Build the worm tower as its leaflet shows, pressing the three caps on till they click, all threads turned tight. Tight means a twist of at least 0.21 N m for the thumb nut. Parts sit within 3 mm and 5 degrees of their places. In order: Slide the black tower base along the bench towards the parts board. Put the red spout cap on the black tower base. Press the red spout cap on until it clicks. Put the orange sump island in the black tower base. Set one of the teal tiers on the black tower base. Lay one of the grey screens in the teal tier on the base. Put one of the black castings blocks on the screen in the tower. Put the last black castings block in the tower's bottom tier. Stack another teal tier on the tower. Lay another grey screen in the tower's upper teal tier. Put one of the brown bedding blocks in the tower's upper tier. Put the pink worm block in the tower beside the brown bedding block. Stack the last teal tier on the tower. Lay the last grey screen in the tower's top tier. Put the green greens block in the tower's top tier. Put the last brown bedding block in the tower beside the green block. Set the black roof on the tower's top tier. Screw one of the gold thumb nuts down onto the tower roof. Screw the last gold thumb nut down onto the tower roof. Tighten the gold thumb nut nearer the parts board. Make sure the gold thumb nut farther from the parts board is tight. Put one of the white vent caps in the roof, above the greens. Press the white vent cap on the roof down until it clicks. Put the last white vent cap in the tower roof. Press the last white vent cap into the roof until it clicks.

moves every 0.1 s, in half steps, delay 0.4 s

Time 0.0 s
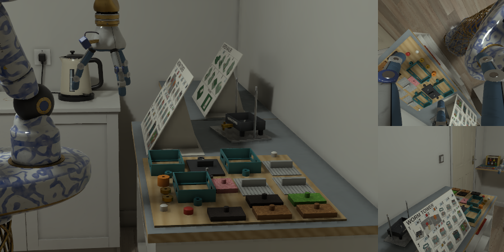C514 R451574638499600500449500586142t500418647i571541647m429541647e372520652

hold
R500494500
R500480500e500482500
R500464500e500464500
R500454500e500456500
R500452500e502458500
R500456500e502458500
R500468500e500458500
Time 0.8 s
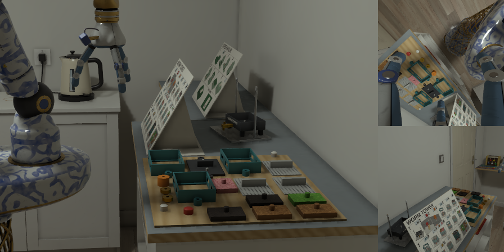C514 R451571638499600500449500586142t500418647i571541647m429541647e372519653

R500484500e498474500
hold
hold
hold
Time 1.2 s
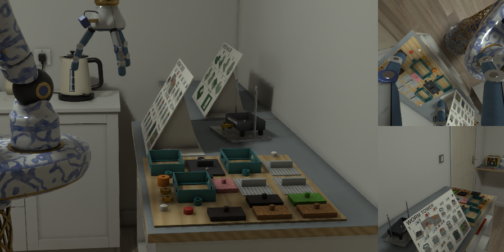C514 R451562638499600500449500586142t500418647i571541647m429541647e372509653

hold
hold
B502504497
B505512493
B508521487
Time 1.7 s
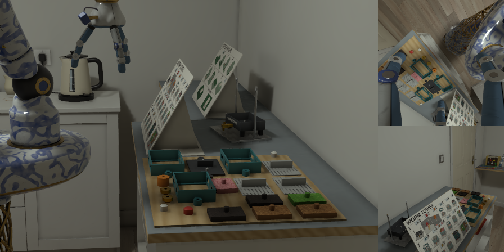C514 R451560638499600500449500586142t500418647i571541647m429541647e372506653

B512530481
R500500502 B516537476
B519544472
B522550468
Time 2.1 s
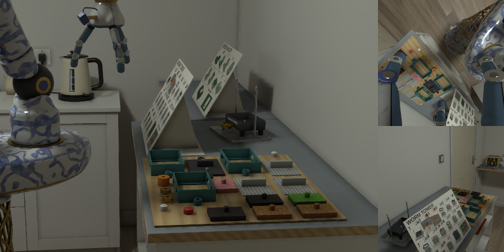C514 R450560640499600500450499587142t500418647i571541647m429541647e372506655

B524555465
B526558463
B527561461
B527563460
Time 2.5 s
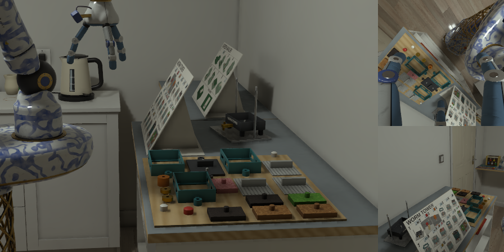C514 R445560654499600500457499590142t500418647i571541647m429541647e368506672

B527563460
B527560462
B526557463
B523553466
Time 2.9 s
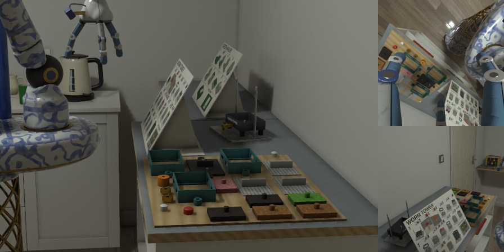C514 R439560675499600500468499595142t500418647i571541647m429541647e365506701

B520548469
B518542473
B515535478
B511527483
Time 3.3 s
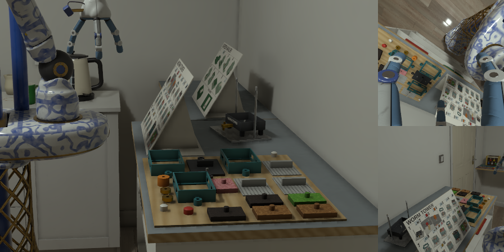C514 R435560697499600500479500598142t500418647i571541647m429541647e365506732

B507519488
B504509494
hold
hold
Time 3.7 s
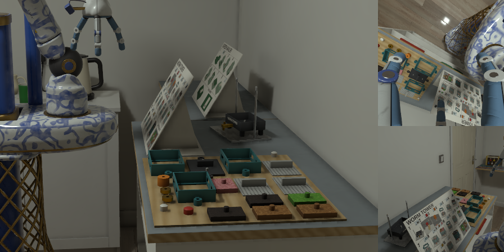C514 R434560711499600500486500599142t500418647i571541647m429541647e367506753

hold
hold
hold
hold
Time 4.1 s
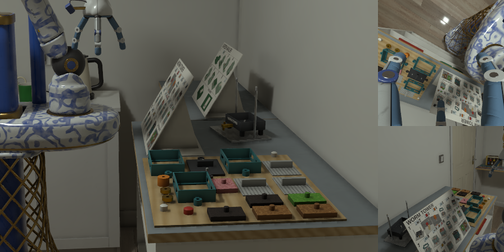C514 R434560714499600500488500599142t500418647i571541647m429541647e368506759

hold
hold
R507494502498502501500
R520480503494504500500
R541462508489508500500
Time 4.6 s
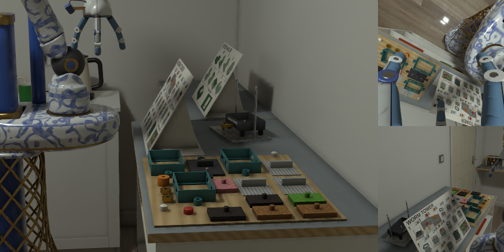C514 R434560714499600500488500599142t500418647i571541647m429541647e368506759

R564448517487510499500
R587438527482512496500e568474532
R611432544479514495500e585472543
R632434566478514493500e599476546
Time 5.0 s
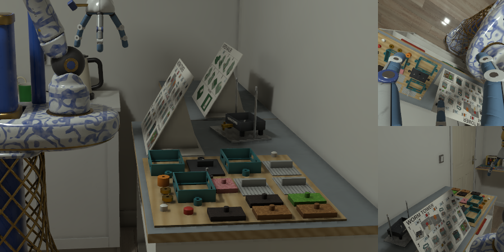C514 R437557714499600497490503599142t500418647i571541647m429541647e370505760

R652444586480512493500e610482548
R667460610484510491500e622492552
R675484635489508489500e627504555
R674510655496504489500e629520554
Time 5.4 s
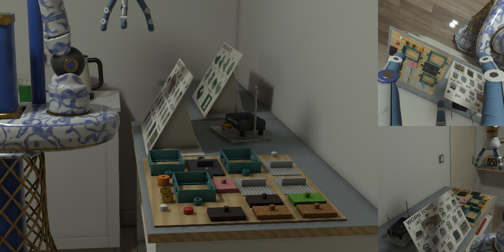C514 R458543721501599483500517599142t500418647i571541647m429541647e384500766

R663538667503502490500e629532552
R649562675508502493500e625544549
R627578672515504494500e615554544
R602588665520504497500e602560539
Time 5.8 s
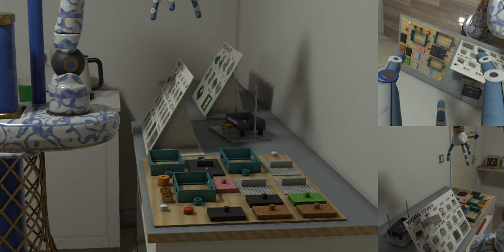C514 R494536746505596472509528596142t500418647i571541647m429541647e411498778

R580590651522504500500e589562533
R561586633523506504500e576560527
R542578612524508506500e562556522
R529566589521508505500e546548515
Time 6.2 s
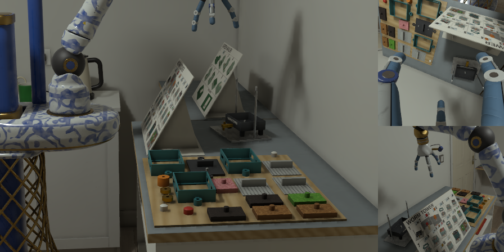C514 R525550783507597478513521597142t500418647i571541647m429541647e439508789

R519550568518506504500
R512532543512504504500
R506516521507502502500
hold
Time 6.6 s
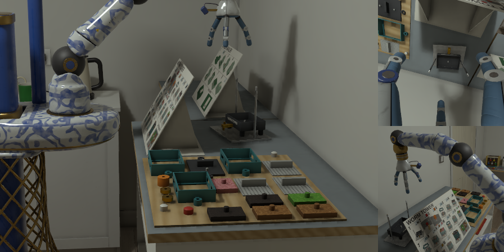C514 R537568811502600492517507598142t500418647i571541647m429541647e457522796

hold
hold
hold
R504524500
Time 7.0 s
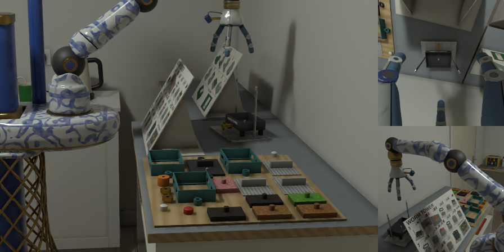C514 R539575819500600500520501598142t500418647i571541647m429541647e463528798

R510550498
R516572498
R518588497
R521598499
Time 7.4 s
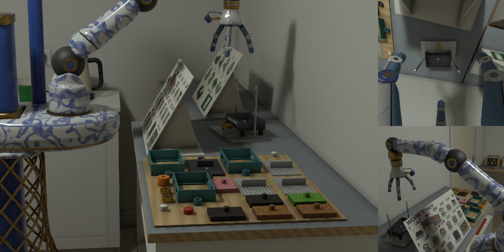C514 R539575819500600500520500598142t500418647i571541647m429541647e462528798

R521602499500502500500
R521604499
R521602499
R518592497
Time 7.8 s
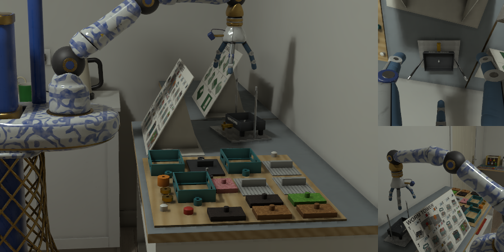C514 R543592819500600500520500598142t500418647i571541647m429541647e464530797

R516582498
R512568498
R506552500
R502528499
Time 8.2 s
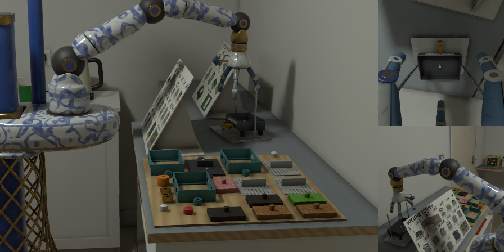C514 R547615819499600500521500598142t500418647i571541647m429541647e470538798

hold
hold
hold
R501520502
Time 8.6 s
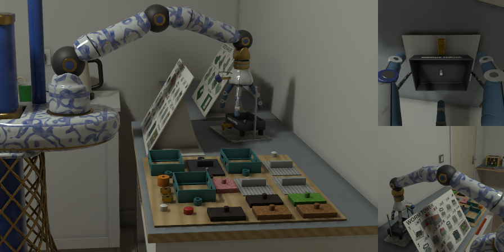C514 R549628818499600500521500598142t500418647i571541647m429541647e474545799

R501540502
R502542499
R502534499502500499500
R500526500
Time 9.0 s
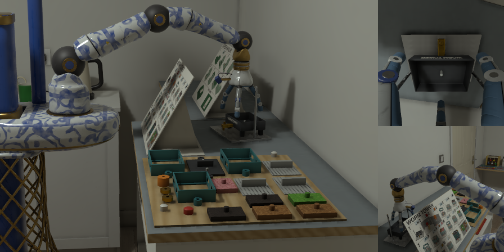C514 R550629818500600500521500598142t500418647i571541647m429541647e474545799

R500518500
R498510501
hold
hold
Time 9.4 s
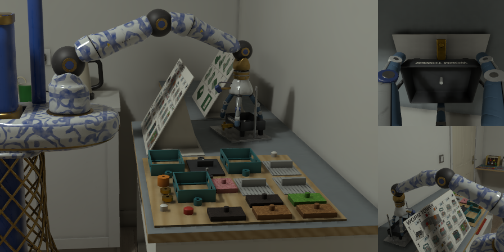C514 R550638818500600501521500598142t500418647i571541647m429541647e475549799

hold
Rt500505500i496498500
hold
Rt500504500i496498500
Rt500503500i497498500
Rt500503500i496498500
Rt500503500i497498500
Rt500502500i497498500
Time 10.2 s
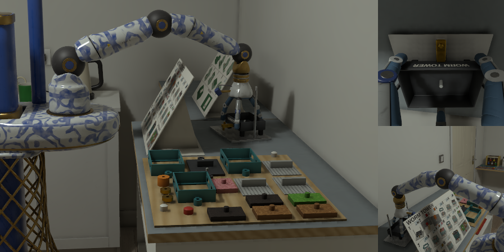C514 R550640819500600501521499598141t500423647i566538647m429541646e476550799

Rt500502500i497498500
Rt500502500i497498500
Ri496498500
Rt500502500
Ri496499500
Rt500497500i496499500
Ri495498500
hold
Ri495498500
Ri494499500
Ri494499500
Rt500506501i491497501m508496503
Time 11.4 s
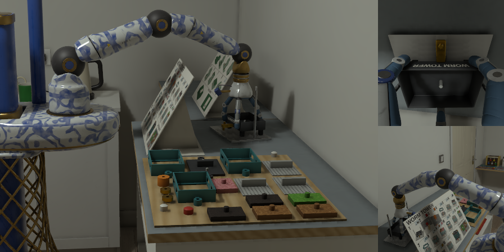C514 R550640819500600501521499598133t500426647i558532646m429541646e476550799

Rt500520502i474487500m526485506
Rt500533501i458478494m544475505
Rt500534499i455478490m549472502
Ri461488492m549471502
Ri469500494m546469502
Rt500528499i471505496m545467503
Ri470506495m545466502
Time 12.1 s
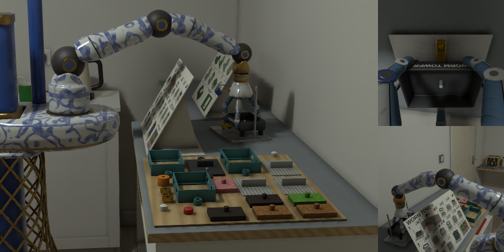C514 R550639818500600501521500598115t500434648i550520647m433540647e476550799

Ri469507495m544465502
R503494503i468508495m544464503
R505482502i468509494m544463502
R502470493501500497500t499526498i468510494m544462502
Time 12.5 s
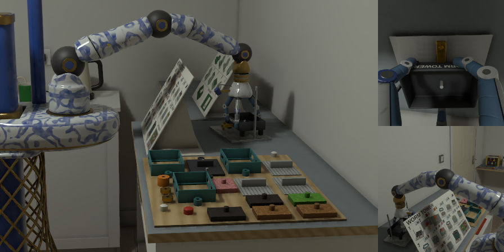C514 R549639818499600500522500598106t500439648i542510646m433541647e476550799

R498458477i469496492m549471503
R489452453502504495500
R480462429500510496500
R473458412500512496500
R471466406500514496500
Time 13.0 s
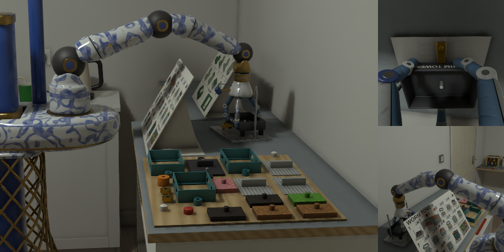C514 R549639818497600500522501598105t500442649i540511647m430541646e476550799

R469478407500514496500t500516498i478503494
R469512413500514500500t500519494i475491485m540474480
R475518422498512501500t500538483i470484482m535478471
R481508445498508501500t500502501i511507509m505496499
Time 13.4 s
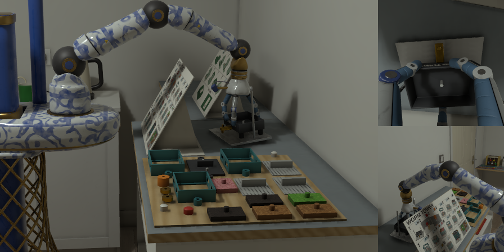C514 R545634804498600500528500596095t500449649i534503645m432545646e472539792

R490500474t500494506i514511515m492505508
Rt500494505i514511515m492503507
Rt500503501m499500503
Rt500498502i498499501
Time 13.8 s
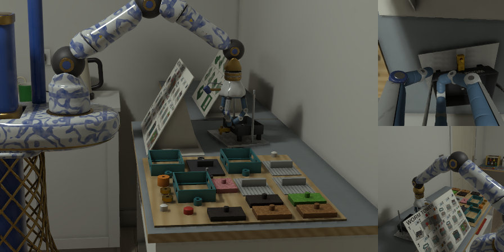C514 R539633786500600500537500593004t500482641i500497632m492504639e468531783

Rt500459501i496498500m504498500
Rt500461499i496498500m505497500
Rt500478497i496498500m505497500
Rt500500498i496498500m505497500
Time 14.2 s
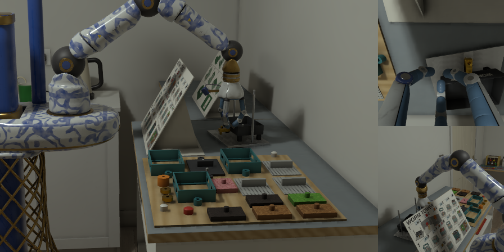C514 R538633782500600500539500592020t500477647i512507646m486508646e467531782

Rt500505500i496498500m505497500
Rt500505500i496498500m504497500
Rt500504499m504498499
Rt500504500
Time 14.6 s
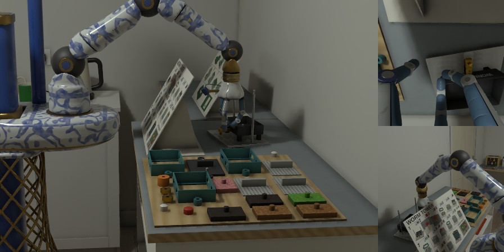C514 R538633782499600500539500592036t500443647i508505647m491506647e467531782

Rt500505500
Rt500505500
Rt500505500
Rt500505500
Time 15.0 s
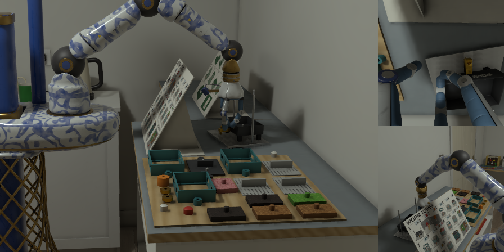C514 R538633782499600500539500592027t500450646i506503648m493503648e467531782

Rt500505500
Rt500505500
Rt500505500
Rt500505500
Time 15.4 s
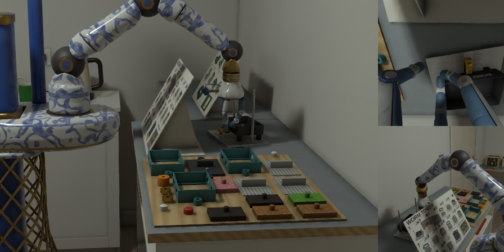C514 R538633782499600500539500592023t500456647i506503648m493503648e467531782

Rt500505500
Rt500505500
Rt500505500
Rt500505500
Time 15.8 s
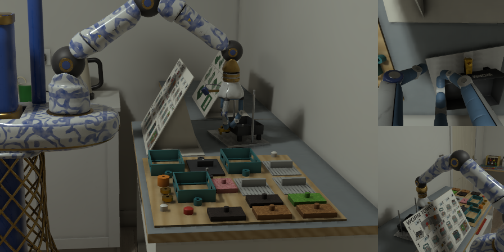C514 R538633782499600500539500592019t500462647i506503648m493503648e467531782

R499498503t500505500
R496494517500498500500t500505500
R496490534500494500500t500505500
R501488553500488500500t500505500
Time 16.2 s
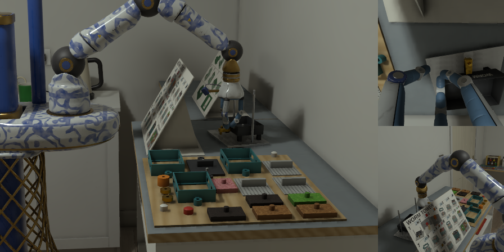C514 R538633782499600500539500592015t500468647i506503648m493503648e467531782

R511486562502484499500t500505500
R524488559502484499500t500505500
R533490554500486500500t500505500
R535494542500490500500t500505500
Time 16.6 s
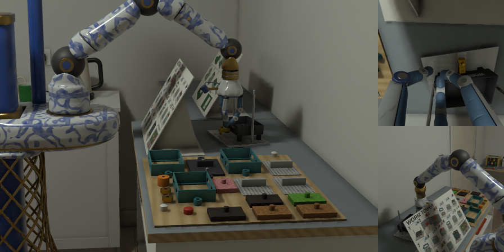C514 R537632788500600500536500593011t500475647i506503648m493503648e467530783

R530496529500492500500t500505500
R518496513t500505500
R506498504t500505500
Rt500505500
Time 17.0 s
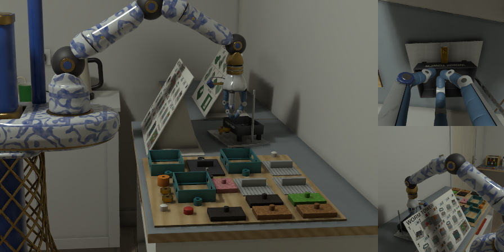C514 R543629800500600500525500597006t500481647i506503648m493503648e469534788

Rt500505500
Rt500501500i503503499m497503499
Rt500494500i508506499m492505499
Rt500488500i512508499m488508499
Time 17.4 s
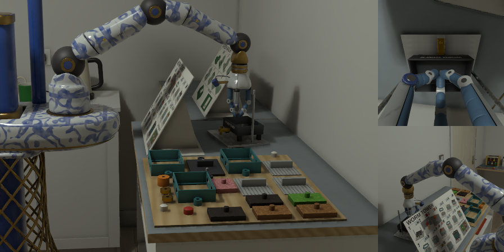C514 R546629803499600500522500597002t500487647i506503648m493503648e471538790

Rt500484500i515509500m485509500
Rt500483500i516509500m484510500
Rt500483500i517510500m483509500
Rt500482500i517510500m483509500
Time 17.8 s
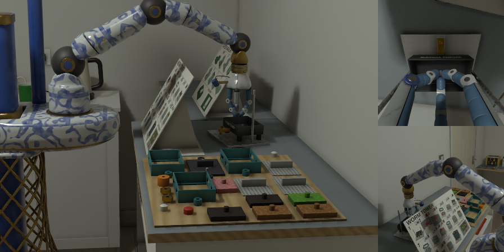C514 R546629803500600500522500597010t500486647i510506647m489506647e471538790

Rt500482500i517510500m483509500
Rt500482500i516509500m484510500
Rt500483500i516509500m484510500
Rt500483499i516509499m484510499
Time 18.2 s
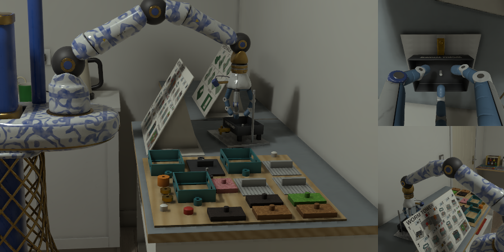C514 R546629803500600500522500597053t500465647i529517647m470517647e471538790

Rt500483499i516509499m484509499
Rt500481499i516509499m484509499
Rt500486501i515508500m486508500
hold
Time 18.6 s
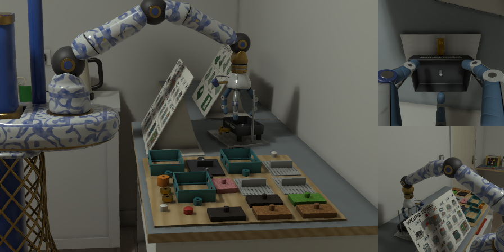C514 R546629803500600500522500597098t500442647i549528647m451529647e471538790

Rt500495500
hold
Rt500499499
R500504500
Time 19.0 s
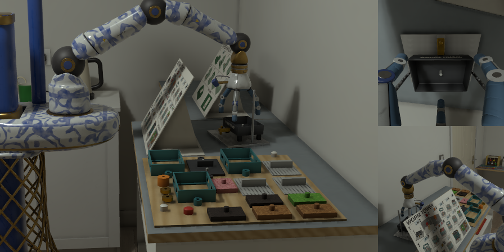C514 R546629803500600500522500597142t500421647i569540646m431540646e471538790

R499520498
R499538498
R499542498
R500538500
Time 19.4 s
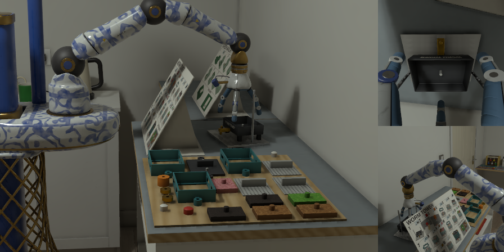C514 R546629803500600500522500597142t500418647i571541647m429541647e471538790

R500528500
R500520500
hold
R497502499
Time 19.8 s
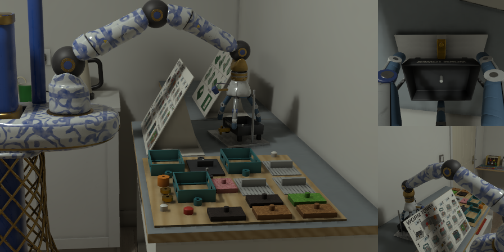C514 R546636802499600500522500597142t500418646i571541647m429541647e473541790

hold
R500500500
hold
Rt500504500i497499500
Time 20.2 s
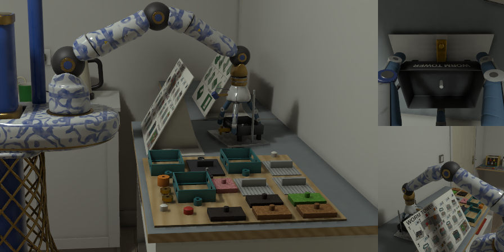C514 R546640803500600500522500597142t500418646i571541647m429541646e474543790

Rt500506500i495498500
Ri496498500
Rt500504500i496498500
Rt500503500i496498499
hold
Rt500502500i496498500
Rt500502500i495497500
Rt500502500i495497500
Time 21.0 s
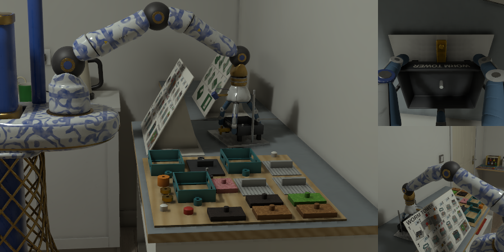C514 R546640802500600500522500597139t500426647i564537647m428542646e474543790

Rt500502500i495497500
Ri494497500
Rt500502500
Ri494498501
Rt500497500i493498501
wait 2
Rt500507501i489496501m510494504
Rt500522502i472486499m529484507
Rt500534500i457478493m546474505
Rt500534499i455479490m550472503
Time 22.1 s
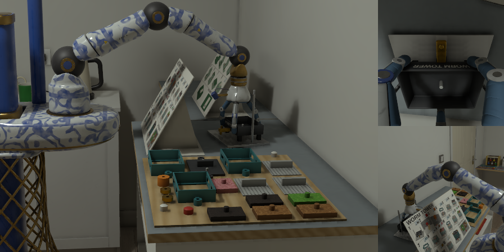C514 R546640803500600500522500597132t500427647i557531646m428541646e474543790

Ri462488491m549470502
Rt500529498i469500494m547469503
Ri471505495m546467503
Ri470506495m546466503
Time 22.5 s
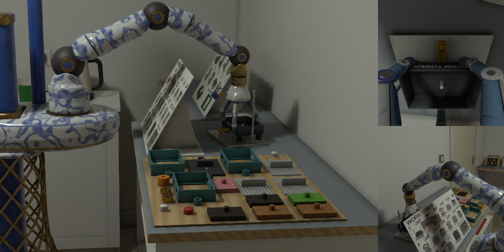C514 R546640802499600500523500597110t500437648i545515646m432541647e474543790

Ri470507495m545465503
R503502501i469508494m545464503
R498502490501500497500i468508494m544463503
R493500477501502497500i468509494m544462503
R489500459501506497500t499523498m544460503
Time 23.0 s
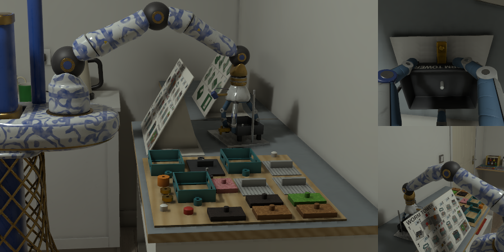C514 R546640802499600500524500597105t500441648i541509646m432542647e474543790

R483500444501512497500
R480500435501516497500t500518498i472491491m550466506
R476500430501518497500
R475500428501518497500
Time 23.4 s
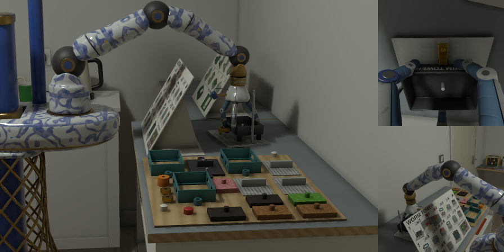C514 R545640801499600500523500597103t500447648i539514646m430545645e474542790

R476500430499514498500i479495494
R476502430499512498500
R476502430499510498500
R478502436
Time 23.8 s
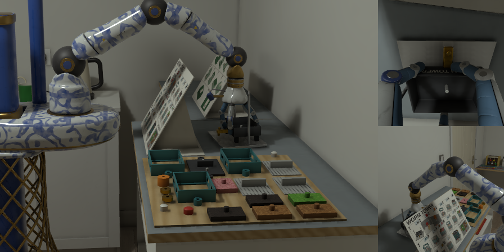C514 R542640792499600501532500595096t500456648i532511645m429553642e472538786

R482502445
R487500460
hold
hold
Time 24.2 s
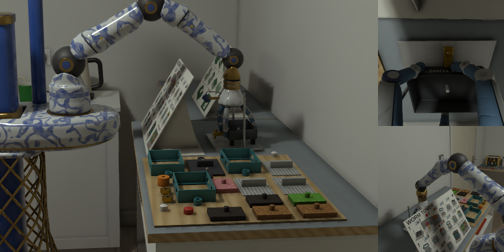C514 R538640782499600501539500592096t500456648i533511645m429554642e470534781

hold
R507502506t500507499i484495495m540474510
R517502528499500496500t500503500i494499499m513491507
R514498527t500503500i500504501m500503500
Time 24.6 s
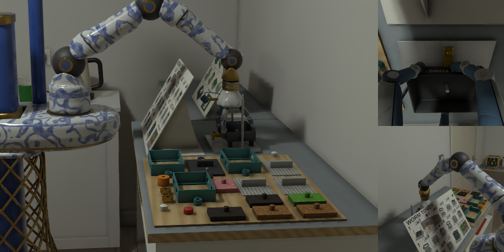C514 R537640778498600501539500592096t500456648i533511645m429554642e469533778

R511494517t500505499i500508501m497505498
R509478512t500505500i500509501m499504499
R507460508t500504499i500508500m500502499
R506442504t500500499i503509500m500499500
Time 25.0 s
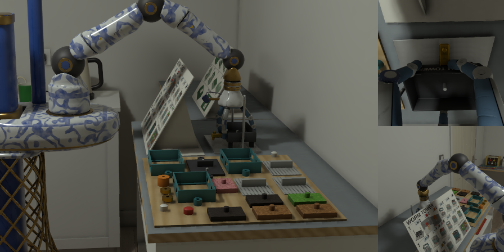C514 R538640780498600500541501591099t500448648i534503644m430549644e470535780

R505436502t500488498i513516500m501493502
R501460502t500481498i522523500m501491503
R500486500t500480499i523520501m501491503
Rt500483500i520516500
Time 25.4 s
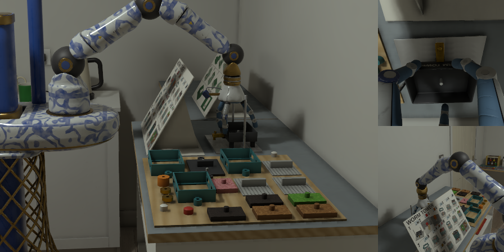C514 R539634782500600500540500592106t500448648i539510645m428554642e469533781

Rt500488501i514509500m500496502
Rt500494501i507505500m500498501
Rt500497500
R500494500t500506500i496498500m504497500
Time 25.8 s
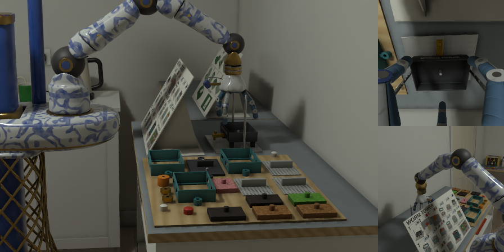C514 R539627782500600500540500592134t500428646i561534647m429544645e466529781

R501476497t500512499i491495500m508495500
R503456490i490494500m510494500
R508444471t500508500i490495500m510494500
R514446448t500506500i490495500m510494500
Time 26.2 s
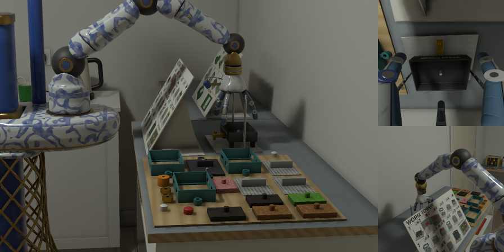C514 R539627782500600500540500592142t500419647i571541647m429541647e466529781

R521468419t500505500i490495500m510494500
R520496400t500505500i491494500m510494500
R505512393t500506500i490494500m510494500
R483516393t500507500i490494500m510494500
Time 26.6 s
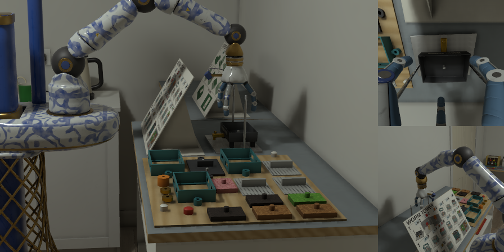C514 R541617778500600500539500592120t500432647i559534647m441534647e464527779

R463516396t500508500i490494500m510494500e486490463
R455516397t500508500i490494500m510494500
R449514404t500508500i490494500m510494500
R445512405498500501500t500508500i490494500m510494500
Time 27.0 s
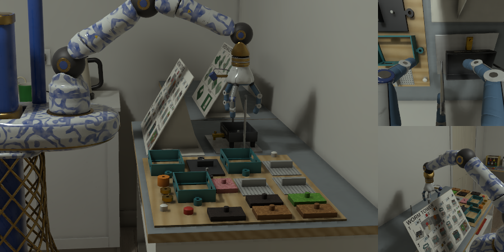C514 R543616756500600501539500592096t500440647i547527647m453527647e466530770

R441514405t500510500i495497500m505497500
R439514405t500512500i495498500m505497500
R436512409t500512500
R435512411t500504499i492496498m508496498
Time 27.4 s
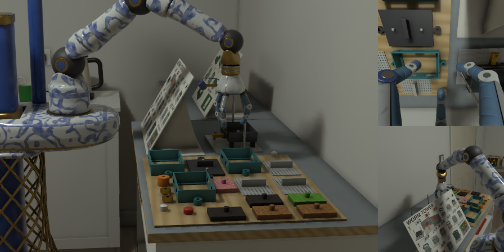C514 R533620735500600501539499592071t500450647i535520647m465520647e462528761

R437514411t500512496i483490493m517490493
R437514411t500503499i498498499m502499499
R437514411498498501500t500501501i506503502m494504502
R437516412
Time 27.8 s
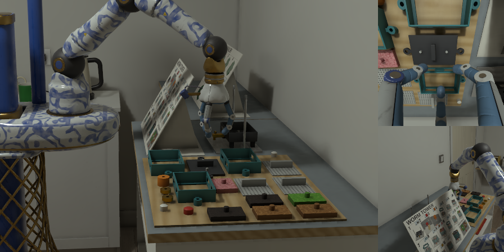C514 R519623714500600500539500592053t500464647i529517647m471517647e456525752

R443518421m494503502
R451518431
R461520446
R473522463
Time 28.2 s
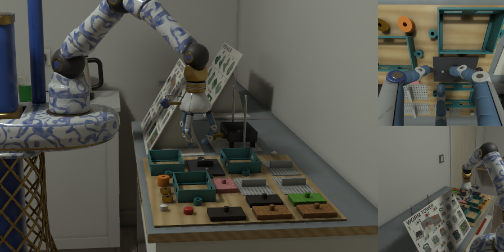C514 R505626695500600500539500592045t500467646i525515646m475515646e451525742

R487514482
R496504495
hold
hold
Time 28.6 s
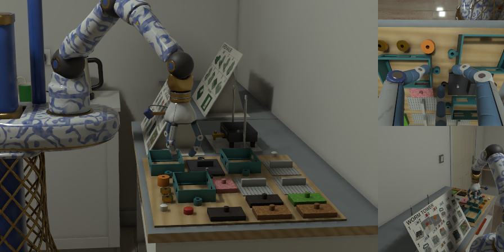C514 R495631681500600500539500592050t500467647i528516647m471516647e447528734

hold
B500495500
B500487500
B500479500
B500472500
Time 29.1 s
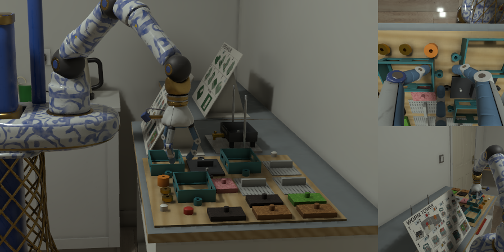C514 R494632680500600500539500592050t500467647i528516647m471516647e447529732

B500465500
B500459500
B500455500
B499452500
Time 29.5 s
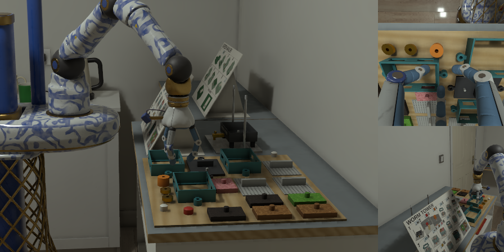C514 R494632675500600500539500592050t500467647i528516647m471516647e447529727

B499450500
B500451500
B500452500
B500455501
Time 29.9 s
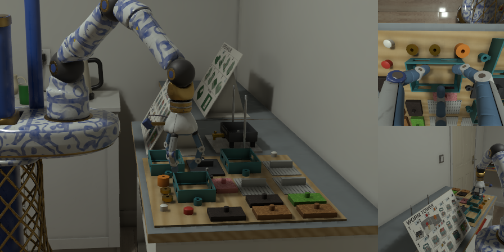C514 R496632658500600500539500592050t500467647i528516647m471516647e450529710

B500459501
B500464500
B500470500
B500479500
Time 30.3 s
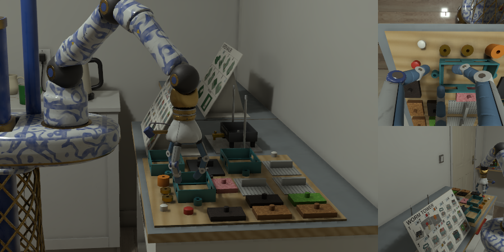C514 R499632636500600500539500592050t500467647i528516647m471516647e452529689

B500487500
hold
hold
hold
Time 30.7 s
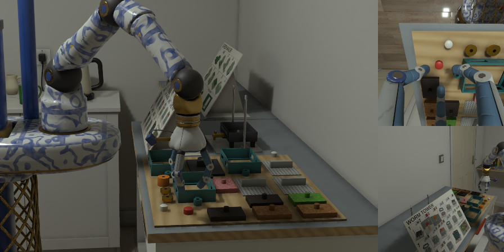C514 R501632620500600500538500592050t500467647i528516647m471516647e454529673

hold
hold
hold
hold
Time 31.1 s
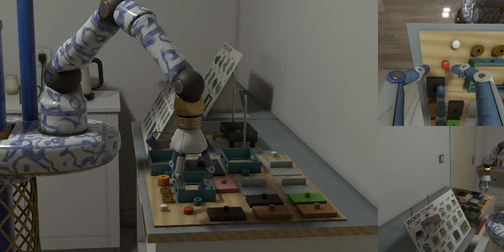C514 R501632617500600500538500592050t500467647i528516647m471516647e455529670

R501522504t500505500i496497500m505497500
R502542510
R502548512t500505500i495497500m505497500
R502542512502502499500t500505500i495498500m505497500
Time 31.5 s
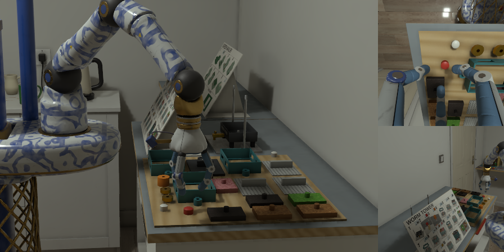C514 R501632617500600500538500592050t500467647i528516647m471516647e455529670

R502536510t500505500i495498500m505497500
R501530504t500505500i495498500m505497500
R501524502t500505500i495497500m505497500
R500516500t500505500i496497500m505497500
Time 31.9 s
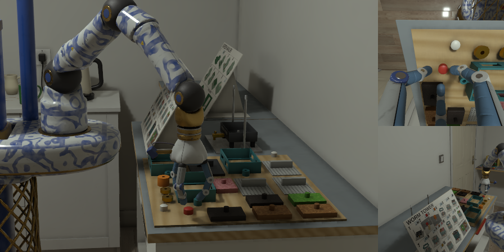C514 R502640619500600500539500592040t500472647i524514647m476514647e456532669

R500508500t500505500i495497500m505497500
Rt500505500i495497500m505497500
Rt500502499i497498498m503498498
Rt500505497i492495495m509495495
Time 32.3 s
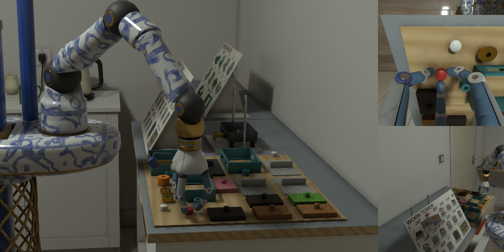C514 R502647620500600501539499592027t500479647i518511647m482510647e458535667

Rt500509495i487493492m513493492
Rt500511495i486492493m514492492
R500496500
R501480504m513493493
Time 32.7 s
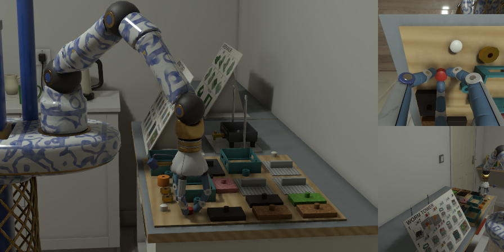C514 R502647620500600501539499592022t500481647i516510647m484509647e458535667

R504460509
R510452533500496500500
R522454558500490500500
R531464582500486500500
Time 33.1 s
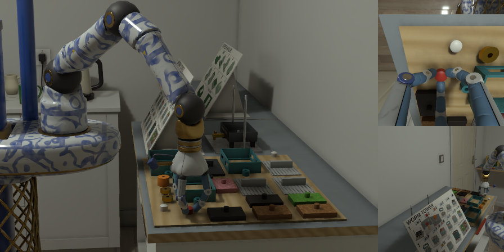C514 R502646620500600501539499592020t500482646i516509646m485508646e458535667

R536474596500484500500
R535484600500484500500
R534488603500482500500
R530490604501480502500
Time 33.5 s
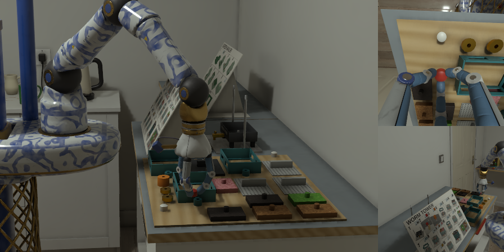C514 R505638627500600500536500593020t500482646i516509646m485508646e457529673

R528492605503478501500
R525492606502478499500
R521490607500478500500
R517490609501476502500
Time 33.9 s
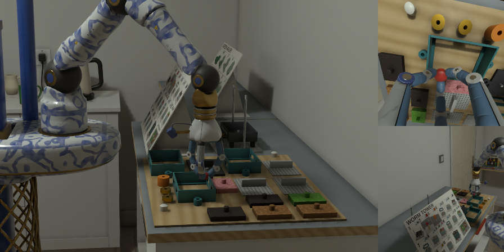C514 R513633651500600500522500598020t500482646i516509646m485508646e458522684

R514492606501476502500
R512492607502476499500
R510490607502476499500
R509490610501476502500
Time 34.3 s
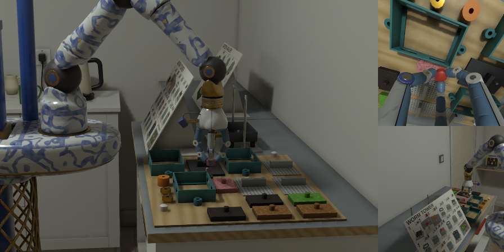C514 R518631675500600499505501600020t500482646i516509646m485508646e459518694

R510490607501476502500e505496547
R508490608502476499500
R506492609502476499500
R505492609500476500500
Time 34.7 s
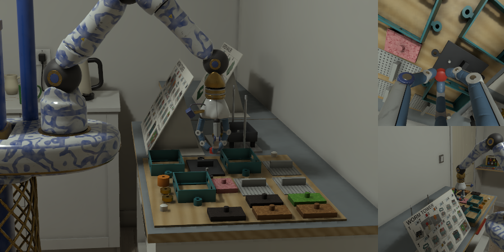C514 R521630698500600500487500599020t500482646i516509646m485508646e459516703

R505492609500476500500
R505490609503478501500
R504490607503480501500
R504492607500480500500
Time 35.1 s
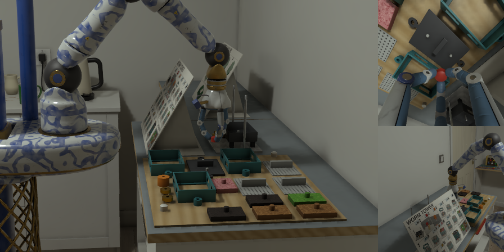C514 R523628722499600500469500595020t500482646i516509646m485508646e459515713

R504494607500480500500
R504496607502482499500
R505500605502484499500
R503508595502486499500
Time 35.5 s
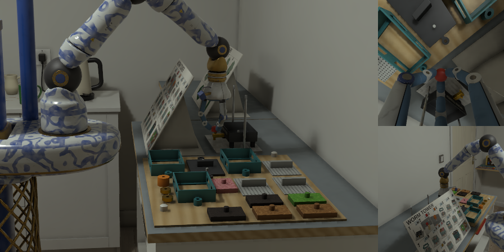C514 R524626746499600500453500589020t500482646i516509646m485508646e461517722

R503518582500488500500
R502528557500492500500
R500532534502496499500
R501520515
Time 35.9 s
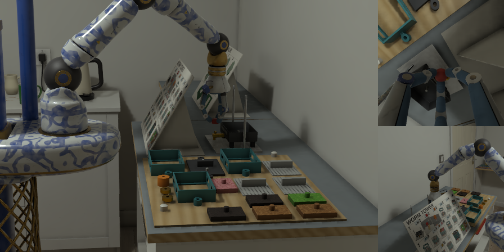C514 R525625769499600500442500581020t500482646i516509646m485508646e465522732

R500508504
hold
hold
hold
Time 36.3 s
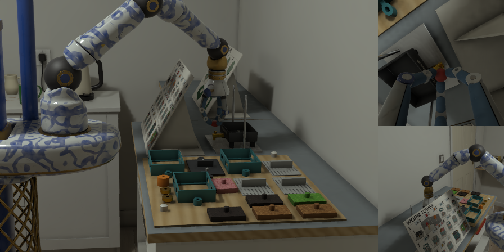C514 R525631780499600500438499578020t500482646i516509646m485508646e469528739

hold
R502506493
R503514486
R503516490
R503512501
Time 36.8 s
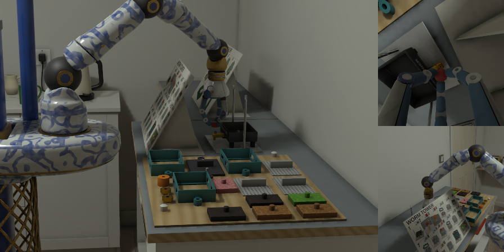C514 R525632780499600500438499578020t500482646i516509646m485508646e469529739

R502510506
R501510504
R501508502
R500508500
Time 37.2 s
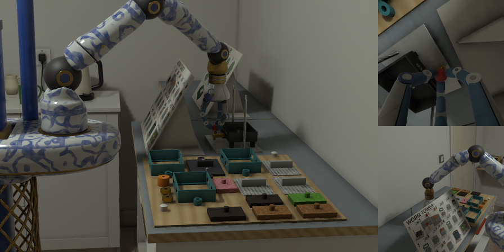C514 R526634779499600500438499578020t500482646i516509646m485508646e470529739

R499508498i487492493m512493494
hold
R500502500
hold
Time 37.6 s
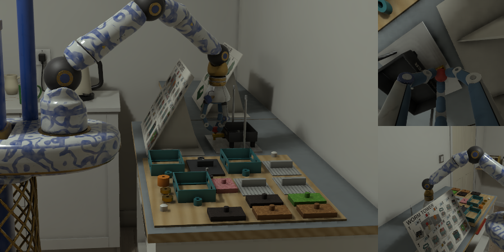C514 R526636780499600500438499578020t500482646i516509646m485508646e471531739

Rt500508497i490494495m509494496
R500500500t500503499i496498499m503498499
Rt500499500i501500500m500501500
Rt500499500i501500500m499501500
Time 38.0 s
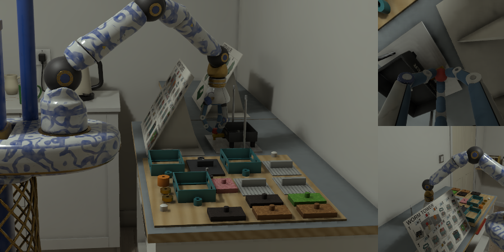C514 R526637779499600500438499578020t500482646i516509646m485508646e471531740

R500498500t500498499i501501499m499501499
R499492498t500498499i502501499m498501499
R501486497t500497500i503501500m497501500
R501482497t500498500m497501500
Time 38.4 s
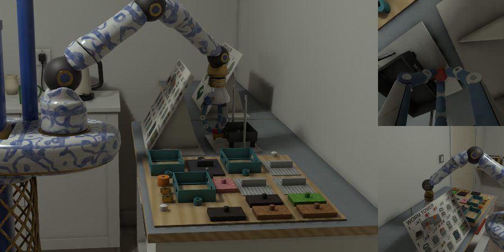C514 R526637779499600500438499578023t500480646i517510647m484509647e471531740

R500482500499500498500i502501500m497502500
R500490500t500499500i501501500
R500496500t500499501
hold
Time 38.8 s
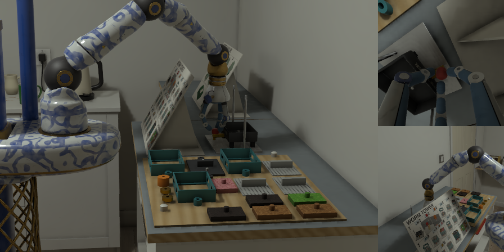C514 R526635779499600500438499578028t500478646i520511646m482510646e471530739

hold
Rt500502500i498499500m502499500
Rt500505500i496498500m503498500
Rt500505500m503498500
Rt500505500i496498500m504498500
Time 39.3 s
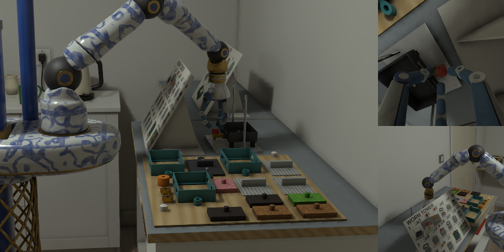C514 R526633779500600500438500578032t500476647i521511646m479512646e470529739

Rt500505500i496498500m504498500
Rt500505500i496498500
Rt500505500i496498500m504498500
Rt500505500i496498500m504498500
Rt500505500i496498500m504498500
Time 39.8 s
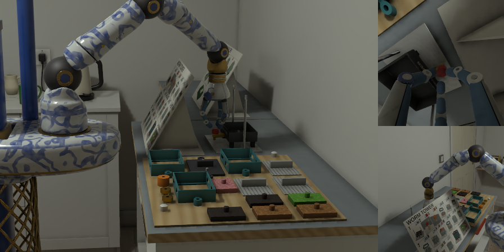C514 R526633779500600500438500578023t500482647i517509646m483510646e470529739

Rt500505500i496498500m504498500
Rt500505500i496498500m504498500
Rt500505500i496497500m504497500
Ri496497500m504497500
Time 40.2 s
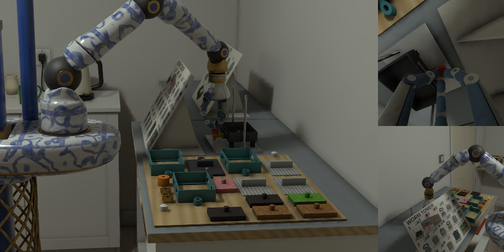C514 R526633779500600500438500578012t500488647i513507647m487508646e470529739

R500506500i495497500m504497500
R500512500t500502499i497498499
R500514500t500506497i494496496m505497497
R500518500t500507497m506497496
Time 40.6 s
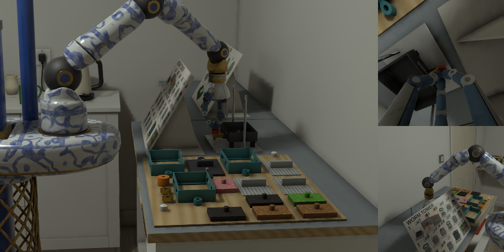C514 R526633779500600500438500578002t500494647i509505647m491506647e470529739

R499524498i494497497
R499528498t500509496i491495496m508495495
R500532500
R500536500
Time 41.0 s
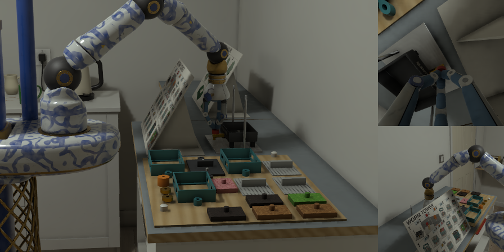C514 R526634779500600500438500578000t500494648i507504647m492504648e470529739

R500538500
hold
R500528500
R500518500
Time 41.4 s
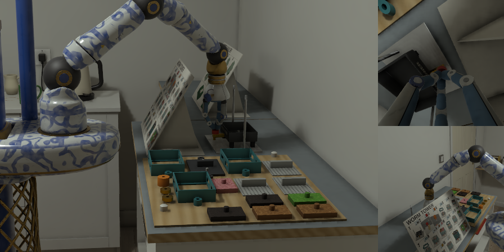C514 R526634779501600500438500578000t500495647i506505646m492505647e470530739

R500506500
R500498500
R500496500
Ri491494494m509494495
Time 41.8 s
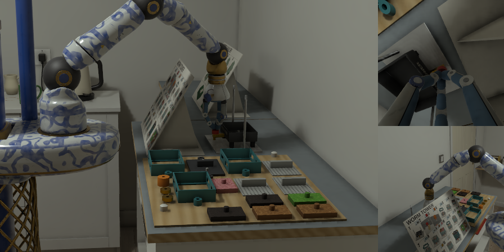C514 R526634779501600500438500578000t500495647i506505646m492505647e470530739

Rt500508495i490493493m510493494
Rt500509495i489492493m511493494
Ri489492493
R500498500t500503497i495496496m505496496
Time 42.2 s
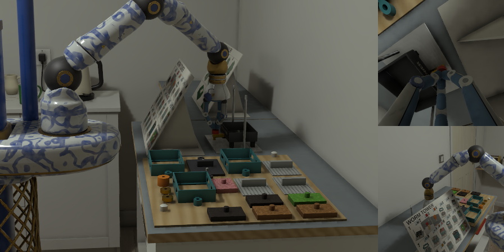C514 R526634779500600500438500578000t500495647i506505647m493505647e470529739

Rt500491499i506502499m494502499
Rt500484500i513507500m487507500
R500502500t500484500i513508500m487507501
R500508500
R497516499
R497518499
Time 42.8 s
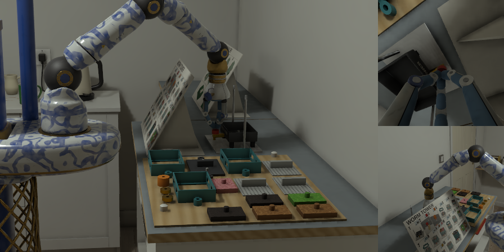C514 R526634779500600500438500578000t500492647i507504646m492504646e470529739

R500516500
R500510500
hold
hold
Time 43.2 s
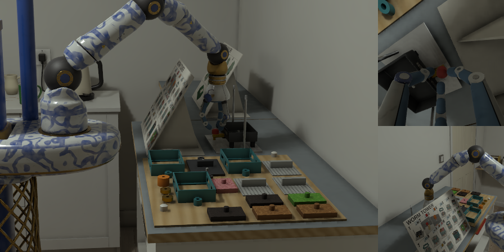C514 R526635779500600500438500578030t500477647i520512646m480511647e470530739

hold
Rt500505500i497498500m505497500
hold
Rt500505500i496498500m505497500
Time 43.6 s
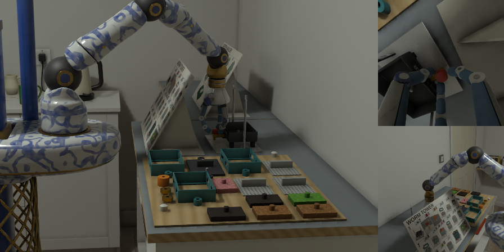C514 R526638779500600500438500578031t500477647i520512646m480511647e471531739

Rt500505500i496498500m501500499
Rt500505500i499499500m501500499
Rt500502499i498498499m505497498
Rt500503498i495497498m508495497
Rt500502498i496497498m507496497
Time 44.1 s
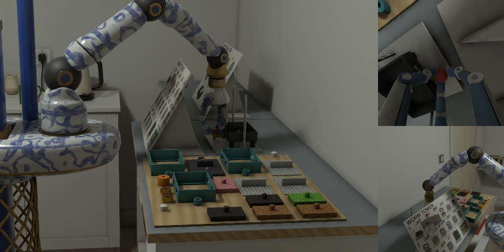C514 R526638779500600500438500578023t500481647i518511646m483509647e471531739

Rm506497498
R500498500i496498498
R500496500
hold
R500494500
Rt500504498i495498497m506497497
R499494498m507497497
Ri494497498
R500496500m507496497
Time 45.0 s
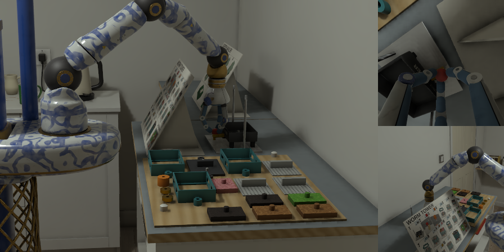C514 R526637779500600500438500578022t500482647i517510647m484509647e471531740

hold
hold
R499498498t500501500i497499499m503498499
R499494498t500499500i500501500m500501500
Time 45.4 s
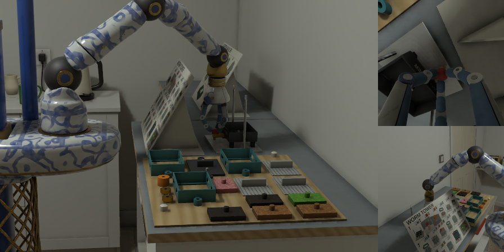C514 R526637779500600500438500578020t500483646i516510646m484509647e471530739

R500478496i501501500m499501500
R500462487t500498500i502501500m498501500
R496460461t500494500i506503500m494504500
R494464432500504500500t500488501i510505500m490506500
R492478409500506500500t500485500i513507500m487508499
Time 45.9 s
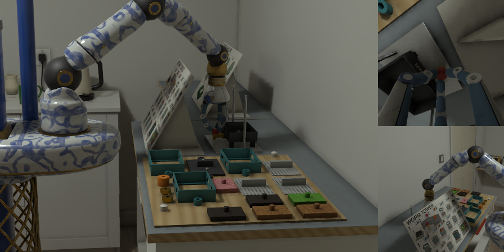C514 R526635779500600500438500578020t500483646i516510646m484509647e470530739

R491490397500506500500t500488500i509505500e477468455
R491498390501506502500t500494500
R491504390499508503500m498501500
R491506390498508501500
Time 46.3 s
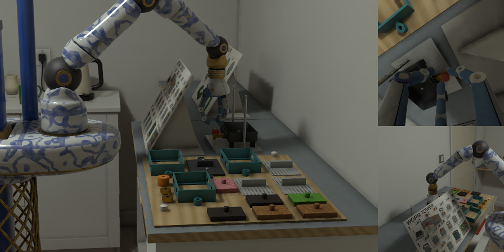C514 R525627768500600500440500580037t500474646i523514646m477513647e467524734

R487508392500508500500
R483508393500508500500
R482508394498510501500
R475508394498510501500
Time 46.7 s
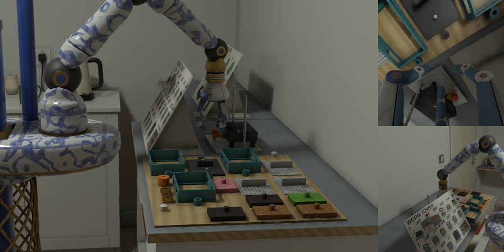C514 R523628745500600500444500583054t500465646i530518646m470518646e462518723

R467508395500508500500
R460506400500508500500
R453506404498510501500
R446506407498510501500
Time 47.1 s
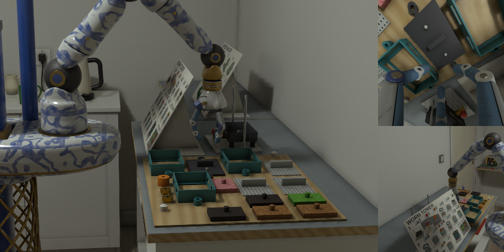C514 R519630721500600500450500586054t500465646i530518646m470518646e459515713

R437506411498508501500
R430504415500508500500
R426506423500506500500
R431508430498506501500
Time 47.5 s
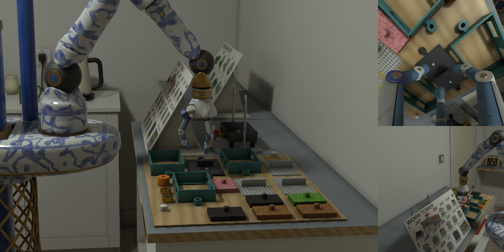C514 R509631700500600501456500590054t500465646i530518646m470517646e453512704

R441512439
R455518453499504503500
R466520466
R480512482
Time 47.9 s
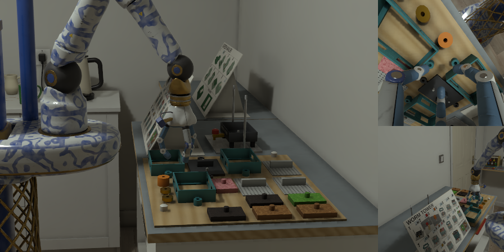C514 R494633682501600501460500592054t500465646i530518646m470517646e445508697

R494502496500500500500
hold
R502500499
R502502499t500502500i498499500m502499500
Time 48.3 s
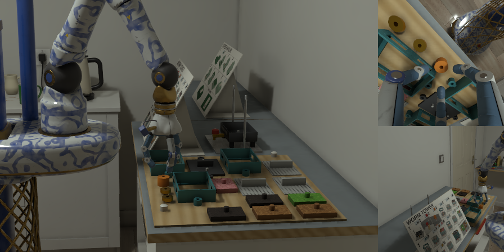C514 R485636672500600501462499593054t500465646i530518646m470517646e441508692

R500518500t500504500i496497500m504498500
R500532500t500504500m504498500
R501534497t500504500i496498500m504498500
R501530497t500504500i496498500m504498500
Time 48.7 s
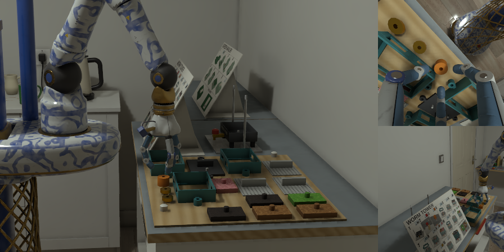C514 R485637672500600501462499593054t500465646i530518646m470517646e441508692

R499524498t500504500i496498500m504498500
R500516500t500504500i496498500m504498500
R500508500t500504500i496498500m504497500
Rt500504500i496498500m504497500
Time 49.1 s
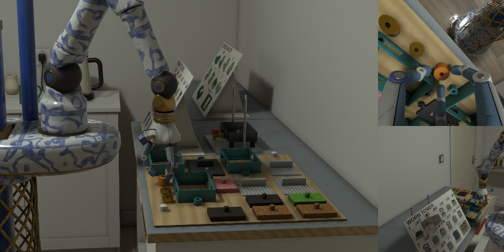C514 R485643672500600501462499593044t500470646i526515646m474515646e445511689

Rt500504500i496497500m504497500
Rt500504500i496497500m504498500
Rt500502499i497498498m503498498
Rt500507497i491495495m509495495
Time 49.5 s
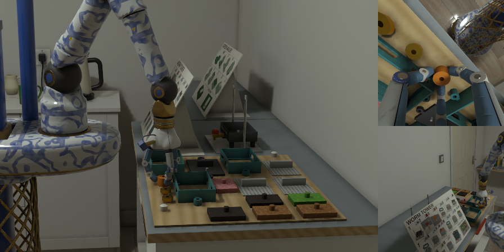C514 R485646672500600501462499593035t500475646i522513646m478513646e448513688

R500496500t500511495i485491492m515491492
R500480500t500512494i484491492m516491492
R501460502t500512495m515492493
R507442514
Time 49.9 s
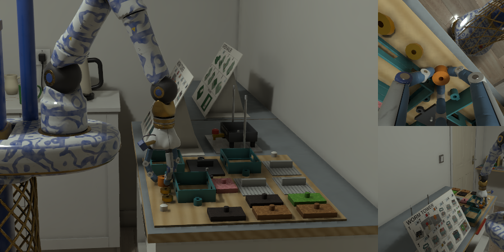C514 R485646672500600501462499593029t500477647i520511647m481511646e448513688

R519432529498502501500
R535434549
R546442566500504500500
R552450577503504501500
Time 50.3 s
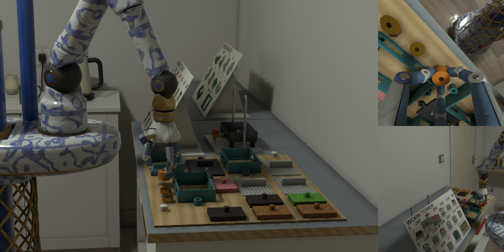C514 R485640672500600500463500593027t500478646i519511646m482510646e445511690

R556456582503504501500
R556462582502504499500
R557462583502504499500
R557464583502504499500
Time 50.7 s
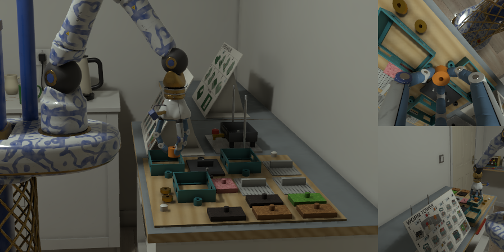C514 R493626684500600499465501594027t500478646i519511646m482510646e439505699

R557464583500506500500
R557464583500506500500
R557464583502504499500
R555466584502504499500
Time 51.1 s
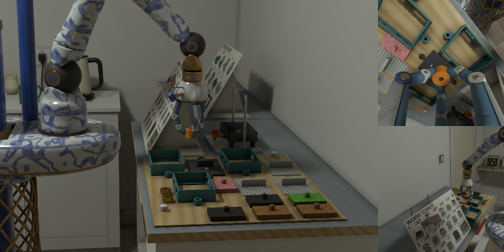C514 R506617702500600500468500595027t500478646i519511646m482510646e441505705

R554464582502506499500e533516532
R552464583502506499500
R551464585502506499500
R550464584500506500500
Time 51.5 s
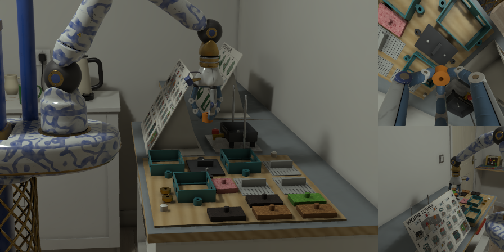C514 R518610720499600500471500596027t500479646i519511646m482510646e447507711

R549462586500504500500
R546462588501504497500
R544460588501506497500
R538460590
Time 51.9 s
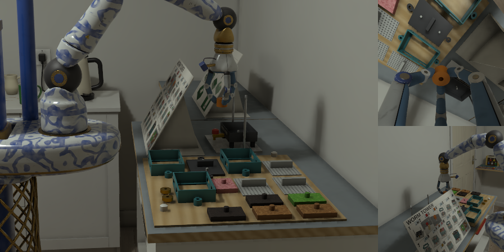C514 R530601738499600500476500597027t500479646i519511646m482510646e455512718

R532466592502504499500
R525492591502506499500
R521524584
R516560565500504500500
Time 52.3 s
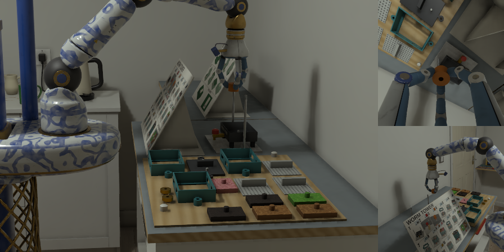C514 R540593758500600500480500598027t500479646i519511646m482510646e464520727

R512588543
R507600523501502497500
R503600514501502497500
R501594508
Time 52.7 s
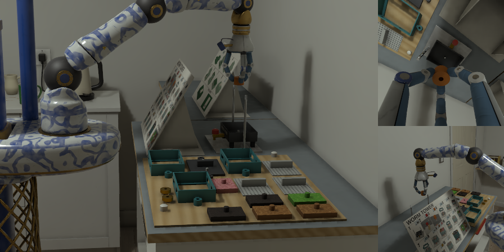C514 R545594777499600500483500599027t500479646i519511646m482510646e472532739

R501584504
R500568500
R500550500
R499528498
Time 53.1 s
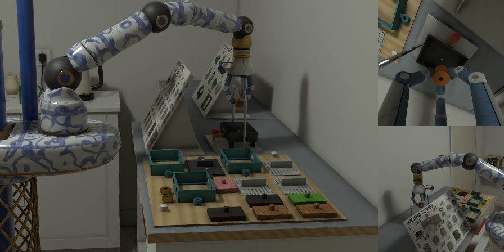C514 R546615782500600500485500599027t500479646i519511646m482510646e476540743

hold
R500498500
hold
R498502501
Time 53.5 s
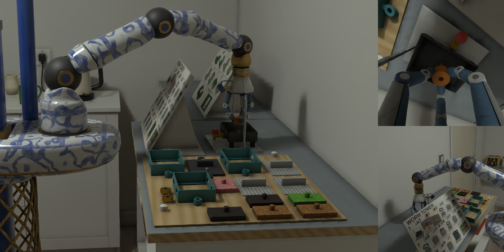C514 R547629782500600500485500599027t500479646i519511646m482510646e478544744

R496512500499500503500
R496520500497500503500
R499520503
R501514504
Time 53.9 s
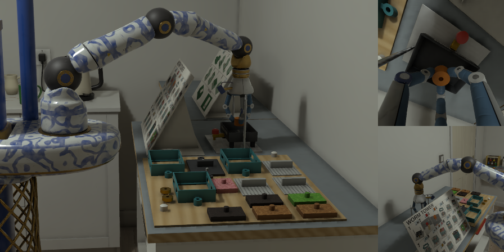C514 R547629782500600500485500599027t500479646i519511646m482510646e478544744

R503510503
R503508501
R500508500
R499508498
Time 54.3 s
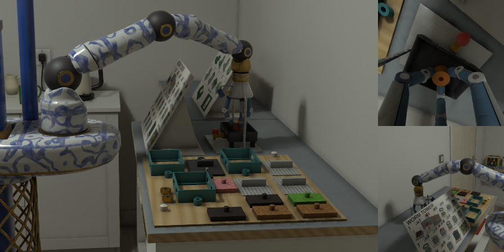C514 R546633782499600499485501599027t500479646i519511646m482510646e479547745

R500506500
R500502500
hold
hold
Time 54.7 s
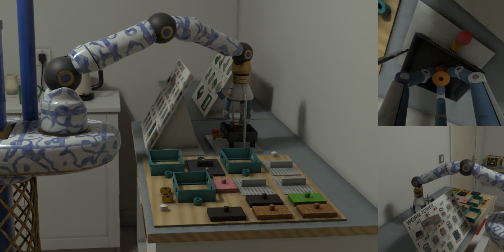C514 R546635783499600499485501599027t500479646i519511646m482510646e480548745

R500506500
R500514500
R500514500m515493493
R499510498
hold
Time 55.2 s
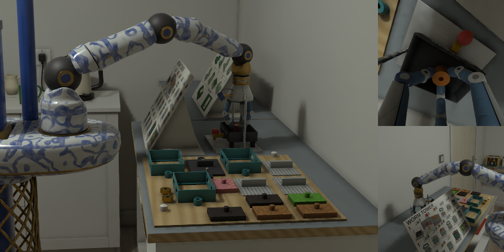C514 R546636783499600499485501599027t500479646i519511646m482510646e480549745

hold
hold
Rt500506498i492495497m507496497
Rt500499500i499500500m501500500
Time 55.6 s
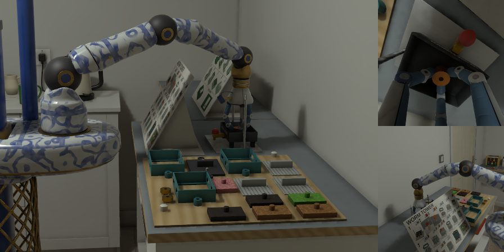C514 R546638783499600499485501599027t500479646i519511646m482511646e480550745

Ri501500500m499500500
Rt500499500i501501500m499501500
Rt500498500i501501500m498501500
Rt500498500i502501500m498501500
Rt500495500i504502500m496503500
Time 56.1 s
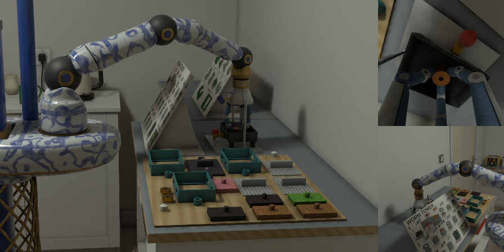C514 R546638783499600499485501599029t500477646i520511646m481511646e480550745

Ri504502500m496502500
Rm496502500
Rm496502501
R501488502t500499500i501501500m495502501
R501468502m494502501
R500444500m495502501
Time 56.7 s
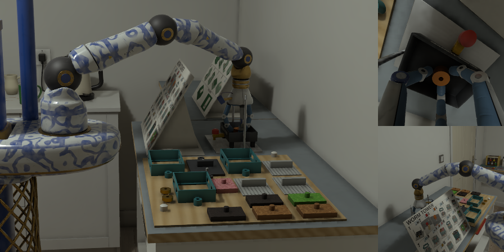C514 R546638783499600499485501599038t500472646i524514647m478513646e480550745

R499426498m499500500
R499410496m501500500
R499398496
R497392493
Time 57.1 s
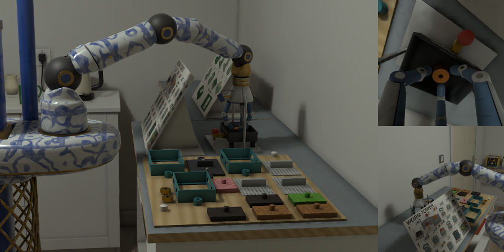C514 R546635783499600499485501599043t500471646i525515647m474515646e480548745

R497392486500504500500
R495402481500506500500
R493418475501506502500
R493440477501506502500
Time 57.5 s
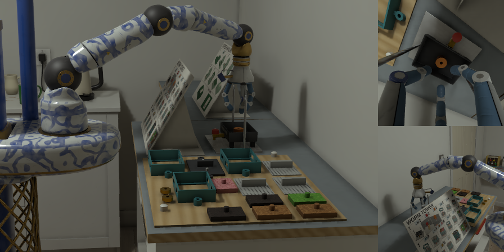C514 R546616782499600499485501599044t500471646i525515647m473515647e477542744

R497456480498506501500
R497472486
R498488494
hold
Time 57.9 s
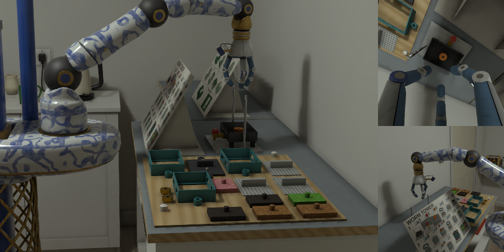C514 R545595778499600500488500599044t500471646i525515647m474515647e474535742

hold
hold
R499480498t500494500i506503500m495503500
R498458494t500488500i510506500m491505500
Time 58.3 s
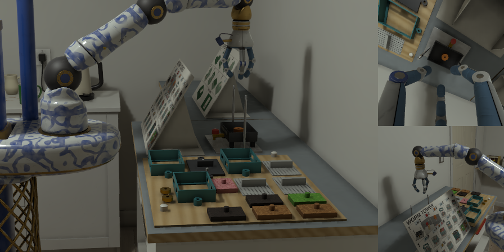C514 R544588775499600499491501600044t500471646i525515647m474515647e472533740

R494446479500502500500t500484500i514508500m487508500
R491448459500504500500t500483500i516509500m485509500
R486486433500508500500t500482500i516509500m484509500
R478532419500510500500t500482500i516509500m483509500
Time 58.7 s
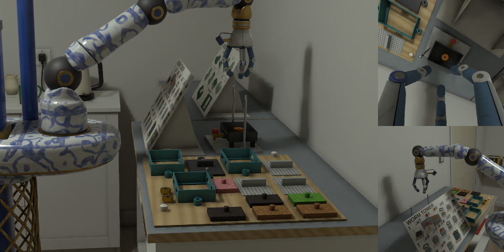C514 R544587775499600499491501600046t500469646i526515647m473516647e473534741

R477562417500512500500t500482500i516509500m484509500
R478572423500514500500t500483500i516509499m484509499
R475576428500514500500t500483500i516509499m484509499
R467576429500514500500t500488500i512507499m488507499
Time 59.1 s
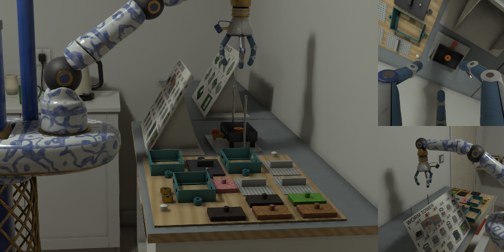C514 R543579767499600499494501600086t500448646i544525647m456525647e469527735

R459572430500514500500i507504500
R449568433500516500500t500497500
R439564435500516500500t500499500
R432558438500516500500
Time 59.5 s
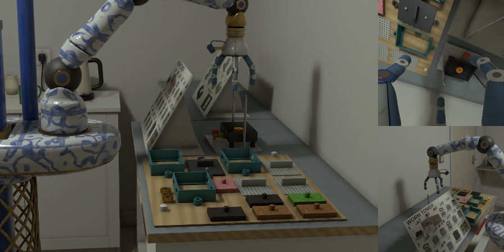C514 R537594750499600499504501600132t500425647i564537647m436537647e462517725

R426552444500516500500
R416546448500516500500
R412540452501514502500
R409536455499514503500
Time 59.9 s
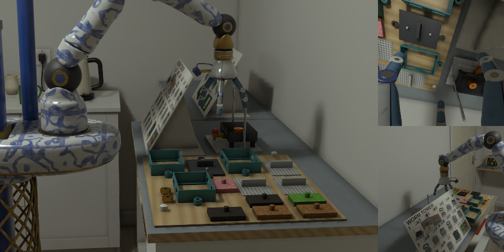C514 R526610735500600500516500599142t500418647i571541647m429541646e455512719

R407536456499514503500
R408536460500512500500
R416534463500510500500
R426534468499508503500
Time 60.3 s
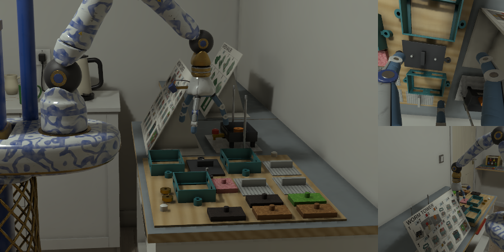C514 R511619725500600501526499597142t500418647i571541647m429541646e446506715

R446532475499506503500
R461530482
R478518491500502500500
hold
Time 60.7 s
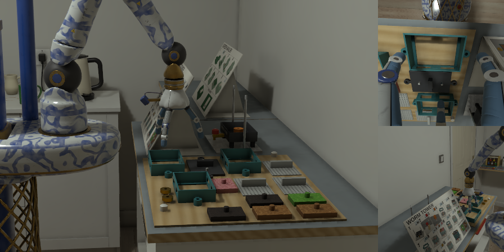C514 R489628715501600501536499593142t500418647i571541647m429541646e437503713

hold
hold
R499518498499500503500
R499534496
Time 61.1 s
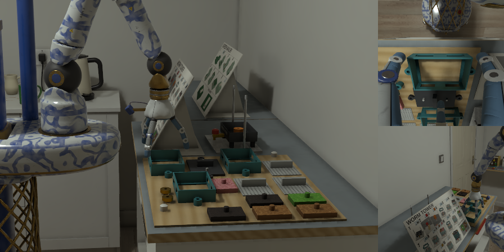C514 R480634711500600501539499592142t500418647i571541647m429541646e437503712

R500536496
R499528498
R497522499
R500516500
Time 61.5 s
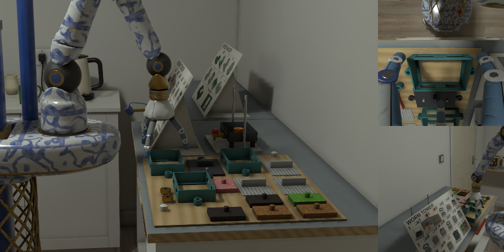C514 R479636711500600500539500592142t500418647i571541647m429541646e438503712

R500508500
hold
hold
Rt500503500i498499500m504498501
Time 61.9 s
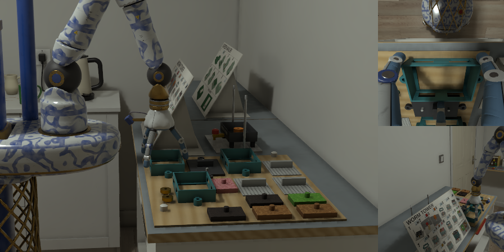C514 R479642710499600500539500592142t500418647i571541647m429541646e445506711

Rt500509500i493496500m508495501
Rt500512500i490494500m511494500
Rt500510500i491495500m510495500
Rt500496500i490495500m499501500
Ri489495500
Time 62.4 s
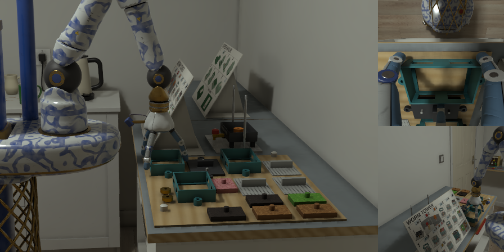C514 R479643710499600500539500592142t500419647i570541647m430540646e446507711

Ri488495500
Rt500504501i498500501m508496502
Rt500509502i495499502m514492503
Rt500509501i494498502m515492503
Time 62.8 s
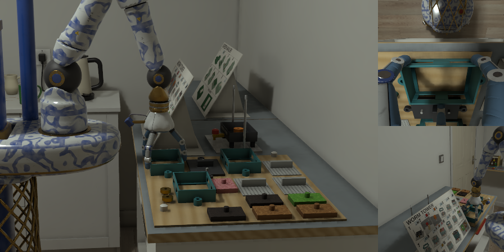C514 R479643710499600500539500592131t500427647i562534646m434538645e446507711

hold
hold
hold
R500480500
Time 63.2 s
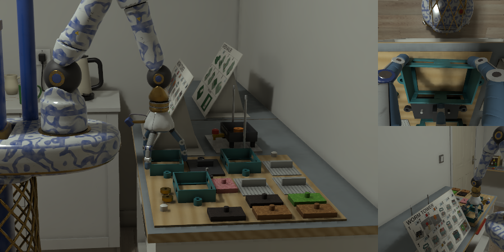C514 R479643710499600500539500592129t500425647i557531647m433539646e446507711

R500458500
R498436501
R500420500
R503408501
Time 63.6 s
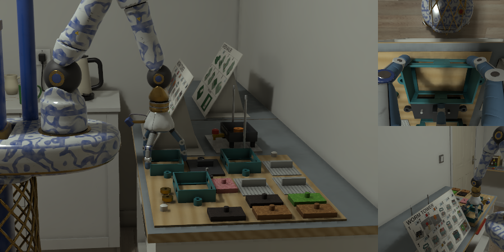C514 R479643710499600500539500592127t500427647i557530647m434539646e446507711

R503400503
R503394503
R506394504
R508394505
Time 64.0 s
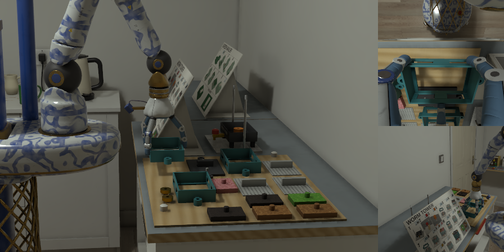C514 R479630710499600500539500592126t500427647i557529647m434539646e433501713

R511396507
R514398510
R518398513501498502500
R522398518
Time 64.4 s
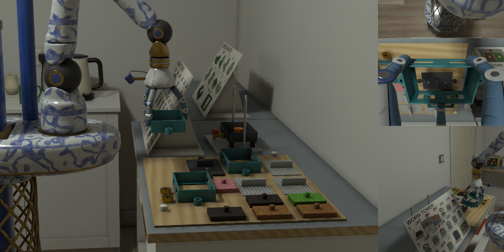C514 R480608711500600500539500592126t500427647i557529647m434539646e415498716

R531402525
R546422538
R562446552
R573476563
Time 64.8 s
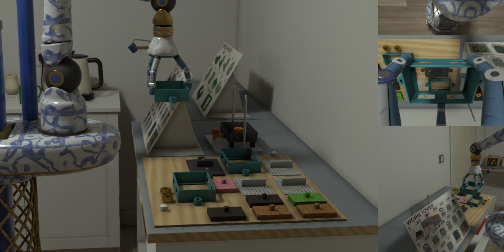C514 R483585713499600500539501592126t500427647i557529647m434539646e406497718

R574500573502498499500
R571510580
R568510584
R562512586
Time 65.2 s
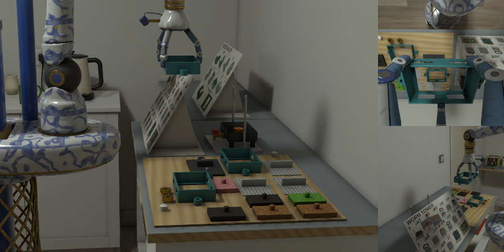C514 R492568721499600499539501592126t500427647i557529647m434539646e412497717

R559514589
R555512590502498499500
R552512594
R550514593
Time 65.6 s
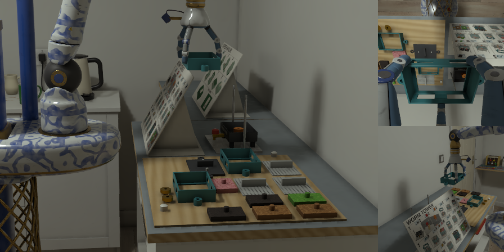C514 R507569737498600500538501593126t500427647i557529647m434539646e430500718

R548516589
R544518584
R538520573
R530522557
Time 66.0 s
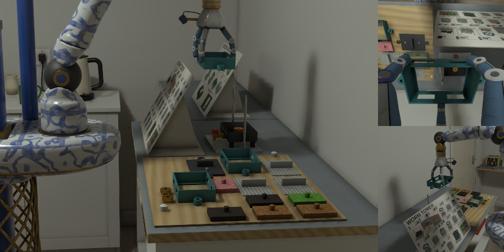C514 R519571757498600500537501593126t500427647i557529647m434539646e446507724

R521522539
R511514519
hold
hold
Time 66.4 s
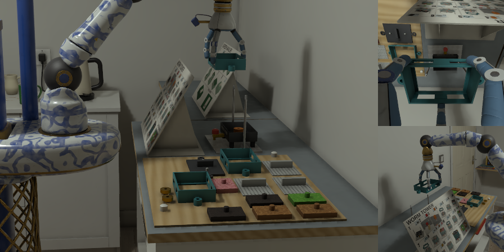C514 R529574775498600500537501593126t500427647i557529647m434539646e460518734

hold
R520518501
R537538503502498499500
R542554504
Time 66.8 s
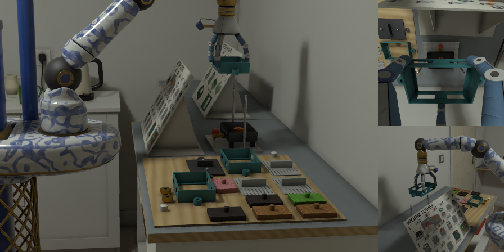C514 R532578780498600500537501593126t500427647i557529647m434539646e464522738

R535558502501498502500
R522552502
R511542502502498499500
R502526499
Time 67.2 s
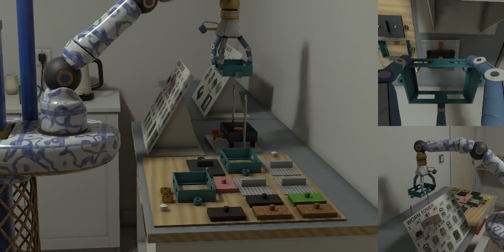C514 R536582780499600501536500593126t500427647i557529647m434539646e467526739

R499514498
R500514500
R500514500
hold
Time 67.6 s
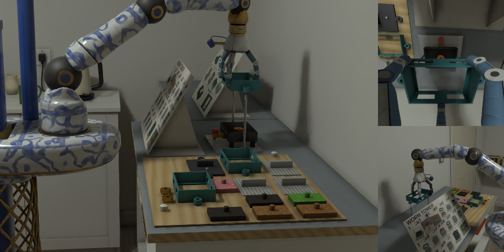C514 R541593781497600501535500594126t500427647i557529648m434539646e472533740

hold
hold
R498492501
R494478500
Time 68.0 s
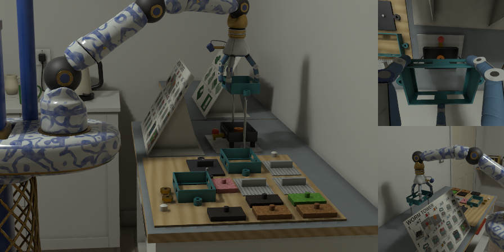C514 R541596781498600502535499594126t500428647i557529648m434539645e472532740

R482460498500500500500
R473448495
R470446494502502499500
R468450495
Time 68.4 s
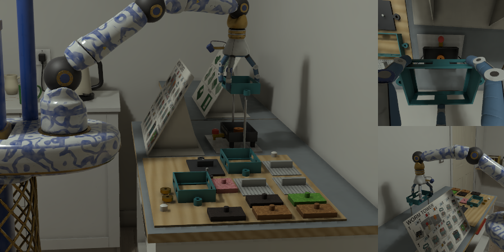C514 R541596781499600502535499594125t500428647i556529648m434539645e472532740

R471458496502500499500
R477466496
R489482498
R496494500500500500500
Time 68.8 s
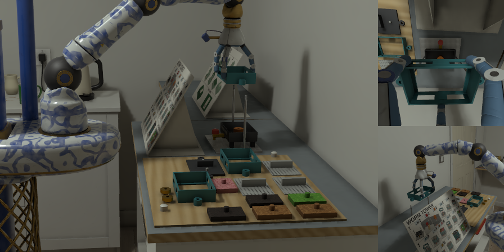C514 R536586780499600502536498593125t500428647i556528648m434539646e467526738

hold
hold
R520518503
R541538506
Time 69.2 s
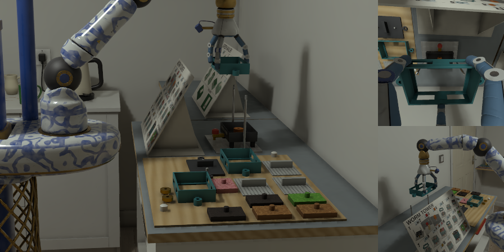C514 R531579779499600503536497593125t500428647i556528648m434539646e462520736

R545552507
R536556504499500498500
R520550503
R510540503
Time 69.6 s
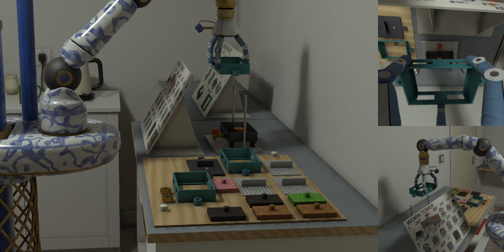C514 R533580780499600503536497593125t500428647i556528648m434539646e464522737

R504528500
R500516500
R499512498
R499512498
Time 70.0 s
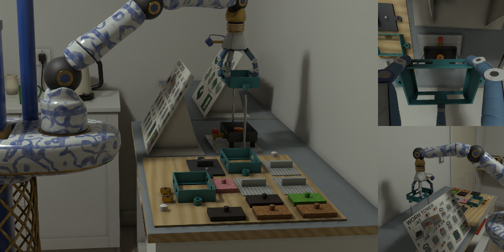C514 R541592781499600503536498593125t500428647i556528648m434539646e470530739

R500512500
hold
hold
R496492500
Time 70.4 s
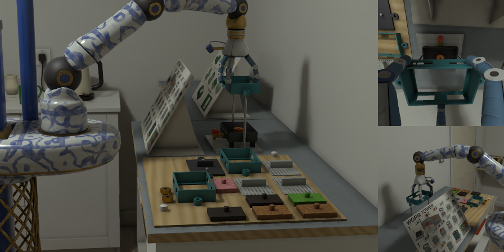C514 R541596781500600503536497593125t500429647i556528648m434539645e471530739

R491478499
R484460497502500499500
R475448496
R470446494
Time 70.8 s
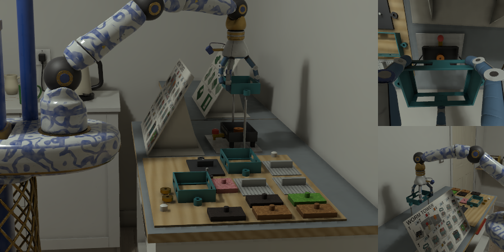C514 R541597781501600503536497593124t500429647i556528648m434539645e471530739

R467450493500500500500
R470456494
R477466496
R487482499
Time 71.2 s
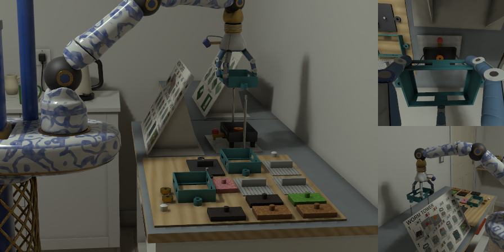C514 R538590781501600504536496593124t500429647i556528648m434539645e467526738

hold
hold
hold
R520518503
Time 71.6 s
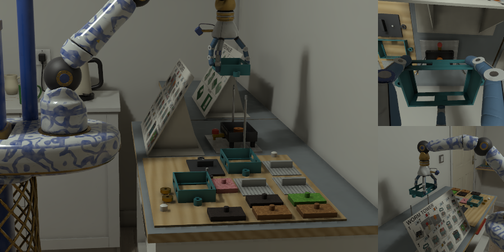C514 R532580780501600504536496593124t500429647i556528648m434539645e461519736

R540538504
R544552505499500498500
R536554504
R522550502501500497500
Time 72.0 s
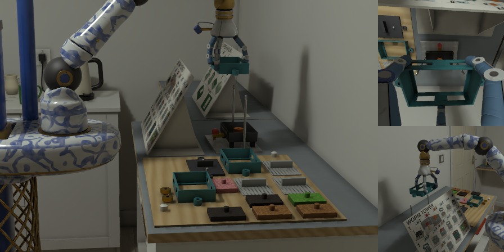C514 R531580780501600504536496593124t500429647i556528648m434539645e461519735

R513542501
R504528500
R500516500
R498512501
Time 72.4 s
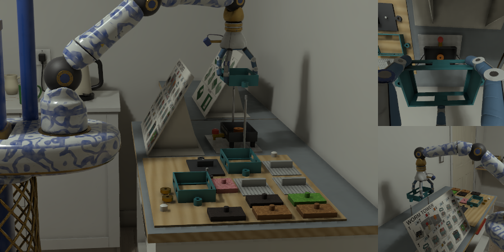C514 R540591781501600503536496593124t500429647i556528648m434539645e468527738

R498512501
hold
hold
R500506500
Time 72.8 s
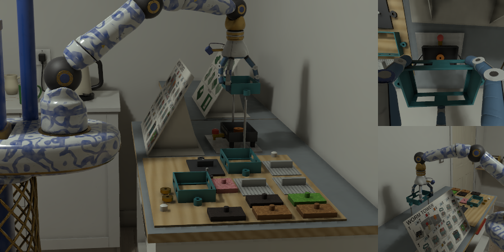C514 R541597781502600504536496593124t500429647i556528648m434539645e470529738

hold
R498504501
R496492500
R493478498
R485458499
R475448496
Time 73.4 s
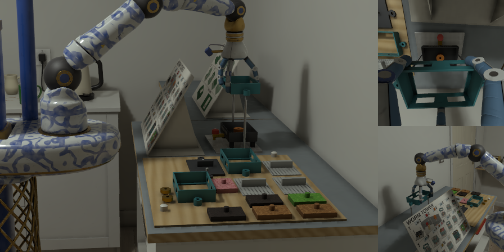C514 R541598781503600504536495593124t500429647i555528648m434539645e469528738

R469448497
R466450496500500500500
R470458494
R477468496502502499500
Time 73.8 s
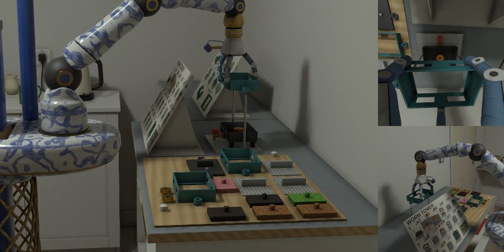C514 R539593781502600504536495593124t500429647i555528648m434539645e468526738

R487482499
R496492500500500500500
hold
hold
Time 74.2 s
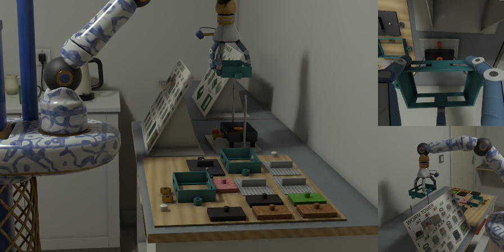C514 R532583780503600504536495593124t500429647i555528648m434539645e461519736

R520518503
R540538509
R546552508
R536556506499500498500
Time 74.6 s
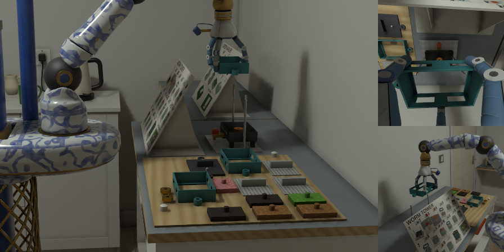C514 R531581780503600505536495593124t500429647i555528648m434539645e460518735

R523550504
R512540504
R504528500
R500518500
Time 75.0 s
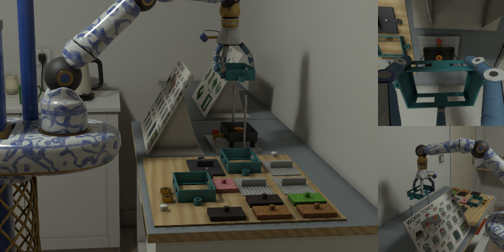C514 R538588781502600504536495593124t500429647i555528648m434539645e466524737

R497512499
R497512499
R499508498
R500502500
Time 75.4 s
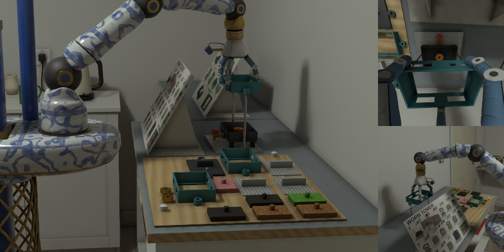C514 R541597782503600504536495593124t500429647i555528648m434539645e469528739

hold
hold
R500518500
R499538498
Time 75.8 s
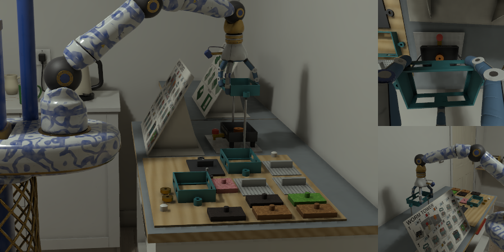C514 R541600781503600504536495593124t500429647i555527648m434539645e469528738

R499554498
R499566498
R500576500
R500578500
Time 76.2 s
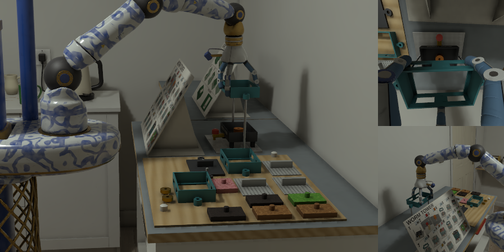C514 R541603782503600504536495593124t500429647i555527648m434539645e469529738

R499570498
R499558498
R499542498
R500530500
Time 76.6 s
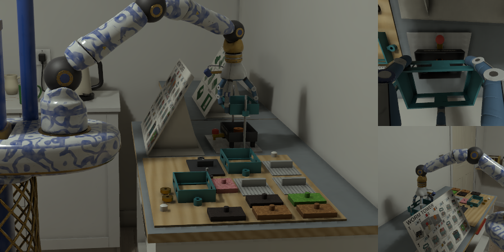C514 R541618782503600504536495593124t500429647i555527648m434539645e472532739

R500516500
hold
hold
Rt500502501i496501501m510494503
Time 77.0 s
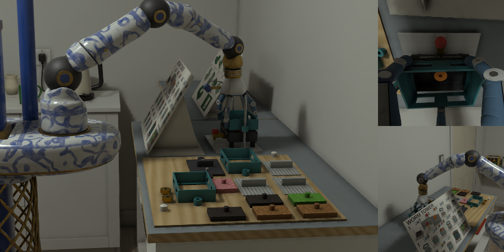C514 R541630781503600504536495593124t500429647i555528648m434539645e475536740

Rt500501500i499500500m503498501
Rt500499500i501500500m499500500
R500502500i501501500m499500500
Rt500498500i502502500m499501500
Rt500497500i502502500m498501500
Rt500494500i507506500m496502501
Rt500493499i510509499m498501501
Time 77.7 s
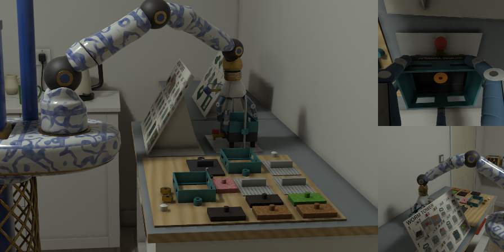C514 R541631781503600505536495593126t500428647i556527648m432540645e475537740

Ri509508499m502499501
Rt500499500i505506499m503498501
R500496500t500501500
R500488500t500502500
R499480498m501499501
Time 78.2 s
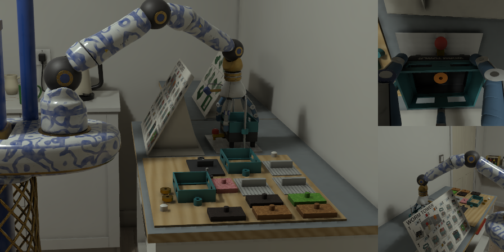C514 R541631781503600504536495593141t500421647i565535648m429542645e475537740

R499468498
R500460500
R500470500
hold
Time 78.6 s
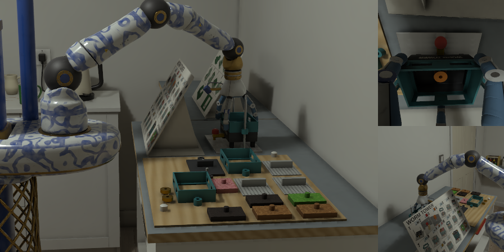C514 R541630781503600504536495593142t500421647i568539647m431540646e475536740

R500500500
hold
R499496498t500503500i498499500m502499500
R502482493t500508500i493496500m506496500
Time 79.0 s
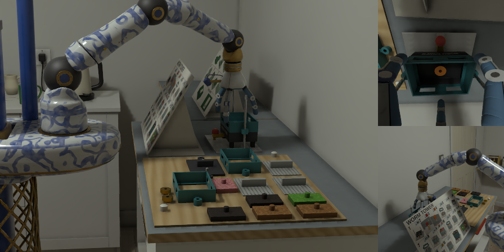C514 R541623781503600504536495593141t500422647i568539647m432540647e473534739

R503468484t500511500i490495500m509494500
R509468460500498500500t500510500i491495499m509495499
R515478432498494501500t500507500i491495499m509495499
R519492414498492501500t500505500i491495500m509495500
R521502402498490501500t500505500i490494500m510494500
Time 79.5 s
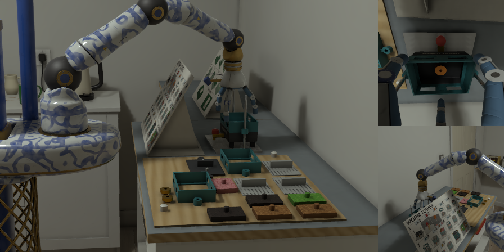C514 R541623781503600504536495593138t500424647i566538647m433539647e473533739

R522508400498488501500t500506500i489494500m511494500
R522514398498486501500t500507500i490494500m510494500
R520518401498486501500t500508500i490494500m510494500
R520518399498486501500t500508500i490494500m510494500
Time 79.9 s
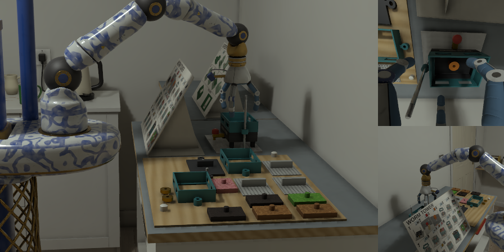C514 R544617768503600504533495594109t500437647i553531647m446531646e472530732

R520518401498484501500t500508500i490494500m510494500
R520518401497484499500t500508500i490494500m510494500
R517518397497486499500t500511500i490494500m511494500
R513518399498486501500t500512500i495497500m505497500
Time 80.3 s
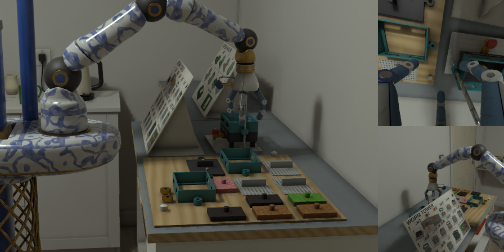C514 R548620746502600503523496597084t500445647i541524647m458524647e474530721

R511518398498484501500t500512500i496498500m505497500
R506518397496484501500t500509500i499500500m501500500
R500516397496486501500t500507498i488493496m512493496
R496518399498488501500t500502500i499499500m501499500
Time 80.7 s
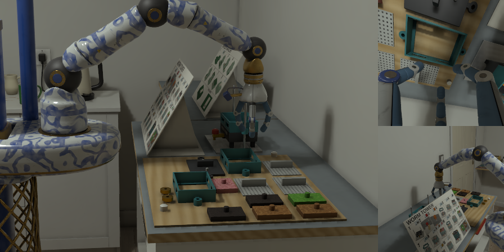C514 R552624724502600502511497599058t500456647i529517647m471517647e476533710

R488518400498488501500t500504499i497498499m503498499
R483518402498488501500t500511497i491495496m509495496
R480518413498490501500t500502500i503502501m497502501
R481520426499492498500
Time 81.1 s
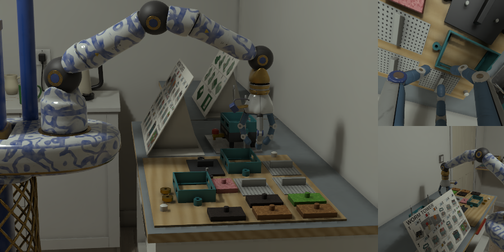C514 R554628701500600501500499600042t500469646i523514646m476514646e478537700

R485522444499494498500t500495502
R490524461498496501500
R494516479
R498504494
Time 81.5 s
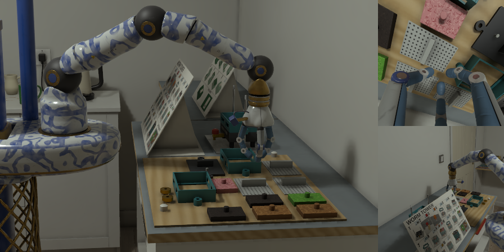C514 R550632680499600501491499600026t500476644i517510644m483510644e476540689

hold
R501500502
hold
hold
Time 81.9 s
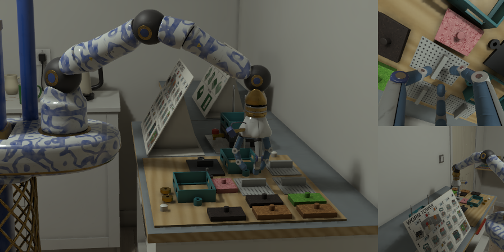C514 R548637671499600500488500599041t500472646i524514647m476514647e475542685

R500516500t500505500i496498500m504498500
R501532502
R503534501t500505500i496497500m504498500
R500528500499502498500t500505500i496497500m504497500
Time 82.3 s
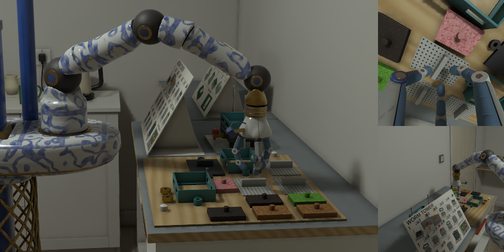C514 R548637671500600500488500599041t500472646i524514647m475514647e475542685

R500522500t500505500i496497500m504497500
R500516500t500505500i496498500m504497500
R500508500t500505500i495498500m505498500
Rt500505500i495498500m505498500
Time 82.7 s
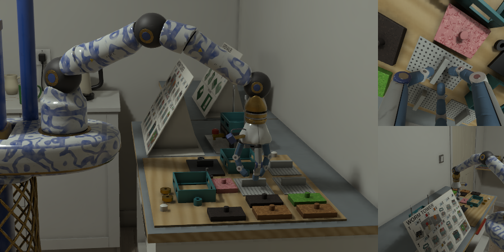C514 R548642671499600500488500599032t500476646i521512647m479512647e476545684

Rt500500501i495497500m505497500
R500500500t500499500i500499500m505497500
Rm505496499
Rm505496499
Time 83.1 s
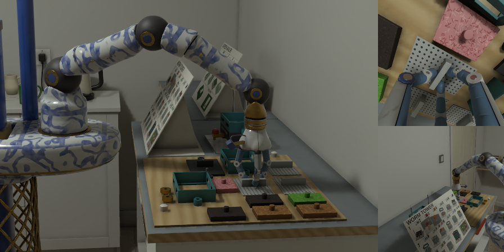C514 R548646671500600500489500599021t500482647i516509647m483509647e477546684

Rt500504499i497498499m502498499
Rt500508497i492495497m505496497
Rt500508497i491495496m506496496
Rt500508497i494495497m506495496
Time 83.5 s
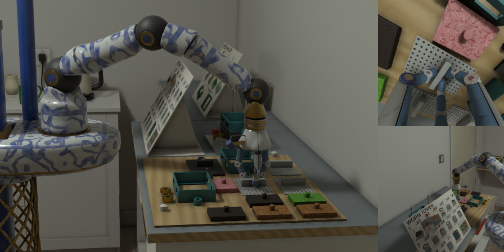C514 R548646671500600500489500599017t500482647i514508647m488508647e477546684

Rt500507497i497496498
Ri499496498m503494497
Ri499495499m502494498
R500496500
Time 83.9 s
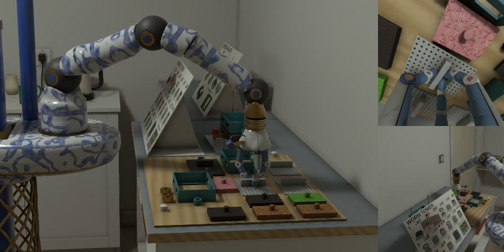C514 R548646671500600500489500599011t500483647i510507646m491507646e477546684

R501478502
R500456504
R498436518
R499424532i499495498m501494498
R499420554
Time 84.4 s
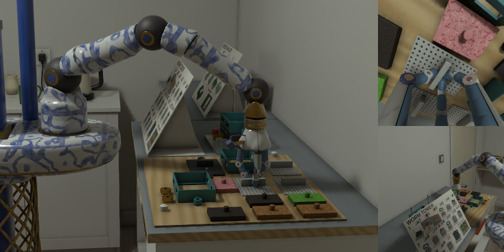C514 R548645671500600500489500599010t500483647i510507646m492507646e477546684

R498424573
R498430586503498501500i496497497m505496497
R498438591
R498444592
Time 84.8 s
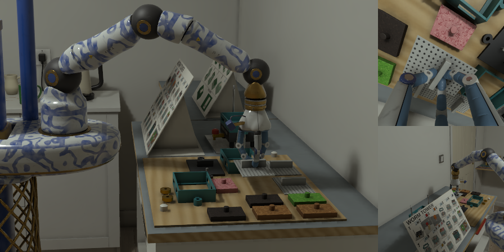C514 R548631676501600499489501599010t500483647i509506646m492506646e474539687

R499448599
R497450599i498496499m503495498
R496450598500498500500
R498450597
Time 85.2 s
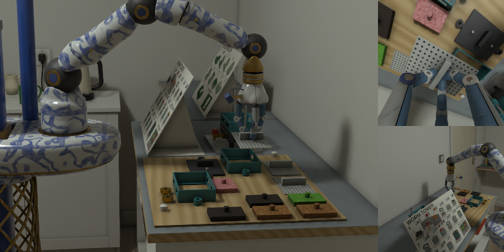C514 R548616695501600500488500599009t500483647i508507645m493507645e470529696

R498450597
R497450599
R497450599
R497450599501498502500
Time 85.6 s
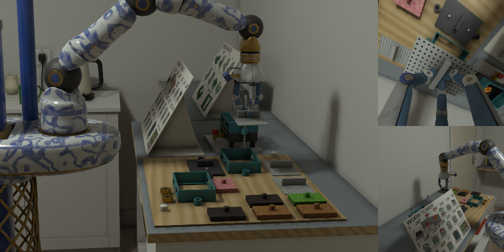C514 R547605717501600500487500599009t500483647i508507645m493507645e469524706

R499450599
R498452597i499496499m502494498
R496456598
R495470602
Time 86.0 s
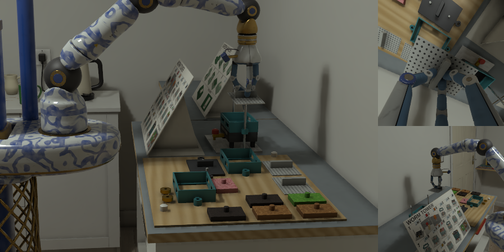C514 R547594738501600500487500599009t500483647i508507645m493507645e468523716

R496488604
R499526594502498499500
R499562577
R499586554
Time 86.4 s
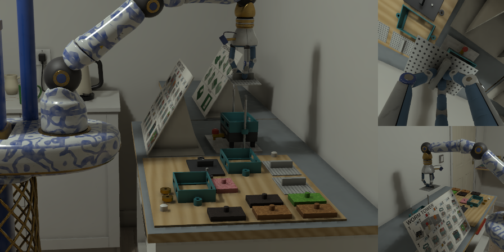C514 R546584760500600500486500599009t500483647i508507645m493506646e471527727

R498598535
R500596517
R501586508
R499572503
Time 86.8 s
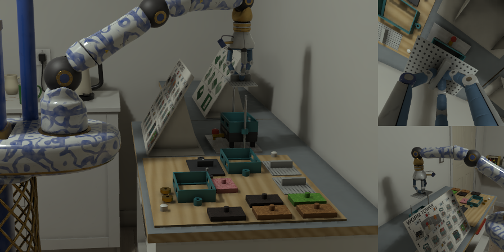C514 R546592779500600500485500599009t500483647i508507645m493506646e475536739

R500554500
R500528500
R500508500i500495499
hold
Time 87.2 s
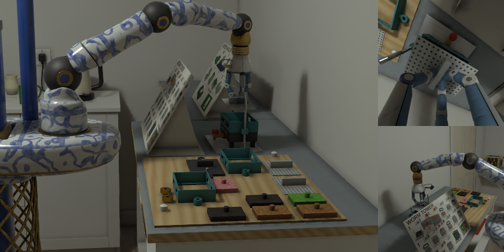C514 R546612783500600500485500599009t500483647i508507645m493506646e477540741

hold
hold
R503504503498502494500
R505510507498502488500
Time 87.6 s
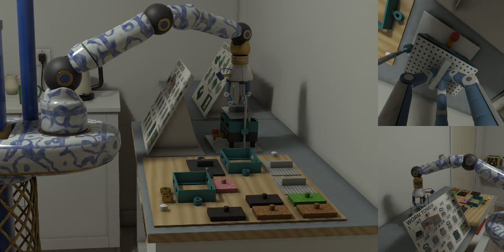C514 R546618783500600500485500599009t500483647i509506645m493506646e478541741

R503512507498502490500
R501510502i500496499m501494498
R497508497
R495506493
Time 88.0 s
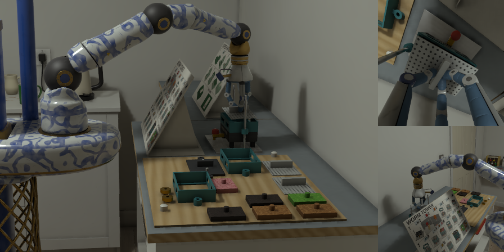C514 R546619784503600499486501599009t500483647i509506645m493506645e477541741

R496506495498500501500
R499510498
R501514502497500503500
R501518502496500506500
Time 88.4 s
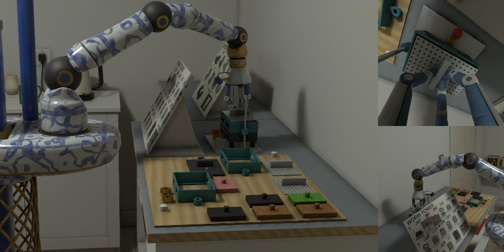C514 R546621784506600499487502599009t500482647i509506645m493506645e476539742

R503526503495500508500
R503528503492500507500
R501524502495500504500
R501516502
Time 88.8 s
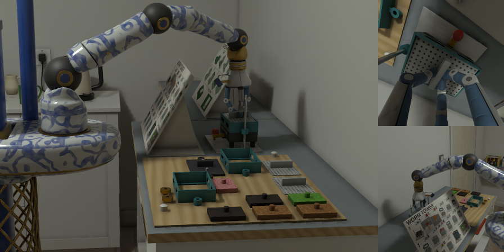C514 R546624784505600497487504599009t500482647i509506645m493506645e477541742

hold
R500502500
hold
hold
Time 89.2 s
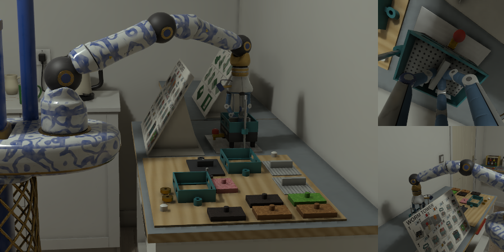C514 R546629784500600493487507599009t500482647i509506645m493506645e479548746

Rt500506497i500497499m501496498
Rt500502499i500499500m500498500
Rt500499500i501500500m499500500
Rt500499500i501501500m499501500
Rt500499500i502501500m498501500
Rt500498500i503501500m497501500
Rt500495499i507503500m493503500
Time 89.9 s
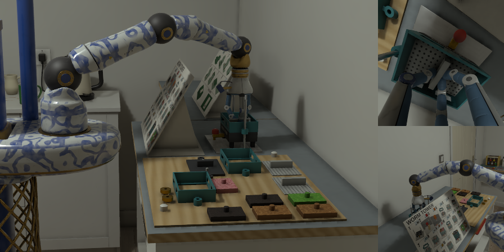C514 R546630784500600493487507599010t500482647i509506645m493506646e480549746

Rt500496499i507503501m492503501
Rt500500499i506503501m493503501
Rt500502500m495502501
R500496500
R500478500
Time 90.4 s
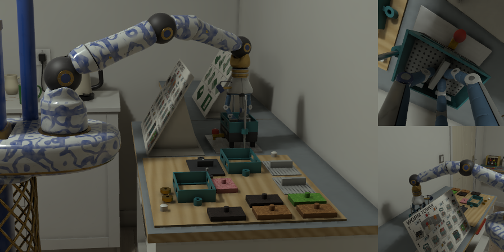C514 R546630784500600493487507599020t500477647i513508645m488509645e480549746

R500462500m499500500
R500472500
hold
hold
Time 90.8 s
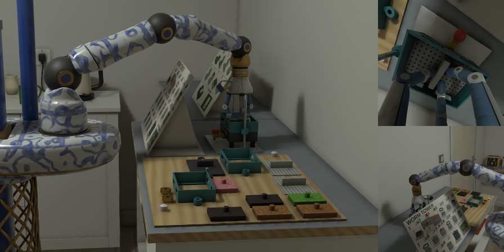C514 R546629784500600493487507599027t500478647i518511646m482511647e480548746

hold
R499478498t500497500i503502500m497501500
R499456496i504502500
R494436489m497501500
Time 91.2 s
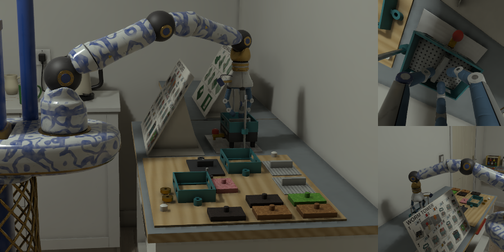C514 R547624784500600493487507599027t500478647i518511646m481511647e479547746

R488428479
R478428457
R465436436501500502500e467424440
R456456416
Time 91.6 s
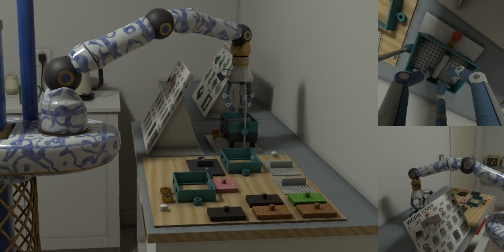C514 R546618783501600493487507599032t500476647i520512646m479512647e478545745

R452480407503500501500
R452500405
R453510404503502501500
R459516402
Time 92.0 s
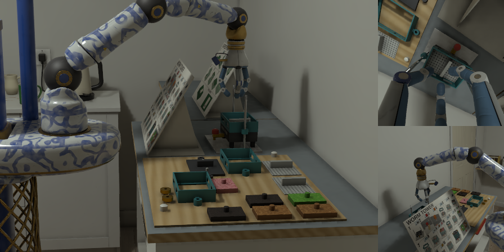C514 R540604773501600494487506599034t500475647i522513646m478512647e472532737

R465518400501500502500
R470518398501500502500
R474518397503500501500
R480520396
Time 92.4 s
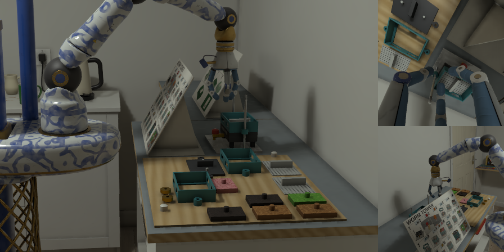C514 R530604752501600496487504599034t500475647i522513646m478512647e461517723

R484520395501500502500
R490520395503500501500
R493520396
R495520395
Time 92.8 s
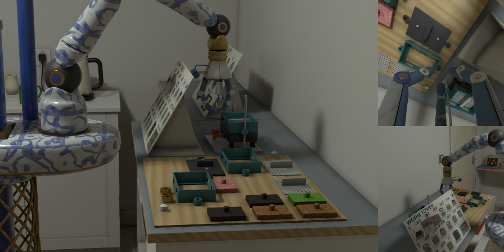C514 R523609730500600498487502599034t500475647i522513646m478512647e454511713

R497520394502502499500
R499520394
R501522395503500501500
R504522396
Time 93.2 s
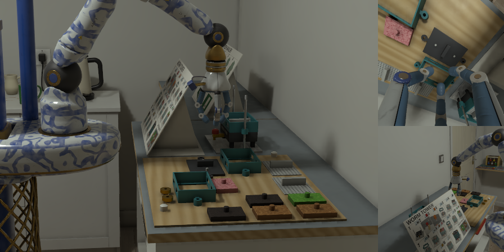C514 R521613707500600500487500599034t500475647i522513646m478512647e451510704

R505522393
R505520393502500499500
R506520395
R508522397
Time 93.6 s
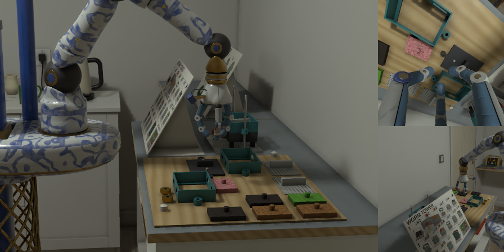C514 R521618684499600502487498599034t500475647i522513646m478512647e452513694

R508522397502502499500
R508522395
R505522393
R506522395500500500500
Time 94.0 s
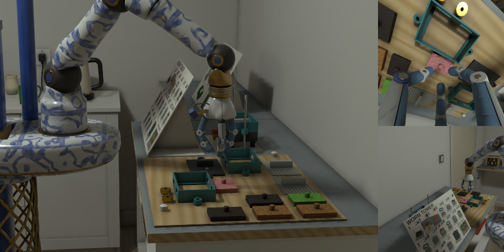C514 R522622661499600504487496599034t500475647i522513646m478512647e455520683

R508522401
R507524410
R507526421499500498500
R505526438
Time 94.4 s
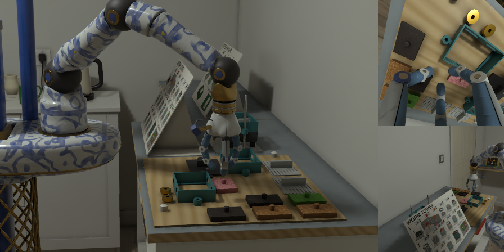C514 R524627638499600506488494599034t500475647i522513646m478512647e458531671

R503526456500500500500
R500516478
hold
R500498500
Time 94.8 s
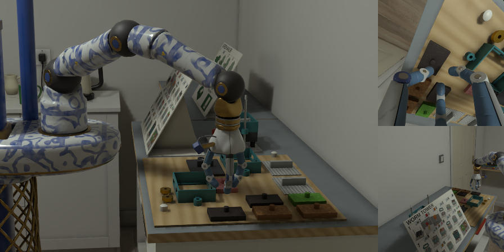C514 R525633619499600507488493599034t500475647i522513646m478512647e462547661

hold
hold
R501516502t500503500i499499500m503499500
R503532503t500505500i497498500m504498500
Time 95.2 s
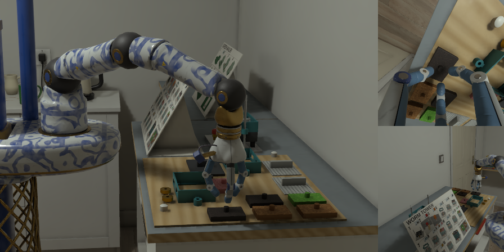C514 R525635615499600507488493599034t500475647i522513646m478512647e463555659

R503534503t500505500m504498500
R503528503t500505500i497498500m504498500
R501520502t500505500i497498500m504498500
R500514500t500505500i497498500m504498500
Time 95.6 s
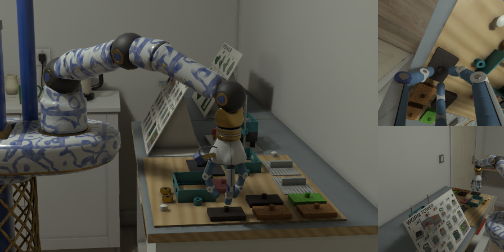C514 R525638615499600507488493599032t500477647i521512646m479512647e464555659

R500508500t500505500i496498500m505497500
Rt500505500i496498500m505497500
Rt500505500i496498500m505497500
Rt500501500i496498500m505497500
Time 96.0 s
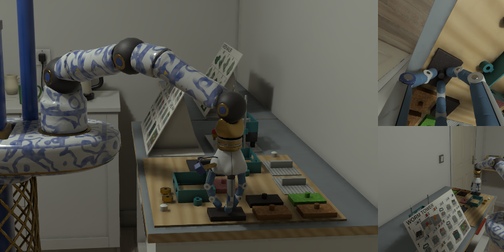C514 R526643615499600507488493599021t500483647i518510646m484509647e465558658

Rt500499499i496498500m501500499
Rt500503499i498499499m504498498
R501498502t500507498i495497497m508496496
R500480504t500508497i494496496m509495495
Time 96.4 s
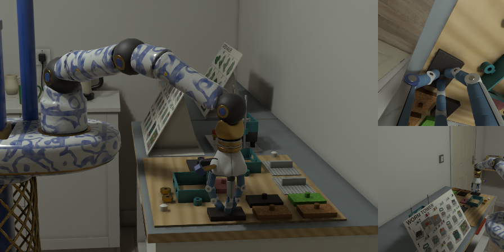C514 R526644615499600507488493599011t500488647i513508647m488507648e465559658

R500460511t500506497m507495496
R499446532
R502442557
R502446578
R501452594m507495496
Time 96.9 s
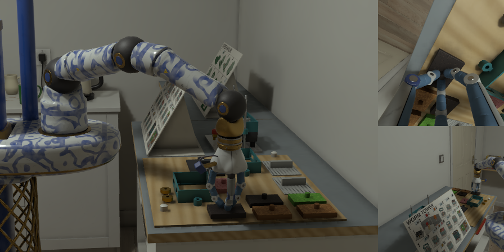C514 R526641616499600507488493599009t500490647i513508646m490507647e464557659

R501460600t500507497i493496496m508495495
R501464606i492495496m509495495
R501466606
R501466606503498501500
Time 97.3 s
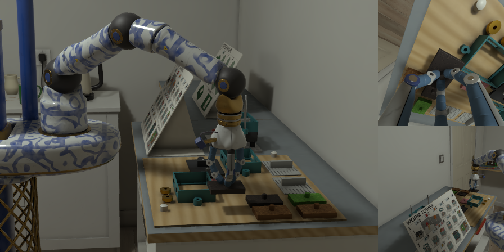C514 R526630630500600506488494599009t500489647i513507646m489506647e462543664

R501468604
R501470604
R503468606
R503468606
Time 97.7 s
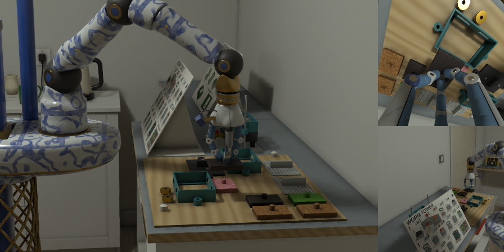C514 R527622653500600506488494599009t500490647i513507646m490506647e459528675

R502470604
R501468606
R503468606
R505468605
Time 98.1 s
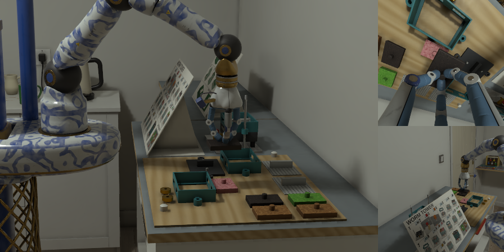C514 R527616673499600506487494599009t500490647i513507646m490506647e456519686

R506470607502498499500
R506470607
R507470604
R509468603500500500500
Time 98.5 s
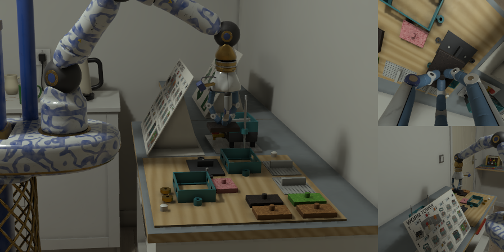C514 R528608699499600506487494599009t500490647i513507646m490506647e454514697

R510468605m508494496
R512470607
R514470606
R515470603500498500500
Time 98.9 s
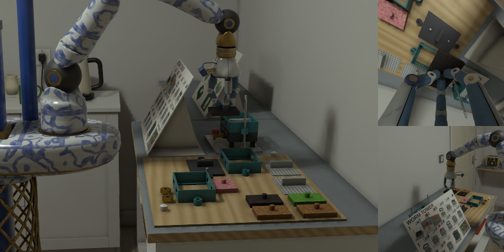C514 R529602722500600506487494599009t500490647i513507646m490506647e454512705

R519472602
R521472603
R526476603
R530482602
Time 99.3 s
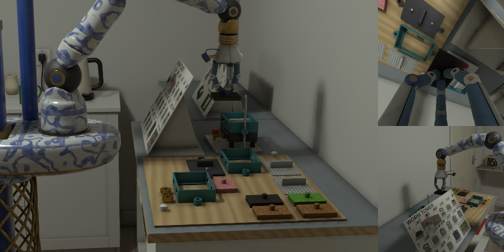C514 R532595745499600506486494599009t500490647i513507646m489506647e457513714

R530500602
R530522598
R526552582
R519576563
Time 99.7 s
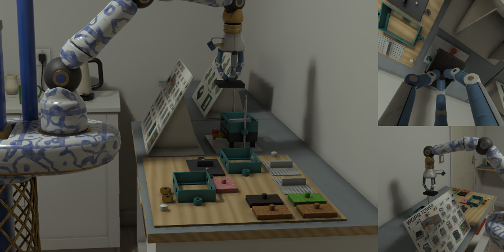C514 R537589768499600505486495599009t500490647i513507646m489506647e465520725

R512584538
R508582521
R504570509
R501554504
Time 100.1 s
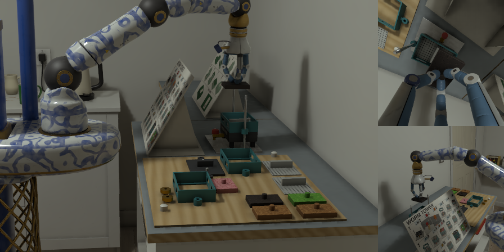C514 R543597787499600505486495599009t500490647i513507646m489506647e474535740

R500530500
hold
R499498498
hold
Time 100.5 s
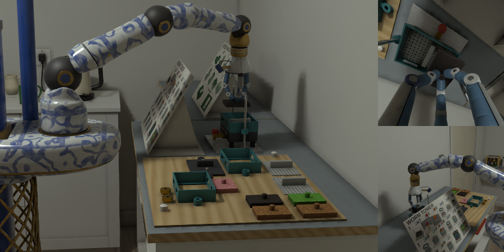C514 R545613792499600506486494599009t500490647i513507646m489506647e477543744

R500502500
R499512498497498497500
R500522496495498493500
R499526498
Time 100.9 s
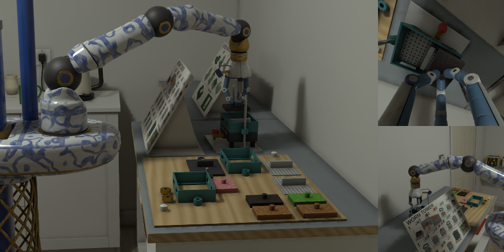C514 R545616792500600506486494599009t500490647i513507646m489506647e478543744

R499528498499500498500
R500530500
R500528500
R500524500
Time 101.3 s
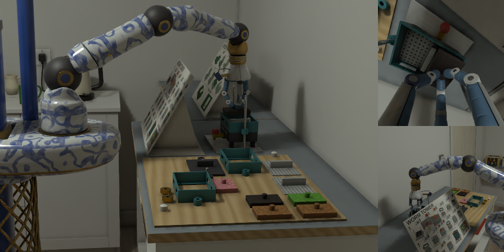C514 R545619791503600504485497599009t500490647i513507646m489506647e477543744

R500516500
R500508500
R500502500
hold
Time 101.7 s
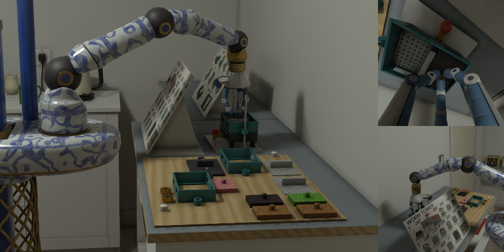C514 R545626791503600504485497599009t500490647i513507646m489506647e478544744

hold
Rt500503499i496497498m504497498
Rt500499500i499500500m501500500
Ri501501500m499500500
Rt500498500i501501500m499501500
Rt500498500i502501500m498501500
Rt500497500i503501500m497501500
Rt500496500
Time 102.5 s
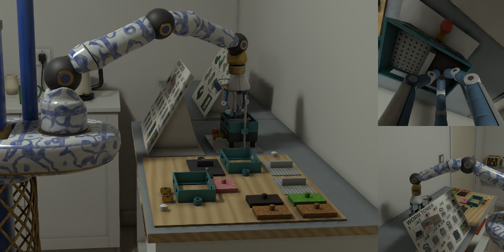C514 R545627791503600504485497599010t500489647i513508646m489506647e478545744

Ri501500500
Ri498499500
Rt500498500
R500488500m500501499
R500468500t500499500
R499452498
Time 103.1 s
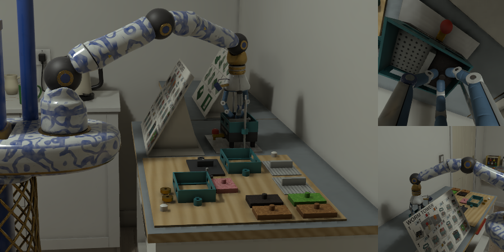C514 R545627791503600504485497599018t500484647i516509647m485508648e478545744

R499444498
R499448498
R499460498
R499474498
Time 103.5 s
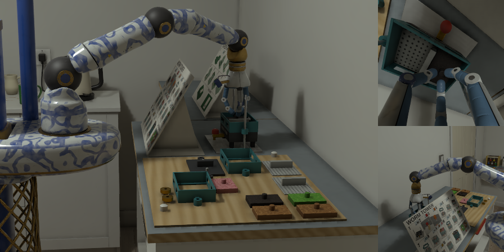C514 R545623791503600504485497599018t500483647i514508647m485508647e478544744

hold
R500498500
hold
hold
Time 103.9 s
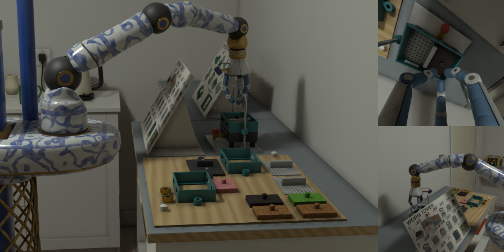C514 R545613791503600504485497599018t500483647i514508647m485509647e476540744

R499478498t500494500i505503500m495503500
R500456494t500492500i508505500m493504500
R496436484500504500500i507504500
R495426470500506500500
R488434440500510500500
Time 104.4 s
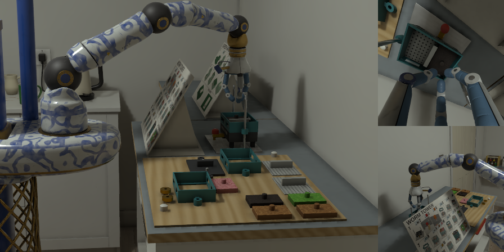C514 R545612791503600504485497599018t500483647i514508647m485509647e476540744

R483452415498514501500
R482478400498518501500
R484504395500518500500
R485518392500520500500
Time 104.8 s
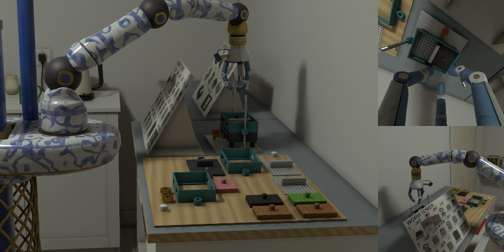C514 R544600787503600504487497599033t500475647i521512647m479512647e474535742

R489524391499522503500
R495526395499522503500
R501526395498522501500
R502524392498524501500
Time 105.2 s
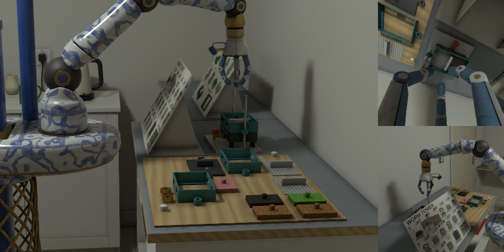C514 R541595767504600503499497600034t500475647i522512647m478513647e466522729

R505524393500524500500
R508526395499524498500
R509526394497524499500
R511526393498526501500
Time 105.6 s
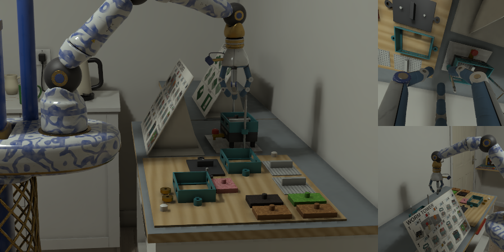C514 R539600743504600502516497599034t500475647i522512647m478513647e462517719

R514526394500526500500
R514526394499526498500
R515526396497524499500
R516526396497524499500
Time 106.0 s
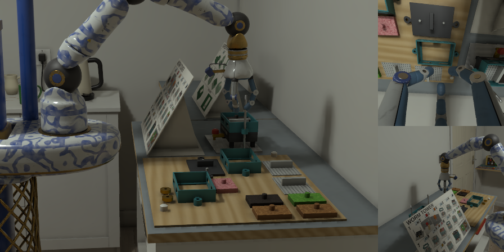C514 R540606720505600501534498594034t500475647i522512647m478513647e461517711

R516526396499524498500
R516526396499522498500
R516526396499522498500
R516528396499522498500
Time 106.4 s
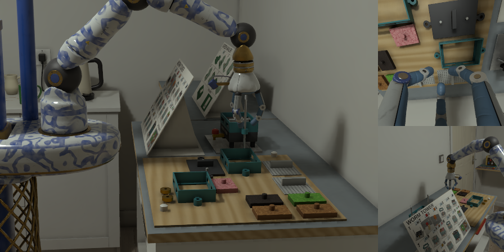C514 R543612697505600500552498586034t500475647i522512647m478513647e465521703

R515528396499520498500
R515530398499518498500
R517536402497518499500
R515540413497514499500
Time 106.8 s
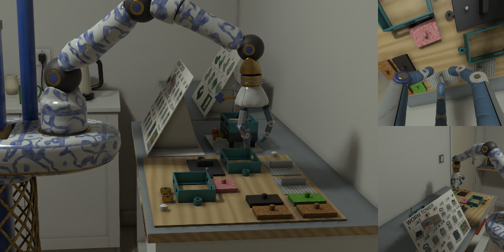C514 R547617677505600499564497577034t500475647i522512647m478513647e470529693

R511544427499512498500
R509544450499508498500
R506542470
R502526489
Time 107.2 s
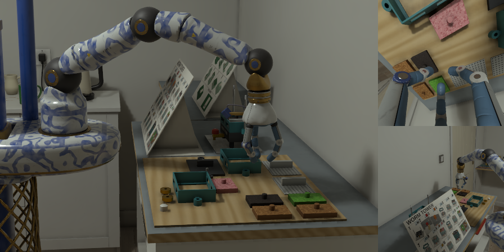C514 R551625651505600498576497565034t500475647i522512647m478513647e475542683

R500508496
hold
hold
R498516501t500503500i498499500m502498500
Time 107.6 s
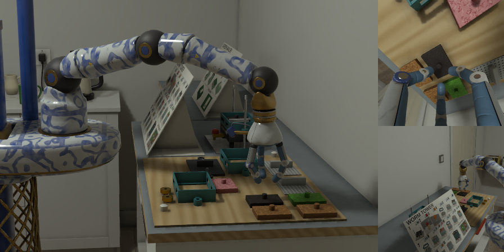C514 R552634639506600498580497560034t500475647i522512647m478513647e478556677

R497530499498502501500t500505500i496498500m504497500
R497534499t500505500i496498500m504497500
R497528499t500505500i496498500m505498500
R497522499t500505500i496497500m505498500
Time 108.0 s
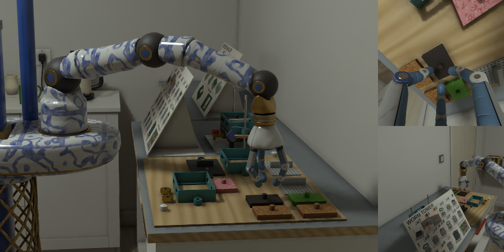C514 R553635639506600497580497560034t500475647i522512647m478513647e478557677

R500514500t500505500i496497500m505498500
R501506502t500505500i496497500m505497500
Rt500505500i495498500m505497500
R500500500t500505500i495498500m505497500
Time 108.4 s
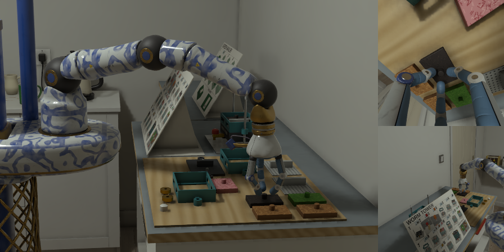C514 R552642639506600497580498559024t500481647i518510647m482510647e479559677

Rt500501500i495498500m501499500
Rt500502499i497498498m504497498
Rt500506497i493496495m508495495
R500498500t500505497i494497496m507496496
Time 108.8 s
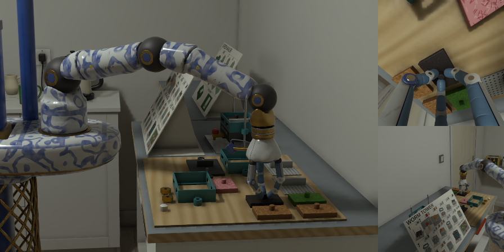C514 R552644639506600497580498559013t500487647i513507647m488507647e479560677

R500482504
R499464515
R497454537t500505498i494497497
R497450561m507496496
R497448578
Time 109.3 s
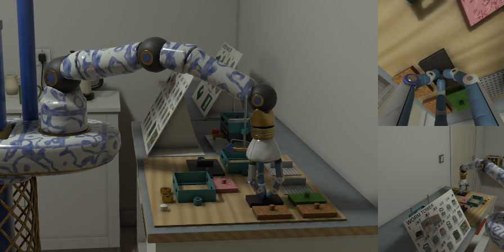C514 R552644639506600497580498560010t500488647i512507646m489506647e479560677

R496448587t500506497i493496496m508495495
R496448593i492495496m509495495
R497450595
R496452593
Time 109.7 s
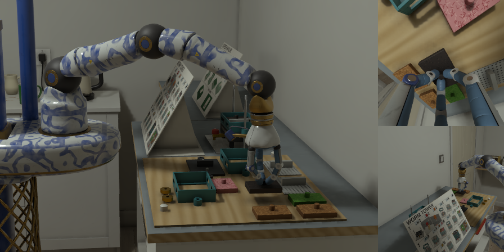C514 R552635646506600496580497560010t500488646i512507646m489506647e477549681

R496452593502498499500i492496496
R497450595
R497450595
R497452595501500502500
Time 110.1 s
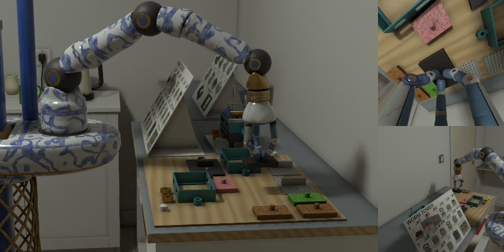C514 R551624666506600496580498560009t500488646i512506646m489506647e474535692

R497452595
R495450596
R496452593501498502500
R496452593
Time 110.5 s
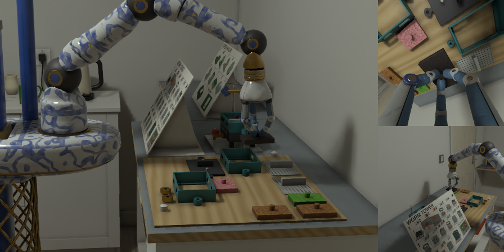C514 R551614684507600496580497560009t500488646i512506646m489506647e470526702

R496452593
R496452593
R496452593
R497452595
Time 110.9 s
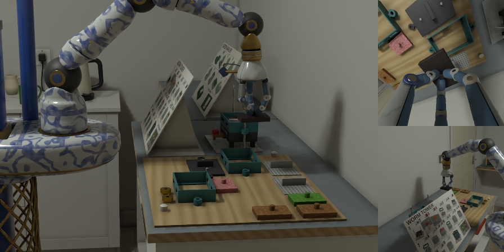C514 R550602708506600496579498561009t500488646i512506646m489506647e467522712

R495452596
R495454596502498499500
R497458595
R496476598
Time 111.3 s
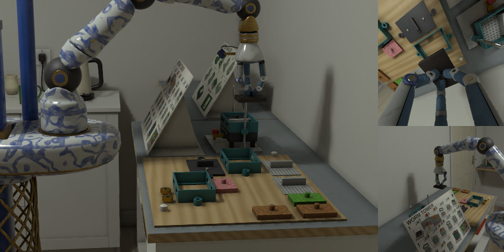C514 R549592728506600496579498561009t500488646i512506646m489506647e466520720

R497502599
R498536586
R498568569
R498588546
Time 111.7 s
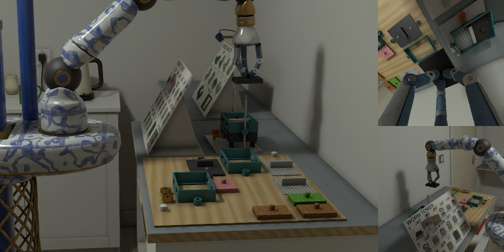C514 R548582749506600496579497561009t500488646i512506646m489506647e467523729

R498594529
R499590515
R500580506
R501566502
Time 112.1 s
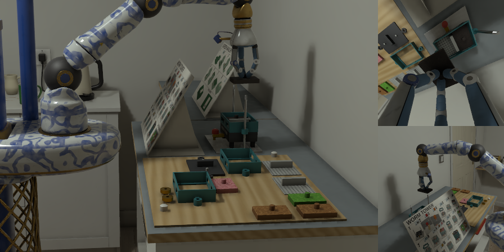C514 R548586767506600496579498561009t500488646i512506646m489506647e469529739

R498552501
R498528501
hold
hold
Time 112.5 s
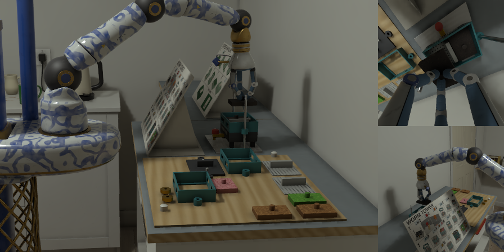C514 R548607772506600496579498561009t500488646i512506646m489506647e471532741

hold
hold
R499510498t500506497m508494496
R497522499499500503500
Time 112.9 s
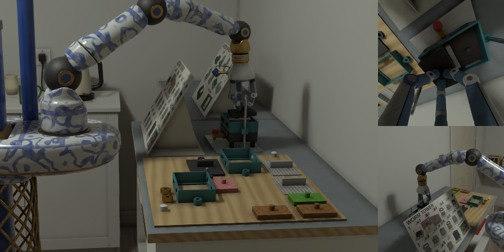C514 R547616773506600497579497561009t500488646i512506646m489506647e472534741

R497528499
R500528500
R499528498
R500526500
R500524500
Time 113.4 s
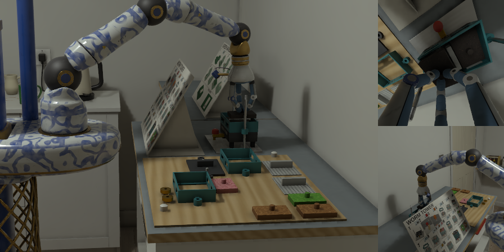C514 R547618773505600496579498561009t500488646i512506646m489506647e473535742

R500518500
R500510500
hold
hold
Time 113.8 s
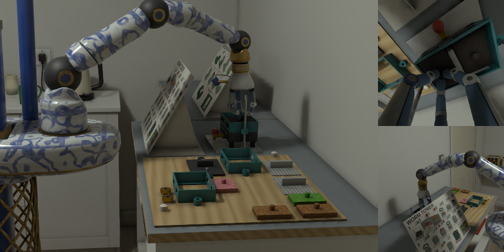C514 R547624773505600496579499561009t500488646i512506646m489506647e474537742

hold
Rt500503499i496498498m504497498
Rt500499500i499500500m501500500
Ri501500500m499500500
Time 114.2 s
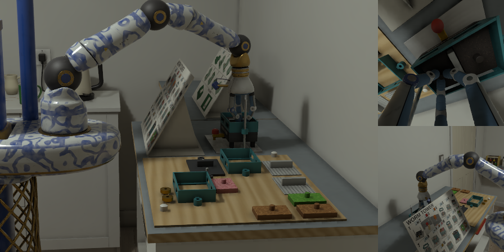C514 R547627773505600496579499561010t500488646i512506646m489506647e475538742

Rt500499500i501501500m499501500
Rt500498500i502501500m498501500
Rt500498500i502501500
hold
Rt500499500m498501500
Rt500499500m499501499
hold
R500488500
R500468500
R497452499
R497446497
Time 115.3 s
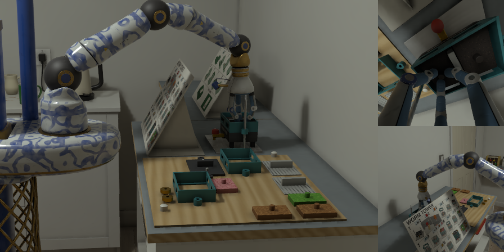C514 R547627773505600496579498561017t500484647i515508647m486508647e475538742

R499450496
R499460498
R500474500
hold
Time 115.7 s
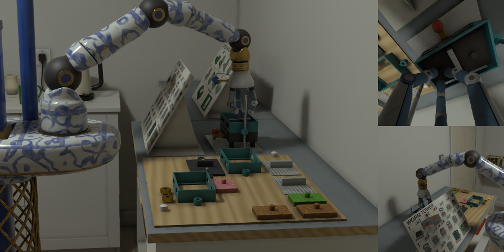C514 R547621773505600496579498561017t500484647i515508647m486508647e474535742

hold
hold
R494502479500498500500t500495500i504503500m495503500
R488506456t500489500i509506500m491505500
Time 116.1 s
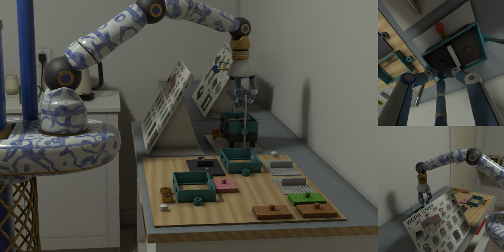C514 R547612772505600496579498561017t500484647i515508647m486508647e472533741

R482510434500494500500t500484500i513508500m487508500e486468456
R480512418500492500500t500483500i515509500m485509500e485464448
R474514403501490502500t500483500i516509500m481508500
R471514393499490503500t500483500i516509500m480507500
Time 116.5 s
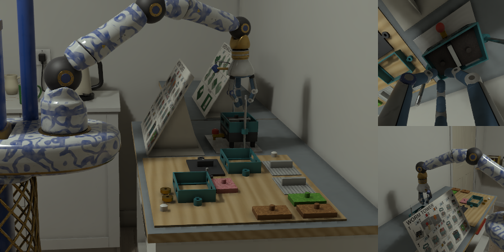C514 R546612771505600496578499562019t500483647i516508647m485509646e471532740

R470516392499488503500t500482500i516510500m483509500
R471516393499486503500t500482500i517510500m485509500
R471516393501486502500t500482500i517510500m485508500
R469516394501486502500t500482499i516509499m485508499
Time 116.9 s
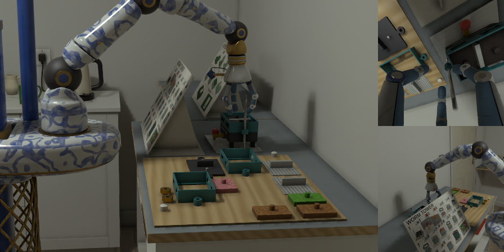C514 R542615754505600497575498566058t500462647i532518647m468520647e468524730

R467516395500486504500t500482499i516509499m484509499
R467514395500486504500t500486500i514508499m486508499
R465516396499486503500t500493501
R463516396501486502500t500494500
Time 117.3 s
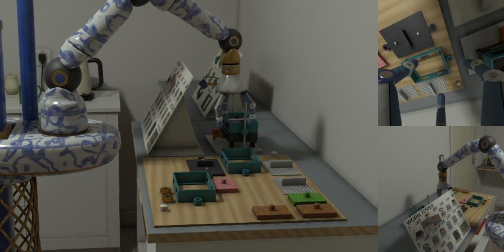C514 R535619730504600498568499574104t500440647i552530647m448530647e463518718

R461516397501486502500t500497499
R459516396499486503500t500499499
R453514398499486503500m500500501
R451514403501486502500
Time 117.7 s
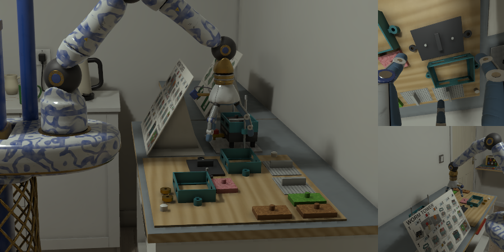C514 R528623707502600498559500581142t500420647i570540646m430540646e459515707

R447514404501488502500
R442516408499490503500
R446516418498490501500
R450518429500492500500
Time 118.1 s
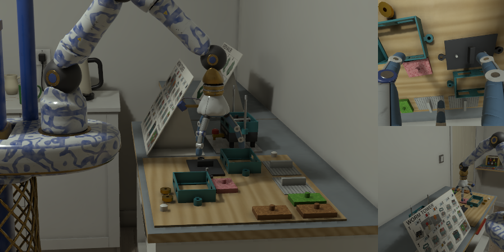C514 R518626685501600499550500587142t500418646i571541646m429541646e454514697

R462522444500494500500
R473524461
R486514480
R495504493499500503500
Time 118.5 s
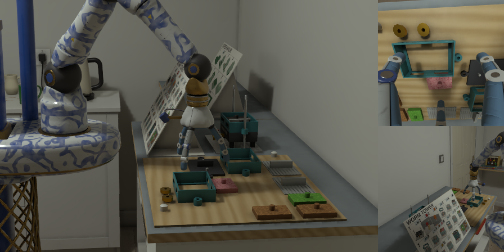C514 R506630665500600500542500591142t500418646i571541646m429541647e449514688

hold
hold
R501516502
R501532504
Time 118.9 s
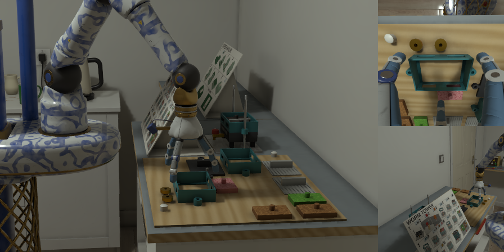C514 R500634656501600500539499592142t500418646i571541646m429541647e447515682

R503536503
R503532501499500498500
R500522500
R498514501
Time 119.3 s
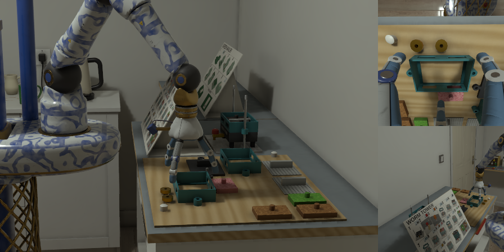C514 R500635656500600500540500592142t500418646i571541646m429541647e448516682

R500508500
hold
hold
hold
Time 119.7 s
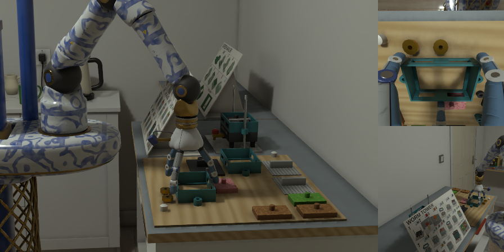C514 R500642657500600500539500592142t500418646i571541646m429541647e452519680

Rt500506500i494497500m505497499
Rt500512500i490494500m510495499
Rt500512500i489494500m510495499
Rt500508500i499500500m499501500
Rt500498501i496500502m507496503
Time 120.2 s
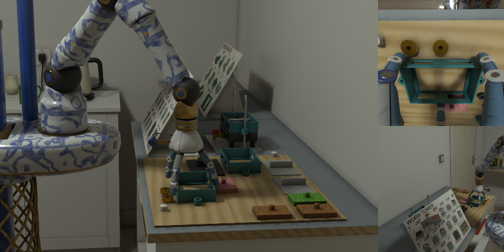C514 R500643657500600500539500592142t500419646i570541646m429541647e452520680

Rt500500502i492497503m514491505
Ri491495503
Rt500505501i490496501
Rt500506501i490499501m512494502
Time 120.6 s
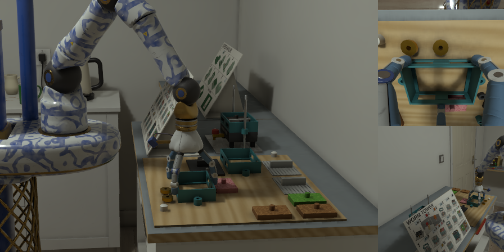C514 R500643657500600500539500592132t500430646i563536646m433540645e452520680

Ri491500501
Ri492501501
R501488502i492501501m513493503
R501470504
R506452517
R512440538
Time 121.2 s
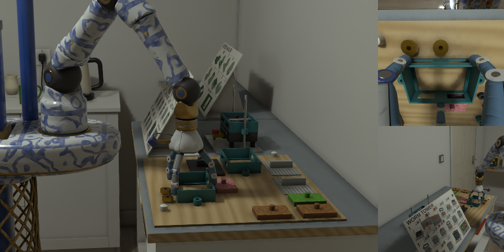C514 R500643656500600500539500592129t500428647i561533647m434537647e452520680

R522436560
R529440577t499503501i491501501
R533446588
R534450592502498499500
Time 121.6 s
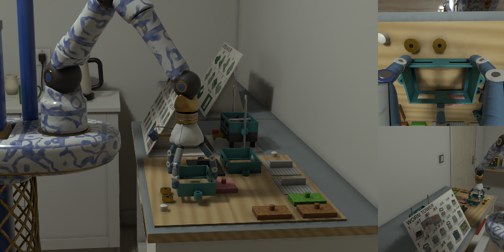C514 R501638658500600500540500592129t500428648i561534647m434537646e450517683

R535454594
R535456594t499503500i492502501m514492503
R535456594
R535456594t500504501i492496502m513494503
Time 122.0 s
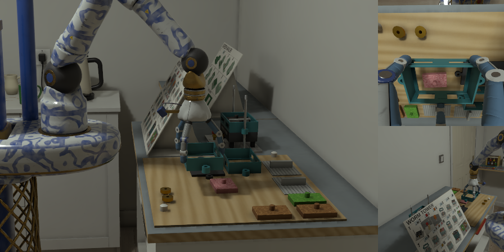C514 R507625674500600499540501592129t500428648i561534647m434537646e447511693

R534458592500498500500
R533458594
R533458594
R531456595i492500501m512493503
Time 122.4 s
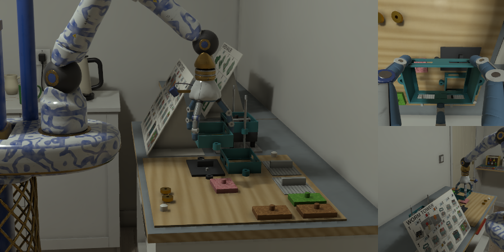C514 R514615694500600499539500592129t500428647i560534647m434537646e446508702

R531456595
R529456596
R527456595
R523456596500498500500
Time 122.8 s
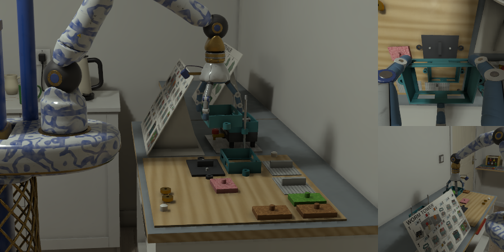C514 R522605715500600499538501592128t500429648i560532648m434538646e449508709

R521456595i492502501m512492503
R517456596
R511454598
R504454597i493498501m513494503
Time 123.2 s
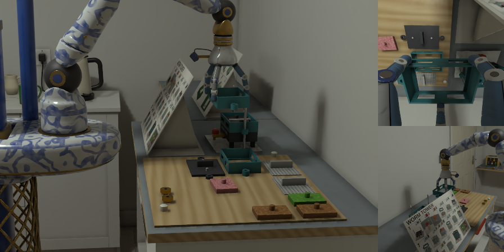C514 R528595736500600499538501592128t500429648i560532648m434537646e453511716

R498458592
R497464584
R497476572
R498490556
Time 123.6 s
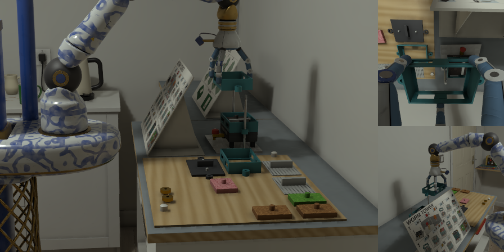C514 R532586757500600498538502593128t500429648i559533648m433537646e459515725

R497500537
hold
hold
Ri492500501m512492503
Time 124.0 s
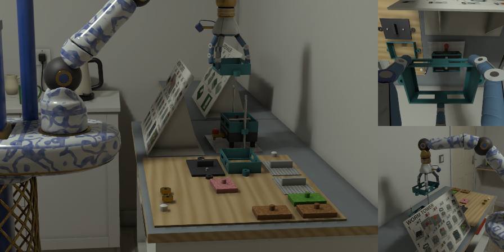C514 R532578775500600498538502593128t500429648i560531648m434537646e462520735

R500498500
R500498500500498500500
hold
hold
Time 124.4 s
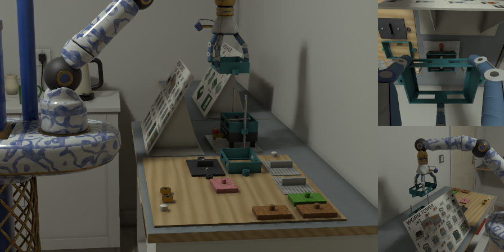C514 R532578780500600498538501593128t500429648i560531648m434537646e463522737

R520518503501500502500
R538538505
R543554507501500502500
R534556506
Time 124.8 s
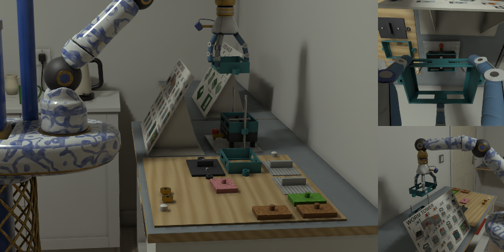C514 R532578780500600498537501593128t500428648i560532648m433537646e463522737

R522550502
R511540500502500499500
R504522499
hold
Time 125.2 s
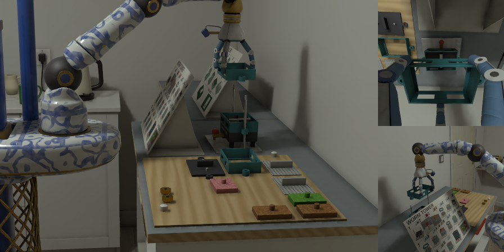C514 R538585781499600499537502593128t500428648i560532648m433537646e469529740

Ri492501501
hold
hold
hold
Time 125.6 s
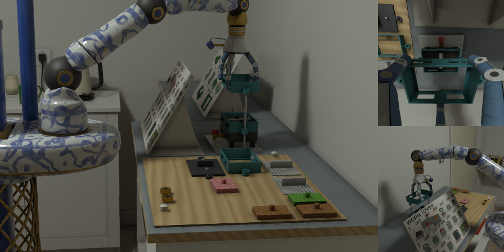C514 R541594781498600500537501593128t500428648i560532648m433537646e472533740

R499502503500498500500i493498501m513494503
R499506503
R500508500
R499508498
R500510500
R500510500
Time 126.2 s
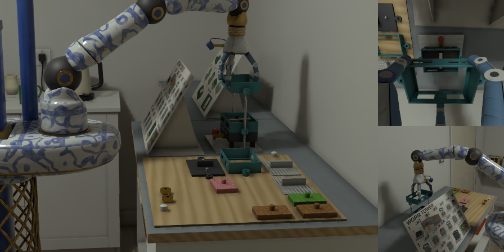C514 R541594782499600500536501593128t500428648i559532648m433537646e472533740

Ri492501501
R499502498
hold
hold
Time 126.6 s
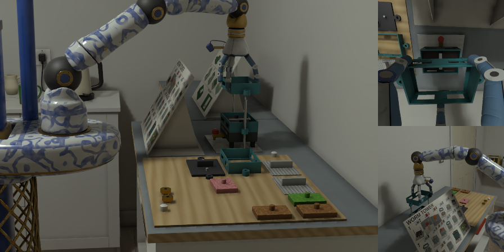C514 R541596782499600499536501593127t500429648i560531648m434537646e472533741

R499498498m512492503
R498496501
R498496501500502500500
hold
R499500498503502501500
R499504498505500502500i492502501m513492503
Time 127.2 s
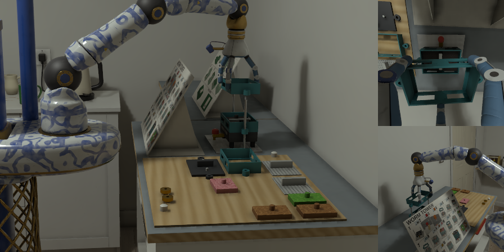C514 R541597782499600499536501593127t500430648i559531648m433538646e472533740

R501506497504500500500
R501506497504500500500
R499502498
hold
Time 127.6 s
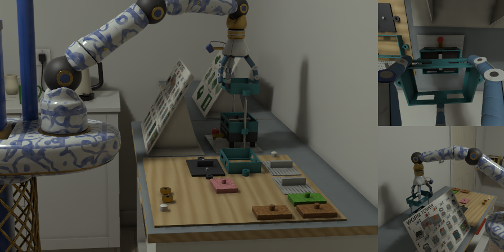C514 R541597782498600500537500593127t500430648i559531648m433537646e472533740

hold
R499514498503500497500
R499530498505500496500
R497544499503500497500
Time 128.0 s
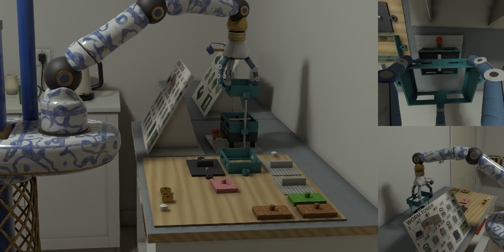C514 R541598782498600503537498593127t500430648i559532648m433537646e473533739

R500560500
R502568499
R499562498
R500552500
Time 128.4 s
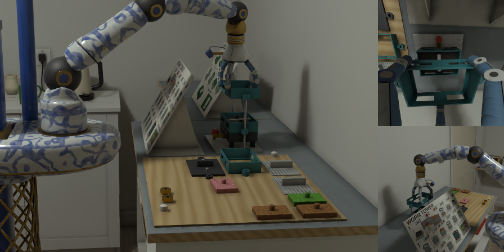C514 R541601782500600505537495593126t500430648i558532648m433537646e472531737

R500538500i494503500
R498520501
hold
R500498500
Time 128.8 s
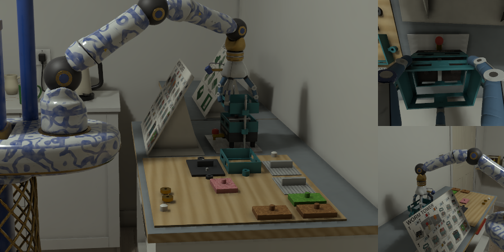C514 R541616782500600505537495593126t500430648i558531648m433537646e474533737

hold
hold
hold
R498504501
R498508501
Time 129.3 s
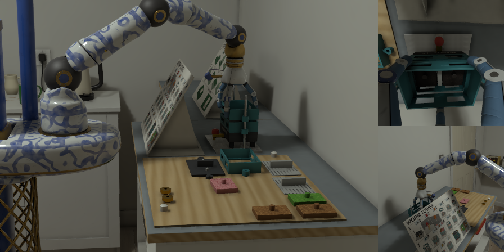C514 R541620782500600505537495593126t500430648i558532648m433537646e475535737

R500508500
R500506500
hold
hold
hold
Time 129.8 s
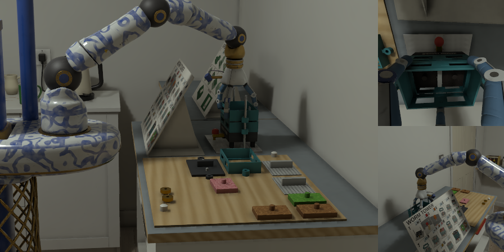C514 R541621782500600505537495593126t500430648i558532648m433537646e475535737

Rt500501500i497502500m507496502
Rt500499500i500500501m500500501
Ri501501500m499500500
Rt500498500i502501500m499500500
Rt500498500i502502500m499500500
Rt500497500i503502500m499501500
Rt500494500i507506500m497503501
Rt500495499i507506499m499502501
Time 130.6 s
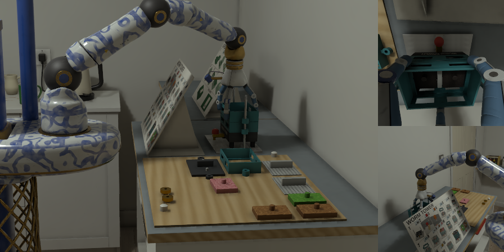C514 R541621782500600505537495593129t500429648i559531648m430539645e475535737

Rm502500501
Rt500498499i503502499m504498501
R500496500
R500486500i501501499
R500472500m501500500
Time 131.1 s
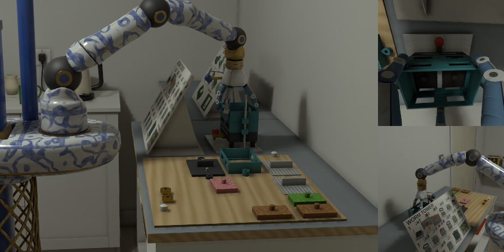C514 R541621782500600505537495593142t500422648i566537648m427541646e475535737

R500460500
R499464498
R500482500
R500496500
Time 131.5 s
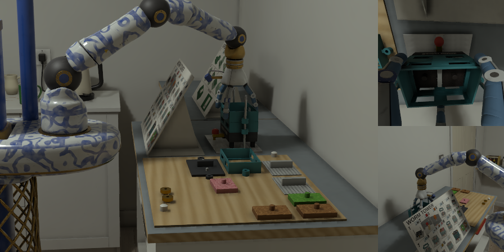C514 R541620782500600505537495593142t500420647i568539647m431539646e475535737

hold
hold
R502480495t500506500i495497500m505497500
R506460487t500511500i490494500m510494500
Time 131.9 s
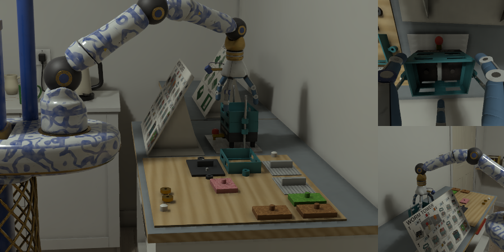C514 R541614782500600505537495593142t500420647i568539647m432539647e473533737

R510456464500498500500t500511500i490494500m510494500
R518464440499494498500t500508500i490494500m510494500
R527482417499490496500t500506500i490494500m510494500
R533500405498490494500t500505500i490494500m510494500
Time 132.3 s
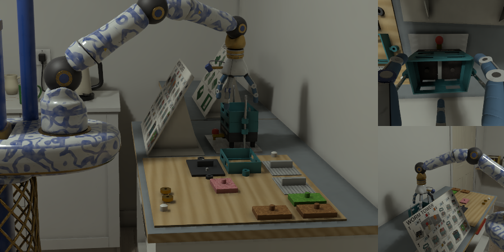C514 R541611781500600505537495593135t500424647i565538647m435538647e473533737

R535518399496488495500t500506500i490494500m510494500
R533526400496488495500t500507500i490494500m510494500
R534530402495486493500t500508500i490494500m510494500
R533530400495486493500t500509500i490494500m510494500
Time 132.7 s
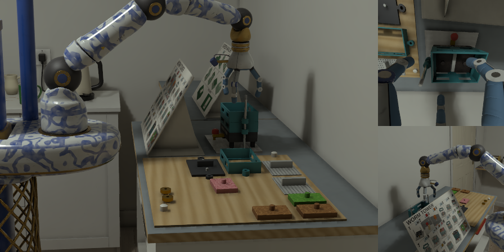C514 R546605767502600505532495595107t500436647i552530647m448530647e472529731

R532530403495486493500t500509500i489494500m511494500e512512451
R532530403495486491500t500509500i489494500m511494500
R532532403495484491500t500510500i489494500m511494500
R531532405495484493500t500512500i495497500m505497500
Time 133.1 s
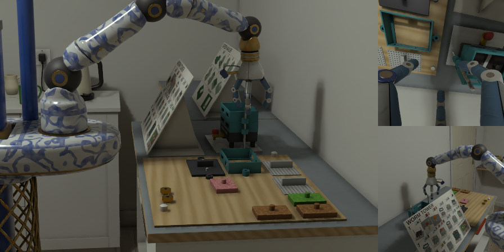C514 R553611745506600502522496598083t500444647i540523647m460523647e474530721

R532530403493486494500t500512500i496498500m504498500
R532530403493486494500t500513500
R533530405493486494500t500507498i489494497m511494497
R533532405495486493500t500502500i499499500m501499500
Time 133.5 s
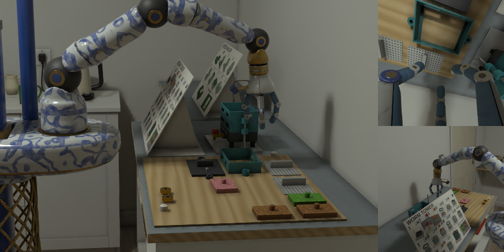C514 R560618724511599500510499599056t500456647i528516647m472516647e476533710

R533532405495488493500t500502500
R533532405493488494500
R528532415493490494500
R523534425496492495500
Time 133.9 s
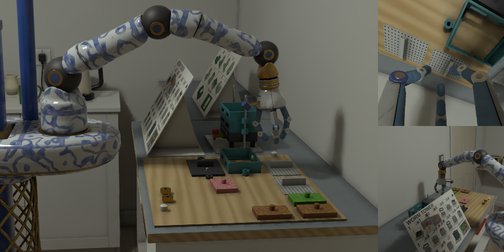C514 R567624702515599498499503600038t500470646i521512646m478512646e480540701

R519532444
R515528460497498497500
R508518480
hold
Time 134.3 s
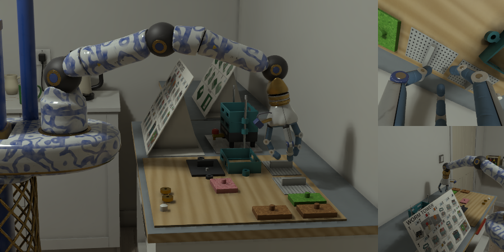C514 R574632682519598496491506599041t500471647i524514647m475514647e483551693

R500500500500500500500
hold
hold
R500514500t500503500i497499500m503499500
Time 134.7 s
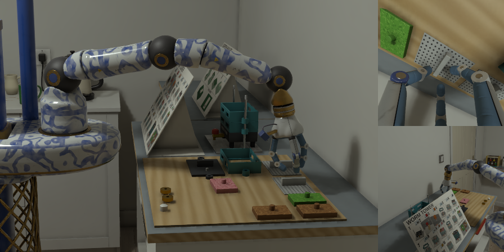C514 R576637675520598495489507599041t500471647i525514647m475514647e485560691

R499530498t500505500i495498500m505498500
R499534498t500505500
R499528498t500505500i495497500m505497500
R500520500500498500500t500505500i495497500m505497500
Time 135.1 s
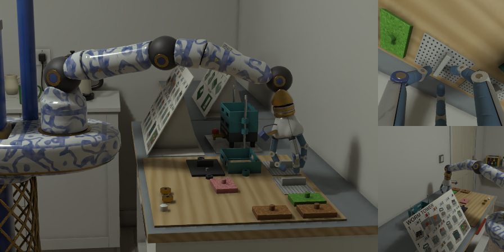C514 R577637675520598495489507599041t500472647i525514647m475514647e485560691

R500514500t500505500i495497500m505497500
Rt500505500i495497500m505497500
R500502500t500505500i495497500m505497500
Rt500505500i495497500m505497500
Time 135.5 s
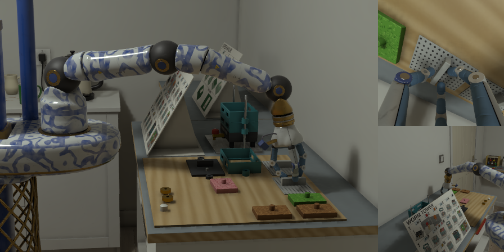C514 R576644675520598495489507599029t500478647i519511647m481511647e486564690

Rt500500499i495497499m501499499
Ri494496499
Rt500500499i494496499
R500496500i495496499
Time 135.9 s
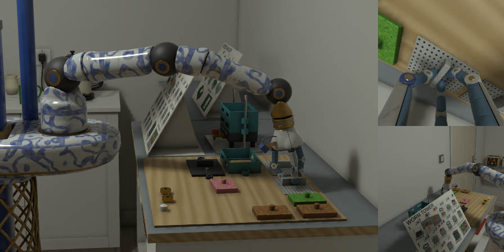C514 R577645675520598495488507599017t500483647i514509647m486508647e486565690

R500480506t500502499i498497498m501499499
R499464515t500506497i495496496m505497497
R499454539t500507497i495495496m507496497
R500452562m505496498
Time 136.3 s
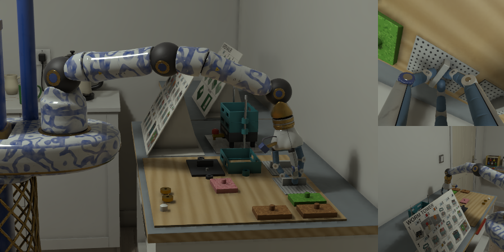C514 R577645675520598495488507599014t500481647i509507647m487508646e486565690

R500450581m502497499
R499448590m500498500
R500450596i497494498m500497500
R500452596
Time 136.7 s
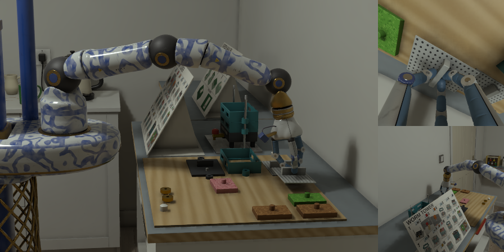C514 R577638681520598495488507599010t500482646i507506646m491507644e486560692

R502452596502498499500
R500452596i496495497m503498498
R498452597
R495454596
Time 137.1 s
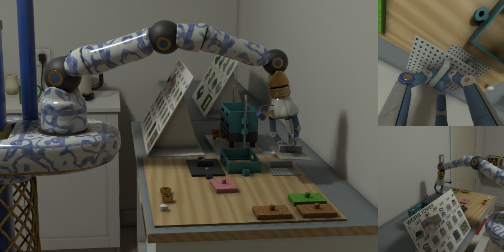C514 R577627701520598495488508599010t500482646i507506646m490506645e485550701

R493452595
R491452595501498502500
R485454597
R480454595
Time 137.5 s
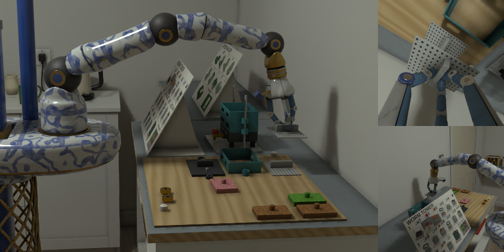C514 R577617722520598495488507599009t500482647i506506646m491506645e484546712

R472452592
R468454591500498500500
R458454588
R448456584
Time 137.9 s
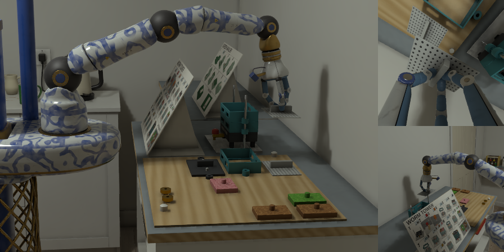C514 R574606743520598496487507599009t500482647i506506646m491506645e483545723

R437460577
R431472573e462452512
R429496567
R433522561
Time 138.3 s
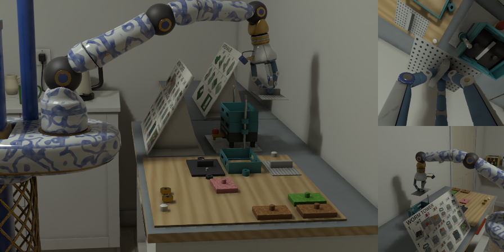C514 R566596762520598495486507599009t500482647i506506646m491506645e480541733

R451548546
R472566528501498502500
R487564511m501497499
R494552502
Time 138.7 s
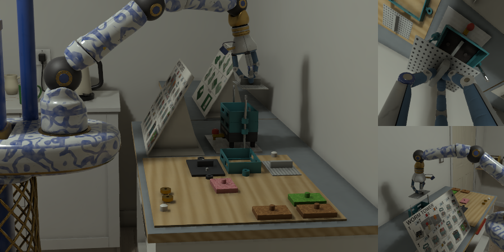C514 R551593778521598495486508599009t500482647i506506646m491506645e471530737

R498528501
Rm502498499
hold
hold
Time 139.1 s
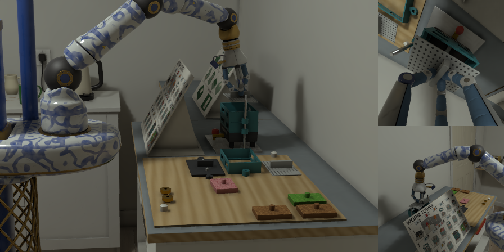C514 R546606784520598495485508599009t500482647i506506646m491506645e469528739

hold
R496504501508502486500
R494510502515502477500
R493510498511502483500
R497510499504500494500
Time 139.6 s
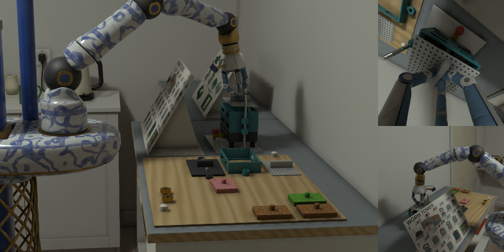C514 R546609784520598496485507599009t500482647i506506646m491506645e470529739

R497508497
R495506493
R495506493
R499510498499500503500
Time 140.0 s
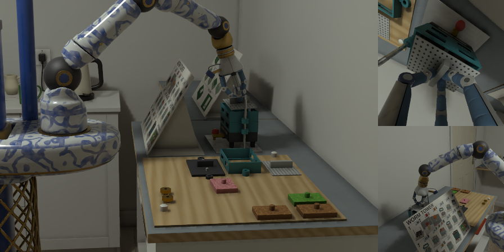C514 R545610784531595502487502599009t500482647i506506646m491506645e465524737

R501514502497500503500
R501520504495500504500
R503524503494500507500
R503526503492500507500
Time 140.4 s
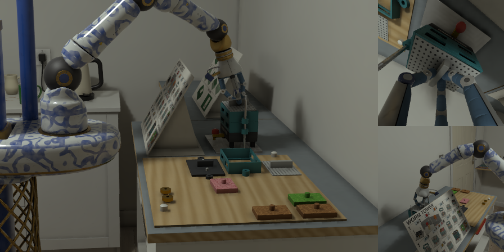C514 R544612783531595503486502599009t500482647i506506646m491506645e465523736

R503524501
R500518500499500503500
hold
hold
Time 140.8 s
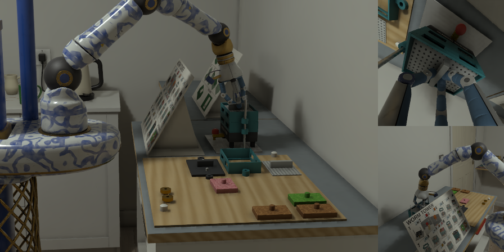C514 R545617784527596499486504599009t500482647i506506646m491506645e468527738

hold
R498500501t500504499i497497498
Rt500502499i499499499m501499499
Rt500499500i501500500m499500500
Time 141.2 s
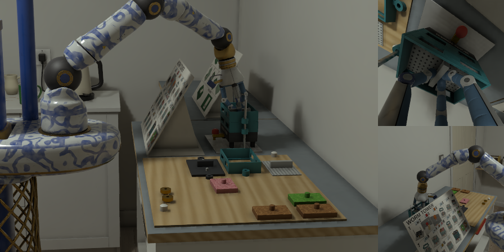C514 R545621784525597497486506599009t500482647i506506646m491506645e470530740

Rt500499500i501500500m499501500
Rt500498500i502501500m498501500
Rt500498500i503501500m497501500
Rt500495499i507503500m494503500
Rt500497499i510504500m494503501
Rt500499500m494503502
R500500500t500502500i508503501
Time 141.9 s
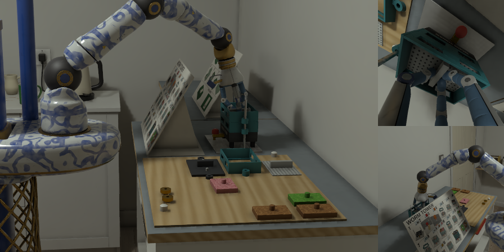C514 R545621784525597497486506599012t500480647i507507646m490507645e470529740

R498498501i509502502
R496480501t500502500i509502502
R496462501i510502502m499500500
R499450498i506501502
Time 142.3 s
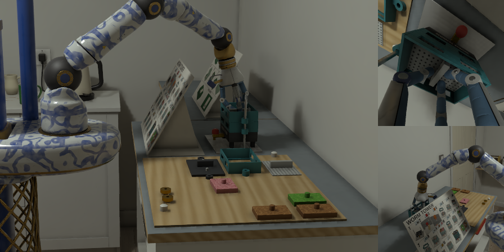C514 R545620784525597497486506599023t500476646i512509645m484510646e470529740

R501450497i499500500
R501458497
R501468497i496499499
R499482498
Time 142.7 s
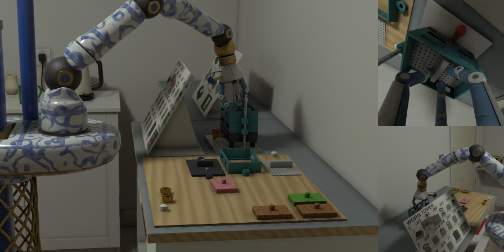C514 R545616784525597497486506599028t500478646i520511646m482511646e469528739

hold
hold
hold
R500480496t500494500i505503500m495503500
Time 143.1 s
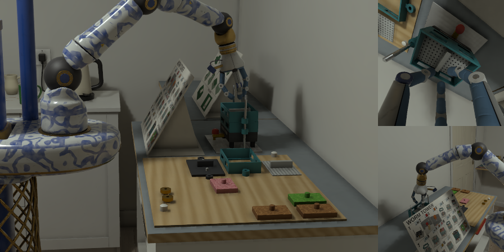C514 R545608784525597497486506599028t500479646i520511647m482511646e467526738

R498460490t500493500m494503500
R494450472
R490450450501500502500t500498500
R485468425500500504500i501501500
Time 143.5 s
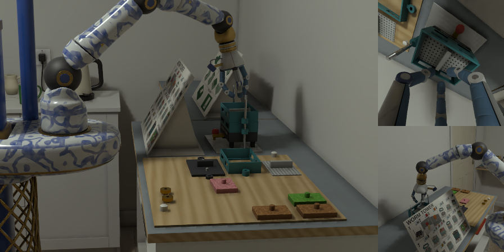C514 R545606783525597497486506599027t500479646i519511646m482511646e467525738

R481490404500500506500
R485506397500502506500
R487516396500502506500
R493522396500500506500
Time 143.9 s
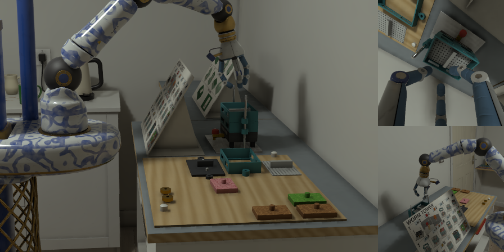C514 R543596776524597498486506599039t500472646i523513646m476514646e463520734

R499522396500500506500
R505522398500502506500
R508522397500502506500
R511522398501500508500
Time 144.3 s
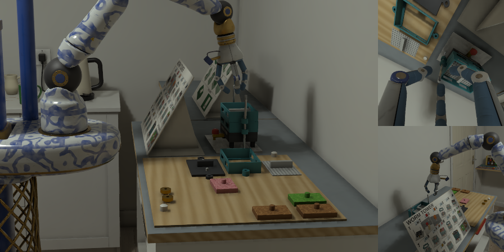C514 R540598753520598498487505599040t500472646i524514646m476514647e457514722

R513522399499500509500
R515522398498502507500
R517524397500502506500
R519524397500500506500
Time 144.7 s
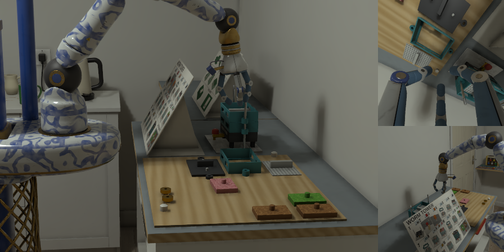C514 R541603731515599499487503599040t500472646i524514646m476514647e457513713

R520522399500500506500
R520522401500500504500
R520522401500500504500
R522524398500502506500
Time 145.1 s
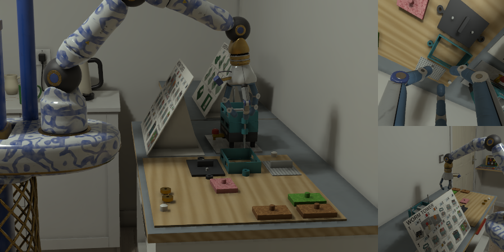C514 R544608708509600499488502599040t500472646i524514646m476514647e461518704

R522526398500502504500
R521530402500500504500
R519532408500500504500
R519536418
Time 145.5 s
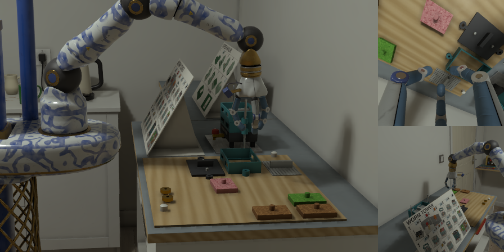C514 R548613686505600500487500599040t500472646i524514646m476514647e467526694

R515540432499500503500
R508542452
R507540472
R502524489
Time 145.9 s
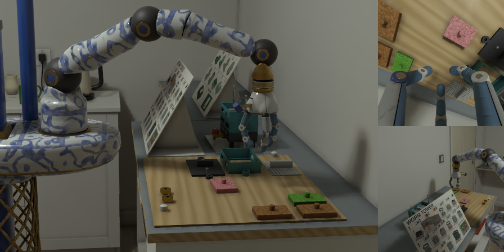C514 R552620665501600501488499599040t500472646i524514646m476514647e474540685

R501508497
hold
hold
B500497500
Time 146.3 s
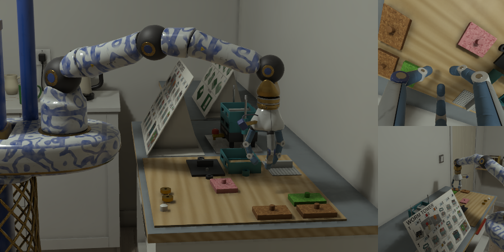C514 R554628656499600501488499599040t500472646i524514646m476514647e478552681

B499490500
B498480501
B497469501
B496461501
B495457501
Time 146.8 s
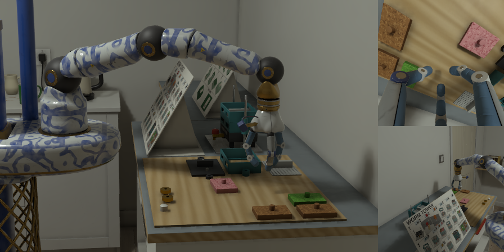C514 R554629656500600500488500599040t500472646i524514646m476514647e478552680

B495455501
B495456501
B496461501
B497467501
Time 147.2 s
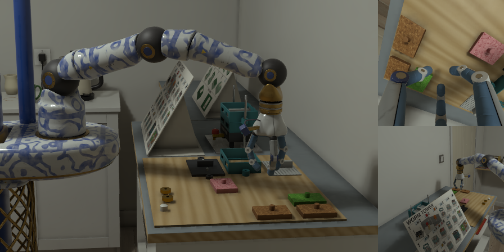C514 R555629646500600500488500599040t500472646i524514646m476514647e479552668

B498476501
B498486501
hold
hold
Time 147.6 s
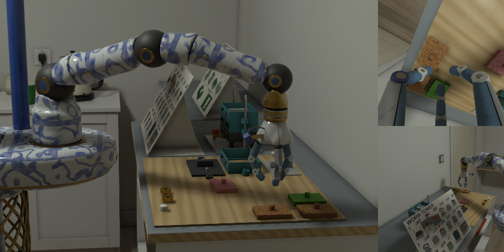C514 R555629625500600501487499599040t500472647i524514646m476514647e479552649

hold
hold
hold
hold
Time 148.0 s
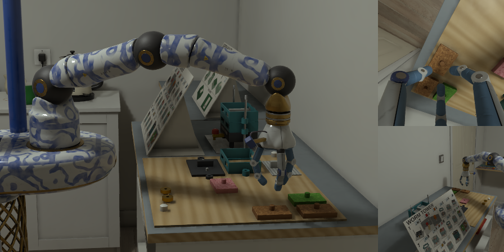C514 R555629618500600501487499599040t500472646i524514646m476514647e479552642

R498520501t500502500i499499500m502499500
R496542499t500505500i496498500m504498500
R496548499
R497542499500502500500t500505500i496498500m504498500
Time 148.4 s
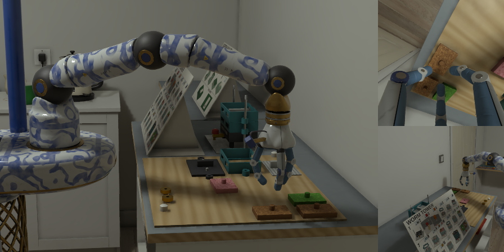C514 R556629619500600500487500599040t500472646i524514646m476514647e479552643

R498534501t500505500i496498500m504498500
R498530501t500505500i496498500m504498500
R498524501t500505500i496498500m504497500
R500516500t500505500i496497500m504497500
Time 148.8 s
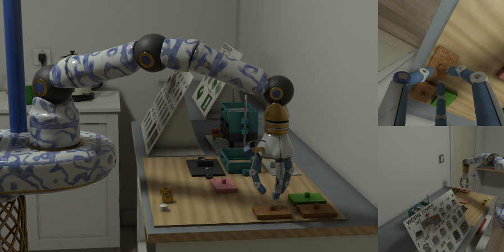C514 R555636619500600500487499599033t500476646i521512646m479512647e480554642

R500508500t500505500i496497500m504497500
Rt500505500i496497500m505498500
Rt500505500i496498500m505498500
Rt500505500i496498500m505498500
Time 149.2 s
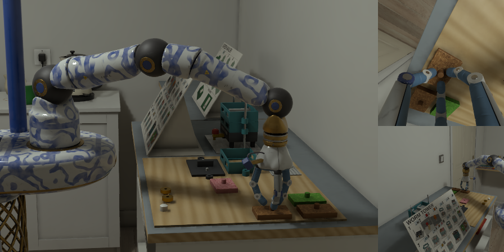C514 R555643619499600501488499599023t500482647i517510646m483510647e481557641

Rt500501499i498499499m502499499
Rt500504497i494497496m506496496
R500498500t500506496i491495495m509494494
R499482504
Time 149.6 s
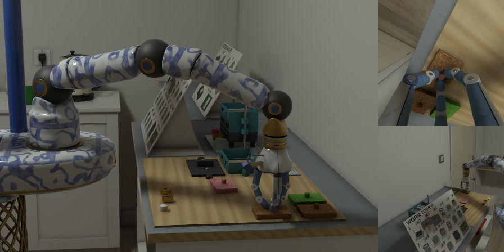C514 R555644619500600500488500599012t500488647i513507647m488507647e481557641

R499464515i492496496
R497456537m508496496
R495456562
R493456579
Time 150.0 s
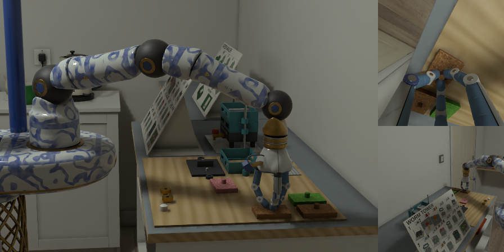C514 R555643619500600500488500599009t500489646i512507646m489506646e481557641

R492456590
R492456595500498500500
R491456597
R490458595
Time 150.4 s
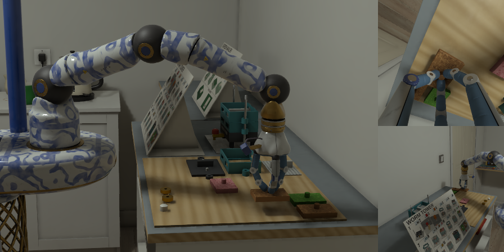C514 R554634629500600500488500599009t500489646i512507646m489506646e479549645

R492460595
R493460596503498501500
R491458597
R490458595
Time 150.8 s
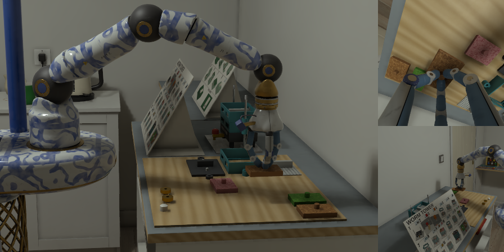C514 R552625649500600499487501599009t500489646i512507646m489506646e476537654

R492460595
R493460596500498500500
R493460596
R491458597
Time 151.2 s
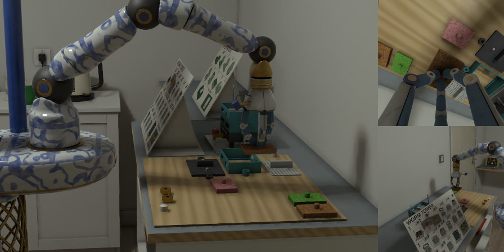C514 R550616671500600500486500599009t500489646i512507646m489506646e473530663

R491458597
R492460595500498500500
R492462595
R492462595
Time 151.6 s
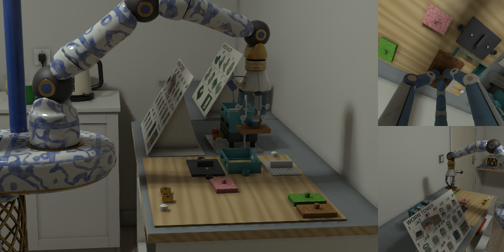C514 R549607692500600500486500599009t500489646i512507646m489506646e472526673

R492460595503498501500
R491460597i493495496
R490464595
R491470586
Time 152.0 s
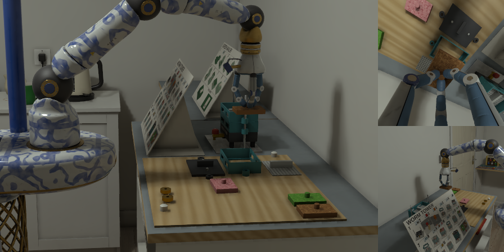C514 R547598713501600499485501599009t500489646i512507646m489506646e471525683

R494476577
R493486562
R496498546
R498502524
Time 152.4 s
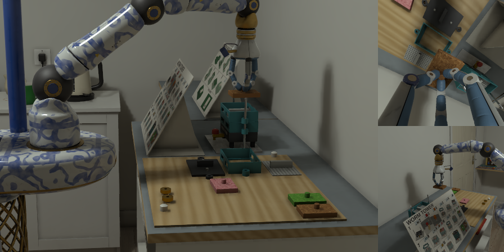C514 R545590733500600500484500599009t500489646i512506646m489507646e473529694

hold
R500498500
hold
hold
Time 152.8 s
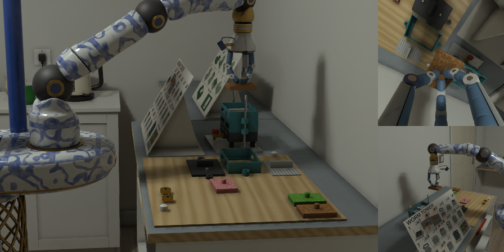C514 R544588746500600500484500599009t500489646i512506646m489507646e474536704

hold
B501506500
B502515499
B502525499
B503534499
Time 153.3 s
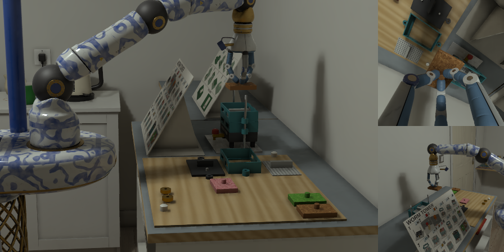C514 R544588746500600500484500599009t500489646i512506646m489507646e475537705

B504542499
B505546498
B506548498
B506549499
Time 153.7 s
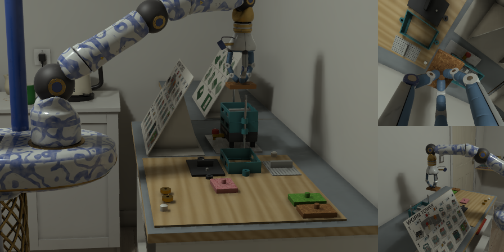C514 R544588750500600501484499599009t500489646i512506646m489507646e474537711

B505547499
B504542499
B503535499
B503525499
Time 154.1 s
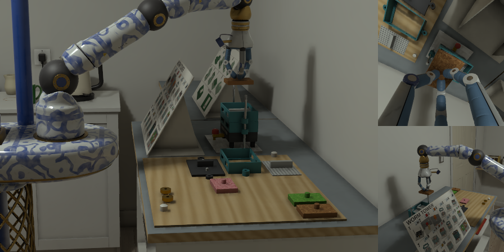C514 R544588771500600500485500599009t500489646i512506646m489507646e474537730

Ri492496496m507495496 B502516499
hold
hold
hold
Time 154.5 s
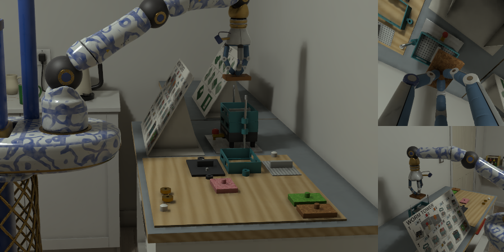C514 R543588789500600500485500599009t500489646i512506646m489507646e474537749

hold
hold
hold
R499502498
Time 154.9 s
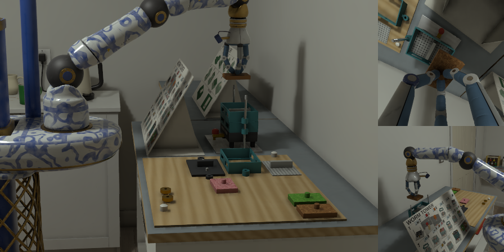C514 R544588793500600500485500599009t500489646i512506646m489506646e474537752

R501522497
R503544497
R503560497
R503566497
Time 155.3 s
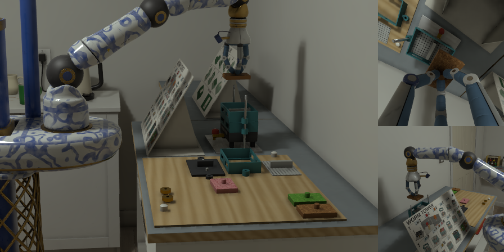C514 R544588793500600500485500599009t500489646i512506646m489506646e474537752

R501560497
R501548497
R501526497
hold
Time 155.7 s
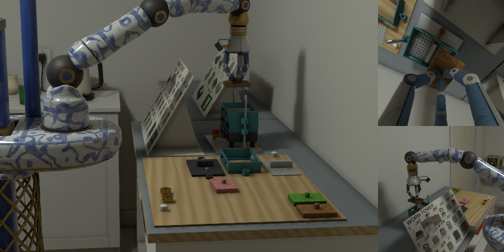C514 R544596792500600500485500599009t500489646i512506646m489506646e474536751

hold
hold
hold
hold
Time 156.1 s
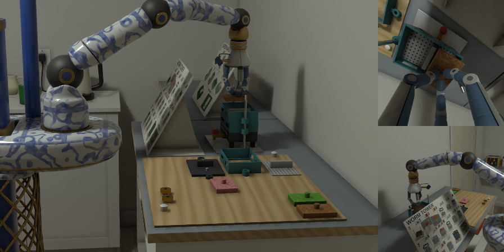C514 R544607792500600500485500599009t500489646i512506646m489506646e475537750

R498510501498498501500
R498522501
R500528500
R499530498
R499530498
R500528500
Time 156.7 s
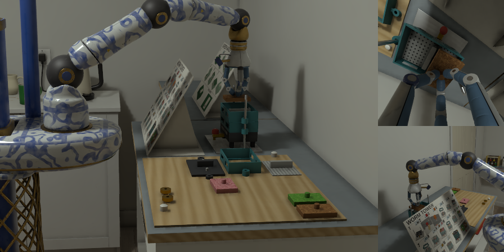C514 R544608792500600500484500599009t500489646i512506646m489506646e475537750

R500524500
R500516500
R500508500
hold
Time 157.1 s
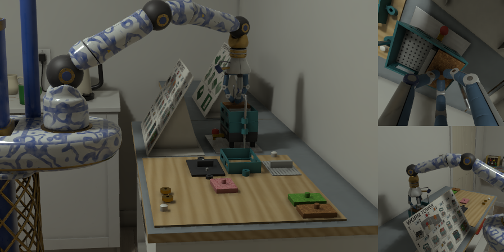C514 R544614792500600500484500599009t500489646i512506646m489506646e476539750

hold
hold
Rt500503499i496497498m504498498
Rt500501500i499500500m501500500
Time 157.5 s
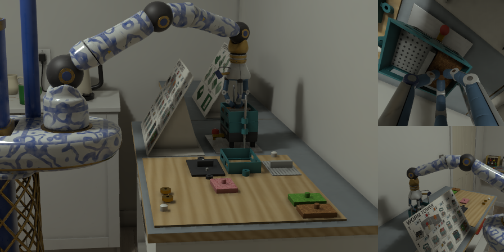C514 R544618792500600500484500599009t500489646i512506646m489506646e477540750

Rt500499500i501501500m499500500
Rt500498500i502501500m499501500
Rt500498499m498501499
Ri502501500
Rt500498500i501501500m499501500
hold
R500490500t500498501
R500470500
R497460493
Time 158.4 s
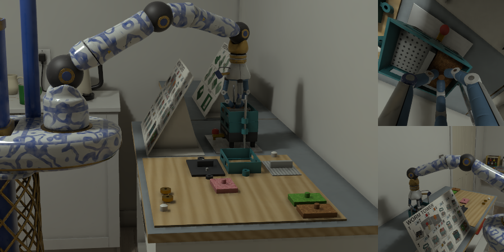C514 R544618792500600500484500599015t500486646i514508646m486508646e477540750

R490460480
R488468475
R490474478500498500500
R494484485
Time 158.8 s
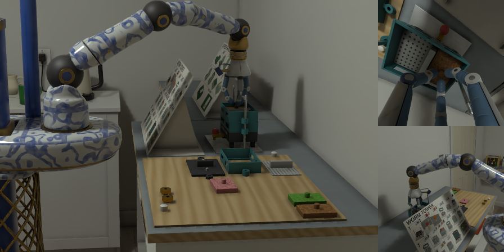C514 R544614792500600500484500599017t500484647i514508646m486508646e476539750

hold
hold
hold
R494492483t500494500i505503500m495503500
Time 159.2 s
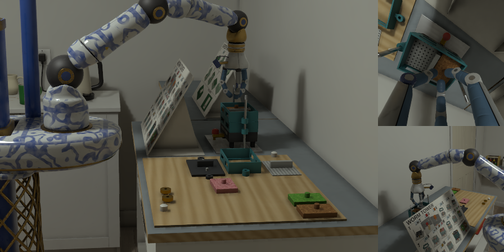C514 R542608787500600500483500599017t500484647i514508646m486508646e473533746

R486486463t500491500i507504500m492504500
R475492439500498500500m493504500
R467502423500496500500
R464510409500494500500
R463514401500494500500
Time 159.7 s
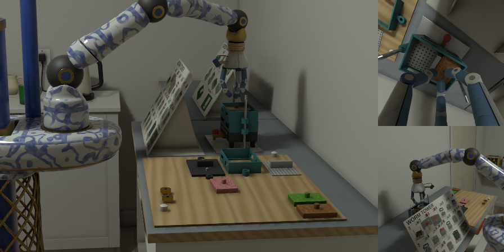C514 R542607785500600500483500599019t500482647i515509646m485509646e472531745

R467516395499494503500
R474518392499492503500
R482520391500492500500
R484518390500492500500
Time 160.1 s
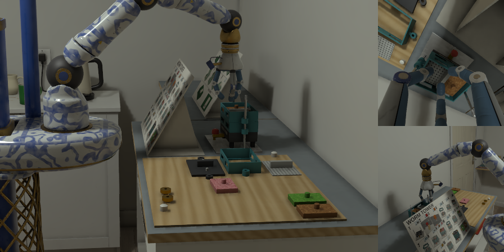C514 R535607769501600500481500598034t500475647i521512647m478512647e465521734

R489518391498492501500
R493520391498492501500
R495520391498492501500
R497520390500492500500
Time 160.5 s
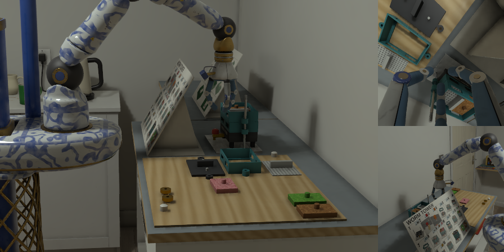C514 R529612746500600500475500597034t500475647i521512647m478513647e459515723

R499520389500492500500
R500520391498492501500
R501520390498492501500
R501522390500492500500
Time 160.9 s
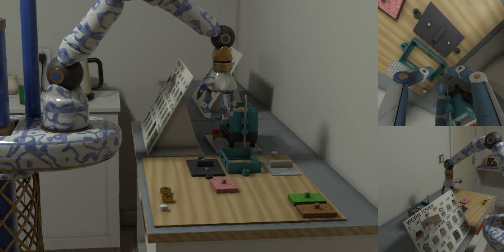C514 R527616722500600500469500595034t500475647i521512647m478513647e456514714

R500526393500494500500
R499530396497494499500
R501534406
R500540421500496500500
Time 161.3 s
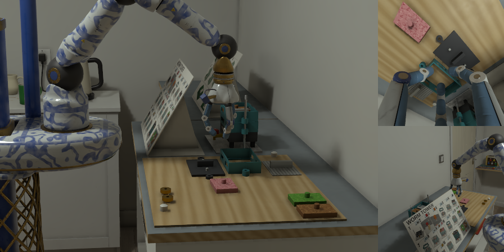C514 R527620698500600500463500593034t500475647i521512647m478513647e457517703

R501544446
R501540468
R499524485
R499508496
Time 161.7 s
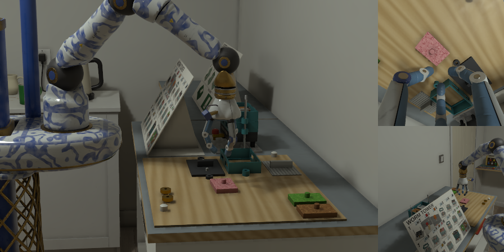C514 R527627676500600500459500591034t500475647i521512647m478513647e459524692

hold
hold
R501516502t500503500i498499500m502499500
R501532502497498499500t500505500i496498500m504498500
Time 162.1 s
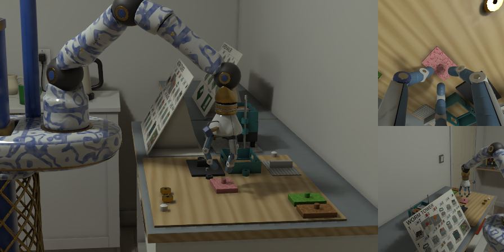C514 R527635667499600501458499591034t500475647i521512647m478513647e461530687

R501536502t500505500
R501528502t500505500i496497500m504498500
R501522502t500505500i496497500m504497500
R500516500t500505500i496497500m504497500
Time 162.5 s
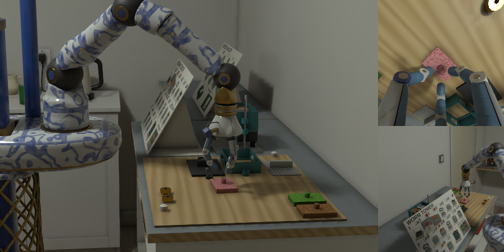C514 R527636667500600501458499591033t500476647i521512647m478512647e462530687

Rt500505500i495498500m504497500
Rt500505500i495498500m505498500
Rt500505500i495498500m505498500
Rt500506500i495497500m505498500
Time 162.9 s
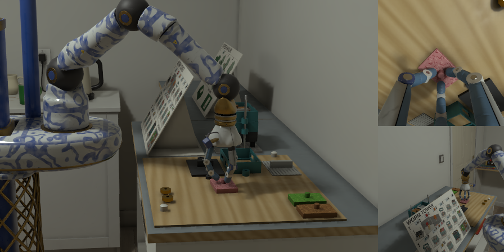C514 R527643668500600500457500590022t500482647i516509647m483510647e464533686

Rt500503498i497498498m503498498
Rt500505496i493495495m507496495
R501498502t500507495i491494494m509494494
R501480502m508495495
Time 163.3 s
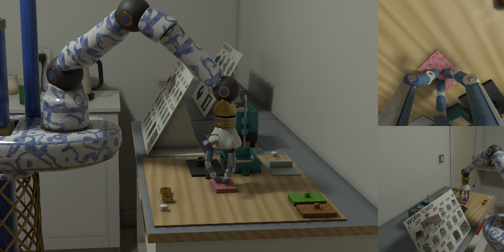C514 R527644668500600500457500590012t500487647i512507647m487507647e464533686

R501460508500502500500t500506497i492496495
R499446526500508500500
R501440549500516500500
R502438568501524502500
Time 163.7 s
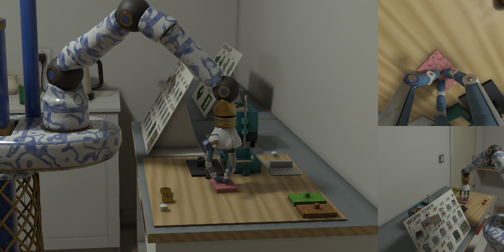C514 R527644668500600500457500590009t500488646i511506647m488507646e464533686

R503440582503530501500
R505446588502534499500
R503452587500536500500
R504456584501536502500
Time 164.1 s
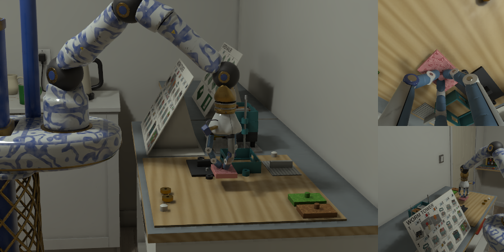C514 R527633673500600499463501593009t500489646i511506646m488506646e461527691

R503460582503536501500
R504462580503536501500
R503462576501536502500
R504462573500536500500
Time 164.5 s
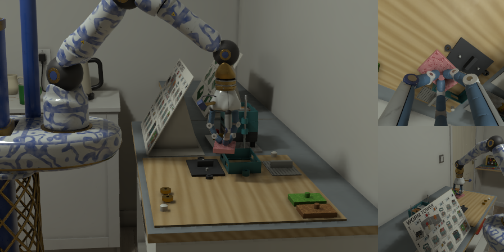C514 R528621692501600499488501599009t500489646i511507646m488506646e458518702

R507466574500536500500
R509466574502536499500
R508466572503536501500
R508464572501534502500
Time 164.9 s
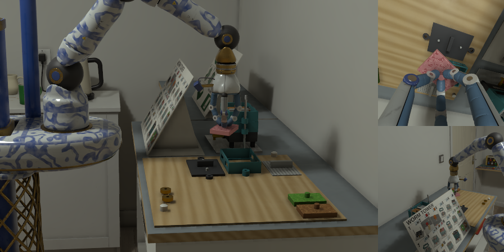C514 R529613709500600499515501599009t500489646i511507646m488506646e456514712

R511464575500536500500
R516464575500536500500
R517464575500536500500
R521464578502536499500
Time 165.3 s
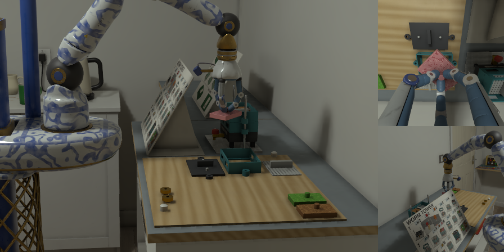C514 R530605725500600500542500591009t500489646i511507646m488506646e455512720

R524464581502536499500
R531466582500536500500
R539472586500536500500
R543498584500532500500
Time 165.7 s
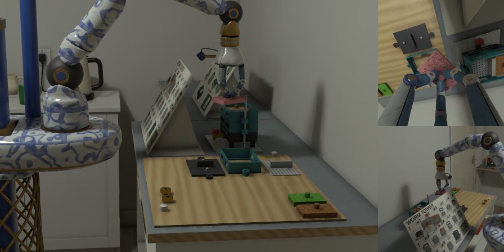C514 R534597741500600499565501576009t500489646i511507646m488506646e457513728

R540526577502530499500
R529554555502522499500
R518568530502514499500
R507564512
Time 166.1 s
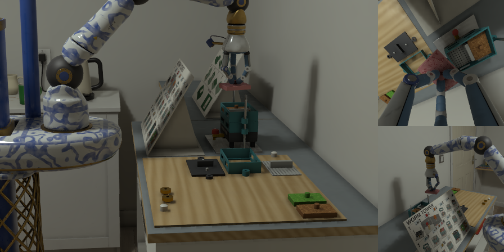C514 R540590760499600499583501556009t500489646i511507646m488506646e463519737

R501552504
R500528500
hold
R500500500
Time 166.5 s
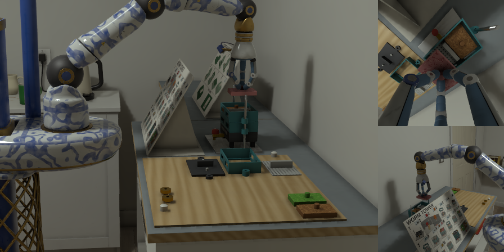C514 R547599772499600499591501541009t500489646i511507646m488506646e472530745

hold
R500502500
R498510501
R496520501497498499500
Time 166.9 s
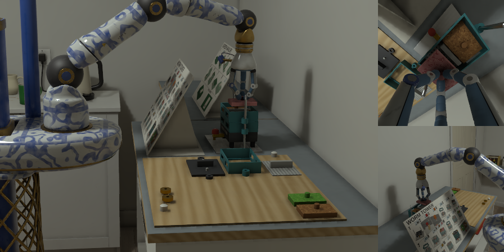C514 R547607773499600500592501540009t500489646i511507646m488506646e473531745

R496526501
R498528501
R500528500
R500528500
R500524500
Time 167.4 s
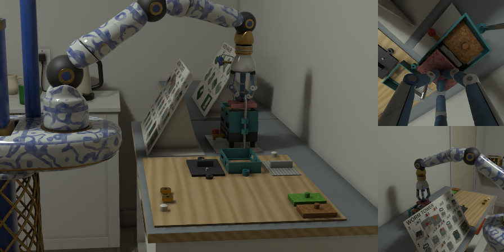C514 R547609773500600499591501541009t500489646i511507646m488506646e473532745

R500518500i493495497
hold
R500502500
hold
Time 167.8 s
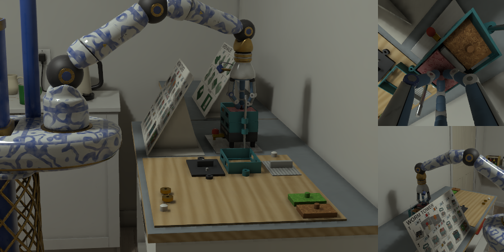C514 R547615773500600499591501541009t500489646i511507646m488506646e474533746

hold
Rt500505498i494497497m506497497
Rt500502499i498499499m502499499
Rt500499500i501500500m499500500
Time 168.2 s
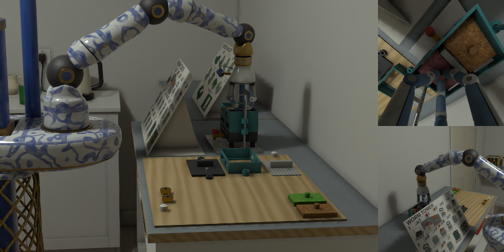C514 R547618773500600499591501541009t500489646i511506647m488506646e474534746

Rt500499500i501501500m499501500
Rt500498500i502501500m499501500
Rt500498500i502501500m498501500
hold
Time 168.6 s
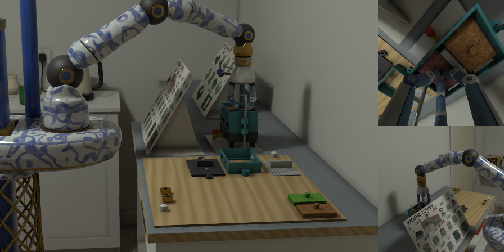C514 R547618773500600499591501541010t500488646i511507647m488507646e474534746

Rt500498500m499500500
R500496500
R500480500
R499462498t500499500
R499450498
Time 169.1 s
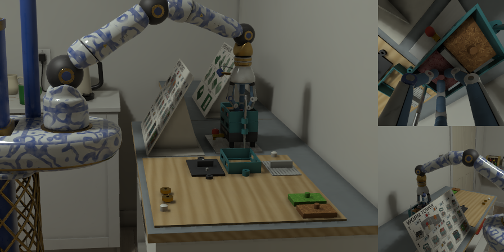C514 R547618773500600499591501541016t500485647i514508647m486508646e474534746

R497448499
R497456499
R499468498
R499482498
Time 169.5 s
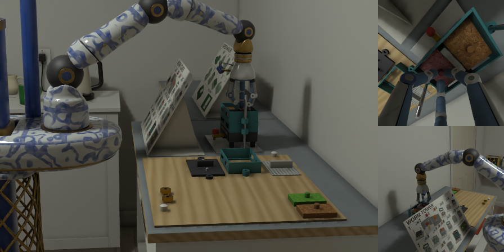C514 R547614773500600499591501541017t500484647i514508647m485508646e473533746

hold
hold
hold
R497502480501494502500t500495500i505503500m496503500
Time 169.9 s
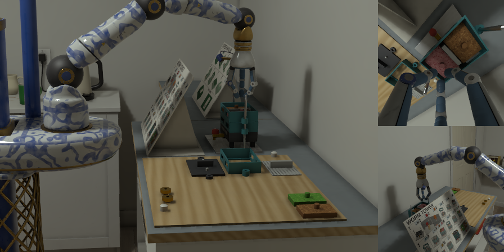C514 R547604773500600499591501541017t500483647i514508647m485508646e471530745

R493506458501490502500t500489500i510506500m491506500
R490508433500482500500t500485500i514508500m486508500
R487508421500476500500t500483500i515509500m484509500
R485508409500470500500t500482500i516509500m480508500
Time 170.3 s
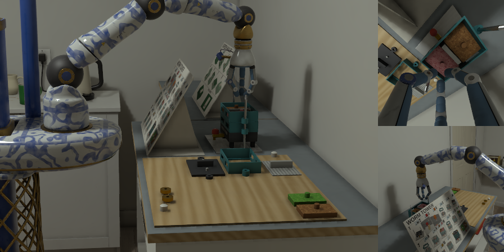C514 R546604772500600499591501542018t500483647i514508647m485508646e471530745

R484510406500466500500t500482500i516509500m482508500
R484512408500464500500t500482500i516510500m484509500
R486514413500464500500t500483500i516510500m485509500
R485522414500462500500t500483500i516510500m485509500
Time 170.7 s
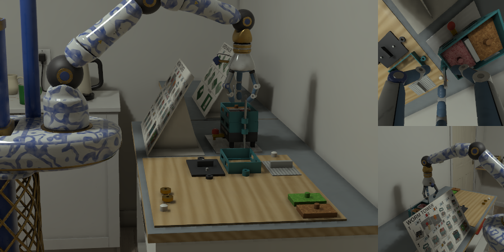C514 R544606758499600499584501555053t500465647i529517647m471518647e469525738

R485532414500464500500t500483500i516509499m484509500
R487550420500466500500t500482500i516509499m484509500
R488564428500468500500t500486500i515508499m486508499
R490572446500476500500
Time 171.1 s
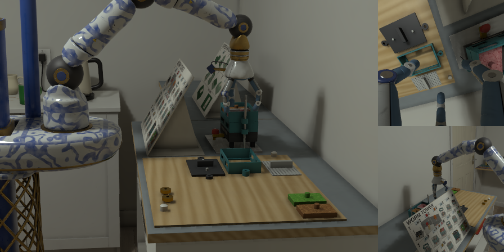C514 R541609738500600500565500576098t500442647i549529647m451528647e465520727

R494572466500484500500t500494499
R497566482t500497499m499501500
R499550492
R499528496
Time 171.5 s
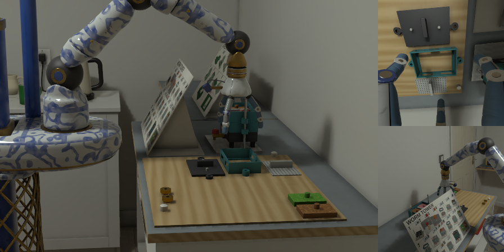C514 R538621721500600501544499590142t500421647i569540647m431539647e465521718

hold
hold
hold
hold
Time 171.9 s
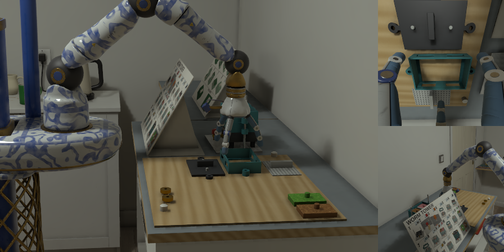C514 R537634717499600501539499592142t500418646i571541646m429541646e470526714

R500516500498500501500
R498532501
R500536500
R497530499
R499522498499498498500
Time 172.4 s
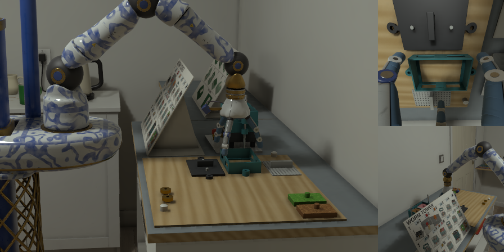C514 R537634717500600500540500592142t500418646i571541646m429541646e470526714

R500516500
hold
hold
hold
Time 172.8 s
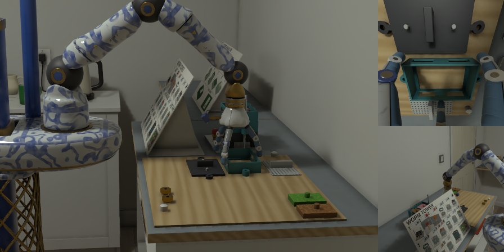C514 R537642717499600500540500592142t500418646i571541646m429541646e473529714

Rt500504500i497498500m503498500
R500500500t500510500i492496500m508495500
Rt500513500i489494500m511494500
Rt500511500i490494500m511494500
Rt500502501i498500501m503498502
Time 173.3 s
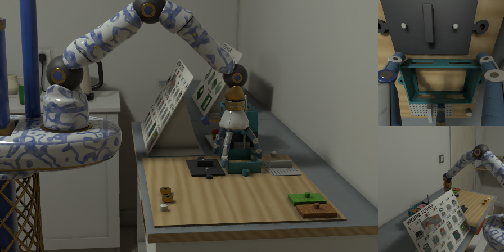C514 R537643717500600500539500592142t500418646i571541646m429541646e473530714

Rt500499502i495500502m509494504
Rt500502503i492499503m514491505
Rm513491503
Rt500504501m511493503
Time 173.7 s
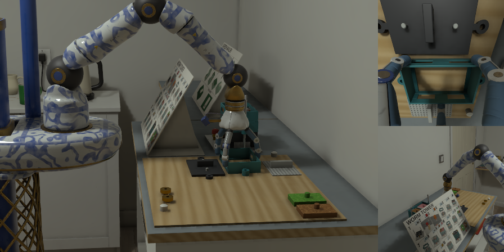C514 R537643717500600500539500592130t500429646i563534646m435539645e473530714

Ri493500501
hold
R500498500i493501501
R500480500
R498458501
R494438507
R490424514i493497502m512494503
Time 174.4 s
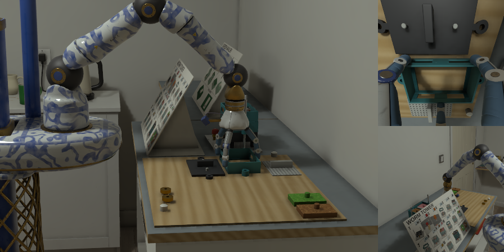C514 R537643717500600500539501592130t500427648i562534648m434537647e473530714

R479416529
R468414544
R463420561
R465430571
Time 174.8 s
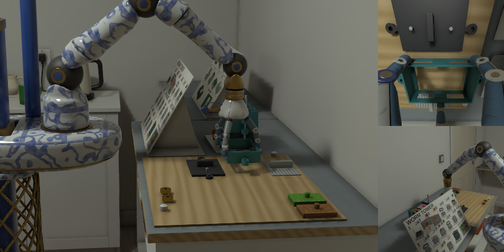C514 R536633718500600500539500592130t500427648i562535648m434537647e470526715

R473434576501498502500
R485434580i493500501
R495434583501498502500
R499436584
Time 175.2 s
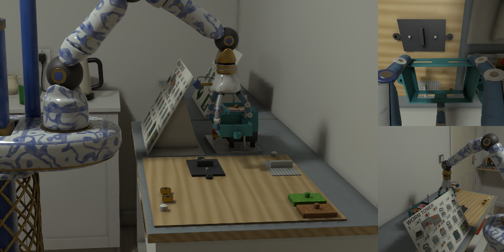C514 R529615729501600499539500592130t500427648i562533648m434537647e459515720

R506434583500498500500i492501501m511493503
R510434582
R512436583
R511438581
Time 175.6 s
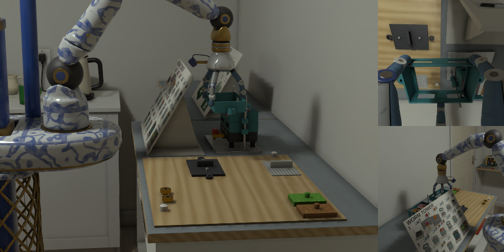C514 R527601747500600499538501593129t500427648i562533648m434537647e453511726

R511446575500498500500
R510456567i494498501m512494503
R509470557
R506484545
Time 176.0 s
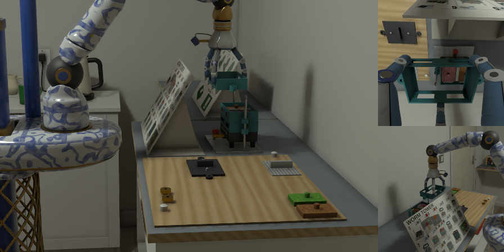C514 R529586765500600499537501593129t500427648i561534648m434537647e454512733

R505494524
hold
hold
hold
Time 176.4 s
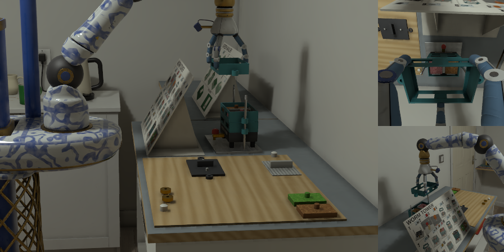C514 R531578777500600498536502593129t500427648i561533648m434537647e459516740

R519518504503500501500i493500501
R537538507
R543554507
R534556504
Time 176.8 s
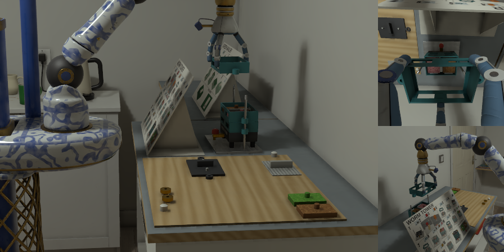C514 R531578780500600499536501593129t500427648i561533648m434537647e460518742

R520550501502500499500
R511540500
R504522500i492501501m511493502
hold
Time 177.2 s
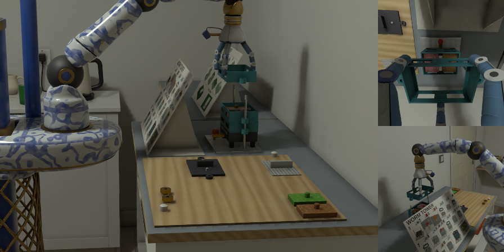C514 R538587782499600500536501593129t500427648i561533648m434537647e466524744

hold
hold
R499502498i494498501m512495503
R499504498
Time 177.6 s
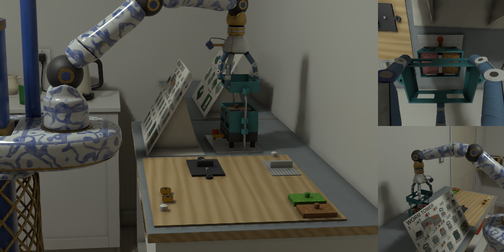C514 R541594782499600501536500593129t500427648i561533648m434537646e469527744

R499506498
R499508498m511494503
R500510500i493500501
R500510500
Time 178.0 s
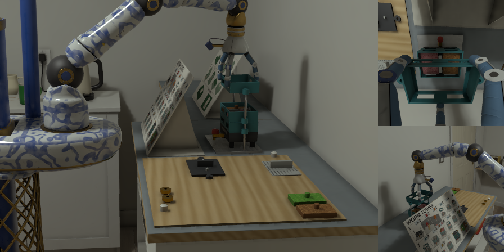C514 R541594782499600501536500593129t500428648i561533648m434537646e469527744

R500508500m511493503
hold
hold
R500516500
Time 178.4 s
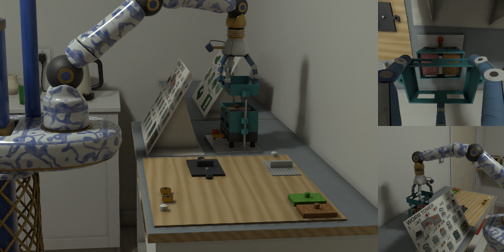C514 R541596782499600501536500593129t500428648i560532648m434537646e469527744

R500534500
R500546500
R499546498
R499540498
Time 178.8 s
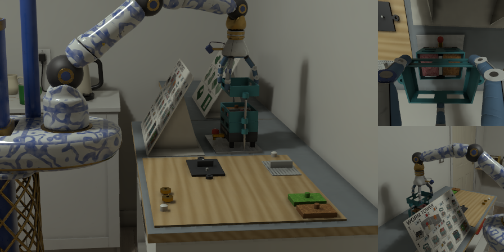C514 R541597782499600501536500593129t500428648i560532648m434537646e469527744

R500530500
R500516500
hold
hold
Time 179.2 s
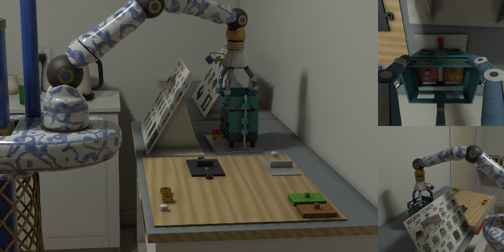C514 R541607782499600501536500593129t500428648i560532648m434537646e471529744

Rt500501501i497500501m506497502
Rt500499500i501500500m500500501
Rm499500500
R500502500t500498500i501501500m499500500
Rt500497500i502502500m499500500
Rt500497500i503502500m498501500
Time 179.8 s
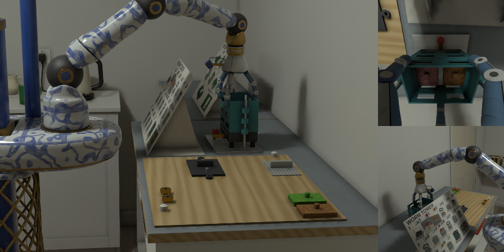C514 R541610782499600500536500593129t500428648i560532648m433537646e471530744

Rt500495499i505505499m497502500
Ri505505499m499501501
Ri504505499m501501501
Ri503503499
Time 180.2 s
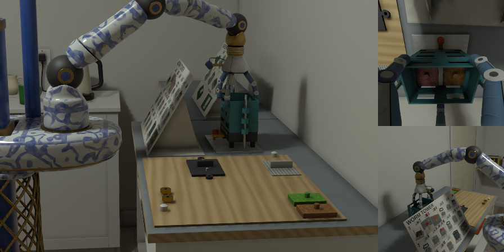C514 R541610782499600500536500593134t500425648i562533648m431539646e471530744

R499494498
R499484498
R500472500
R500460500
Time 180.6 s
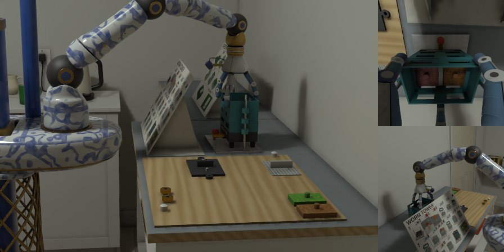C514 R541610782499600501536500593142t500420647i568539647m430540647e471530744

R500464500
hold
R500496500
hold
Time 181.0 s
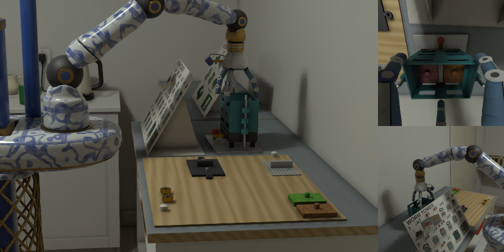C514 R541606782499600501536500593142t500420647i569540647m430541647e471529744

hold
R504492481t500505500i496498500m505497500
R509484460500496500500t500511500i491495500m509494500
R516486436499492498500t500511500i490495500m509494500
R521494419499490496500t500508499i491495499m509495499
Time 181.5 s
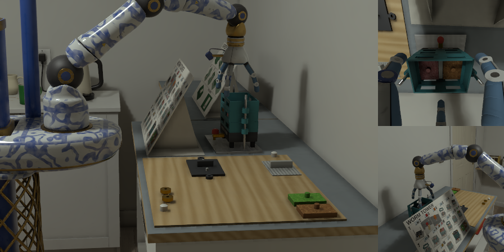C514 R541602782499600501536500593142t500420647i569540647m430541647e470528744

R523498404499486496500t500506499i491495499m509495499
R526502394499484496500t500505500i491494500m510495500
R530504392499482496500t500506500i490494500m511494500
R533506394499480496500t500507500i489494500m511494500
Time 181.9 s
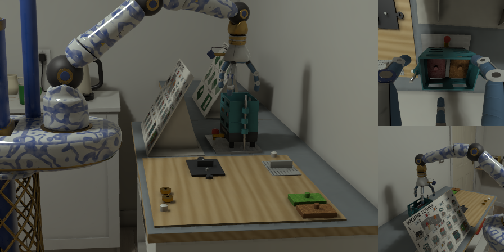C514 R542600774500600500533500594125t500430647i561535647m439535647e470526740

R540506395498480494500t500508500i490494500m510494500
R545506399498480494500t500508500i490494500m510494500
R556506406498480494500t500508500i490494500m510494500
R564510414498480494500t500508500i490494500m510494500
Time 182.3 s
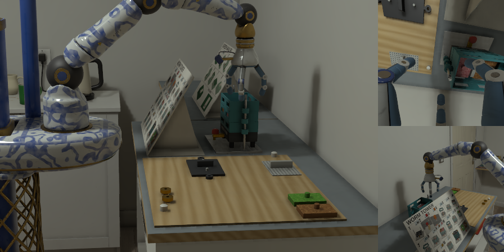C514 R547601754502600500524499597106t500437647i551530647m448530647e470525730

R565532428496480495500t500509500i490494500m510494500
R560558443496482495500t500512500i490494500m510494500
R547582461496484495500t500512500i496498500m504497500
R531598475498488494500t500512500i496498500m504498500
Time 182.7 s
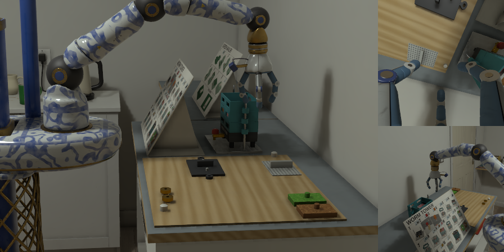C514 R558602730506600500506500600077t500448647i537522647m462522647e475531720

R517598487499492496500t500503500
R509588495t500507498i487493496m513493496
R504574499t500503500i499500500m501499500
R500558500t500505500
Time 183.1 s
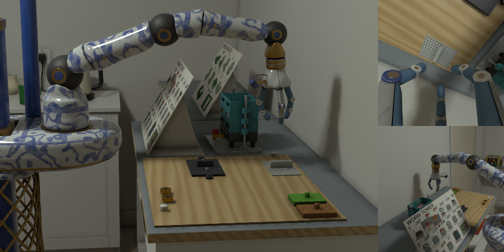C514 R571613716508600499492501600051t500461647i527515647m473515647e484548716

R500530500t500502500i500499500m501500500
Rt500502501i503501501m497502501
Rt500501500
hold
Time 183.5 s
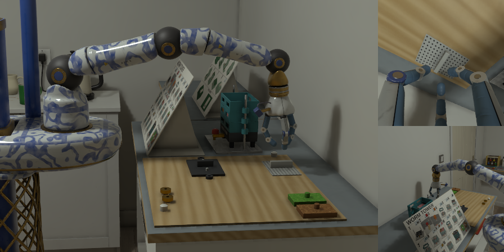C514 R573633714510600499489502599035t500469646i519512645m480511645e487557715

R501502502t500503500i498499500m502499500
R501516502500498500500t500505500i495498500m505497500
R501530502
R500532500t500505500i495497500m504497500
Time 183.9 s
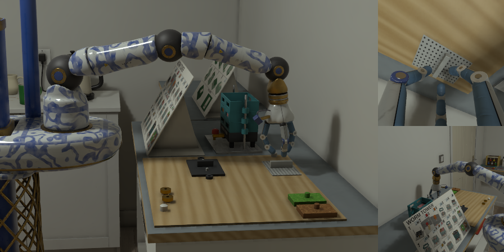C514 R574637714510599499489502599039t500471647i523513646m477514646e488558715

R498528501t500505500i495497500m505497500
R498522501t500505500m505497500
R500514500t500505500i495497500m505497500
R502506499t500505500i495497500m505497500
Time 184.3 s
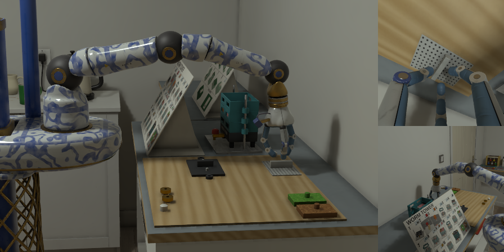C514 R574640714510600499488502599032t500476647i521512647m479512647e488560715

Rt500505500i495497500m505497500
Rt500499500i495497500m500500499
Ri494496499
Ri494495499m499500499
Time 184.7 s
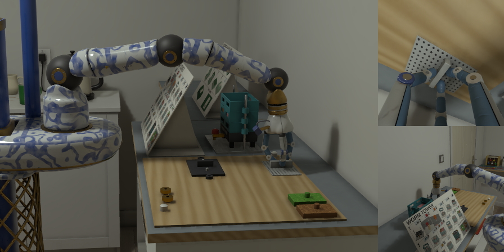C514 R574645715510599499488502599020t500482647i516509647m484509647e489562715

Ri494495499
Rt500506498i497497498m504498499
Rt500509497i495496496m507496497
hold
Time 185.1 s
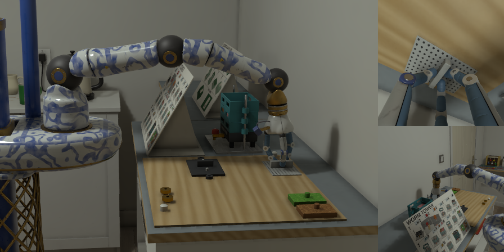C514 R574645715510599499488502599016t500481647i511507648m486508646e489562715

Rt500508497i495494496m504496498
Rt500507497
Ri496493497m501496499
hold
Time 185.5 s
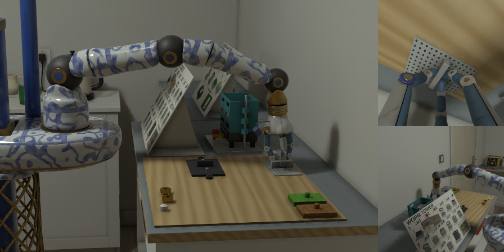C514 R574645714510599499488502599012t500482647i508506647m489507646e489562715

R500496500
R498480501i497492497
R498460501i495494496m503497498
R499440503
R500426506
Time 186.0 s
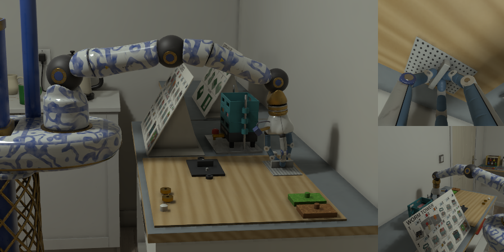C514 R574645715510599499488502599010t500483647i507507646m490507645e489562715

R499412515
R495404526
R493406537
R492410548500498500500
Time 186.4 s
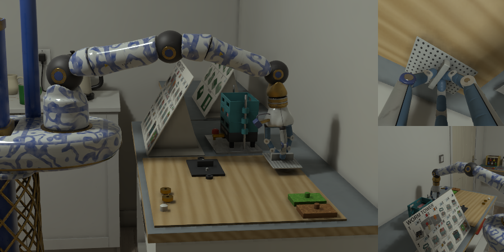C514 R573638715510599499488502599009t500483647i506506646m490507645e488558715

R488422560
R486432571
R484444583
R483456590501498502500
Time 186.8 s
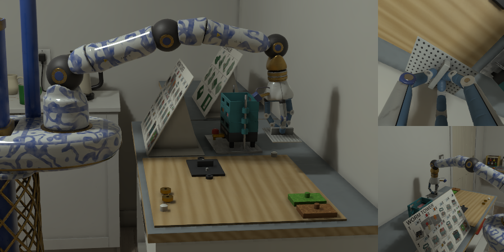C514 R573618720510599499488502599009t500483647i506507646m491507645e485550718

R480462593
R478466594502498499500
R473468592
R466466592
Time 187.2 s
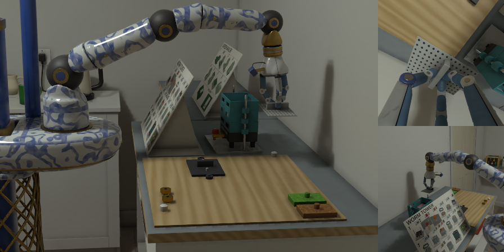C514 R570603735510599499487502599009t500483647i506507646m491507645e483544726

R459468588
R450470583e472464523
R441478576500498500500
R436490569
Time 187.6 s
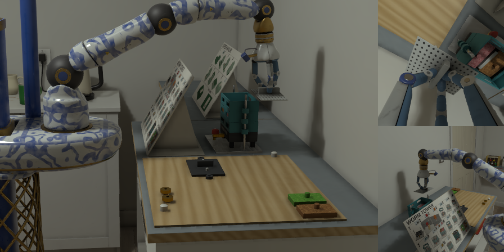C514 R565595756511599500486502599009t500483647i506507646m491507645e480540736

R444518555
R461544538
R482550520i497493497
R492544507
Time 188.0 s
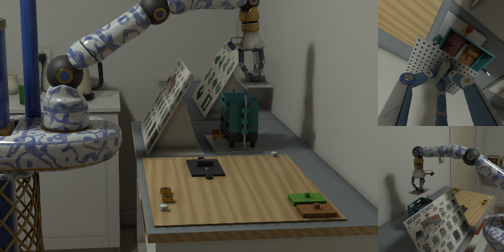C514 R555589774511599499485502599009t500483647i506507646m491507645e474532742

R496526501
hold
hold
hold
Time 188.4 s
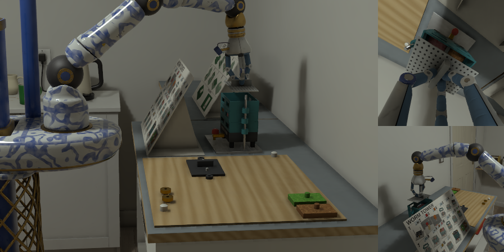C514 R546596783511599499485502599009t500483647i506506646m491507645e469527743

hold
R498506501503500490500
R494512502502500482500
R494510500501500487500
R498510501
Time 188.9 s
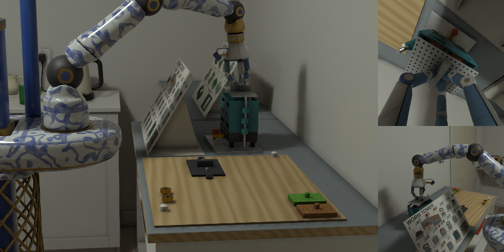C514 R546600783511599499485502599009t500483647i506506646m491507645e469527743

R499510496
R495506493
R495504493498500501500
R499510498
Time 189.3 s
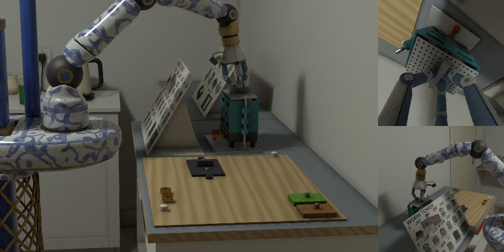C514 R545602784519598501485502599009t500483647i506506646m491507645e466523742

R503516501497500503500
R503518501496500506500
R501524504495500508500
R501528504492500507500
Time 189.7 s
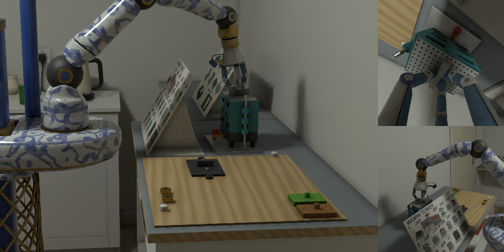C514 R544604783519598500485503599009t500483647i506506646m491507645e465522742

R501524502
R501516502
R500508500
hold
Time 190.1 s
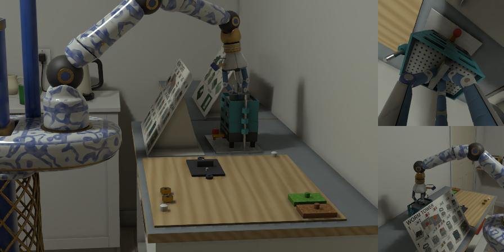C514 R545609783514599497485506599009t500483647i506506646m491507645e468526744

hold
R499500498501500502500t500505498i498495498m501497499
Rt500502499i499498499m501499499
R500500500t500499500i501500500m499500500
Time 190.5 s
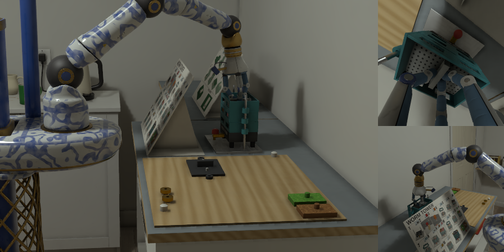C514 R545612784514599495485507599009t500483647i506506646m491507645e470529745

Rt500499500i501501500m499501500
Rt500498500i502501500m498501500
Rt500498500i503501500m497502500
Rt500495499i507503500m494503500
Rt500497499i510504500m494502501
Rt500500499i509503501m495502502
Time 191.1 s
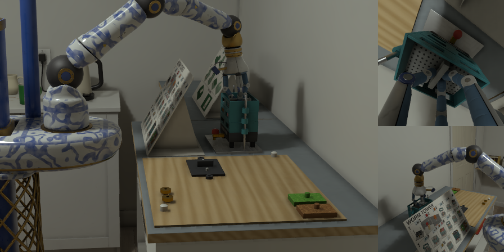C514 R545612784513599495485507599012t500481647i507507646m490507645e470529745

Rt500502500
R500496500m498501501
R500480500i503500500
R500464500i503500500m499500500
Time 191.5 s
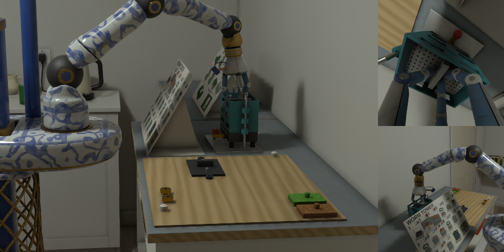C514 R545612784513599495485507599024t500477646i514510646m484510645e470529745

R501454497i501500500
R503452497
R503460497
R503472497
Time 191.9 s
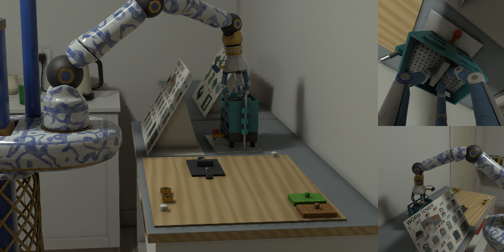C514 R545609784513599495485507599026t500479646i518511646m482511647e470528745

R502484499
hold
hold
hold
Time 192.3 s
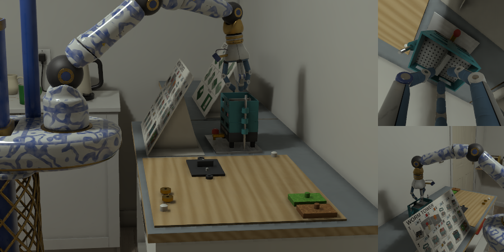C514 R546600783513599495485507599027t500479646i519511646m482511646e469527745

R516502485t500497500i502501500m497501500
R534504470t500493500i505503500m494503500
R547506454501500502500
R557506440501502504500
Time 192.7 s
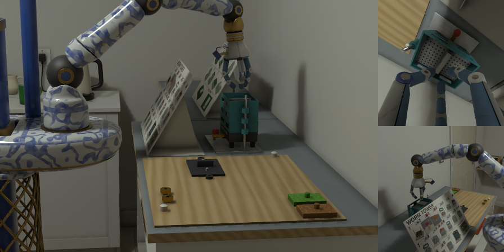C514 R546599783513599495485507599027t500479646i519511646m482511646e469527745

R559508424501502504500
R557510414503502503500
R549512404504502505500
R539514400502502506500
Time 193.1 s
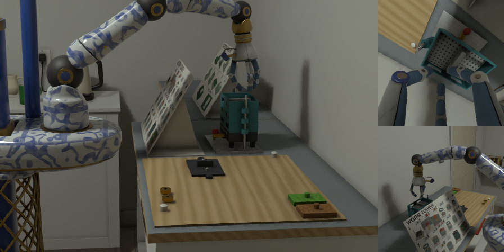C514 R554599776512599496485506599038t500473646i523513646m477513646e472531743

R528518398502502506500
R518526399501502504500
R513548410501502504500
R511570427501502504500
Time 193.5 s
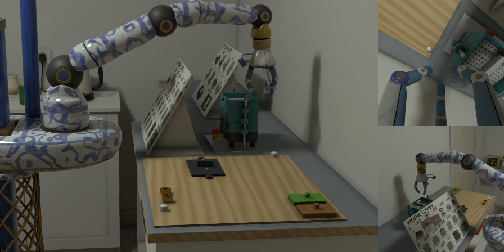C514 R565602756507600498486503599040t500472646i524514646m476514646e481542737

R509578452501502504500
R505576473
R501568487
R500552496
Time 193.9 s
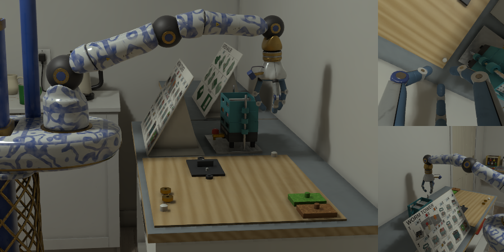C514 R569610736504600500488500599040t500472646i524514646m476514646e485549727

R499530498
hold
R500498500
hold
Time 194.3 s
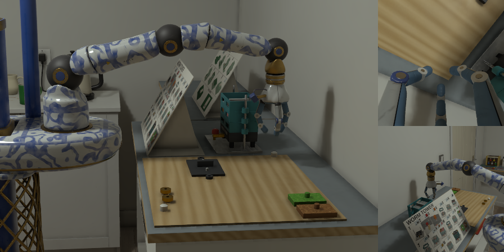C514 R570626730502600501488500599040t500472646i524514646m476514646e488555723

hold
hold
B500498500
B500492500
B500484500
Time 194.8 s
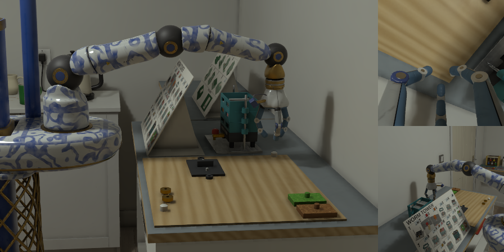C514 R570629730503600500488500599040t500472646i524514646m476514646e488556722

B500476500
B500468500
B500462501
B500456501
B500450501
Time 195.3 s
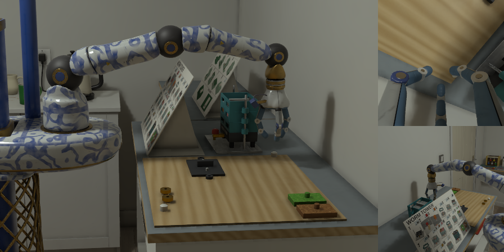C514 R570628727503600500488500599040t500472646i524514646m476514646e488556719

B500446500
B500442500
B500441501
B500441501
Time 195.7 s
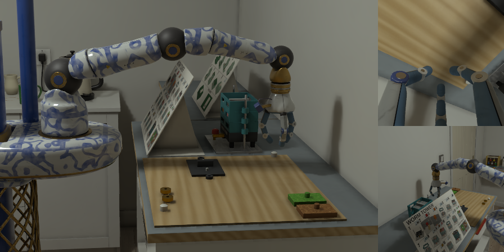C514 R572628711503600500488500599040t500472646i524514646m476514646e490556703

B501442500
B501444500
B500446501
B500450501
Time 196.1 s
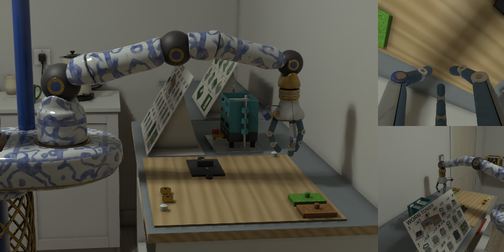C514 R575629686503600500488500599040t500472646i524514646m476514646e493556679

B500456500
B500462500
B500469500
B500477501
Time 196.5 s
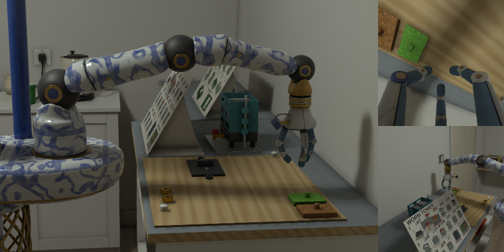C514 R579629662503600500488500599040t500472646i524514646m476514646e497556654

B500485500
B500493500
hold
hold
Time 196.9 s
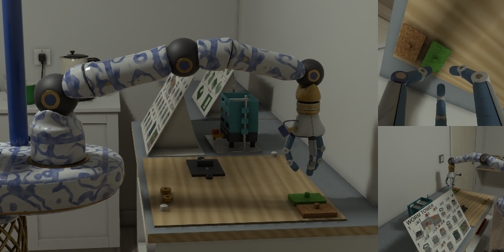C514 R581628645503600501488500599040t500472646i524514646m476514646e499556637

hold
hold
R500522500t500504500i496498500m504498500
R500542500t500505500
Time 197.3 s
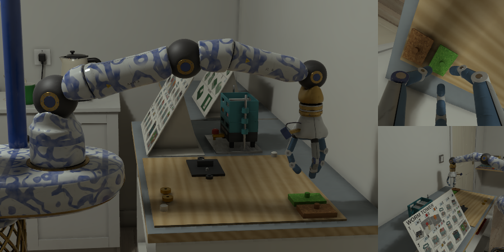C514 R581629641503600501488500599040t500472646i524514646m476514646e499556633

R500548500t500505500i496497500m504498500
R500544500t500505500i496497500m504498500
R500538500t500505500i496497500m504497500
R501530502t500505500i496498500m504497500
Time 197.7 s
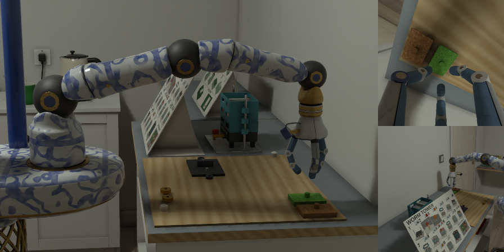C514 R581630642503600500488500599038t500473646i523514646m477513647e499556634

R500524500t500505500i496498500m504497500
R500516500t500505500i496498500m504498500
Rt500505500i496498500m505498500
R500502500t500505500i496497500m505498500
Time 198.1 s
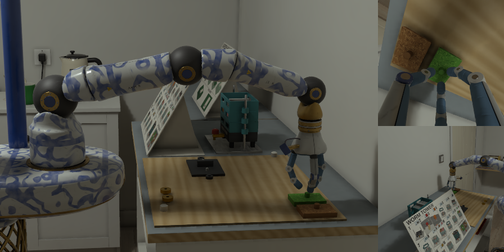C514 R581640642502600500488500599026t500480646i518510647m482511647e501561633

Rt500505500i496497500m505497500
Rt500501500i498499500m501499500
Rt500503498i495498497m504497497
Rt500506496i491495494m509495494
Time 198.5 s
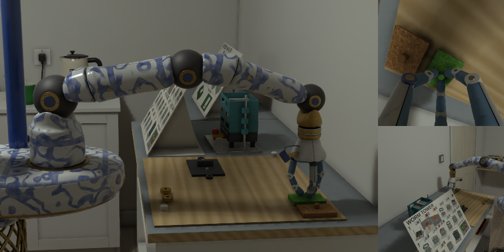C514 R581644642503600500488500599015t500486647i514508647m486508647e501562633

R500496500
R498480505i492496496
R494462513m508496496
R486448531
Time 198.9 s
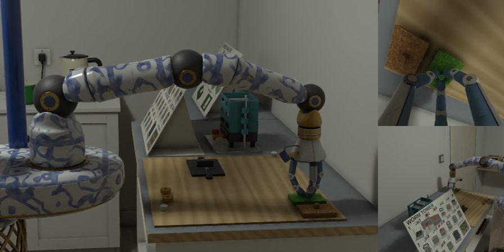C514 R581644642503600500488500599010t500488647i512507647m488507647e501562633

R478442549
R472434564
R469432571500498500500
R465432577
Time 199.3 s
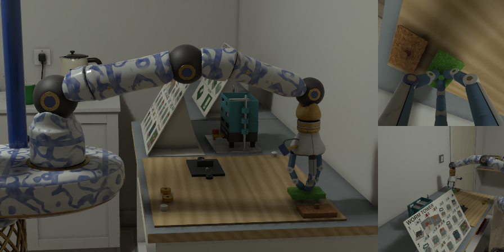C514 R580639644503600500488500599009t500488646i511506646m489506646e500559634

R465434577500498500500
R465434579
R465434579501498502500
R465434579501496502500
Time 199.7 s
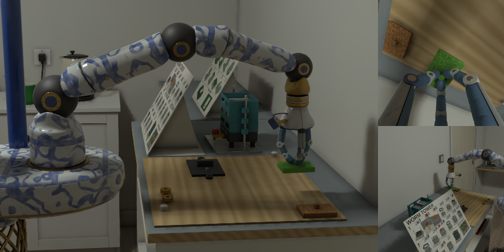C514 R574624658503600500487500599009t500488646i511506646m489507646e496546639

R466434576
R465436577
R465438579502498499500
R468446574
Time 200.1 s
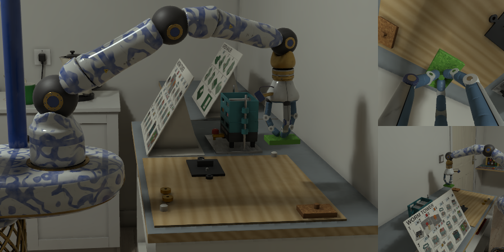C514 R567610675503600500486500599009t500488646i511506646m489507646e490537646

R472454564501498502500
R476468551
R481484541
R489492523
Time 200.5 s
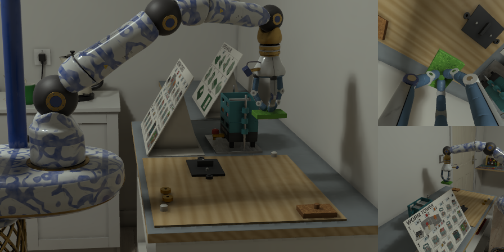C514 R559596693504600501484500599009t500488646i511506646m489507646e485532654

hold
R500500500
hold
hold
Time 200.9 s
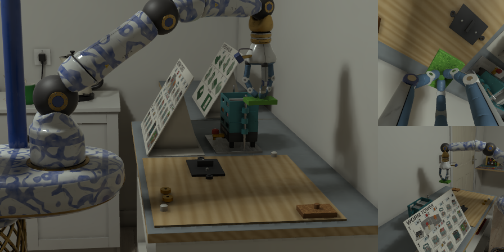C514 R554590703503600501483500599009t500488646i511507646m489507646e483532661

B500503500
B500509500
B500516500
B500522500
B500528500
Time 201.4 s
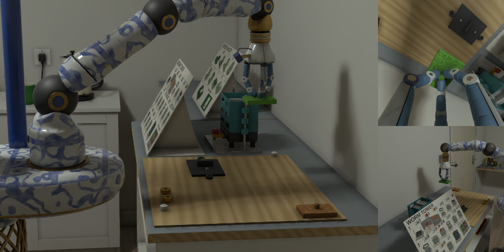C514 R554590703503600501483500599009t500488646i511507646m489507646e483533661

B500533500
B500537499
B500541499
B500546500
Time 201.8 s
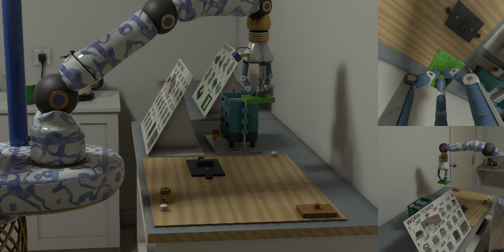C514 R553590710503600501483500599009t500488646i511507646m489507646e482533667

B501549500
B501551499
B500552499
B500553500
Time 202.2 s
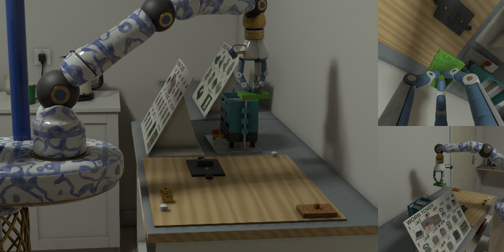C514 R552590725503600501483500599009t500488646i511507646m489507646e480533683

B500552500
B500551500
B500548499
B500546499
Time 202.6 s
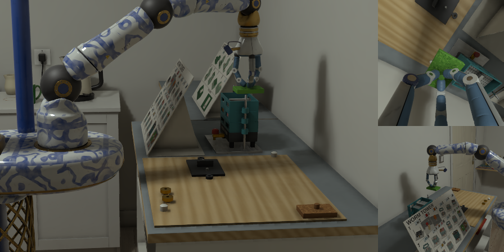C514 R549590747503600501483500599009t500488646i511507646m489507646e478533705

B500543500
B500538500
B500534500
Ri492495496 B500529500
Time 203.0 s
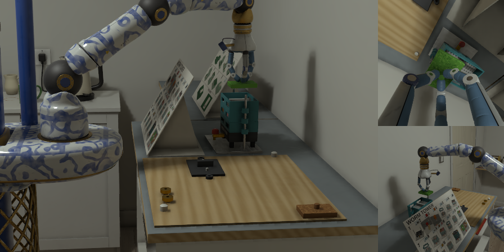C514 R546590769503600501484500599009t500488646i511507646m489507646e475533727

B501523500
B501518499
B500511500
hold
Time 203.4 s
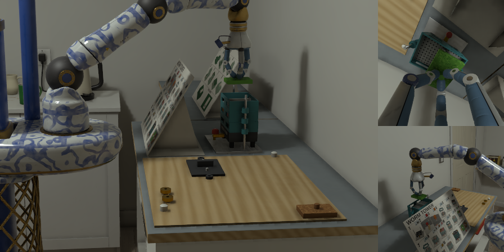C514 R544590786503600501484500599009t500488646i511507646m489507646e473533744

hold
hold
hold
hold
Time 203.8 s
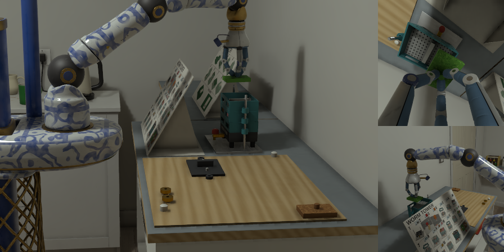C514 R544590794503600501484500599009t500488646i511506646m489507646e472533752

hold
R502514493500502500500
R504528488
R503534486500502500500
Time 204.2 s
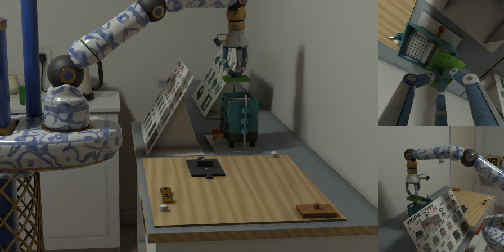C514 R543590794503600501484500599009t500488646i511506646m489507646e472533752

R503530490
R500518496500502500500
hold
hold
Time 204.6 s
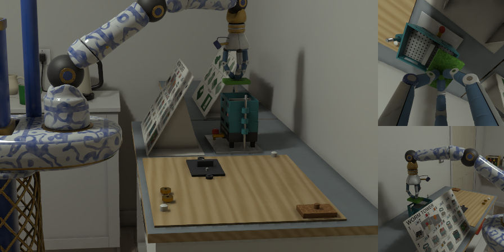C514 R544593793503600501484500599009t500488646i511506646m489507646e472532751

hold
R500510500499500498500
R500522500
R500528500
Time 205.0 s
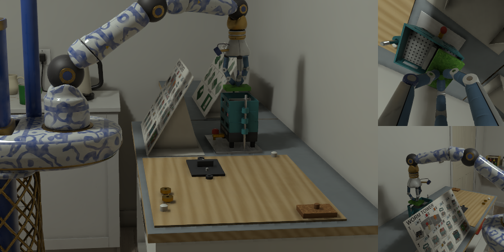C514 R544598791503600501486500599009t500488646i511506646m489507646e472532750

R500528500
R500528500
R498528501
R500524500
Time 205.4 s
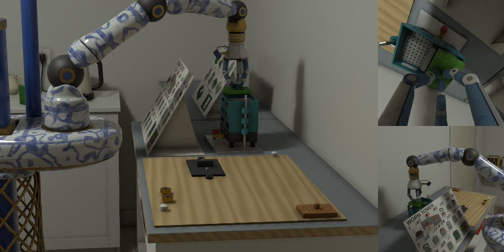C514 R544601792504600500486500599009t500488646i511506646m489507646e472532750

R500518500m507495496
hold
R500502500
hold
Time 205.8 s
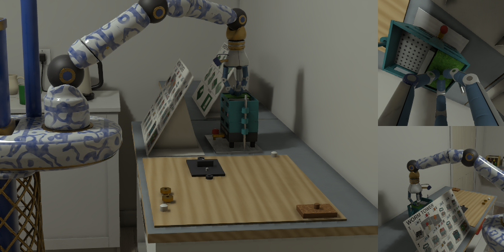C514 R544607792504600500486500599009t500488646i511506646m489507646e473533750

hold
R500486500
R500472500
R498462501
R498458501
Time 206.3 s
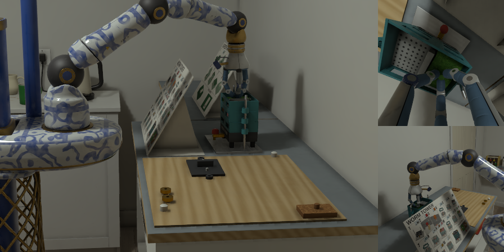C514 R544609792504600500486500599009t500488646i511506646m489506646e473534750

R500458500
R500464500
R500482500
R500494500
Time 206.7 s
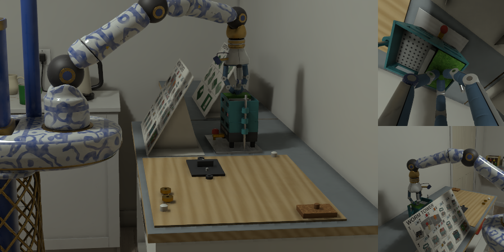C514 R544604792504600500486500599009t500488646i511506646m489506646e473533750

hold
hold
R501516497501498502500
R501532497501498504500
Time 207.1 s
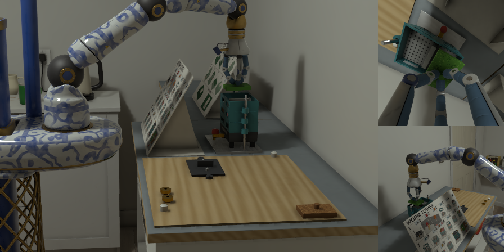C514 R544597792504600500486500599009t500488646i511506646m489506646e472532750

R501536497501498504500
R500530500
R500528500
R500528500
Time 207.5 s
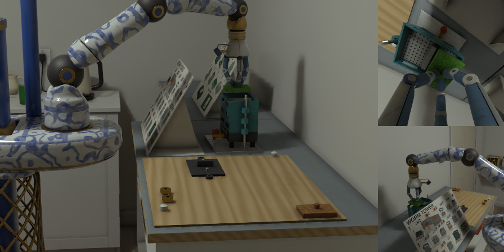C514 R544600792503600501485500599009t500488646i511506646m489506646e472532750

R500524500
R500518500
hold
R500502500
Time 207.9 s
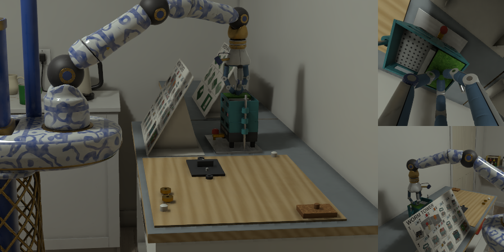C514 R544607792501600501484499599009t500488646i511506646m489506646e474534750

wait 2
Rt500503499i496498498m504498498
Rt500501500i499500500m501500500
Rt500499500i501500500m499500500
Rt500498500i502501500m499501500
Rt500498500i502501500m498501500
Rt500498500
Rt500498500i502501500
Rt500498500
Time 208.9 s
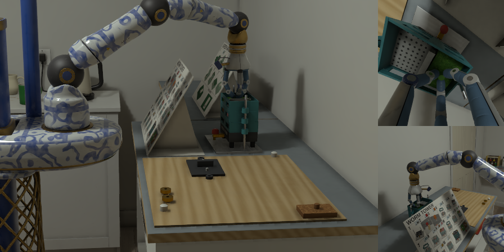C514 R544610792502600501484499599012t500487646i512507646m487507647e475535750

R500490500
R500470500
R500452496500502500500t500499500
R504448488500504500500
R506454483500504500500
R507464485
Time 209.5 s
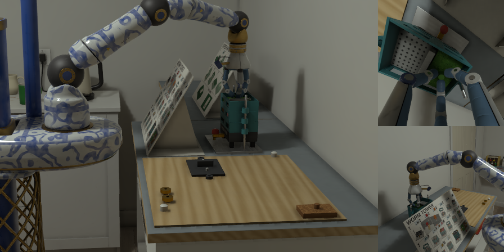C514 R544608792502600501484499599016t500485646i514508646m486508646e474535750

R505476490500502500500m499501500
hold
Rt500499501
hold
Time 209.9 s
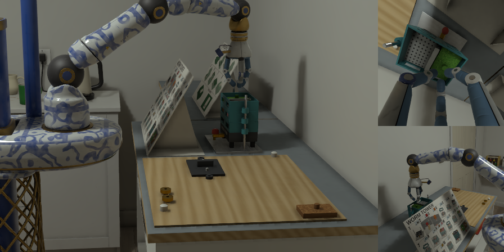C514 R545598789502600501487499599017t500484646i515508646m486508647e473533749

hold
R505484490500502500500t500494500i505504501m495503500
R512472474500506500500t500489500i510506501m491505500
R522478449500516500500
R529492429500526500500
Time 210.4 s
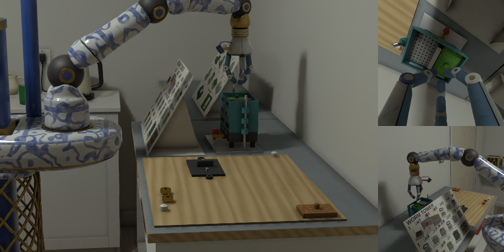C514 R546596788502600501487499599018t500483647i515508646m485509647e473533749

R533504423500532500500
R531512424500536500500
R531518429500538500500
R530520431500538500500
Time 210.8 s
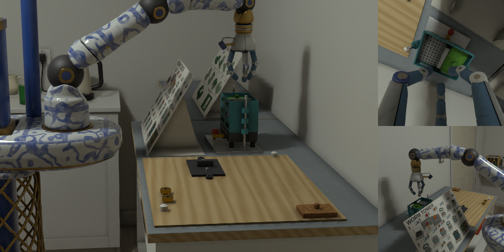C514 R549592780502600501496499600037t500473647i523513647m478513647e474533747

R527520434500538500500
R525520437500538500500
R526524439500538500500
R526528439502536499500
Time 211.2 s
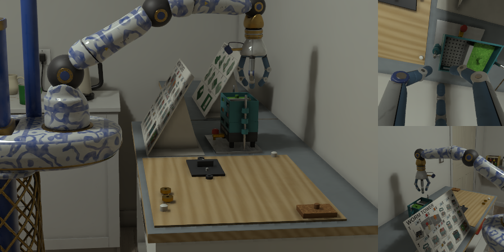C514 R556595764502600501523499597040t500472647i524514647m476514647e477535740

R526534439501536497500
R524542440499538498500
R524554444500538500500
R523568448500536500500
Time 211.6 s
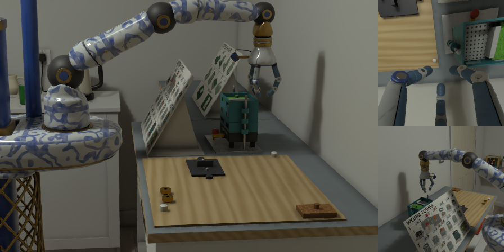C514 R562600750502600501550498587040t500472647i524514647m476514647e480540736

R519574459500526500500
R512576470499518498500
R506568483499510498500
R504552492
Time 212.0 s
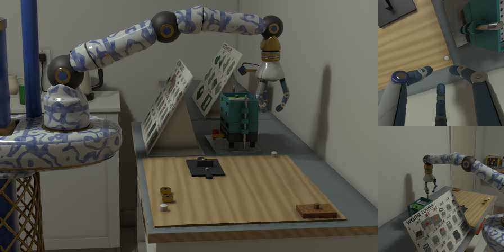C514 R567610738502600501572498569040t500472647i524514647m476514647e484546731

R501530497
hold
hold
hold
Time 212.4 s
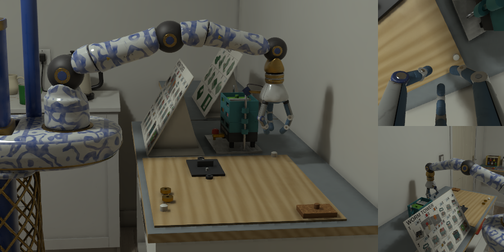C514 R569626732503600500580498560040t500472647i524514647m476514647e487553728

hold
B500496500
B500490500
B500483500
B500477499
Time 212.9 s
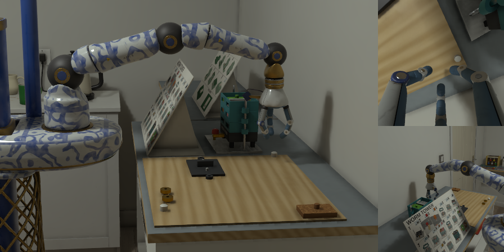C514 R570628732503600500580498560040t500472647i524514647m476514647e487554728

B500470499
B500463499
B500458500
B500454499
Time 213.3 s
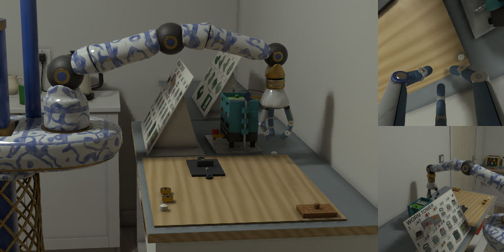C514 R570628728503600500580498560040t500472647i524514647m476514647e488554724

B500449499
B500445499
B500443499
B499441499
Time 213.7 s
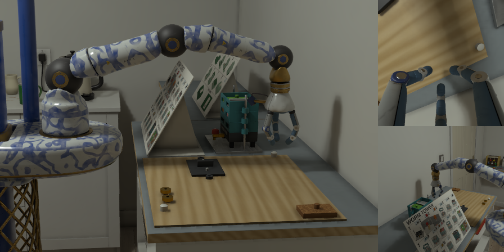C514 R572628712503600500580498560040t500472647i524514647m476514647e490554708

B499440499
B500439499
B500440499
B500440499
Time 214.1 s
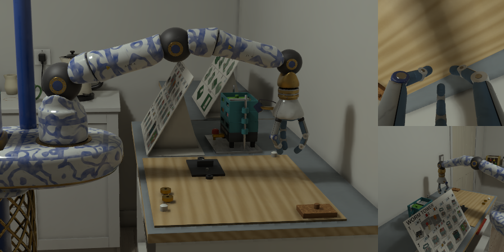C514 R575628688503600500580498559040t500472647i524514647m476514647e493554684

B500443499
B500445499
B500449499
B500454499
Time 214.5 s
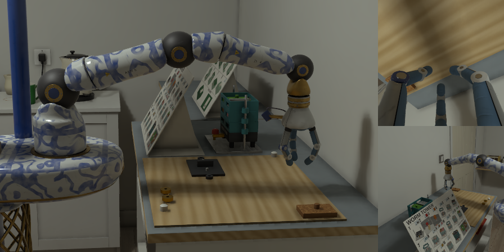C514 R578628661503600500581498559040t500472647i524514647m476514647e496554658

B500458499
B500463499
B500469500
B500476500
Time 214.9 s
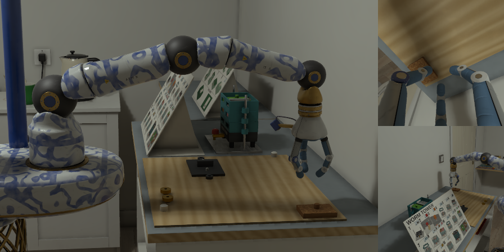C514 R581628636503600500581498559040t500472647i524514647m476514647e498554633

B500483500
B500489499
hold
hold
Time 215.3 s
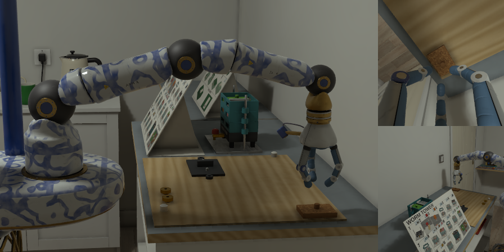C514 R582628619503600500581498559040t500472647i524514647m476514647e500554617

hold
hold
hold
hold
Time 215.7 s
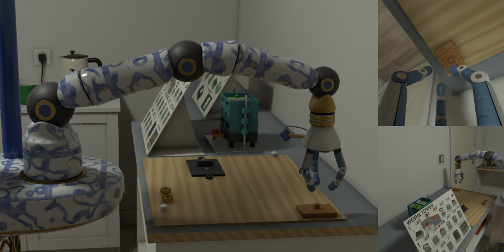C514 R583628614503600500581498559040t500472647i524514647m476514647e501554611

R499500503t500501500i498499500
R500508517t500503499i496498498m503499499
R502518533500498500500t500507497i491495496m508495497
R503528535t500502499i497499499m502499499
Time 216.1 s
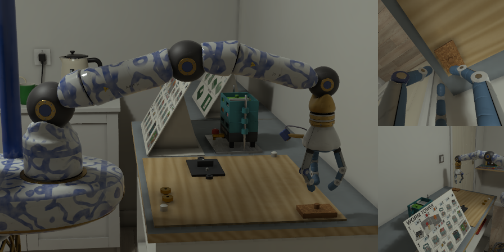C514 R583628614503600500581498559040t500472647i524514647m476514647e501554611

R503534529t500504499i494497498m505497498
R501522514t500498502i504502502m497502502
Rt500501500i499499500m502499500
Rt500498501i504502502m497502502
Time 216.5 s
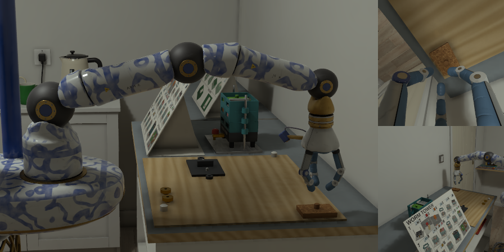C514 R583631619503600500580498559029t500477645i519511645m481511645e501555613

hold
R501502502t500501501i500500501m500500501
R501516502500498500500t500504500i496498500m504498500
R503530501t500505500
R504534499t500505500i496498500m504497500
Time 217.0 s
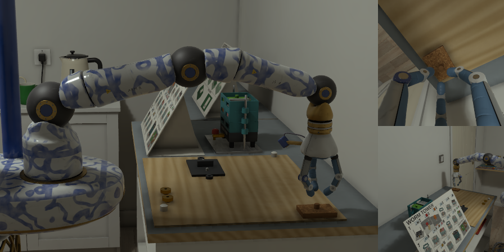C514 R584635622503600500580498559029t500477646i519511646m481511646e502558615

R504530499t500504500i496498500m504497500
R500522500t500505500i496498500m504498500
R500514500t500505500i496497500m504498500
R500508500t500505500i496497500m504498500
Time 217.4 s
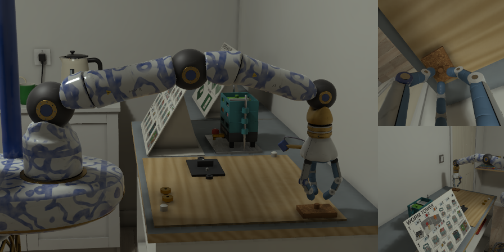C514 R584638622503600500580498560025t500479646i518510646m482510646e503560615

Rt500505500i496497500m504497500
Rt500499500i499500500m505497500
Rt500502499i497498498m503498498
Rt500506497i493496496m507496496
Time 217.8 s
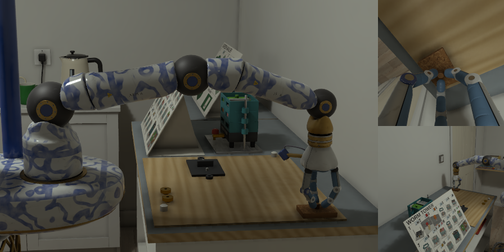C514 R584643622503600500580498560016t500484646i514508646m486508647e503563616

Rt500506497m505497496
R500496500i494497497
R498480501
R495462504t500504498i494496497
R487444511
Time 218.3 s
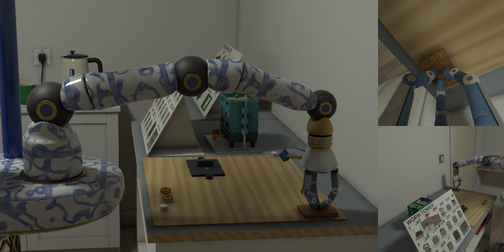C514 R584644622503600500580498560010t500487647i512506647m489506647e503564616

R481432518
R473420525500498500500
R469412530
R467410530
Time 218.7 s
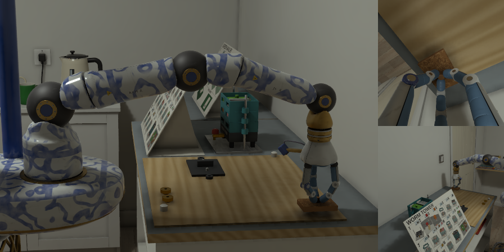C514 R584638623503600500580498560010t500488646i511507646m489506646e503561616

R467410530t500505498m507496497
R465412531t500506497i492495496m507496496
R467414530m508496496
R470420529
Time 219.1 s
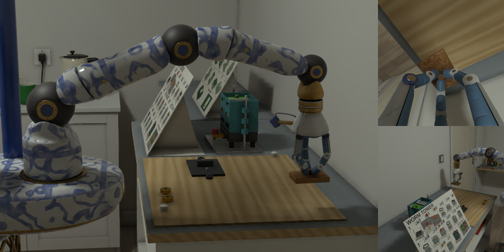C514 R578621628504600500579497561010t500487646i511507646m489506646e497546617

R473430525
R478444521
R482458516
R490476508
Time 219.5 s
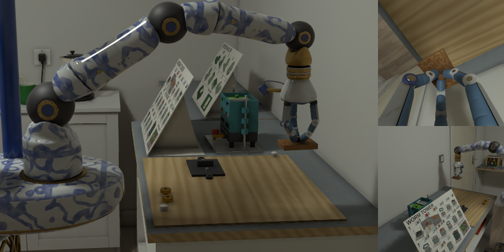C514 R570602635504600500579497561009t500488646i511506646m489506646e490533620

hold
hold
R500500500
hold
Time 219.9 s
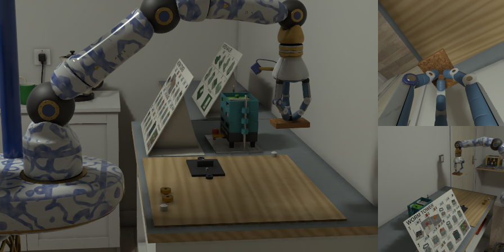C514 R566591639503600500579497561009t500488646i511506646m489506646e485527621

B500503500
B500507500
B500512500
B499516500
B499521500
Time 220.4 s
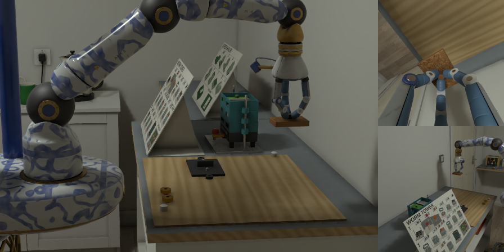C514 R566590639503600500579498561009t500488646i511506646m489506646e485527622

B500526501
B500530501
B499534501
B499538500
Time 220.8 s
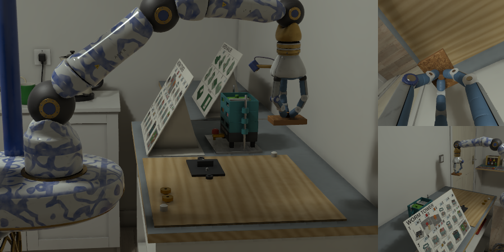C514 R565590645503600500579498561009t500488646i511506646m489506646e484527626

B499542500
B499545501
Ri492494495m507495496 B499547501
B499550501
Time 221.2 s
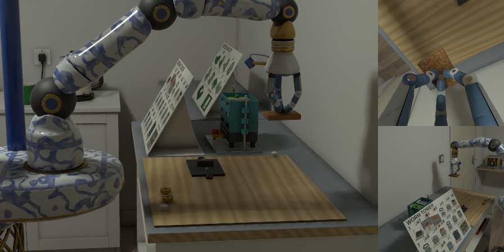C514 R563590659503600500579498561009t500488646i511506646m489506646e483527639

B499552501
B499553501
B498554500
B498555500
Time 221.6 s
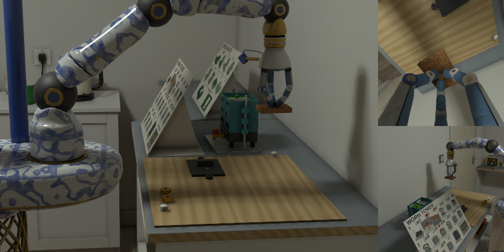C514 R561590679503600500579498561009t500488646i511506646m489506646e480527658

B499555501
B499556501
B499555501
B499554501
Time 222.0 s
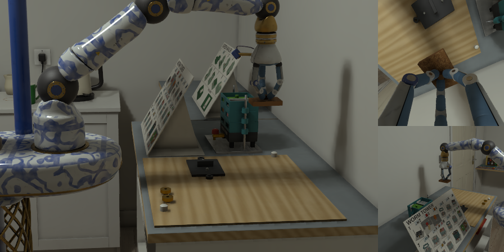C514 R557590703503600500579498561009t500487646i511506646m489506646e477527682

B499553501
B499551501
B499548501
B499546500
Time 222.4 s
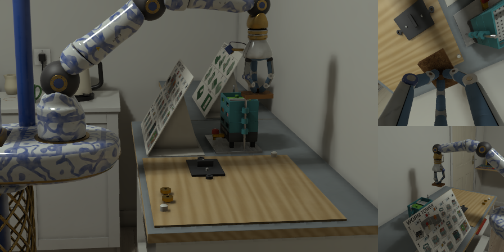C514 R554590728503600500579498561009t500487646i511506646m489506646e473527706

B499543500
B499540501
B499536501
B499532500
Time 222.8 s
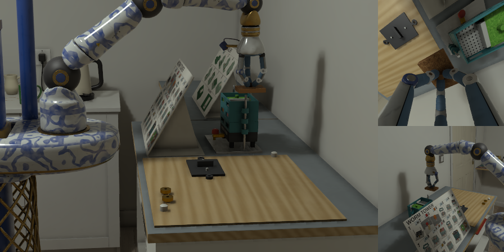C514 R551590750503600500579498562009t500487646i511506646m489506646e470527728

B499528500
B499523501
B500519501
B500514500
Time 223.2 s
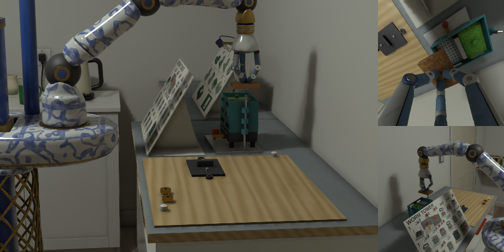C514 R548590767503600500579498562009t500487646i511506646m489506646e468527746

B500509500
B500504500
hold
hold
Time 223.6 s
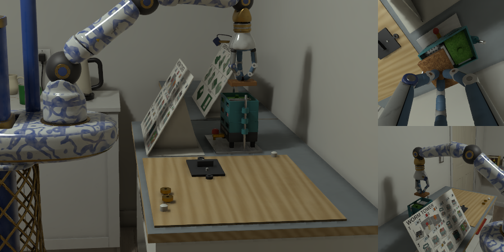C514 R547590776503600500578498562009t500487646i511506646m489506646e466527757

Rt500507497i493494496m507496496
hold
hold
R501512487
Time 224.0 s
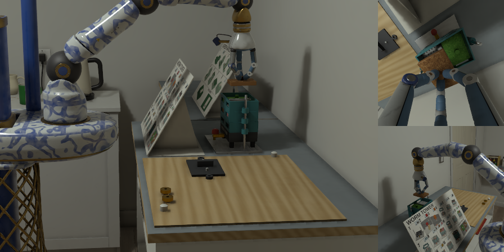C514 R547590778503600500579498562009t500487646i511506646m489506646e466527759

R501526474
R499534475
R500532483500498500500
R501520491
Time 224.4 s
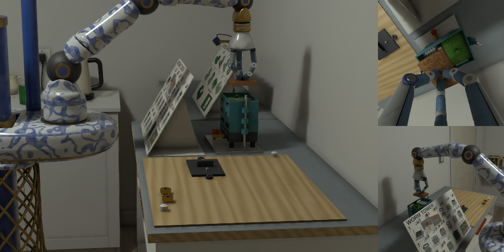C514 R547591778503600500578498562009t500487646i511506646m489506646e466527759

hold
hold
hold
R498510501500502500500
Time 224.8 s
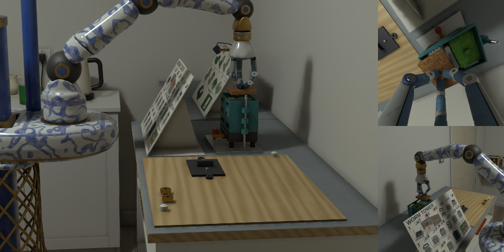C514 R547598773503600500578498563009t500487646i511506646m489506646e466527757

R498522501500504500500
R498528501
R500528500
R500528500
R500526500
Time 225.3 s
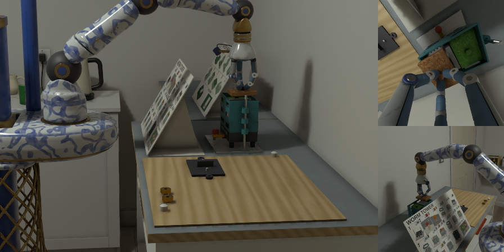C514 R547599773503600500578498562009t500487646i511506646m489506646e466527756

R500524500
R500518500
R500510500
hold
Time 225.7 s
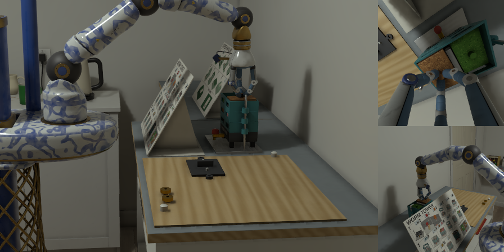C514 R547605773503600500579498561009t500487646i511506646m489506646e467528756

hold
hold
Rt500503498i496498498m503498498
Rt500501500i499500500m501500500
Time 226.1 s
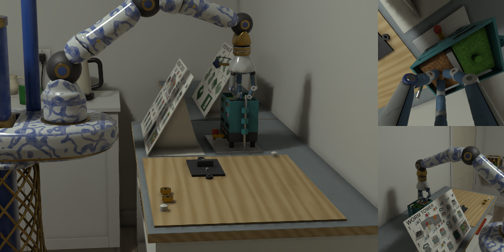C514 R547609773503600500579498561009t500487646i511506646m489506646e468529757

Rt500499500i501500500m499500500
Rt500498500i502500500m499501500
Rt500498500i502501500m498501500
hold
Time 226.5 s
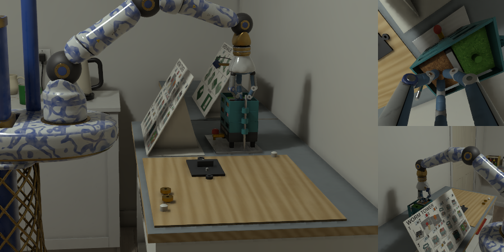C514 R547609773503600500579498561010t500487646i512506646m489506646e468529757

Rt500499500
Rt500499500m499501500
R500488500
R500468500i500501500
R498456494
R492454486500498500500
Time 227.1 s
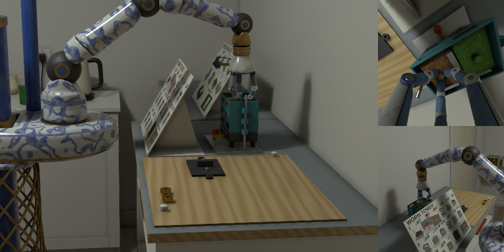C514 R547609773503600500579498561015t500485647i514507647m487507647e468529757

R490458480500496500500
R491466482500496500500
R494480489
R499490496
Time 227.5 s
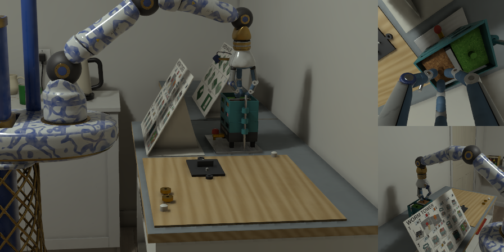C514 R547603773503600500579497561017t500484647i514508647m486508647e466527756

hold
hold
hold
R492496484498496501500t500495500i505503500m495503500
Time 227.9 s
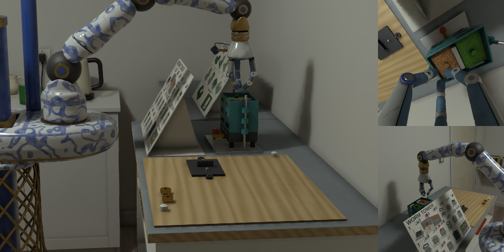C514 R545596769503600500578497563017t500484647i514508647m486508647e464524754

R482494464498490501500t500489500i510506500m491506500
R473502444500484500500t500489500i510506500m490506500
R466510432500476500500m493504500
R462516422499470503500
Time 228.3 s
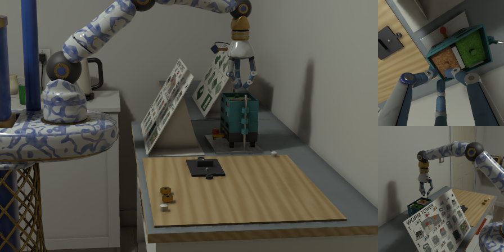C514 R545596769503600500577498563017t500484647i514508647m486508647e464524754

R461520419499466503500
R462522422499464503500
R462522429498464501500
R465522430498464501500
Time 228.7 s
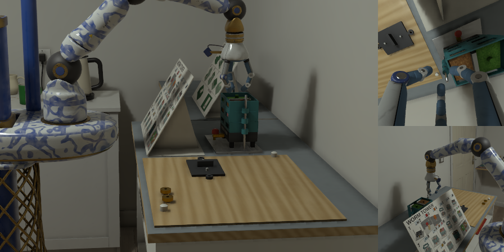C514 R538597756503600500567498574040t500472647i524514647m476514647e458519749

R466522432499464503500
R468524431499464503500
R466530432499464503500
R466538434499464503500
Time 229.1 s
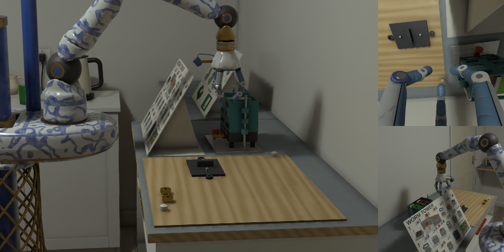C514 R530602740502600500545499589041t500472647i525514647m475514647e452514741

R468546433498464501500
R470560437498464501500
R471572445501468502500
R478576459500476500500
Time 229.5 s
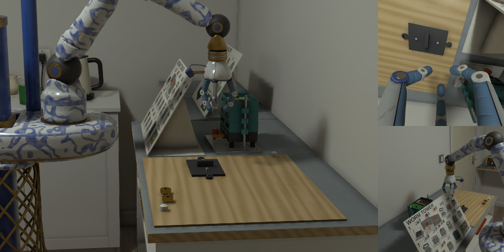C514 R522608725501600500519500598041t500472647i525514647m475514647e449513734

R488574475498486501500
R492564486498492501500
R496550495
R497528497
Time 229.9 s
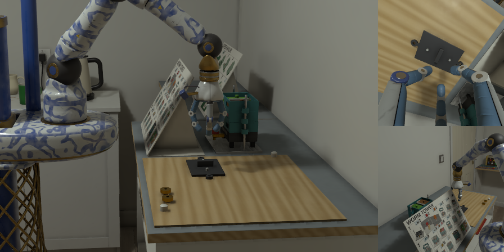C514 R516623712500600501493499600041t500472647i525515647m475514647e449516725

hold
hold
hold
hold
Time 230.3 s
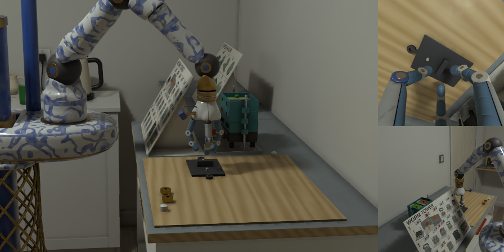C514 R515635709499600500488500599041t500472647i525515647m475514647e453521721

R500516504t500503500i497498500m502499500
R501532508502502499500t500505500i495497500m504497500
R502536510t500505500
R501528508t500505500i495497500m504497500
R500522504t500505500i495497500m504498500
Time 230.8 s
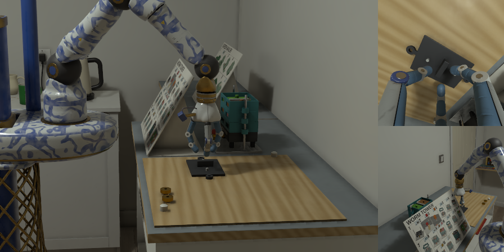C514 R515636709500600500488500599041t500472647i525514647m475514647e454521721

R500516500t500505500i495497500m504498500
Rt500505500i495497500m504498500
Rt500505500i495497500m504498500
Rt500500499i500499500m505497500
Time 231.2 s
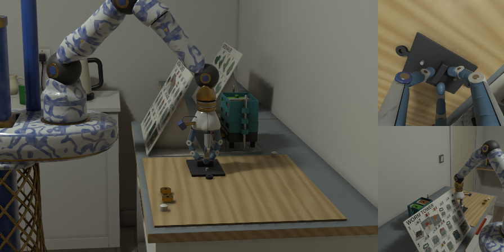C514 R515643711500600501489499599029t500478647i519511647m480511647e457524720

Rt500499499i501500499m505497500
Rm505496500
Rm506496499
Rm506496499
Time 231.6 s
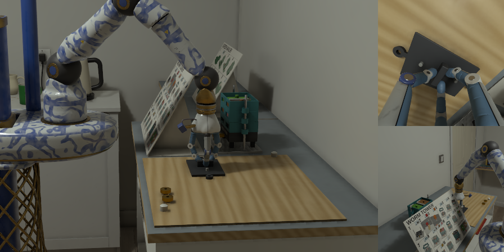C514 R515644711500600501489499599020t500482647i515509648m484510647e458525720

Rm506496499
Rt500501500m506496499
Rt500502499i498499499m503497498
Rt500506497i494496497m506495495
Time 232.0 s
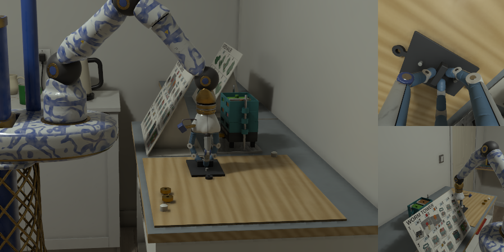C514 R515645711500600501489499599019t500480647i516509647m488508648e458525720

Rt500510496i490494495m509493493
Rt500510496i491494495m509492493
R500496500i495496497
R501480502i497496498m506491495
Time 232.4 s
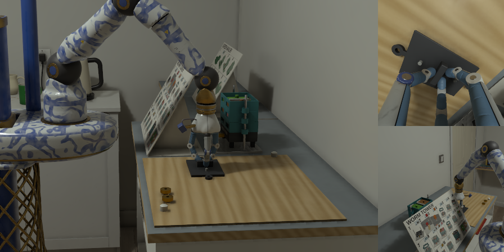C514 R515644711500600501489499599017t500480647i515509646m492507648e458525720

R501458502i498496499m505490496
R501434504
R504418509
R507406519
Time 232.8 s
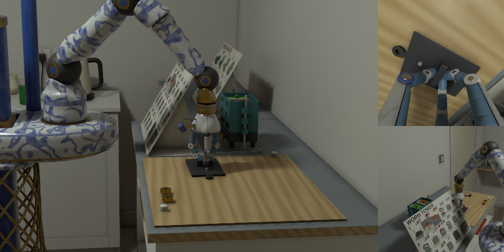C514 R515644711500600501489499599010t500481646i509507644m495507645e458525720

R511400530m504490496
R518404542
R524410553500498500500
R528422569i499496499m503489496
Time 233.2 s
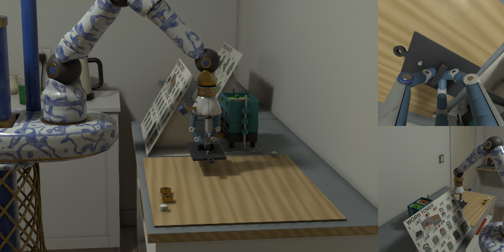C514 R515629712500600500489500599010t500481647i510506644m495506646e452519723

R532436578
R536448585501498502500
R538458590
R540462594500498500500
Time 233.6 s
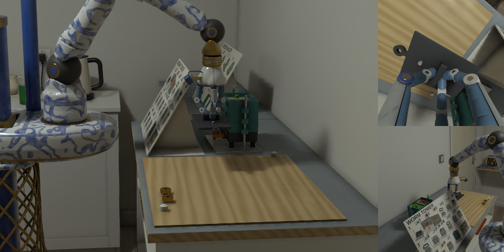C514 R520608723500600500488500599010t500480647i509506644m494506646e446513729

R539464597
R539466597i500496499
R540468594500498500500
R540470596
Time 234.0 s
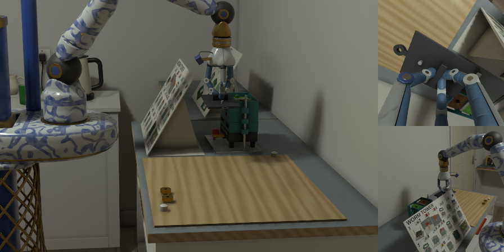C514 R528597742500600500487500599010t500480647i509506644m494505646e449513736

R538476595
R535486587
R531496576
R523514555501498497500t500511495i501496499m503490496
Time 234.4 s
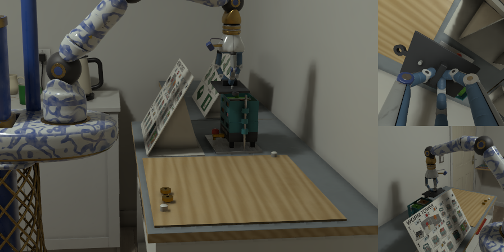C514 R536590762499600499486501599010t500480647i510505644m494505646e457518745

R515526535
R508518516
R501506504500500500500
hold
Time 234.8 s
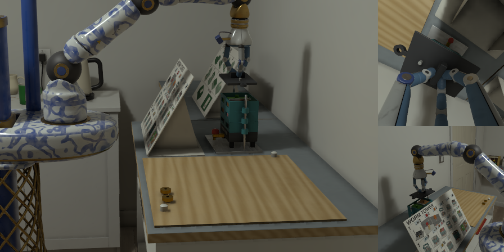C514 R544588781499600499486500599010t500480647i510505644m494505646e466527755

R499498498
hold
R500500500
R501510504496502500500
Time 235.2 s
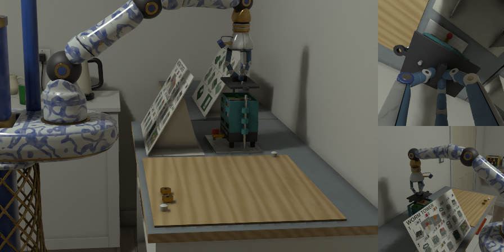C514 R545591784500600499485501599010t500480647i510505644m494505646e469530758

R504520505491504499500
R504520505491502499500
R501514502
R498506501
hold
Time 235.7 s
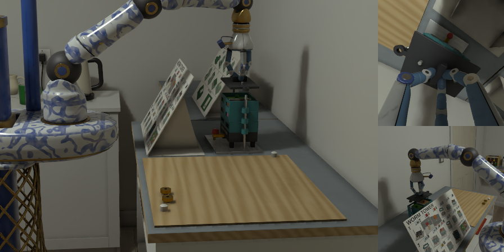C514 R545592784500600498486502599010t500480647i510505644m494505646e469531759

hold
R500500500
hold
R500506500
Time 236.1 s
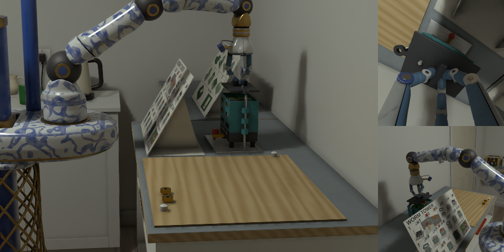C514 R546595784500600494487506599010t500480647i510505644m494505646e469532760

R500510500
R500514500
R500512500
R500506500
hold
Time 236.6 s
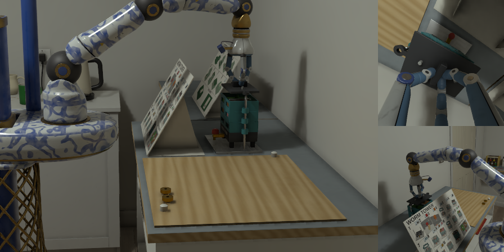C514 R546597784500600494487506599010t500480647i510505644m494505646e469532760

hold
R499510498
R499520498
R500520500
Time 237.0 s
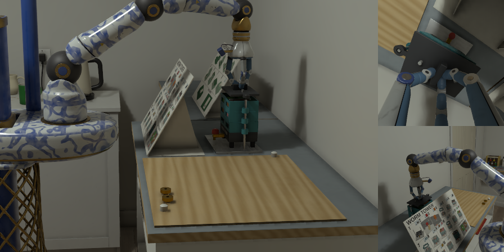C514 R546599785500600494487506599010t500480647i510505644m494505646e470532760

R498514501
hold
hold
hold
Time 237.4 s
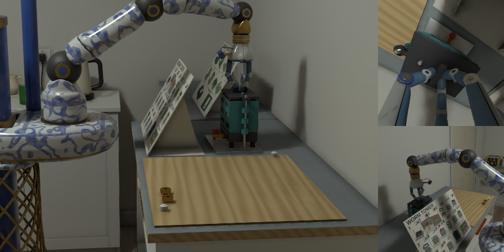C514 R546602784500600494487506599010t500480647i510505644m494505646e470533760

R500502500t500509496i501497500m503495498
Rt500503499i500499500m501498499
Rt500499500i501500500m499500500
Rt500499500i501501500m498500500
Rt500498500i502501500m498500500
Rt500498500i503501500m497501500
Rt500497499i504501500m496501500
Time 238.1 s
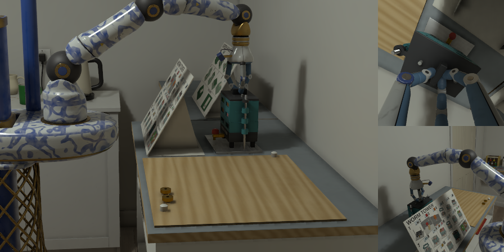C514 R546603784501600494487506599011t500479647i510506644m494506646e470533760

Ri502501500
Rt500500499i503502501m495502500
Rt500502501i503502502m492504501
R500496500t500503501i504503502
R500478500m495502501
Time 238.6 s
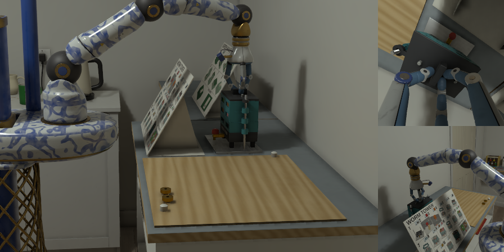C514 R546603785500600494487506599017t500476647i513507644m491507646e470533760

R500464500m497501500
R500472500
hold
hold
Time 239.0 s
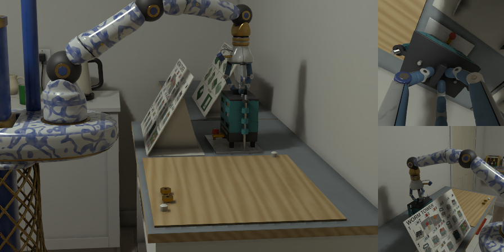C514 R546603784500600494487506599024t500477647i516509646m484510646e470533760

hold
R496486489t500498499i503502500m498501500
R491472476t500492499i508505500m493504500
R480478452500502500500t500490500i510506501m491505501
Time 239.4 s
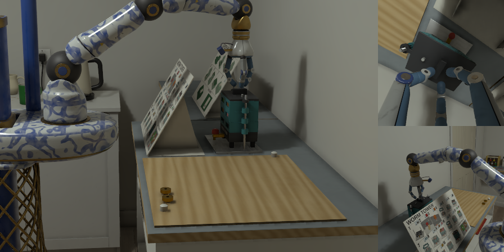C514 R546598784500600494487506599027t500478647i518510646m482511646e470532760

R474490431m492504500
R468504414
R465514406503502501500
R462522405t500499500
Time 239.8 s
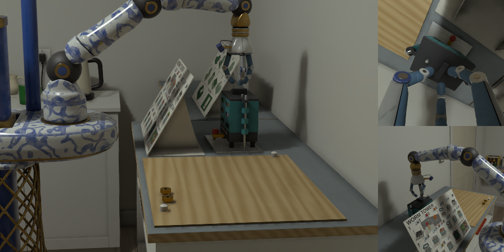C514 R545594781501600494487506599036t500473646i522513646m478513646e468530759

R462526405500502500500
R463528407500502500500
R465528406501502502500
R464528405501504502500
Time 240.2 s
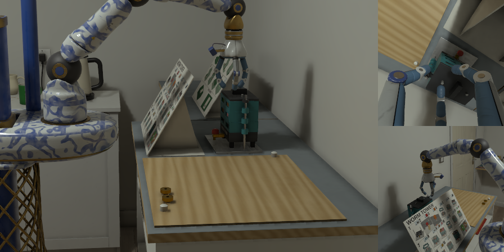C514 R537596762500600496489504599049t500468647i528516647m472516646e460520749

R462528405
R462528405500502500500
R465526406500502500500
R463528407501504502500
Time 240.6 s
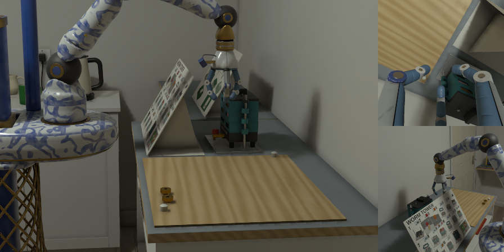C514 R529603742500600496490504599049t500467647i528516647m472516646e453515740

R463528407
R465528406502502499500
R462530405502502499500
R462528405500504500500
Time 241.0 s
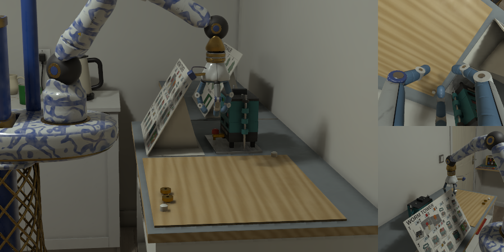C514 R521609721500600497492503600049t500467647i528516647m472516646e448513732

R463528407
R463528407500502500500
R463528407500502500500
R464528405500504500500
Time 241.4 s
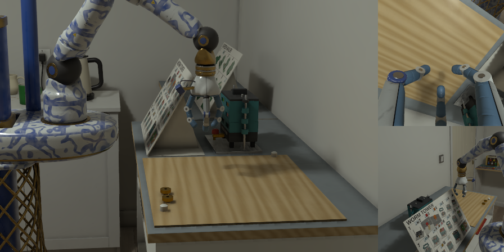C514 R512615700500600499494501600049t500467647i528516647m472516646e445514723

R464530405
R462530405500502500500
R463528407500502500500
R464530409500502500500
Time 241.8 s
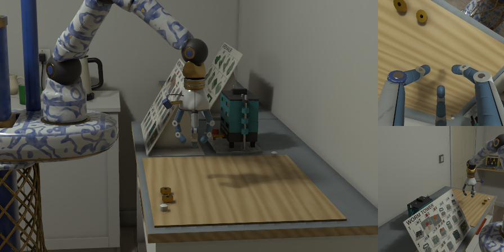C514 R504622680500600499496501600049t500467647i528516647m472516646e443517714

R464530411500502500500
R467530418
R471530430500502500500
R480530446
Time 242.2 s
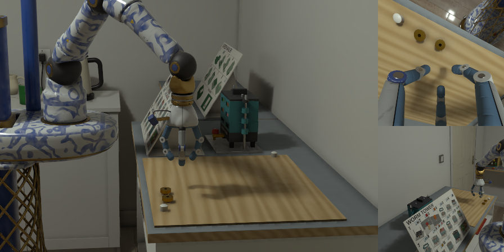C514 R496628659500600501498499600049t500467647i528516647m472516646e442523703

R486528463
R493516481
R498504494
hold
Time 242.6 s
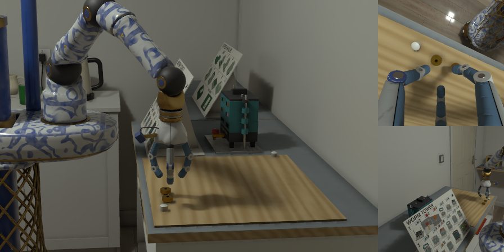C514 R489635643499600502499498600049t500467647i528516647m472516646e440532693

hold
R501516502t500503500i497498500m502499500
R501530504t500505500i495497500m504498500
R501534504t500505500
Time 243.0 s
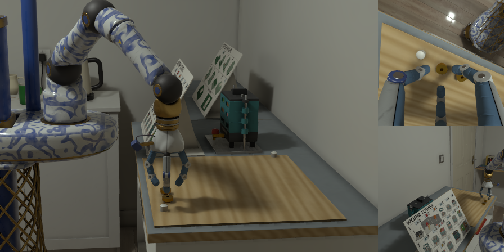C514 R488638639500600501499499600049t500467647i528516647m472516646e440536690

R501530502t500505500i495497500m504498500
R501522502t500505500i495497500m504498500
R501514502t500505500i495497500m504498500
R500506500t500505500i495497500m504498500
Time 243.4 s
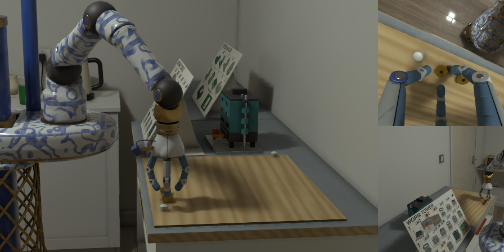C514 R488642640499600501499499600043t500471647i525515647m474515646e441537689

Rt500505500i495497500m504498500
Rt500505500i495497500m504498500
Rt500503500i497498499m504497500
Rt500503498i495497497m503498498
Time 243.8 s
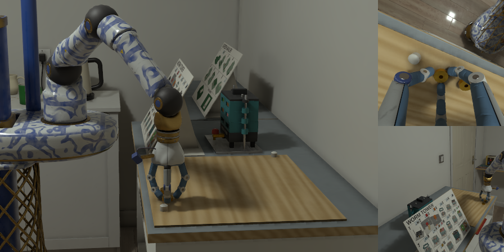C514 R488647640500600501499499600031t500477647i519511647m478513646e442539688

Rt500507497i490494495m508495496
R501498502t500508496i489493494m510494495
R503482507i490494495
R508464514500498500500
R518456536500492500500
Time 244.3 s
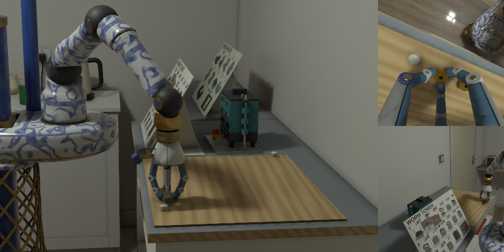C514 R488647640500600501499499600025t500480647i517510647m481511647e442539688

R529456560500486500500
R538456578500480500500t500508497i489494495m511494495
R543456586500476500500t500510496i488493494m513493494
R545458590500474500500t500511495i486492493m514492493
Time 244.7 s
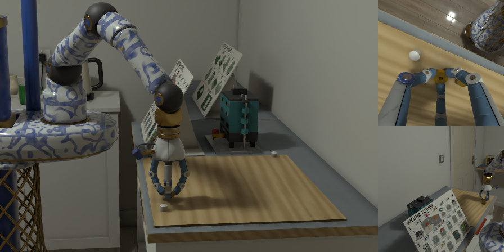C514 R489643641500600501499499600024t500481646i516509647m481511646e441537689

R545458590502472499500
R547458591502470499500
R547458591500468500500
R545460592500468500500
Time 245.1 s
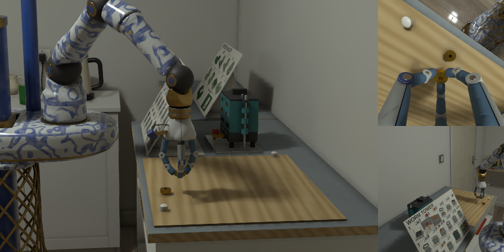C514 R497634657500600500485500599023t500481646i516509647m481511646e442528698

R545460590503468501500
R545460590503466501500
R545462590502466499500
R545460590502464499500
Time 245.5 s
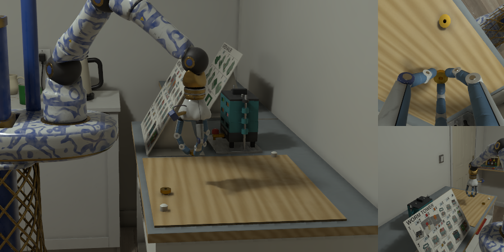C514 R507624677500600500463500593023t500482646i515509647m481511646e444521708

R547458589500466500500
R547460591500466500500
R545460590502466499500
R544460588502468499500
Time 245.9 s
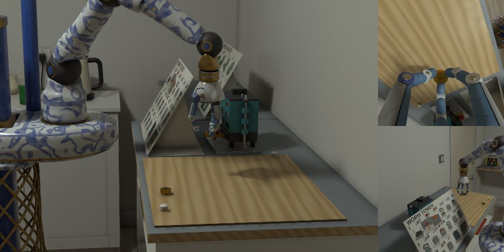C514 R517616696500600501440499580023t500482646i515509647m481511646e446518715

R545460590500468500500
R545460592500468500500
R545462590502470499500
R545462590502474499500i486493493
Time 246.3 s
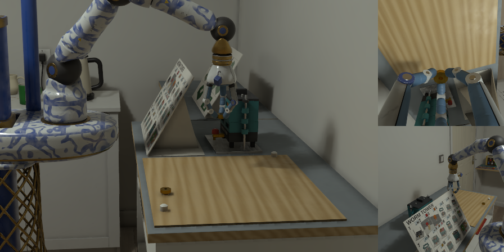C514 R527607716500600501421499562023t500482646i515509647m481511646e451518722

R544464588500476500500
R542470583499478498500
R536476572501482497500
R528488558502488499500
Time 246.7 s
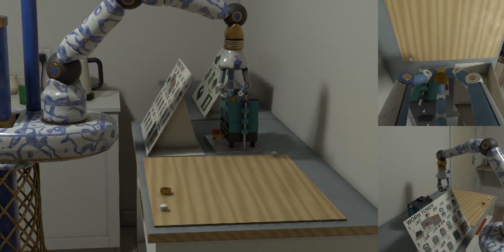C514 R537598736500600501409499542023t500482646i515509647m481511646e458522729

R521498545500492500500
R512502525
hold
R499498498
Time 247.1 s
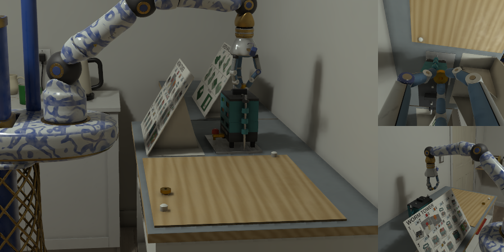C514 R546591754500600501403500526023t500482646i515509647m481511646e467528738

hold
R500502500
R501512497
R502522495502500499500
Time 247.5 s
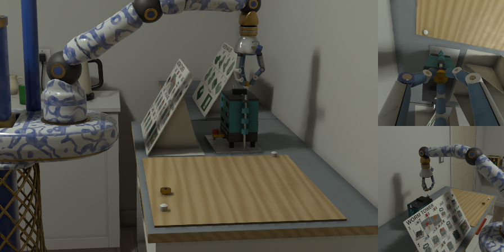C514 R549591760500600500403500522023t500482646i515509647m481511646e470532742

R502526495503500501500
R500524496
R500520500t500508497i489495495m513494494
R499514503t500506497i491496496m511495495
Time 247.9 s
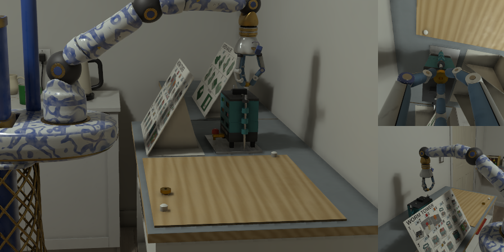C514 R549592760500600501403500522023t500482646i515509647m481511646e470532742

R500508504
R500506504
R499508503
R500510500
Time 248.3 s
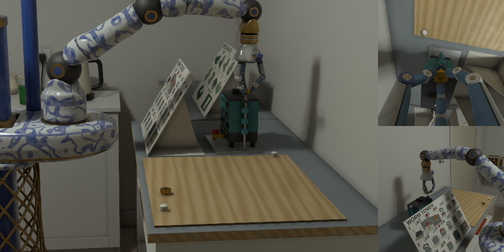C514 R549598759499600502403499522023t500482646i515509647m481511646e471533741

hold
hold
hold
R499502503
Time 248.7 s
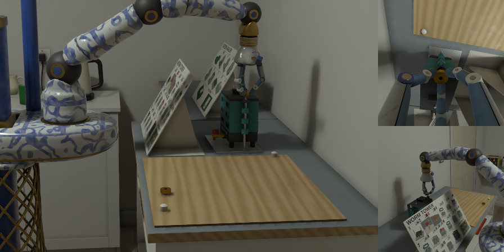C514 R549600760499600502403499522023t500481646i516509647m481511646e471533741

R500506504
R501506502
R501506502500508500500
R501502502500544500500t500507497i488495494m511493494
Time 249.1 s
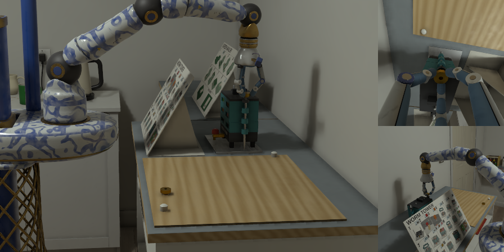C514 R549601760499600502403499522023t500481646i516509647m482511646e471534741

R501500502501582502500t500508497i486494494m512491494
R501500502501600502500t500510496i484494492m513490493
R501500504501604502500
R501500504501606502500m512490493
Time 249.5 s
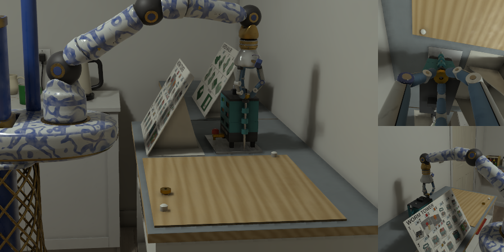C514 R549602760499600502403499525024t500481646i516509647m482512646e471534741

R503500503501604502500
R503500503499604503500
R503500503499606503500i483496493
R503500501500606500500
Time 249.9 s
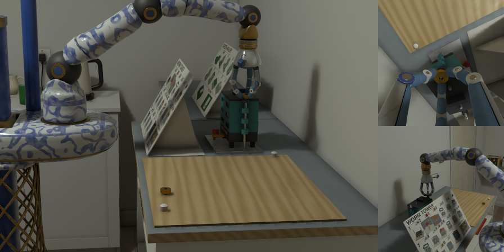C514 R549602760499600502441498580023t500482646i517509647m483512646e470532744

R504500500500606500500
R504500500501606502500
R504500500501606502500
R504500499501604502500
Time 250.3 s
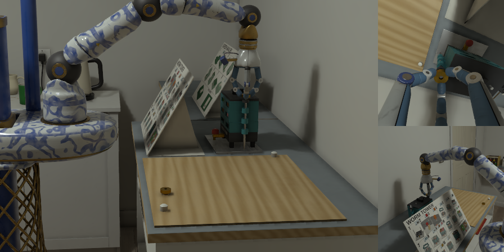C514 R549602760499600502515499599023t500481646i517508647m483511645e470532747

R504500499501606502500
R504500499498606501500
R504500499498604501500
R503500497501604502500
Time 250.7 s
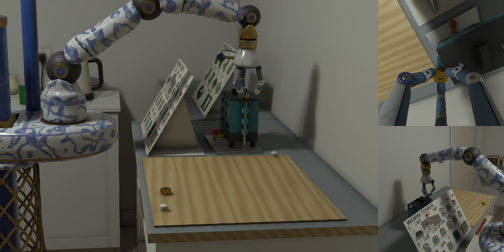C514 R549602761499600502580500559023t500481646i516508647m482510645e469531751

R501500497501606502500
R501500497499606503500
R501500497499604503500
R501500497500604500500
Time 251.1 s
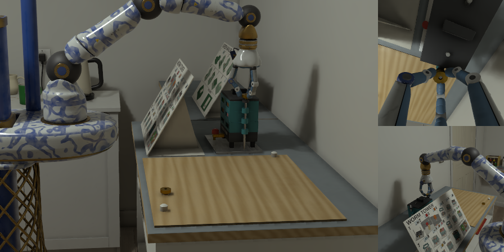C514 R549602761499600502599501485023t500481646i516509647m482510646e469531755

R499500498500604500500
R499500498499604503500
R499500498499604503500
R497500499501604502500
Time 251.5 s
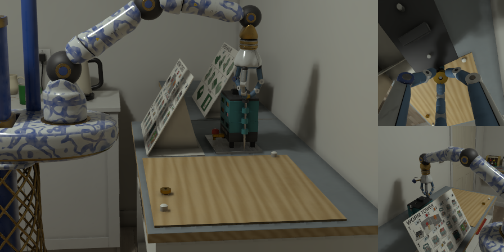C514 R549602761499600502558502419023t500481646i515509647m481510646e469531758

R498500501501604502500
R498500501499604503500
R498500501499604503500
R499500503501602502500
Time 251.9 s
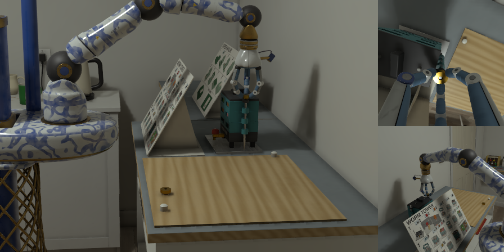C514 R550602760499600502484502401023t500481646i515509647m481510646e469532762

R499500503501596502500
R499500503500560500500
R500500504500522500500
hold
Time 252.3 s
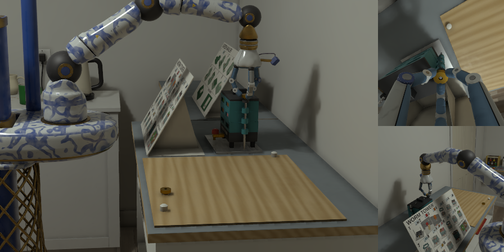C514 R549602760499600502419500442023t500481646i515509647m481510646e469533765

hold
Rt500507497i489495495m510494496
R500498504500490500500t500503499i496498499m504498499
R500498504500454500500t500499500i500501500m499500500
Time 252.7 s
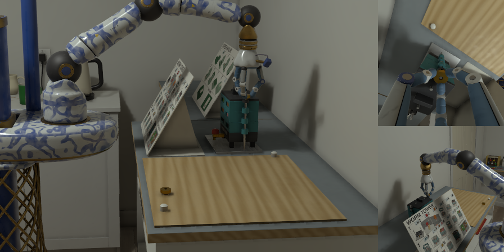C514 R549602760500600502401500485023t500481646i515510647m481511646e469533767

R499500503502416499500t500499500i501501500m499500500
R499500503501396497500t500498499i501501499m498501499
R500500500499394498500t500498499i501500499
R500498500499394498500t500495500i505502499m496503500
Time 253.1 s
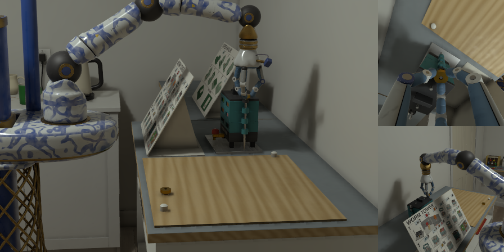C514 R549602760499600501402500478024t500481647i516510647m481511646e469533767

R500498500501394497500i506502500
R499500498501396497500i505501500m498501501
R500500500499394498500t500498500i502500500m500500501
R500500500500394500500
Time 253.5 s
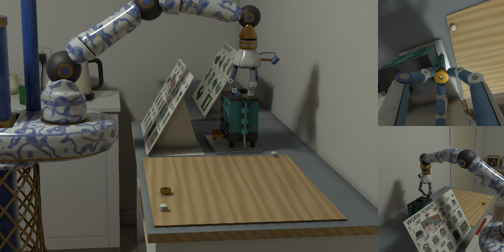C514 R549602760499600501444501417030t500478646i519512647m479512645e469532764

R500498500500396500500
R500500500501396497500
R500500500501394497500
R500498500499396498500
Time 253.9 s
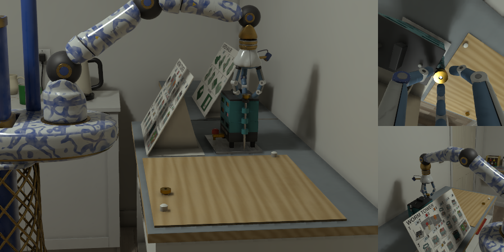C514 R549602761500600502521502402038t500474646i524513647m477513647e469531760

R500498500499396498500
R500500500500396500500
R499500498500396500500
R499500498501394497500
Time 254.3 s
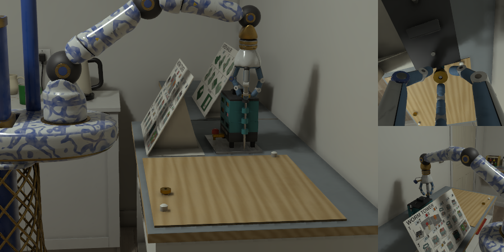C514 R549602760500600502584501446038t500473646i523513647m477513647e469531757

R500500500501394497500
R500500500499396498500
R500500500499396498500
R498500501502396499500
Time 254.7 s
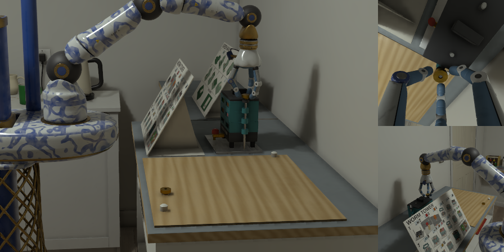C514 R549602760499600502597500523038t500473646i523513647m477513647e469531753

R500500500502396499500
R500500500499396498500
R500500500499394496500
R500500500501396497500
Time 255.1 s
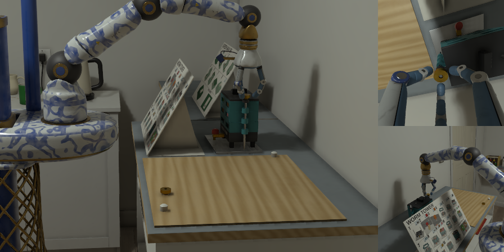C514 R549602760499600502552499585038t500473646i523513647m477513647e470531750

R499500498501396497500
R500500500499396498500
R498498501499396498500
R500500500501396497500
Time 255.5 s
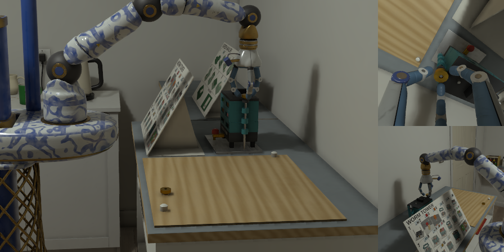C514 R549602760499600502475498597038t500473646i523513647m477513647e470532746

R500500500501402497500
R500500500499440498500
R500500500500480500500
hold
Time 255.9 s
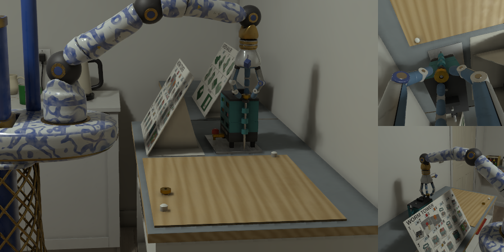C514 R549602760499600502414498550038t500473646i523513647m477513647e471533743

hold
Rt500502500i497499500m503499500
R498498501497500499500t500508500i492496500m508496500
Rt500502500i498499499m502499499
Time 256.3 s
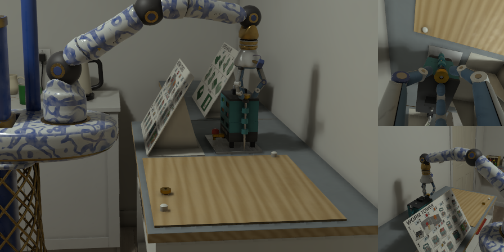C514 R549602760499600502401499515038t500473646i523513647m477513647e471534741

R500500500500508500500t500505498i493496497m507496497
R499502498500544500500t500507497i489494495m511494495
R499502498500582500500i490494496
R500500500501600502500t500506498i490495496m510493496
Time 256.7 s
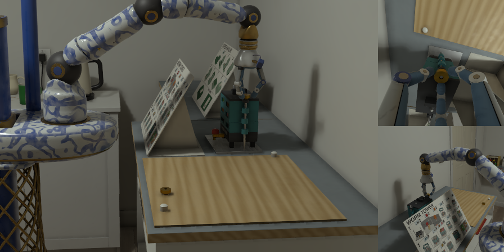C514 R549602760500600501401499515029t500478646i519511647m481511647e471534741

R500500500501604502500t500508497i489495495m511493495
R500500500501604502500t500509496i487494494m512493494
R500500500499602503500
R500500500499604503500
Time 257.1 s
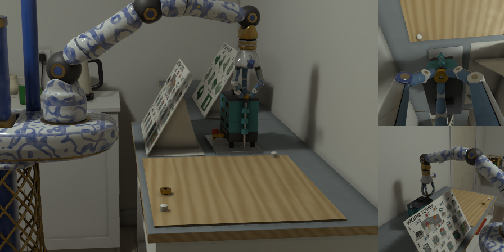C514 R549602760500600501416499555024t500480645i518509645m483510646e470533742

R500500500500604500500t500508497
R500500500500604500500
R500500500501604502500
R500500500501604502500
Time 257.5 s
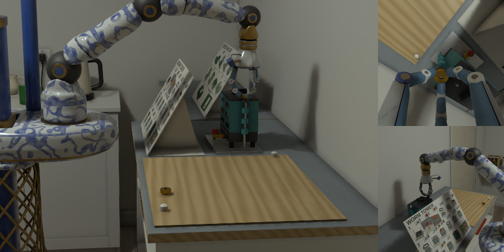C514 R549602760499600501479499598024t500480645i518509646m483510646e470532746

R500500500501602502500
R500500500501604502500
R500500500500604500500
R500500500498604501500
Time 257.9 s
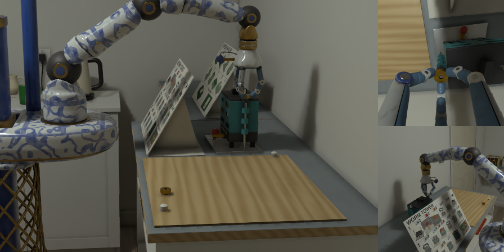C514 R549603760500600501555499584024t500480645i518509646m484510646e470531749

R500500500501604502500i486496494
R500500500501604502500
R500500500500604500500
R501500502500604500500
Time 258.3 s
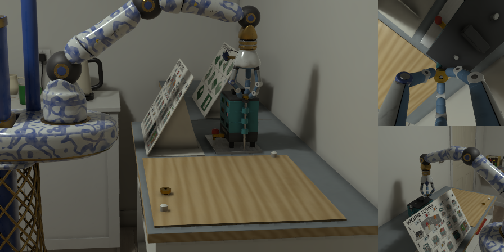C514 R549603760500600501598500521024t500480645i518509646m484510645e469530753

R501500502500604500500
R502500499501604502500
R502500499501604502500
R502500499500604500500
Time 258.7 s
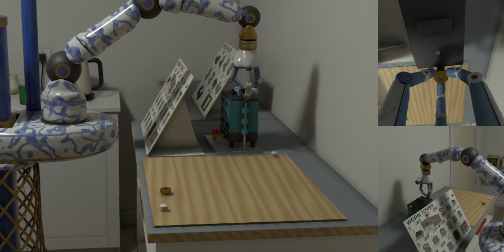C514 R549603760500600501584501445024t500480646i517509646m483510646e469530757

R500500500500604500500t500509496i488495494
R500500500500604500500
R502500499500604500500
R502500499498604501500
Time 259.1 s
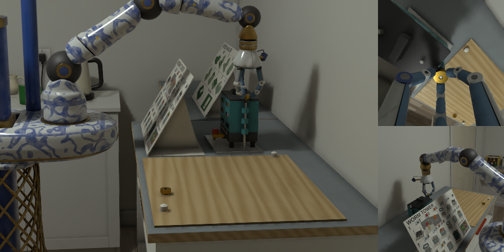C514 R549603760499600501521501402024t500480646i517510645m482509646e469531760

R502500499501604502500
R502500499500602500500
R500500500500596500500
R500500500500560500500
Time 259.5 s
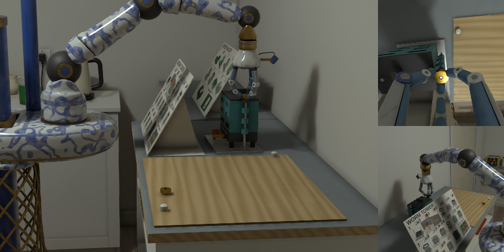C514 R549603760500600501445501417024t500480645i517510645m483510646e468532764

R500500500500520500500
hold
hold
R500498500t500504498i494496497m507496497
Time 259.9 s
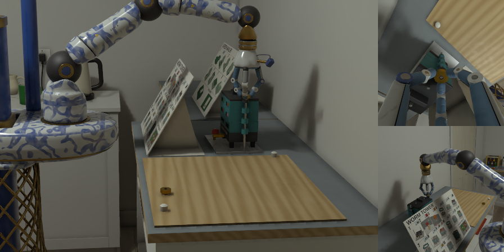C514 R549603760500600501404500474024t500481645i517510645m483510646e469533767

R500496500500494500500t500499500i499500500m501500500
R500498500500456500500i501501500m499500500
R501498497500416500500t500499500i501501500m499501500
R501498497500398500500t500498500i502500500m499502500
R500500500499396498500t500497500m499502500
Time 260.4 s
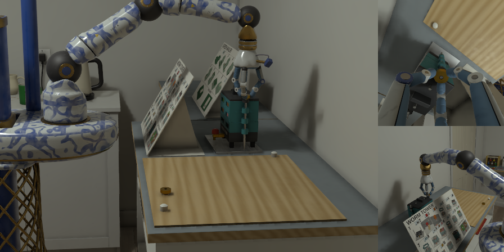C514 R549603760500600501403500477025t500480645i518510646m483510646e469533768

R500500500499394498500t500498500
R500498500500394500500
R499500498500394500500
R499500498500396500500t500499501i502501500m498500500
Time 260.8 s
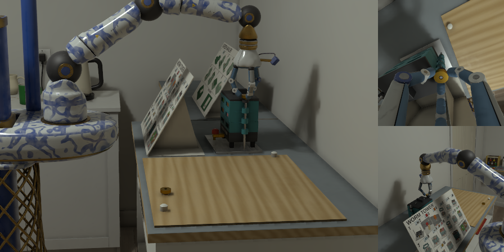C514 R549602760499600501434500425029t500478645i519512646m480512646e469533765

R500500500500396500500t500498501m498501500
R500500500502396499500i502501500
R500500500501396497500t500498500
R500498500499394498500m499500500
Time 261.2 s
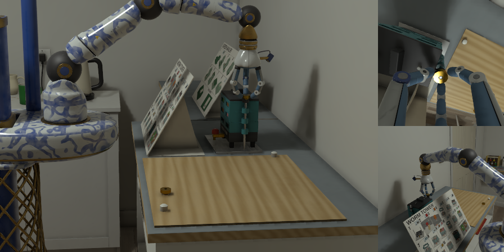C514 R549603760499600501508501400031t500477645i520512646m480512646e469531762

R500498500500394500500t500499500i501500500
R500500500500396500500
R498500501500396500500
R498500501499396498500
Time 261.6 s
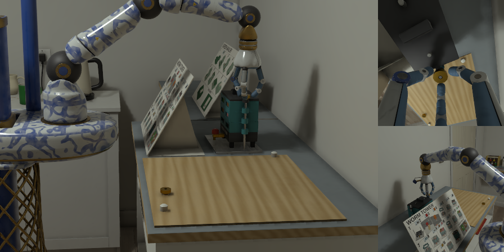C514 R549602760500600501577501436036t500474646i522513646m478513646e469531758

R499500498499396498500
R499500498500396500500
R500500500500394500500
R501500502500396500500
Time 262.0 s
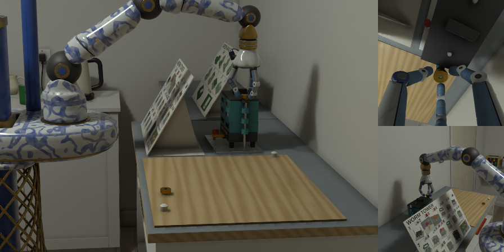C514 R549602760500600501600500510037t500474646i523513646m477513646e469531754

R500498500500396500500
R499500498499396498500
R499500498501396497500
R500498500500394500500
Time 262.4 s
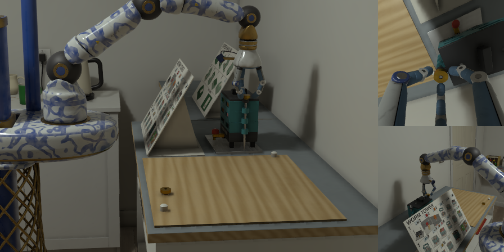C514 R549603760500600501562500578037t500474646i523513646m477513646e469531751

R500500500500394500500
R500502500499396498500
R498500501499396498500
R500498500500396500500
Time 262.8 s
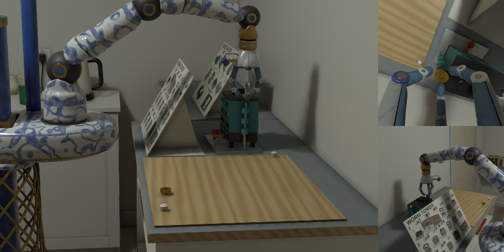C514 R549602760500600501488499599037t500474646i523513646m477513646e470531747

R500500500502396499500
R500500500501402497500e502506476
R500500500499440498500
R500500500500478500500
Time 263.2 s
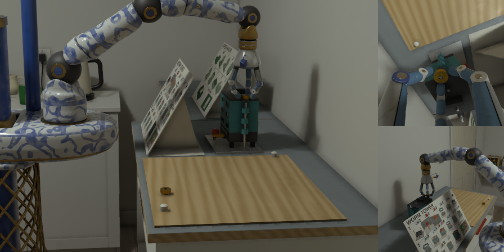C514 R549602760500600501421499561037t500474646i523513646m477513646e470532744

hold
hold
R499498498t500502500i498499500m502499500
Rt500508500i493497500m507496500
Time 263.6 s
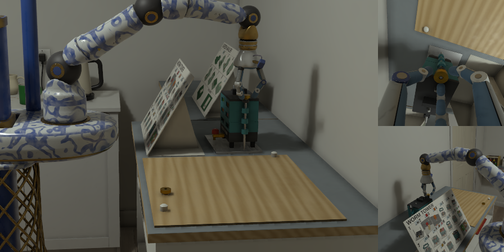C514 R549602760500600501400500509037t500474646i523513646m477513646e471534740

Rt500502500i499500500m502499500
R500502500500508500500t500504499i494497498m506496498
R500502500498546501500t500503500i497498500m503498500
R500500500498584501500m500500501
R500498500500602500500t500499500i499500500m501499499
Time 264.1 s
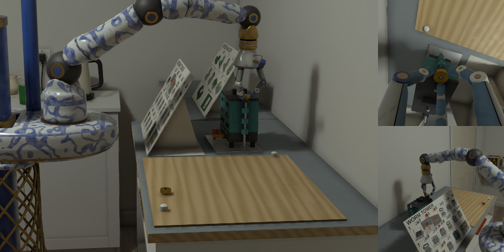C514 R549602760500600501400499508032t500476646i521512646m479512647e471534740

R500500500501606502500t500503498i493497497m507495496
R500500500501606502500t500508496i489495494m513491493
R500500500500606500500t500510495i488494493m513491493
R500498500500606500500t500509496
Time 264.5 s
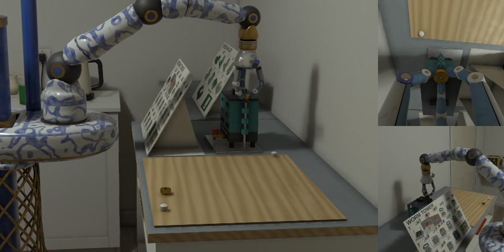C514 R549603760500600500408500540027t500480647i519510647m481512647e471533742

R500498500501606502500i487496494
R500498500501606502500m511491494
R500498500499606503500
R502498499498606501500
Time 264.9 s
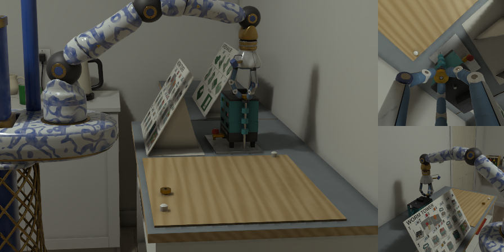C514 R549603760500600501465499594024t500480646i518509646m483511646e470532745

R502498499500606500500
R500498500500606500500i486497494m510491494
R502498499501606502500
R502498499500606500500
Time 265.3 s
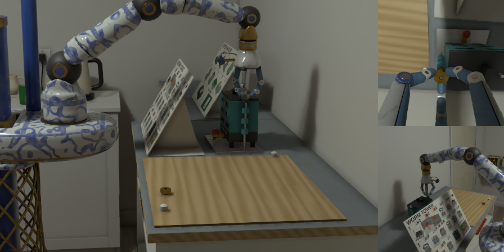C514 R549603760499600501543500590024t500480645i518508645m483511646e470531749

R501498497500606500500
R501498497500606500500i487498495
R501498497500608500500
R500498500500608500500
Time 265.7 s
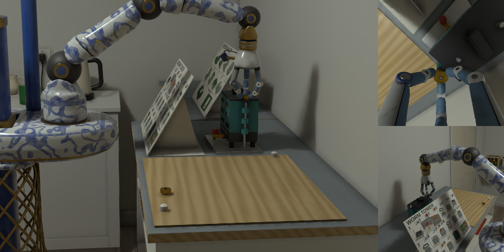C514 R549603760499600501595501532024t500480646i518508645m483510646e469531753

R499498498500606500500
R501498497500604500500
R499498498501606502500
R499498498501606502500
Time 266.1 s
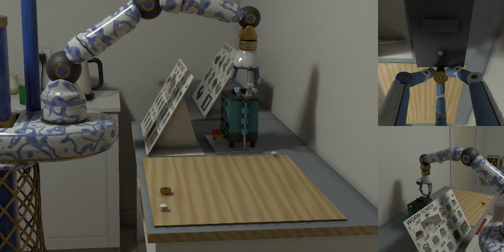C514 R549603760499600501589501454024t500479646i517509645m483509646e469531756

R499498498500606500500
R499498498498608501500
R500498500498606501500
R500498500500604500500
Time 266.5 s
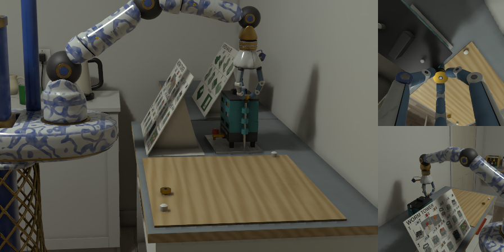C514 R549603760499600501528501404024t500480646i517509645m482509646e469531760

R499498498500606500500
R500498500500606500500
R500498500500600500500
R498498501500560500500
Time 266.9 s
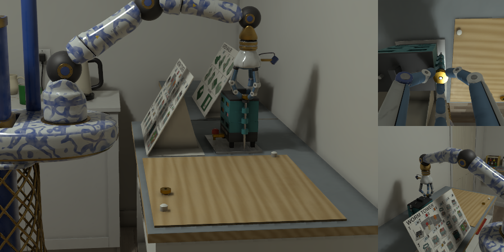C514 R549603760499600501451500413024t500480646i516509645m482509646e469532764

R500498500500522500500
Rt500507497i491497496m510493495
Rt500505498i493498497m509494496
hold
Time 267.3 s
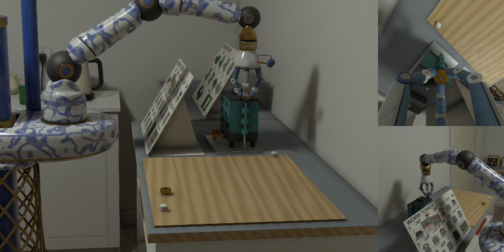C514 R549603760500600501404500473024t500480646i516510645m482510646e469533767

hold
hold
R498496501
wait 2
R500496500t500504498i494498497m507496497
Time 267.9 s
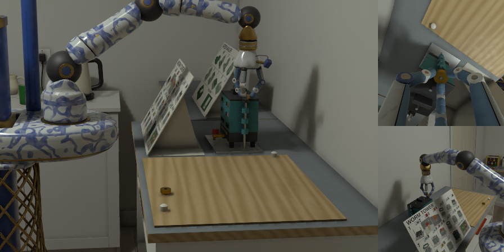C514 R549603760500600501402500482024t500480646i517510646m482510646e469533767

R500494500500492500500t500501499i498499499m502499499
R500494500500456500500t500499500i501500500m499500500
R500496500500418500500t500499500i501500500m499500500
R499498498500400500500t500498500i502500500m499501500
R500500500500394500500t500497500i502501500m499502500
R500500500500394500500t500497500m498502499
R498500501500394500500t500497500i503502500m498502500
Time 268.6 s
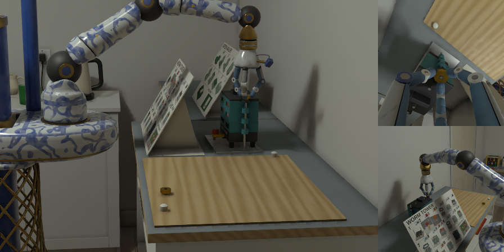C514 R549602760500600501405500469026t500479646i517511646m480510646e469533767

R499500498502396499500
R500500500502396499500t500498501
R500500500499396498500i502500501
R500500500499396498500
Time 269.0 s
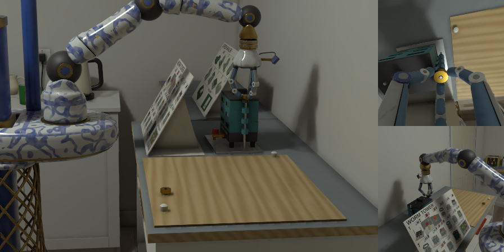C514 R549602760499600500455500411031t500476646i520512646m479511646e469532763

R500498500500396500500m499501500
R499498498500396500500
R500500500500394500500
R500500500502394499500
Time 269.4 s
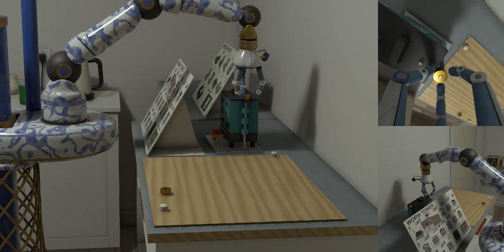C514 R549602760499600501532501405036t500474646i522513646m478512646e469531760

R500500500502394499500
R499500498500396500500
R498500501499396498500
R498500501500396500500
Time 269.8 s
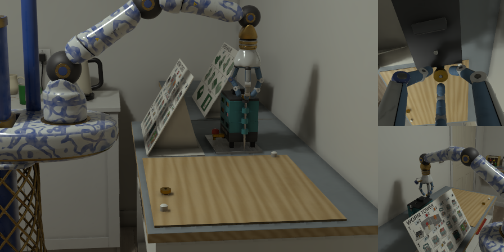C514 R549602760500600500590501456037t500473647i523513647m477513646e469531756

R499498498500396500500
R502500499500396500500
R500500500499396498500
R500500500499394498500
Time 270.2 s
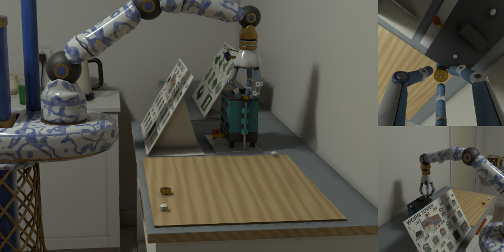C514 R549603760500600501594500534038t500473647i523513647m477513646e469530752

R498500501500394500500
R500500500500396500500
R500500500502396499500
R500500500502396499500
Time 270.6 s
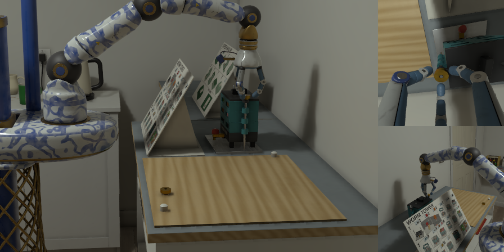C514 R549602760499600501542500591038t500473647i523513647m477513646e470531749

R500500500499396498500
R500500500499394498500
R498498501500394500500
R499498498500404500500
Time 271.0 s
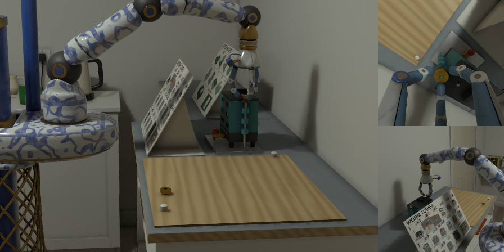C514 R549602760499600501464499593038t500473647i523513647m477513646e470532745

R500500500501440497500
hold
R500500500500498500500
R500500500
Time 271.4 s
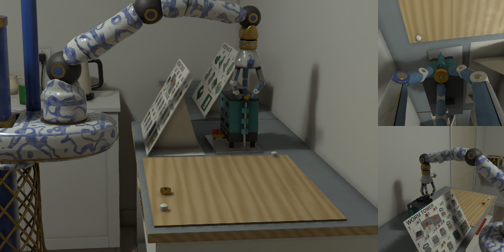C514 R549602760499600501408499539038t500473647i523513647m477513646e471533742

R500500500500500500500
Rt500503500i497499500m502499500
Rt500509500i495498500m507496500
R501500502t500505500i495497500m509495501
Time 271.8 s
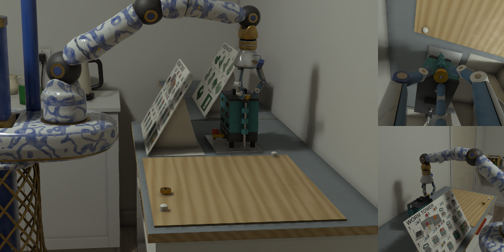C514 R549602760500600501401499514038t500473647i523513647m477513646e471534741

R501502502t500505500i495497500m504498500
R500502500500508500500t500501500i495497500m499500500
R500502500501544502500t500505498i494497497m505497497
R500502500499584503500t500509496i490495494m511493494
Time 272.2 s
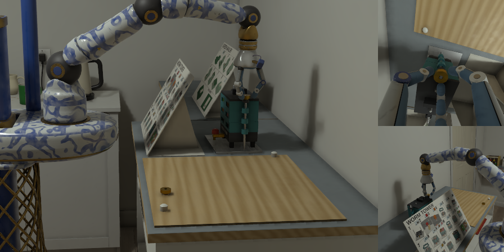C514 R549602760500600501401499514032t500477647i521512647m479512646e471533741

R501502502498602501500t500512495i486493492m516490492
R500500500500606500500m514489493
R500498500500608500500
R500498500499606503500i486494493m512489493
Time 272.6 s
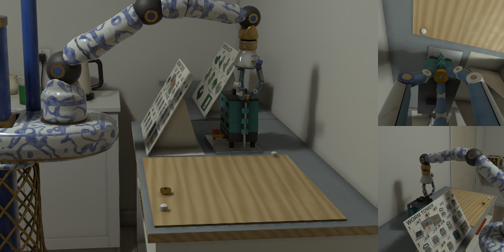C514 R549603760499600501402499520026t500480647i518510648m481511647e471534742

R500500500501606502500
R500500500500606500500
R500498500498606501500
R500500500499604503500
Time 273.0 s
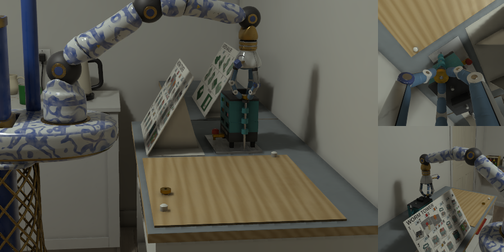C514 R549603760499600501452499588024t500481646i518510646m484511646e470532745

R500500500501606502500
R502498499500606500500
R500498500500606500500
R500500500500606500500t500511495m511489494
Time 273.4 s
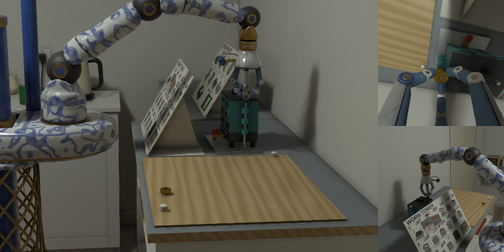C514 R549603760499600500529500596024t500481647i518510646m484511646e470531749

R502500499500606500500
R502498499500606500500
R500500500500606500500
R500500500501604502500
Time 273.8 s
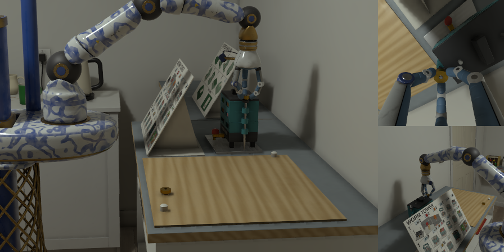C514 R549603760499600501589500545024t500481647i518510646m484511646e469531752

R500498500501604502500i488494494
R500500500500606500500
R500500500500608500500
R500500500500606500500
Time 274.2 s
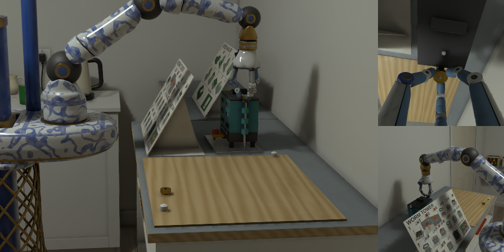C514 R549603760499600501594501467023t500480647i517510646m483510646e469531756

R500500500498604501500
R500498500498604501500
R501500502500606500500
R501500502500608500500
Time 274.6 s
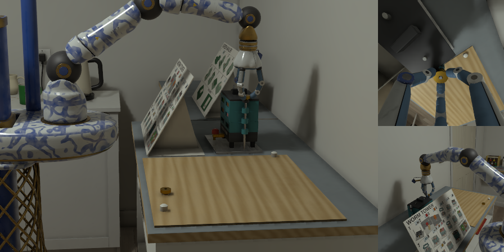C514 R549603760499600501541501409024t500480647i516510646m483510647e469531760

R501500502500606500500t500512495i489493495m513489493
R501500502500606500500
R500498500500606500500
R500500500498598501500
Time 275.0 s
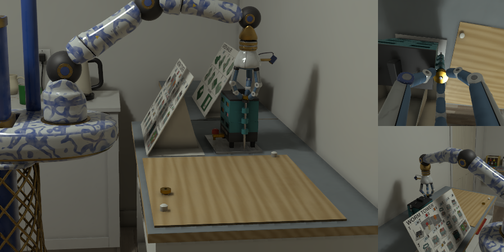C514 R549603760499600501464500407024t500481647i516510646m482510647e469532763

R501500502498562501500i489492494
hold
hold
hold
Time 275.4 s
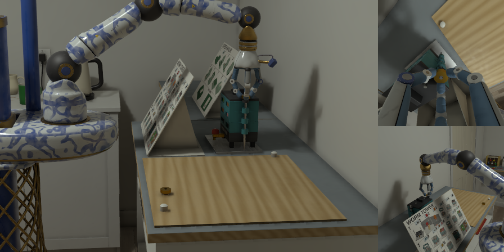C514 R549603760499600501408500461024t500481647i517511646m483510647e469533767

R502498499t500506498i494496498m506494497
R502496499500492500500t500501500i499500500m500500501
R502498499500454500500t500499500i501500500m499500500
R500498500502414499500t500498499i501500499m499500499
R500500500502396499500t500498499i502500499m499501499
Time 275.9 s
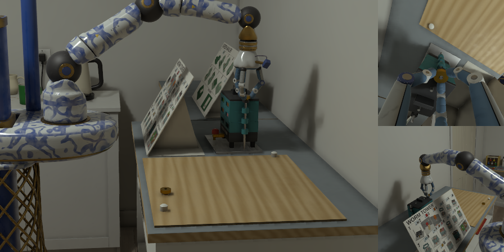C514 R549603760499600500401499488023t500481647i517510646m483510647e469534768

R500500500500392500500t500497500i502501500m498502500
R500500500499392498500t500495500i504502500m496503500
R499500498502392499500m496503499
R499498498500392500500m498501499
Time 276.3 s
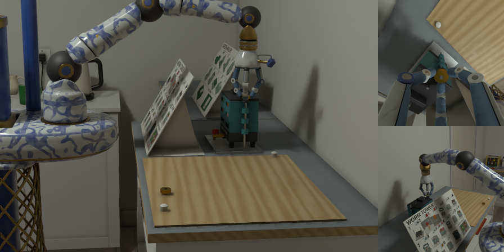C514 R549603760499600501410499456027t500479647i519512647m481511647e469533767

R500498500500392500500
R498500501502394499500
R500500500502394499500
R500500500500394500500
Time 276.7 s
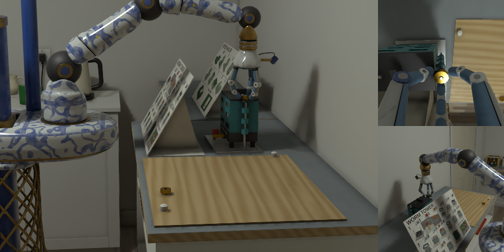C514 R549603760499600501470500405036t500474646i522513646m477513647e469532763

R500500500500400500500
R500500500500438500500
R500498500500478500500
hold
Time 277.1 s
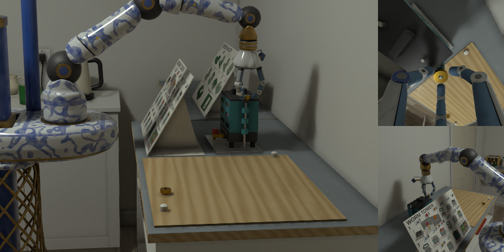C514 R549603760499600501549501413037t500473646i522514646m477514646e469531759

hold
R499480496t500497500i504501500m497501500
R495462491500498500500t500494500i506503500m495503500
R483454472500492500500
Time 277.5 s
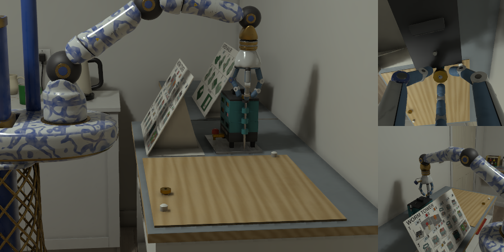C514 R549603760499600500584501445037t500473646i523514646m477514646e469531757

R470458449500486500500
R458480428500478500500
R451504416500472500500
R450520412500468500500
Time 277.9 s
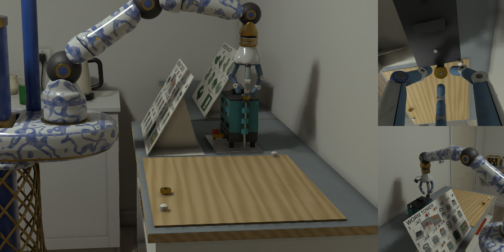C514 R549599760499600500584501446043t500471646i525515646m475515646e469530757

R451528416500464500500
R453532421500464500500
R457532424500464500500
R458532428498464501500
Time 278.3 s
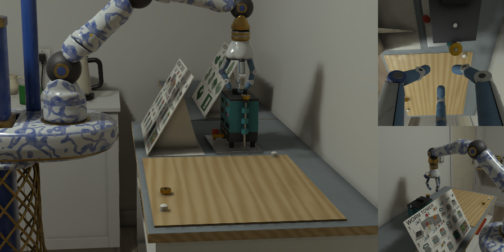C514 R540595745499600501592501460049t500468646i528516646m472516646e461521750

R459530430498464501500
R460530434500464500500
R462530433500464500500
R462528433500464500500
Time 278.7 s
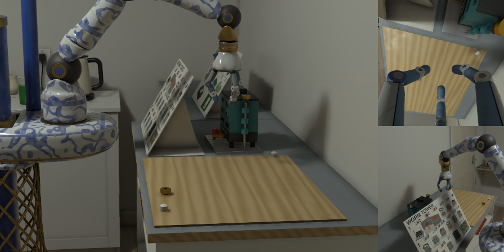C514 R530601728500600501599500486050t500468646i528516646m472516646e454515742

R461528436500464500500
R461528436498464501500
R462528433498464501500
R462528433500464500500
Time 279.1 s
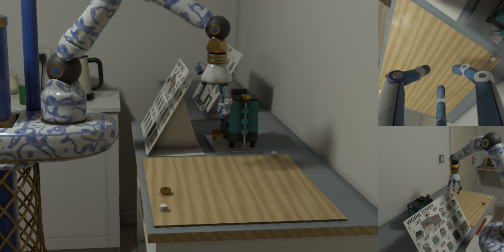C514 R521608713500600501599500514050t500468646i528516646m472516646e450514735

R460530434500464500500
R458530433500464500500
R458532428498464501500
R457534426497464499500
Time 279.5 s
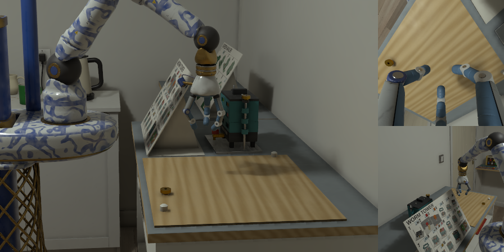C514 R513615699500600501591500541050t500468646i528516646m472516646e448514728

R455534425499464498500
R453536420500464500500
R453538420500466500500
R458538428500472500500
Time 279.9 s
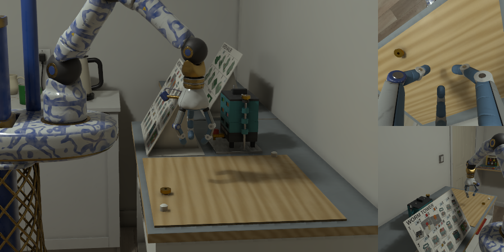C514 R504621684499600501577500564050t500468646i528516646m472516646e445516719

R461536436498476501500
R470536449497482499500
R480532465497490499500
R489518483498496501500
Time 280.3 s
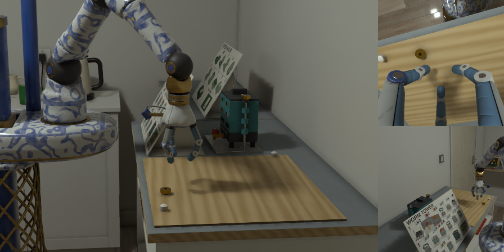C514 R494630667500600502557499582050t500468646i528516646m472516646e442520708

hold
R498500501500500500500
hold
hold
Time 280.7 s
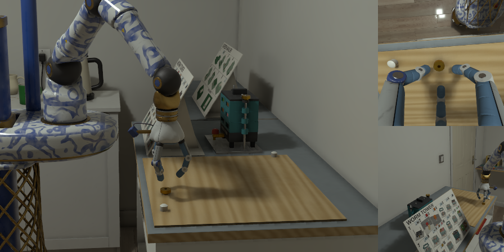C514 R487637655500600501545499589050t500468646i528516646m472516646e441526699

hold
hold
R500516500t500505500i496498500m504498500
R503532501
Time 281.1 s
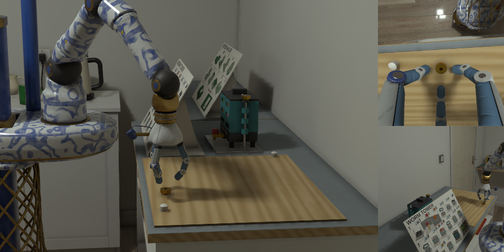C514 R486638655500600501545499589050t500468646i528516646m472516646e441526699

R503534501i496498500
R500528500498502501500t500505500i496498500m504498500
R500522500i496498500m503498500
R500516500t500504500i496498500m503498500
R500508500t500504500i496498500m503498500
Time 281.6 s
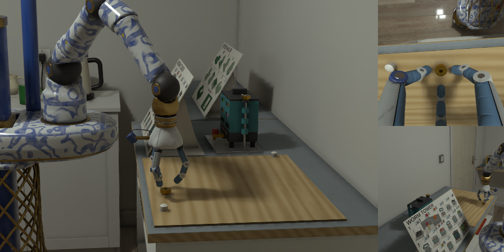C514 R486642655500600501545499589044t500471646i526515646m474515646e442528698

Rt500504500i496497500m503498500
Rt500504500i496497500m503498500
Rt500505500i496497500m504498500
Rt500499500i501500500m504498500
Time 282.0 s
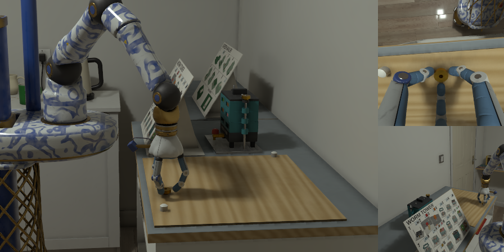C514 R487647655499600501546500589034t500476646i522513646m478513646e443530697

Rt500502499i497498498m502498499
Rt500506497i491495496m507496497
Rt500509497i489494495m508495496
Rt500508497
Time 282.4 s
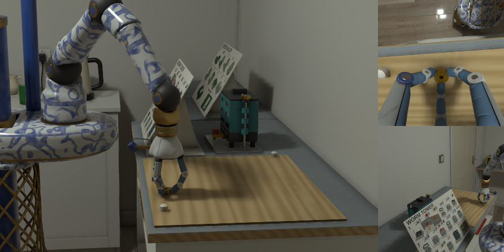C514 R487647655499600501545500589027t500480647i518511647m481511647e444530697

R500500500m509495496
hold
R500500500
Ri490493495m509495495
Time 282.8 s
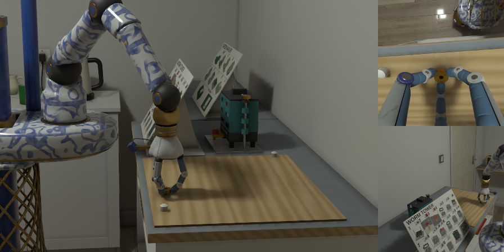C514 R487647655499600501545500589024t500481646i517510646m482510646e444530697

Rt500508496
R501490504500498500500i489493495m510495495
R505474509
R514462527500494500500
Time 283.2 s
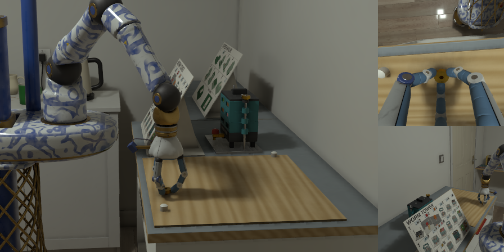C514 R487647655499600501545500589024t500481646i517510646m482510646e444531697

R529460549500486500500t500509496i488493494
R541460568500478500500
R547460580500472500500t500510496i486492493m511494495
R551462585502468499500
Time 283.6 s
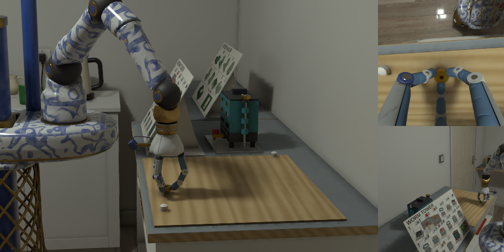C514 R487645656499600500545500589024t500481646i518510646m482510646e443529698

R553464589502464499500
R550466586500464500500
R543468586500464500500
R541468585503464501500
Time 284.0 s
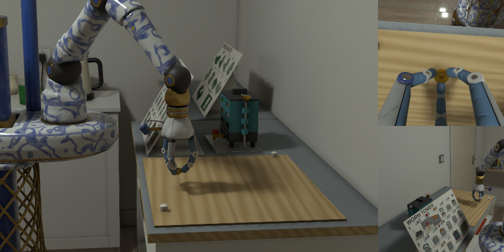C514 R495636669500600500531500595024t500481646i518510646m483510646e444523706

R537468582502462499500
R534470579502464499500
R530468579500464500500
R530468579500464500500
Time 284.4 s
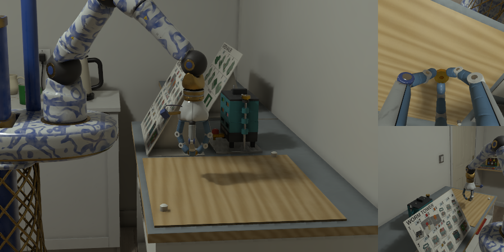C514 R506629688500600500504500600024t500482646i517510646m482510646e446519714

R527470577502464499500
R527470577502462499500
R526470576500464500500
R525470578500464500500
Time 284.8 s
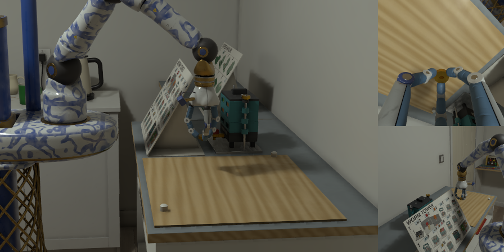C514 R514622706500600500476500597024t500482646i517510646m482510646e447516721

R523470577503464501500
R522470575503464501500
R523470577502464499500
R523468579500462500500
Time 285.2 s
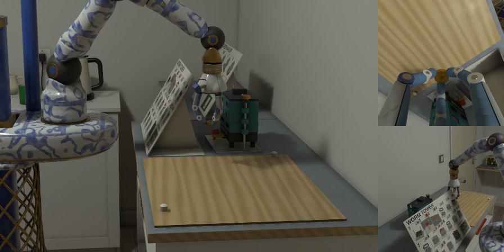C514 R520615723500600500450500586024t500482646i517510646m482510646e448515726

R523468579500462500500
R522468581502464499500
R522468581502464499500
R522466586502464499500
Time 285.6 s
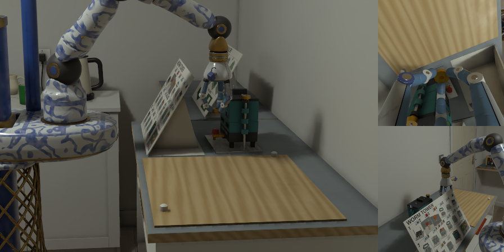C514 R525608740499600501428499569024t500482646i517510646m482510646e451515731

R522466588500464500500i487491493m512495495
R524464591499462498500
R525464595502464499500
R525466595502466499500
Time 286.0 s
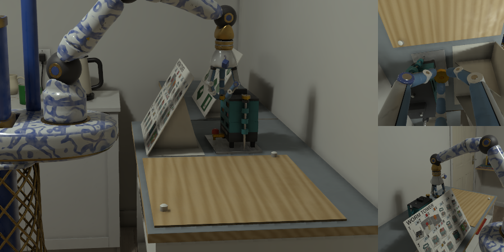C514 R530601757499600500411499546024t500482646i517510646m482510646e455517736

R526468597500466500500
R523474596499470498500
R522486588501476497500
R518500570502484499500
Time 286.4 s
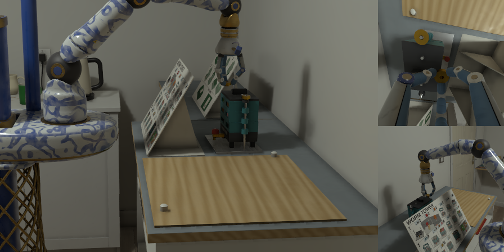C514 R535593777499600500402499520024t500482646i518510646m483511646e462522745

R514520548500490500500
R508524527
hold
hold
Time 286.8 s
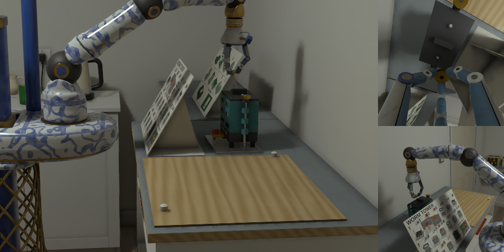C514 R541588798499600500400499497024t500482646i518510646m483511646e470532759

hold
R500500500t501510496i486492493m511493495
R500506500
R501516497
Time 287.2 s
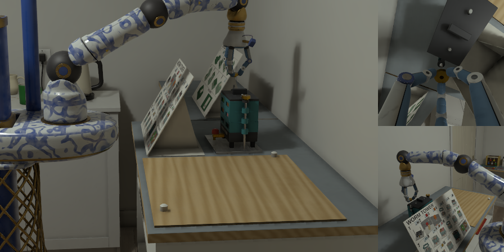C514 R543592805499600500400499493024t500482646i518510646m483511646e473538766

R505522496498500501500
R505524496
R502522499
R498514501
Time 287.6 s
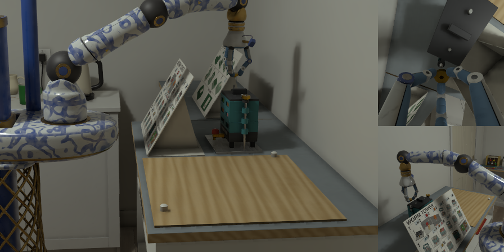C514 R543592805499600500400499493023t500482646i518510646m483510646e473538765

R499510503
R497508503
R497508503
R500508500
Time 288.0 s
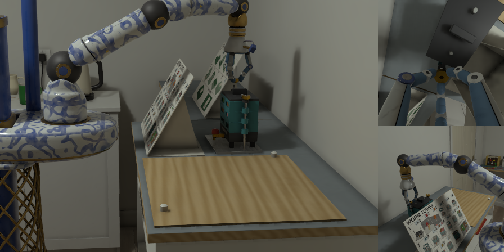C514 R543597804499600499400499493023t500482646i518510646m483510646e474540765

R501508497
hold
hold
hold
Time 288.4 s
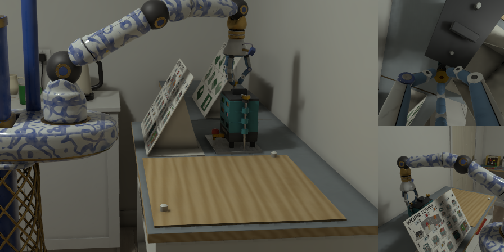C514 R543599805499600499400499493023t500482646i518510646m483510646e474539765

R498502501
R498506501
R500506500
R499504498500506500500
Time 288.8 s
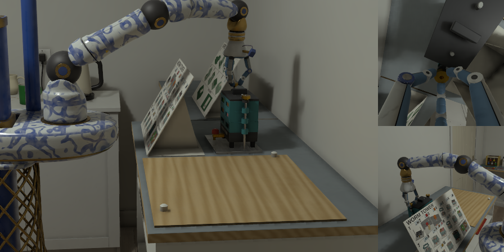C514 R543600805499600500400499493023t500482646i518510646m483510646e474539764

R500502500499544498500
R500498500497586499500
R500498500500604500500
R500498500500608500500
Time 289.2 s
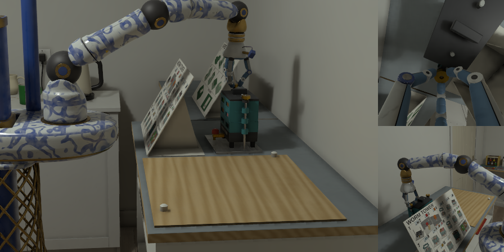C514 R543602805499600499400499493023t500482646i518510646m483510646e474539764

R500498500500608500500
R500500500498608501500
R498498501497608499500
R500498500499608498500
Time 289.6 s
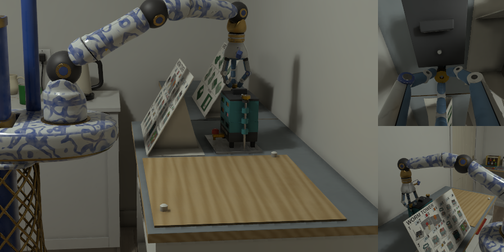C514 R543602805499600499415500553023t500482646i518510646m483511646e473538765

R500498500500608500500e497498503
R501498502500608500500
R501500502499608498500t501510495i484493492m509494495
R501498502499608498500t501510495i485494493
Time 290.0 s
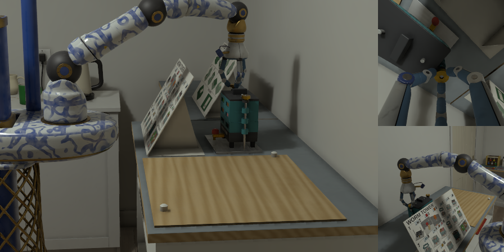C514 R543602805499600499481501598023t500481646i518509646m483510646e471537768

R501498502500608500500t501511495i484494492
R501498502500610500500
R501498502499610498500
R502498499499608498500
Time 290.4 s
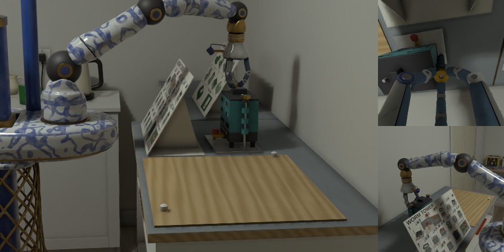C514 R543602805499600499559501581024t500481647i518509646m483510646e470536770

R502498499499606498500
R503498501499608498500
R503498501499610498500
R502498499499608498500
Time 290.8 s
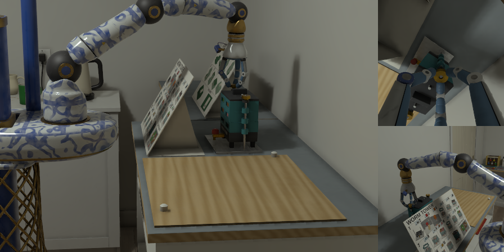C514 R542602805499600499599501512024t500480646i517509646m482509646e469536773

R502498499499608498500t501511495i487492493
R502498499499608498500
R502498499499608498500
R502498499499608498500
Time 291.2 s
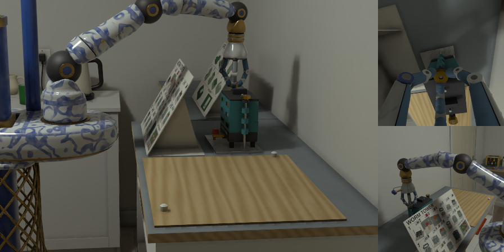C514 R542602805499600499577500436024t500481646i516510646m481509646e468536776

R502498499499608498500
R502498499499608498500
R500498500499608498500
R499498498500600500500t501510495i487491493m512495494
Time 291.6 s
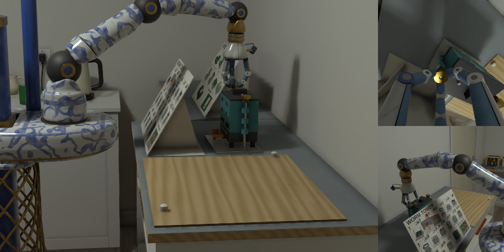C514 R543602805499600499505499400024t500481646i516510646m481510646e467536778

R500498500500564500500
hold
Rt501510496i488492494m511494495
hold
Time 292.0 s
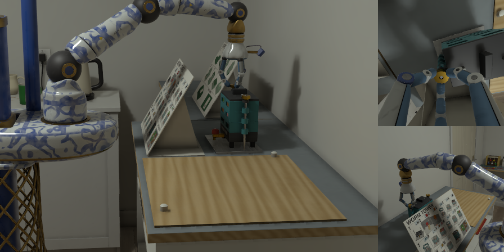C514 R543602805499600499432499427024t500481646i517510646m482510646e466536781

Rt501507497i490494495m508496496
Rt500502499i497498499m503499499
R499496498500494500500t500499500i501500500m499500500
R499496498500458500500t500499500i501500500m499500500
R499498498500420500500t500498500i501501500m499501500
R499500498500402500500t500498500i502501500m499502500
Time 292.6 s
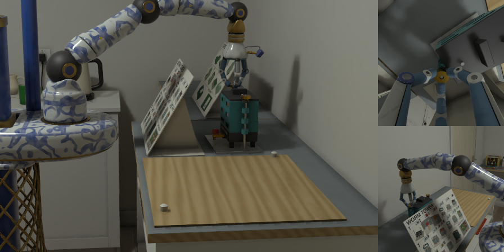C514 R543602805499600499419499441024t500482646i517510646m482511646e466536782

R500500500501398502500t500496499i503501499m497502499
R500500500501398502500m498501499
R500500500500398500500t500497500i502501500m499500500
R500500500500398500500m499500501
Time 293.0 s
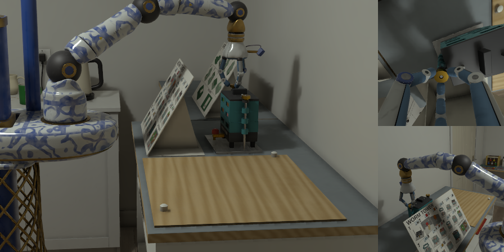C514 R543602805499600499442499419028t500479646i519511647m480511646e466536781

R500498500501398502500t500498501
R500500500501398502500
R499500498501398502500
R500498500501400502500i501500500
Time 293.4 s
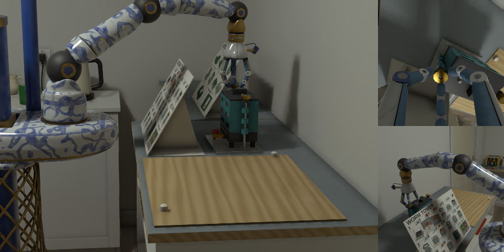C514 R543602805499600499515499401034t500476646i522512646m478513645e467535779

R500500500502400499500
R500500500502398499500
R499498498500398500500
R500500500501398502500
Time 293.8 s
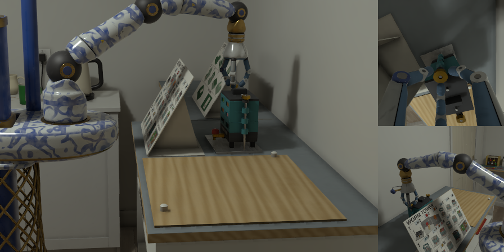C514 R543602805499600499580500440036t500474646i522513646m477513646e468536776

R500500500501398502500
R500500500500400500500
R500500500500398500500
R499500498500398500500
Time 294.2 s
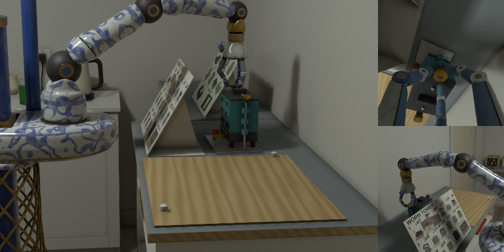C514 R543602805500600499599501512037t500474646i523513646m477513646e469535773

R499500498500398500500
R500500500501398502500
R500500500501398502500e510512486
R500500500500398500500
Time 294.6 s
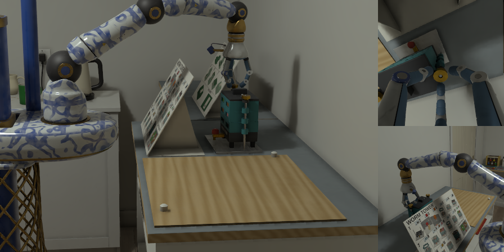C514 R543602805499600499562501578037t500474646i523513646m477513646e470536771

R498498501500400500500
R498498501500398500500
R500500500501398502500
R500500500501400502500
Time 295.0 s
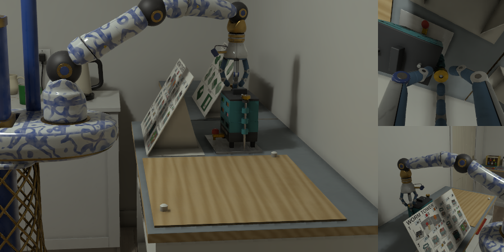C514 R543602805499600499500501600037t500474646i523513646m477513646e471537768

R500500500502398499500
R499500498502398499500
R499498498500404500500
R500500500500442500500
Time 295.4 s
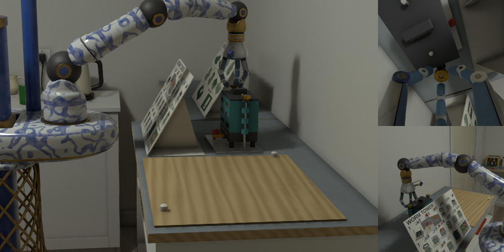C514 R543602805499600499423500564037t500474646i523513646m477513646e473538766

hold
hold
hold
R500500500501500502500t500505500i495498500m505497500
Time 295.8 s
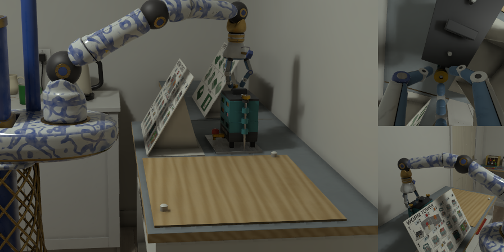C514 R543602805499600499400499494037t500474646i523513646m477513646e474539764

Rt500510500i491495500m509495500
Rt500503499i495498499m504498499
R500502500502508499500t500506497i491495496m508495496
R500502500500544500500t500509496i487493493m513493493
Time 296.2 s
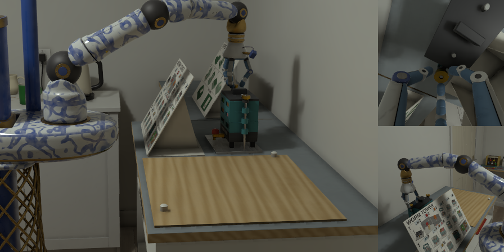C514 R543602805499600499401499486036t500474646i523513646m477513646e474539764

R502500499498582501500t500509496
R502500499498600501500
R500500500500604500500m510492494
R500500500500604500500t500507497m510491494
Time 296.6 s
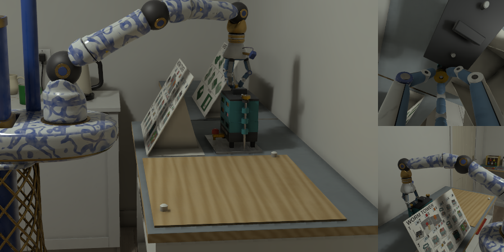C514 R543602805498600500400498492025t500480645i518510646m482511646e474540763

R500498500498604501500i487494494
R502498499498604501500
R502500499498604501500
R500500500498604501500
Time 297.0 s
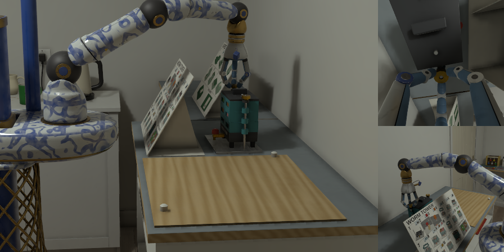C514 R543602805498600500422498562024t500481645i518510646m484511646e473539765

R500498500498604501500
R500498500498604501500e497498503
R502500499498602501500
R502500499500604500500i487495494m509492495
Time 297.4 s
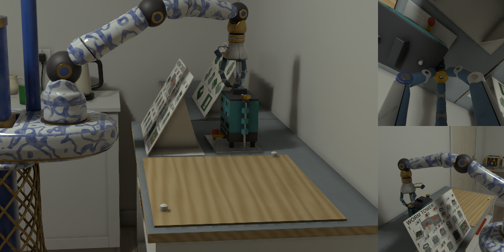C514 R543602805498600500489500599024t500481645i518509646m484510645e472538768

R500498500497604499500
R500498500498604501500
R500500500500604500500
R499500498500604500500
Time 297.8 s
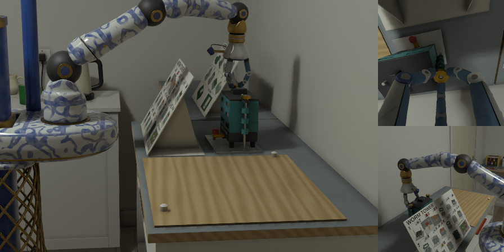C514 R543602805498600500562501578024t500480646i518509646m483510645e471537770

R500498500498604501500
R500498500498604501500
R500500500497604499500t500509496i489494495
R500500500497602499500
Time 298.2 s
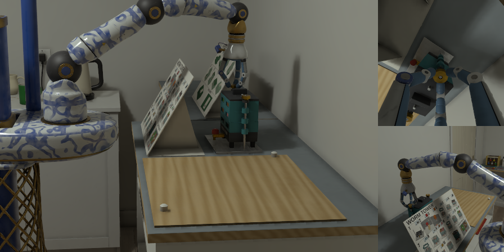C514 R543602805498600500599502511024t500480646i517509646m483509645e470536772

R500498500500602500500
R500498500500604500500
R500500500498604501500
R500500500498604501500
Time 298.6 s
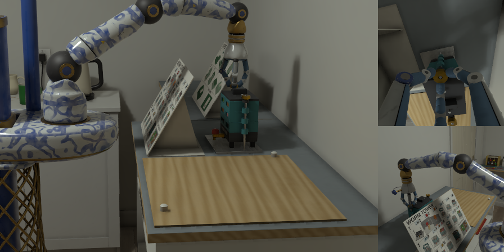C514 R543603805498600500578501437024t500480646i517510646m482509646e468536775

R501498502497604499500
R501498502497604499500i491493495
R501500502500602500500
R500500500500602500500
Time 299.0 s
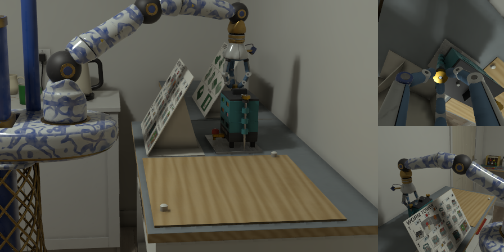C514 R543603804498600500511500401024t500480646i517510646m482509646e467536778

R500498500498598501500
R501498502498560501500
R503498501500520500500
hold
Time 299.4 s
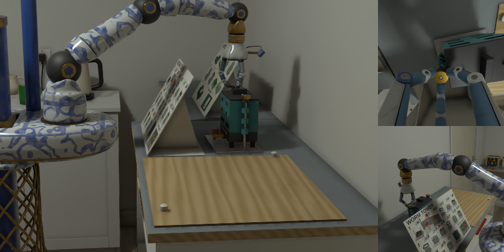C514 R543603804498600500438499422024t500481645i517510646m482510646e466537780

hold
Rt500506498i492494496m508493496
R500496500499492498500t500502499i497498499m503498499
R500496500500456500500t500499500i501500500m499500500
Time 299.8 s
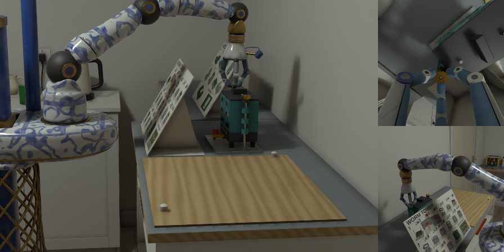C514 R543603805498600500413498450024t500481645i518510646m482510646e466537782

R502498499502416499500t500499500i501500500m499501500
R502498499502396499500t500498500i501500500m498501500
R500498500502394499500t500497500i502501500m499501500
R499500498500394500500m499501500
R499500498500394500500
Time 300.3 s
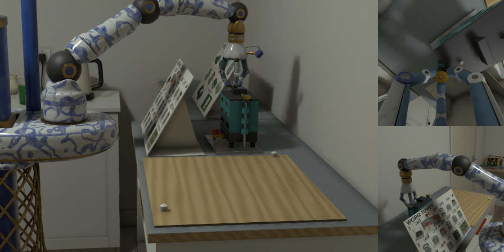C514 R543602805498600500421498439026t500480646i519511646m482511646e466537782

R500500500502396499500t500499500i502501500m499501500
R500500500503396501500t500498501i502501500
R500500500501394502500t500498501m498501500
R500500500502394499500t500498501i501501500
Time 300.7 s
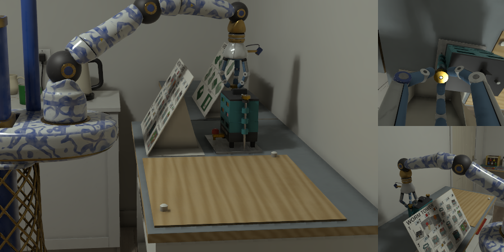C514 R543602805498600500488500401031t500477646i520511646m479512647e467536779

R500500500502396499500
R499498498502396499500t500499500
R500500500500394500500
R500500500500394500500
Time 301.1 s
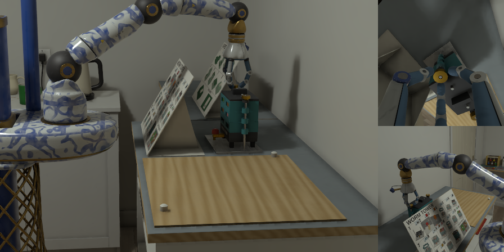C514 R543602805498600500563501422035t500475646i522512646m478513647e468536776

R500500500503396501500
R499500498503396501500
R499500498502396499500
R500500500502396499500
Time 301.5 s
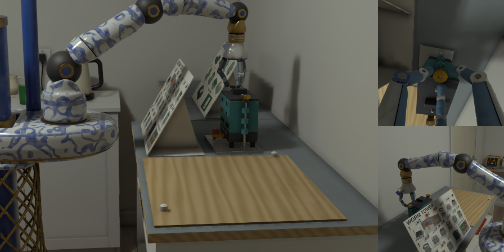C514 R543602805499600500600501490037t500474647i523513646m477513647e469536774

R500500500500396500500
R500500500500394500500
R498498501502394499500
R498498501502396499500
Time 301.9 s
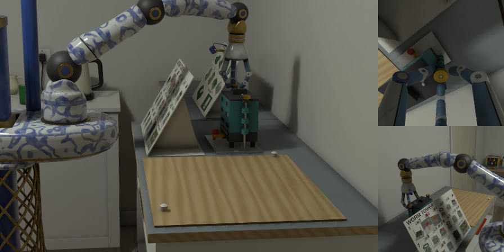C514 R543602805498600500583501556037t500474647i523513646m477513647e470536771

R500498500502396499500
R500500500502394499500
R500500500502394499500
R500500500500396500500
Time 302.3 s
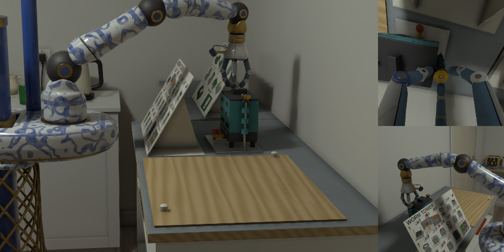C514 R543602805498600500507500600037t500474647i523513646m477513647e471537769

R500500500500396500500e509510484
R500500500502396499500
R499500498502396499500
R498500501502404499500
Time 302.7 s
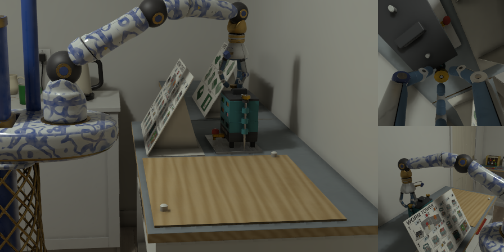C514 R543602805498600500434499575037t500474647i523513646m477513647e472538766

R498500501502440499500
R501500497500478500500
R500498500
hold
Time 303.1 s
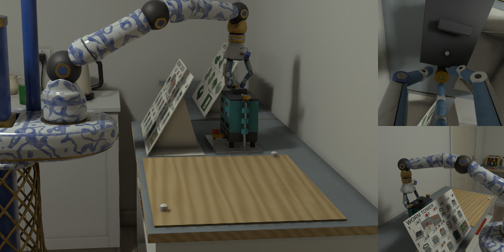C514 R543602804498600500400498506037t500474647i523513646m477513647e474540763

hold
hold
Rt500505500i496497500m505497500
R499500498501500497500t500510500i491495500m509495500
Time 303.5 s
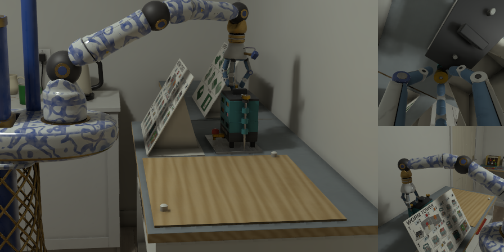C514 R543602804498600500402498478037t500474647i523513646m477513647e475540763

Rt500503499i496498499m504497499
R499500498500508500500t500501500i499500500m501500500
R500502500500544500500t500504499i497498499m505498498
R500500500500582500500t500509497i491495496m511494495
R500500500500600500500t500512495i485492493m515491493
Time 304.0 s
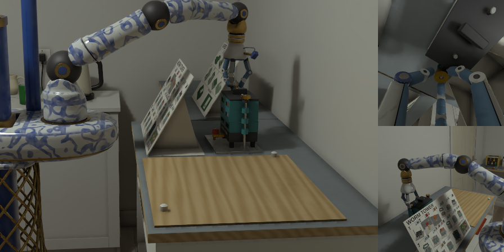C514 R543602805499600500402499479028t500478647i519511647m481511647e474539762

R500500500498604501500m514490493
R500498500498604501500i485494493
R500498500500604500500
R500498500500606500500
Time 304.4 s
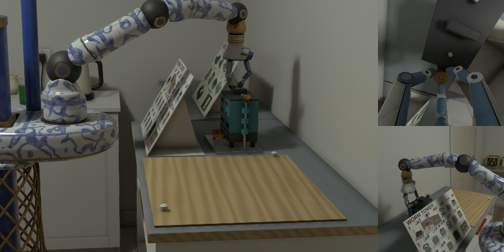C514 R543603804499600500401499511025t500480647i518509646m482511647e473538763

R502498499500606500500i484495493m513489493
R503498501500604500500
R503498501500604500500
R502498499500602500500
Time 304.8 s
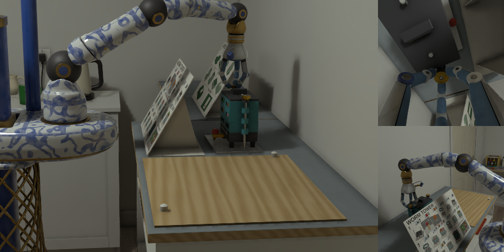C514 R543603804499600500437500578023t500481646i518508646m483511646e472537765

R502498499500604500500i484496493m512490493
R502500499500604500500
R502498499500604500500
R504498499500604500500
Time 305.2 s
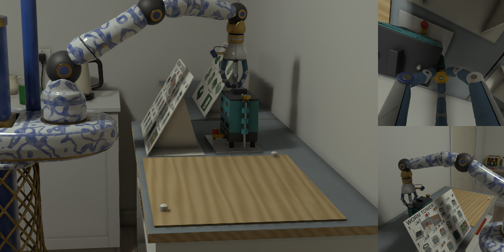C514 R542603804499600500511500599023t500481646i518508646m484511646e471536768

R504498499500604500500i483497493m512490493
R502498499500604500500
R502498499500604500500
R503498497500604500500
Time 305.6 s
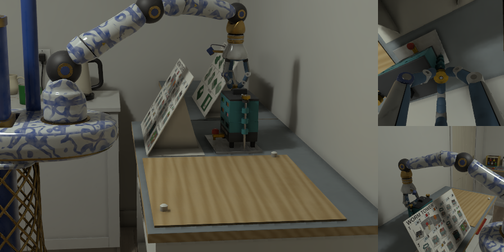C514 R542603805499600500578500563023t500481646i518508646m483510646e469535771

R503498497500604500500
R501498497498604501500
R501498497498604501500
R501498497499604498500
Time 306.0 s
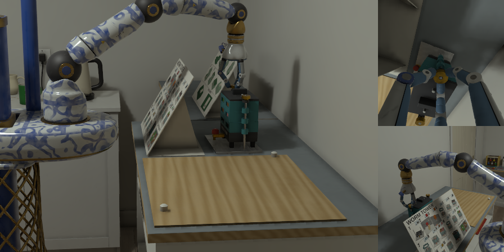C514 R542603805499600500599501489023t500481646i516509646m482510646e468535774

R499498496499604498500i486497494m515492493
R499498496500604500500
R499498498500604500500
R499498498500604500500
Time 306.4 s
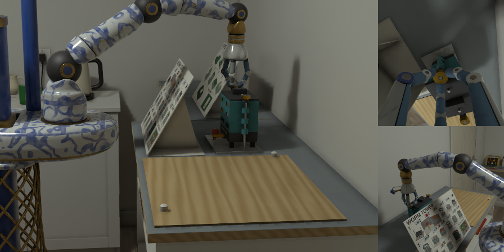C514 R543603805499600500562501422023t500480646i516509646m482509647e467535777

R499498498500604500500
R499498498500604500500
R498500501500596500500
R498498501500560500500
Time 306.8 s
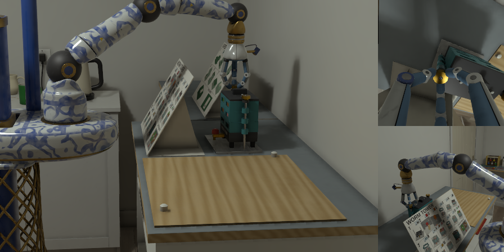C514 R543603805499600500488500401023t500481646i516509646m482510647e466535780

Ri486495493
R500498500500504500500t500508497i488496495m513493494
Rt500507497i490497495m511494495
hold
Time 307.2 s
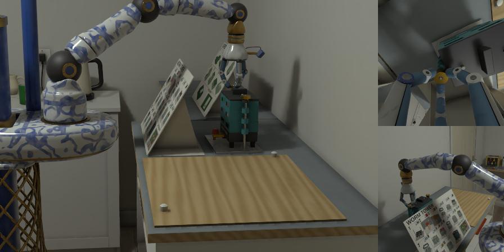C514 R543603804500600500423500436023t500481646i516510646m482510647e465536782

Rm512494494
hold
hold
hold
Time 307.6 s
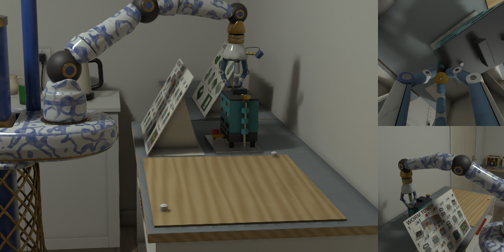C514 R543603804499600500417500444024t500481646i516510646m482511647e465536783

hold
R498496501t500503499i495498498m506497498
R498494501500492500500t500499500i499500500m501500500
R498496501500454500500i501500500m499500500
R500496500500416500500t500499500i501501500m499501500
R499498498500400500500t500499499i502501499m498501499
R499500498500396500500t500498499i502501499m498502499
R500500500500396500500t500495500i504502500m497502500
R500500500500394500500
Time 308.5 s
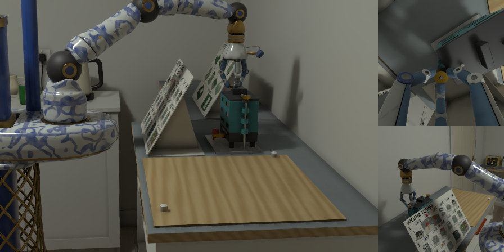C514 R543603805499600500426500433027t500479647i518511647m481511647e465536782

R500500500500394500500m499501500
R499498498500394500500i502500500
R499498498500396500500t500499500
R500500500500396500500
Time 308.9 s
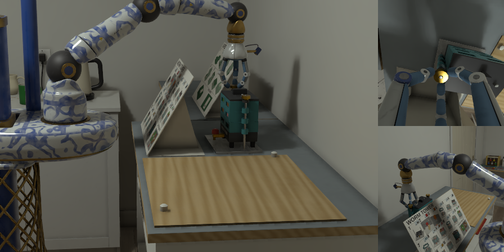C514 R543602805499600500494500400032t500477646i520512646m478513646e466535779

R502500499500396500500
R500500500500396500500
R500500500500394500500e507502480
R500498500500394500500
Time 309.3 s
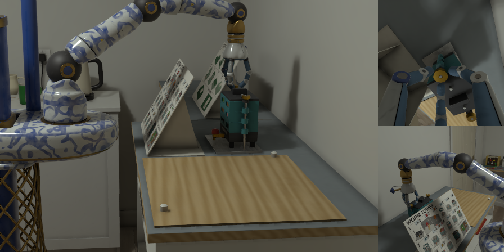C514 R543602804499600500560500420036t500474646i522513646m477513647e467535777

R499498498501396502500
R500500500501396502500
R500500500500396500500
R499500498500396500500
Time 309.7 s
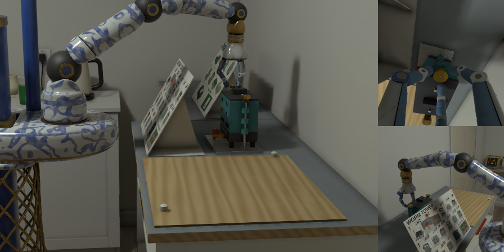C514 R543602805500600500600500497037t500474646i523513646m477513647e468535773

R497500499500394500500
R500500500500394500500
R501500502500394500500
R500500500500394500500
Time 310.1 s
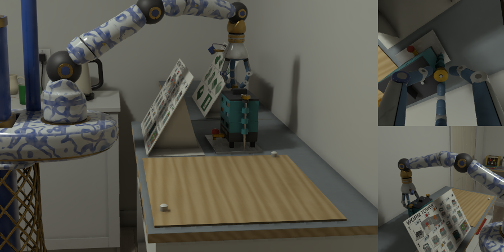C514 R543602805499600500573501569037t500474646i523513646m477513647e470536770

R500500500502396499500
R500500500502396499500
R500500500500394500500
R500500500500394500500
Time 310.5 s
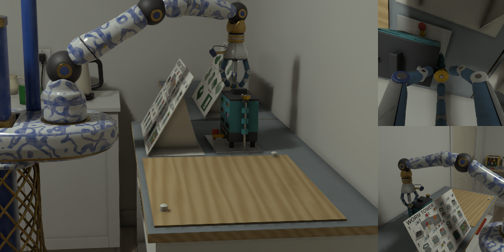C514 R543602804499600500501500600037t500474646i523513646m477513647e471536768

R499500498500396500500
R497500499500396500500
R500498500500396500500
R500498500502402499500
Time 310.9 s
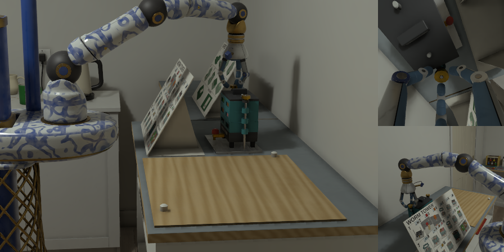C514 R543602805499600500429500570037t500473646i523513646m477513647e472537765

R500500500502438499500
hold
hold
hold
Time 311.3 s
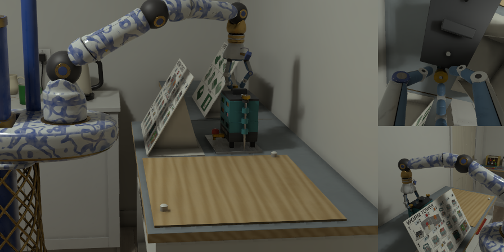C514 R543602804499600500400499499037t500474646i523513646m477513647e474539763

R498500501497500499500t500505500i496498500m504497500
R499500503t500511500i491495500m509495500
R501502502t500503499i496498499m504498499
R500502500500508500500t500501500i499500500m501499500
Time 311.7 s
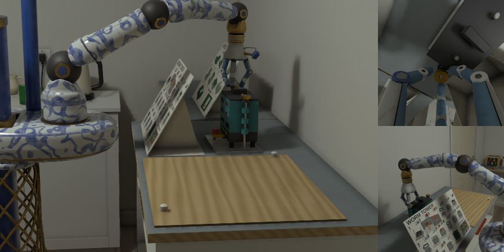C514 R543602804499600500404499472037t500474646i523513646m477513647e474539762

R500502500500544500500t500503499i496497498m504497498
R500502500500584500500t500508498i490494496m510494496
R500500500500602500500t500511496i487493494m514492493
R500498500499606498500t500511495i486493493m514492493
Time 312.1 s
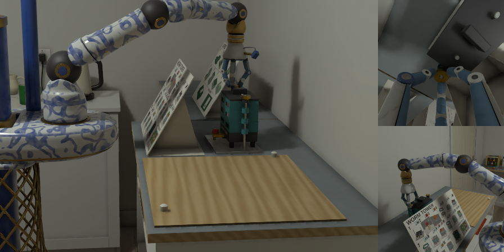C514 R543603805500600499404499473027t500479646i519511647m481511647e474539763

R500498500499608498500
R499498498500606500500m512492494
R499498498500606500500e498498505
R498498501500606500500
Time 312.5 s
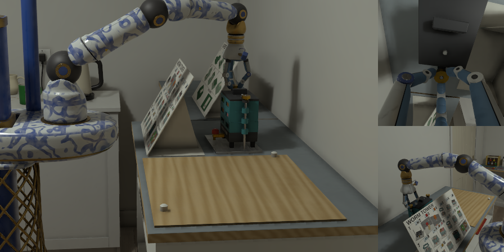C514 R543603805500600499406500534024t500481646i518510646m483510646e473538764

R498498501500606500500
R498498501499606498500
R500498500499606498500
R501498502502606499500
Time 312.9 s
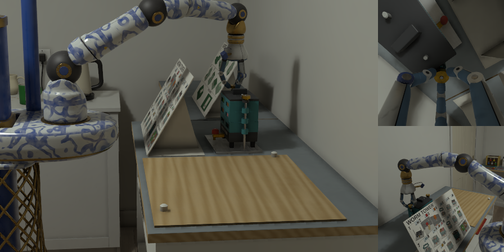C514 R543603805500600499459501591023t500481646i518510646m483510646e472537767

R501498502502606499500
R501498502500606500500i485495493m512494494
R501498502500606500500
R501498502499606498500
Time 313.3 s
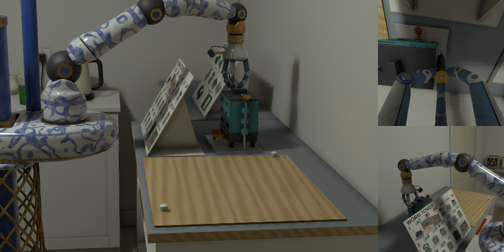C514 R543603805500600499537501593023t500481646i518509646m483510646e470536769

R501498502499606498500
R501498502501606497500
R501498502501606497500i487495494
R503498501499606498500
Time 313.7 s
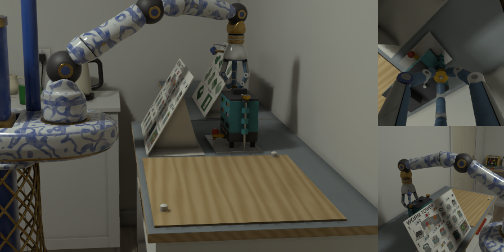C514 R543603804499600499593501538023t500480646i518509646m483509646e469536772

R503498501500606500500
R503498501501606497500
R502498499501604497500
R502498499499606498500
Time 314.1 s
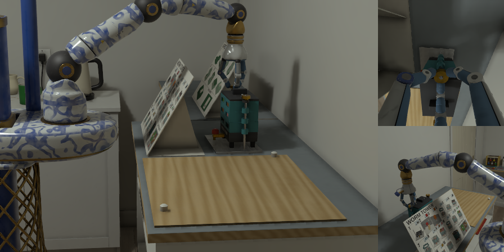C514 R542603805500600499591500460024t500481646i517510646m483509646e468535775

R502498499499608498500i488493494m514494493
R502498499499606498500
R502498499501604497500
R502498499501606497500
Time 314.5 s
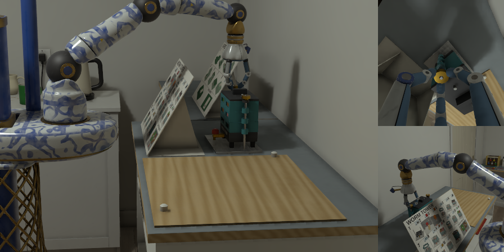C514 R542603805500600499535500406024t500481646i517510646m482510646e467535778

R502498499500606500500
R502498499500598500500
R501498497499562498500
R499498498500522500500
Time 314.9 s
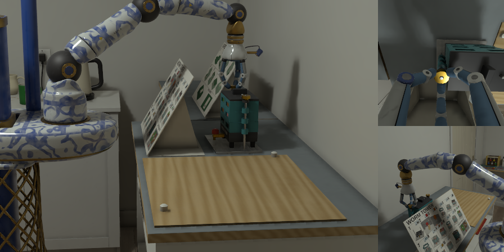C514 R542603805500600499456499410023t500481646i517510646m483510646e465535781

R499498498500504500500
hold
hold
Rt500507497i489495495m510495495
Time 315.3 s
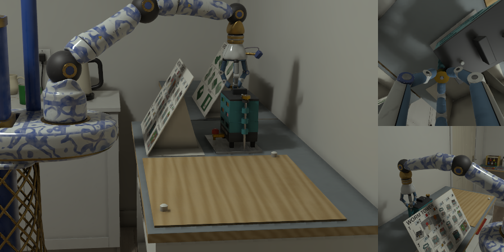C514 R543603805500600499415499448023t500482646i518510646m483511646e465536783

R499496498500492500500t500502499i496498499m504498499
R499496498500456500500t500499500i501500500m499500500
R499496498500416500500t500499500i501500500m499501500
R502498499498398501500t500498500i502500500
R500500500499396503500t500498500i502501500m500502500
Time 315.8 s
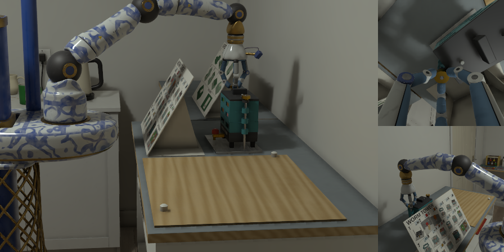C514 R543603805500600499414499448023t500482646i518510646m483511646e465536783

R500500500501396502500t500497500i503502500m497502500
R500498500500396500500m497502499
R499500498500394500500
R500500500501394502500t500498500
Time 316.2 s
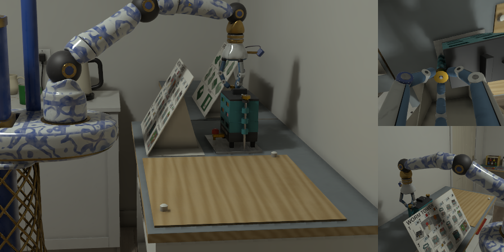C514 R543603805500600499452499412028t500479646i519511647m481511647e465535781

R500500500501394502500t500498500m499500501
R500500500500394500500t500498500
R500498500500396500500
R500498500498396501500i501500500
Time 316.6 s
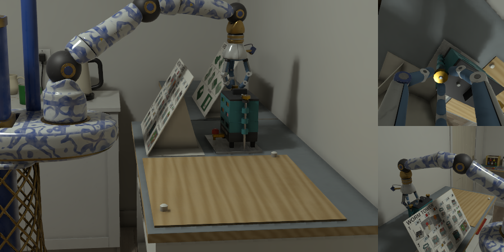C514 R543603805500600499529499404034t500476646i522513647m478513646e466535779

R499500498498394501500
R500500500501394502500
R500500500501396502500
R500500500501396502500
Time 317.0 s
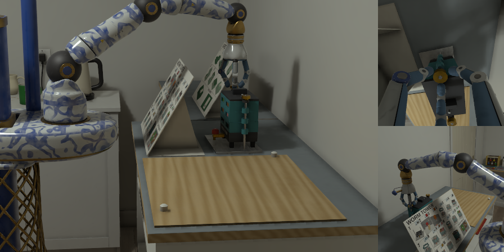C514 R543603805500600499589500454036t500474646i522513647m477514647e467535776

R500500500500396500500
R500500500500394500500
R499498498498394501500
R500500500498394501500
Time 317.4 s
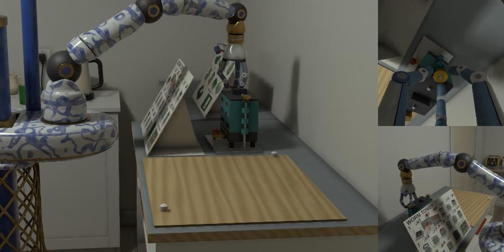C514 R543603805500600499595500532037t500474646i523513647m477513647e469535773

R500500500500394500500
R500500500501396502500e508508482
R497500499501396502500
R500500500500394500500
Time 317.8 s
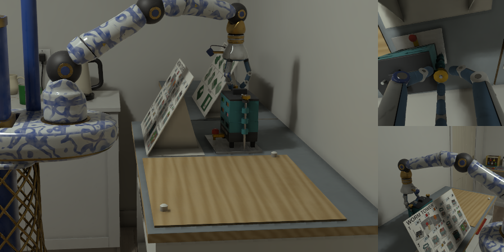C514 R543603805500600499544501590037t500474646i523513647m477513647e470536770

R500498500500396500500
R500500500500396500500
R500500500500394500500
R498500501500402500500
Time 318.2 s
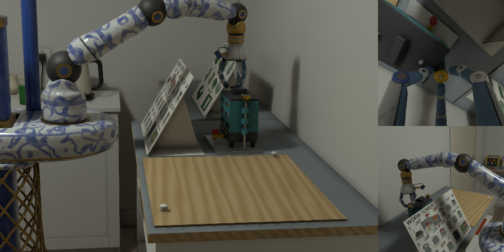C514 R543603805499600499466500594037t500474646i523513647m477513647e472537767

R498500501500440500500
R499498498500478500500
hold
R500500500
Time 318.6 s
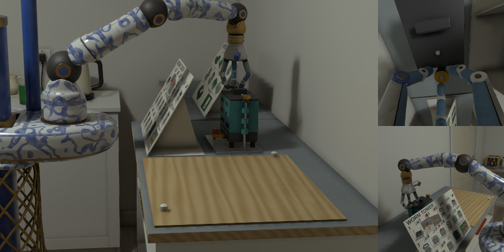C514 R543603805500600499409500541037t500474646i523513647m477513647e473538765

hold
hold
hold
R500500500
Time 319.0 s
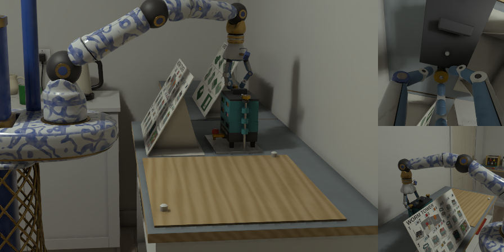C514 R543603805500600499401500514037t500474646i523513647m477513647e473538764

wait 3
Rt500504500i495498500m505497500
R499500498500508500500
R499500498498544501500t500504500i495498500m505497500
R500498500500584500500t500504501i495497500m505497500
R502498499500602500500t500504500i496497500m501499499
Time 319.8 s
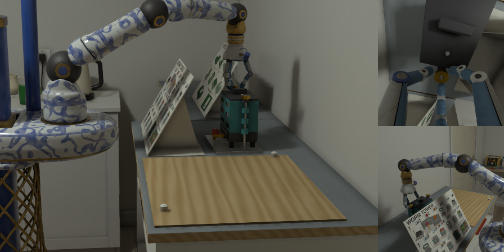C514 R543603805500600499401500515037t500474646i523513647m477513647e473538764

R500498500500604500500t500505500i499500499
R501500502499604498500t500502499i496499498m504497498
R501500502499604498500t500510495i484493492m516490492
R500500500500606500500t500519490i472486484m526484484
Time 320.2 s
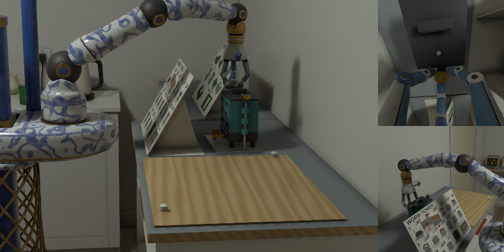C514 R543603805499600499416500555027t500479647i519510647m482511648e473538765

R500500500500606500500t500525485i465483476m532481477
R500498500499606498500i466485477
R502498499499604498500m530481478
R503498501500606500500i466487477
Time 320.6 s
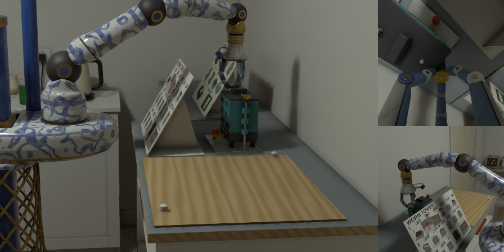C514 R543603805500600499479501598024t500481646i519508647m484510646e471537768

R503498501500606500500
R503498501499606498500
R502498499499604498500
R502498499499606498500i466488478
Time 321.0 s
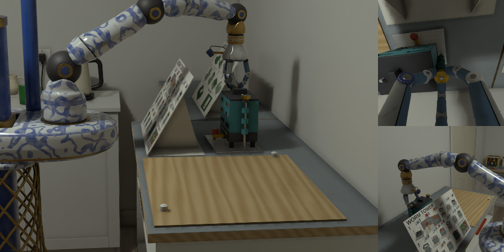C514 R542603804499600499555501583022t500482646i519506646m485511646e470536770

R502498499499598498500
R502498499501560497500
R504498499502522499500
hold
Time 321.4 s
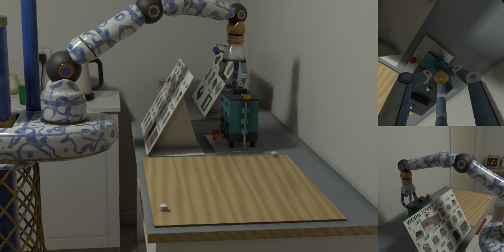C514 R542604805499600499598501518022t500482646i518506646m484510646e469536773

hold
R502498499499542498500i466489478
R502498499499576498500
R504498499500556500500e500504500
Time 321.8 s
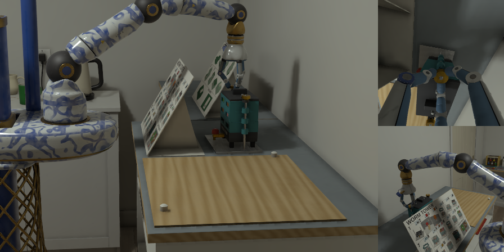C514 R542604805499600499598501481022t500482646i518507646m484510646e468535775

R503498497500522500500
hold
hold
R503498497499540498500
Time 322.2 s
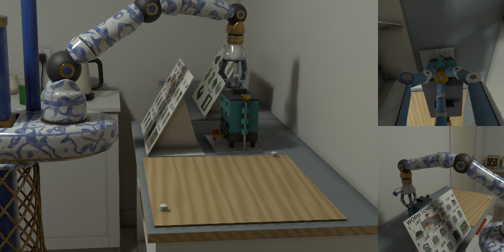C514 R542604805499600499586500450022t500482646i517508646m483510647e467535776

R503498497499576498500
R501498497500556500500
R501498497500520500500
hold
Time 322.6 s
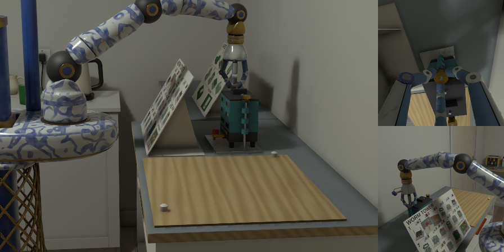C514 R542604805499600499581500442022t500482646i517508646m483509647e468536776

hold
R503498497500524500500
R501498497499544498500
R501498497499532498500
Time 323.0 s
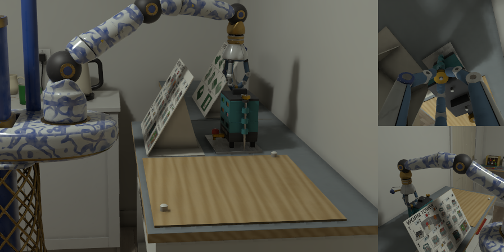C514 R542604805499600499558500418022t500482646i517508646m483510647e467536777

hold
hold
R501498497500526500500
R501498497500548500500
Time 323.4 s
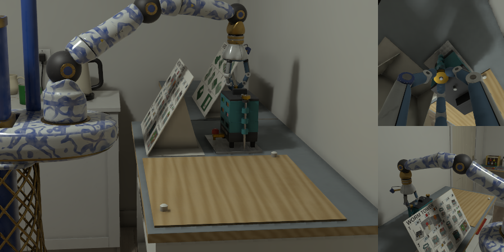C514 R543604805499600498541499409022t500482646i517508646m483510647e467536778

R501498497500534500500
R501498497502512499500
hold
Rt500523487i466490478m532481477
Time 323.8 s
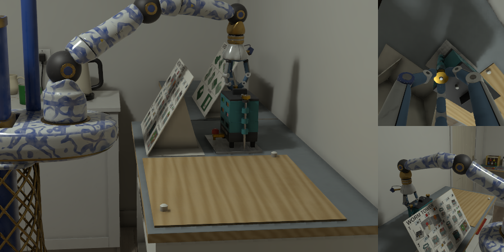C514 R543604805499600499527499404022t500482646i517508646m483510647e467536778

R501496497499504498500
R501496497499520498500
R501498497500534500500
R501498497500526500500
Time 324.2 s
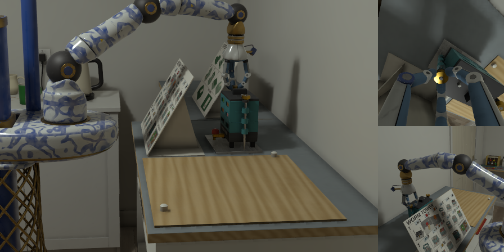C514 R543604805499600499517500401022t500482646i517508646m483511647e467536779

hold
hold
R501496497500522500500
R501496497499540498500
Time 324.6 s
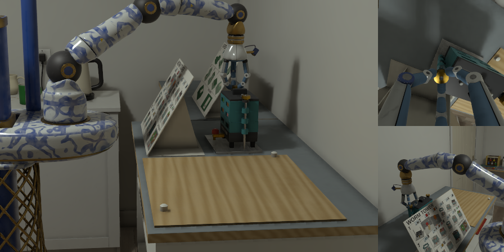C514 R543604805499600499501499400022t500482646i517508646m484511647e466536779

R501498497499528498500i465491478m531479477
R501498497500510500500
Rt500522488i464493478
hold
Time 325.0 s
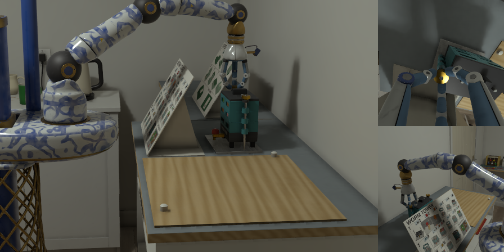C514 R543604805499600499489499401022t500483645i518507646m484512647e466536780

R501498497500502500500m530477477
R501498497500512500500
R501498497499518498500i463494478m530476476
R501498497499514498500
hold
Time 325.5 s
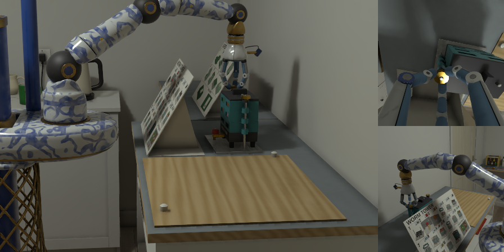C514 R543604805499600499481499402022t500483645i518507646m484512647e466536780

hold
R501498497500514500500
R501498497500526500500
R499498498500520500500
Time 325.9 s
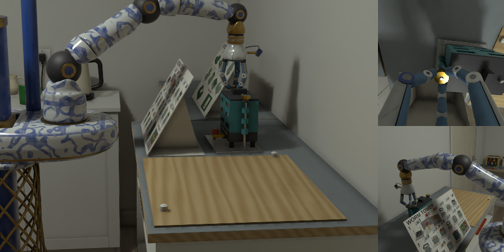C514 R543604805499600499472499404022t500483645i518507647m484512647e466536780

hold
Rt500524486i472483479m529476475
Ri474481480m529476476
R502498499500504500500
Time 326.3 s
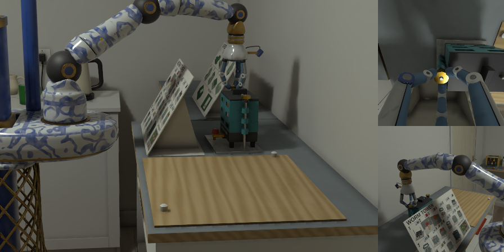C514 R543603805499600499463499407022t500482646i516511647m484512647e466536781

R502498499500512500500i474479480
R502498499499518498500
R502498499499514498500i475479480
hold
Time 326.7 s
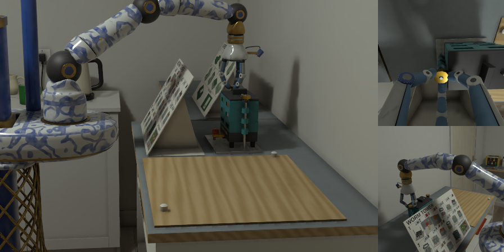C514 R543603805499600499460499408022t500482646i511516646m485512647e466536781

Rt499525486i475478479
hold
R503498501500502500500t499525486i475477479m528476476
R503498501500510500500
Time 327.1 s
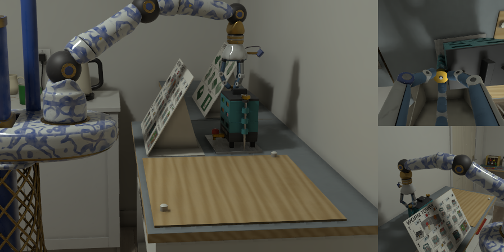C514 R542603805499600499452499412022t500481646i512515646m485512647e465536781

R503498501500518500500t499525486i476477480
R504498500500514500500
hold
Rt499525486i475477480m526476477
hold
R502500499500504500500
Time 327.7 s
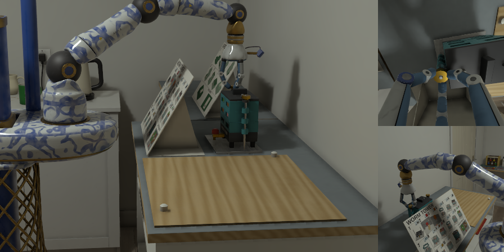C514 R542603805499600499447498415022t500481646i514513646m486512646e465536781

R502500499500512500500
R504498500500518500500t499526486i476477480m525476478
hold
Rm523475478
R502500499
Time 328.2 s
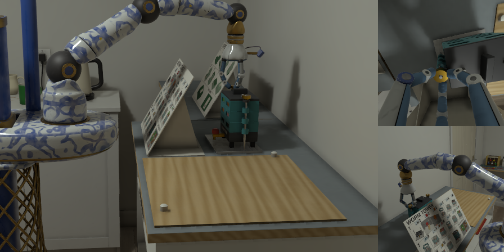C514 R542603805499600499444498417022t500480646i515512646m487512646e466536781

Rt499527485m521475479
R504500499500502500500
R504500499500504500500
R504500499500512500500i475478481
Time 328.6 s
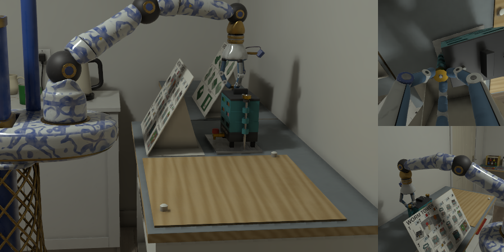C514 R542603805499600499438498421022t500480647i517510647m489512646e466536782

R504500499500518500500m520474480
R504500499500514500500
hold
hold
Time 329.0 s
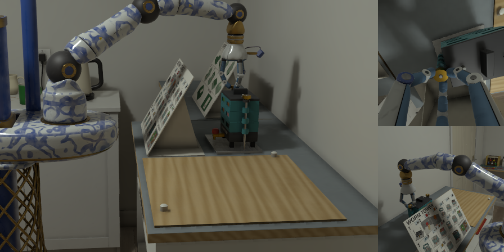C514 R542603805499600499438498422022t500480647i517510647m489512646e465536782

R504498499t500521489i479485487m518481485
R506494498t500508497i493494496m506493496
R506482493500498500500t500499500i501500500m499500500
R505470485500490500500t500499500i501500500
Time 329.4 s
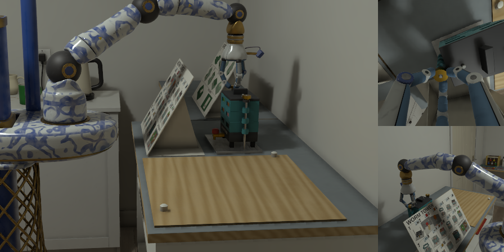C514 R542603805499600499432499427022t500479647i517510647m489512646e465536782

R503468480500478500500t500498500i502501500m499500500
R501480480500468500500t500494500i505503500m492503500
R502488482500464500500t500491500i508505500m487504501
R504490481500464500500t500494500
R504492481500462500500m492501500
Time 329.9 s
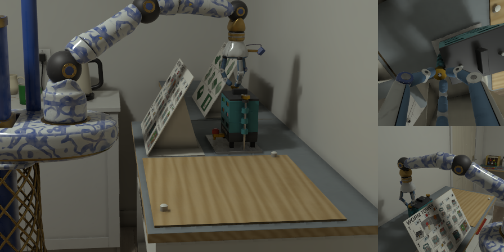C514 R543600803499600499434499425023t500479647i517509647m488512646e466536781

R504494481500462500500
R503494480500464500500
R502496482501464502500m499500500
R503496484501462502500
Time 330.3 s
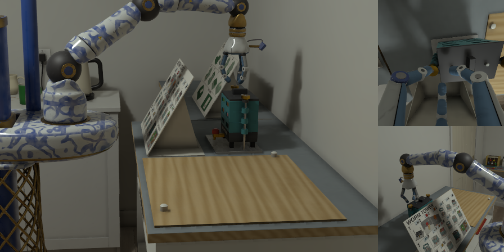C514 R544597799500600499455499411040t500471647i524514647m478515647e466534778

R502496482500462500500
R502496482500464500500
R502498482500464500500
R503500484500464500500
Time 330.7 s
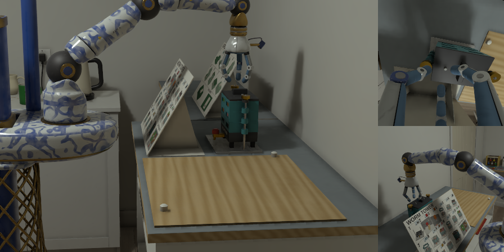C514 R544595795499600499482499402044t500470647i526515647m474515646e466533775

R501498487500462500500
R503498484500462500500
R503498484500464500500
R503498484500464500500
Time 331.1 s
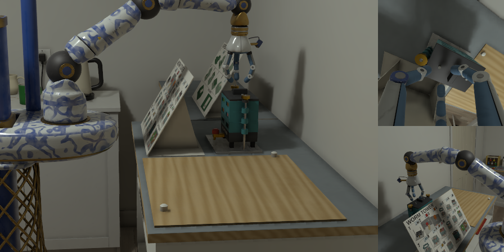C514 R545595791499600499511499401044t500470647i526515647m474515646e466532772

R501498485498462501500
R501500485498462501500
R503500486501464502500
R503498484501464502500
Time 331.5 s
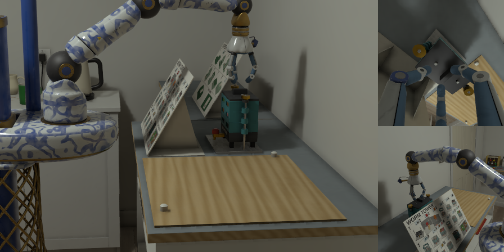C514 R545595788500600499538500408044t500470647i526515647m474515646e466531770

R503500484500464500500
R501500487500462500500
R501498487500462500500
R503500484500464500500
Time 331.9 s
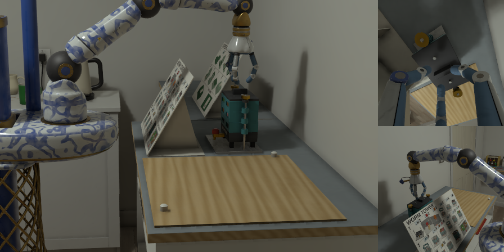C514 R546595785499600499563500422044t500470647i526515647m474515646e467531768

R503500484500464500500
R503500484500464500500
R501500485500464500500
R501500487500464500500
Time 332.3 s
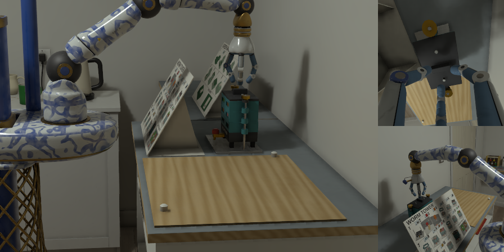C514 R546595782499600499580500441044t500470647i526515647m474515646e467530765

R503500484500462500500
R503500484501462502500
R503500484501464502500
R503500484500464500500
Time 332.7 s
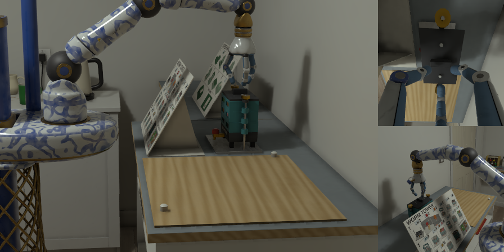C514 R547595778500600499595500468044t500470647i526515647m474515646e467530763

R501500485500464500500
R503500484500462500500
R503502484500462500500
R503502484500464500500
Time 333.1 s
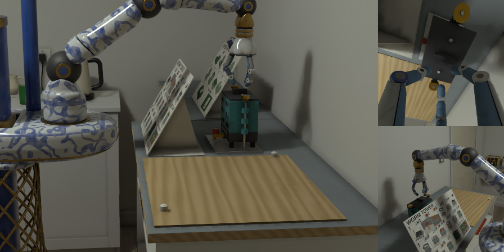C514 R547595775499600499600501497044t500470647i526515647m474515646e468530760

R502500482500464500500
R502502482500464500500
R503502480500462500500
R503502480500462500500
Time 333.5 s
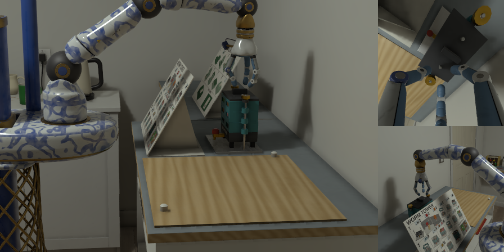C514 R548595772499600499597501525044t500470647i526515647m474515646e468530757

R503502480500464500500
R503504480500464500500
R503504480500466500500
R501502487498478501500
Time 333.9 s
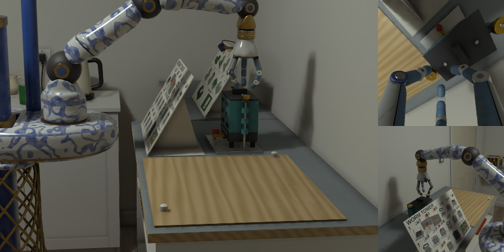C514 R548595768500600500586501551044t500470647i526515647m474515646e469530754

hold
R501500502500500500500
R500500500
R499500498500498500500
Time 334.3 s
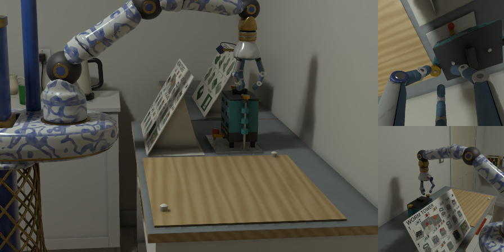C514 R549596763499600500569501573044t500470647i526515647m474515646e469530751

R501506491500490500500
R502512482500482500500
R503510484500486500500
R500502494500494500500
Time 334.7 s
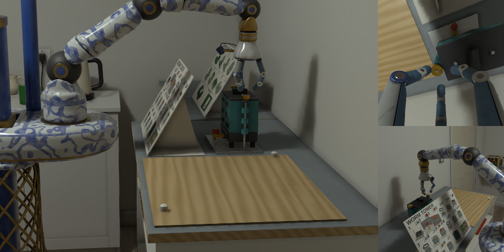C514 R549596763499600499566501575044t500470647i526515647m474515646e469531751

R500500500
hold
R500502500
R498512501
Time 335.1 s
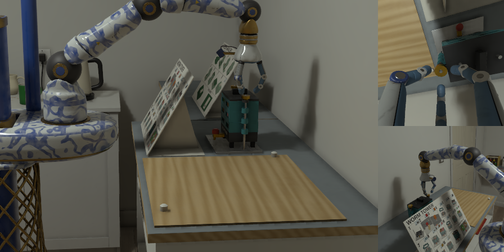C514 R549598760499600499559501581044t500470647i526515647m474515646e470531749

R496524501502500499500
R497524499
R497516499
R498508501
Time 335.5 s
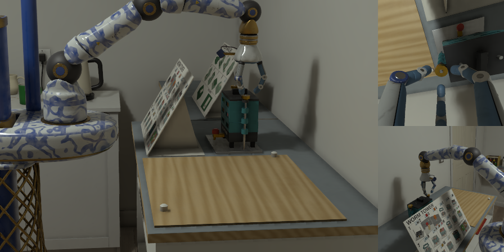C514 R549598760499600499558501581044t500470647i526515647m474515646e470531749

hold
hold
Rt500506500i495497500m504498501
hold
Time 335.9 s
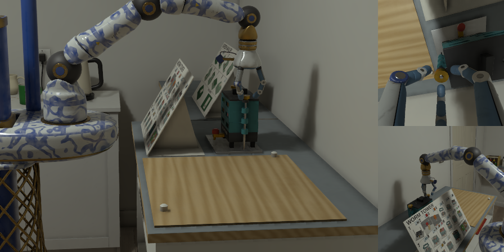C514 R549603760499600500558500581044t500470647i526515647m474515646e469531749

Rt500506500i495497500m504497500
Rt500506500i495497500m505497500
Rt500506500i495497500m505497500
Rt500506500i495497500m505497500
Rt500501500i499500500m505497500
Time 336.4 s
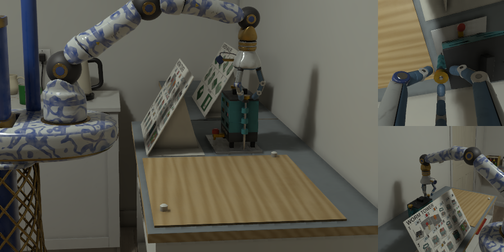C514 R549603760500600500558500581037t500475647i523513647m476514647e469531749

Rt500506497i492496496m508495496
Rt500516491i480489488m519489488
Rt500520490i476486485m523486485
R500498500500524500500i478486486m522487486
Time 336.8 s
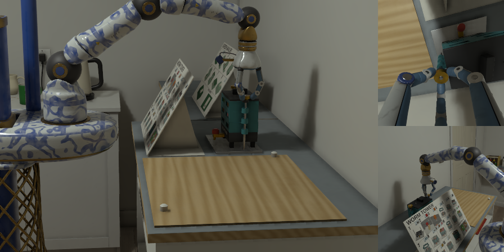C514 R549603760500600500558500581026t500480648i519511648m481511648e469531749

R500498500500564500500
R500498500500592500500i478487487m520486487
R500498500500600500500
R500498500500602500500t500521489i475486484m522483485
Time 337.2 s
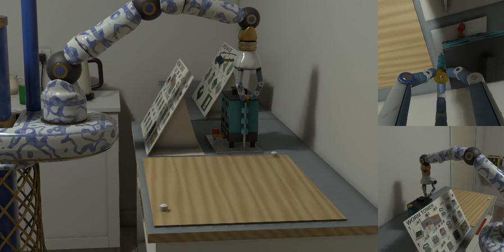C514 R549604760499600500560500580023t500482646i517510646m483511646e469531749

R500498500499602498500t500523487i472484481m525482482
R500498500499602498500t500525485i470483478m527480479
R500498500502602499500
R500498500502602499500i470483479
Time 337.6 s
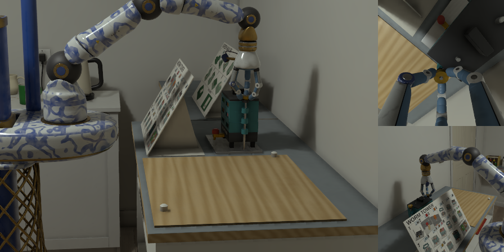C514 R549604760499600500597501524023t500482646i517509646m484511646e469531752

R500498500500604500500
R500498500500604500500e500502511
R500498500500602500500
R500498500500602500500
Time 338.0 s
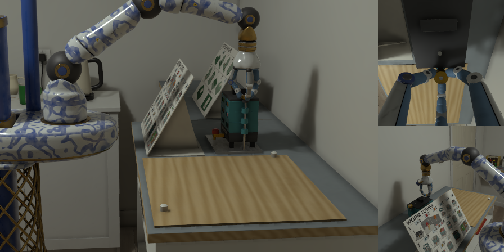C514 R549604760500600501587500450022t500482646i517509646m484511646e469530755

R500498500500602500500
R499498498500578500500t500525486m526479479
R499498498500538500500
hold
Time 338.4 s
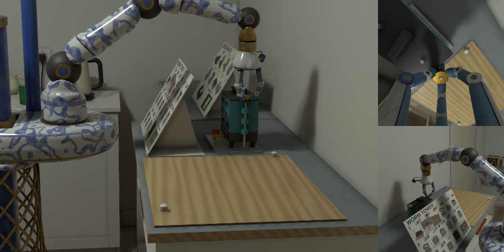C514 R549604760500600500526500403022t500482646i517509646m484511646e468531758

hold
hold
hold
R499496498
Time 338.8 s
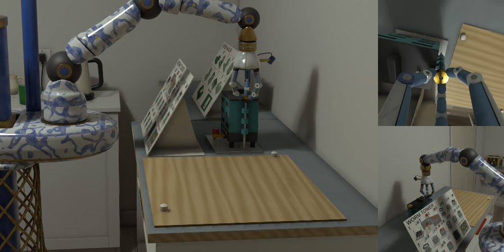C514 R549604760500600501481500402022t500482646i517509646m484511646e468531761

hold
Rm526478479
R499496498
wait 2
R499496498500542500500
R499496498500578500500
R499496498500560500500
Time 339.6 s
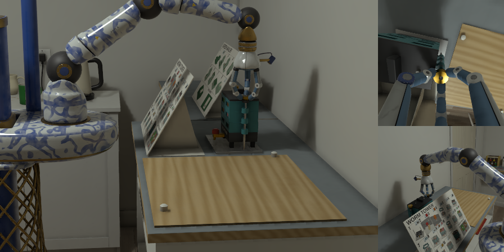C514 R549604760500600500481500402022t500481646i517509646m484510646e468531761

Rm524476480
R501496497
Rt501526485i468488479m522474480
R501496497497504499500
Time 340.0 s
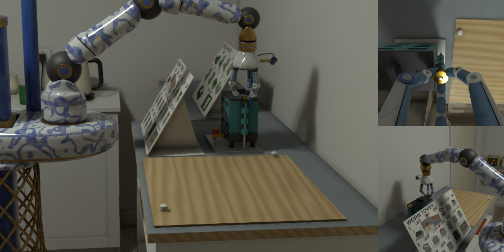C514 R549604760500600501455500411022t500481647i517508646m485511646e468531762

R501496497499512498500
R501496497500518500500t501526485i467489479m522474480
R500496496500514500500t501526485m523480481
Rt501525485m525487483
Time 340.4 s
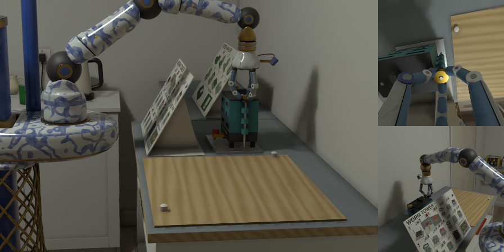C514 R549604760500600501446500416022t500481647i519506646m486512646e468531762

Rt501525485m526488483
hold
R502496495498504501500
R502496493500514500500t501525486i465489478m526489483
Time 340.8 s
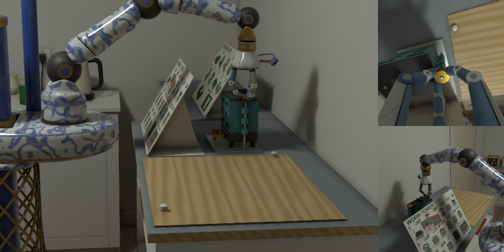C514 R549604761500600501440500420022t500482646i520506646m482502645e468531763

R500496494500524500500
R500496494500518500500
hold
hold
R501496491500462500500t501524486i463491477m526487483
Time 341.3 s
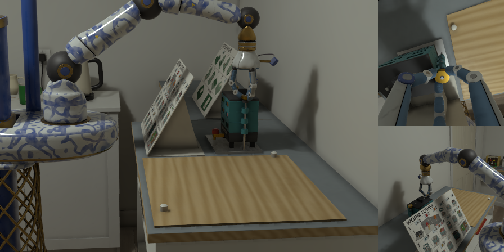C514 R549604761500600501435500424022t500483646i520506646m483505645e468531763

R501496491499422498500t501524486
R499496492499406498500t501524486m527489483
R498496494498412501500t501523486i467484476m530493482
R497496493498444501500t501523487i470480477m532498483
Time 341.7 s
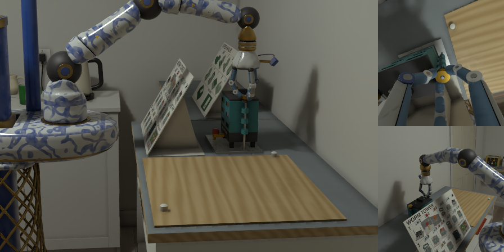C514 R549604761500600501435500424021t500483646i521506647m484505645e468531764

R495496493500480500500t501522487i473475477m533501484
Rt501522487i475473476m534503484
Rt501522487i475472477m534504484
Rt500517491i478481484m527501488
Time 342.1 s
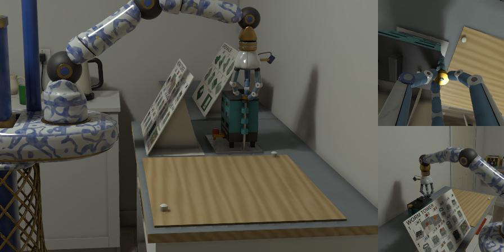C514 R549604761500600500492500400021t500484645i512516645m480497644e468531761

Rt500506497i492493496m508499497
Rt500499500i499501500m499499500
Ri500501500m499500500
Rt500500499i500502499m499502500
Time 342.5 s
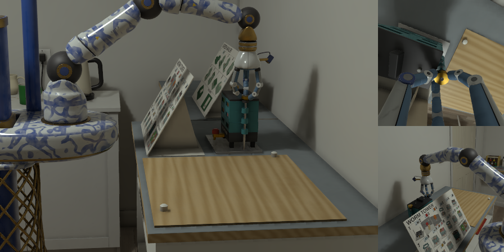C514 R549604761500600500496500400021t500484645i513515646m480498645e468531760

Rt500500499i501502499m498502500
Rt500497499i505502500m496506500
Rt500495500i507500501m497510502
Rt500494500i507498501m499511502
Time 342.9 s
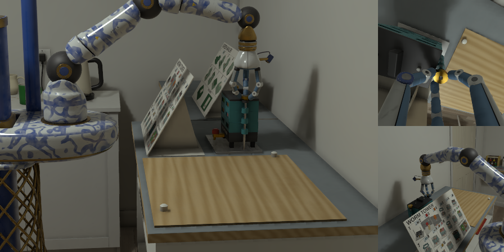C514 R549603760500600500496500400026t500480646i514516646m478497645e468531760

Ri505497500m500509501
Rt500499500i503498500m501506500
Ri502499500
hold
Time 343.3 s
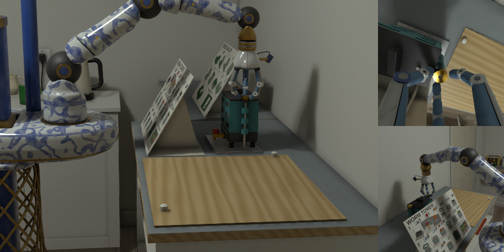C514 R549603760500600500496500400034t500475646i519517646m476505646e468531760

Ri501499500
hold
hold
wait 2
R500500500
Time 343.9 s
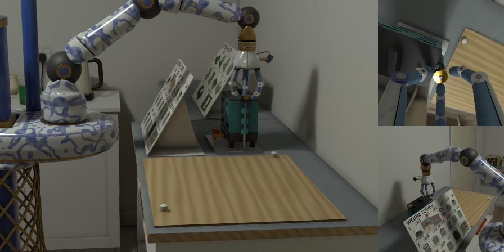C514 R549603760500600500496500400038t500473646i523513646m477513646e468531760

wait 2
R501500502501500502500t500501500i498499500m502499500
Rt500504500i496498500m504498500
R501500502499500503500
Rt500504500i496498500m504498500
Rt500504500i496498500m504498500
R500500500500502500500i496498500m504498500
R500500500500522500500t500504501i501500500m500501500
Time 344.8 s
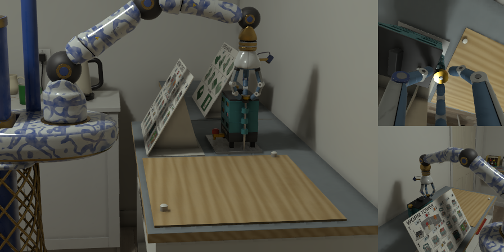C514 R549604760499600500496500400034t500475646i522513646m478512646e469531760

R500500500500540500500t500503499i495497498m505497498
R500500500500530500500t500512494i482490490m517489490
R500500500500512500500t500520489i472485482m527482482
Rt500516492i477489487m521485487
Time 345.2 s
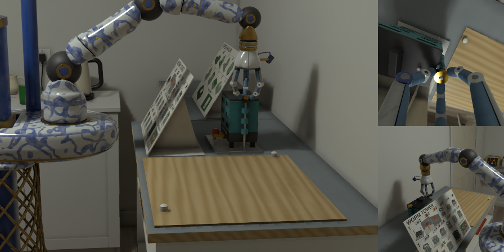C514 R549603760498600500496500400027t500479646i519511647m481510647e469532760

Rt500518490i475488485m523484485
R501498502500502500500t500522488i472485481m526481481
R501498502500514500500t500523487i470485480m528480479
R500498500500526500500t500522487
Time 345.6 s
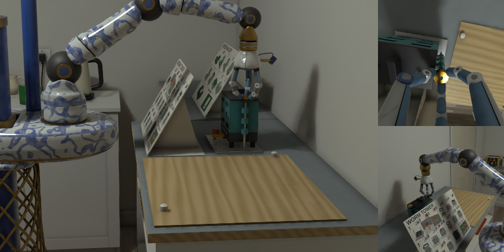C514 R549604760498600500476500403023t500481646i517509646m484511646e469532761

R500498500500522500500m527479479
hold
hold
R501498502499516498500m526478479
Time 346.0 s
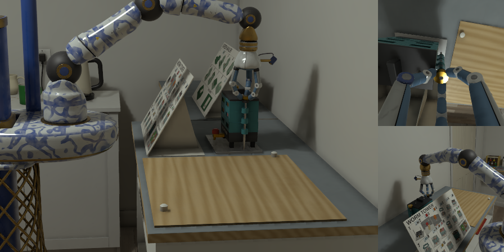C514 R549604760498600500472499404022t500482646i517509646m484512646e469532761

R501498502499528498500
R501498502500522500500
Ri468487479m524475479
hold
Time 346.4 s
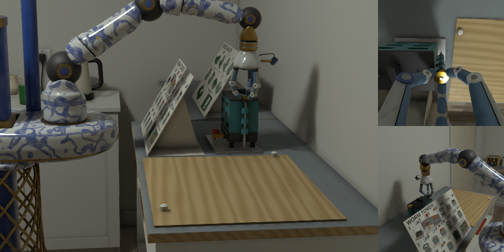C514 R549604760498600500463499407022t500482645i517509646m485512646e469533762

hold
R500498500500516500500i467489479m522473479
R500498500500530500500
R501498502500524500500
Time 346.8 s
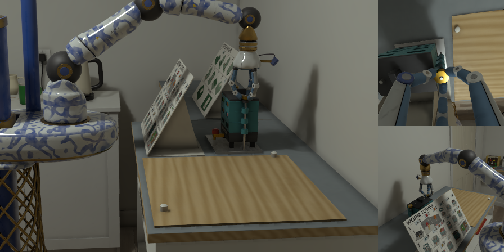C514 R549604760498600500451499413022t500482645i518508646m486513645e469532762

Ri466491479m522472479
R501498497m525483482
hold
R501498497500504500500m527487483
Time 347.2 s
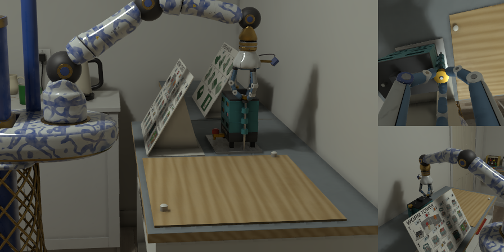C514 R549604760498600500442499418023t500482645i518507646m486513645e469532763

R501498497500518500500
R499498498500530500500
R499498498500522500500m527486482
R500498496
Rt501520489i463492478
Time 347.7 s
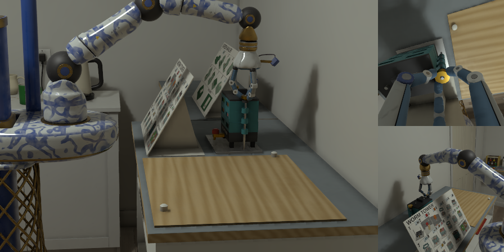C514 R549604761498600500439499421021t500483645i519508646m482504645e469533763

hold
Rt501515492i471491484m521488487
Rt500505498i489498497m508496497
R499494496t500499500i500501500m499500500
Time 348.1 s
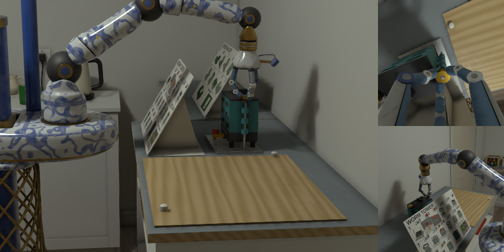C514 R549604761498600500430499429022t500483645i520507646m484507645e469533764

R500478504500500500500t500499500i501501500m499500500
R497464516500492500500t500499499i501501499m499501499
R495464532502478499500t500498499i501501499m499501499
R494476541502468499500t500491501i505505500m493506501
R495486543500464500500i504506500m493506501
R493490539500462500500t500493501m494505501
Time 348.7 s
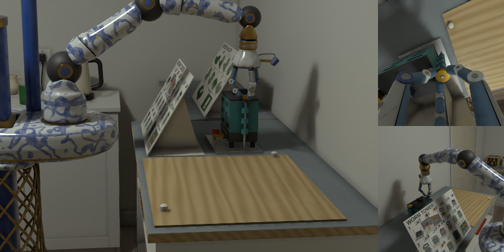C514 R549602761498600500430499429025t500481645i522508647m482507646e469533764

R494494536500462500500t500496501i501503501m497503501
R494496536500462500500
R494498536503464501500i500501500
R496498536503464501500
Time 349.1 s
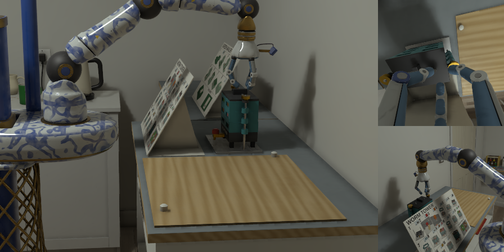C514 R548596769499600500446499416037t500474646i525511646m477511646e468531766

R497498533500462500500
R496500534500462500500
R494500534502462499500
R494500534502462499500
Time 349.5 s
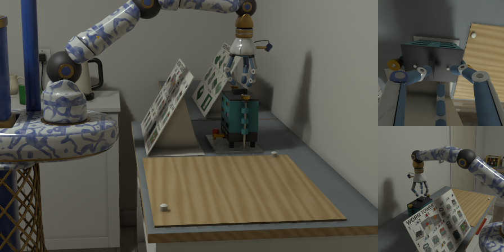C514 R547595777498600500473500404043t500471646i526514647m475514647e467531768

R496500534500462500500
R496502536500462500500
R494502536500464500500
R495502538502464499500
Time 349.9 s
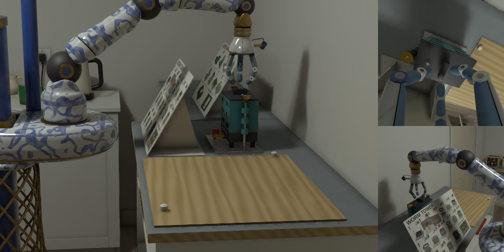C514 R546595785498600501502501400043t500471646i526514646m475514647e467532770

R494504541502462499500
R495508543500464500500
R495512543500468500500
R495518538500474500500
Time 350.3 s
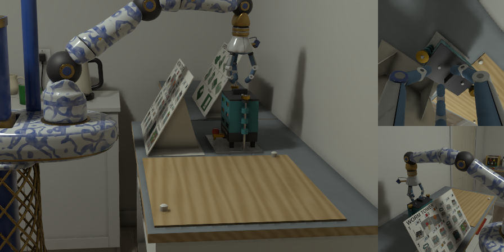C514 R545595793498600500530501405043t500471646i526514646m475514647e467533773

R496512523
R498504507502496499500
hold
hold
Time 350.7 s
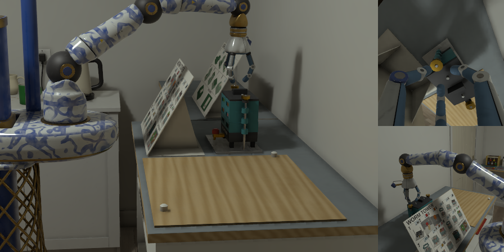C514 R544597802498600500554501416043t500471646i526514646m475514647e468536776

R497512499498500501500
R497524499496500500500
R497524499
R497516499
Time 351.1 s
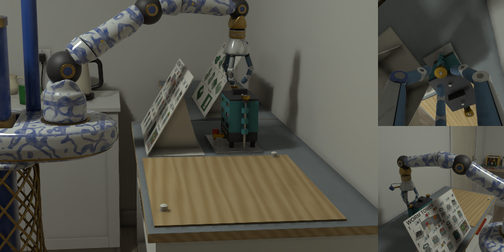C514 R543599805499600501560501420043t500471646i526514646m475514647e468537777

hold
R500502500
hold
hold
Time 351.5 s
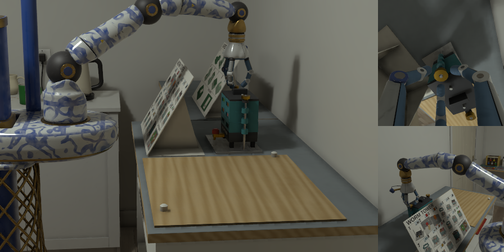C514 R543603805499600499560500420043t500471646i526514646m475514647e467537778

Rt500502500i498499500m503499500
Rt500505500i496498500m505498500
hold
Rt500505500i496498500m505497500
Rt500505500i496498500m505497500
Rt500505500i496498500m505497500
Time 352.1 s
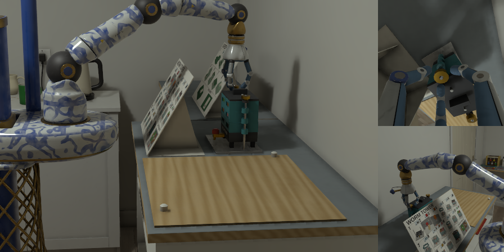C514 R543604805499600499560500420042t500471646i526514646m475514647e467536778

Rt500505500i496498500m505497500
Rt500499500i496498500m502498500
Rt500505497i493496497m507495496
Rt500515493i482490490m519489489
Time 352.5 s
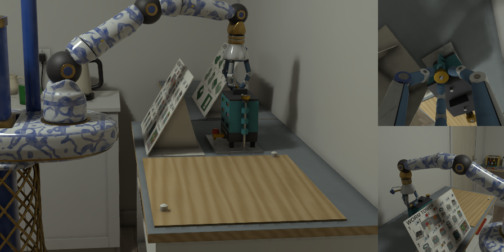C514 R543604805499600499560500420030t500477646i521512646m481511647e467536778

Rt500524487i472484481m529484479
Rt500525486i471484479m530483477
Ri471484480
Rt500523487m530483478
hold
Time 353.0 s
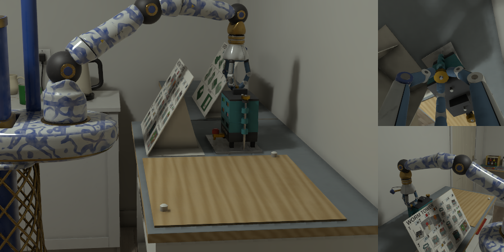C514 R543604805499600499560500420024t500480646i518510646m484509647e467536778

hold
R500498500500508500500
R500498500500540500500
R499496498500566500500
R500496500499550498500i470487480m528480478
Ri468491480m526478478
Rt500522488i467493480m525476478
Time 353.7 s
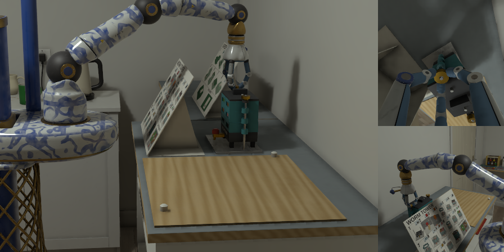C514 R543604805499600499558500418022t500481645i518509646m484509646e467537778

hold
R499496498500504500500i466494480m524475478
R499498498500518500500
R500498500500528500500i465495480m524473478
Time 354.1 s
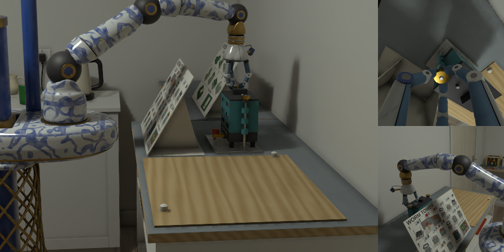C514 R543604805499600498529499404022t500482645i520504645m487513646e467537779

R499496498500520500500
Ri464498480m522471478
hold
Rt501522488i464499480m521470477
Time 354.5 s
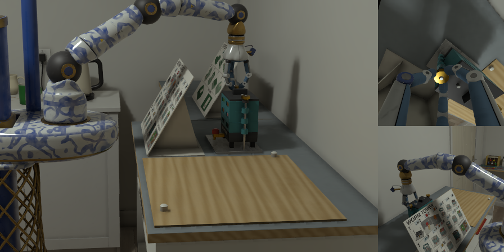C514 R543604805499600499521499402022t500482645i520504645m488514646e467537780

Rt501517492i471496485m520477483
Rt500506497i490498496m507492496
R499492498t500500499i501499500m500501500
R499476498t500499500i501501500m499500500
R498456494t500499500i501502500m498500500
R493446475500498500500t500498500i501502500m497501500
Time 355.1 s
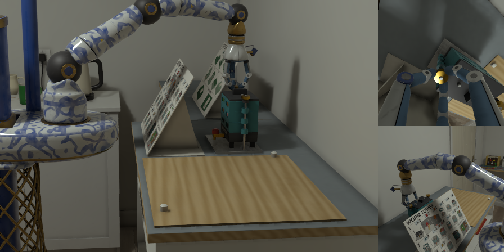C514 R543604805499600499516499401023t500481646i520505645m488514646e467537780

R490448450500494500500t500494500i503506500m491502500
R484466423500488500500t500494501i503507501m491500501
R479486405500484500500i502506501
R477504400501482502500t500498501m496499501
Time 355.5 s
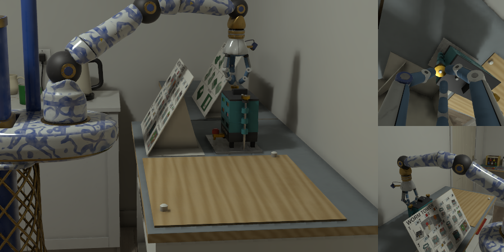C514 R543597803499600499516499401026t500479646i522505646m487515646e466536779

R478516397501480502500i500502500m498499500
R478524397500478500500t500499500
R477526400500478500500
R476526398498476501500m499500500
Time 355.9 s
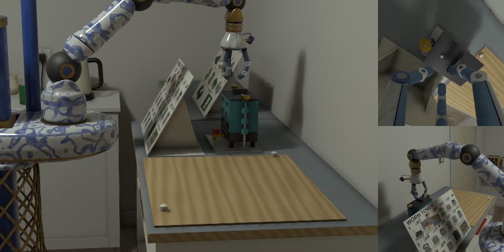C514 R539592786499600499525499403038t500473646i524512646m478515647e461525772

R478528397498474501500
R479528399500474500500
R480526401500474500500
R477526400500474500500
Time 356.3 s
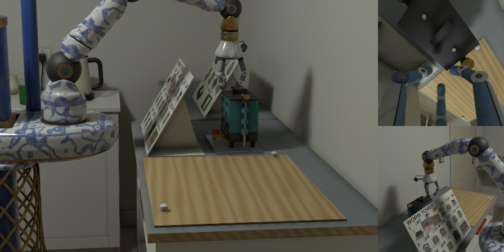C514 R534597764499600500541500409039t500472647i524514646m476514647e455518761

R477526400500472500500
R477526400498472501500
R476528398498472501500
R475528400500472500500
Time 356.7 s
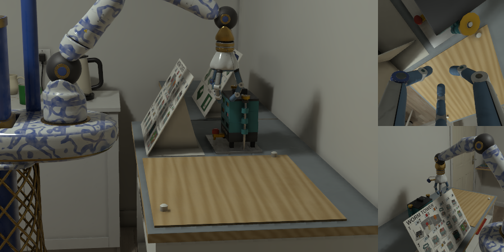C514 R529603742499600500559500419040t500472647i524514646m476514647e453515752

R473526401500470500500
R473526401500470500500
R473526401498470501500
R473526399498472501500
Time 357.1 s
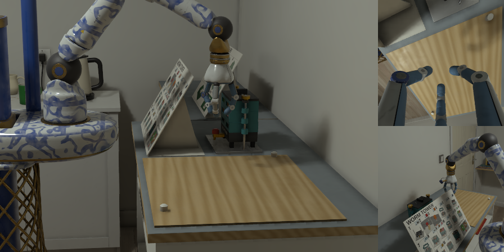C514 R524609720499600500574501433040t500472647i524514646m476514647e453515743

R471528400500472500500
R469528401500472500500
R468526403500472500500
R465526402500472500500
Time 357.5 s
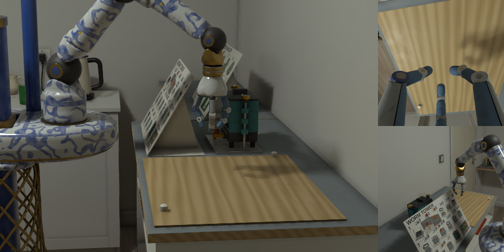C514 R518615698499600500588501452040t500472647i524514646m476514647e453517732

R465526402499474498500
R461526403497474499500
R460524404498476501500
R458524405500478500500
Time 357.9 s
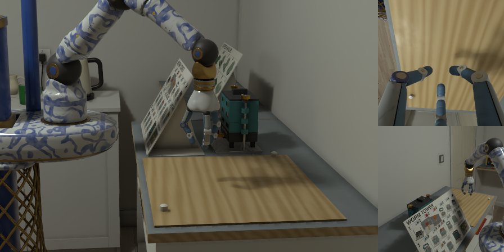C514 R511621676499600501596501471040t500472647i524514646m476514647e453521720

R455526408500478500500
R455526408497478499500
R455526410497480499500
R459526419500484500500
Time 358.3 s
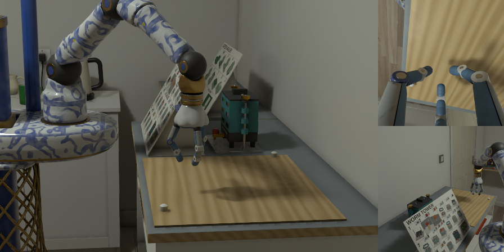C514 R502627655499600501599501490040t500472647i524514646m476514647e451528707

R465526430500486500500
R473528446498490501500
R480526463497494499500
R490516480
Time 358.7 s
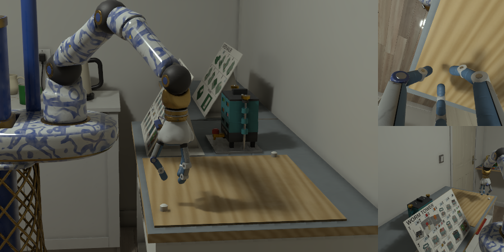C514 R492633635499600501600501506040t500472647i524514646m476514647e448536695

hold
R500500500
hold
R500502500t500503500i498499500m503498500
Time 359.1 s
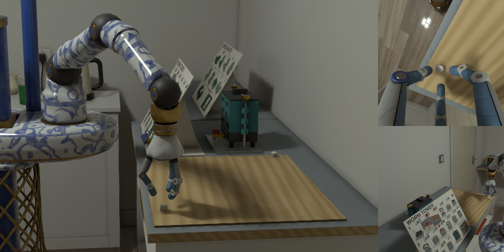C514 R487639625500600501599500513040t500472647i524514646m476514647e445545687

R501514502t500505500i496498500m505497500
R499528503t500505500
R499530503t500505500i496498500m505497500
R498526501t500505500i496498500m505497500
R498520501t500505500i496498500m505497500
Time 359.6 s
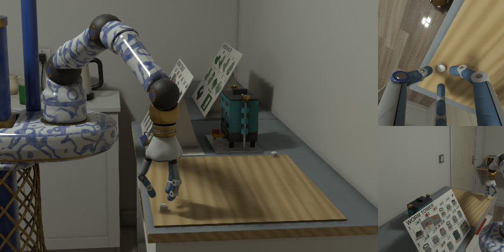C514 R487639624500600501599500513039t500473647i524513646m476514647e445546686

R498514501t500505500i496498500m505497499
Rt500505500i496498500m505497499
R500502500t500505500i496498500m505497500
Rt500501499i499499499m501499499
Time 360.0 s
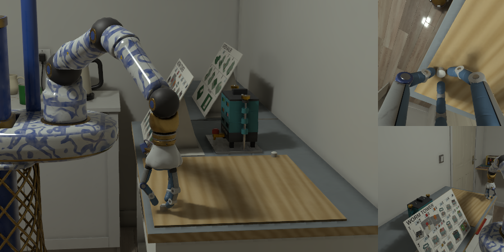C514 R486645625500600501599500513026t500480647i519511646m482510647e446548685

Rt500504497i494496496m506496496
Rt500508495i489493493m511494493
Rt500511495i487492493m514493492
R501496502m513493493
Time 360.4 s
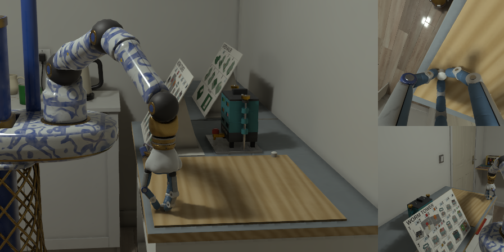C514 R486647625500600501599500513017t500485647i516509647m486508647e446549685

R506484511
R513472523t500509496i487493494
R522466541
R533466560
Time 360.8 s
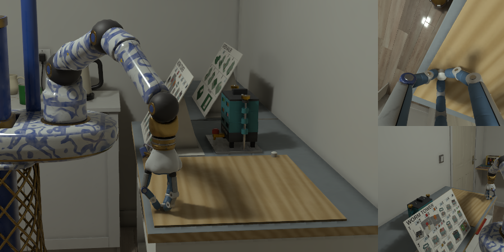C514 R486647625500600501599500513015t500485646i515508646m488507646e446549685

R542466576
R547468585
R549470591
R549470591
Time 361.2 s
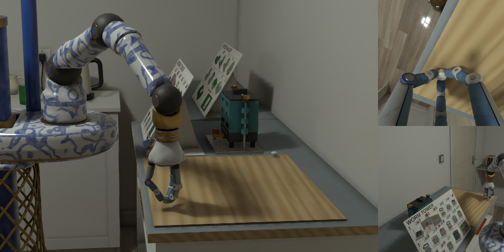C514 R489642630500600500599500513015t500485646i515509646m488507646e447544689

R545470590
R543472593
R542472593
R540470594
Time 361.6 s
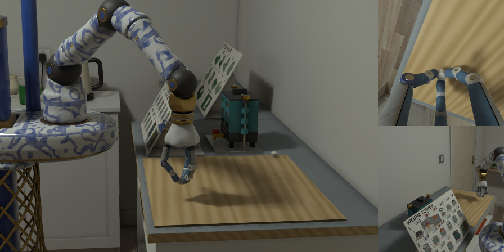C514 R499635648500600500599500513015t500485646i515509646m488507646e450534699

R536468595
R533470594
R533470594
R532468597
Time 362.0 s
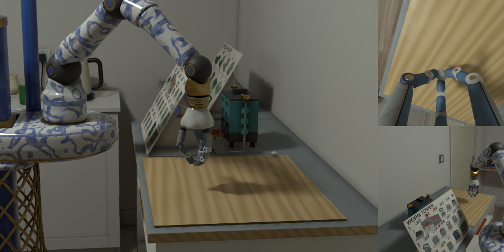C514 R509629668500600500599500512015t500485646i515509646m488507646e453527711

R531468599
R530470598
R530470596
R528470596
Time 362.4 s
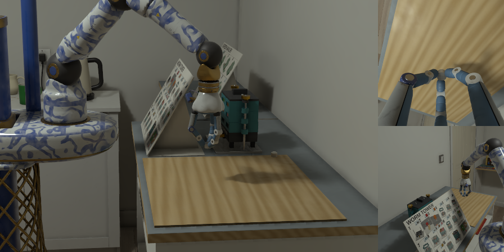C514 R516622688500600500599500513015t500485646i515509646m488507646e454521722

R526468597
R526468597
R526468597
R524468598
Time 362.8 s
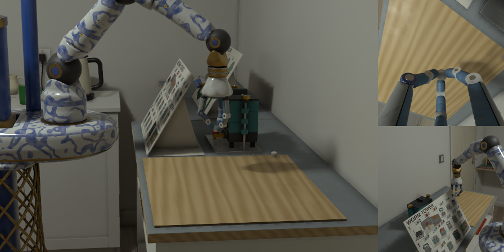C514 R523616710500600500599501513015t500485646i515509646m488507646e454518732

R524468598
R524470598500498500500
R524470598
R525468600
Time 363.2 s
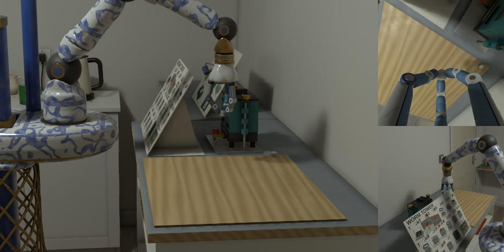C514 R529609731499600500599501513015t500485646i515509646m488507646e454516741

R524468598
R523472596
R524474598
R524478598i488492493m512494494
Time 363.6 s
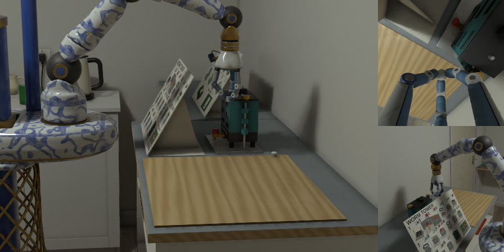C514 R534602753499600499599501513015t500485646i515509646m488507646e457518750

R521488590
R519500578
R515516556
R509526535500500500500
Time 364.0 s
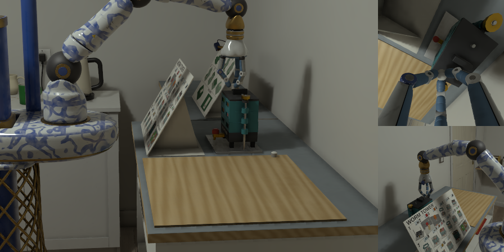C514 R540595774499600499599501513015t500485646i515509646m488507646e461523759

R504518518
hold
R500500500
hold
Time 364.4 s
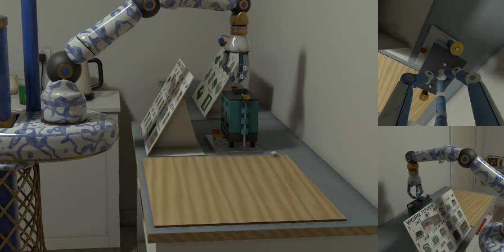C514 R544595791499600499599501513015t500485646i515508646m488507646e467531767

R499502498
R496508500
R494512500
R497514499
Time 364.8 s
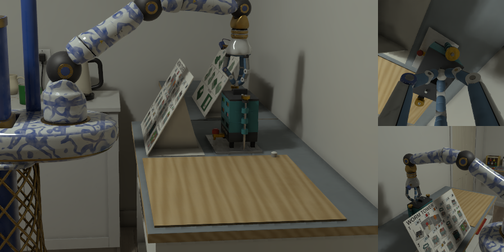C514 R545597793499600499599501513015t500485646i515508646m488507646e468533769

R500512496
R502510495
R502508495
R501508497
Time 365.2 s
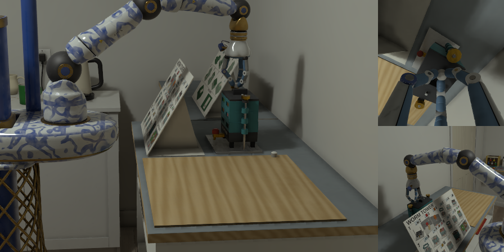C514 R544599793499600499599501513015t500485646i515508646m488507646e467532768

R500508500
R498506501t500506497i491495496m508496496
hold
hold
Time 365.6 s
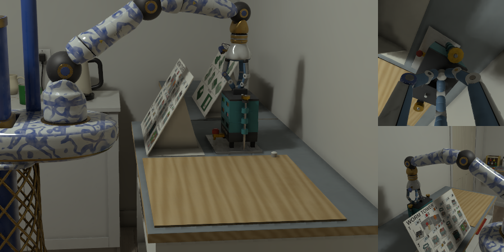C514 R544602792499600499599501513015t500485646i515508646m488507646e468532768

hold
R500500500t500503499i495497498m504498498
Rt500500501i499500500m500499500
Rt500499500i501500500m499500500
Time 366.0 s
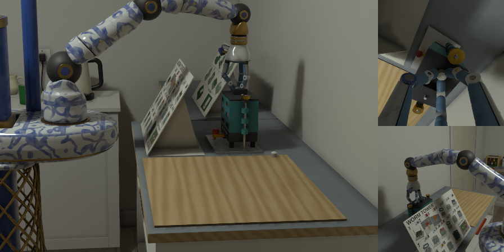C514 R544603792499600499599501513015t500485646i515509646m487507646e468532768

R500498500t500499500i502501500m499501500
R500494500t500498499m499501499
R500488500t500497500i502501500m498502500
R501482502i502501500
R499480503t500497500m497502500
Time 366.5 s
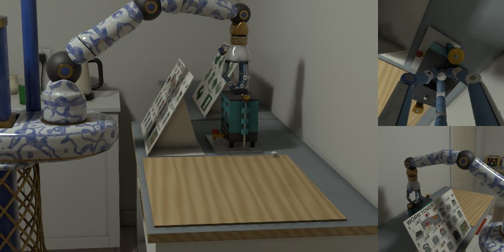C514 R544603792499600499599501513018t500484647i516509647m486508647e468532768

hold
R500496500t500498500m498501500
hold
hold
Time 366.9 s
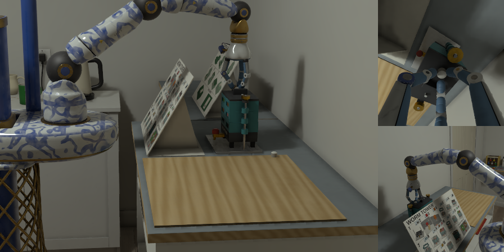C514 R544600792499600499599501513023t500481646i518510647m484509646e468532768

Rt500502500i498499500m501499500
Rt500505500i496498500m503498500
hold
Rt500505500i496497500m503498500
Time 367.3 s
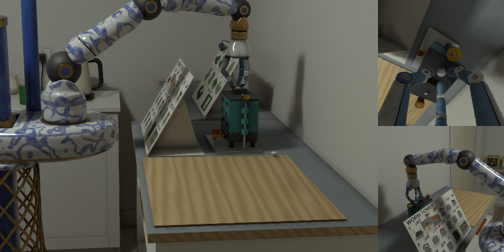C514 R544599793499600499599501513027t500479646i519511647m482511646e468532768

Rt500504500i496497500m503498500
Rt500504500i496497500m503498500
Rt500504500i495498500m504498500
Rt500504500i495498500m504498500
Rt500505500i495497500m504498500
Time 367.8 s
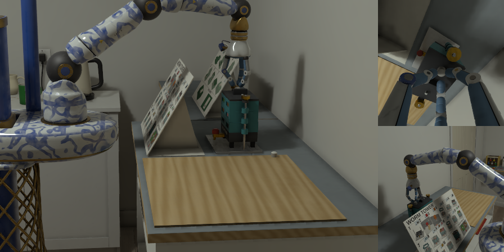C514 R544599793499600499599501513018t500484646i515509647m485509646e468532768

Rt500505500i495497500m504498500
Rt500505500i495497499m504498500
Rt500504500i496498499m504498500
Rm504497500
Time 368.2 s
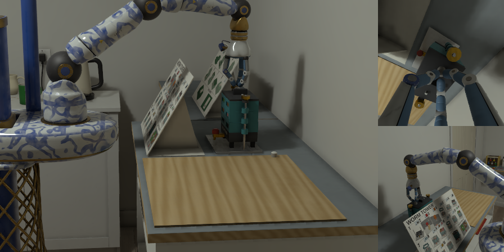C514 R544599793499600499599501513008t500489646i510506647m489507646e468532768

R500506500t500503498i495497497m503498498
R500512500t500506497i493495496m505496496
R500514500
R499518498m506497497
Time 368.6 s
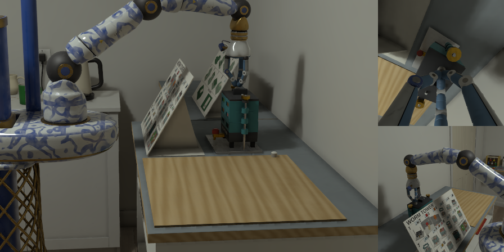C514 R544599793499600499599501513000t500493647i507505648m492505647e468532768

R499522498501500502500
R499528498t500507497i490494495m509495496
R499532498
R499536498
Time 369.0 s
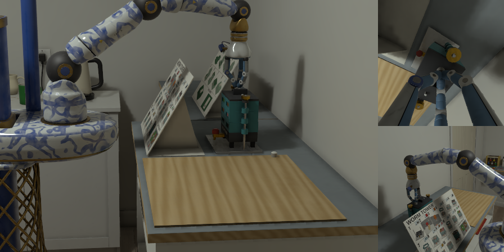C514 R544600793500600499599500513000t500494647i506504647m492504647e468532768

R499538498
hold
R499528498i490493495
R499518498
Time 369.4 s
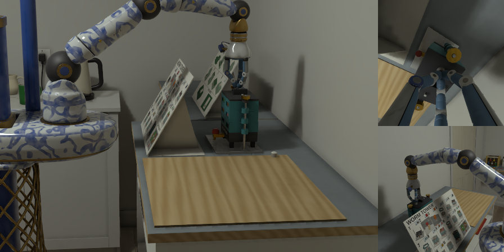C514 R544600793501600500599499513000t500494647i506505647m492505647e468532768

R499506498
R499498498t500507496
R499496498
hold
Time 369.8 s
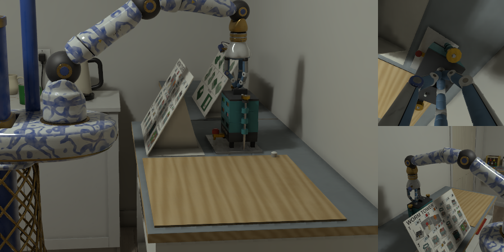C514 R544600793501600500599499513000t500494647i506505647m492505647e468532768

Rm508495495
Rt500508496i489493493m509494494
hold
R500498500t500503497i494496495m505497496
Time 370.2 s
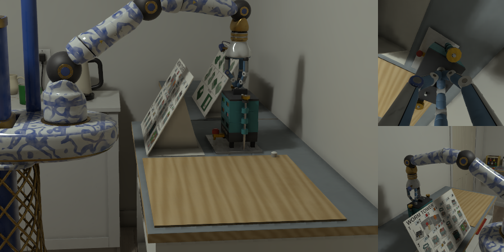C514 R544600793499600500599501513000t500494647i506504648m493504647e468532768

Rt500493499i505502498m496503499
Rt500486500i512506499m490506500
R500502500t500487500i512506500m489506500
R500508500
R500516500m496502501
R500518500
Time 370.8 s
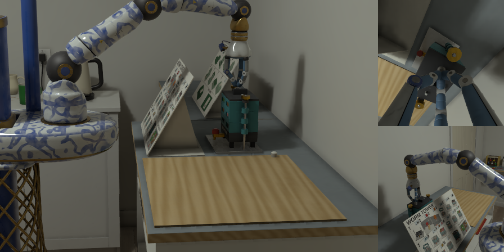C514 R544599793499600499599501513000t500492646i507504646m492504646e468532768

R500516500
hold
R497502499
hold
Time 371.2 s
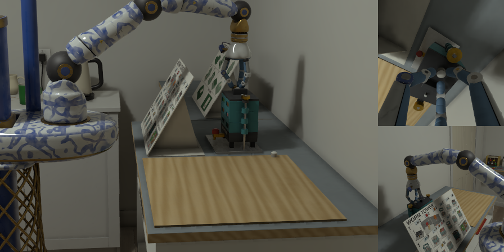C514 R544601793499600499599501513025t500480646i518510646m482510646e468533768

R500502500m499500500
hold
Rt500502500i498499500m502498500
Rt500504500i496498500m504497500
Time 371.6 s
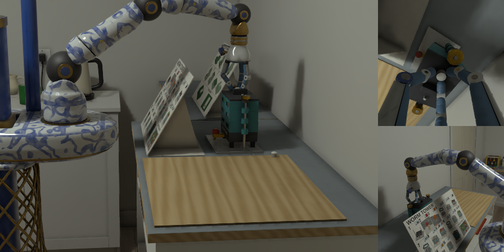C514 R544603793499600499599501513026t500479646i518510647m482511647e468533768

Rt500504500i496498500m504497500
Rt500504500i496498500m504497500
Rt500504500i496498500m500500499
Rt500504500i500500499m500500499
Rt500502499i496498498m506497498
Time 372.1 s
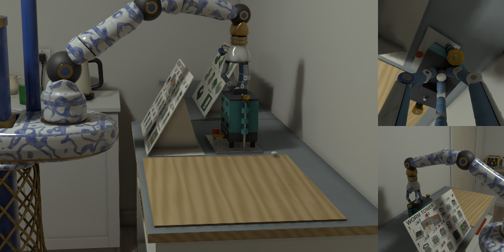C514 R544603793499600499599501513021t500482646i516509647m485509647e468533768

Ri495497497m507496497
hold
Rm505497498
R500498500
R500496500
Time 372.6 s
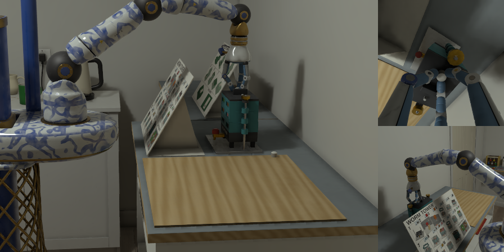C514 R544603793499600499599501513017t500485647i515509647m485509647e468533768

hold
R498494501
Rt500503498
Rt500504498m506497497
R500496500m507496496
Ri495497498
hold
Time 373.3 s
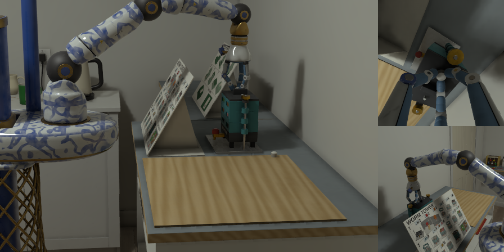C514 R544603793499600499599501513017t500484647i514508646m485508647e468533768

Rt500503499i496498498m505498498
R498496501t500501499i499499499m502499499
R500492500t500499500i501500500m499500500
R501478497i501501500m499501500
R502468495t500497500i502502500m498501500
R500476496t500492500i506504500m494504500
Rm494504500
Rt500495501
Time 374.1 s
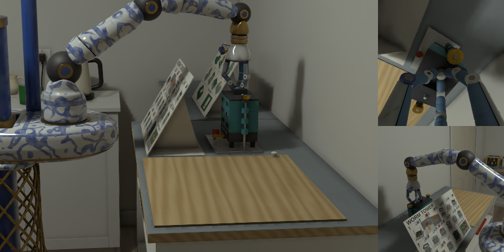C514 R544602793499600499599501513016t500485646i514508646m485508647e468533768

hold
R501498497t500497501i503502501m497502500
R510488486499506498500t500493500i506504500m494503500
R518478474501514497500i506503500
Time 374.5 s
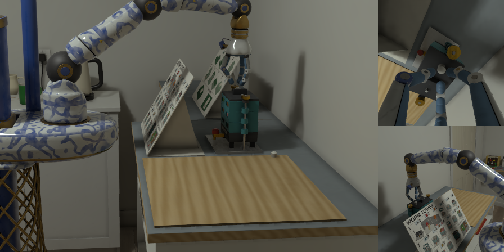C514 R545597792499600499599501513028t500478646i519511646m481511647e468532768

R528478460502524495500
R532484449502532493500
R534490449502536493500
R533494451503536492500
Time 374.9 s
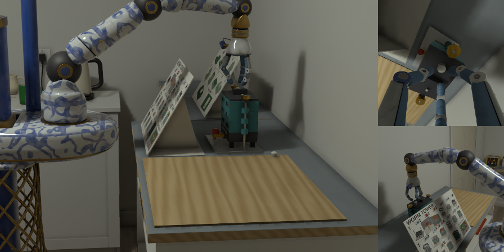C514 R545596791499600499599501511037t500473647i523513647m477513647e468533768

R534498449503536492500
R535500446503534492500
R532508454504526494500
R525516463502518495500
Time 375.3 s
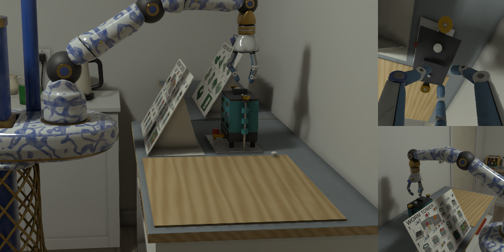C514 R552593781504600500599496489046t500469647i527515646m473515647e471535764

R513512478501510497500
R503504492
hold
hold
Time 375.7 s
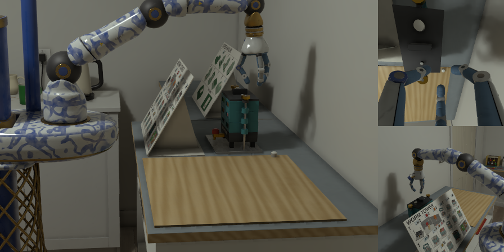C514 R559593770509600502593493465046t500469647i527515646m473515647e474538759

B500499500
B501491500
R500500500 B502477500
R500500496500500500500 B503464501
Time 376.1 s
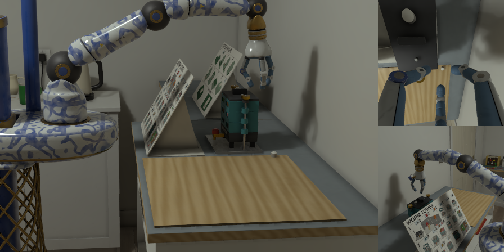C514 R561595767510600502592492461046t500469647i527515646m473515647e475540758

B504458501
B504459501
B503467501
B502482500
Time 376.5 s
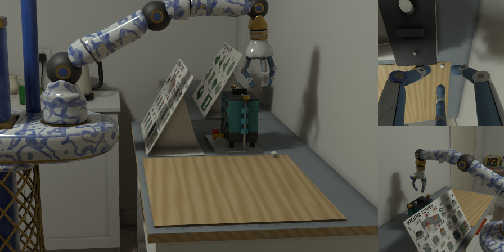C514 R563595762510599502592492461046t500469647i527515646m473515647e476540754

hold
hold
hold
hold
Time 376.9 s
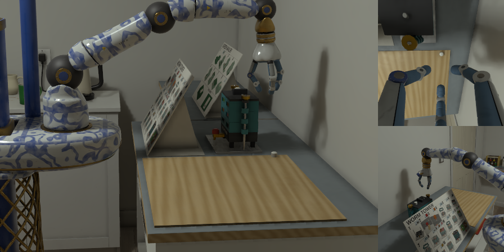C514 R566595745510599502592492461046t500469647i527515646m473515647e479539737

hold
hold
R502518499t500503500i498499500m503499500
R507540497t500505499i494497499m507497498
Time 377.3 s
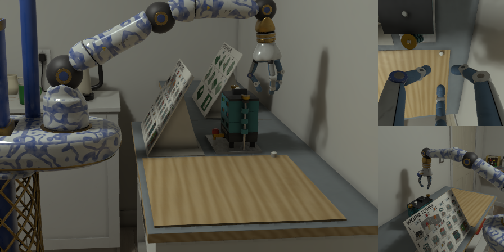C514 R566595746510599502592492461046t500469647i527515646m473515647e479539736

R512560498t500502500i498499500m502499500
R512574498t500504499i495497498m506496498
R514588497t500499501i501501501m498501501
R516592496499502498500
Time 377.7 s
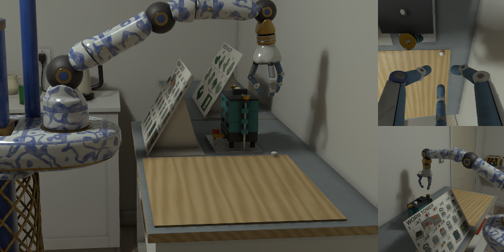C514 R566598746510600502592492461043t500471647i526515646m474515647e480540736

R514590497i502501501m497502501
R512578498
R507564497498500501500
R506550498
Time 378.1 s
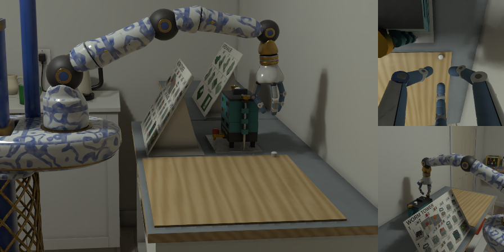C514 R569615745510600502592492461037t500473647i523513646m478513646e482545736

R502526499
R500506500
hold
hold
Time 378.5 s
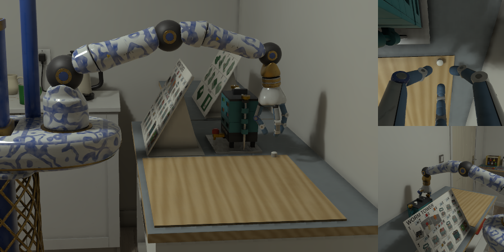C514 R572631744509600501592492461040t500472647i524514647m476514647e486553736

R502524499t500506500i496498500m505497500
R503550501
R503554501502500499500t500506500i496497500m505497500
R503544501t500506500i496497500m505497500
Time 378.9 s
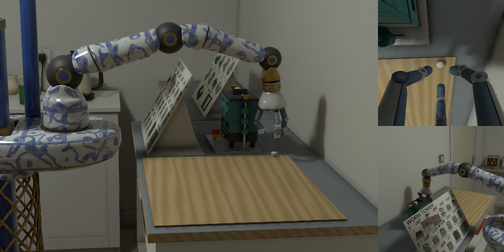C514 R572633744510600501592491461040t500472647i524514647m476514647e487555737

R500534500t500506500i496497500m505497500
R500524500t500506500i495498500m505497500
R500512500t500506500i495498500m505497500
Rt500506500i495498500m505497500
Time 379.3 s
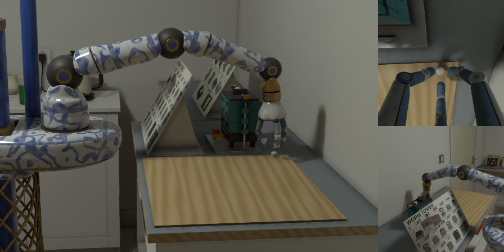C514 R572643745510600501592492461029t500478647i520511647m481511647e488559737

Rt500503499i497498499m503498499
Rt500506496i492495495m508495495
Rt500510494i487492492m513492492
Rt500511494i486492492m515492491
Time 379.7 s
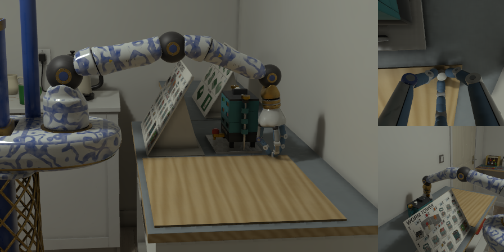C514 R572647745510600501592492461017t500485648i516509647m485509647e489562737

R500496500m514493492
R500478500
R500456500
R498434501
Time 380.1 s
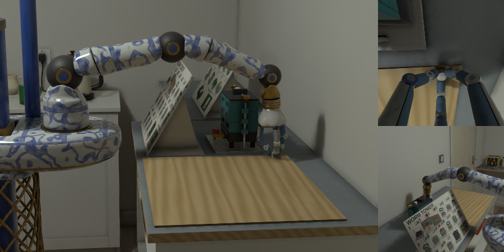C514 R572647745510600501592492461015t500486647i515508646m487508647e489562737

R497418503500498500500
R494404507500494500500
R491394510498490501500
R486392514498482501500
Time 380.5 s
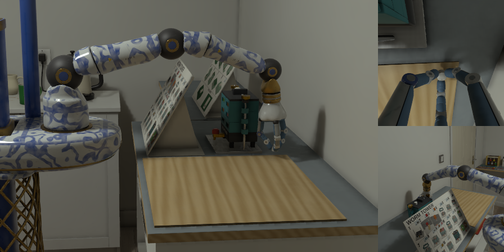C514 R572640745510599501592491461015t500487646i515508646m487508646e488559737

R480394520501474502500
R471400530501468502500
R460414543499466503500
R445436559499466503500
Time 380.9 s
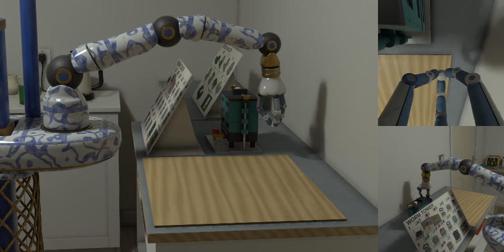C514 R571619746510599501594491466015t500487646i515508646m487508646e485550737

R436460569500468500500
R436478569500472500500
R442492562501478502500
R454504549501484502500
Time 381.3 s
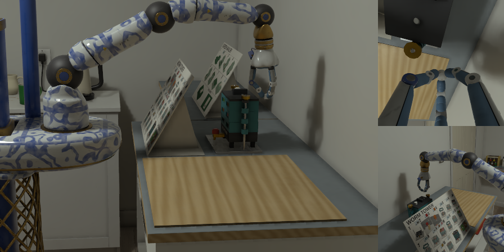C514 R564599754509600504599491490015t500487646i515508646m487508646e479539738

R467512536501490502500
R482510520
hold
R500500500500500500500
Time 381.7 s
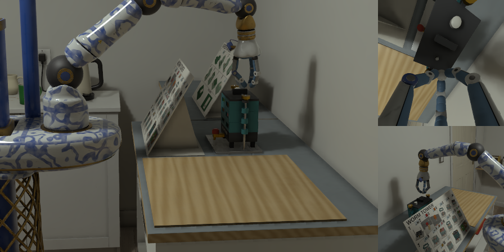C514 R551595769508600505599491509015t500487646i515508646m487508646e469526742

hold
R499500498
R497510497502500499500
R494518496504500499500
R498516494
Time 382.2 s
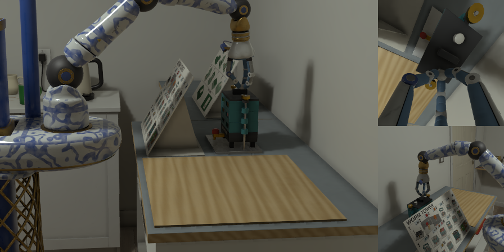C514 R547597773508600506599492512015t500487646i515508646m487508646e466524744

R502512493
R504510494
R503508497
R501508497
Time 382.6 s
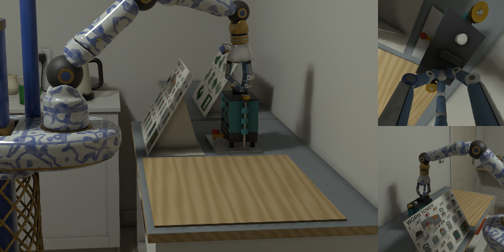C514 R546599772508599507599491512015t500487646i515508646m487508646e465523743

R500510500
hold
hold
R500498500
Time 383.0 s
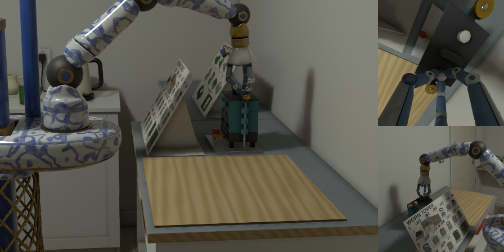C514 R547601771508599507599491512015t500487646i515508646m487508646e466523742

R498486501
R499476503
R498472505
R499484503499500503500
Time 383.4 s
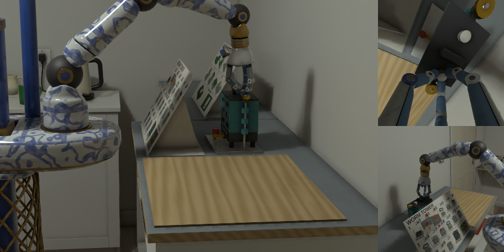C514 R547601771509599507599491512015t500487646i515509646m487508646e466523742

hold
hold
hold
R497508503501500497500
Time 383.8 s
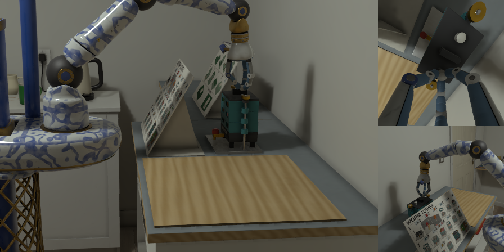C514 R547597772508599507599491512015t500487646i515509646m487508646e465523742

R496518506t500509496i486492492
R497518503
R501514497
R504510494
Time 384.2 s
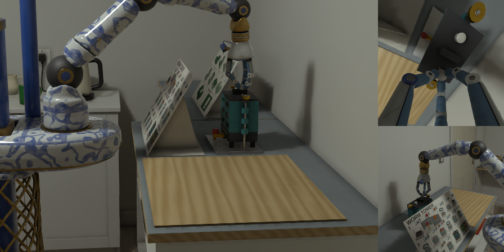C514 R547597772508599507599492512015t500487646i515509646m487508646e466523743

R505508496
R501508497
R497508499
R498506501
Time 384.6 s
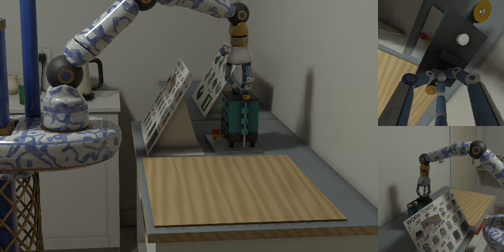C514 R547601772508599507599491512015t500486646i515508646m487508646e465523743

hold
hold
hold
R500500500t500505498i493496497m507496497
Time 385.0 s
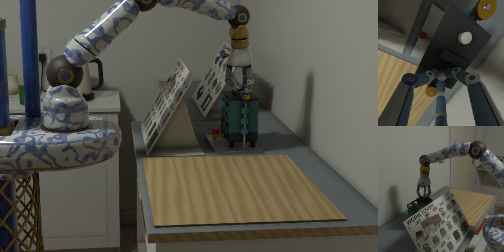C514 R547602772508599507599491512015t500486647i515508646m487508646e466523743

R500502500t500499500i499500500m501500500
Ri501500500m499500500
R500498500t500499500i501501500m499501500
R501492502496500506500t500498499i502501499m499501499
R501486502493498509500t500497499i502501499m498501499
R503484503491498510500t500495500i504502500m496502500
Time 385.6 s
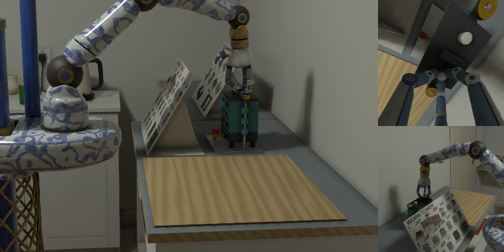C514 R547603772508599507599491512016t500486647i515509647m486508647e466524743

R503482501491500510500i502501500m497502500
R501488502494500507500
R500496500
Rt500499500
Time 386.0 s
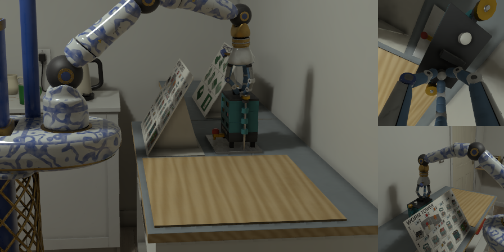C514 R547601772505600504599495513021t500483646i517510646m485509646e468526744

hold
Rt500503500i499499501m502499501
Rt500505500i497498500m504498500
Rt500505500i496498500m504497500
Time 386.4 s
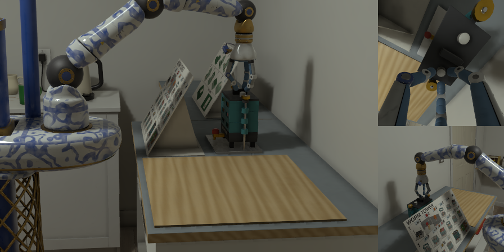C514 R547599772500600500599500513027t500479647i519511646m482511646e470529746

Rt500505500i496498500m505497500
Rt500505500i496498500m504497500
Rt500505500i496498500m504497500
Rt500505500i496498500m505497500
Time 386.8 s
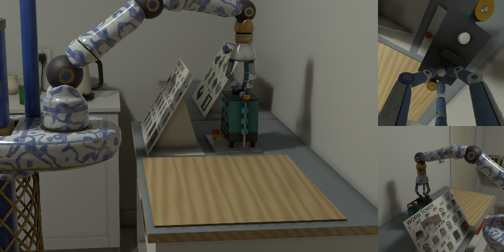C514 R547599772500600500599500513022t500482647i517510646m484510647e470529746

Rt500505500i496498500m505497500
Rt500505500i496497500m505497500
Rt500505500i496497500m505497500
R500500500i496497500m505498500
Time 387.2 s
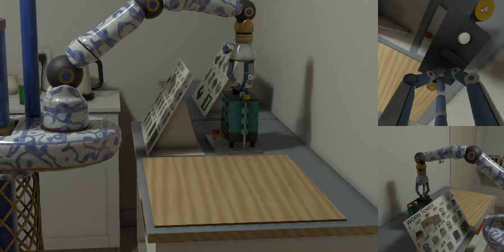C514 R547599772500600500599500513011t500488647i513508647m489506647e470529746

R500506500i495497500m504498499
R500510500i498499499m504497498
R500512500t500507497i494497497m508495496
R498516501m508495495
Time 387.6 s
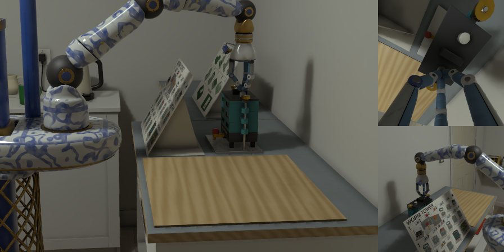C514 R547599772500600500599500513001t500493648i509505647m493504648e470529746

R499522503t500508496i491495495m511493494
R499528503
R499532503
R499536503
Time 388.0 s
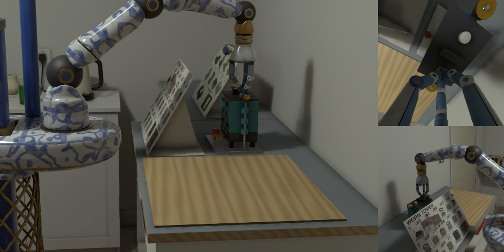C514 R547600772501600500599499513000t500494648i508504647m493504648e470529746

R499536503500500504500
hold
R499526503
R499516503
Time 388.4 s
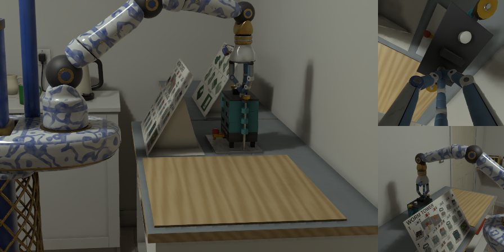C514 R547600771502600500599498513000t500494647i508505647m493505648e470529746

R499504503
R497496503
R497494503
hold
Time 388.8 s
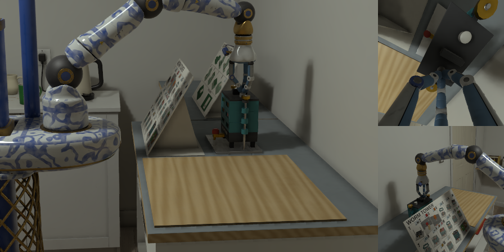C514 R547600771501600500599499513000t500494647i508505647m493505648e470529746

hold
Rt500508496i491495495m511493493
Rt500509495i490494494m512492492
Rt500508495i491495494m511493492
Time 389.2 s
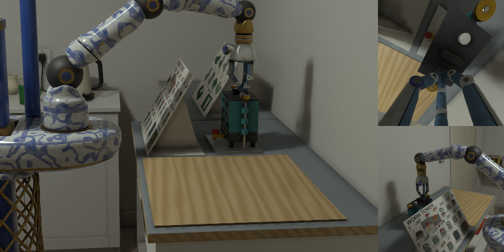C514 R547599772500600500599500513000t500494647i507504647m494504648e470529746

R500498500t500500498i498499497m503497496
Rt500489499i507504499m492504498
R500500500t500485499i511507500m487507499
R500504500t500487500i510506501
R500512500m493504501
R499516498t500498501
R499518498
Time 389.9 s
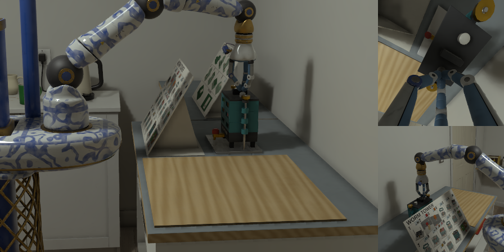C514 R547599772500600500599500513002t500491646i508505645m493505646e470529746

R500514500
hold
R500502500
hold
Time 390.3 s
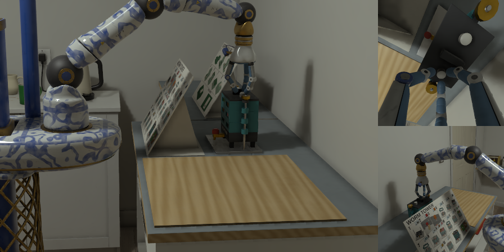C514 R547601772500600500599500513026t500479646i518511646m482511647e471530746

hold
Rt500505500i497498500m504497500
Rt500506500
Rt500506500i496498500m504497500
Rt500506499i496497500m500500499
Ri498499500
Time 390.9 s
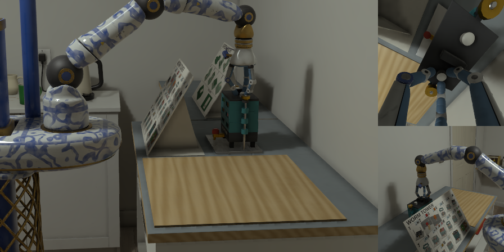C514 R547603772500600500599500513026t500479647i518511646m482511647e471530746

Rt500503498i496498498m506496497
hold
R500498500
R500496500m505497498
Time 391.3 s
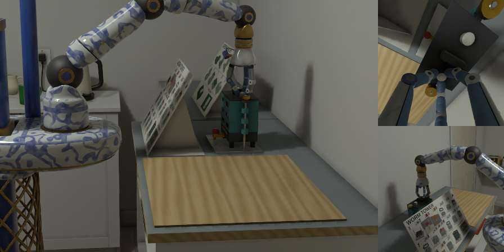C514 R547603772500600500599500513018t500486647i514509647m484510647e471530746

R500496500
R500494500
Rt500504499i496498498m506497498
R500494500t500504498i495498497
Ri496498498m505497498
Ri497499499
Rt500502499
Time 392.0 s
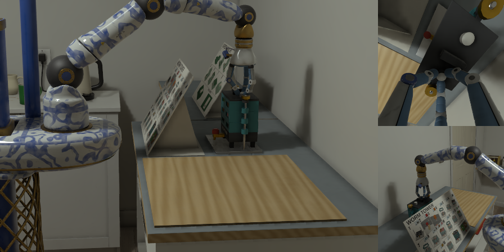C514 R547603772500600500599500513017t500485647i514508647m485509647e471530746

hold
Rt500501500i499500500m502499499
R500500500t500501500i500500499m501500500
R498492501t500499500i501500500m499500500
R496476500t500498500i502501500m498501500
R493468498t500495500i503502501m497502500
R496480500t500492501i506503501m495503500
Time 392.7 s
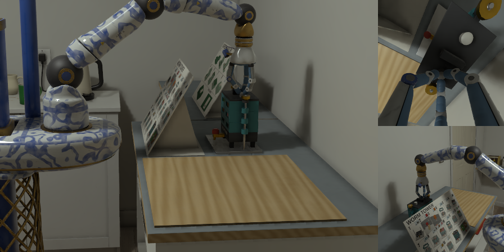C514 R547602772500600500599500513012t500487645i512507645m487508646e471530746

Rt500493501i505503501m495503500
R500500500i504502501
hold
R499492498t500495500i504502500m496502500
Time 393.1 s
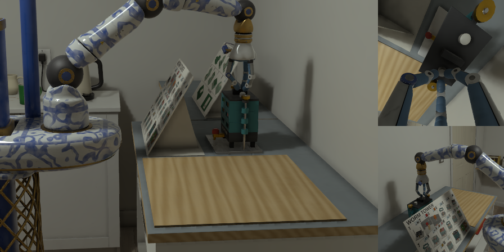C514 R546598772500600500599500513016t500485645i514508645m486508646e470528746

R497474499t500490500i509505500m492505500
R491456499t500486500i513507500m488507500
R480440499t500483500i515509500m485509500
R462434495t500483500i516509500m484509500
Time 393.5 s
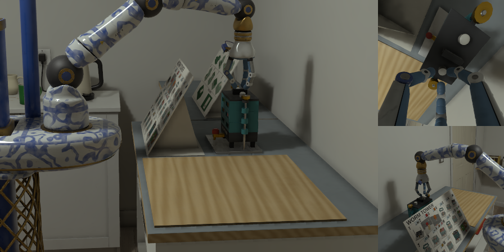C514 R546597772500600500599500513028t500478646i518511646m481511646e469528746

R437440492t500482500i516510500m484509500
R421452489t500482500i517510500m484509500
R419470488t500482500i517510500m484509500
R426488489t500483500i516509500m483509500
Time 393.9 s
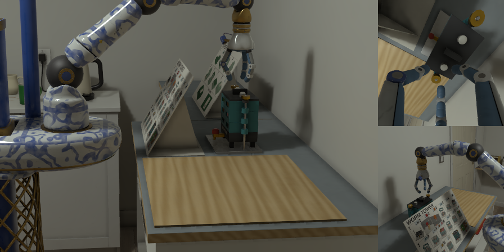C514 R544588772500600500599500513055t500464647i530517646m470518646e467525745

R444504493t500483500i516509500m484509500
R462512495t500482500i516509500m484509500
Rt500489500
R496502500t500495500
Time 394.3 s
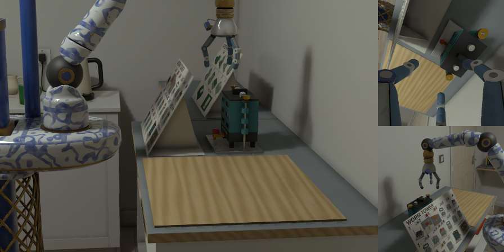C514 R529578770501600500599499513101t500441647i550529647m450529647e452512741

R500500500m499501500
hold
hold
hold
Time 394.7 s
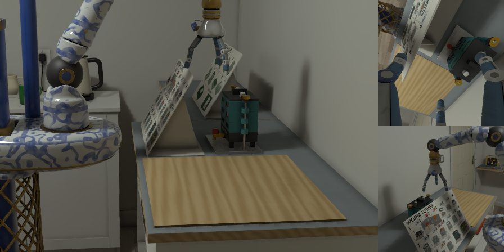C514 R520579768500600500599500513142t500419647i570541647m430540647e445507739

hold
hold
hold
hold
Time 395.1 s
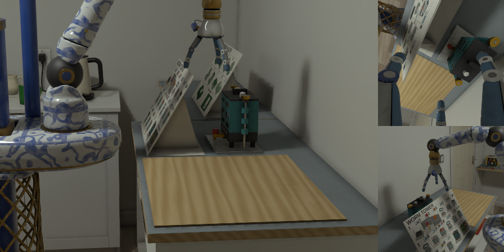C514 R520579768500600500599500513142t500418647i571541647m429541647e445507739

hold
hold
hold
hold
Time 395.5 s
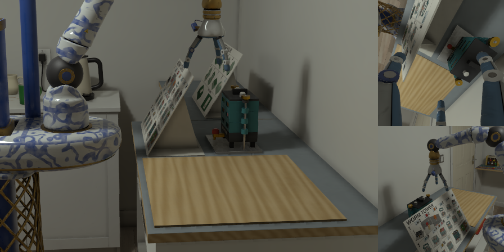C514 R520579768500600500599500513142t500418647i571541647m429541647e445507739

hold
hold
hold
hold
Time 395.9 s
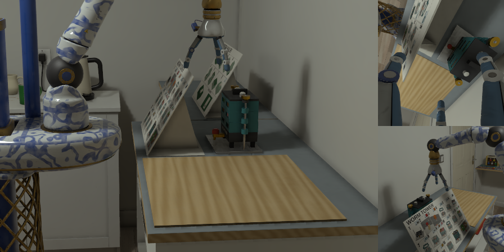C514 R520579768500600500599500513142t500418647i571541647m429541647e445507739

done
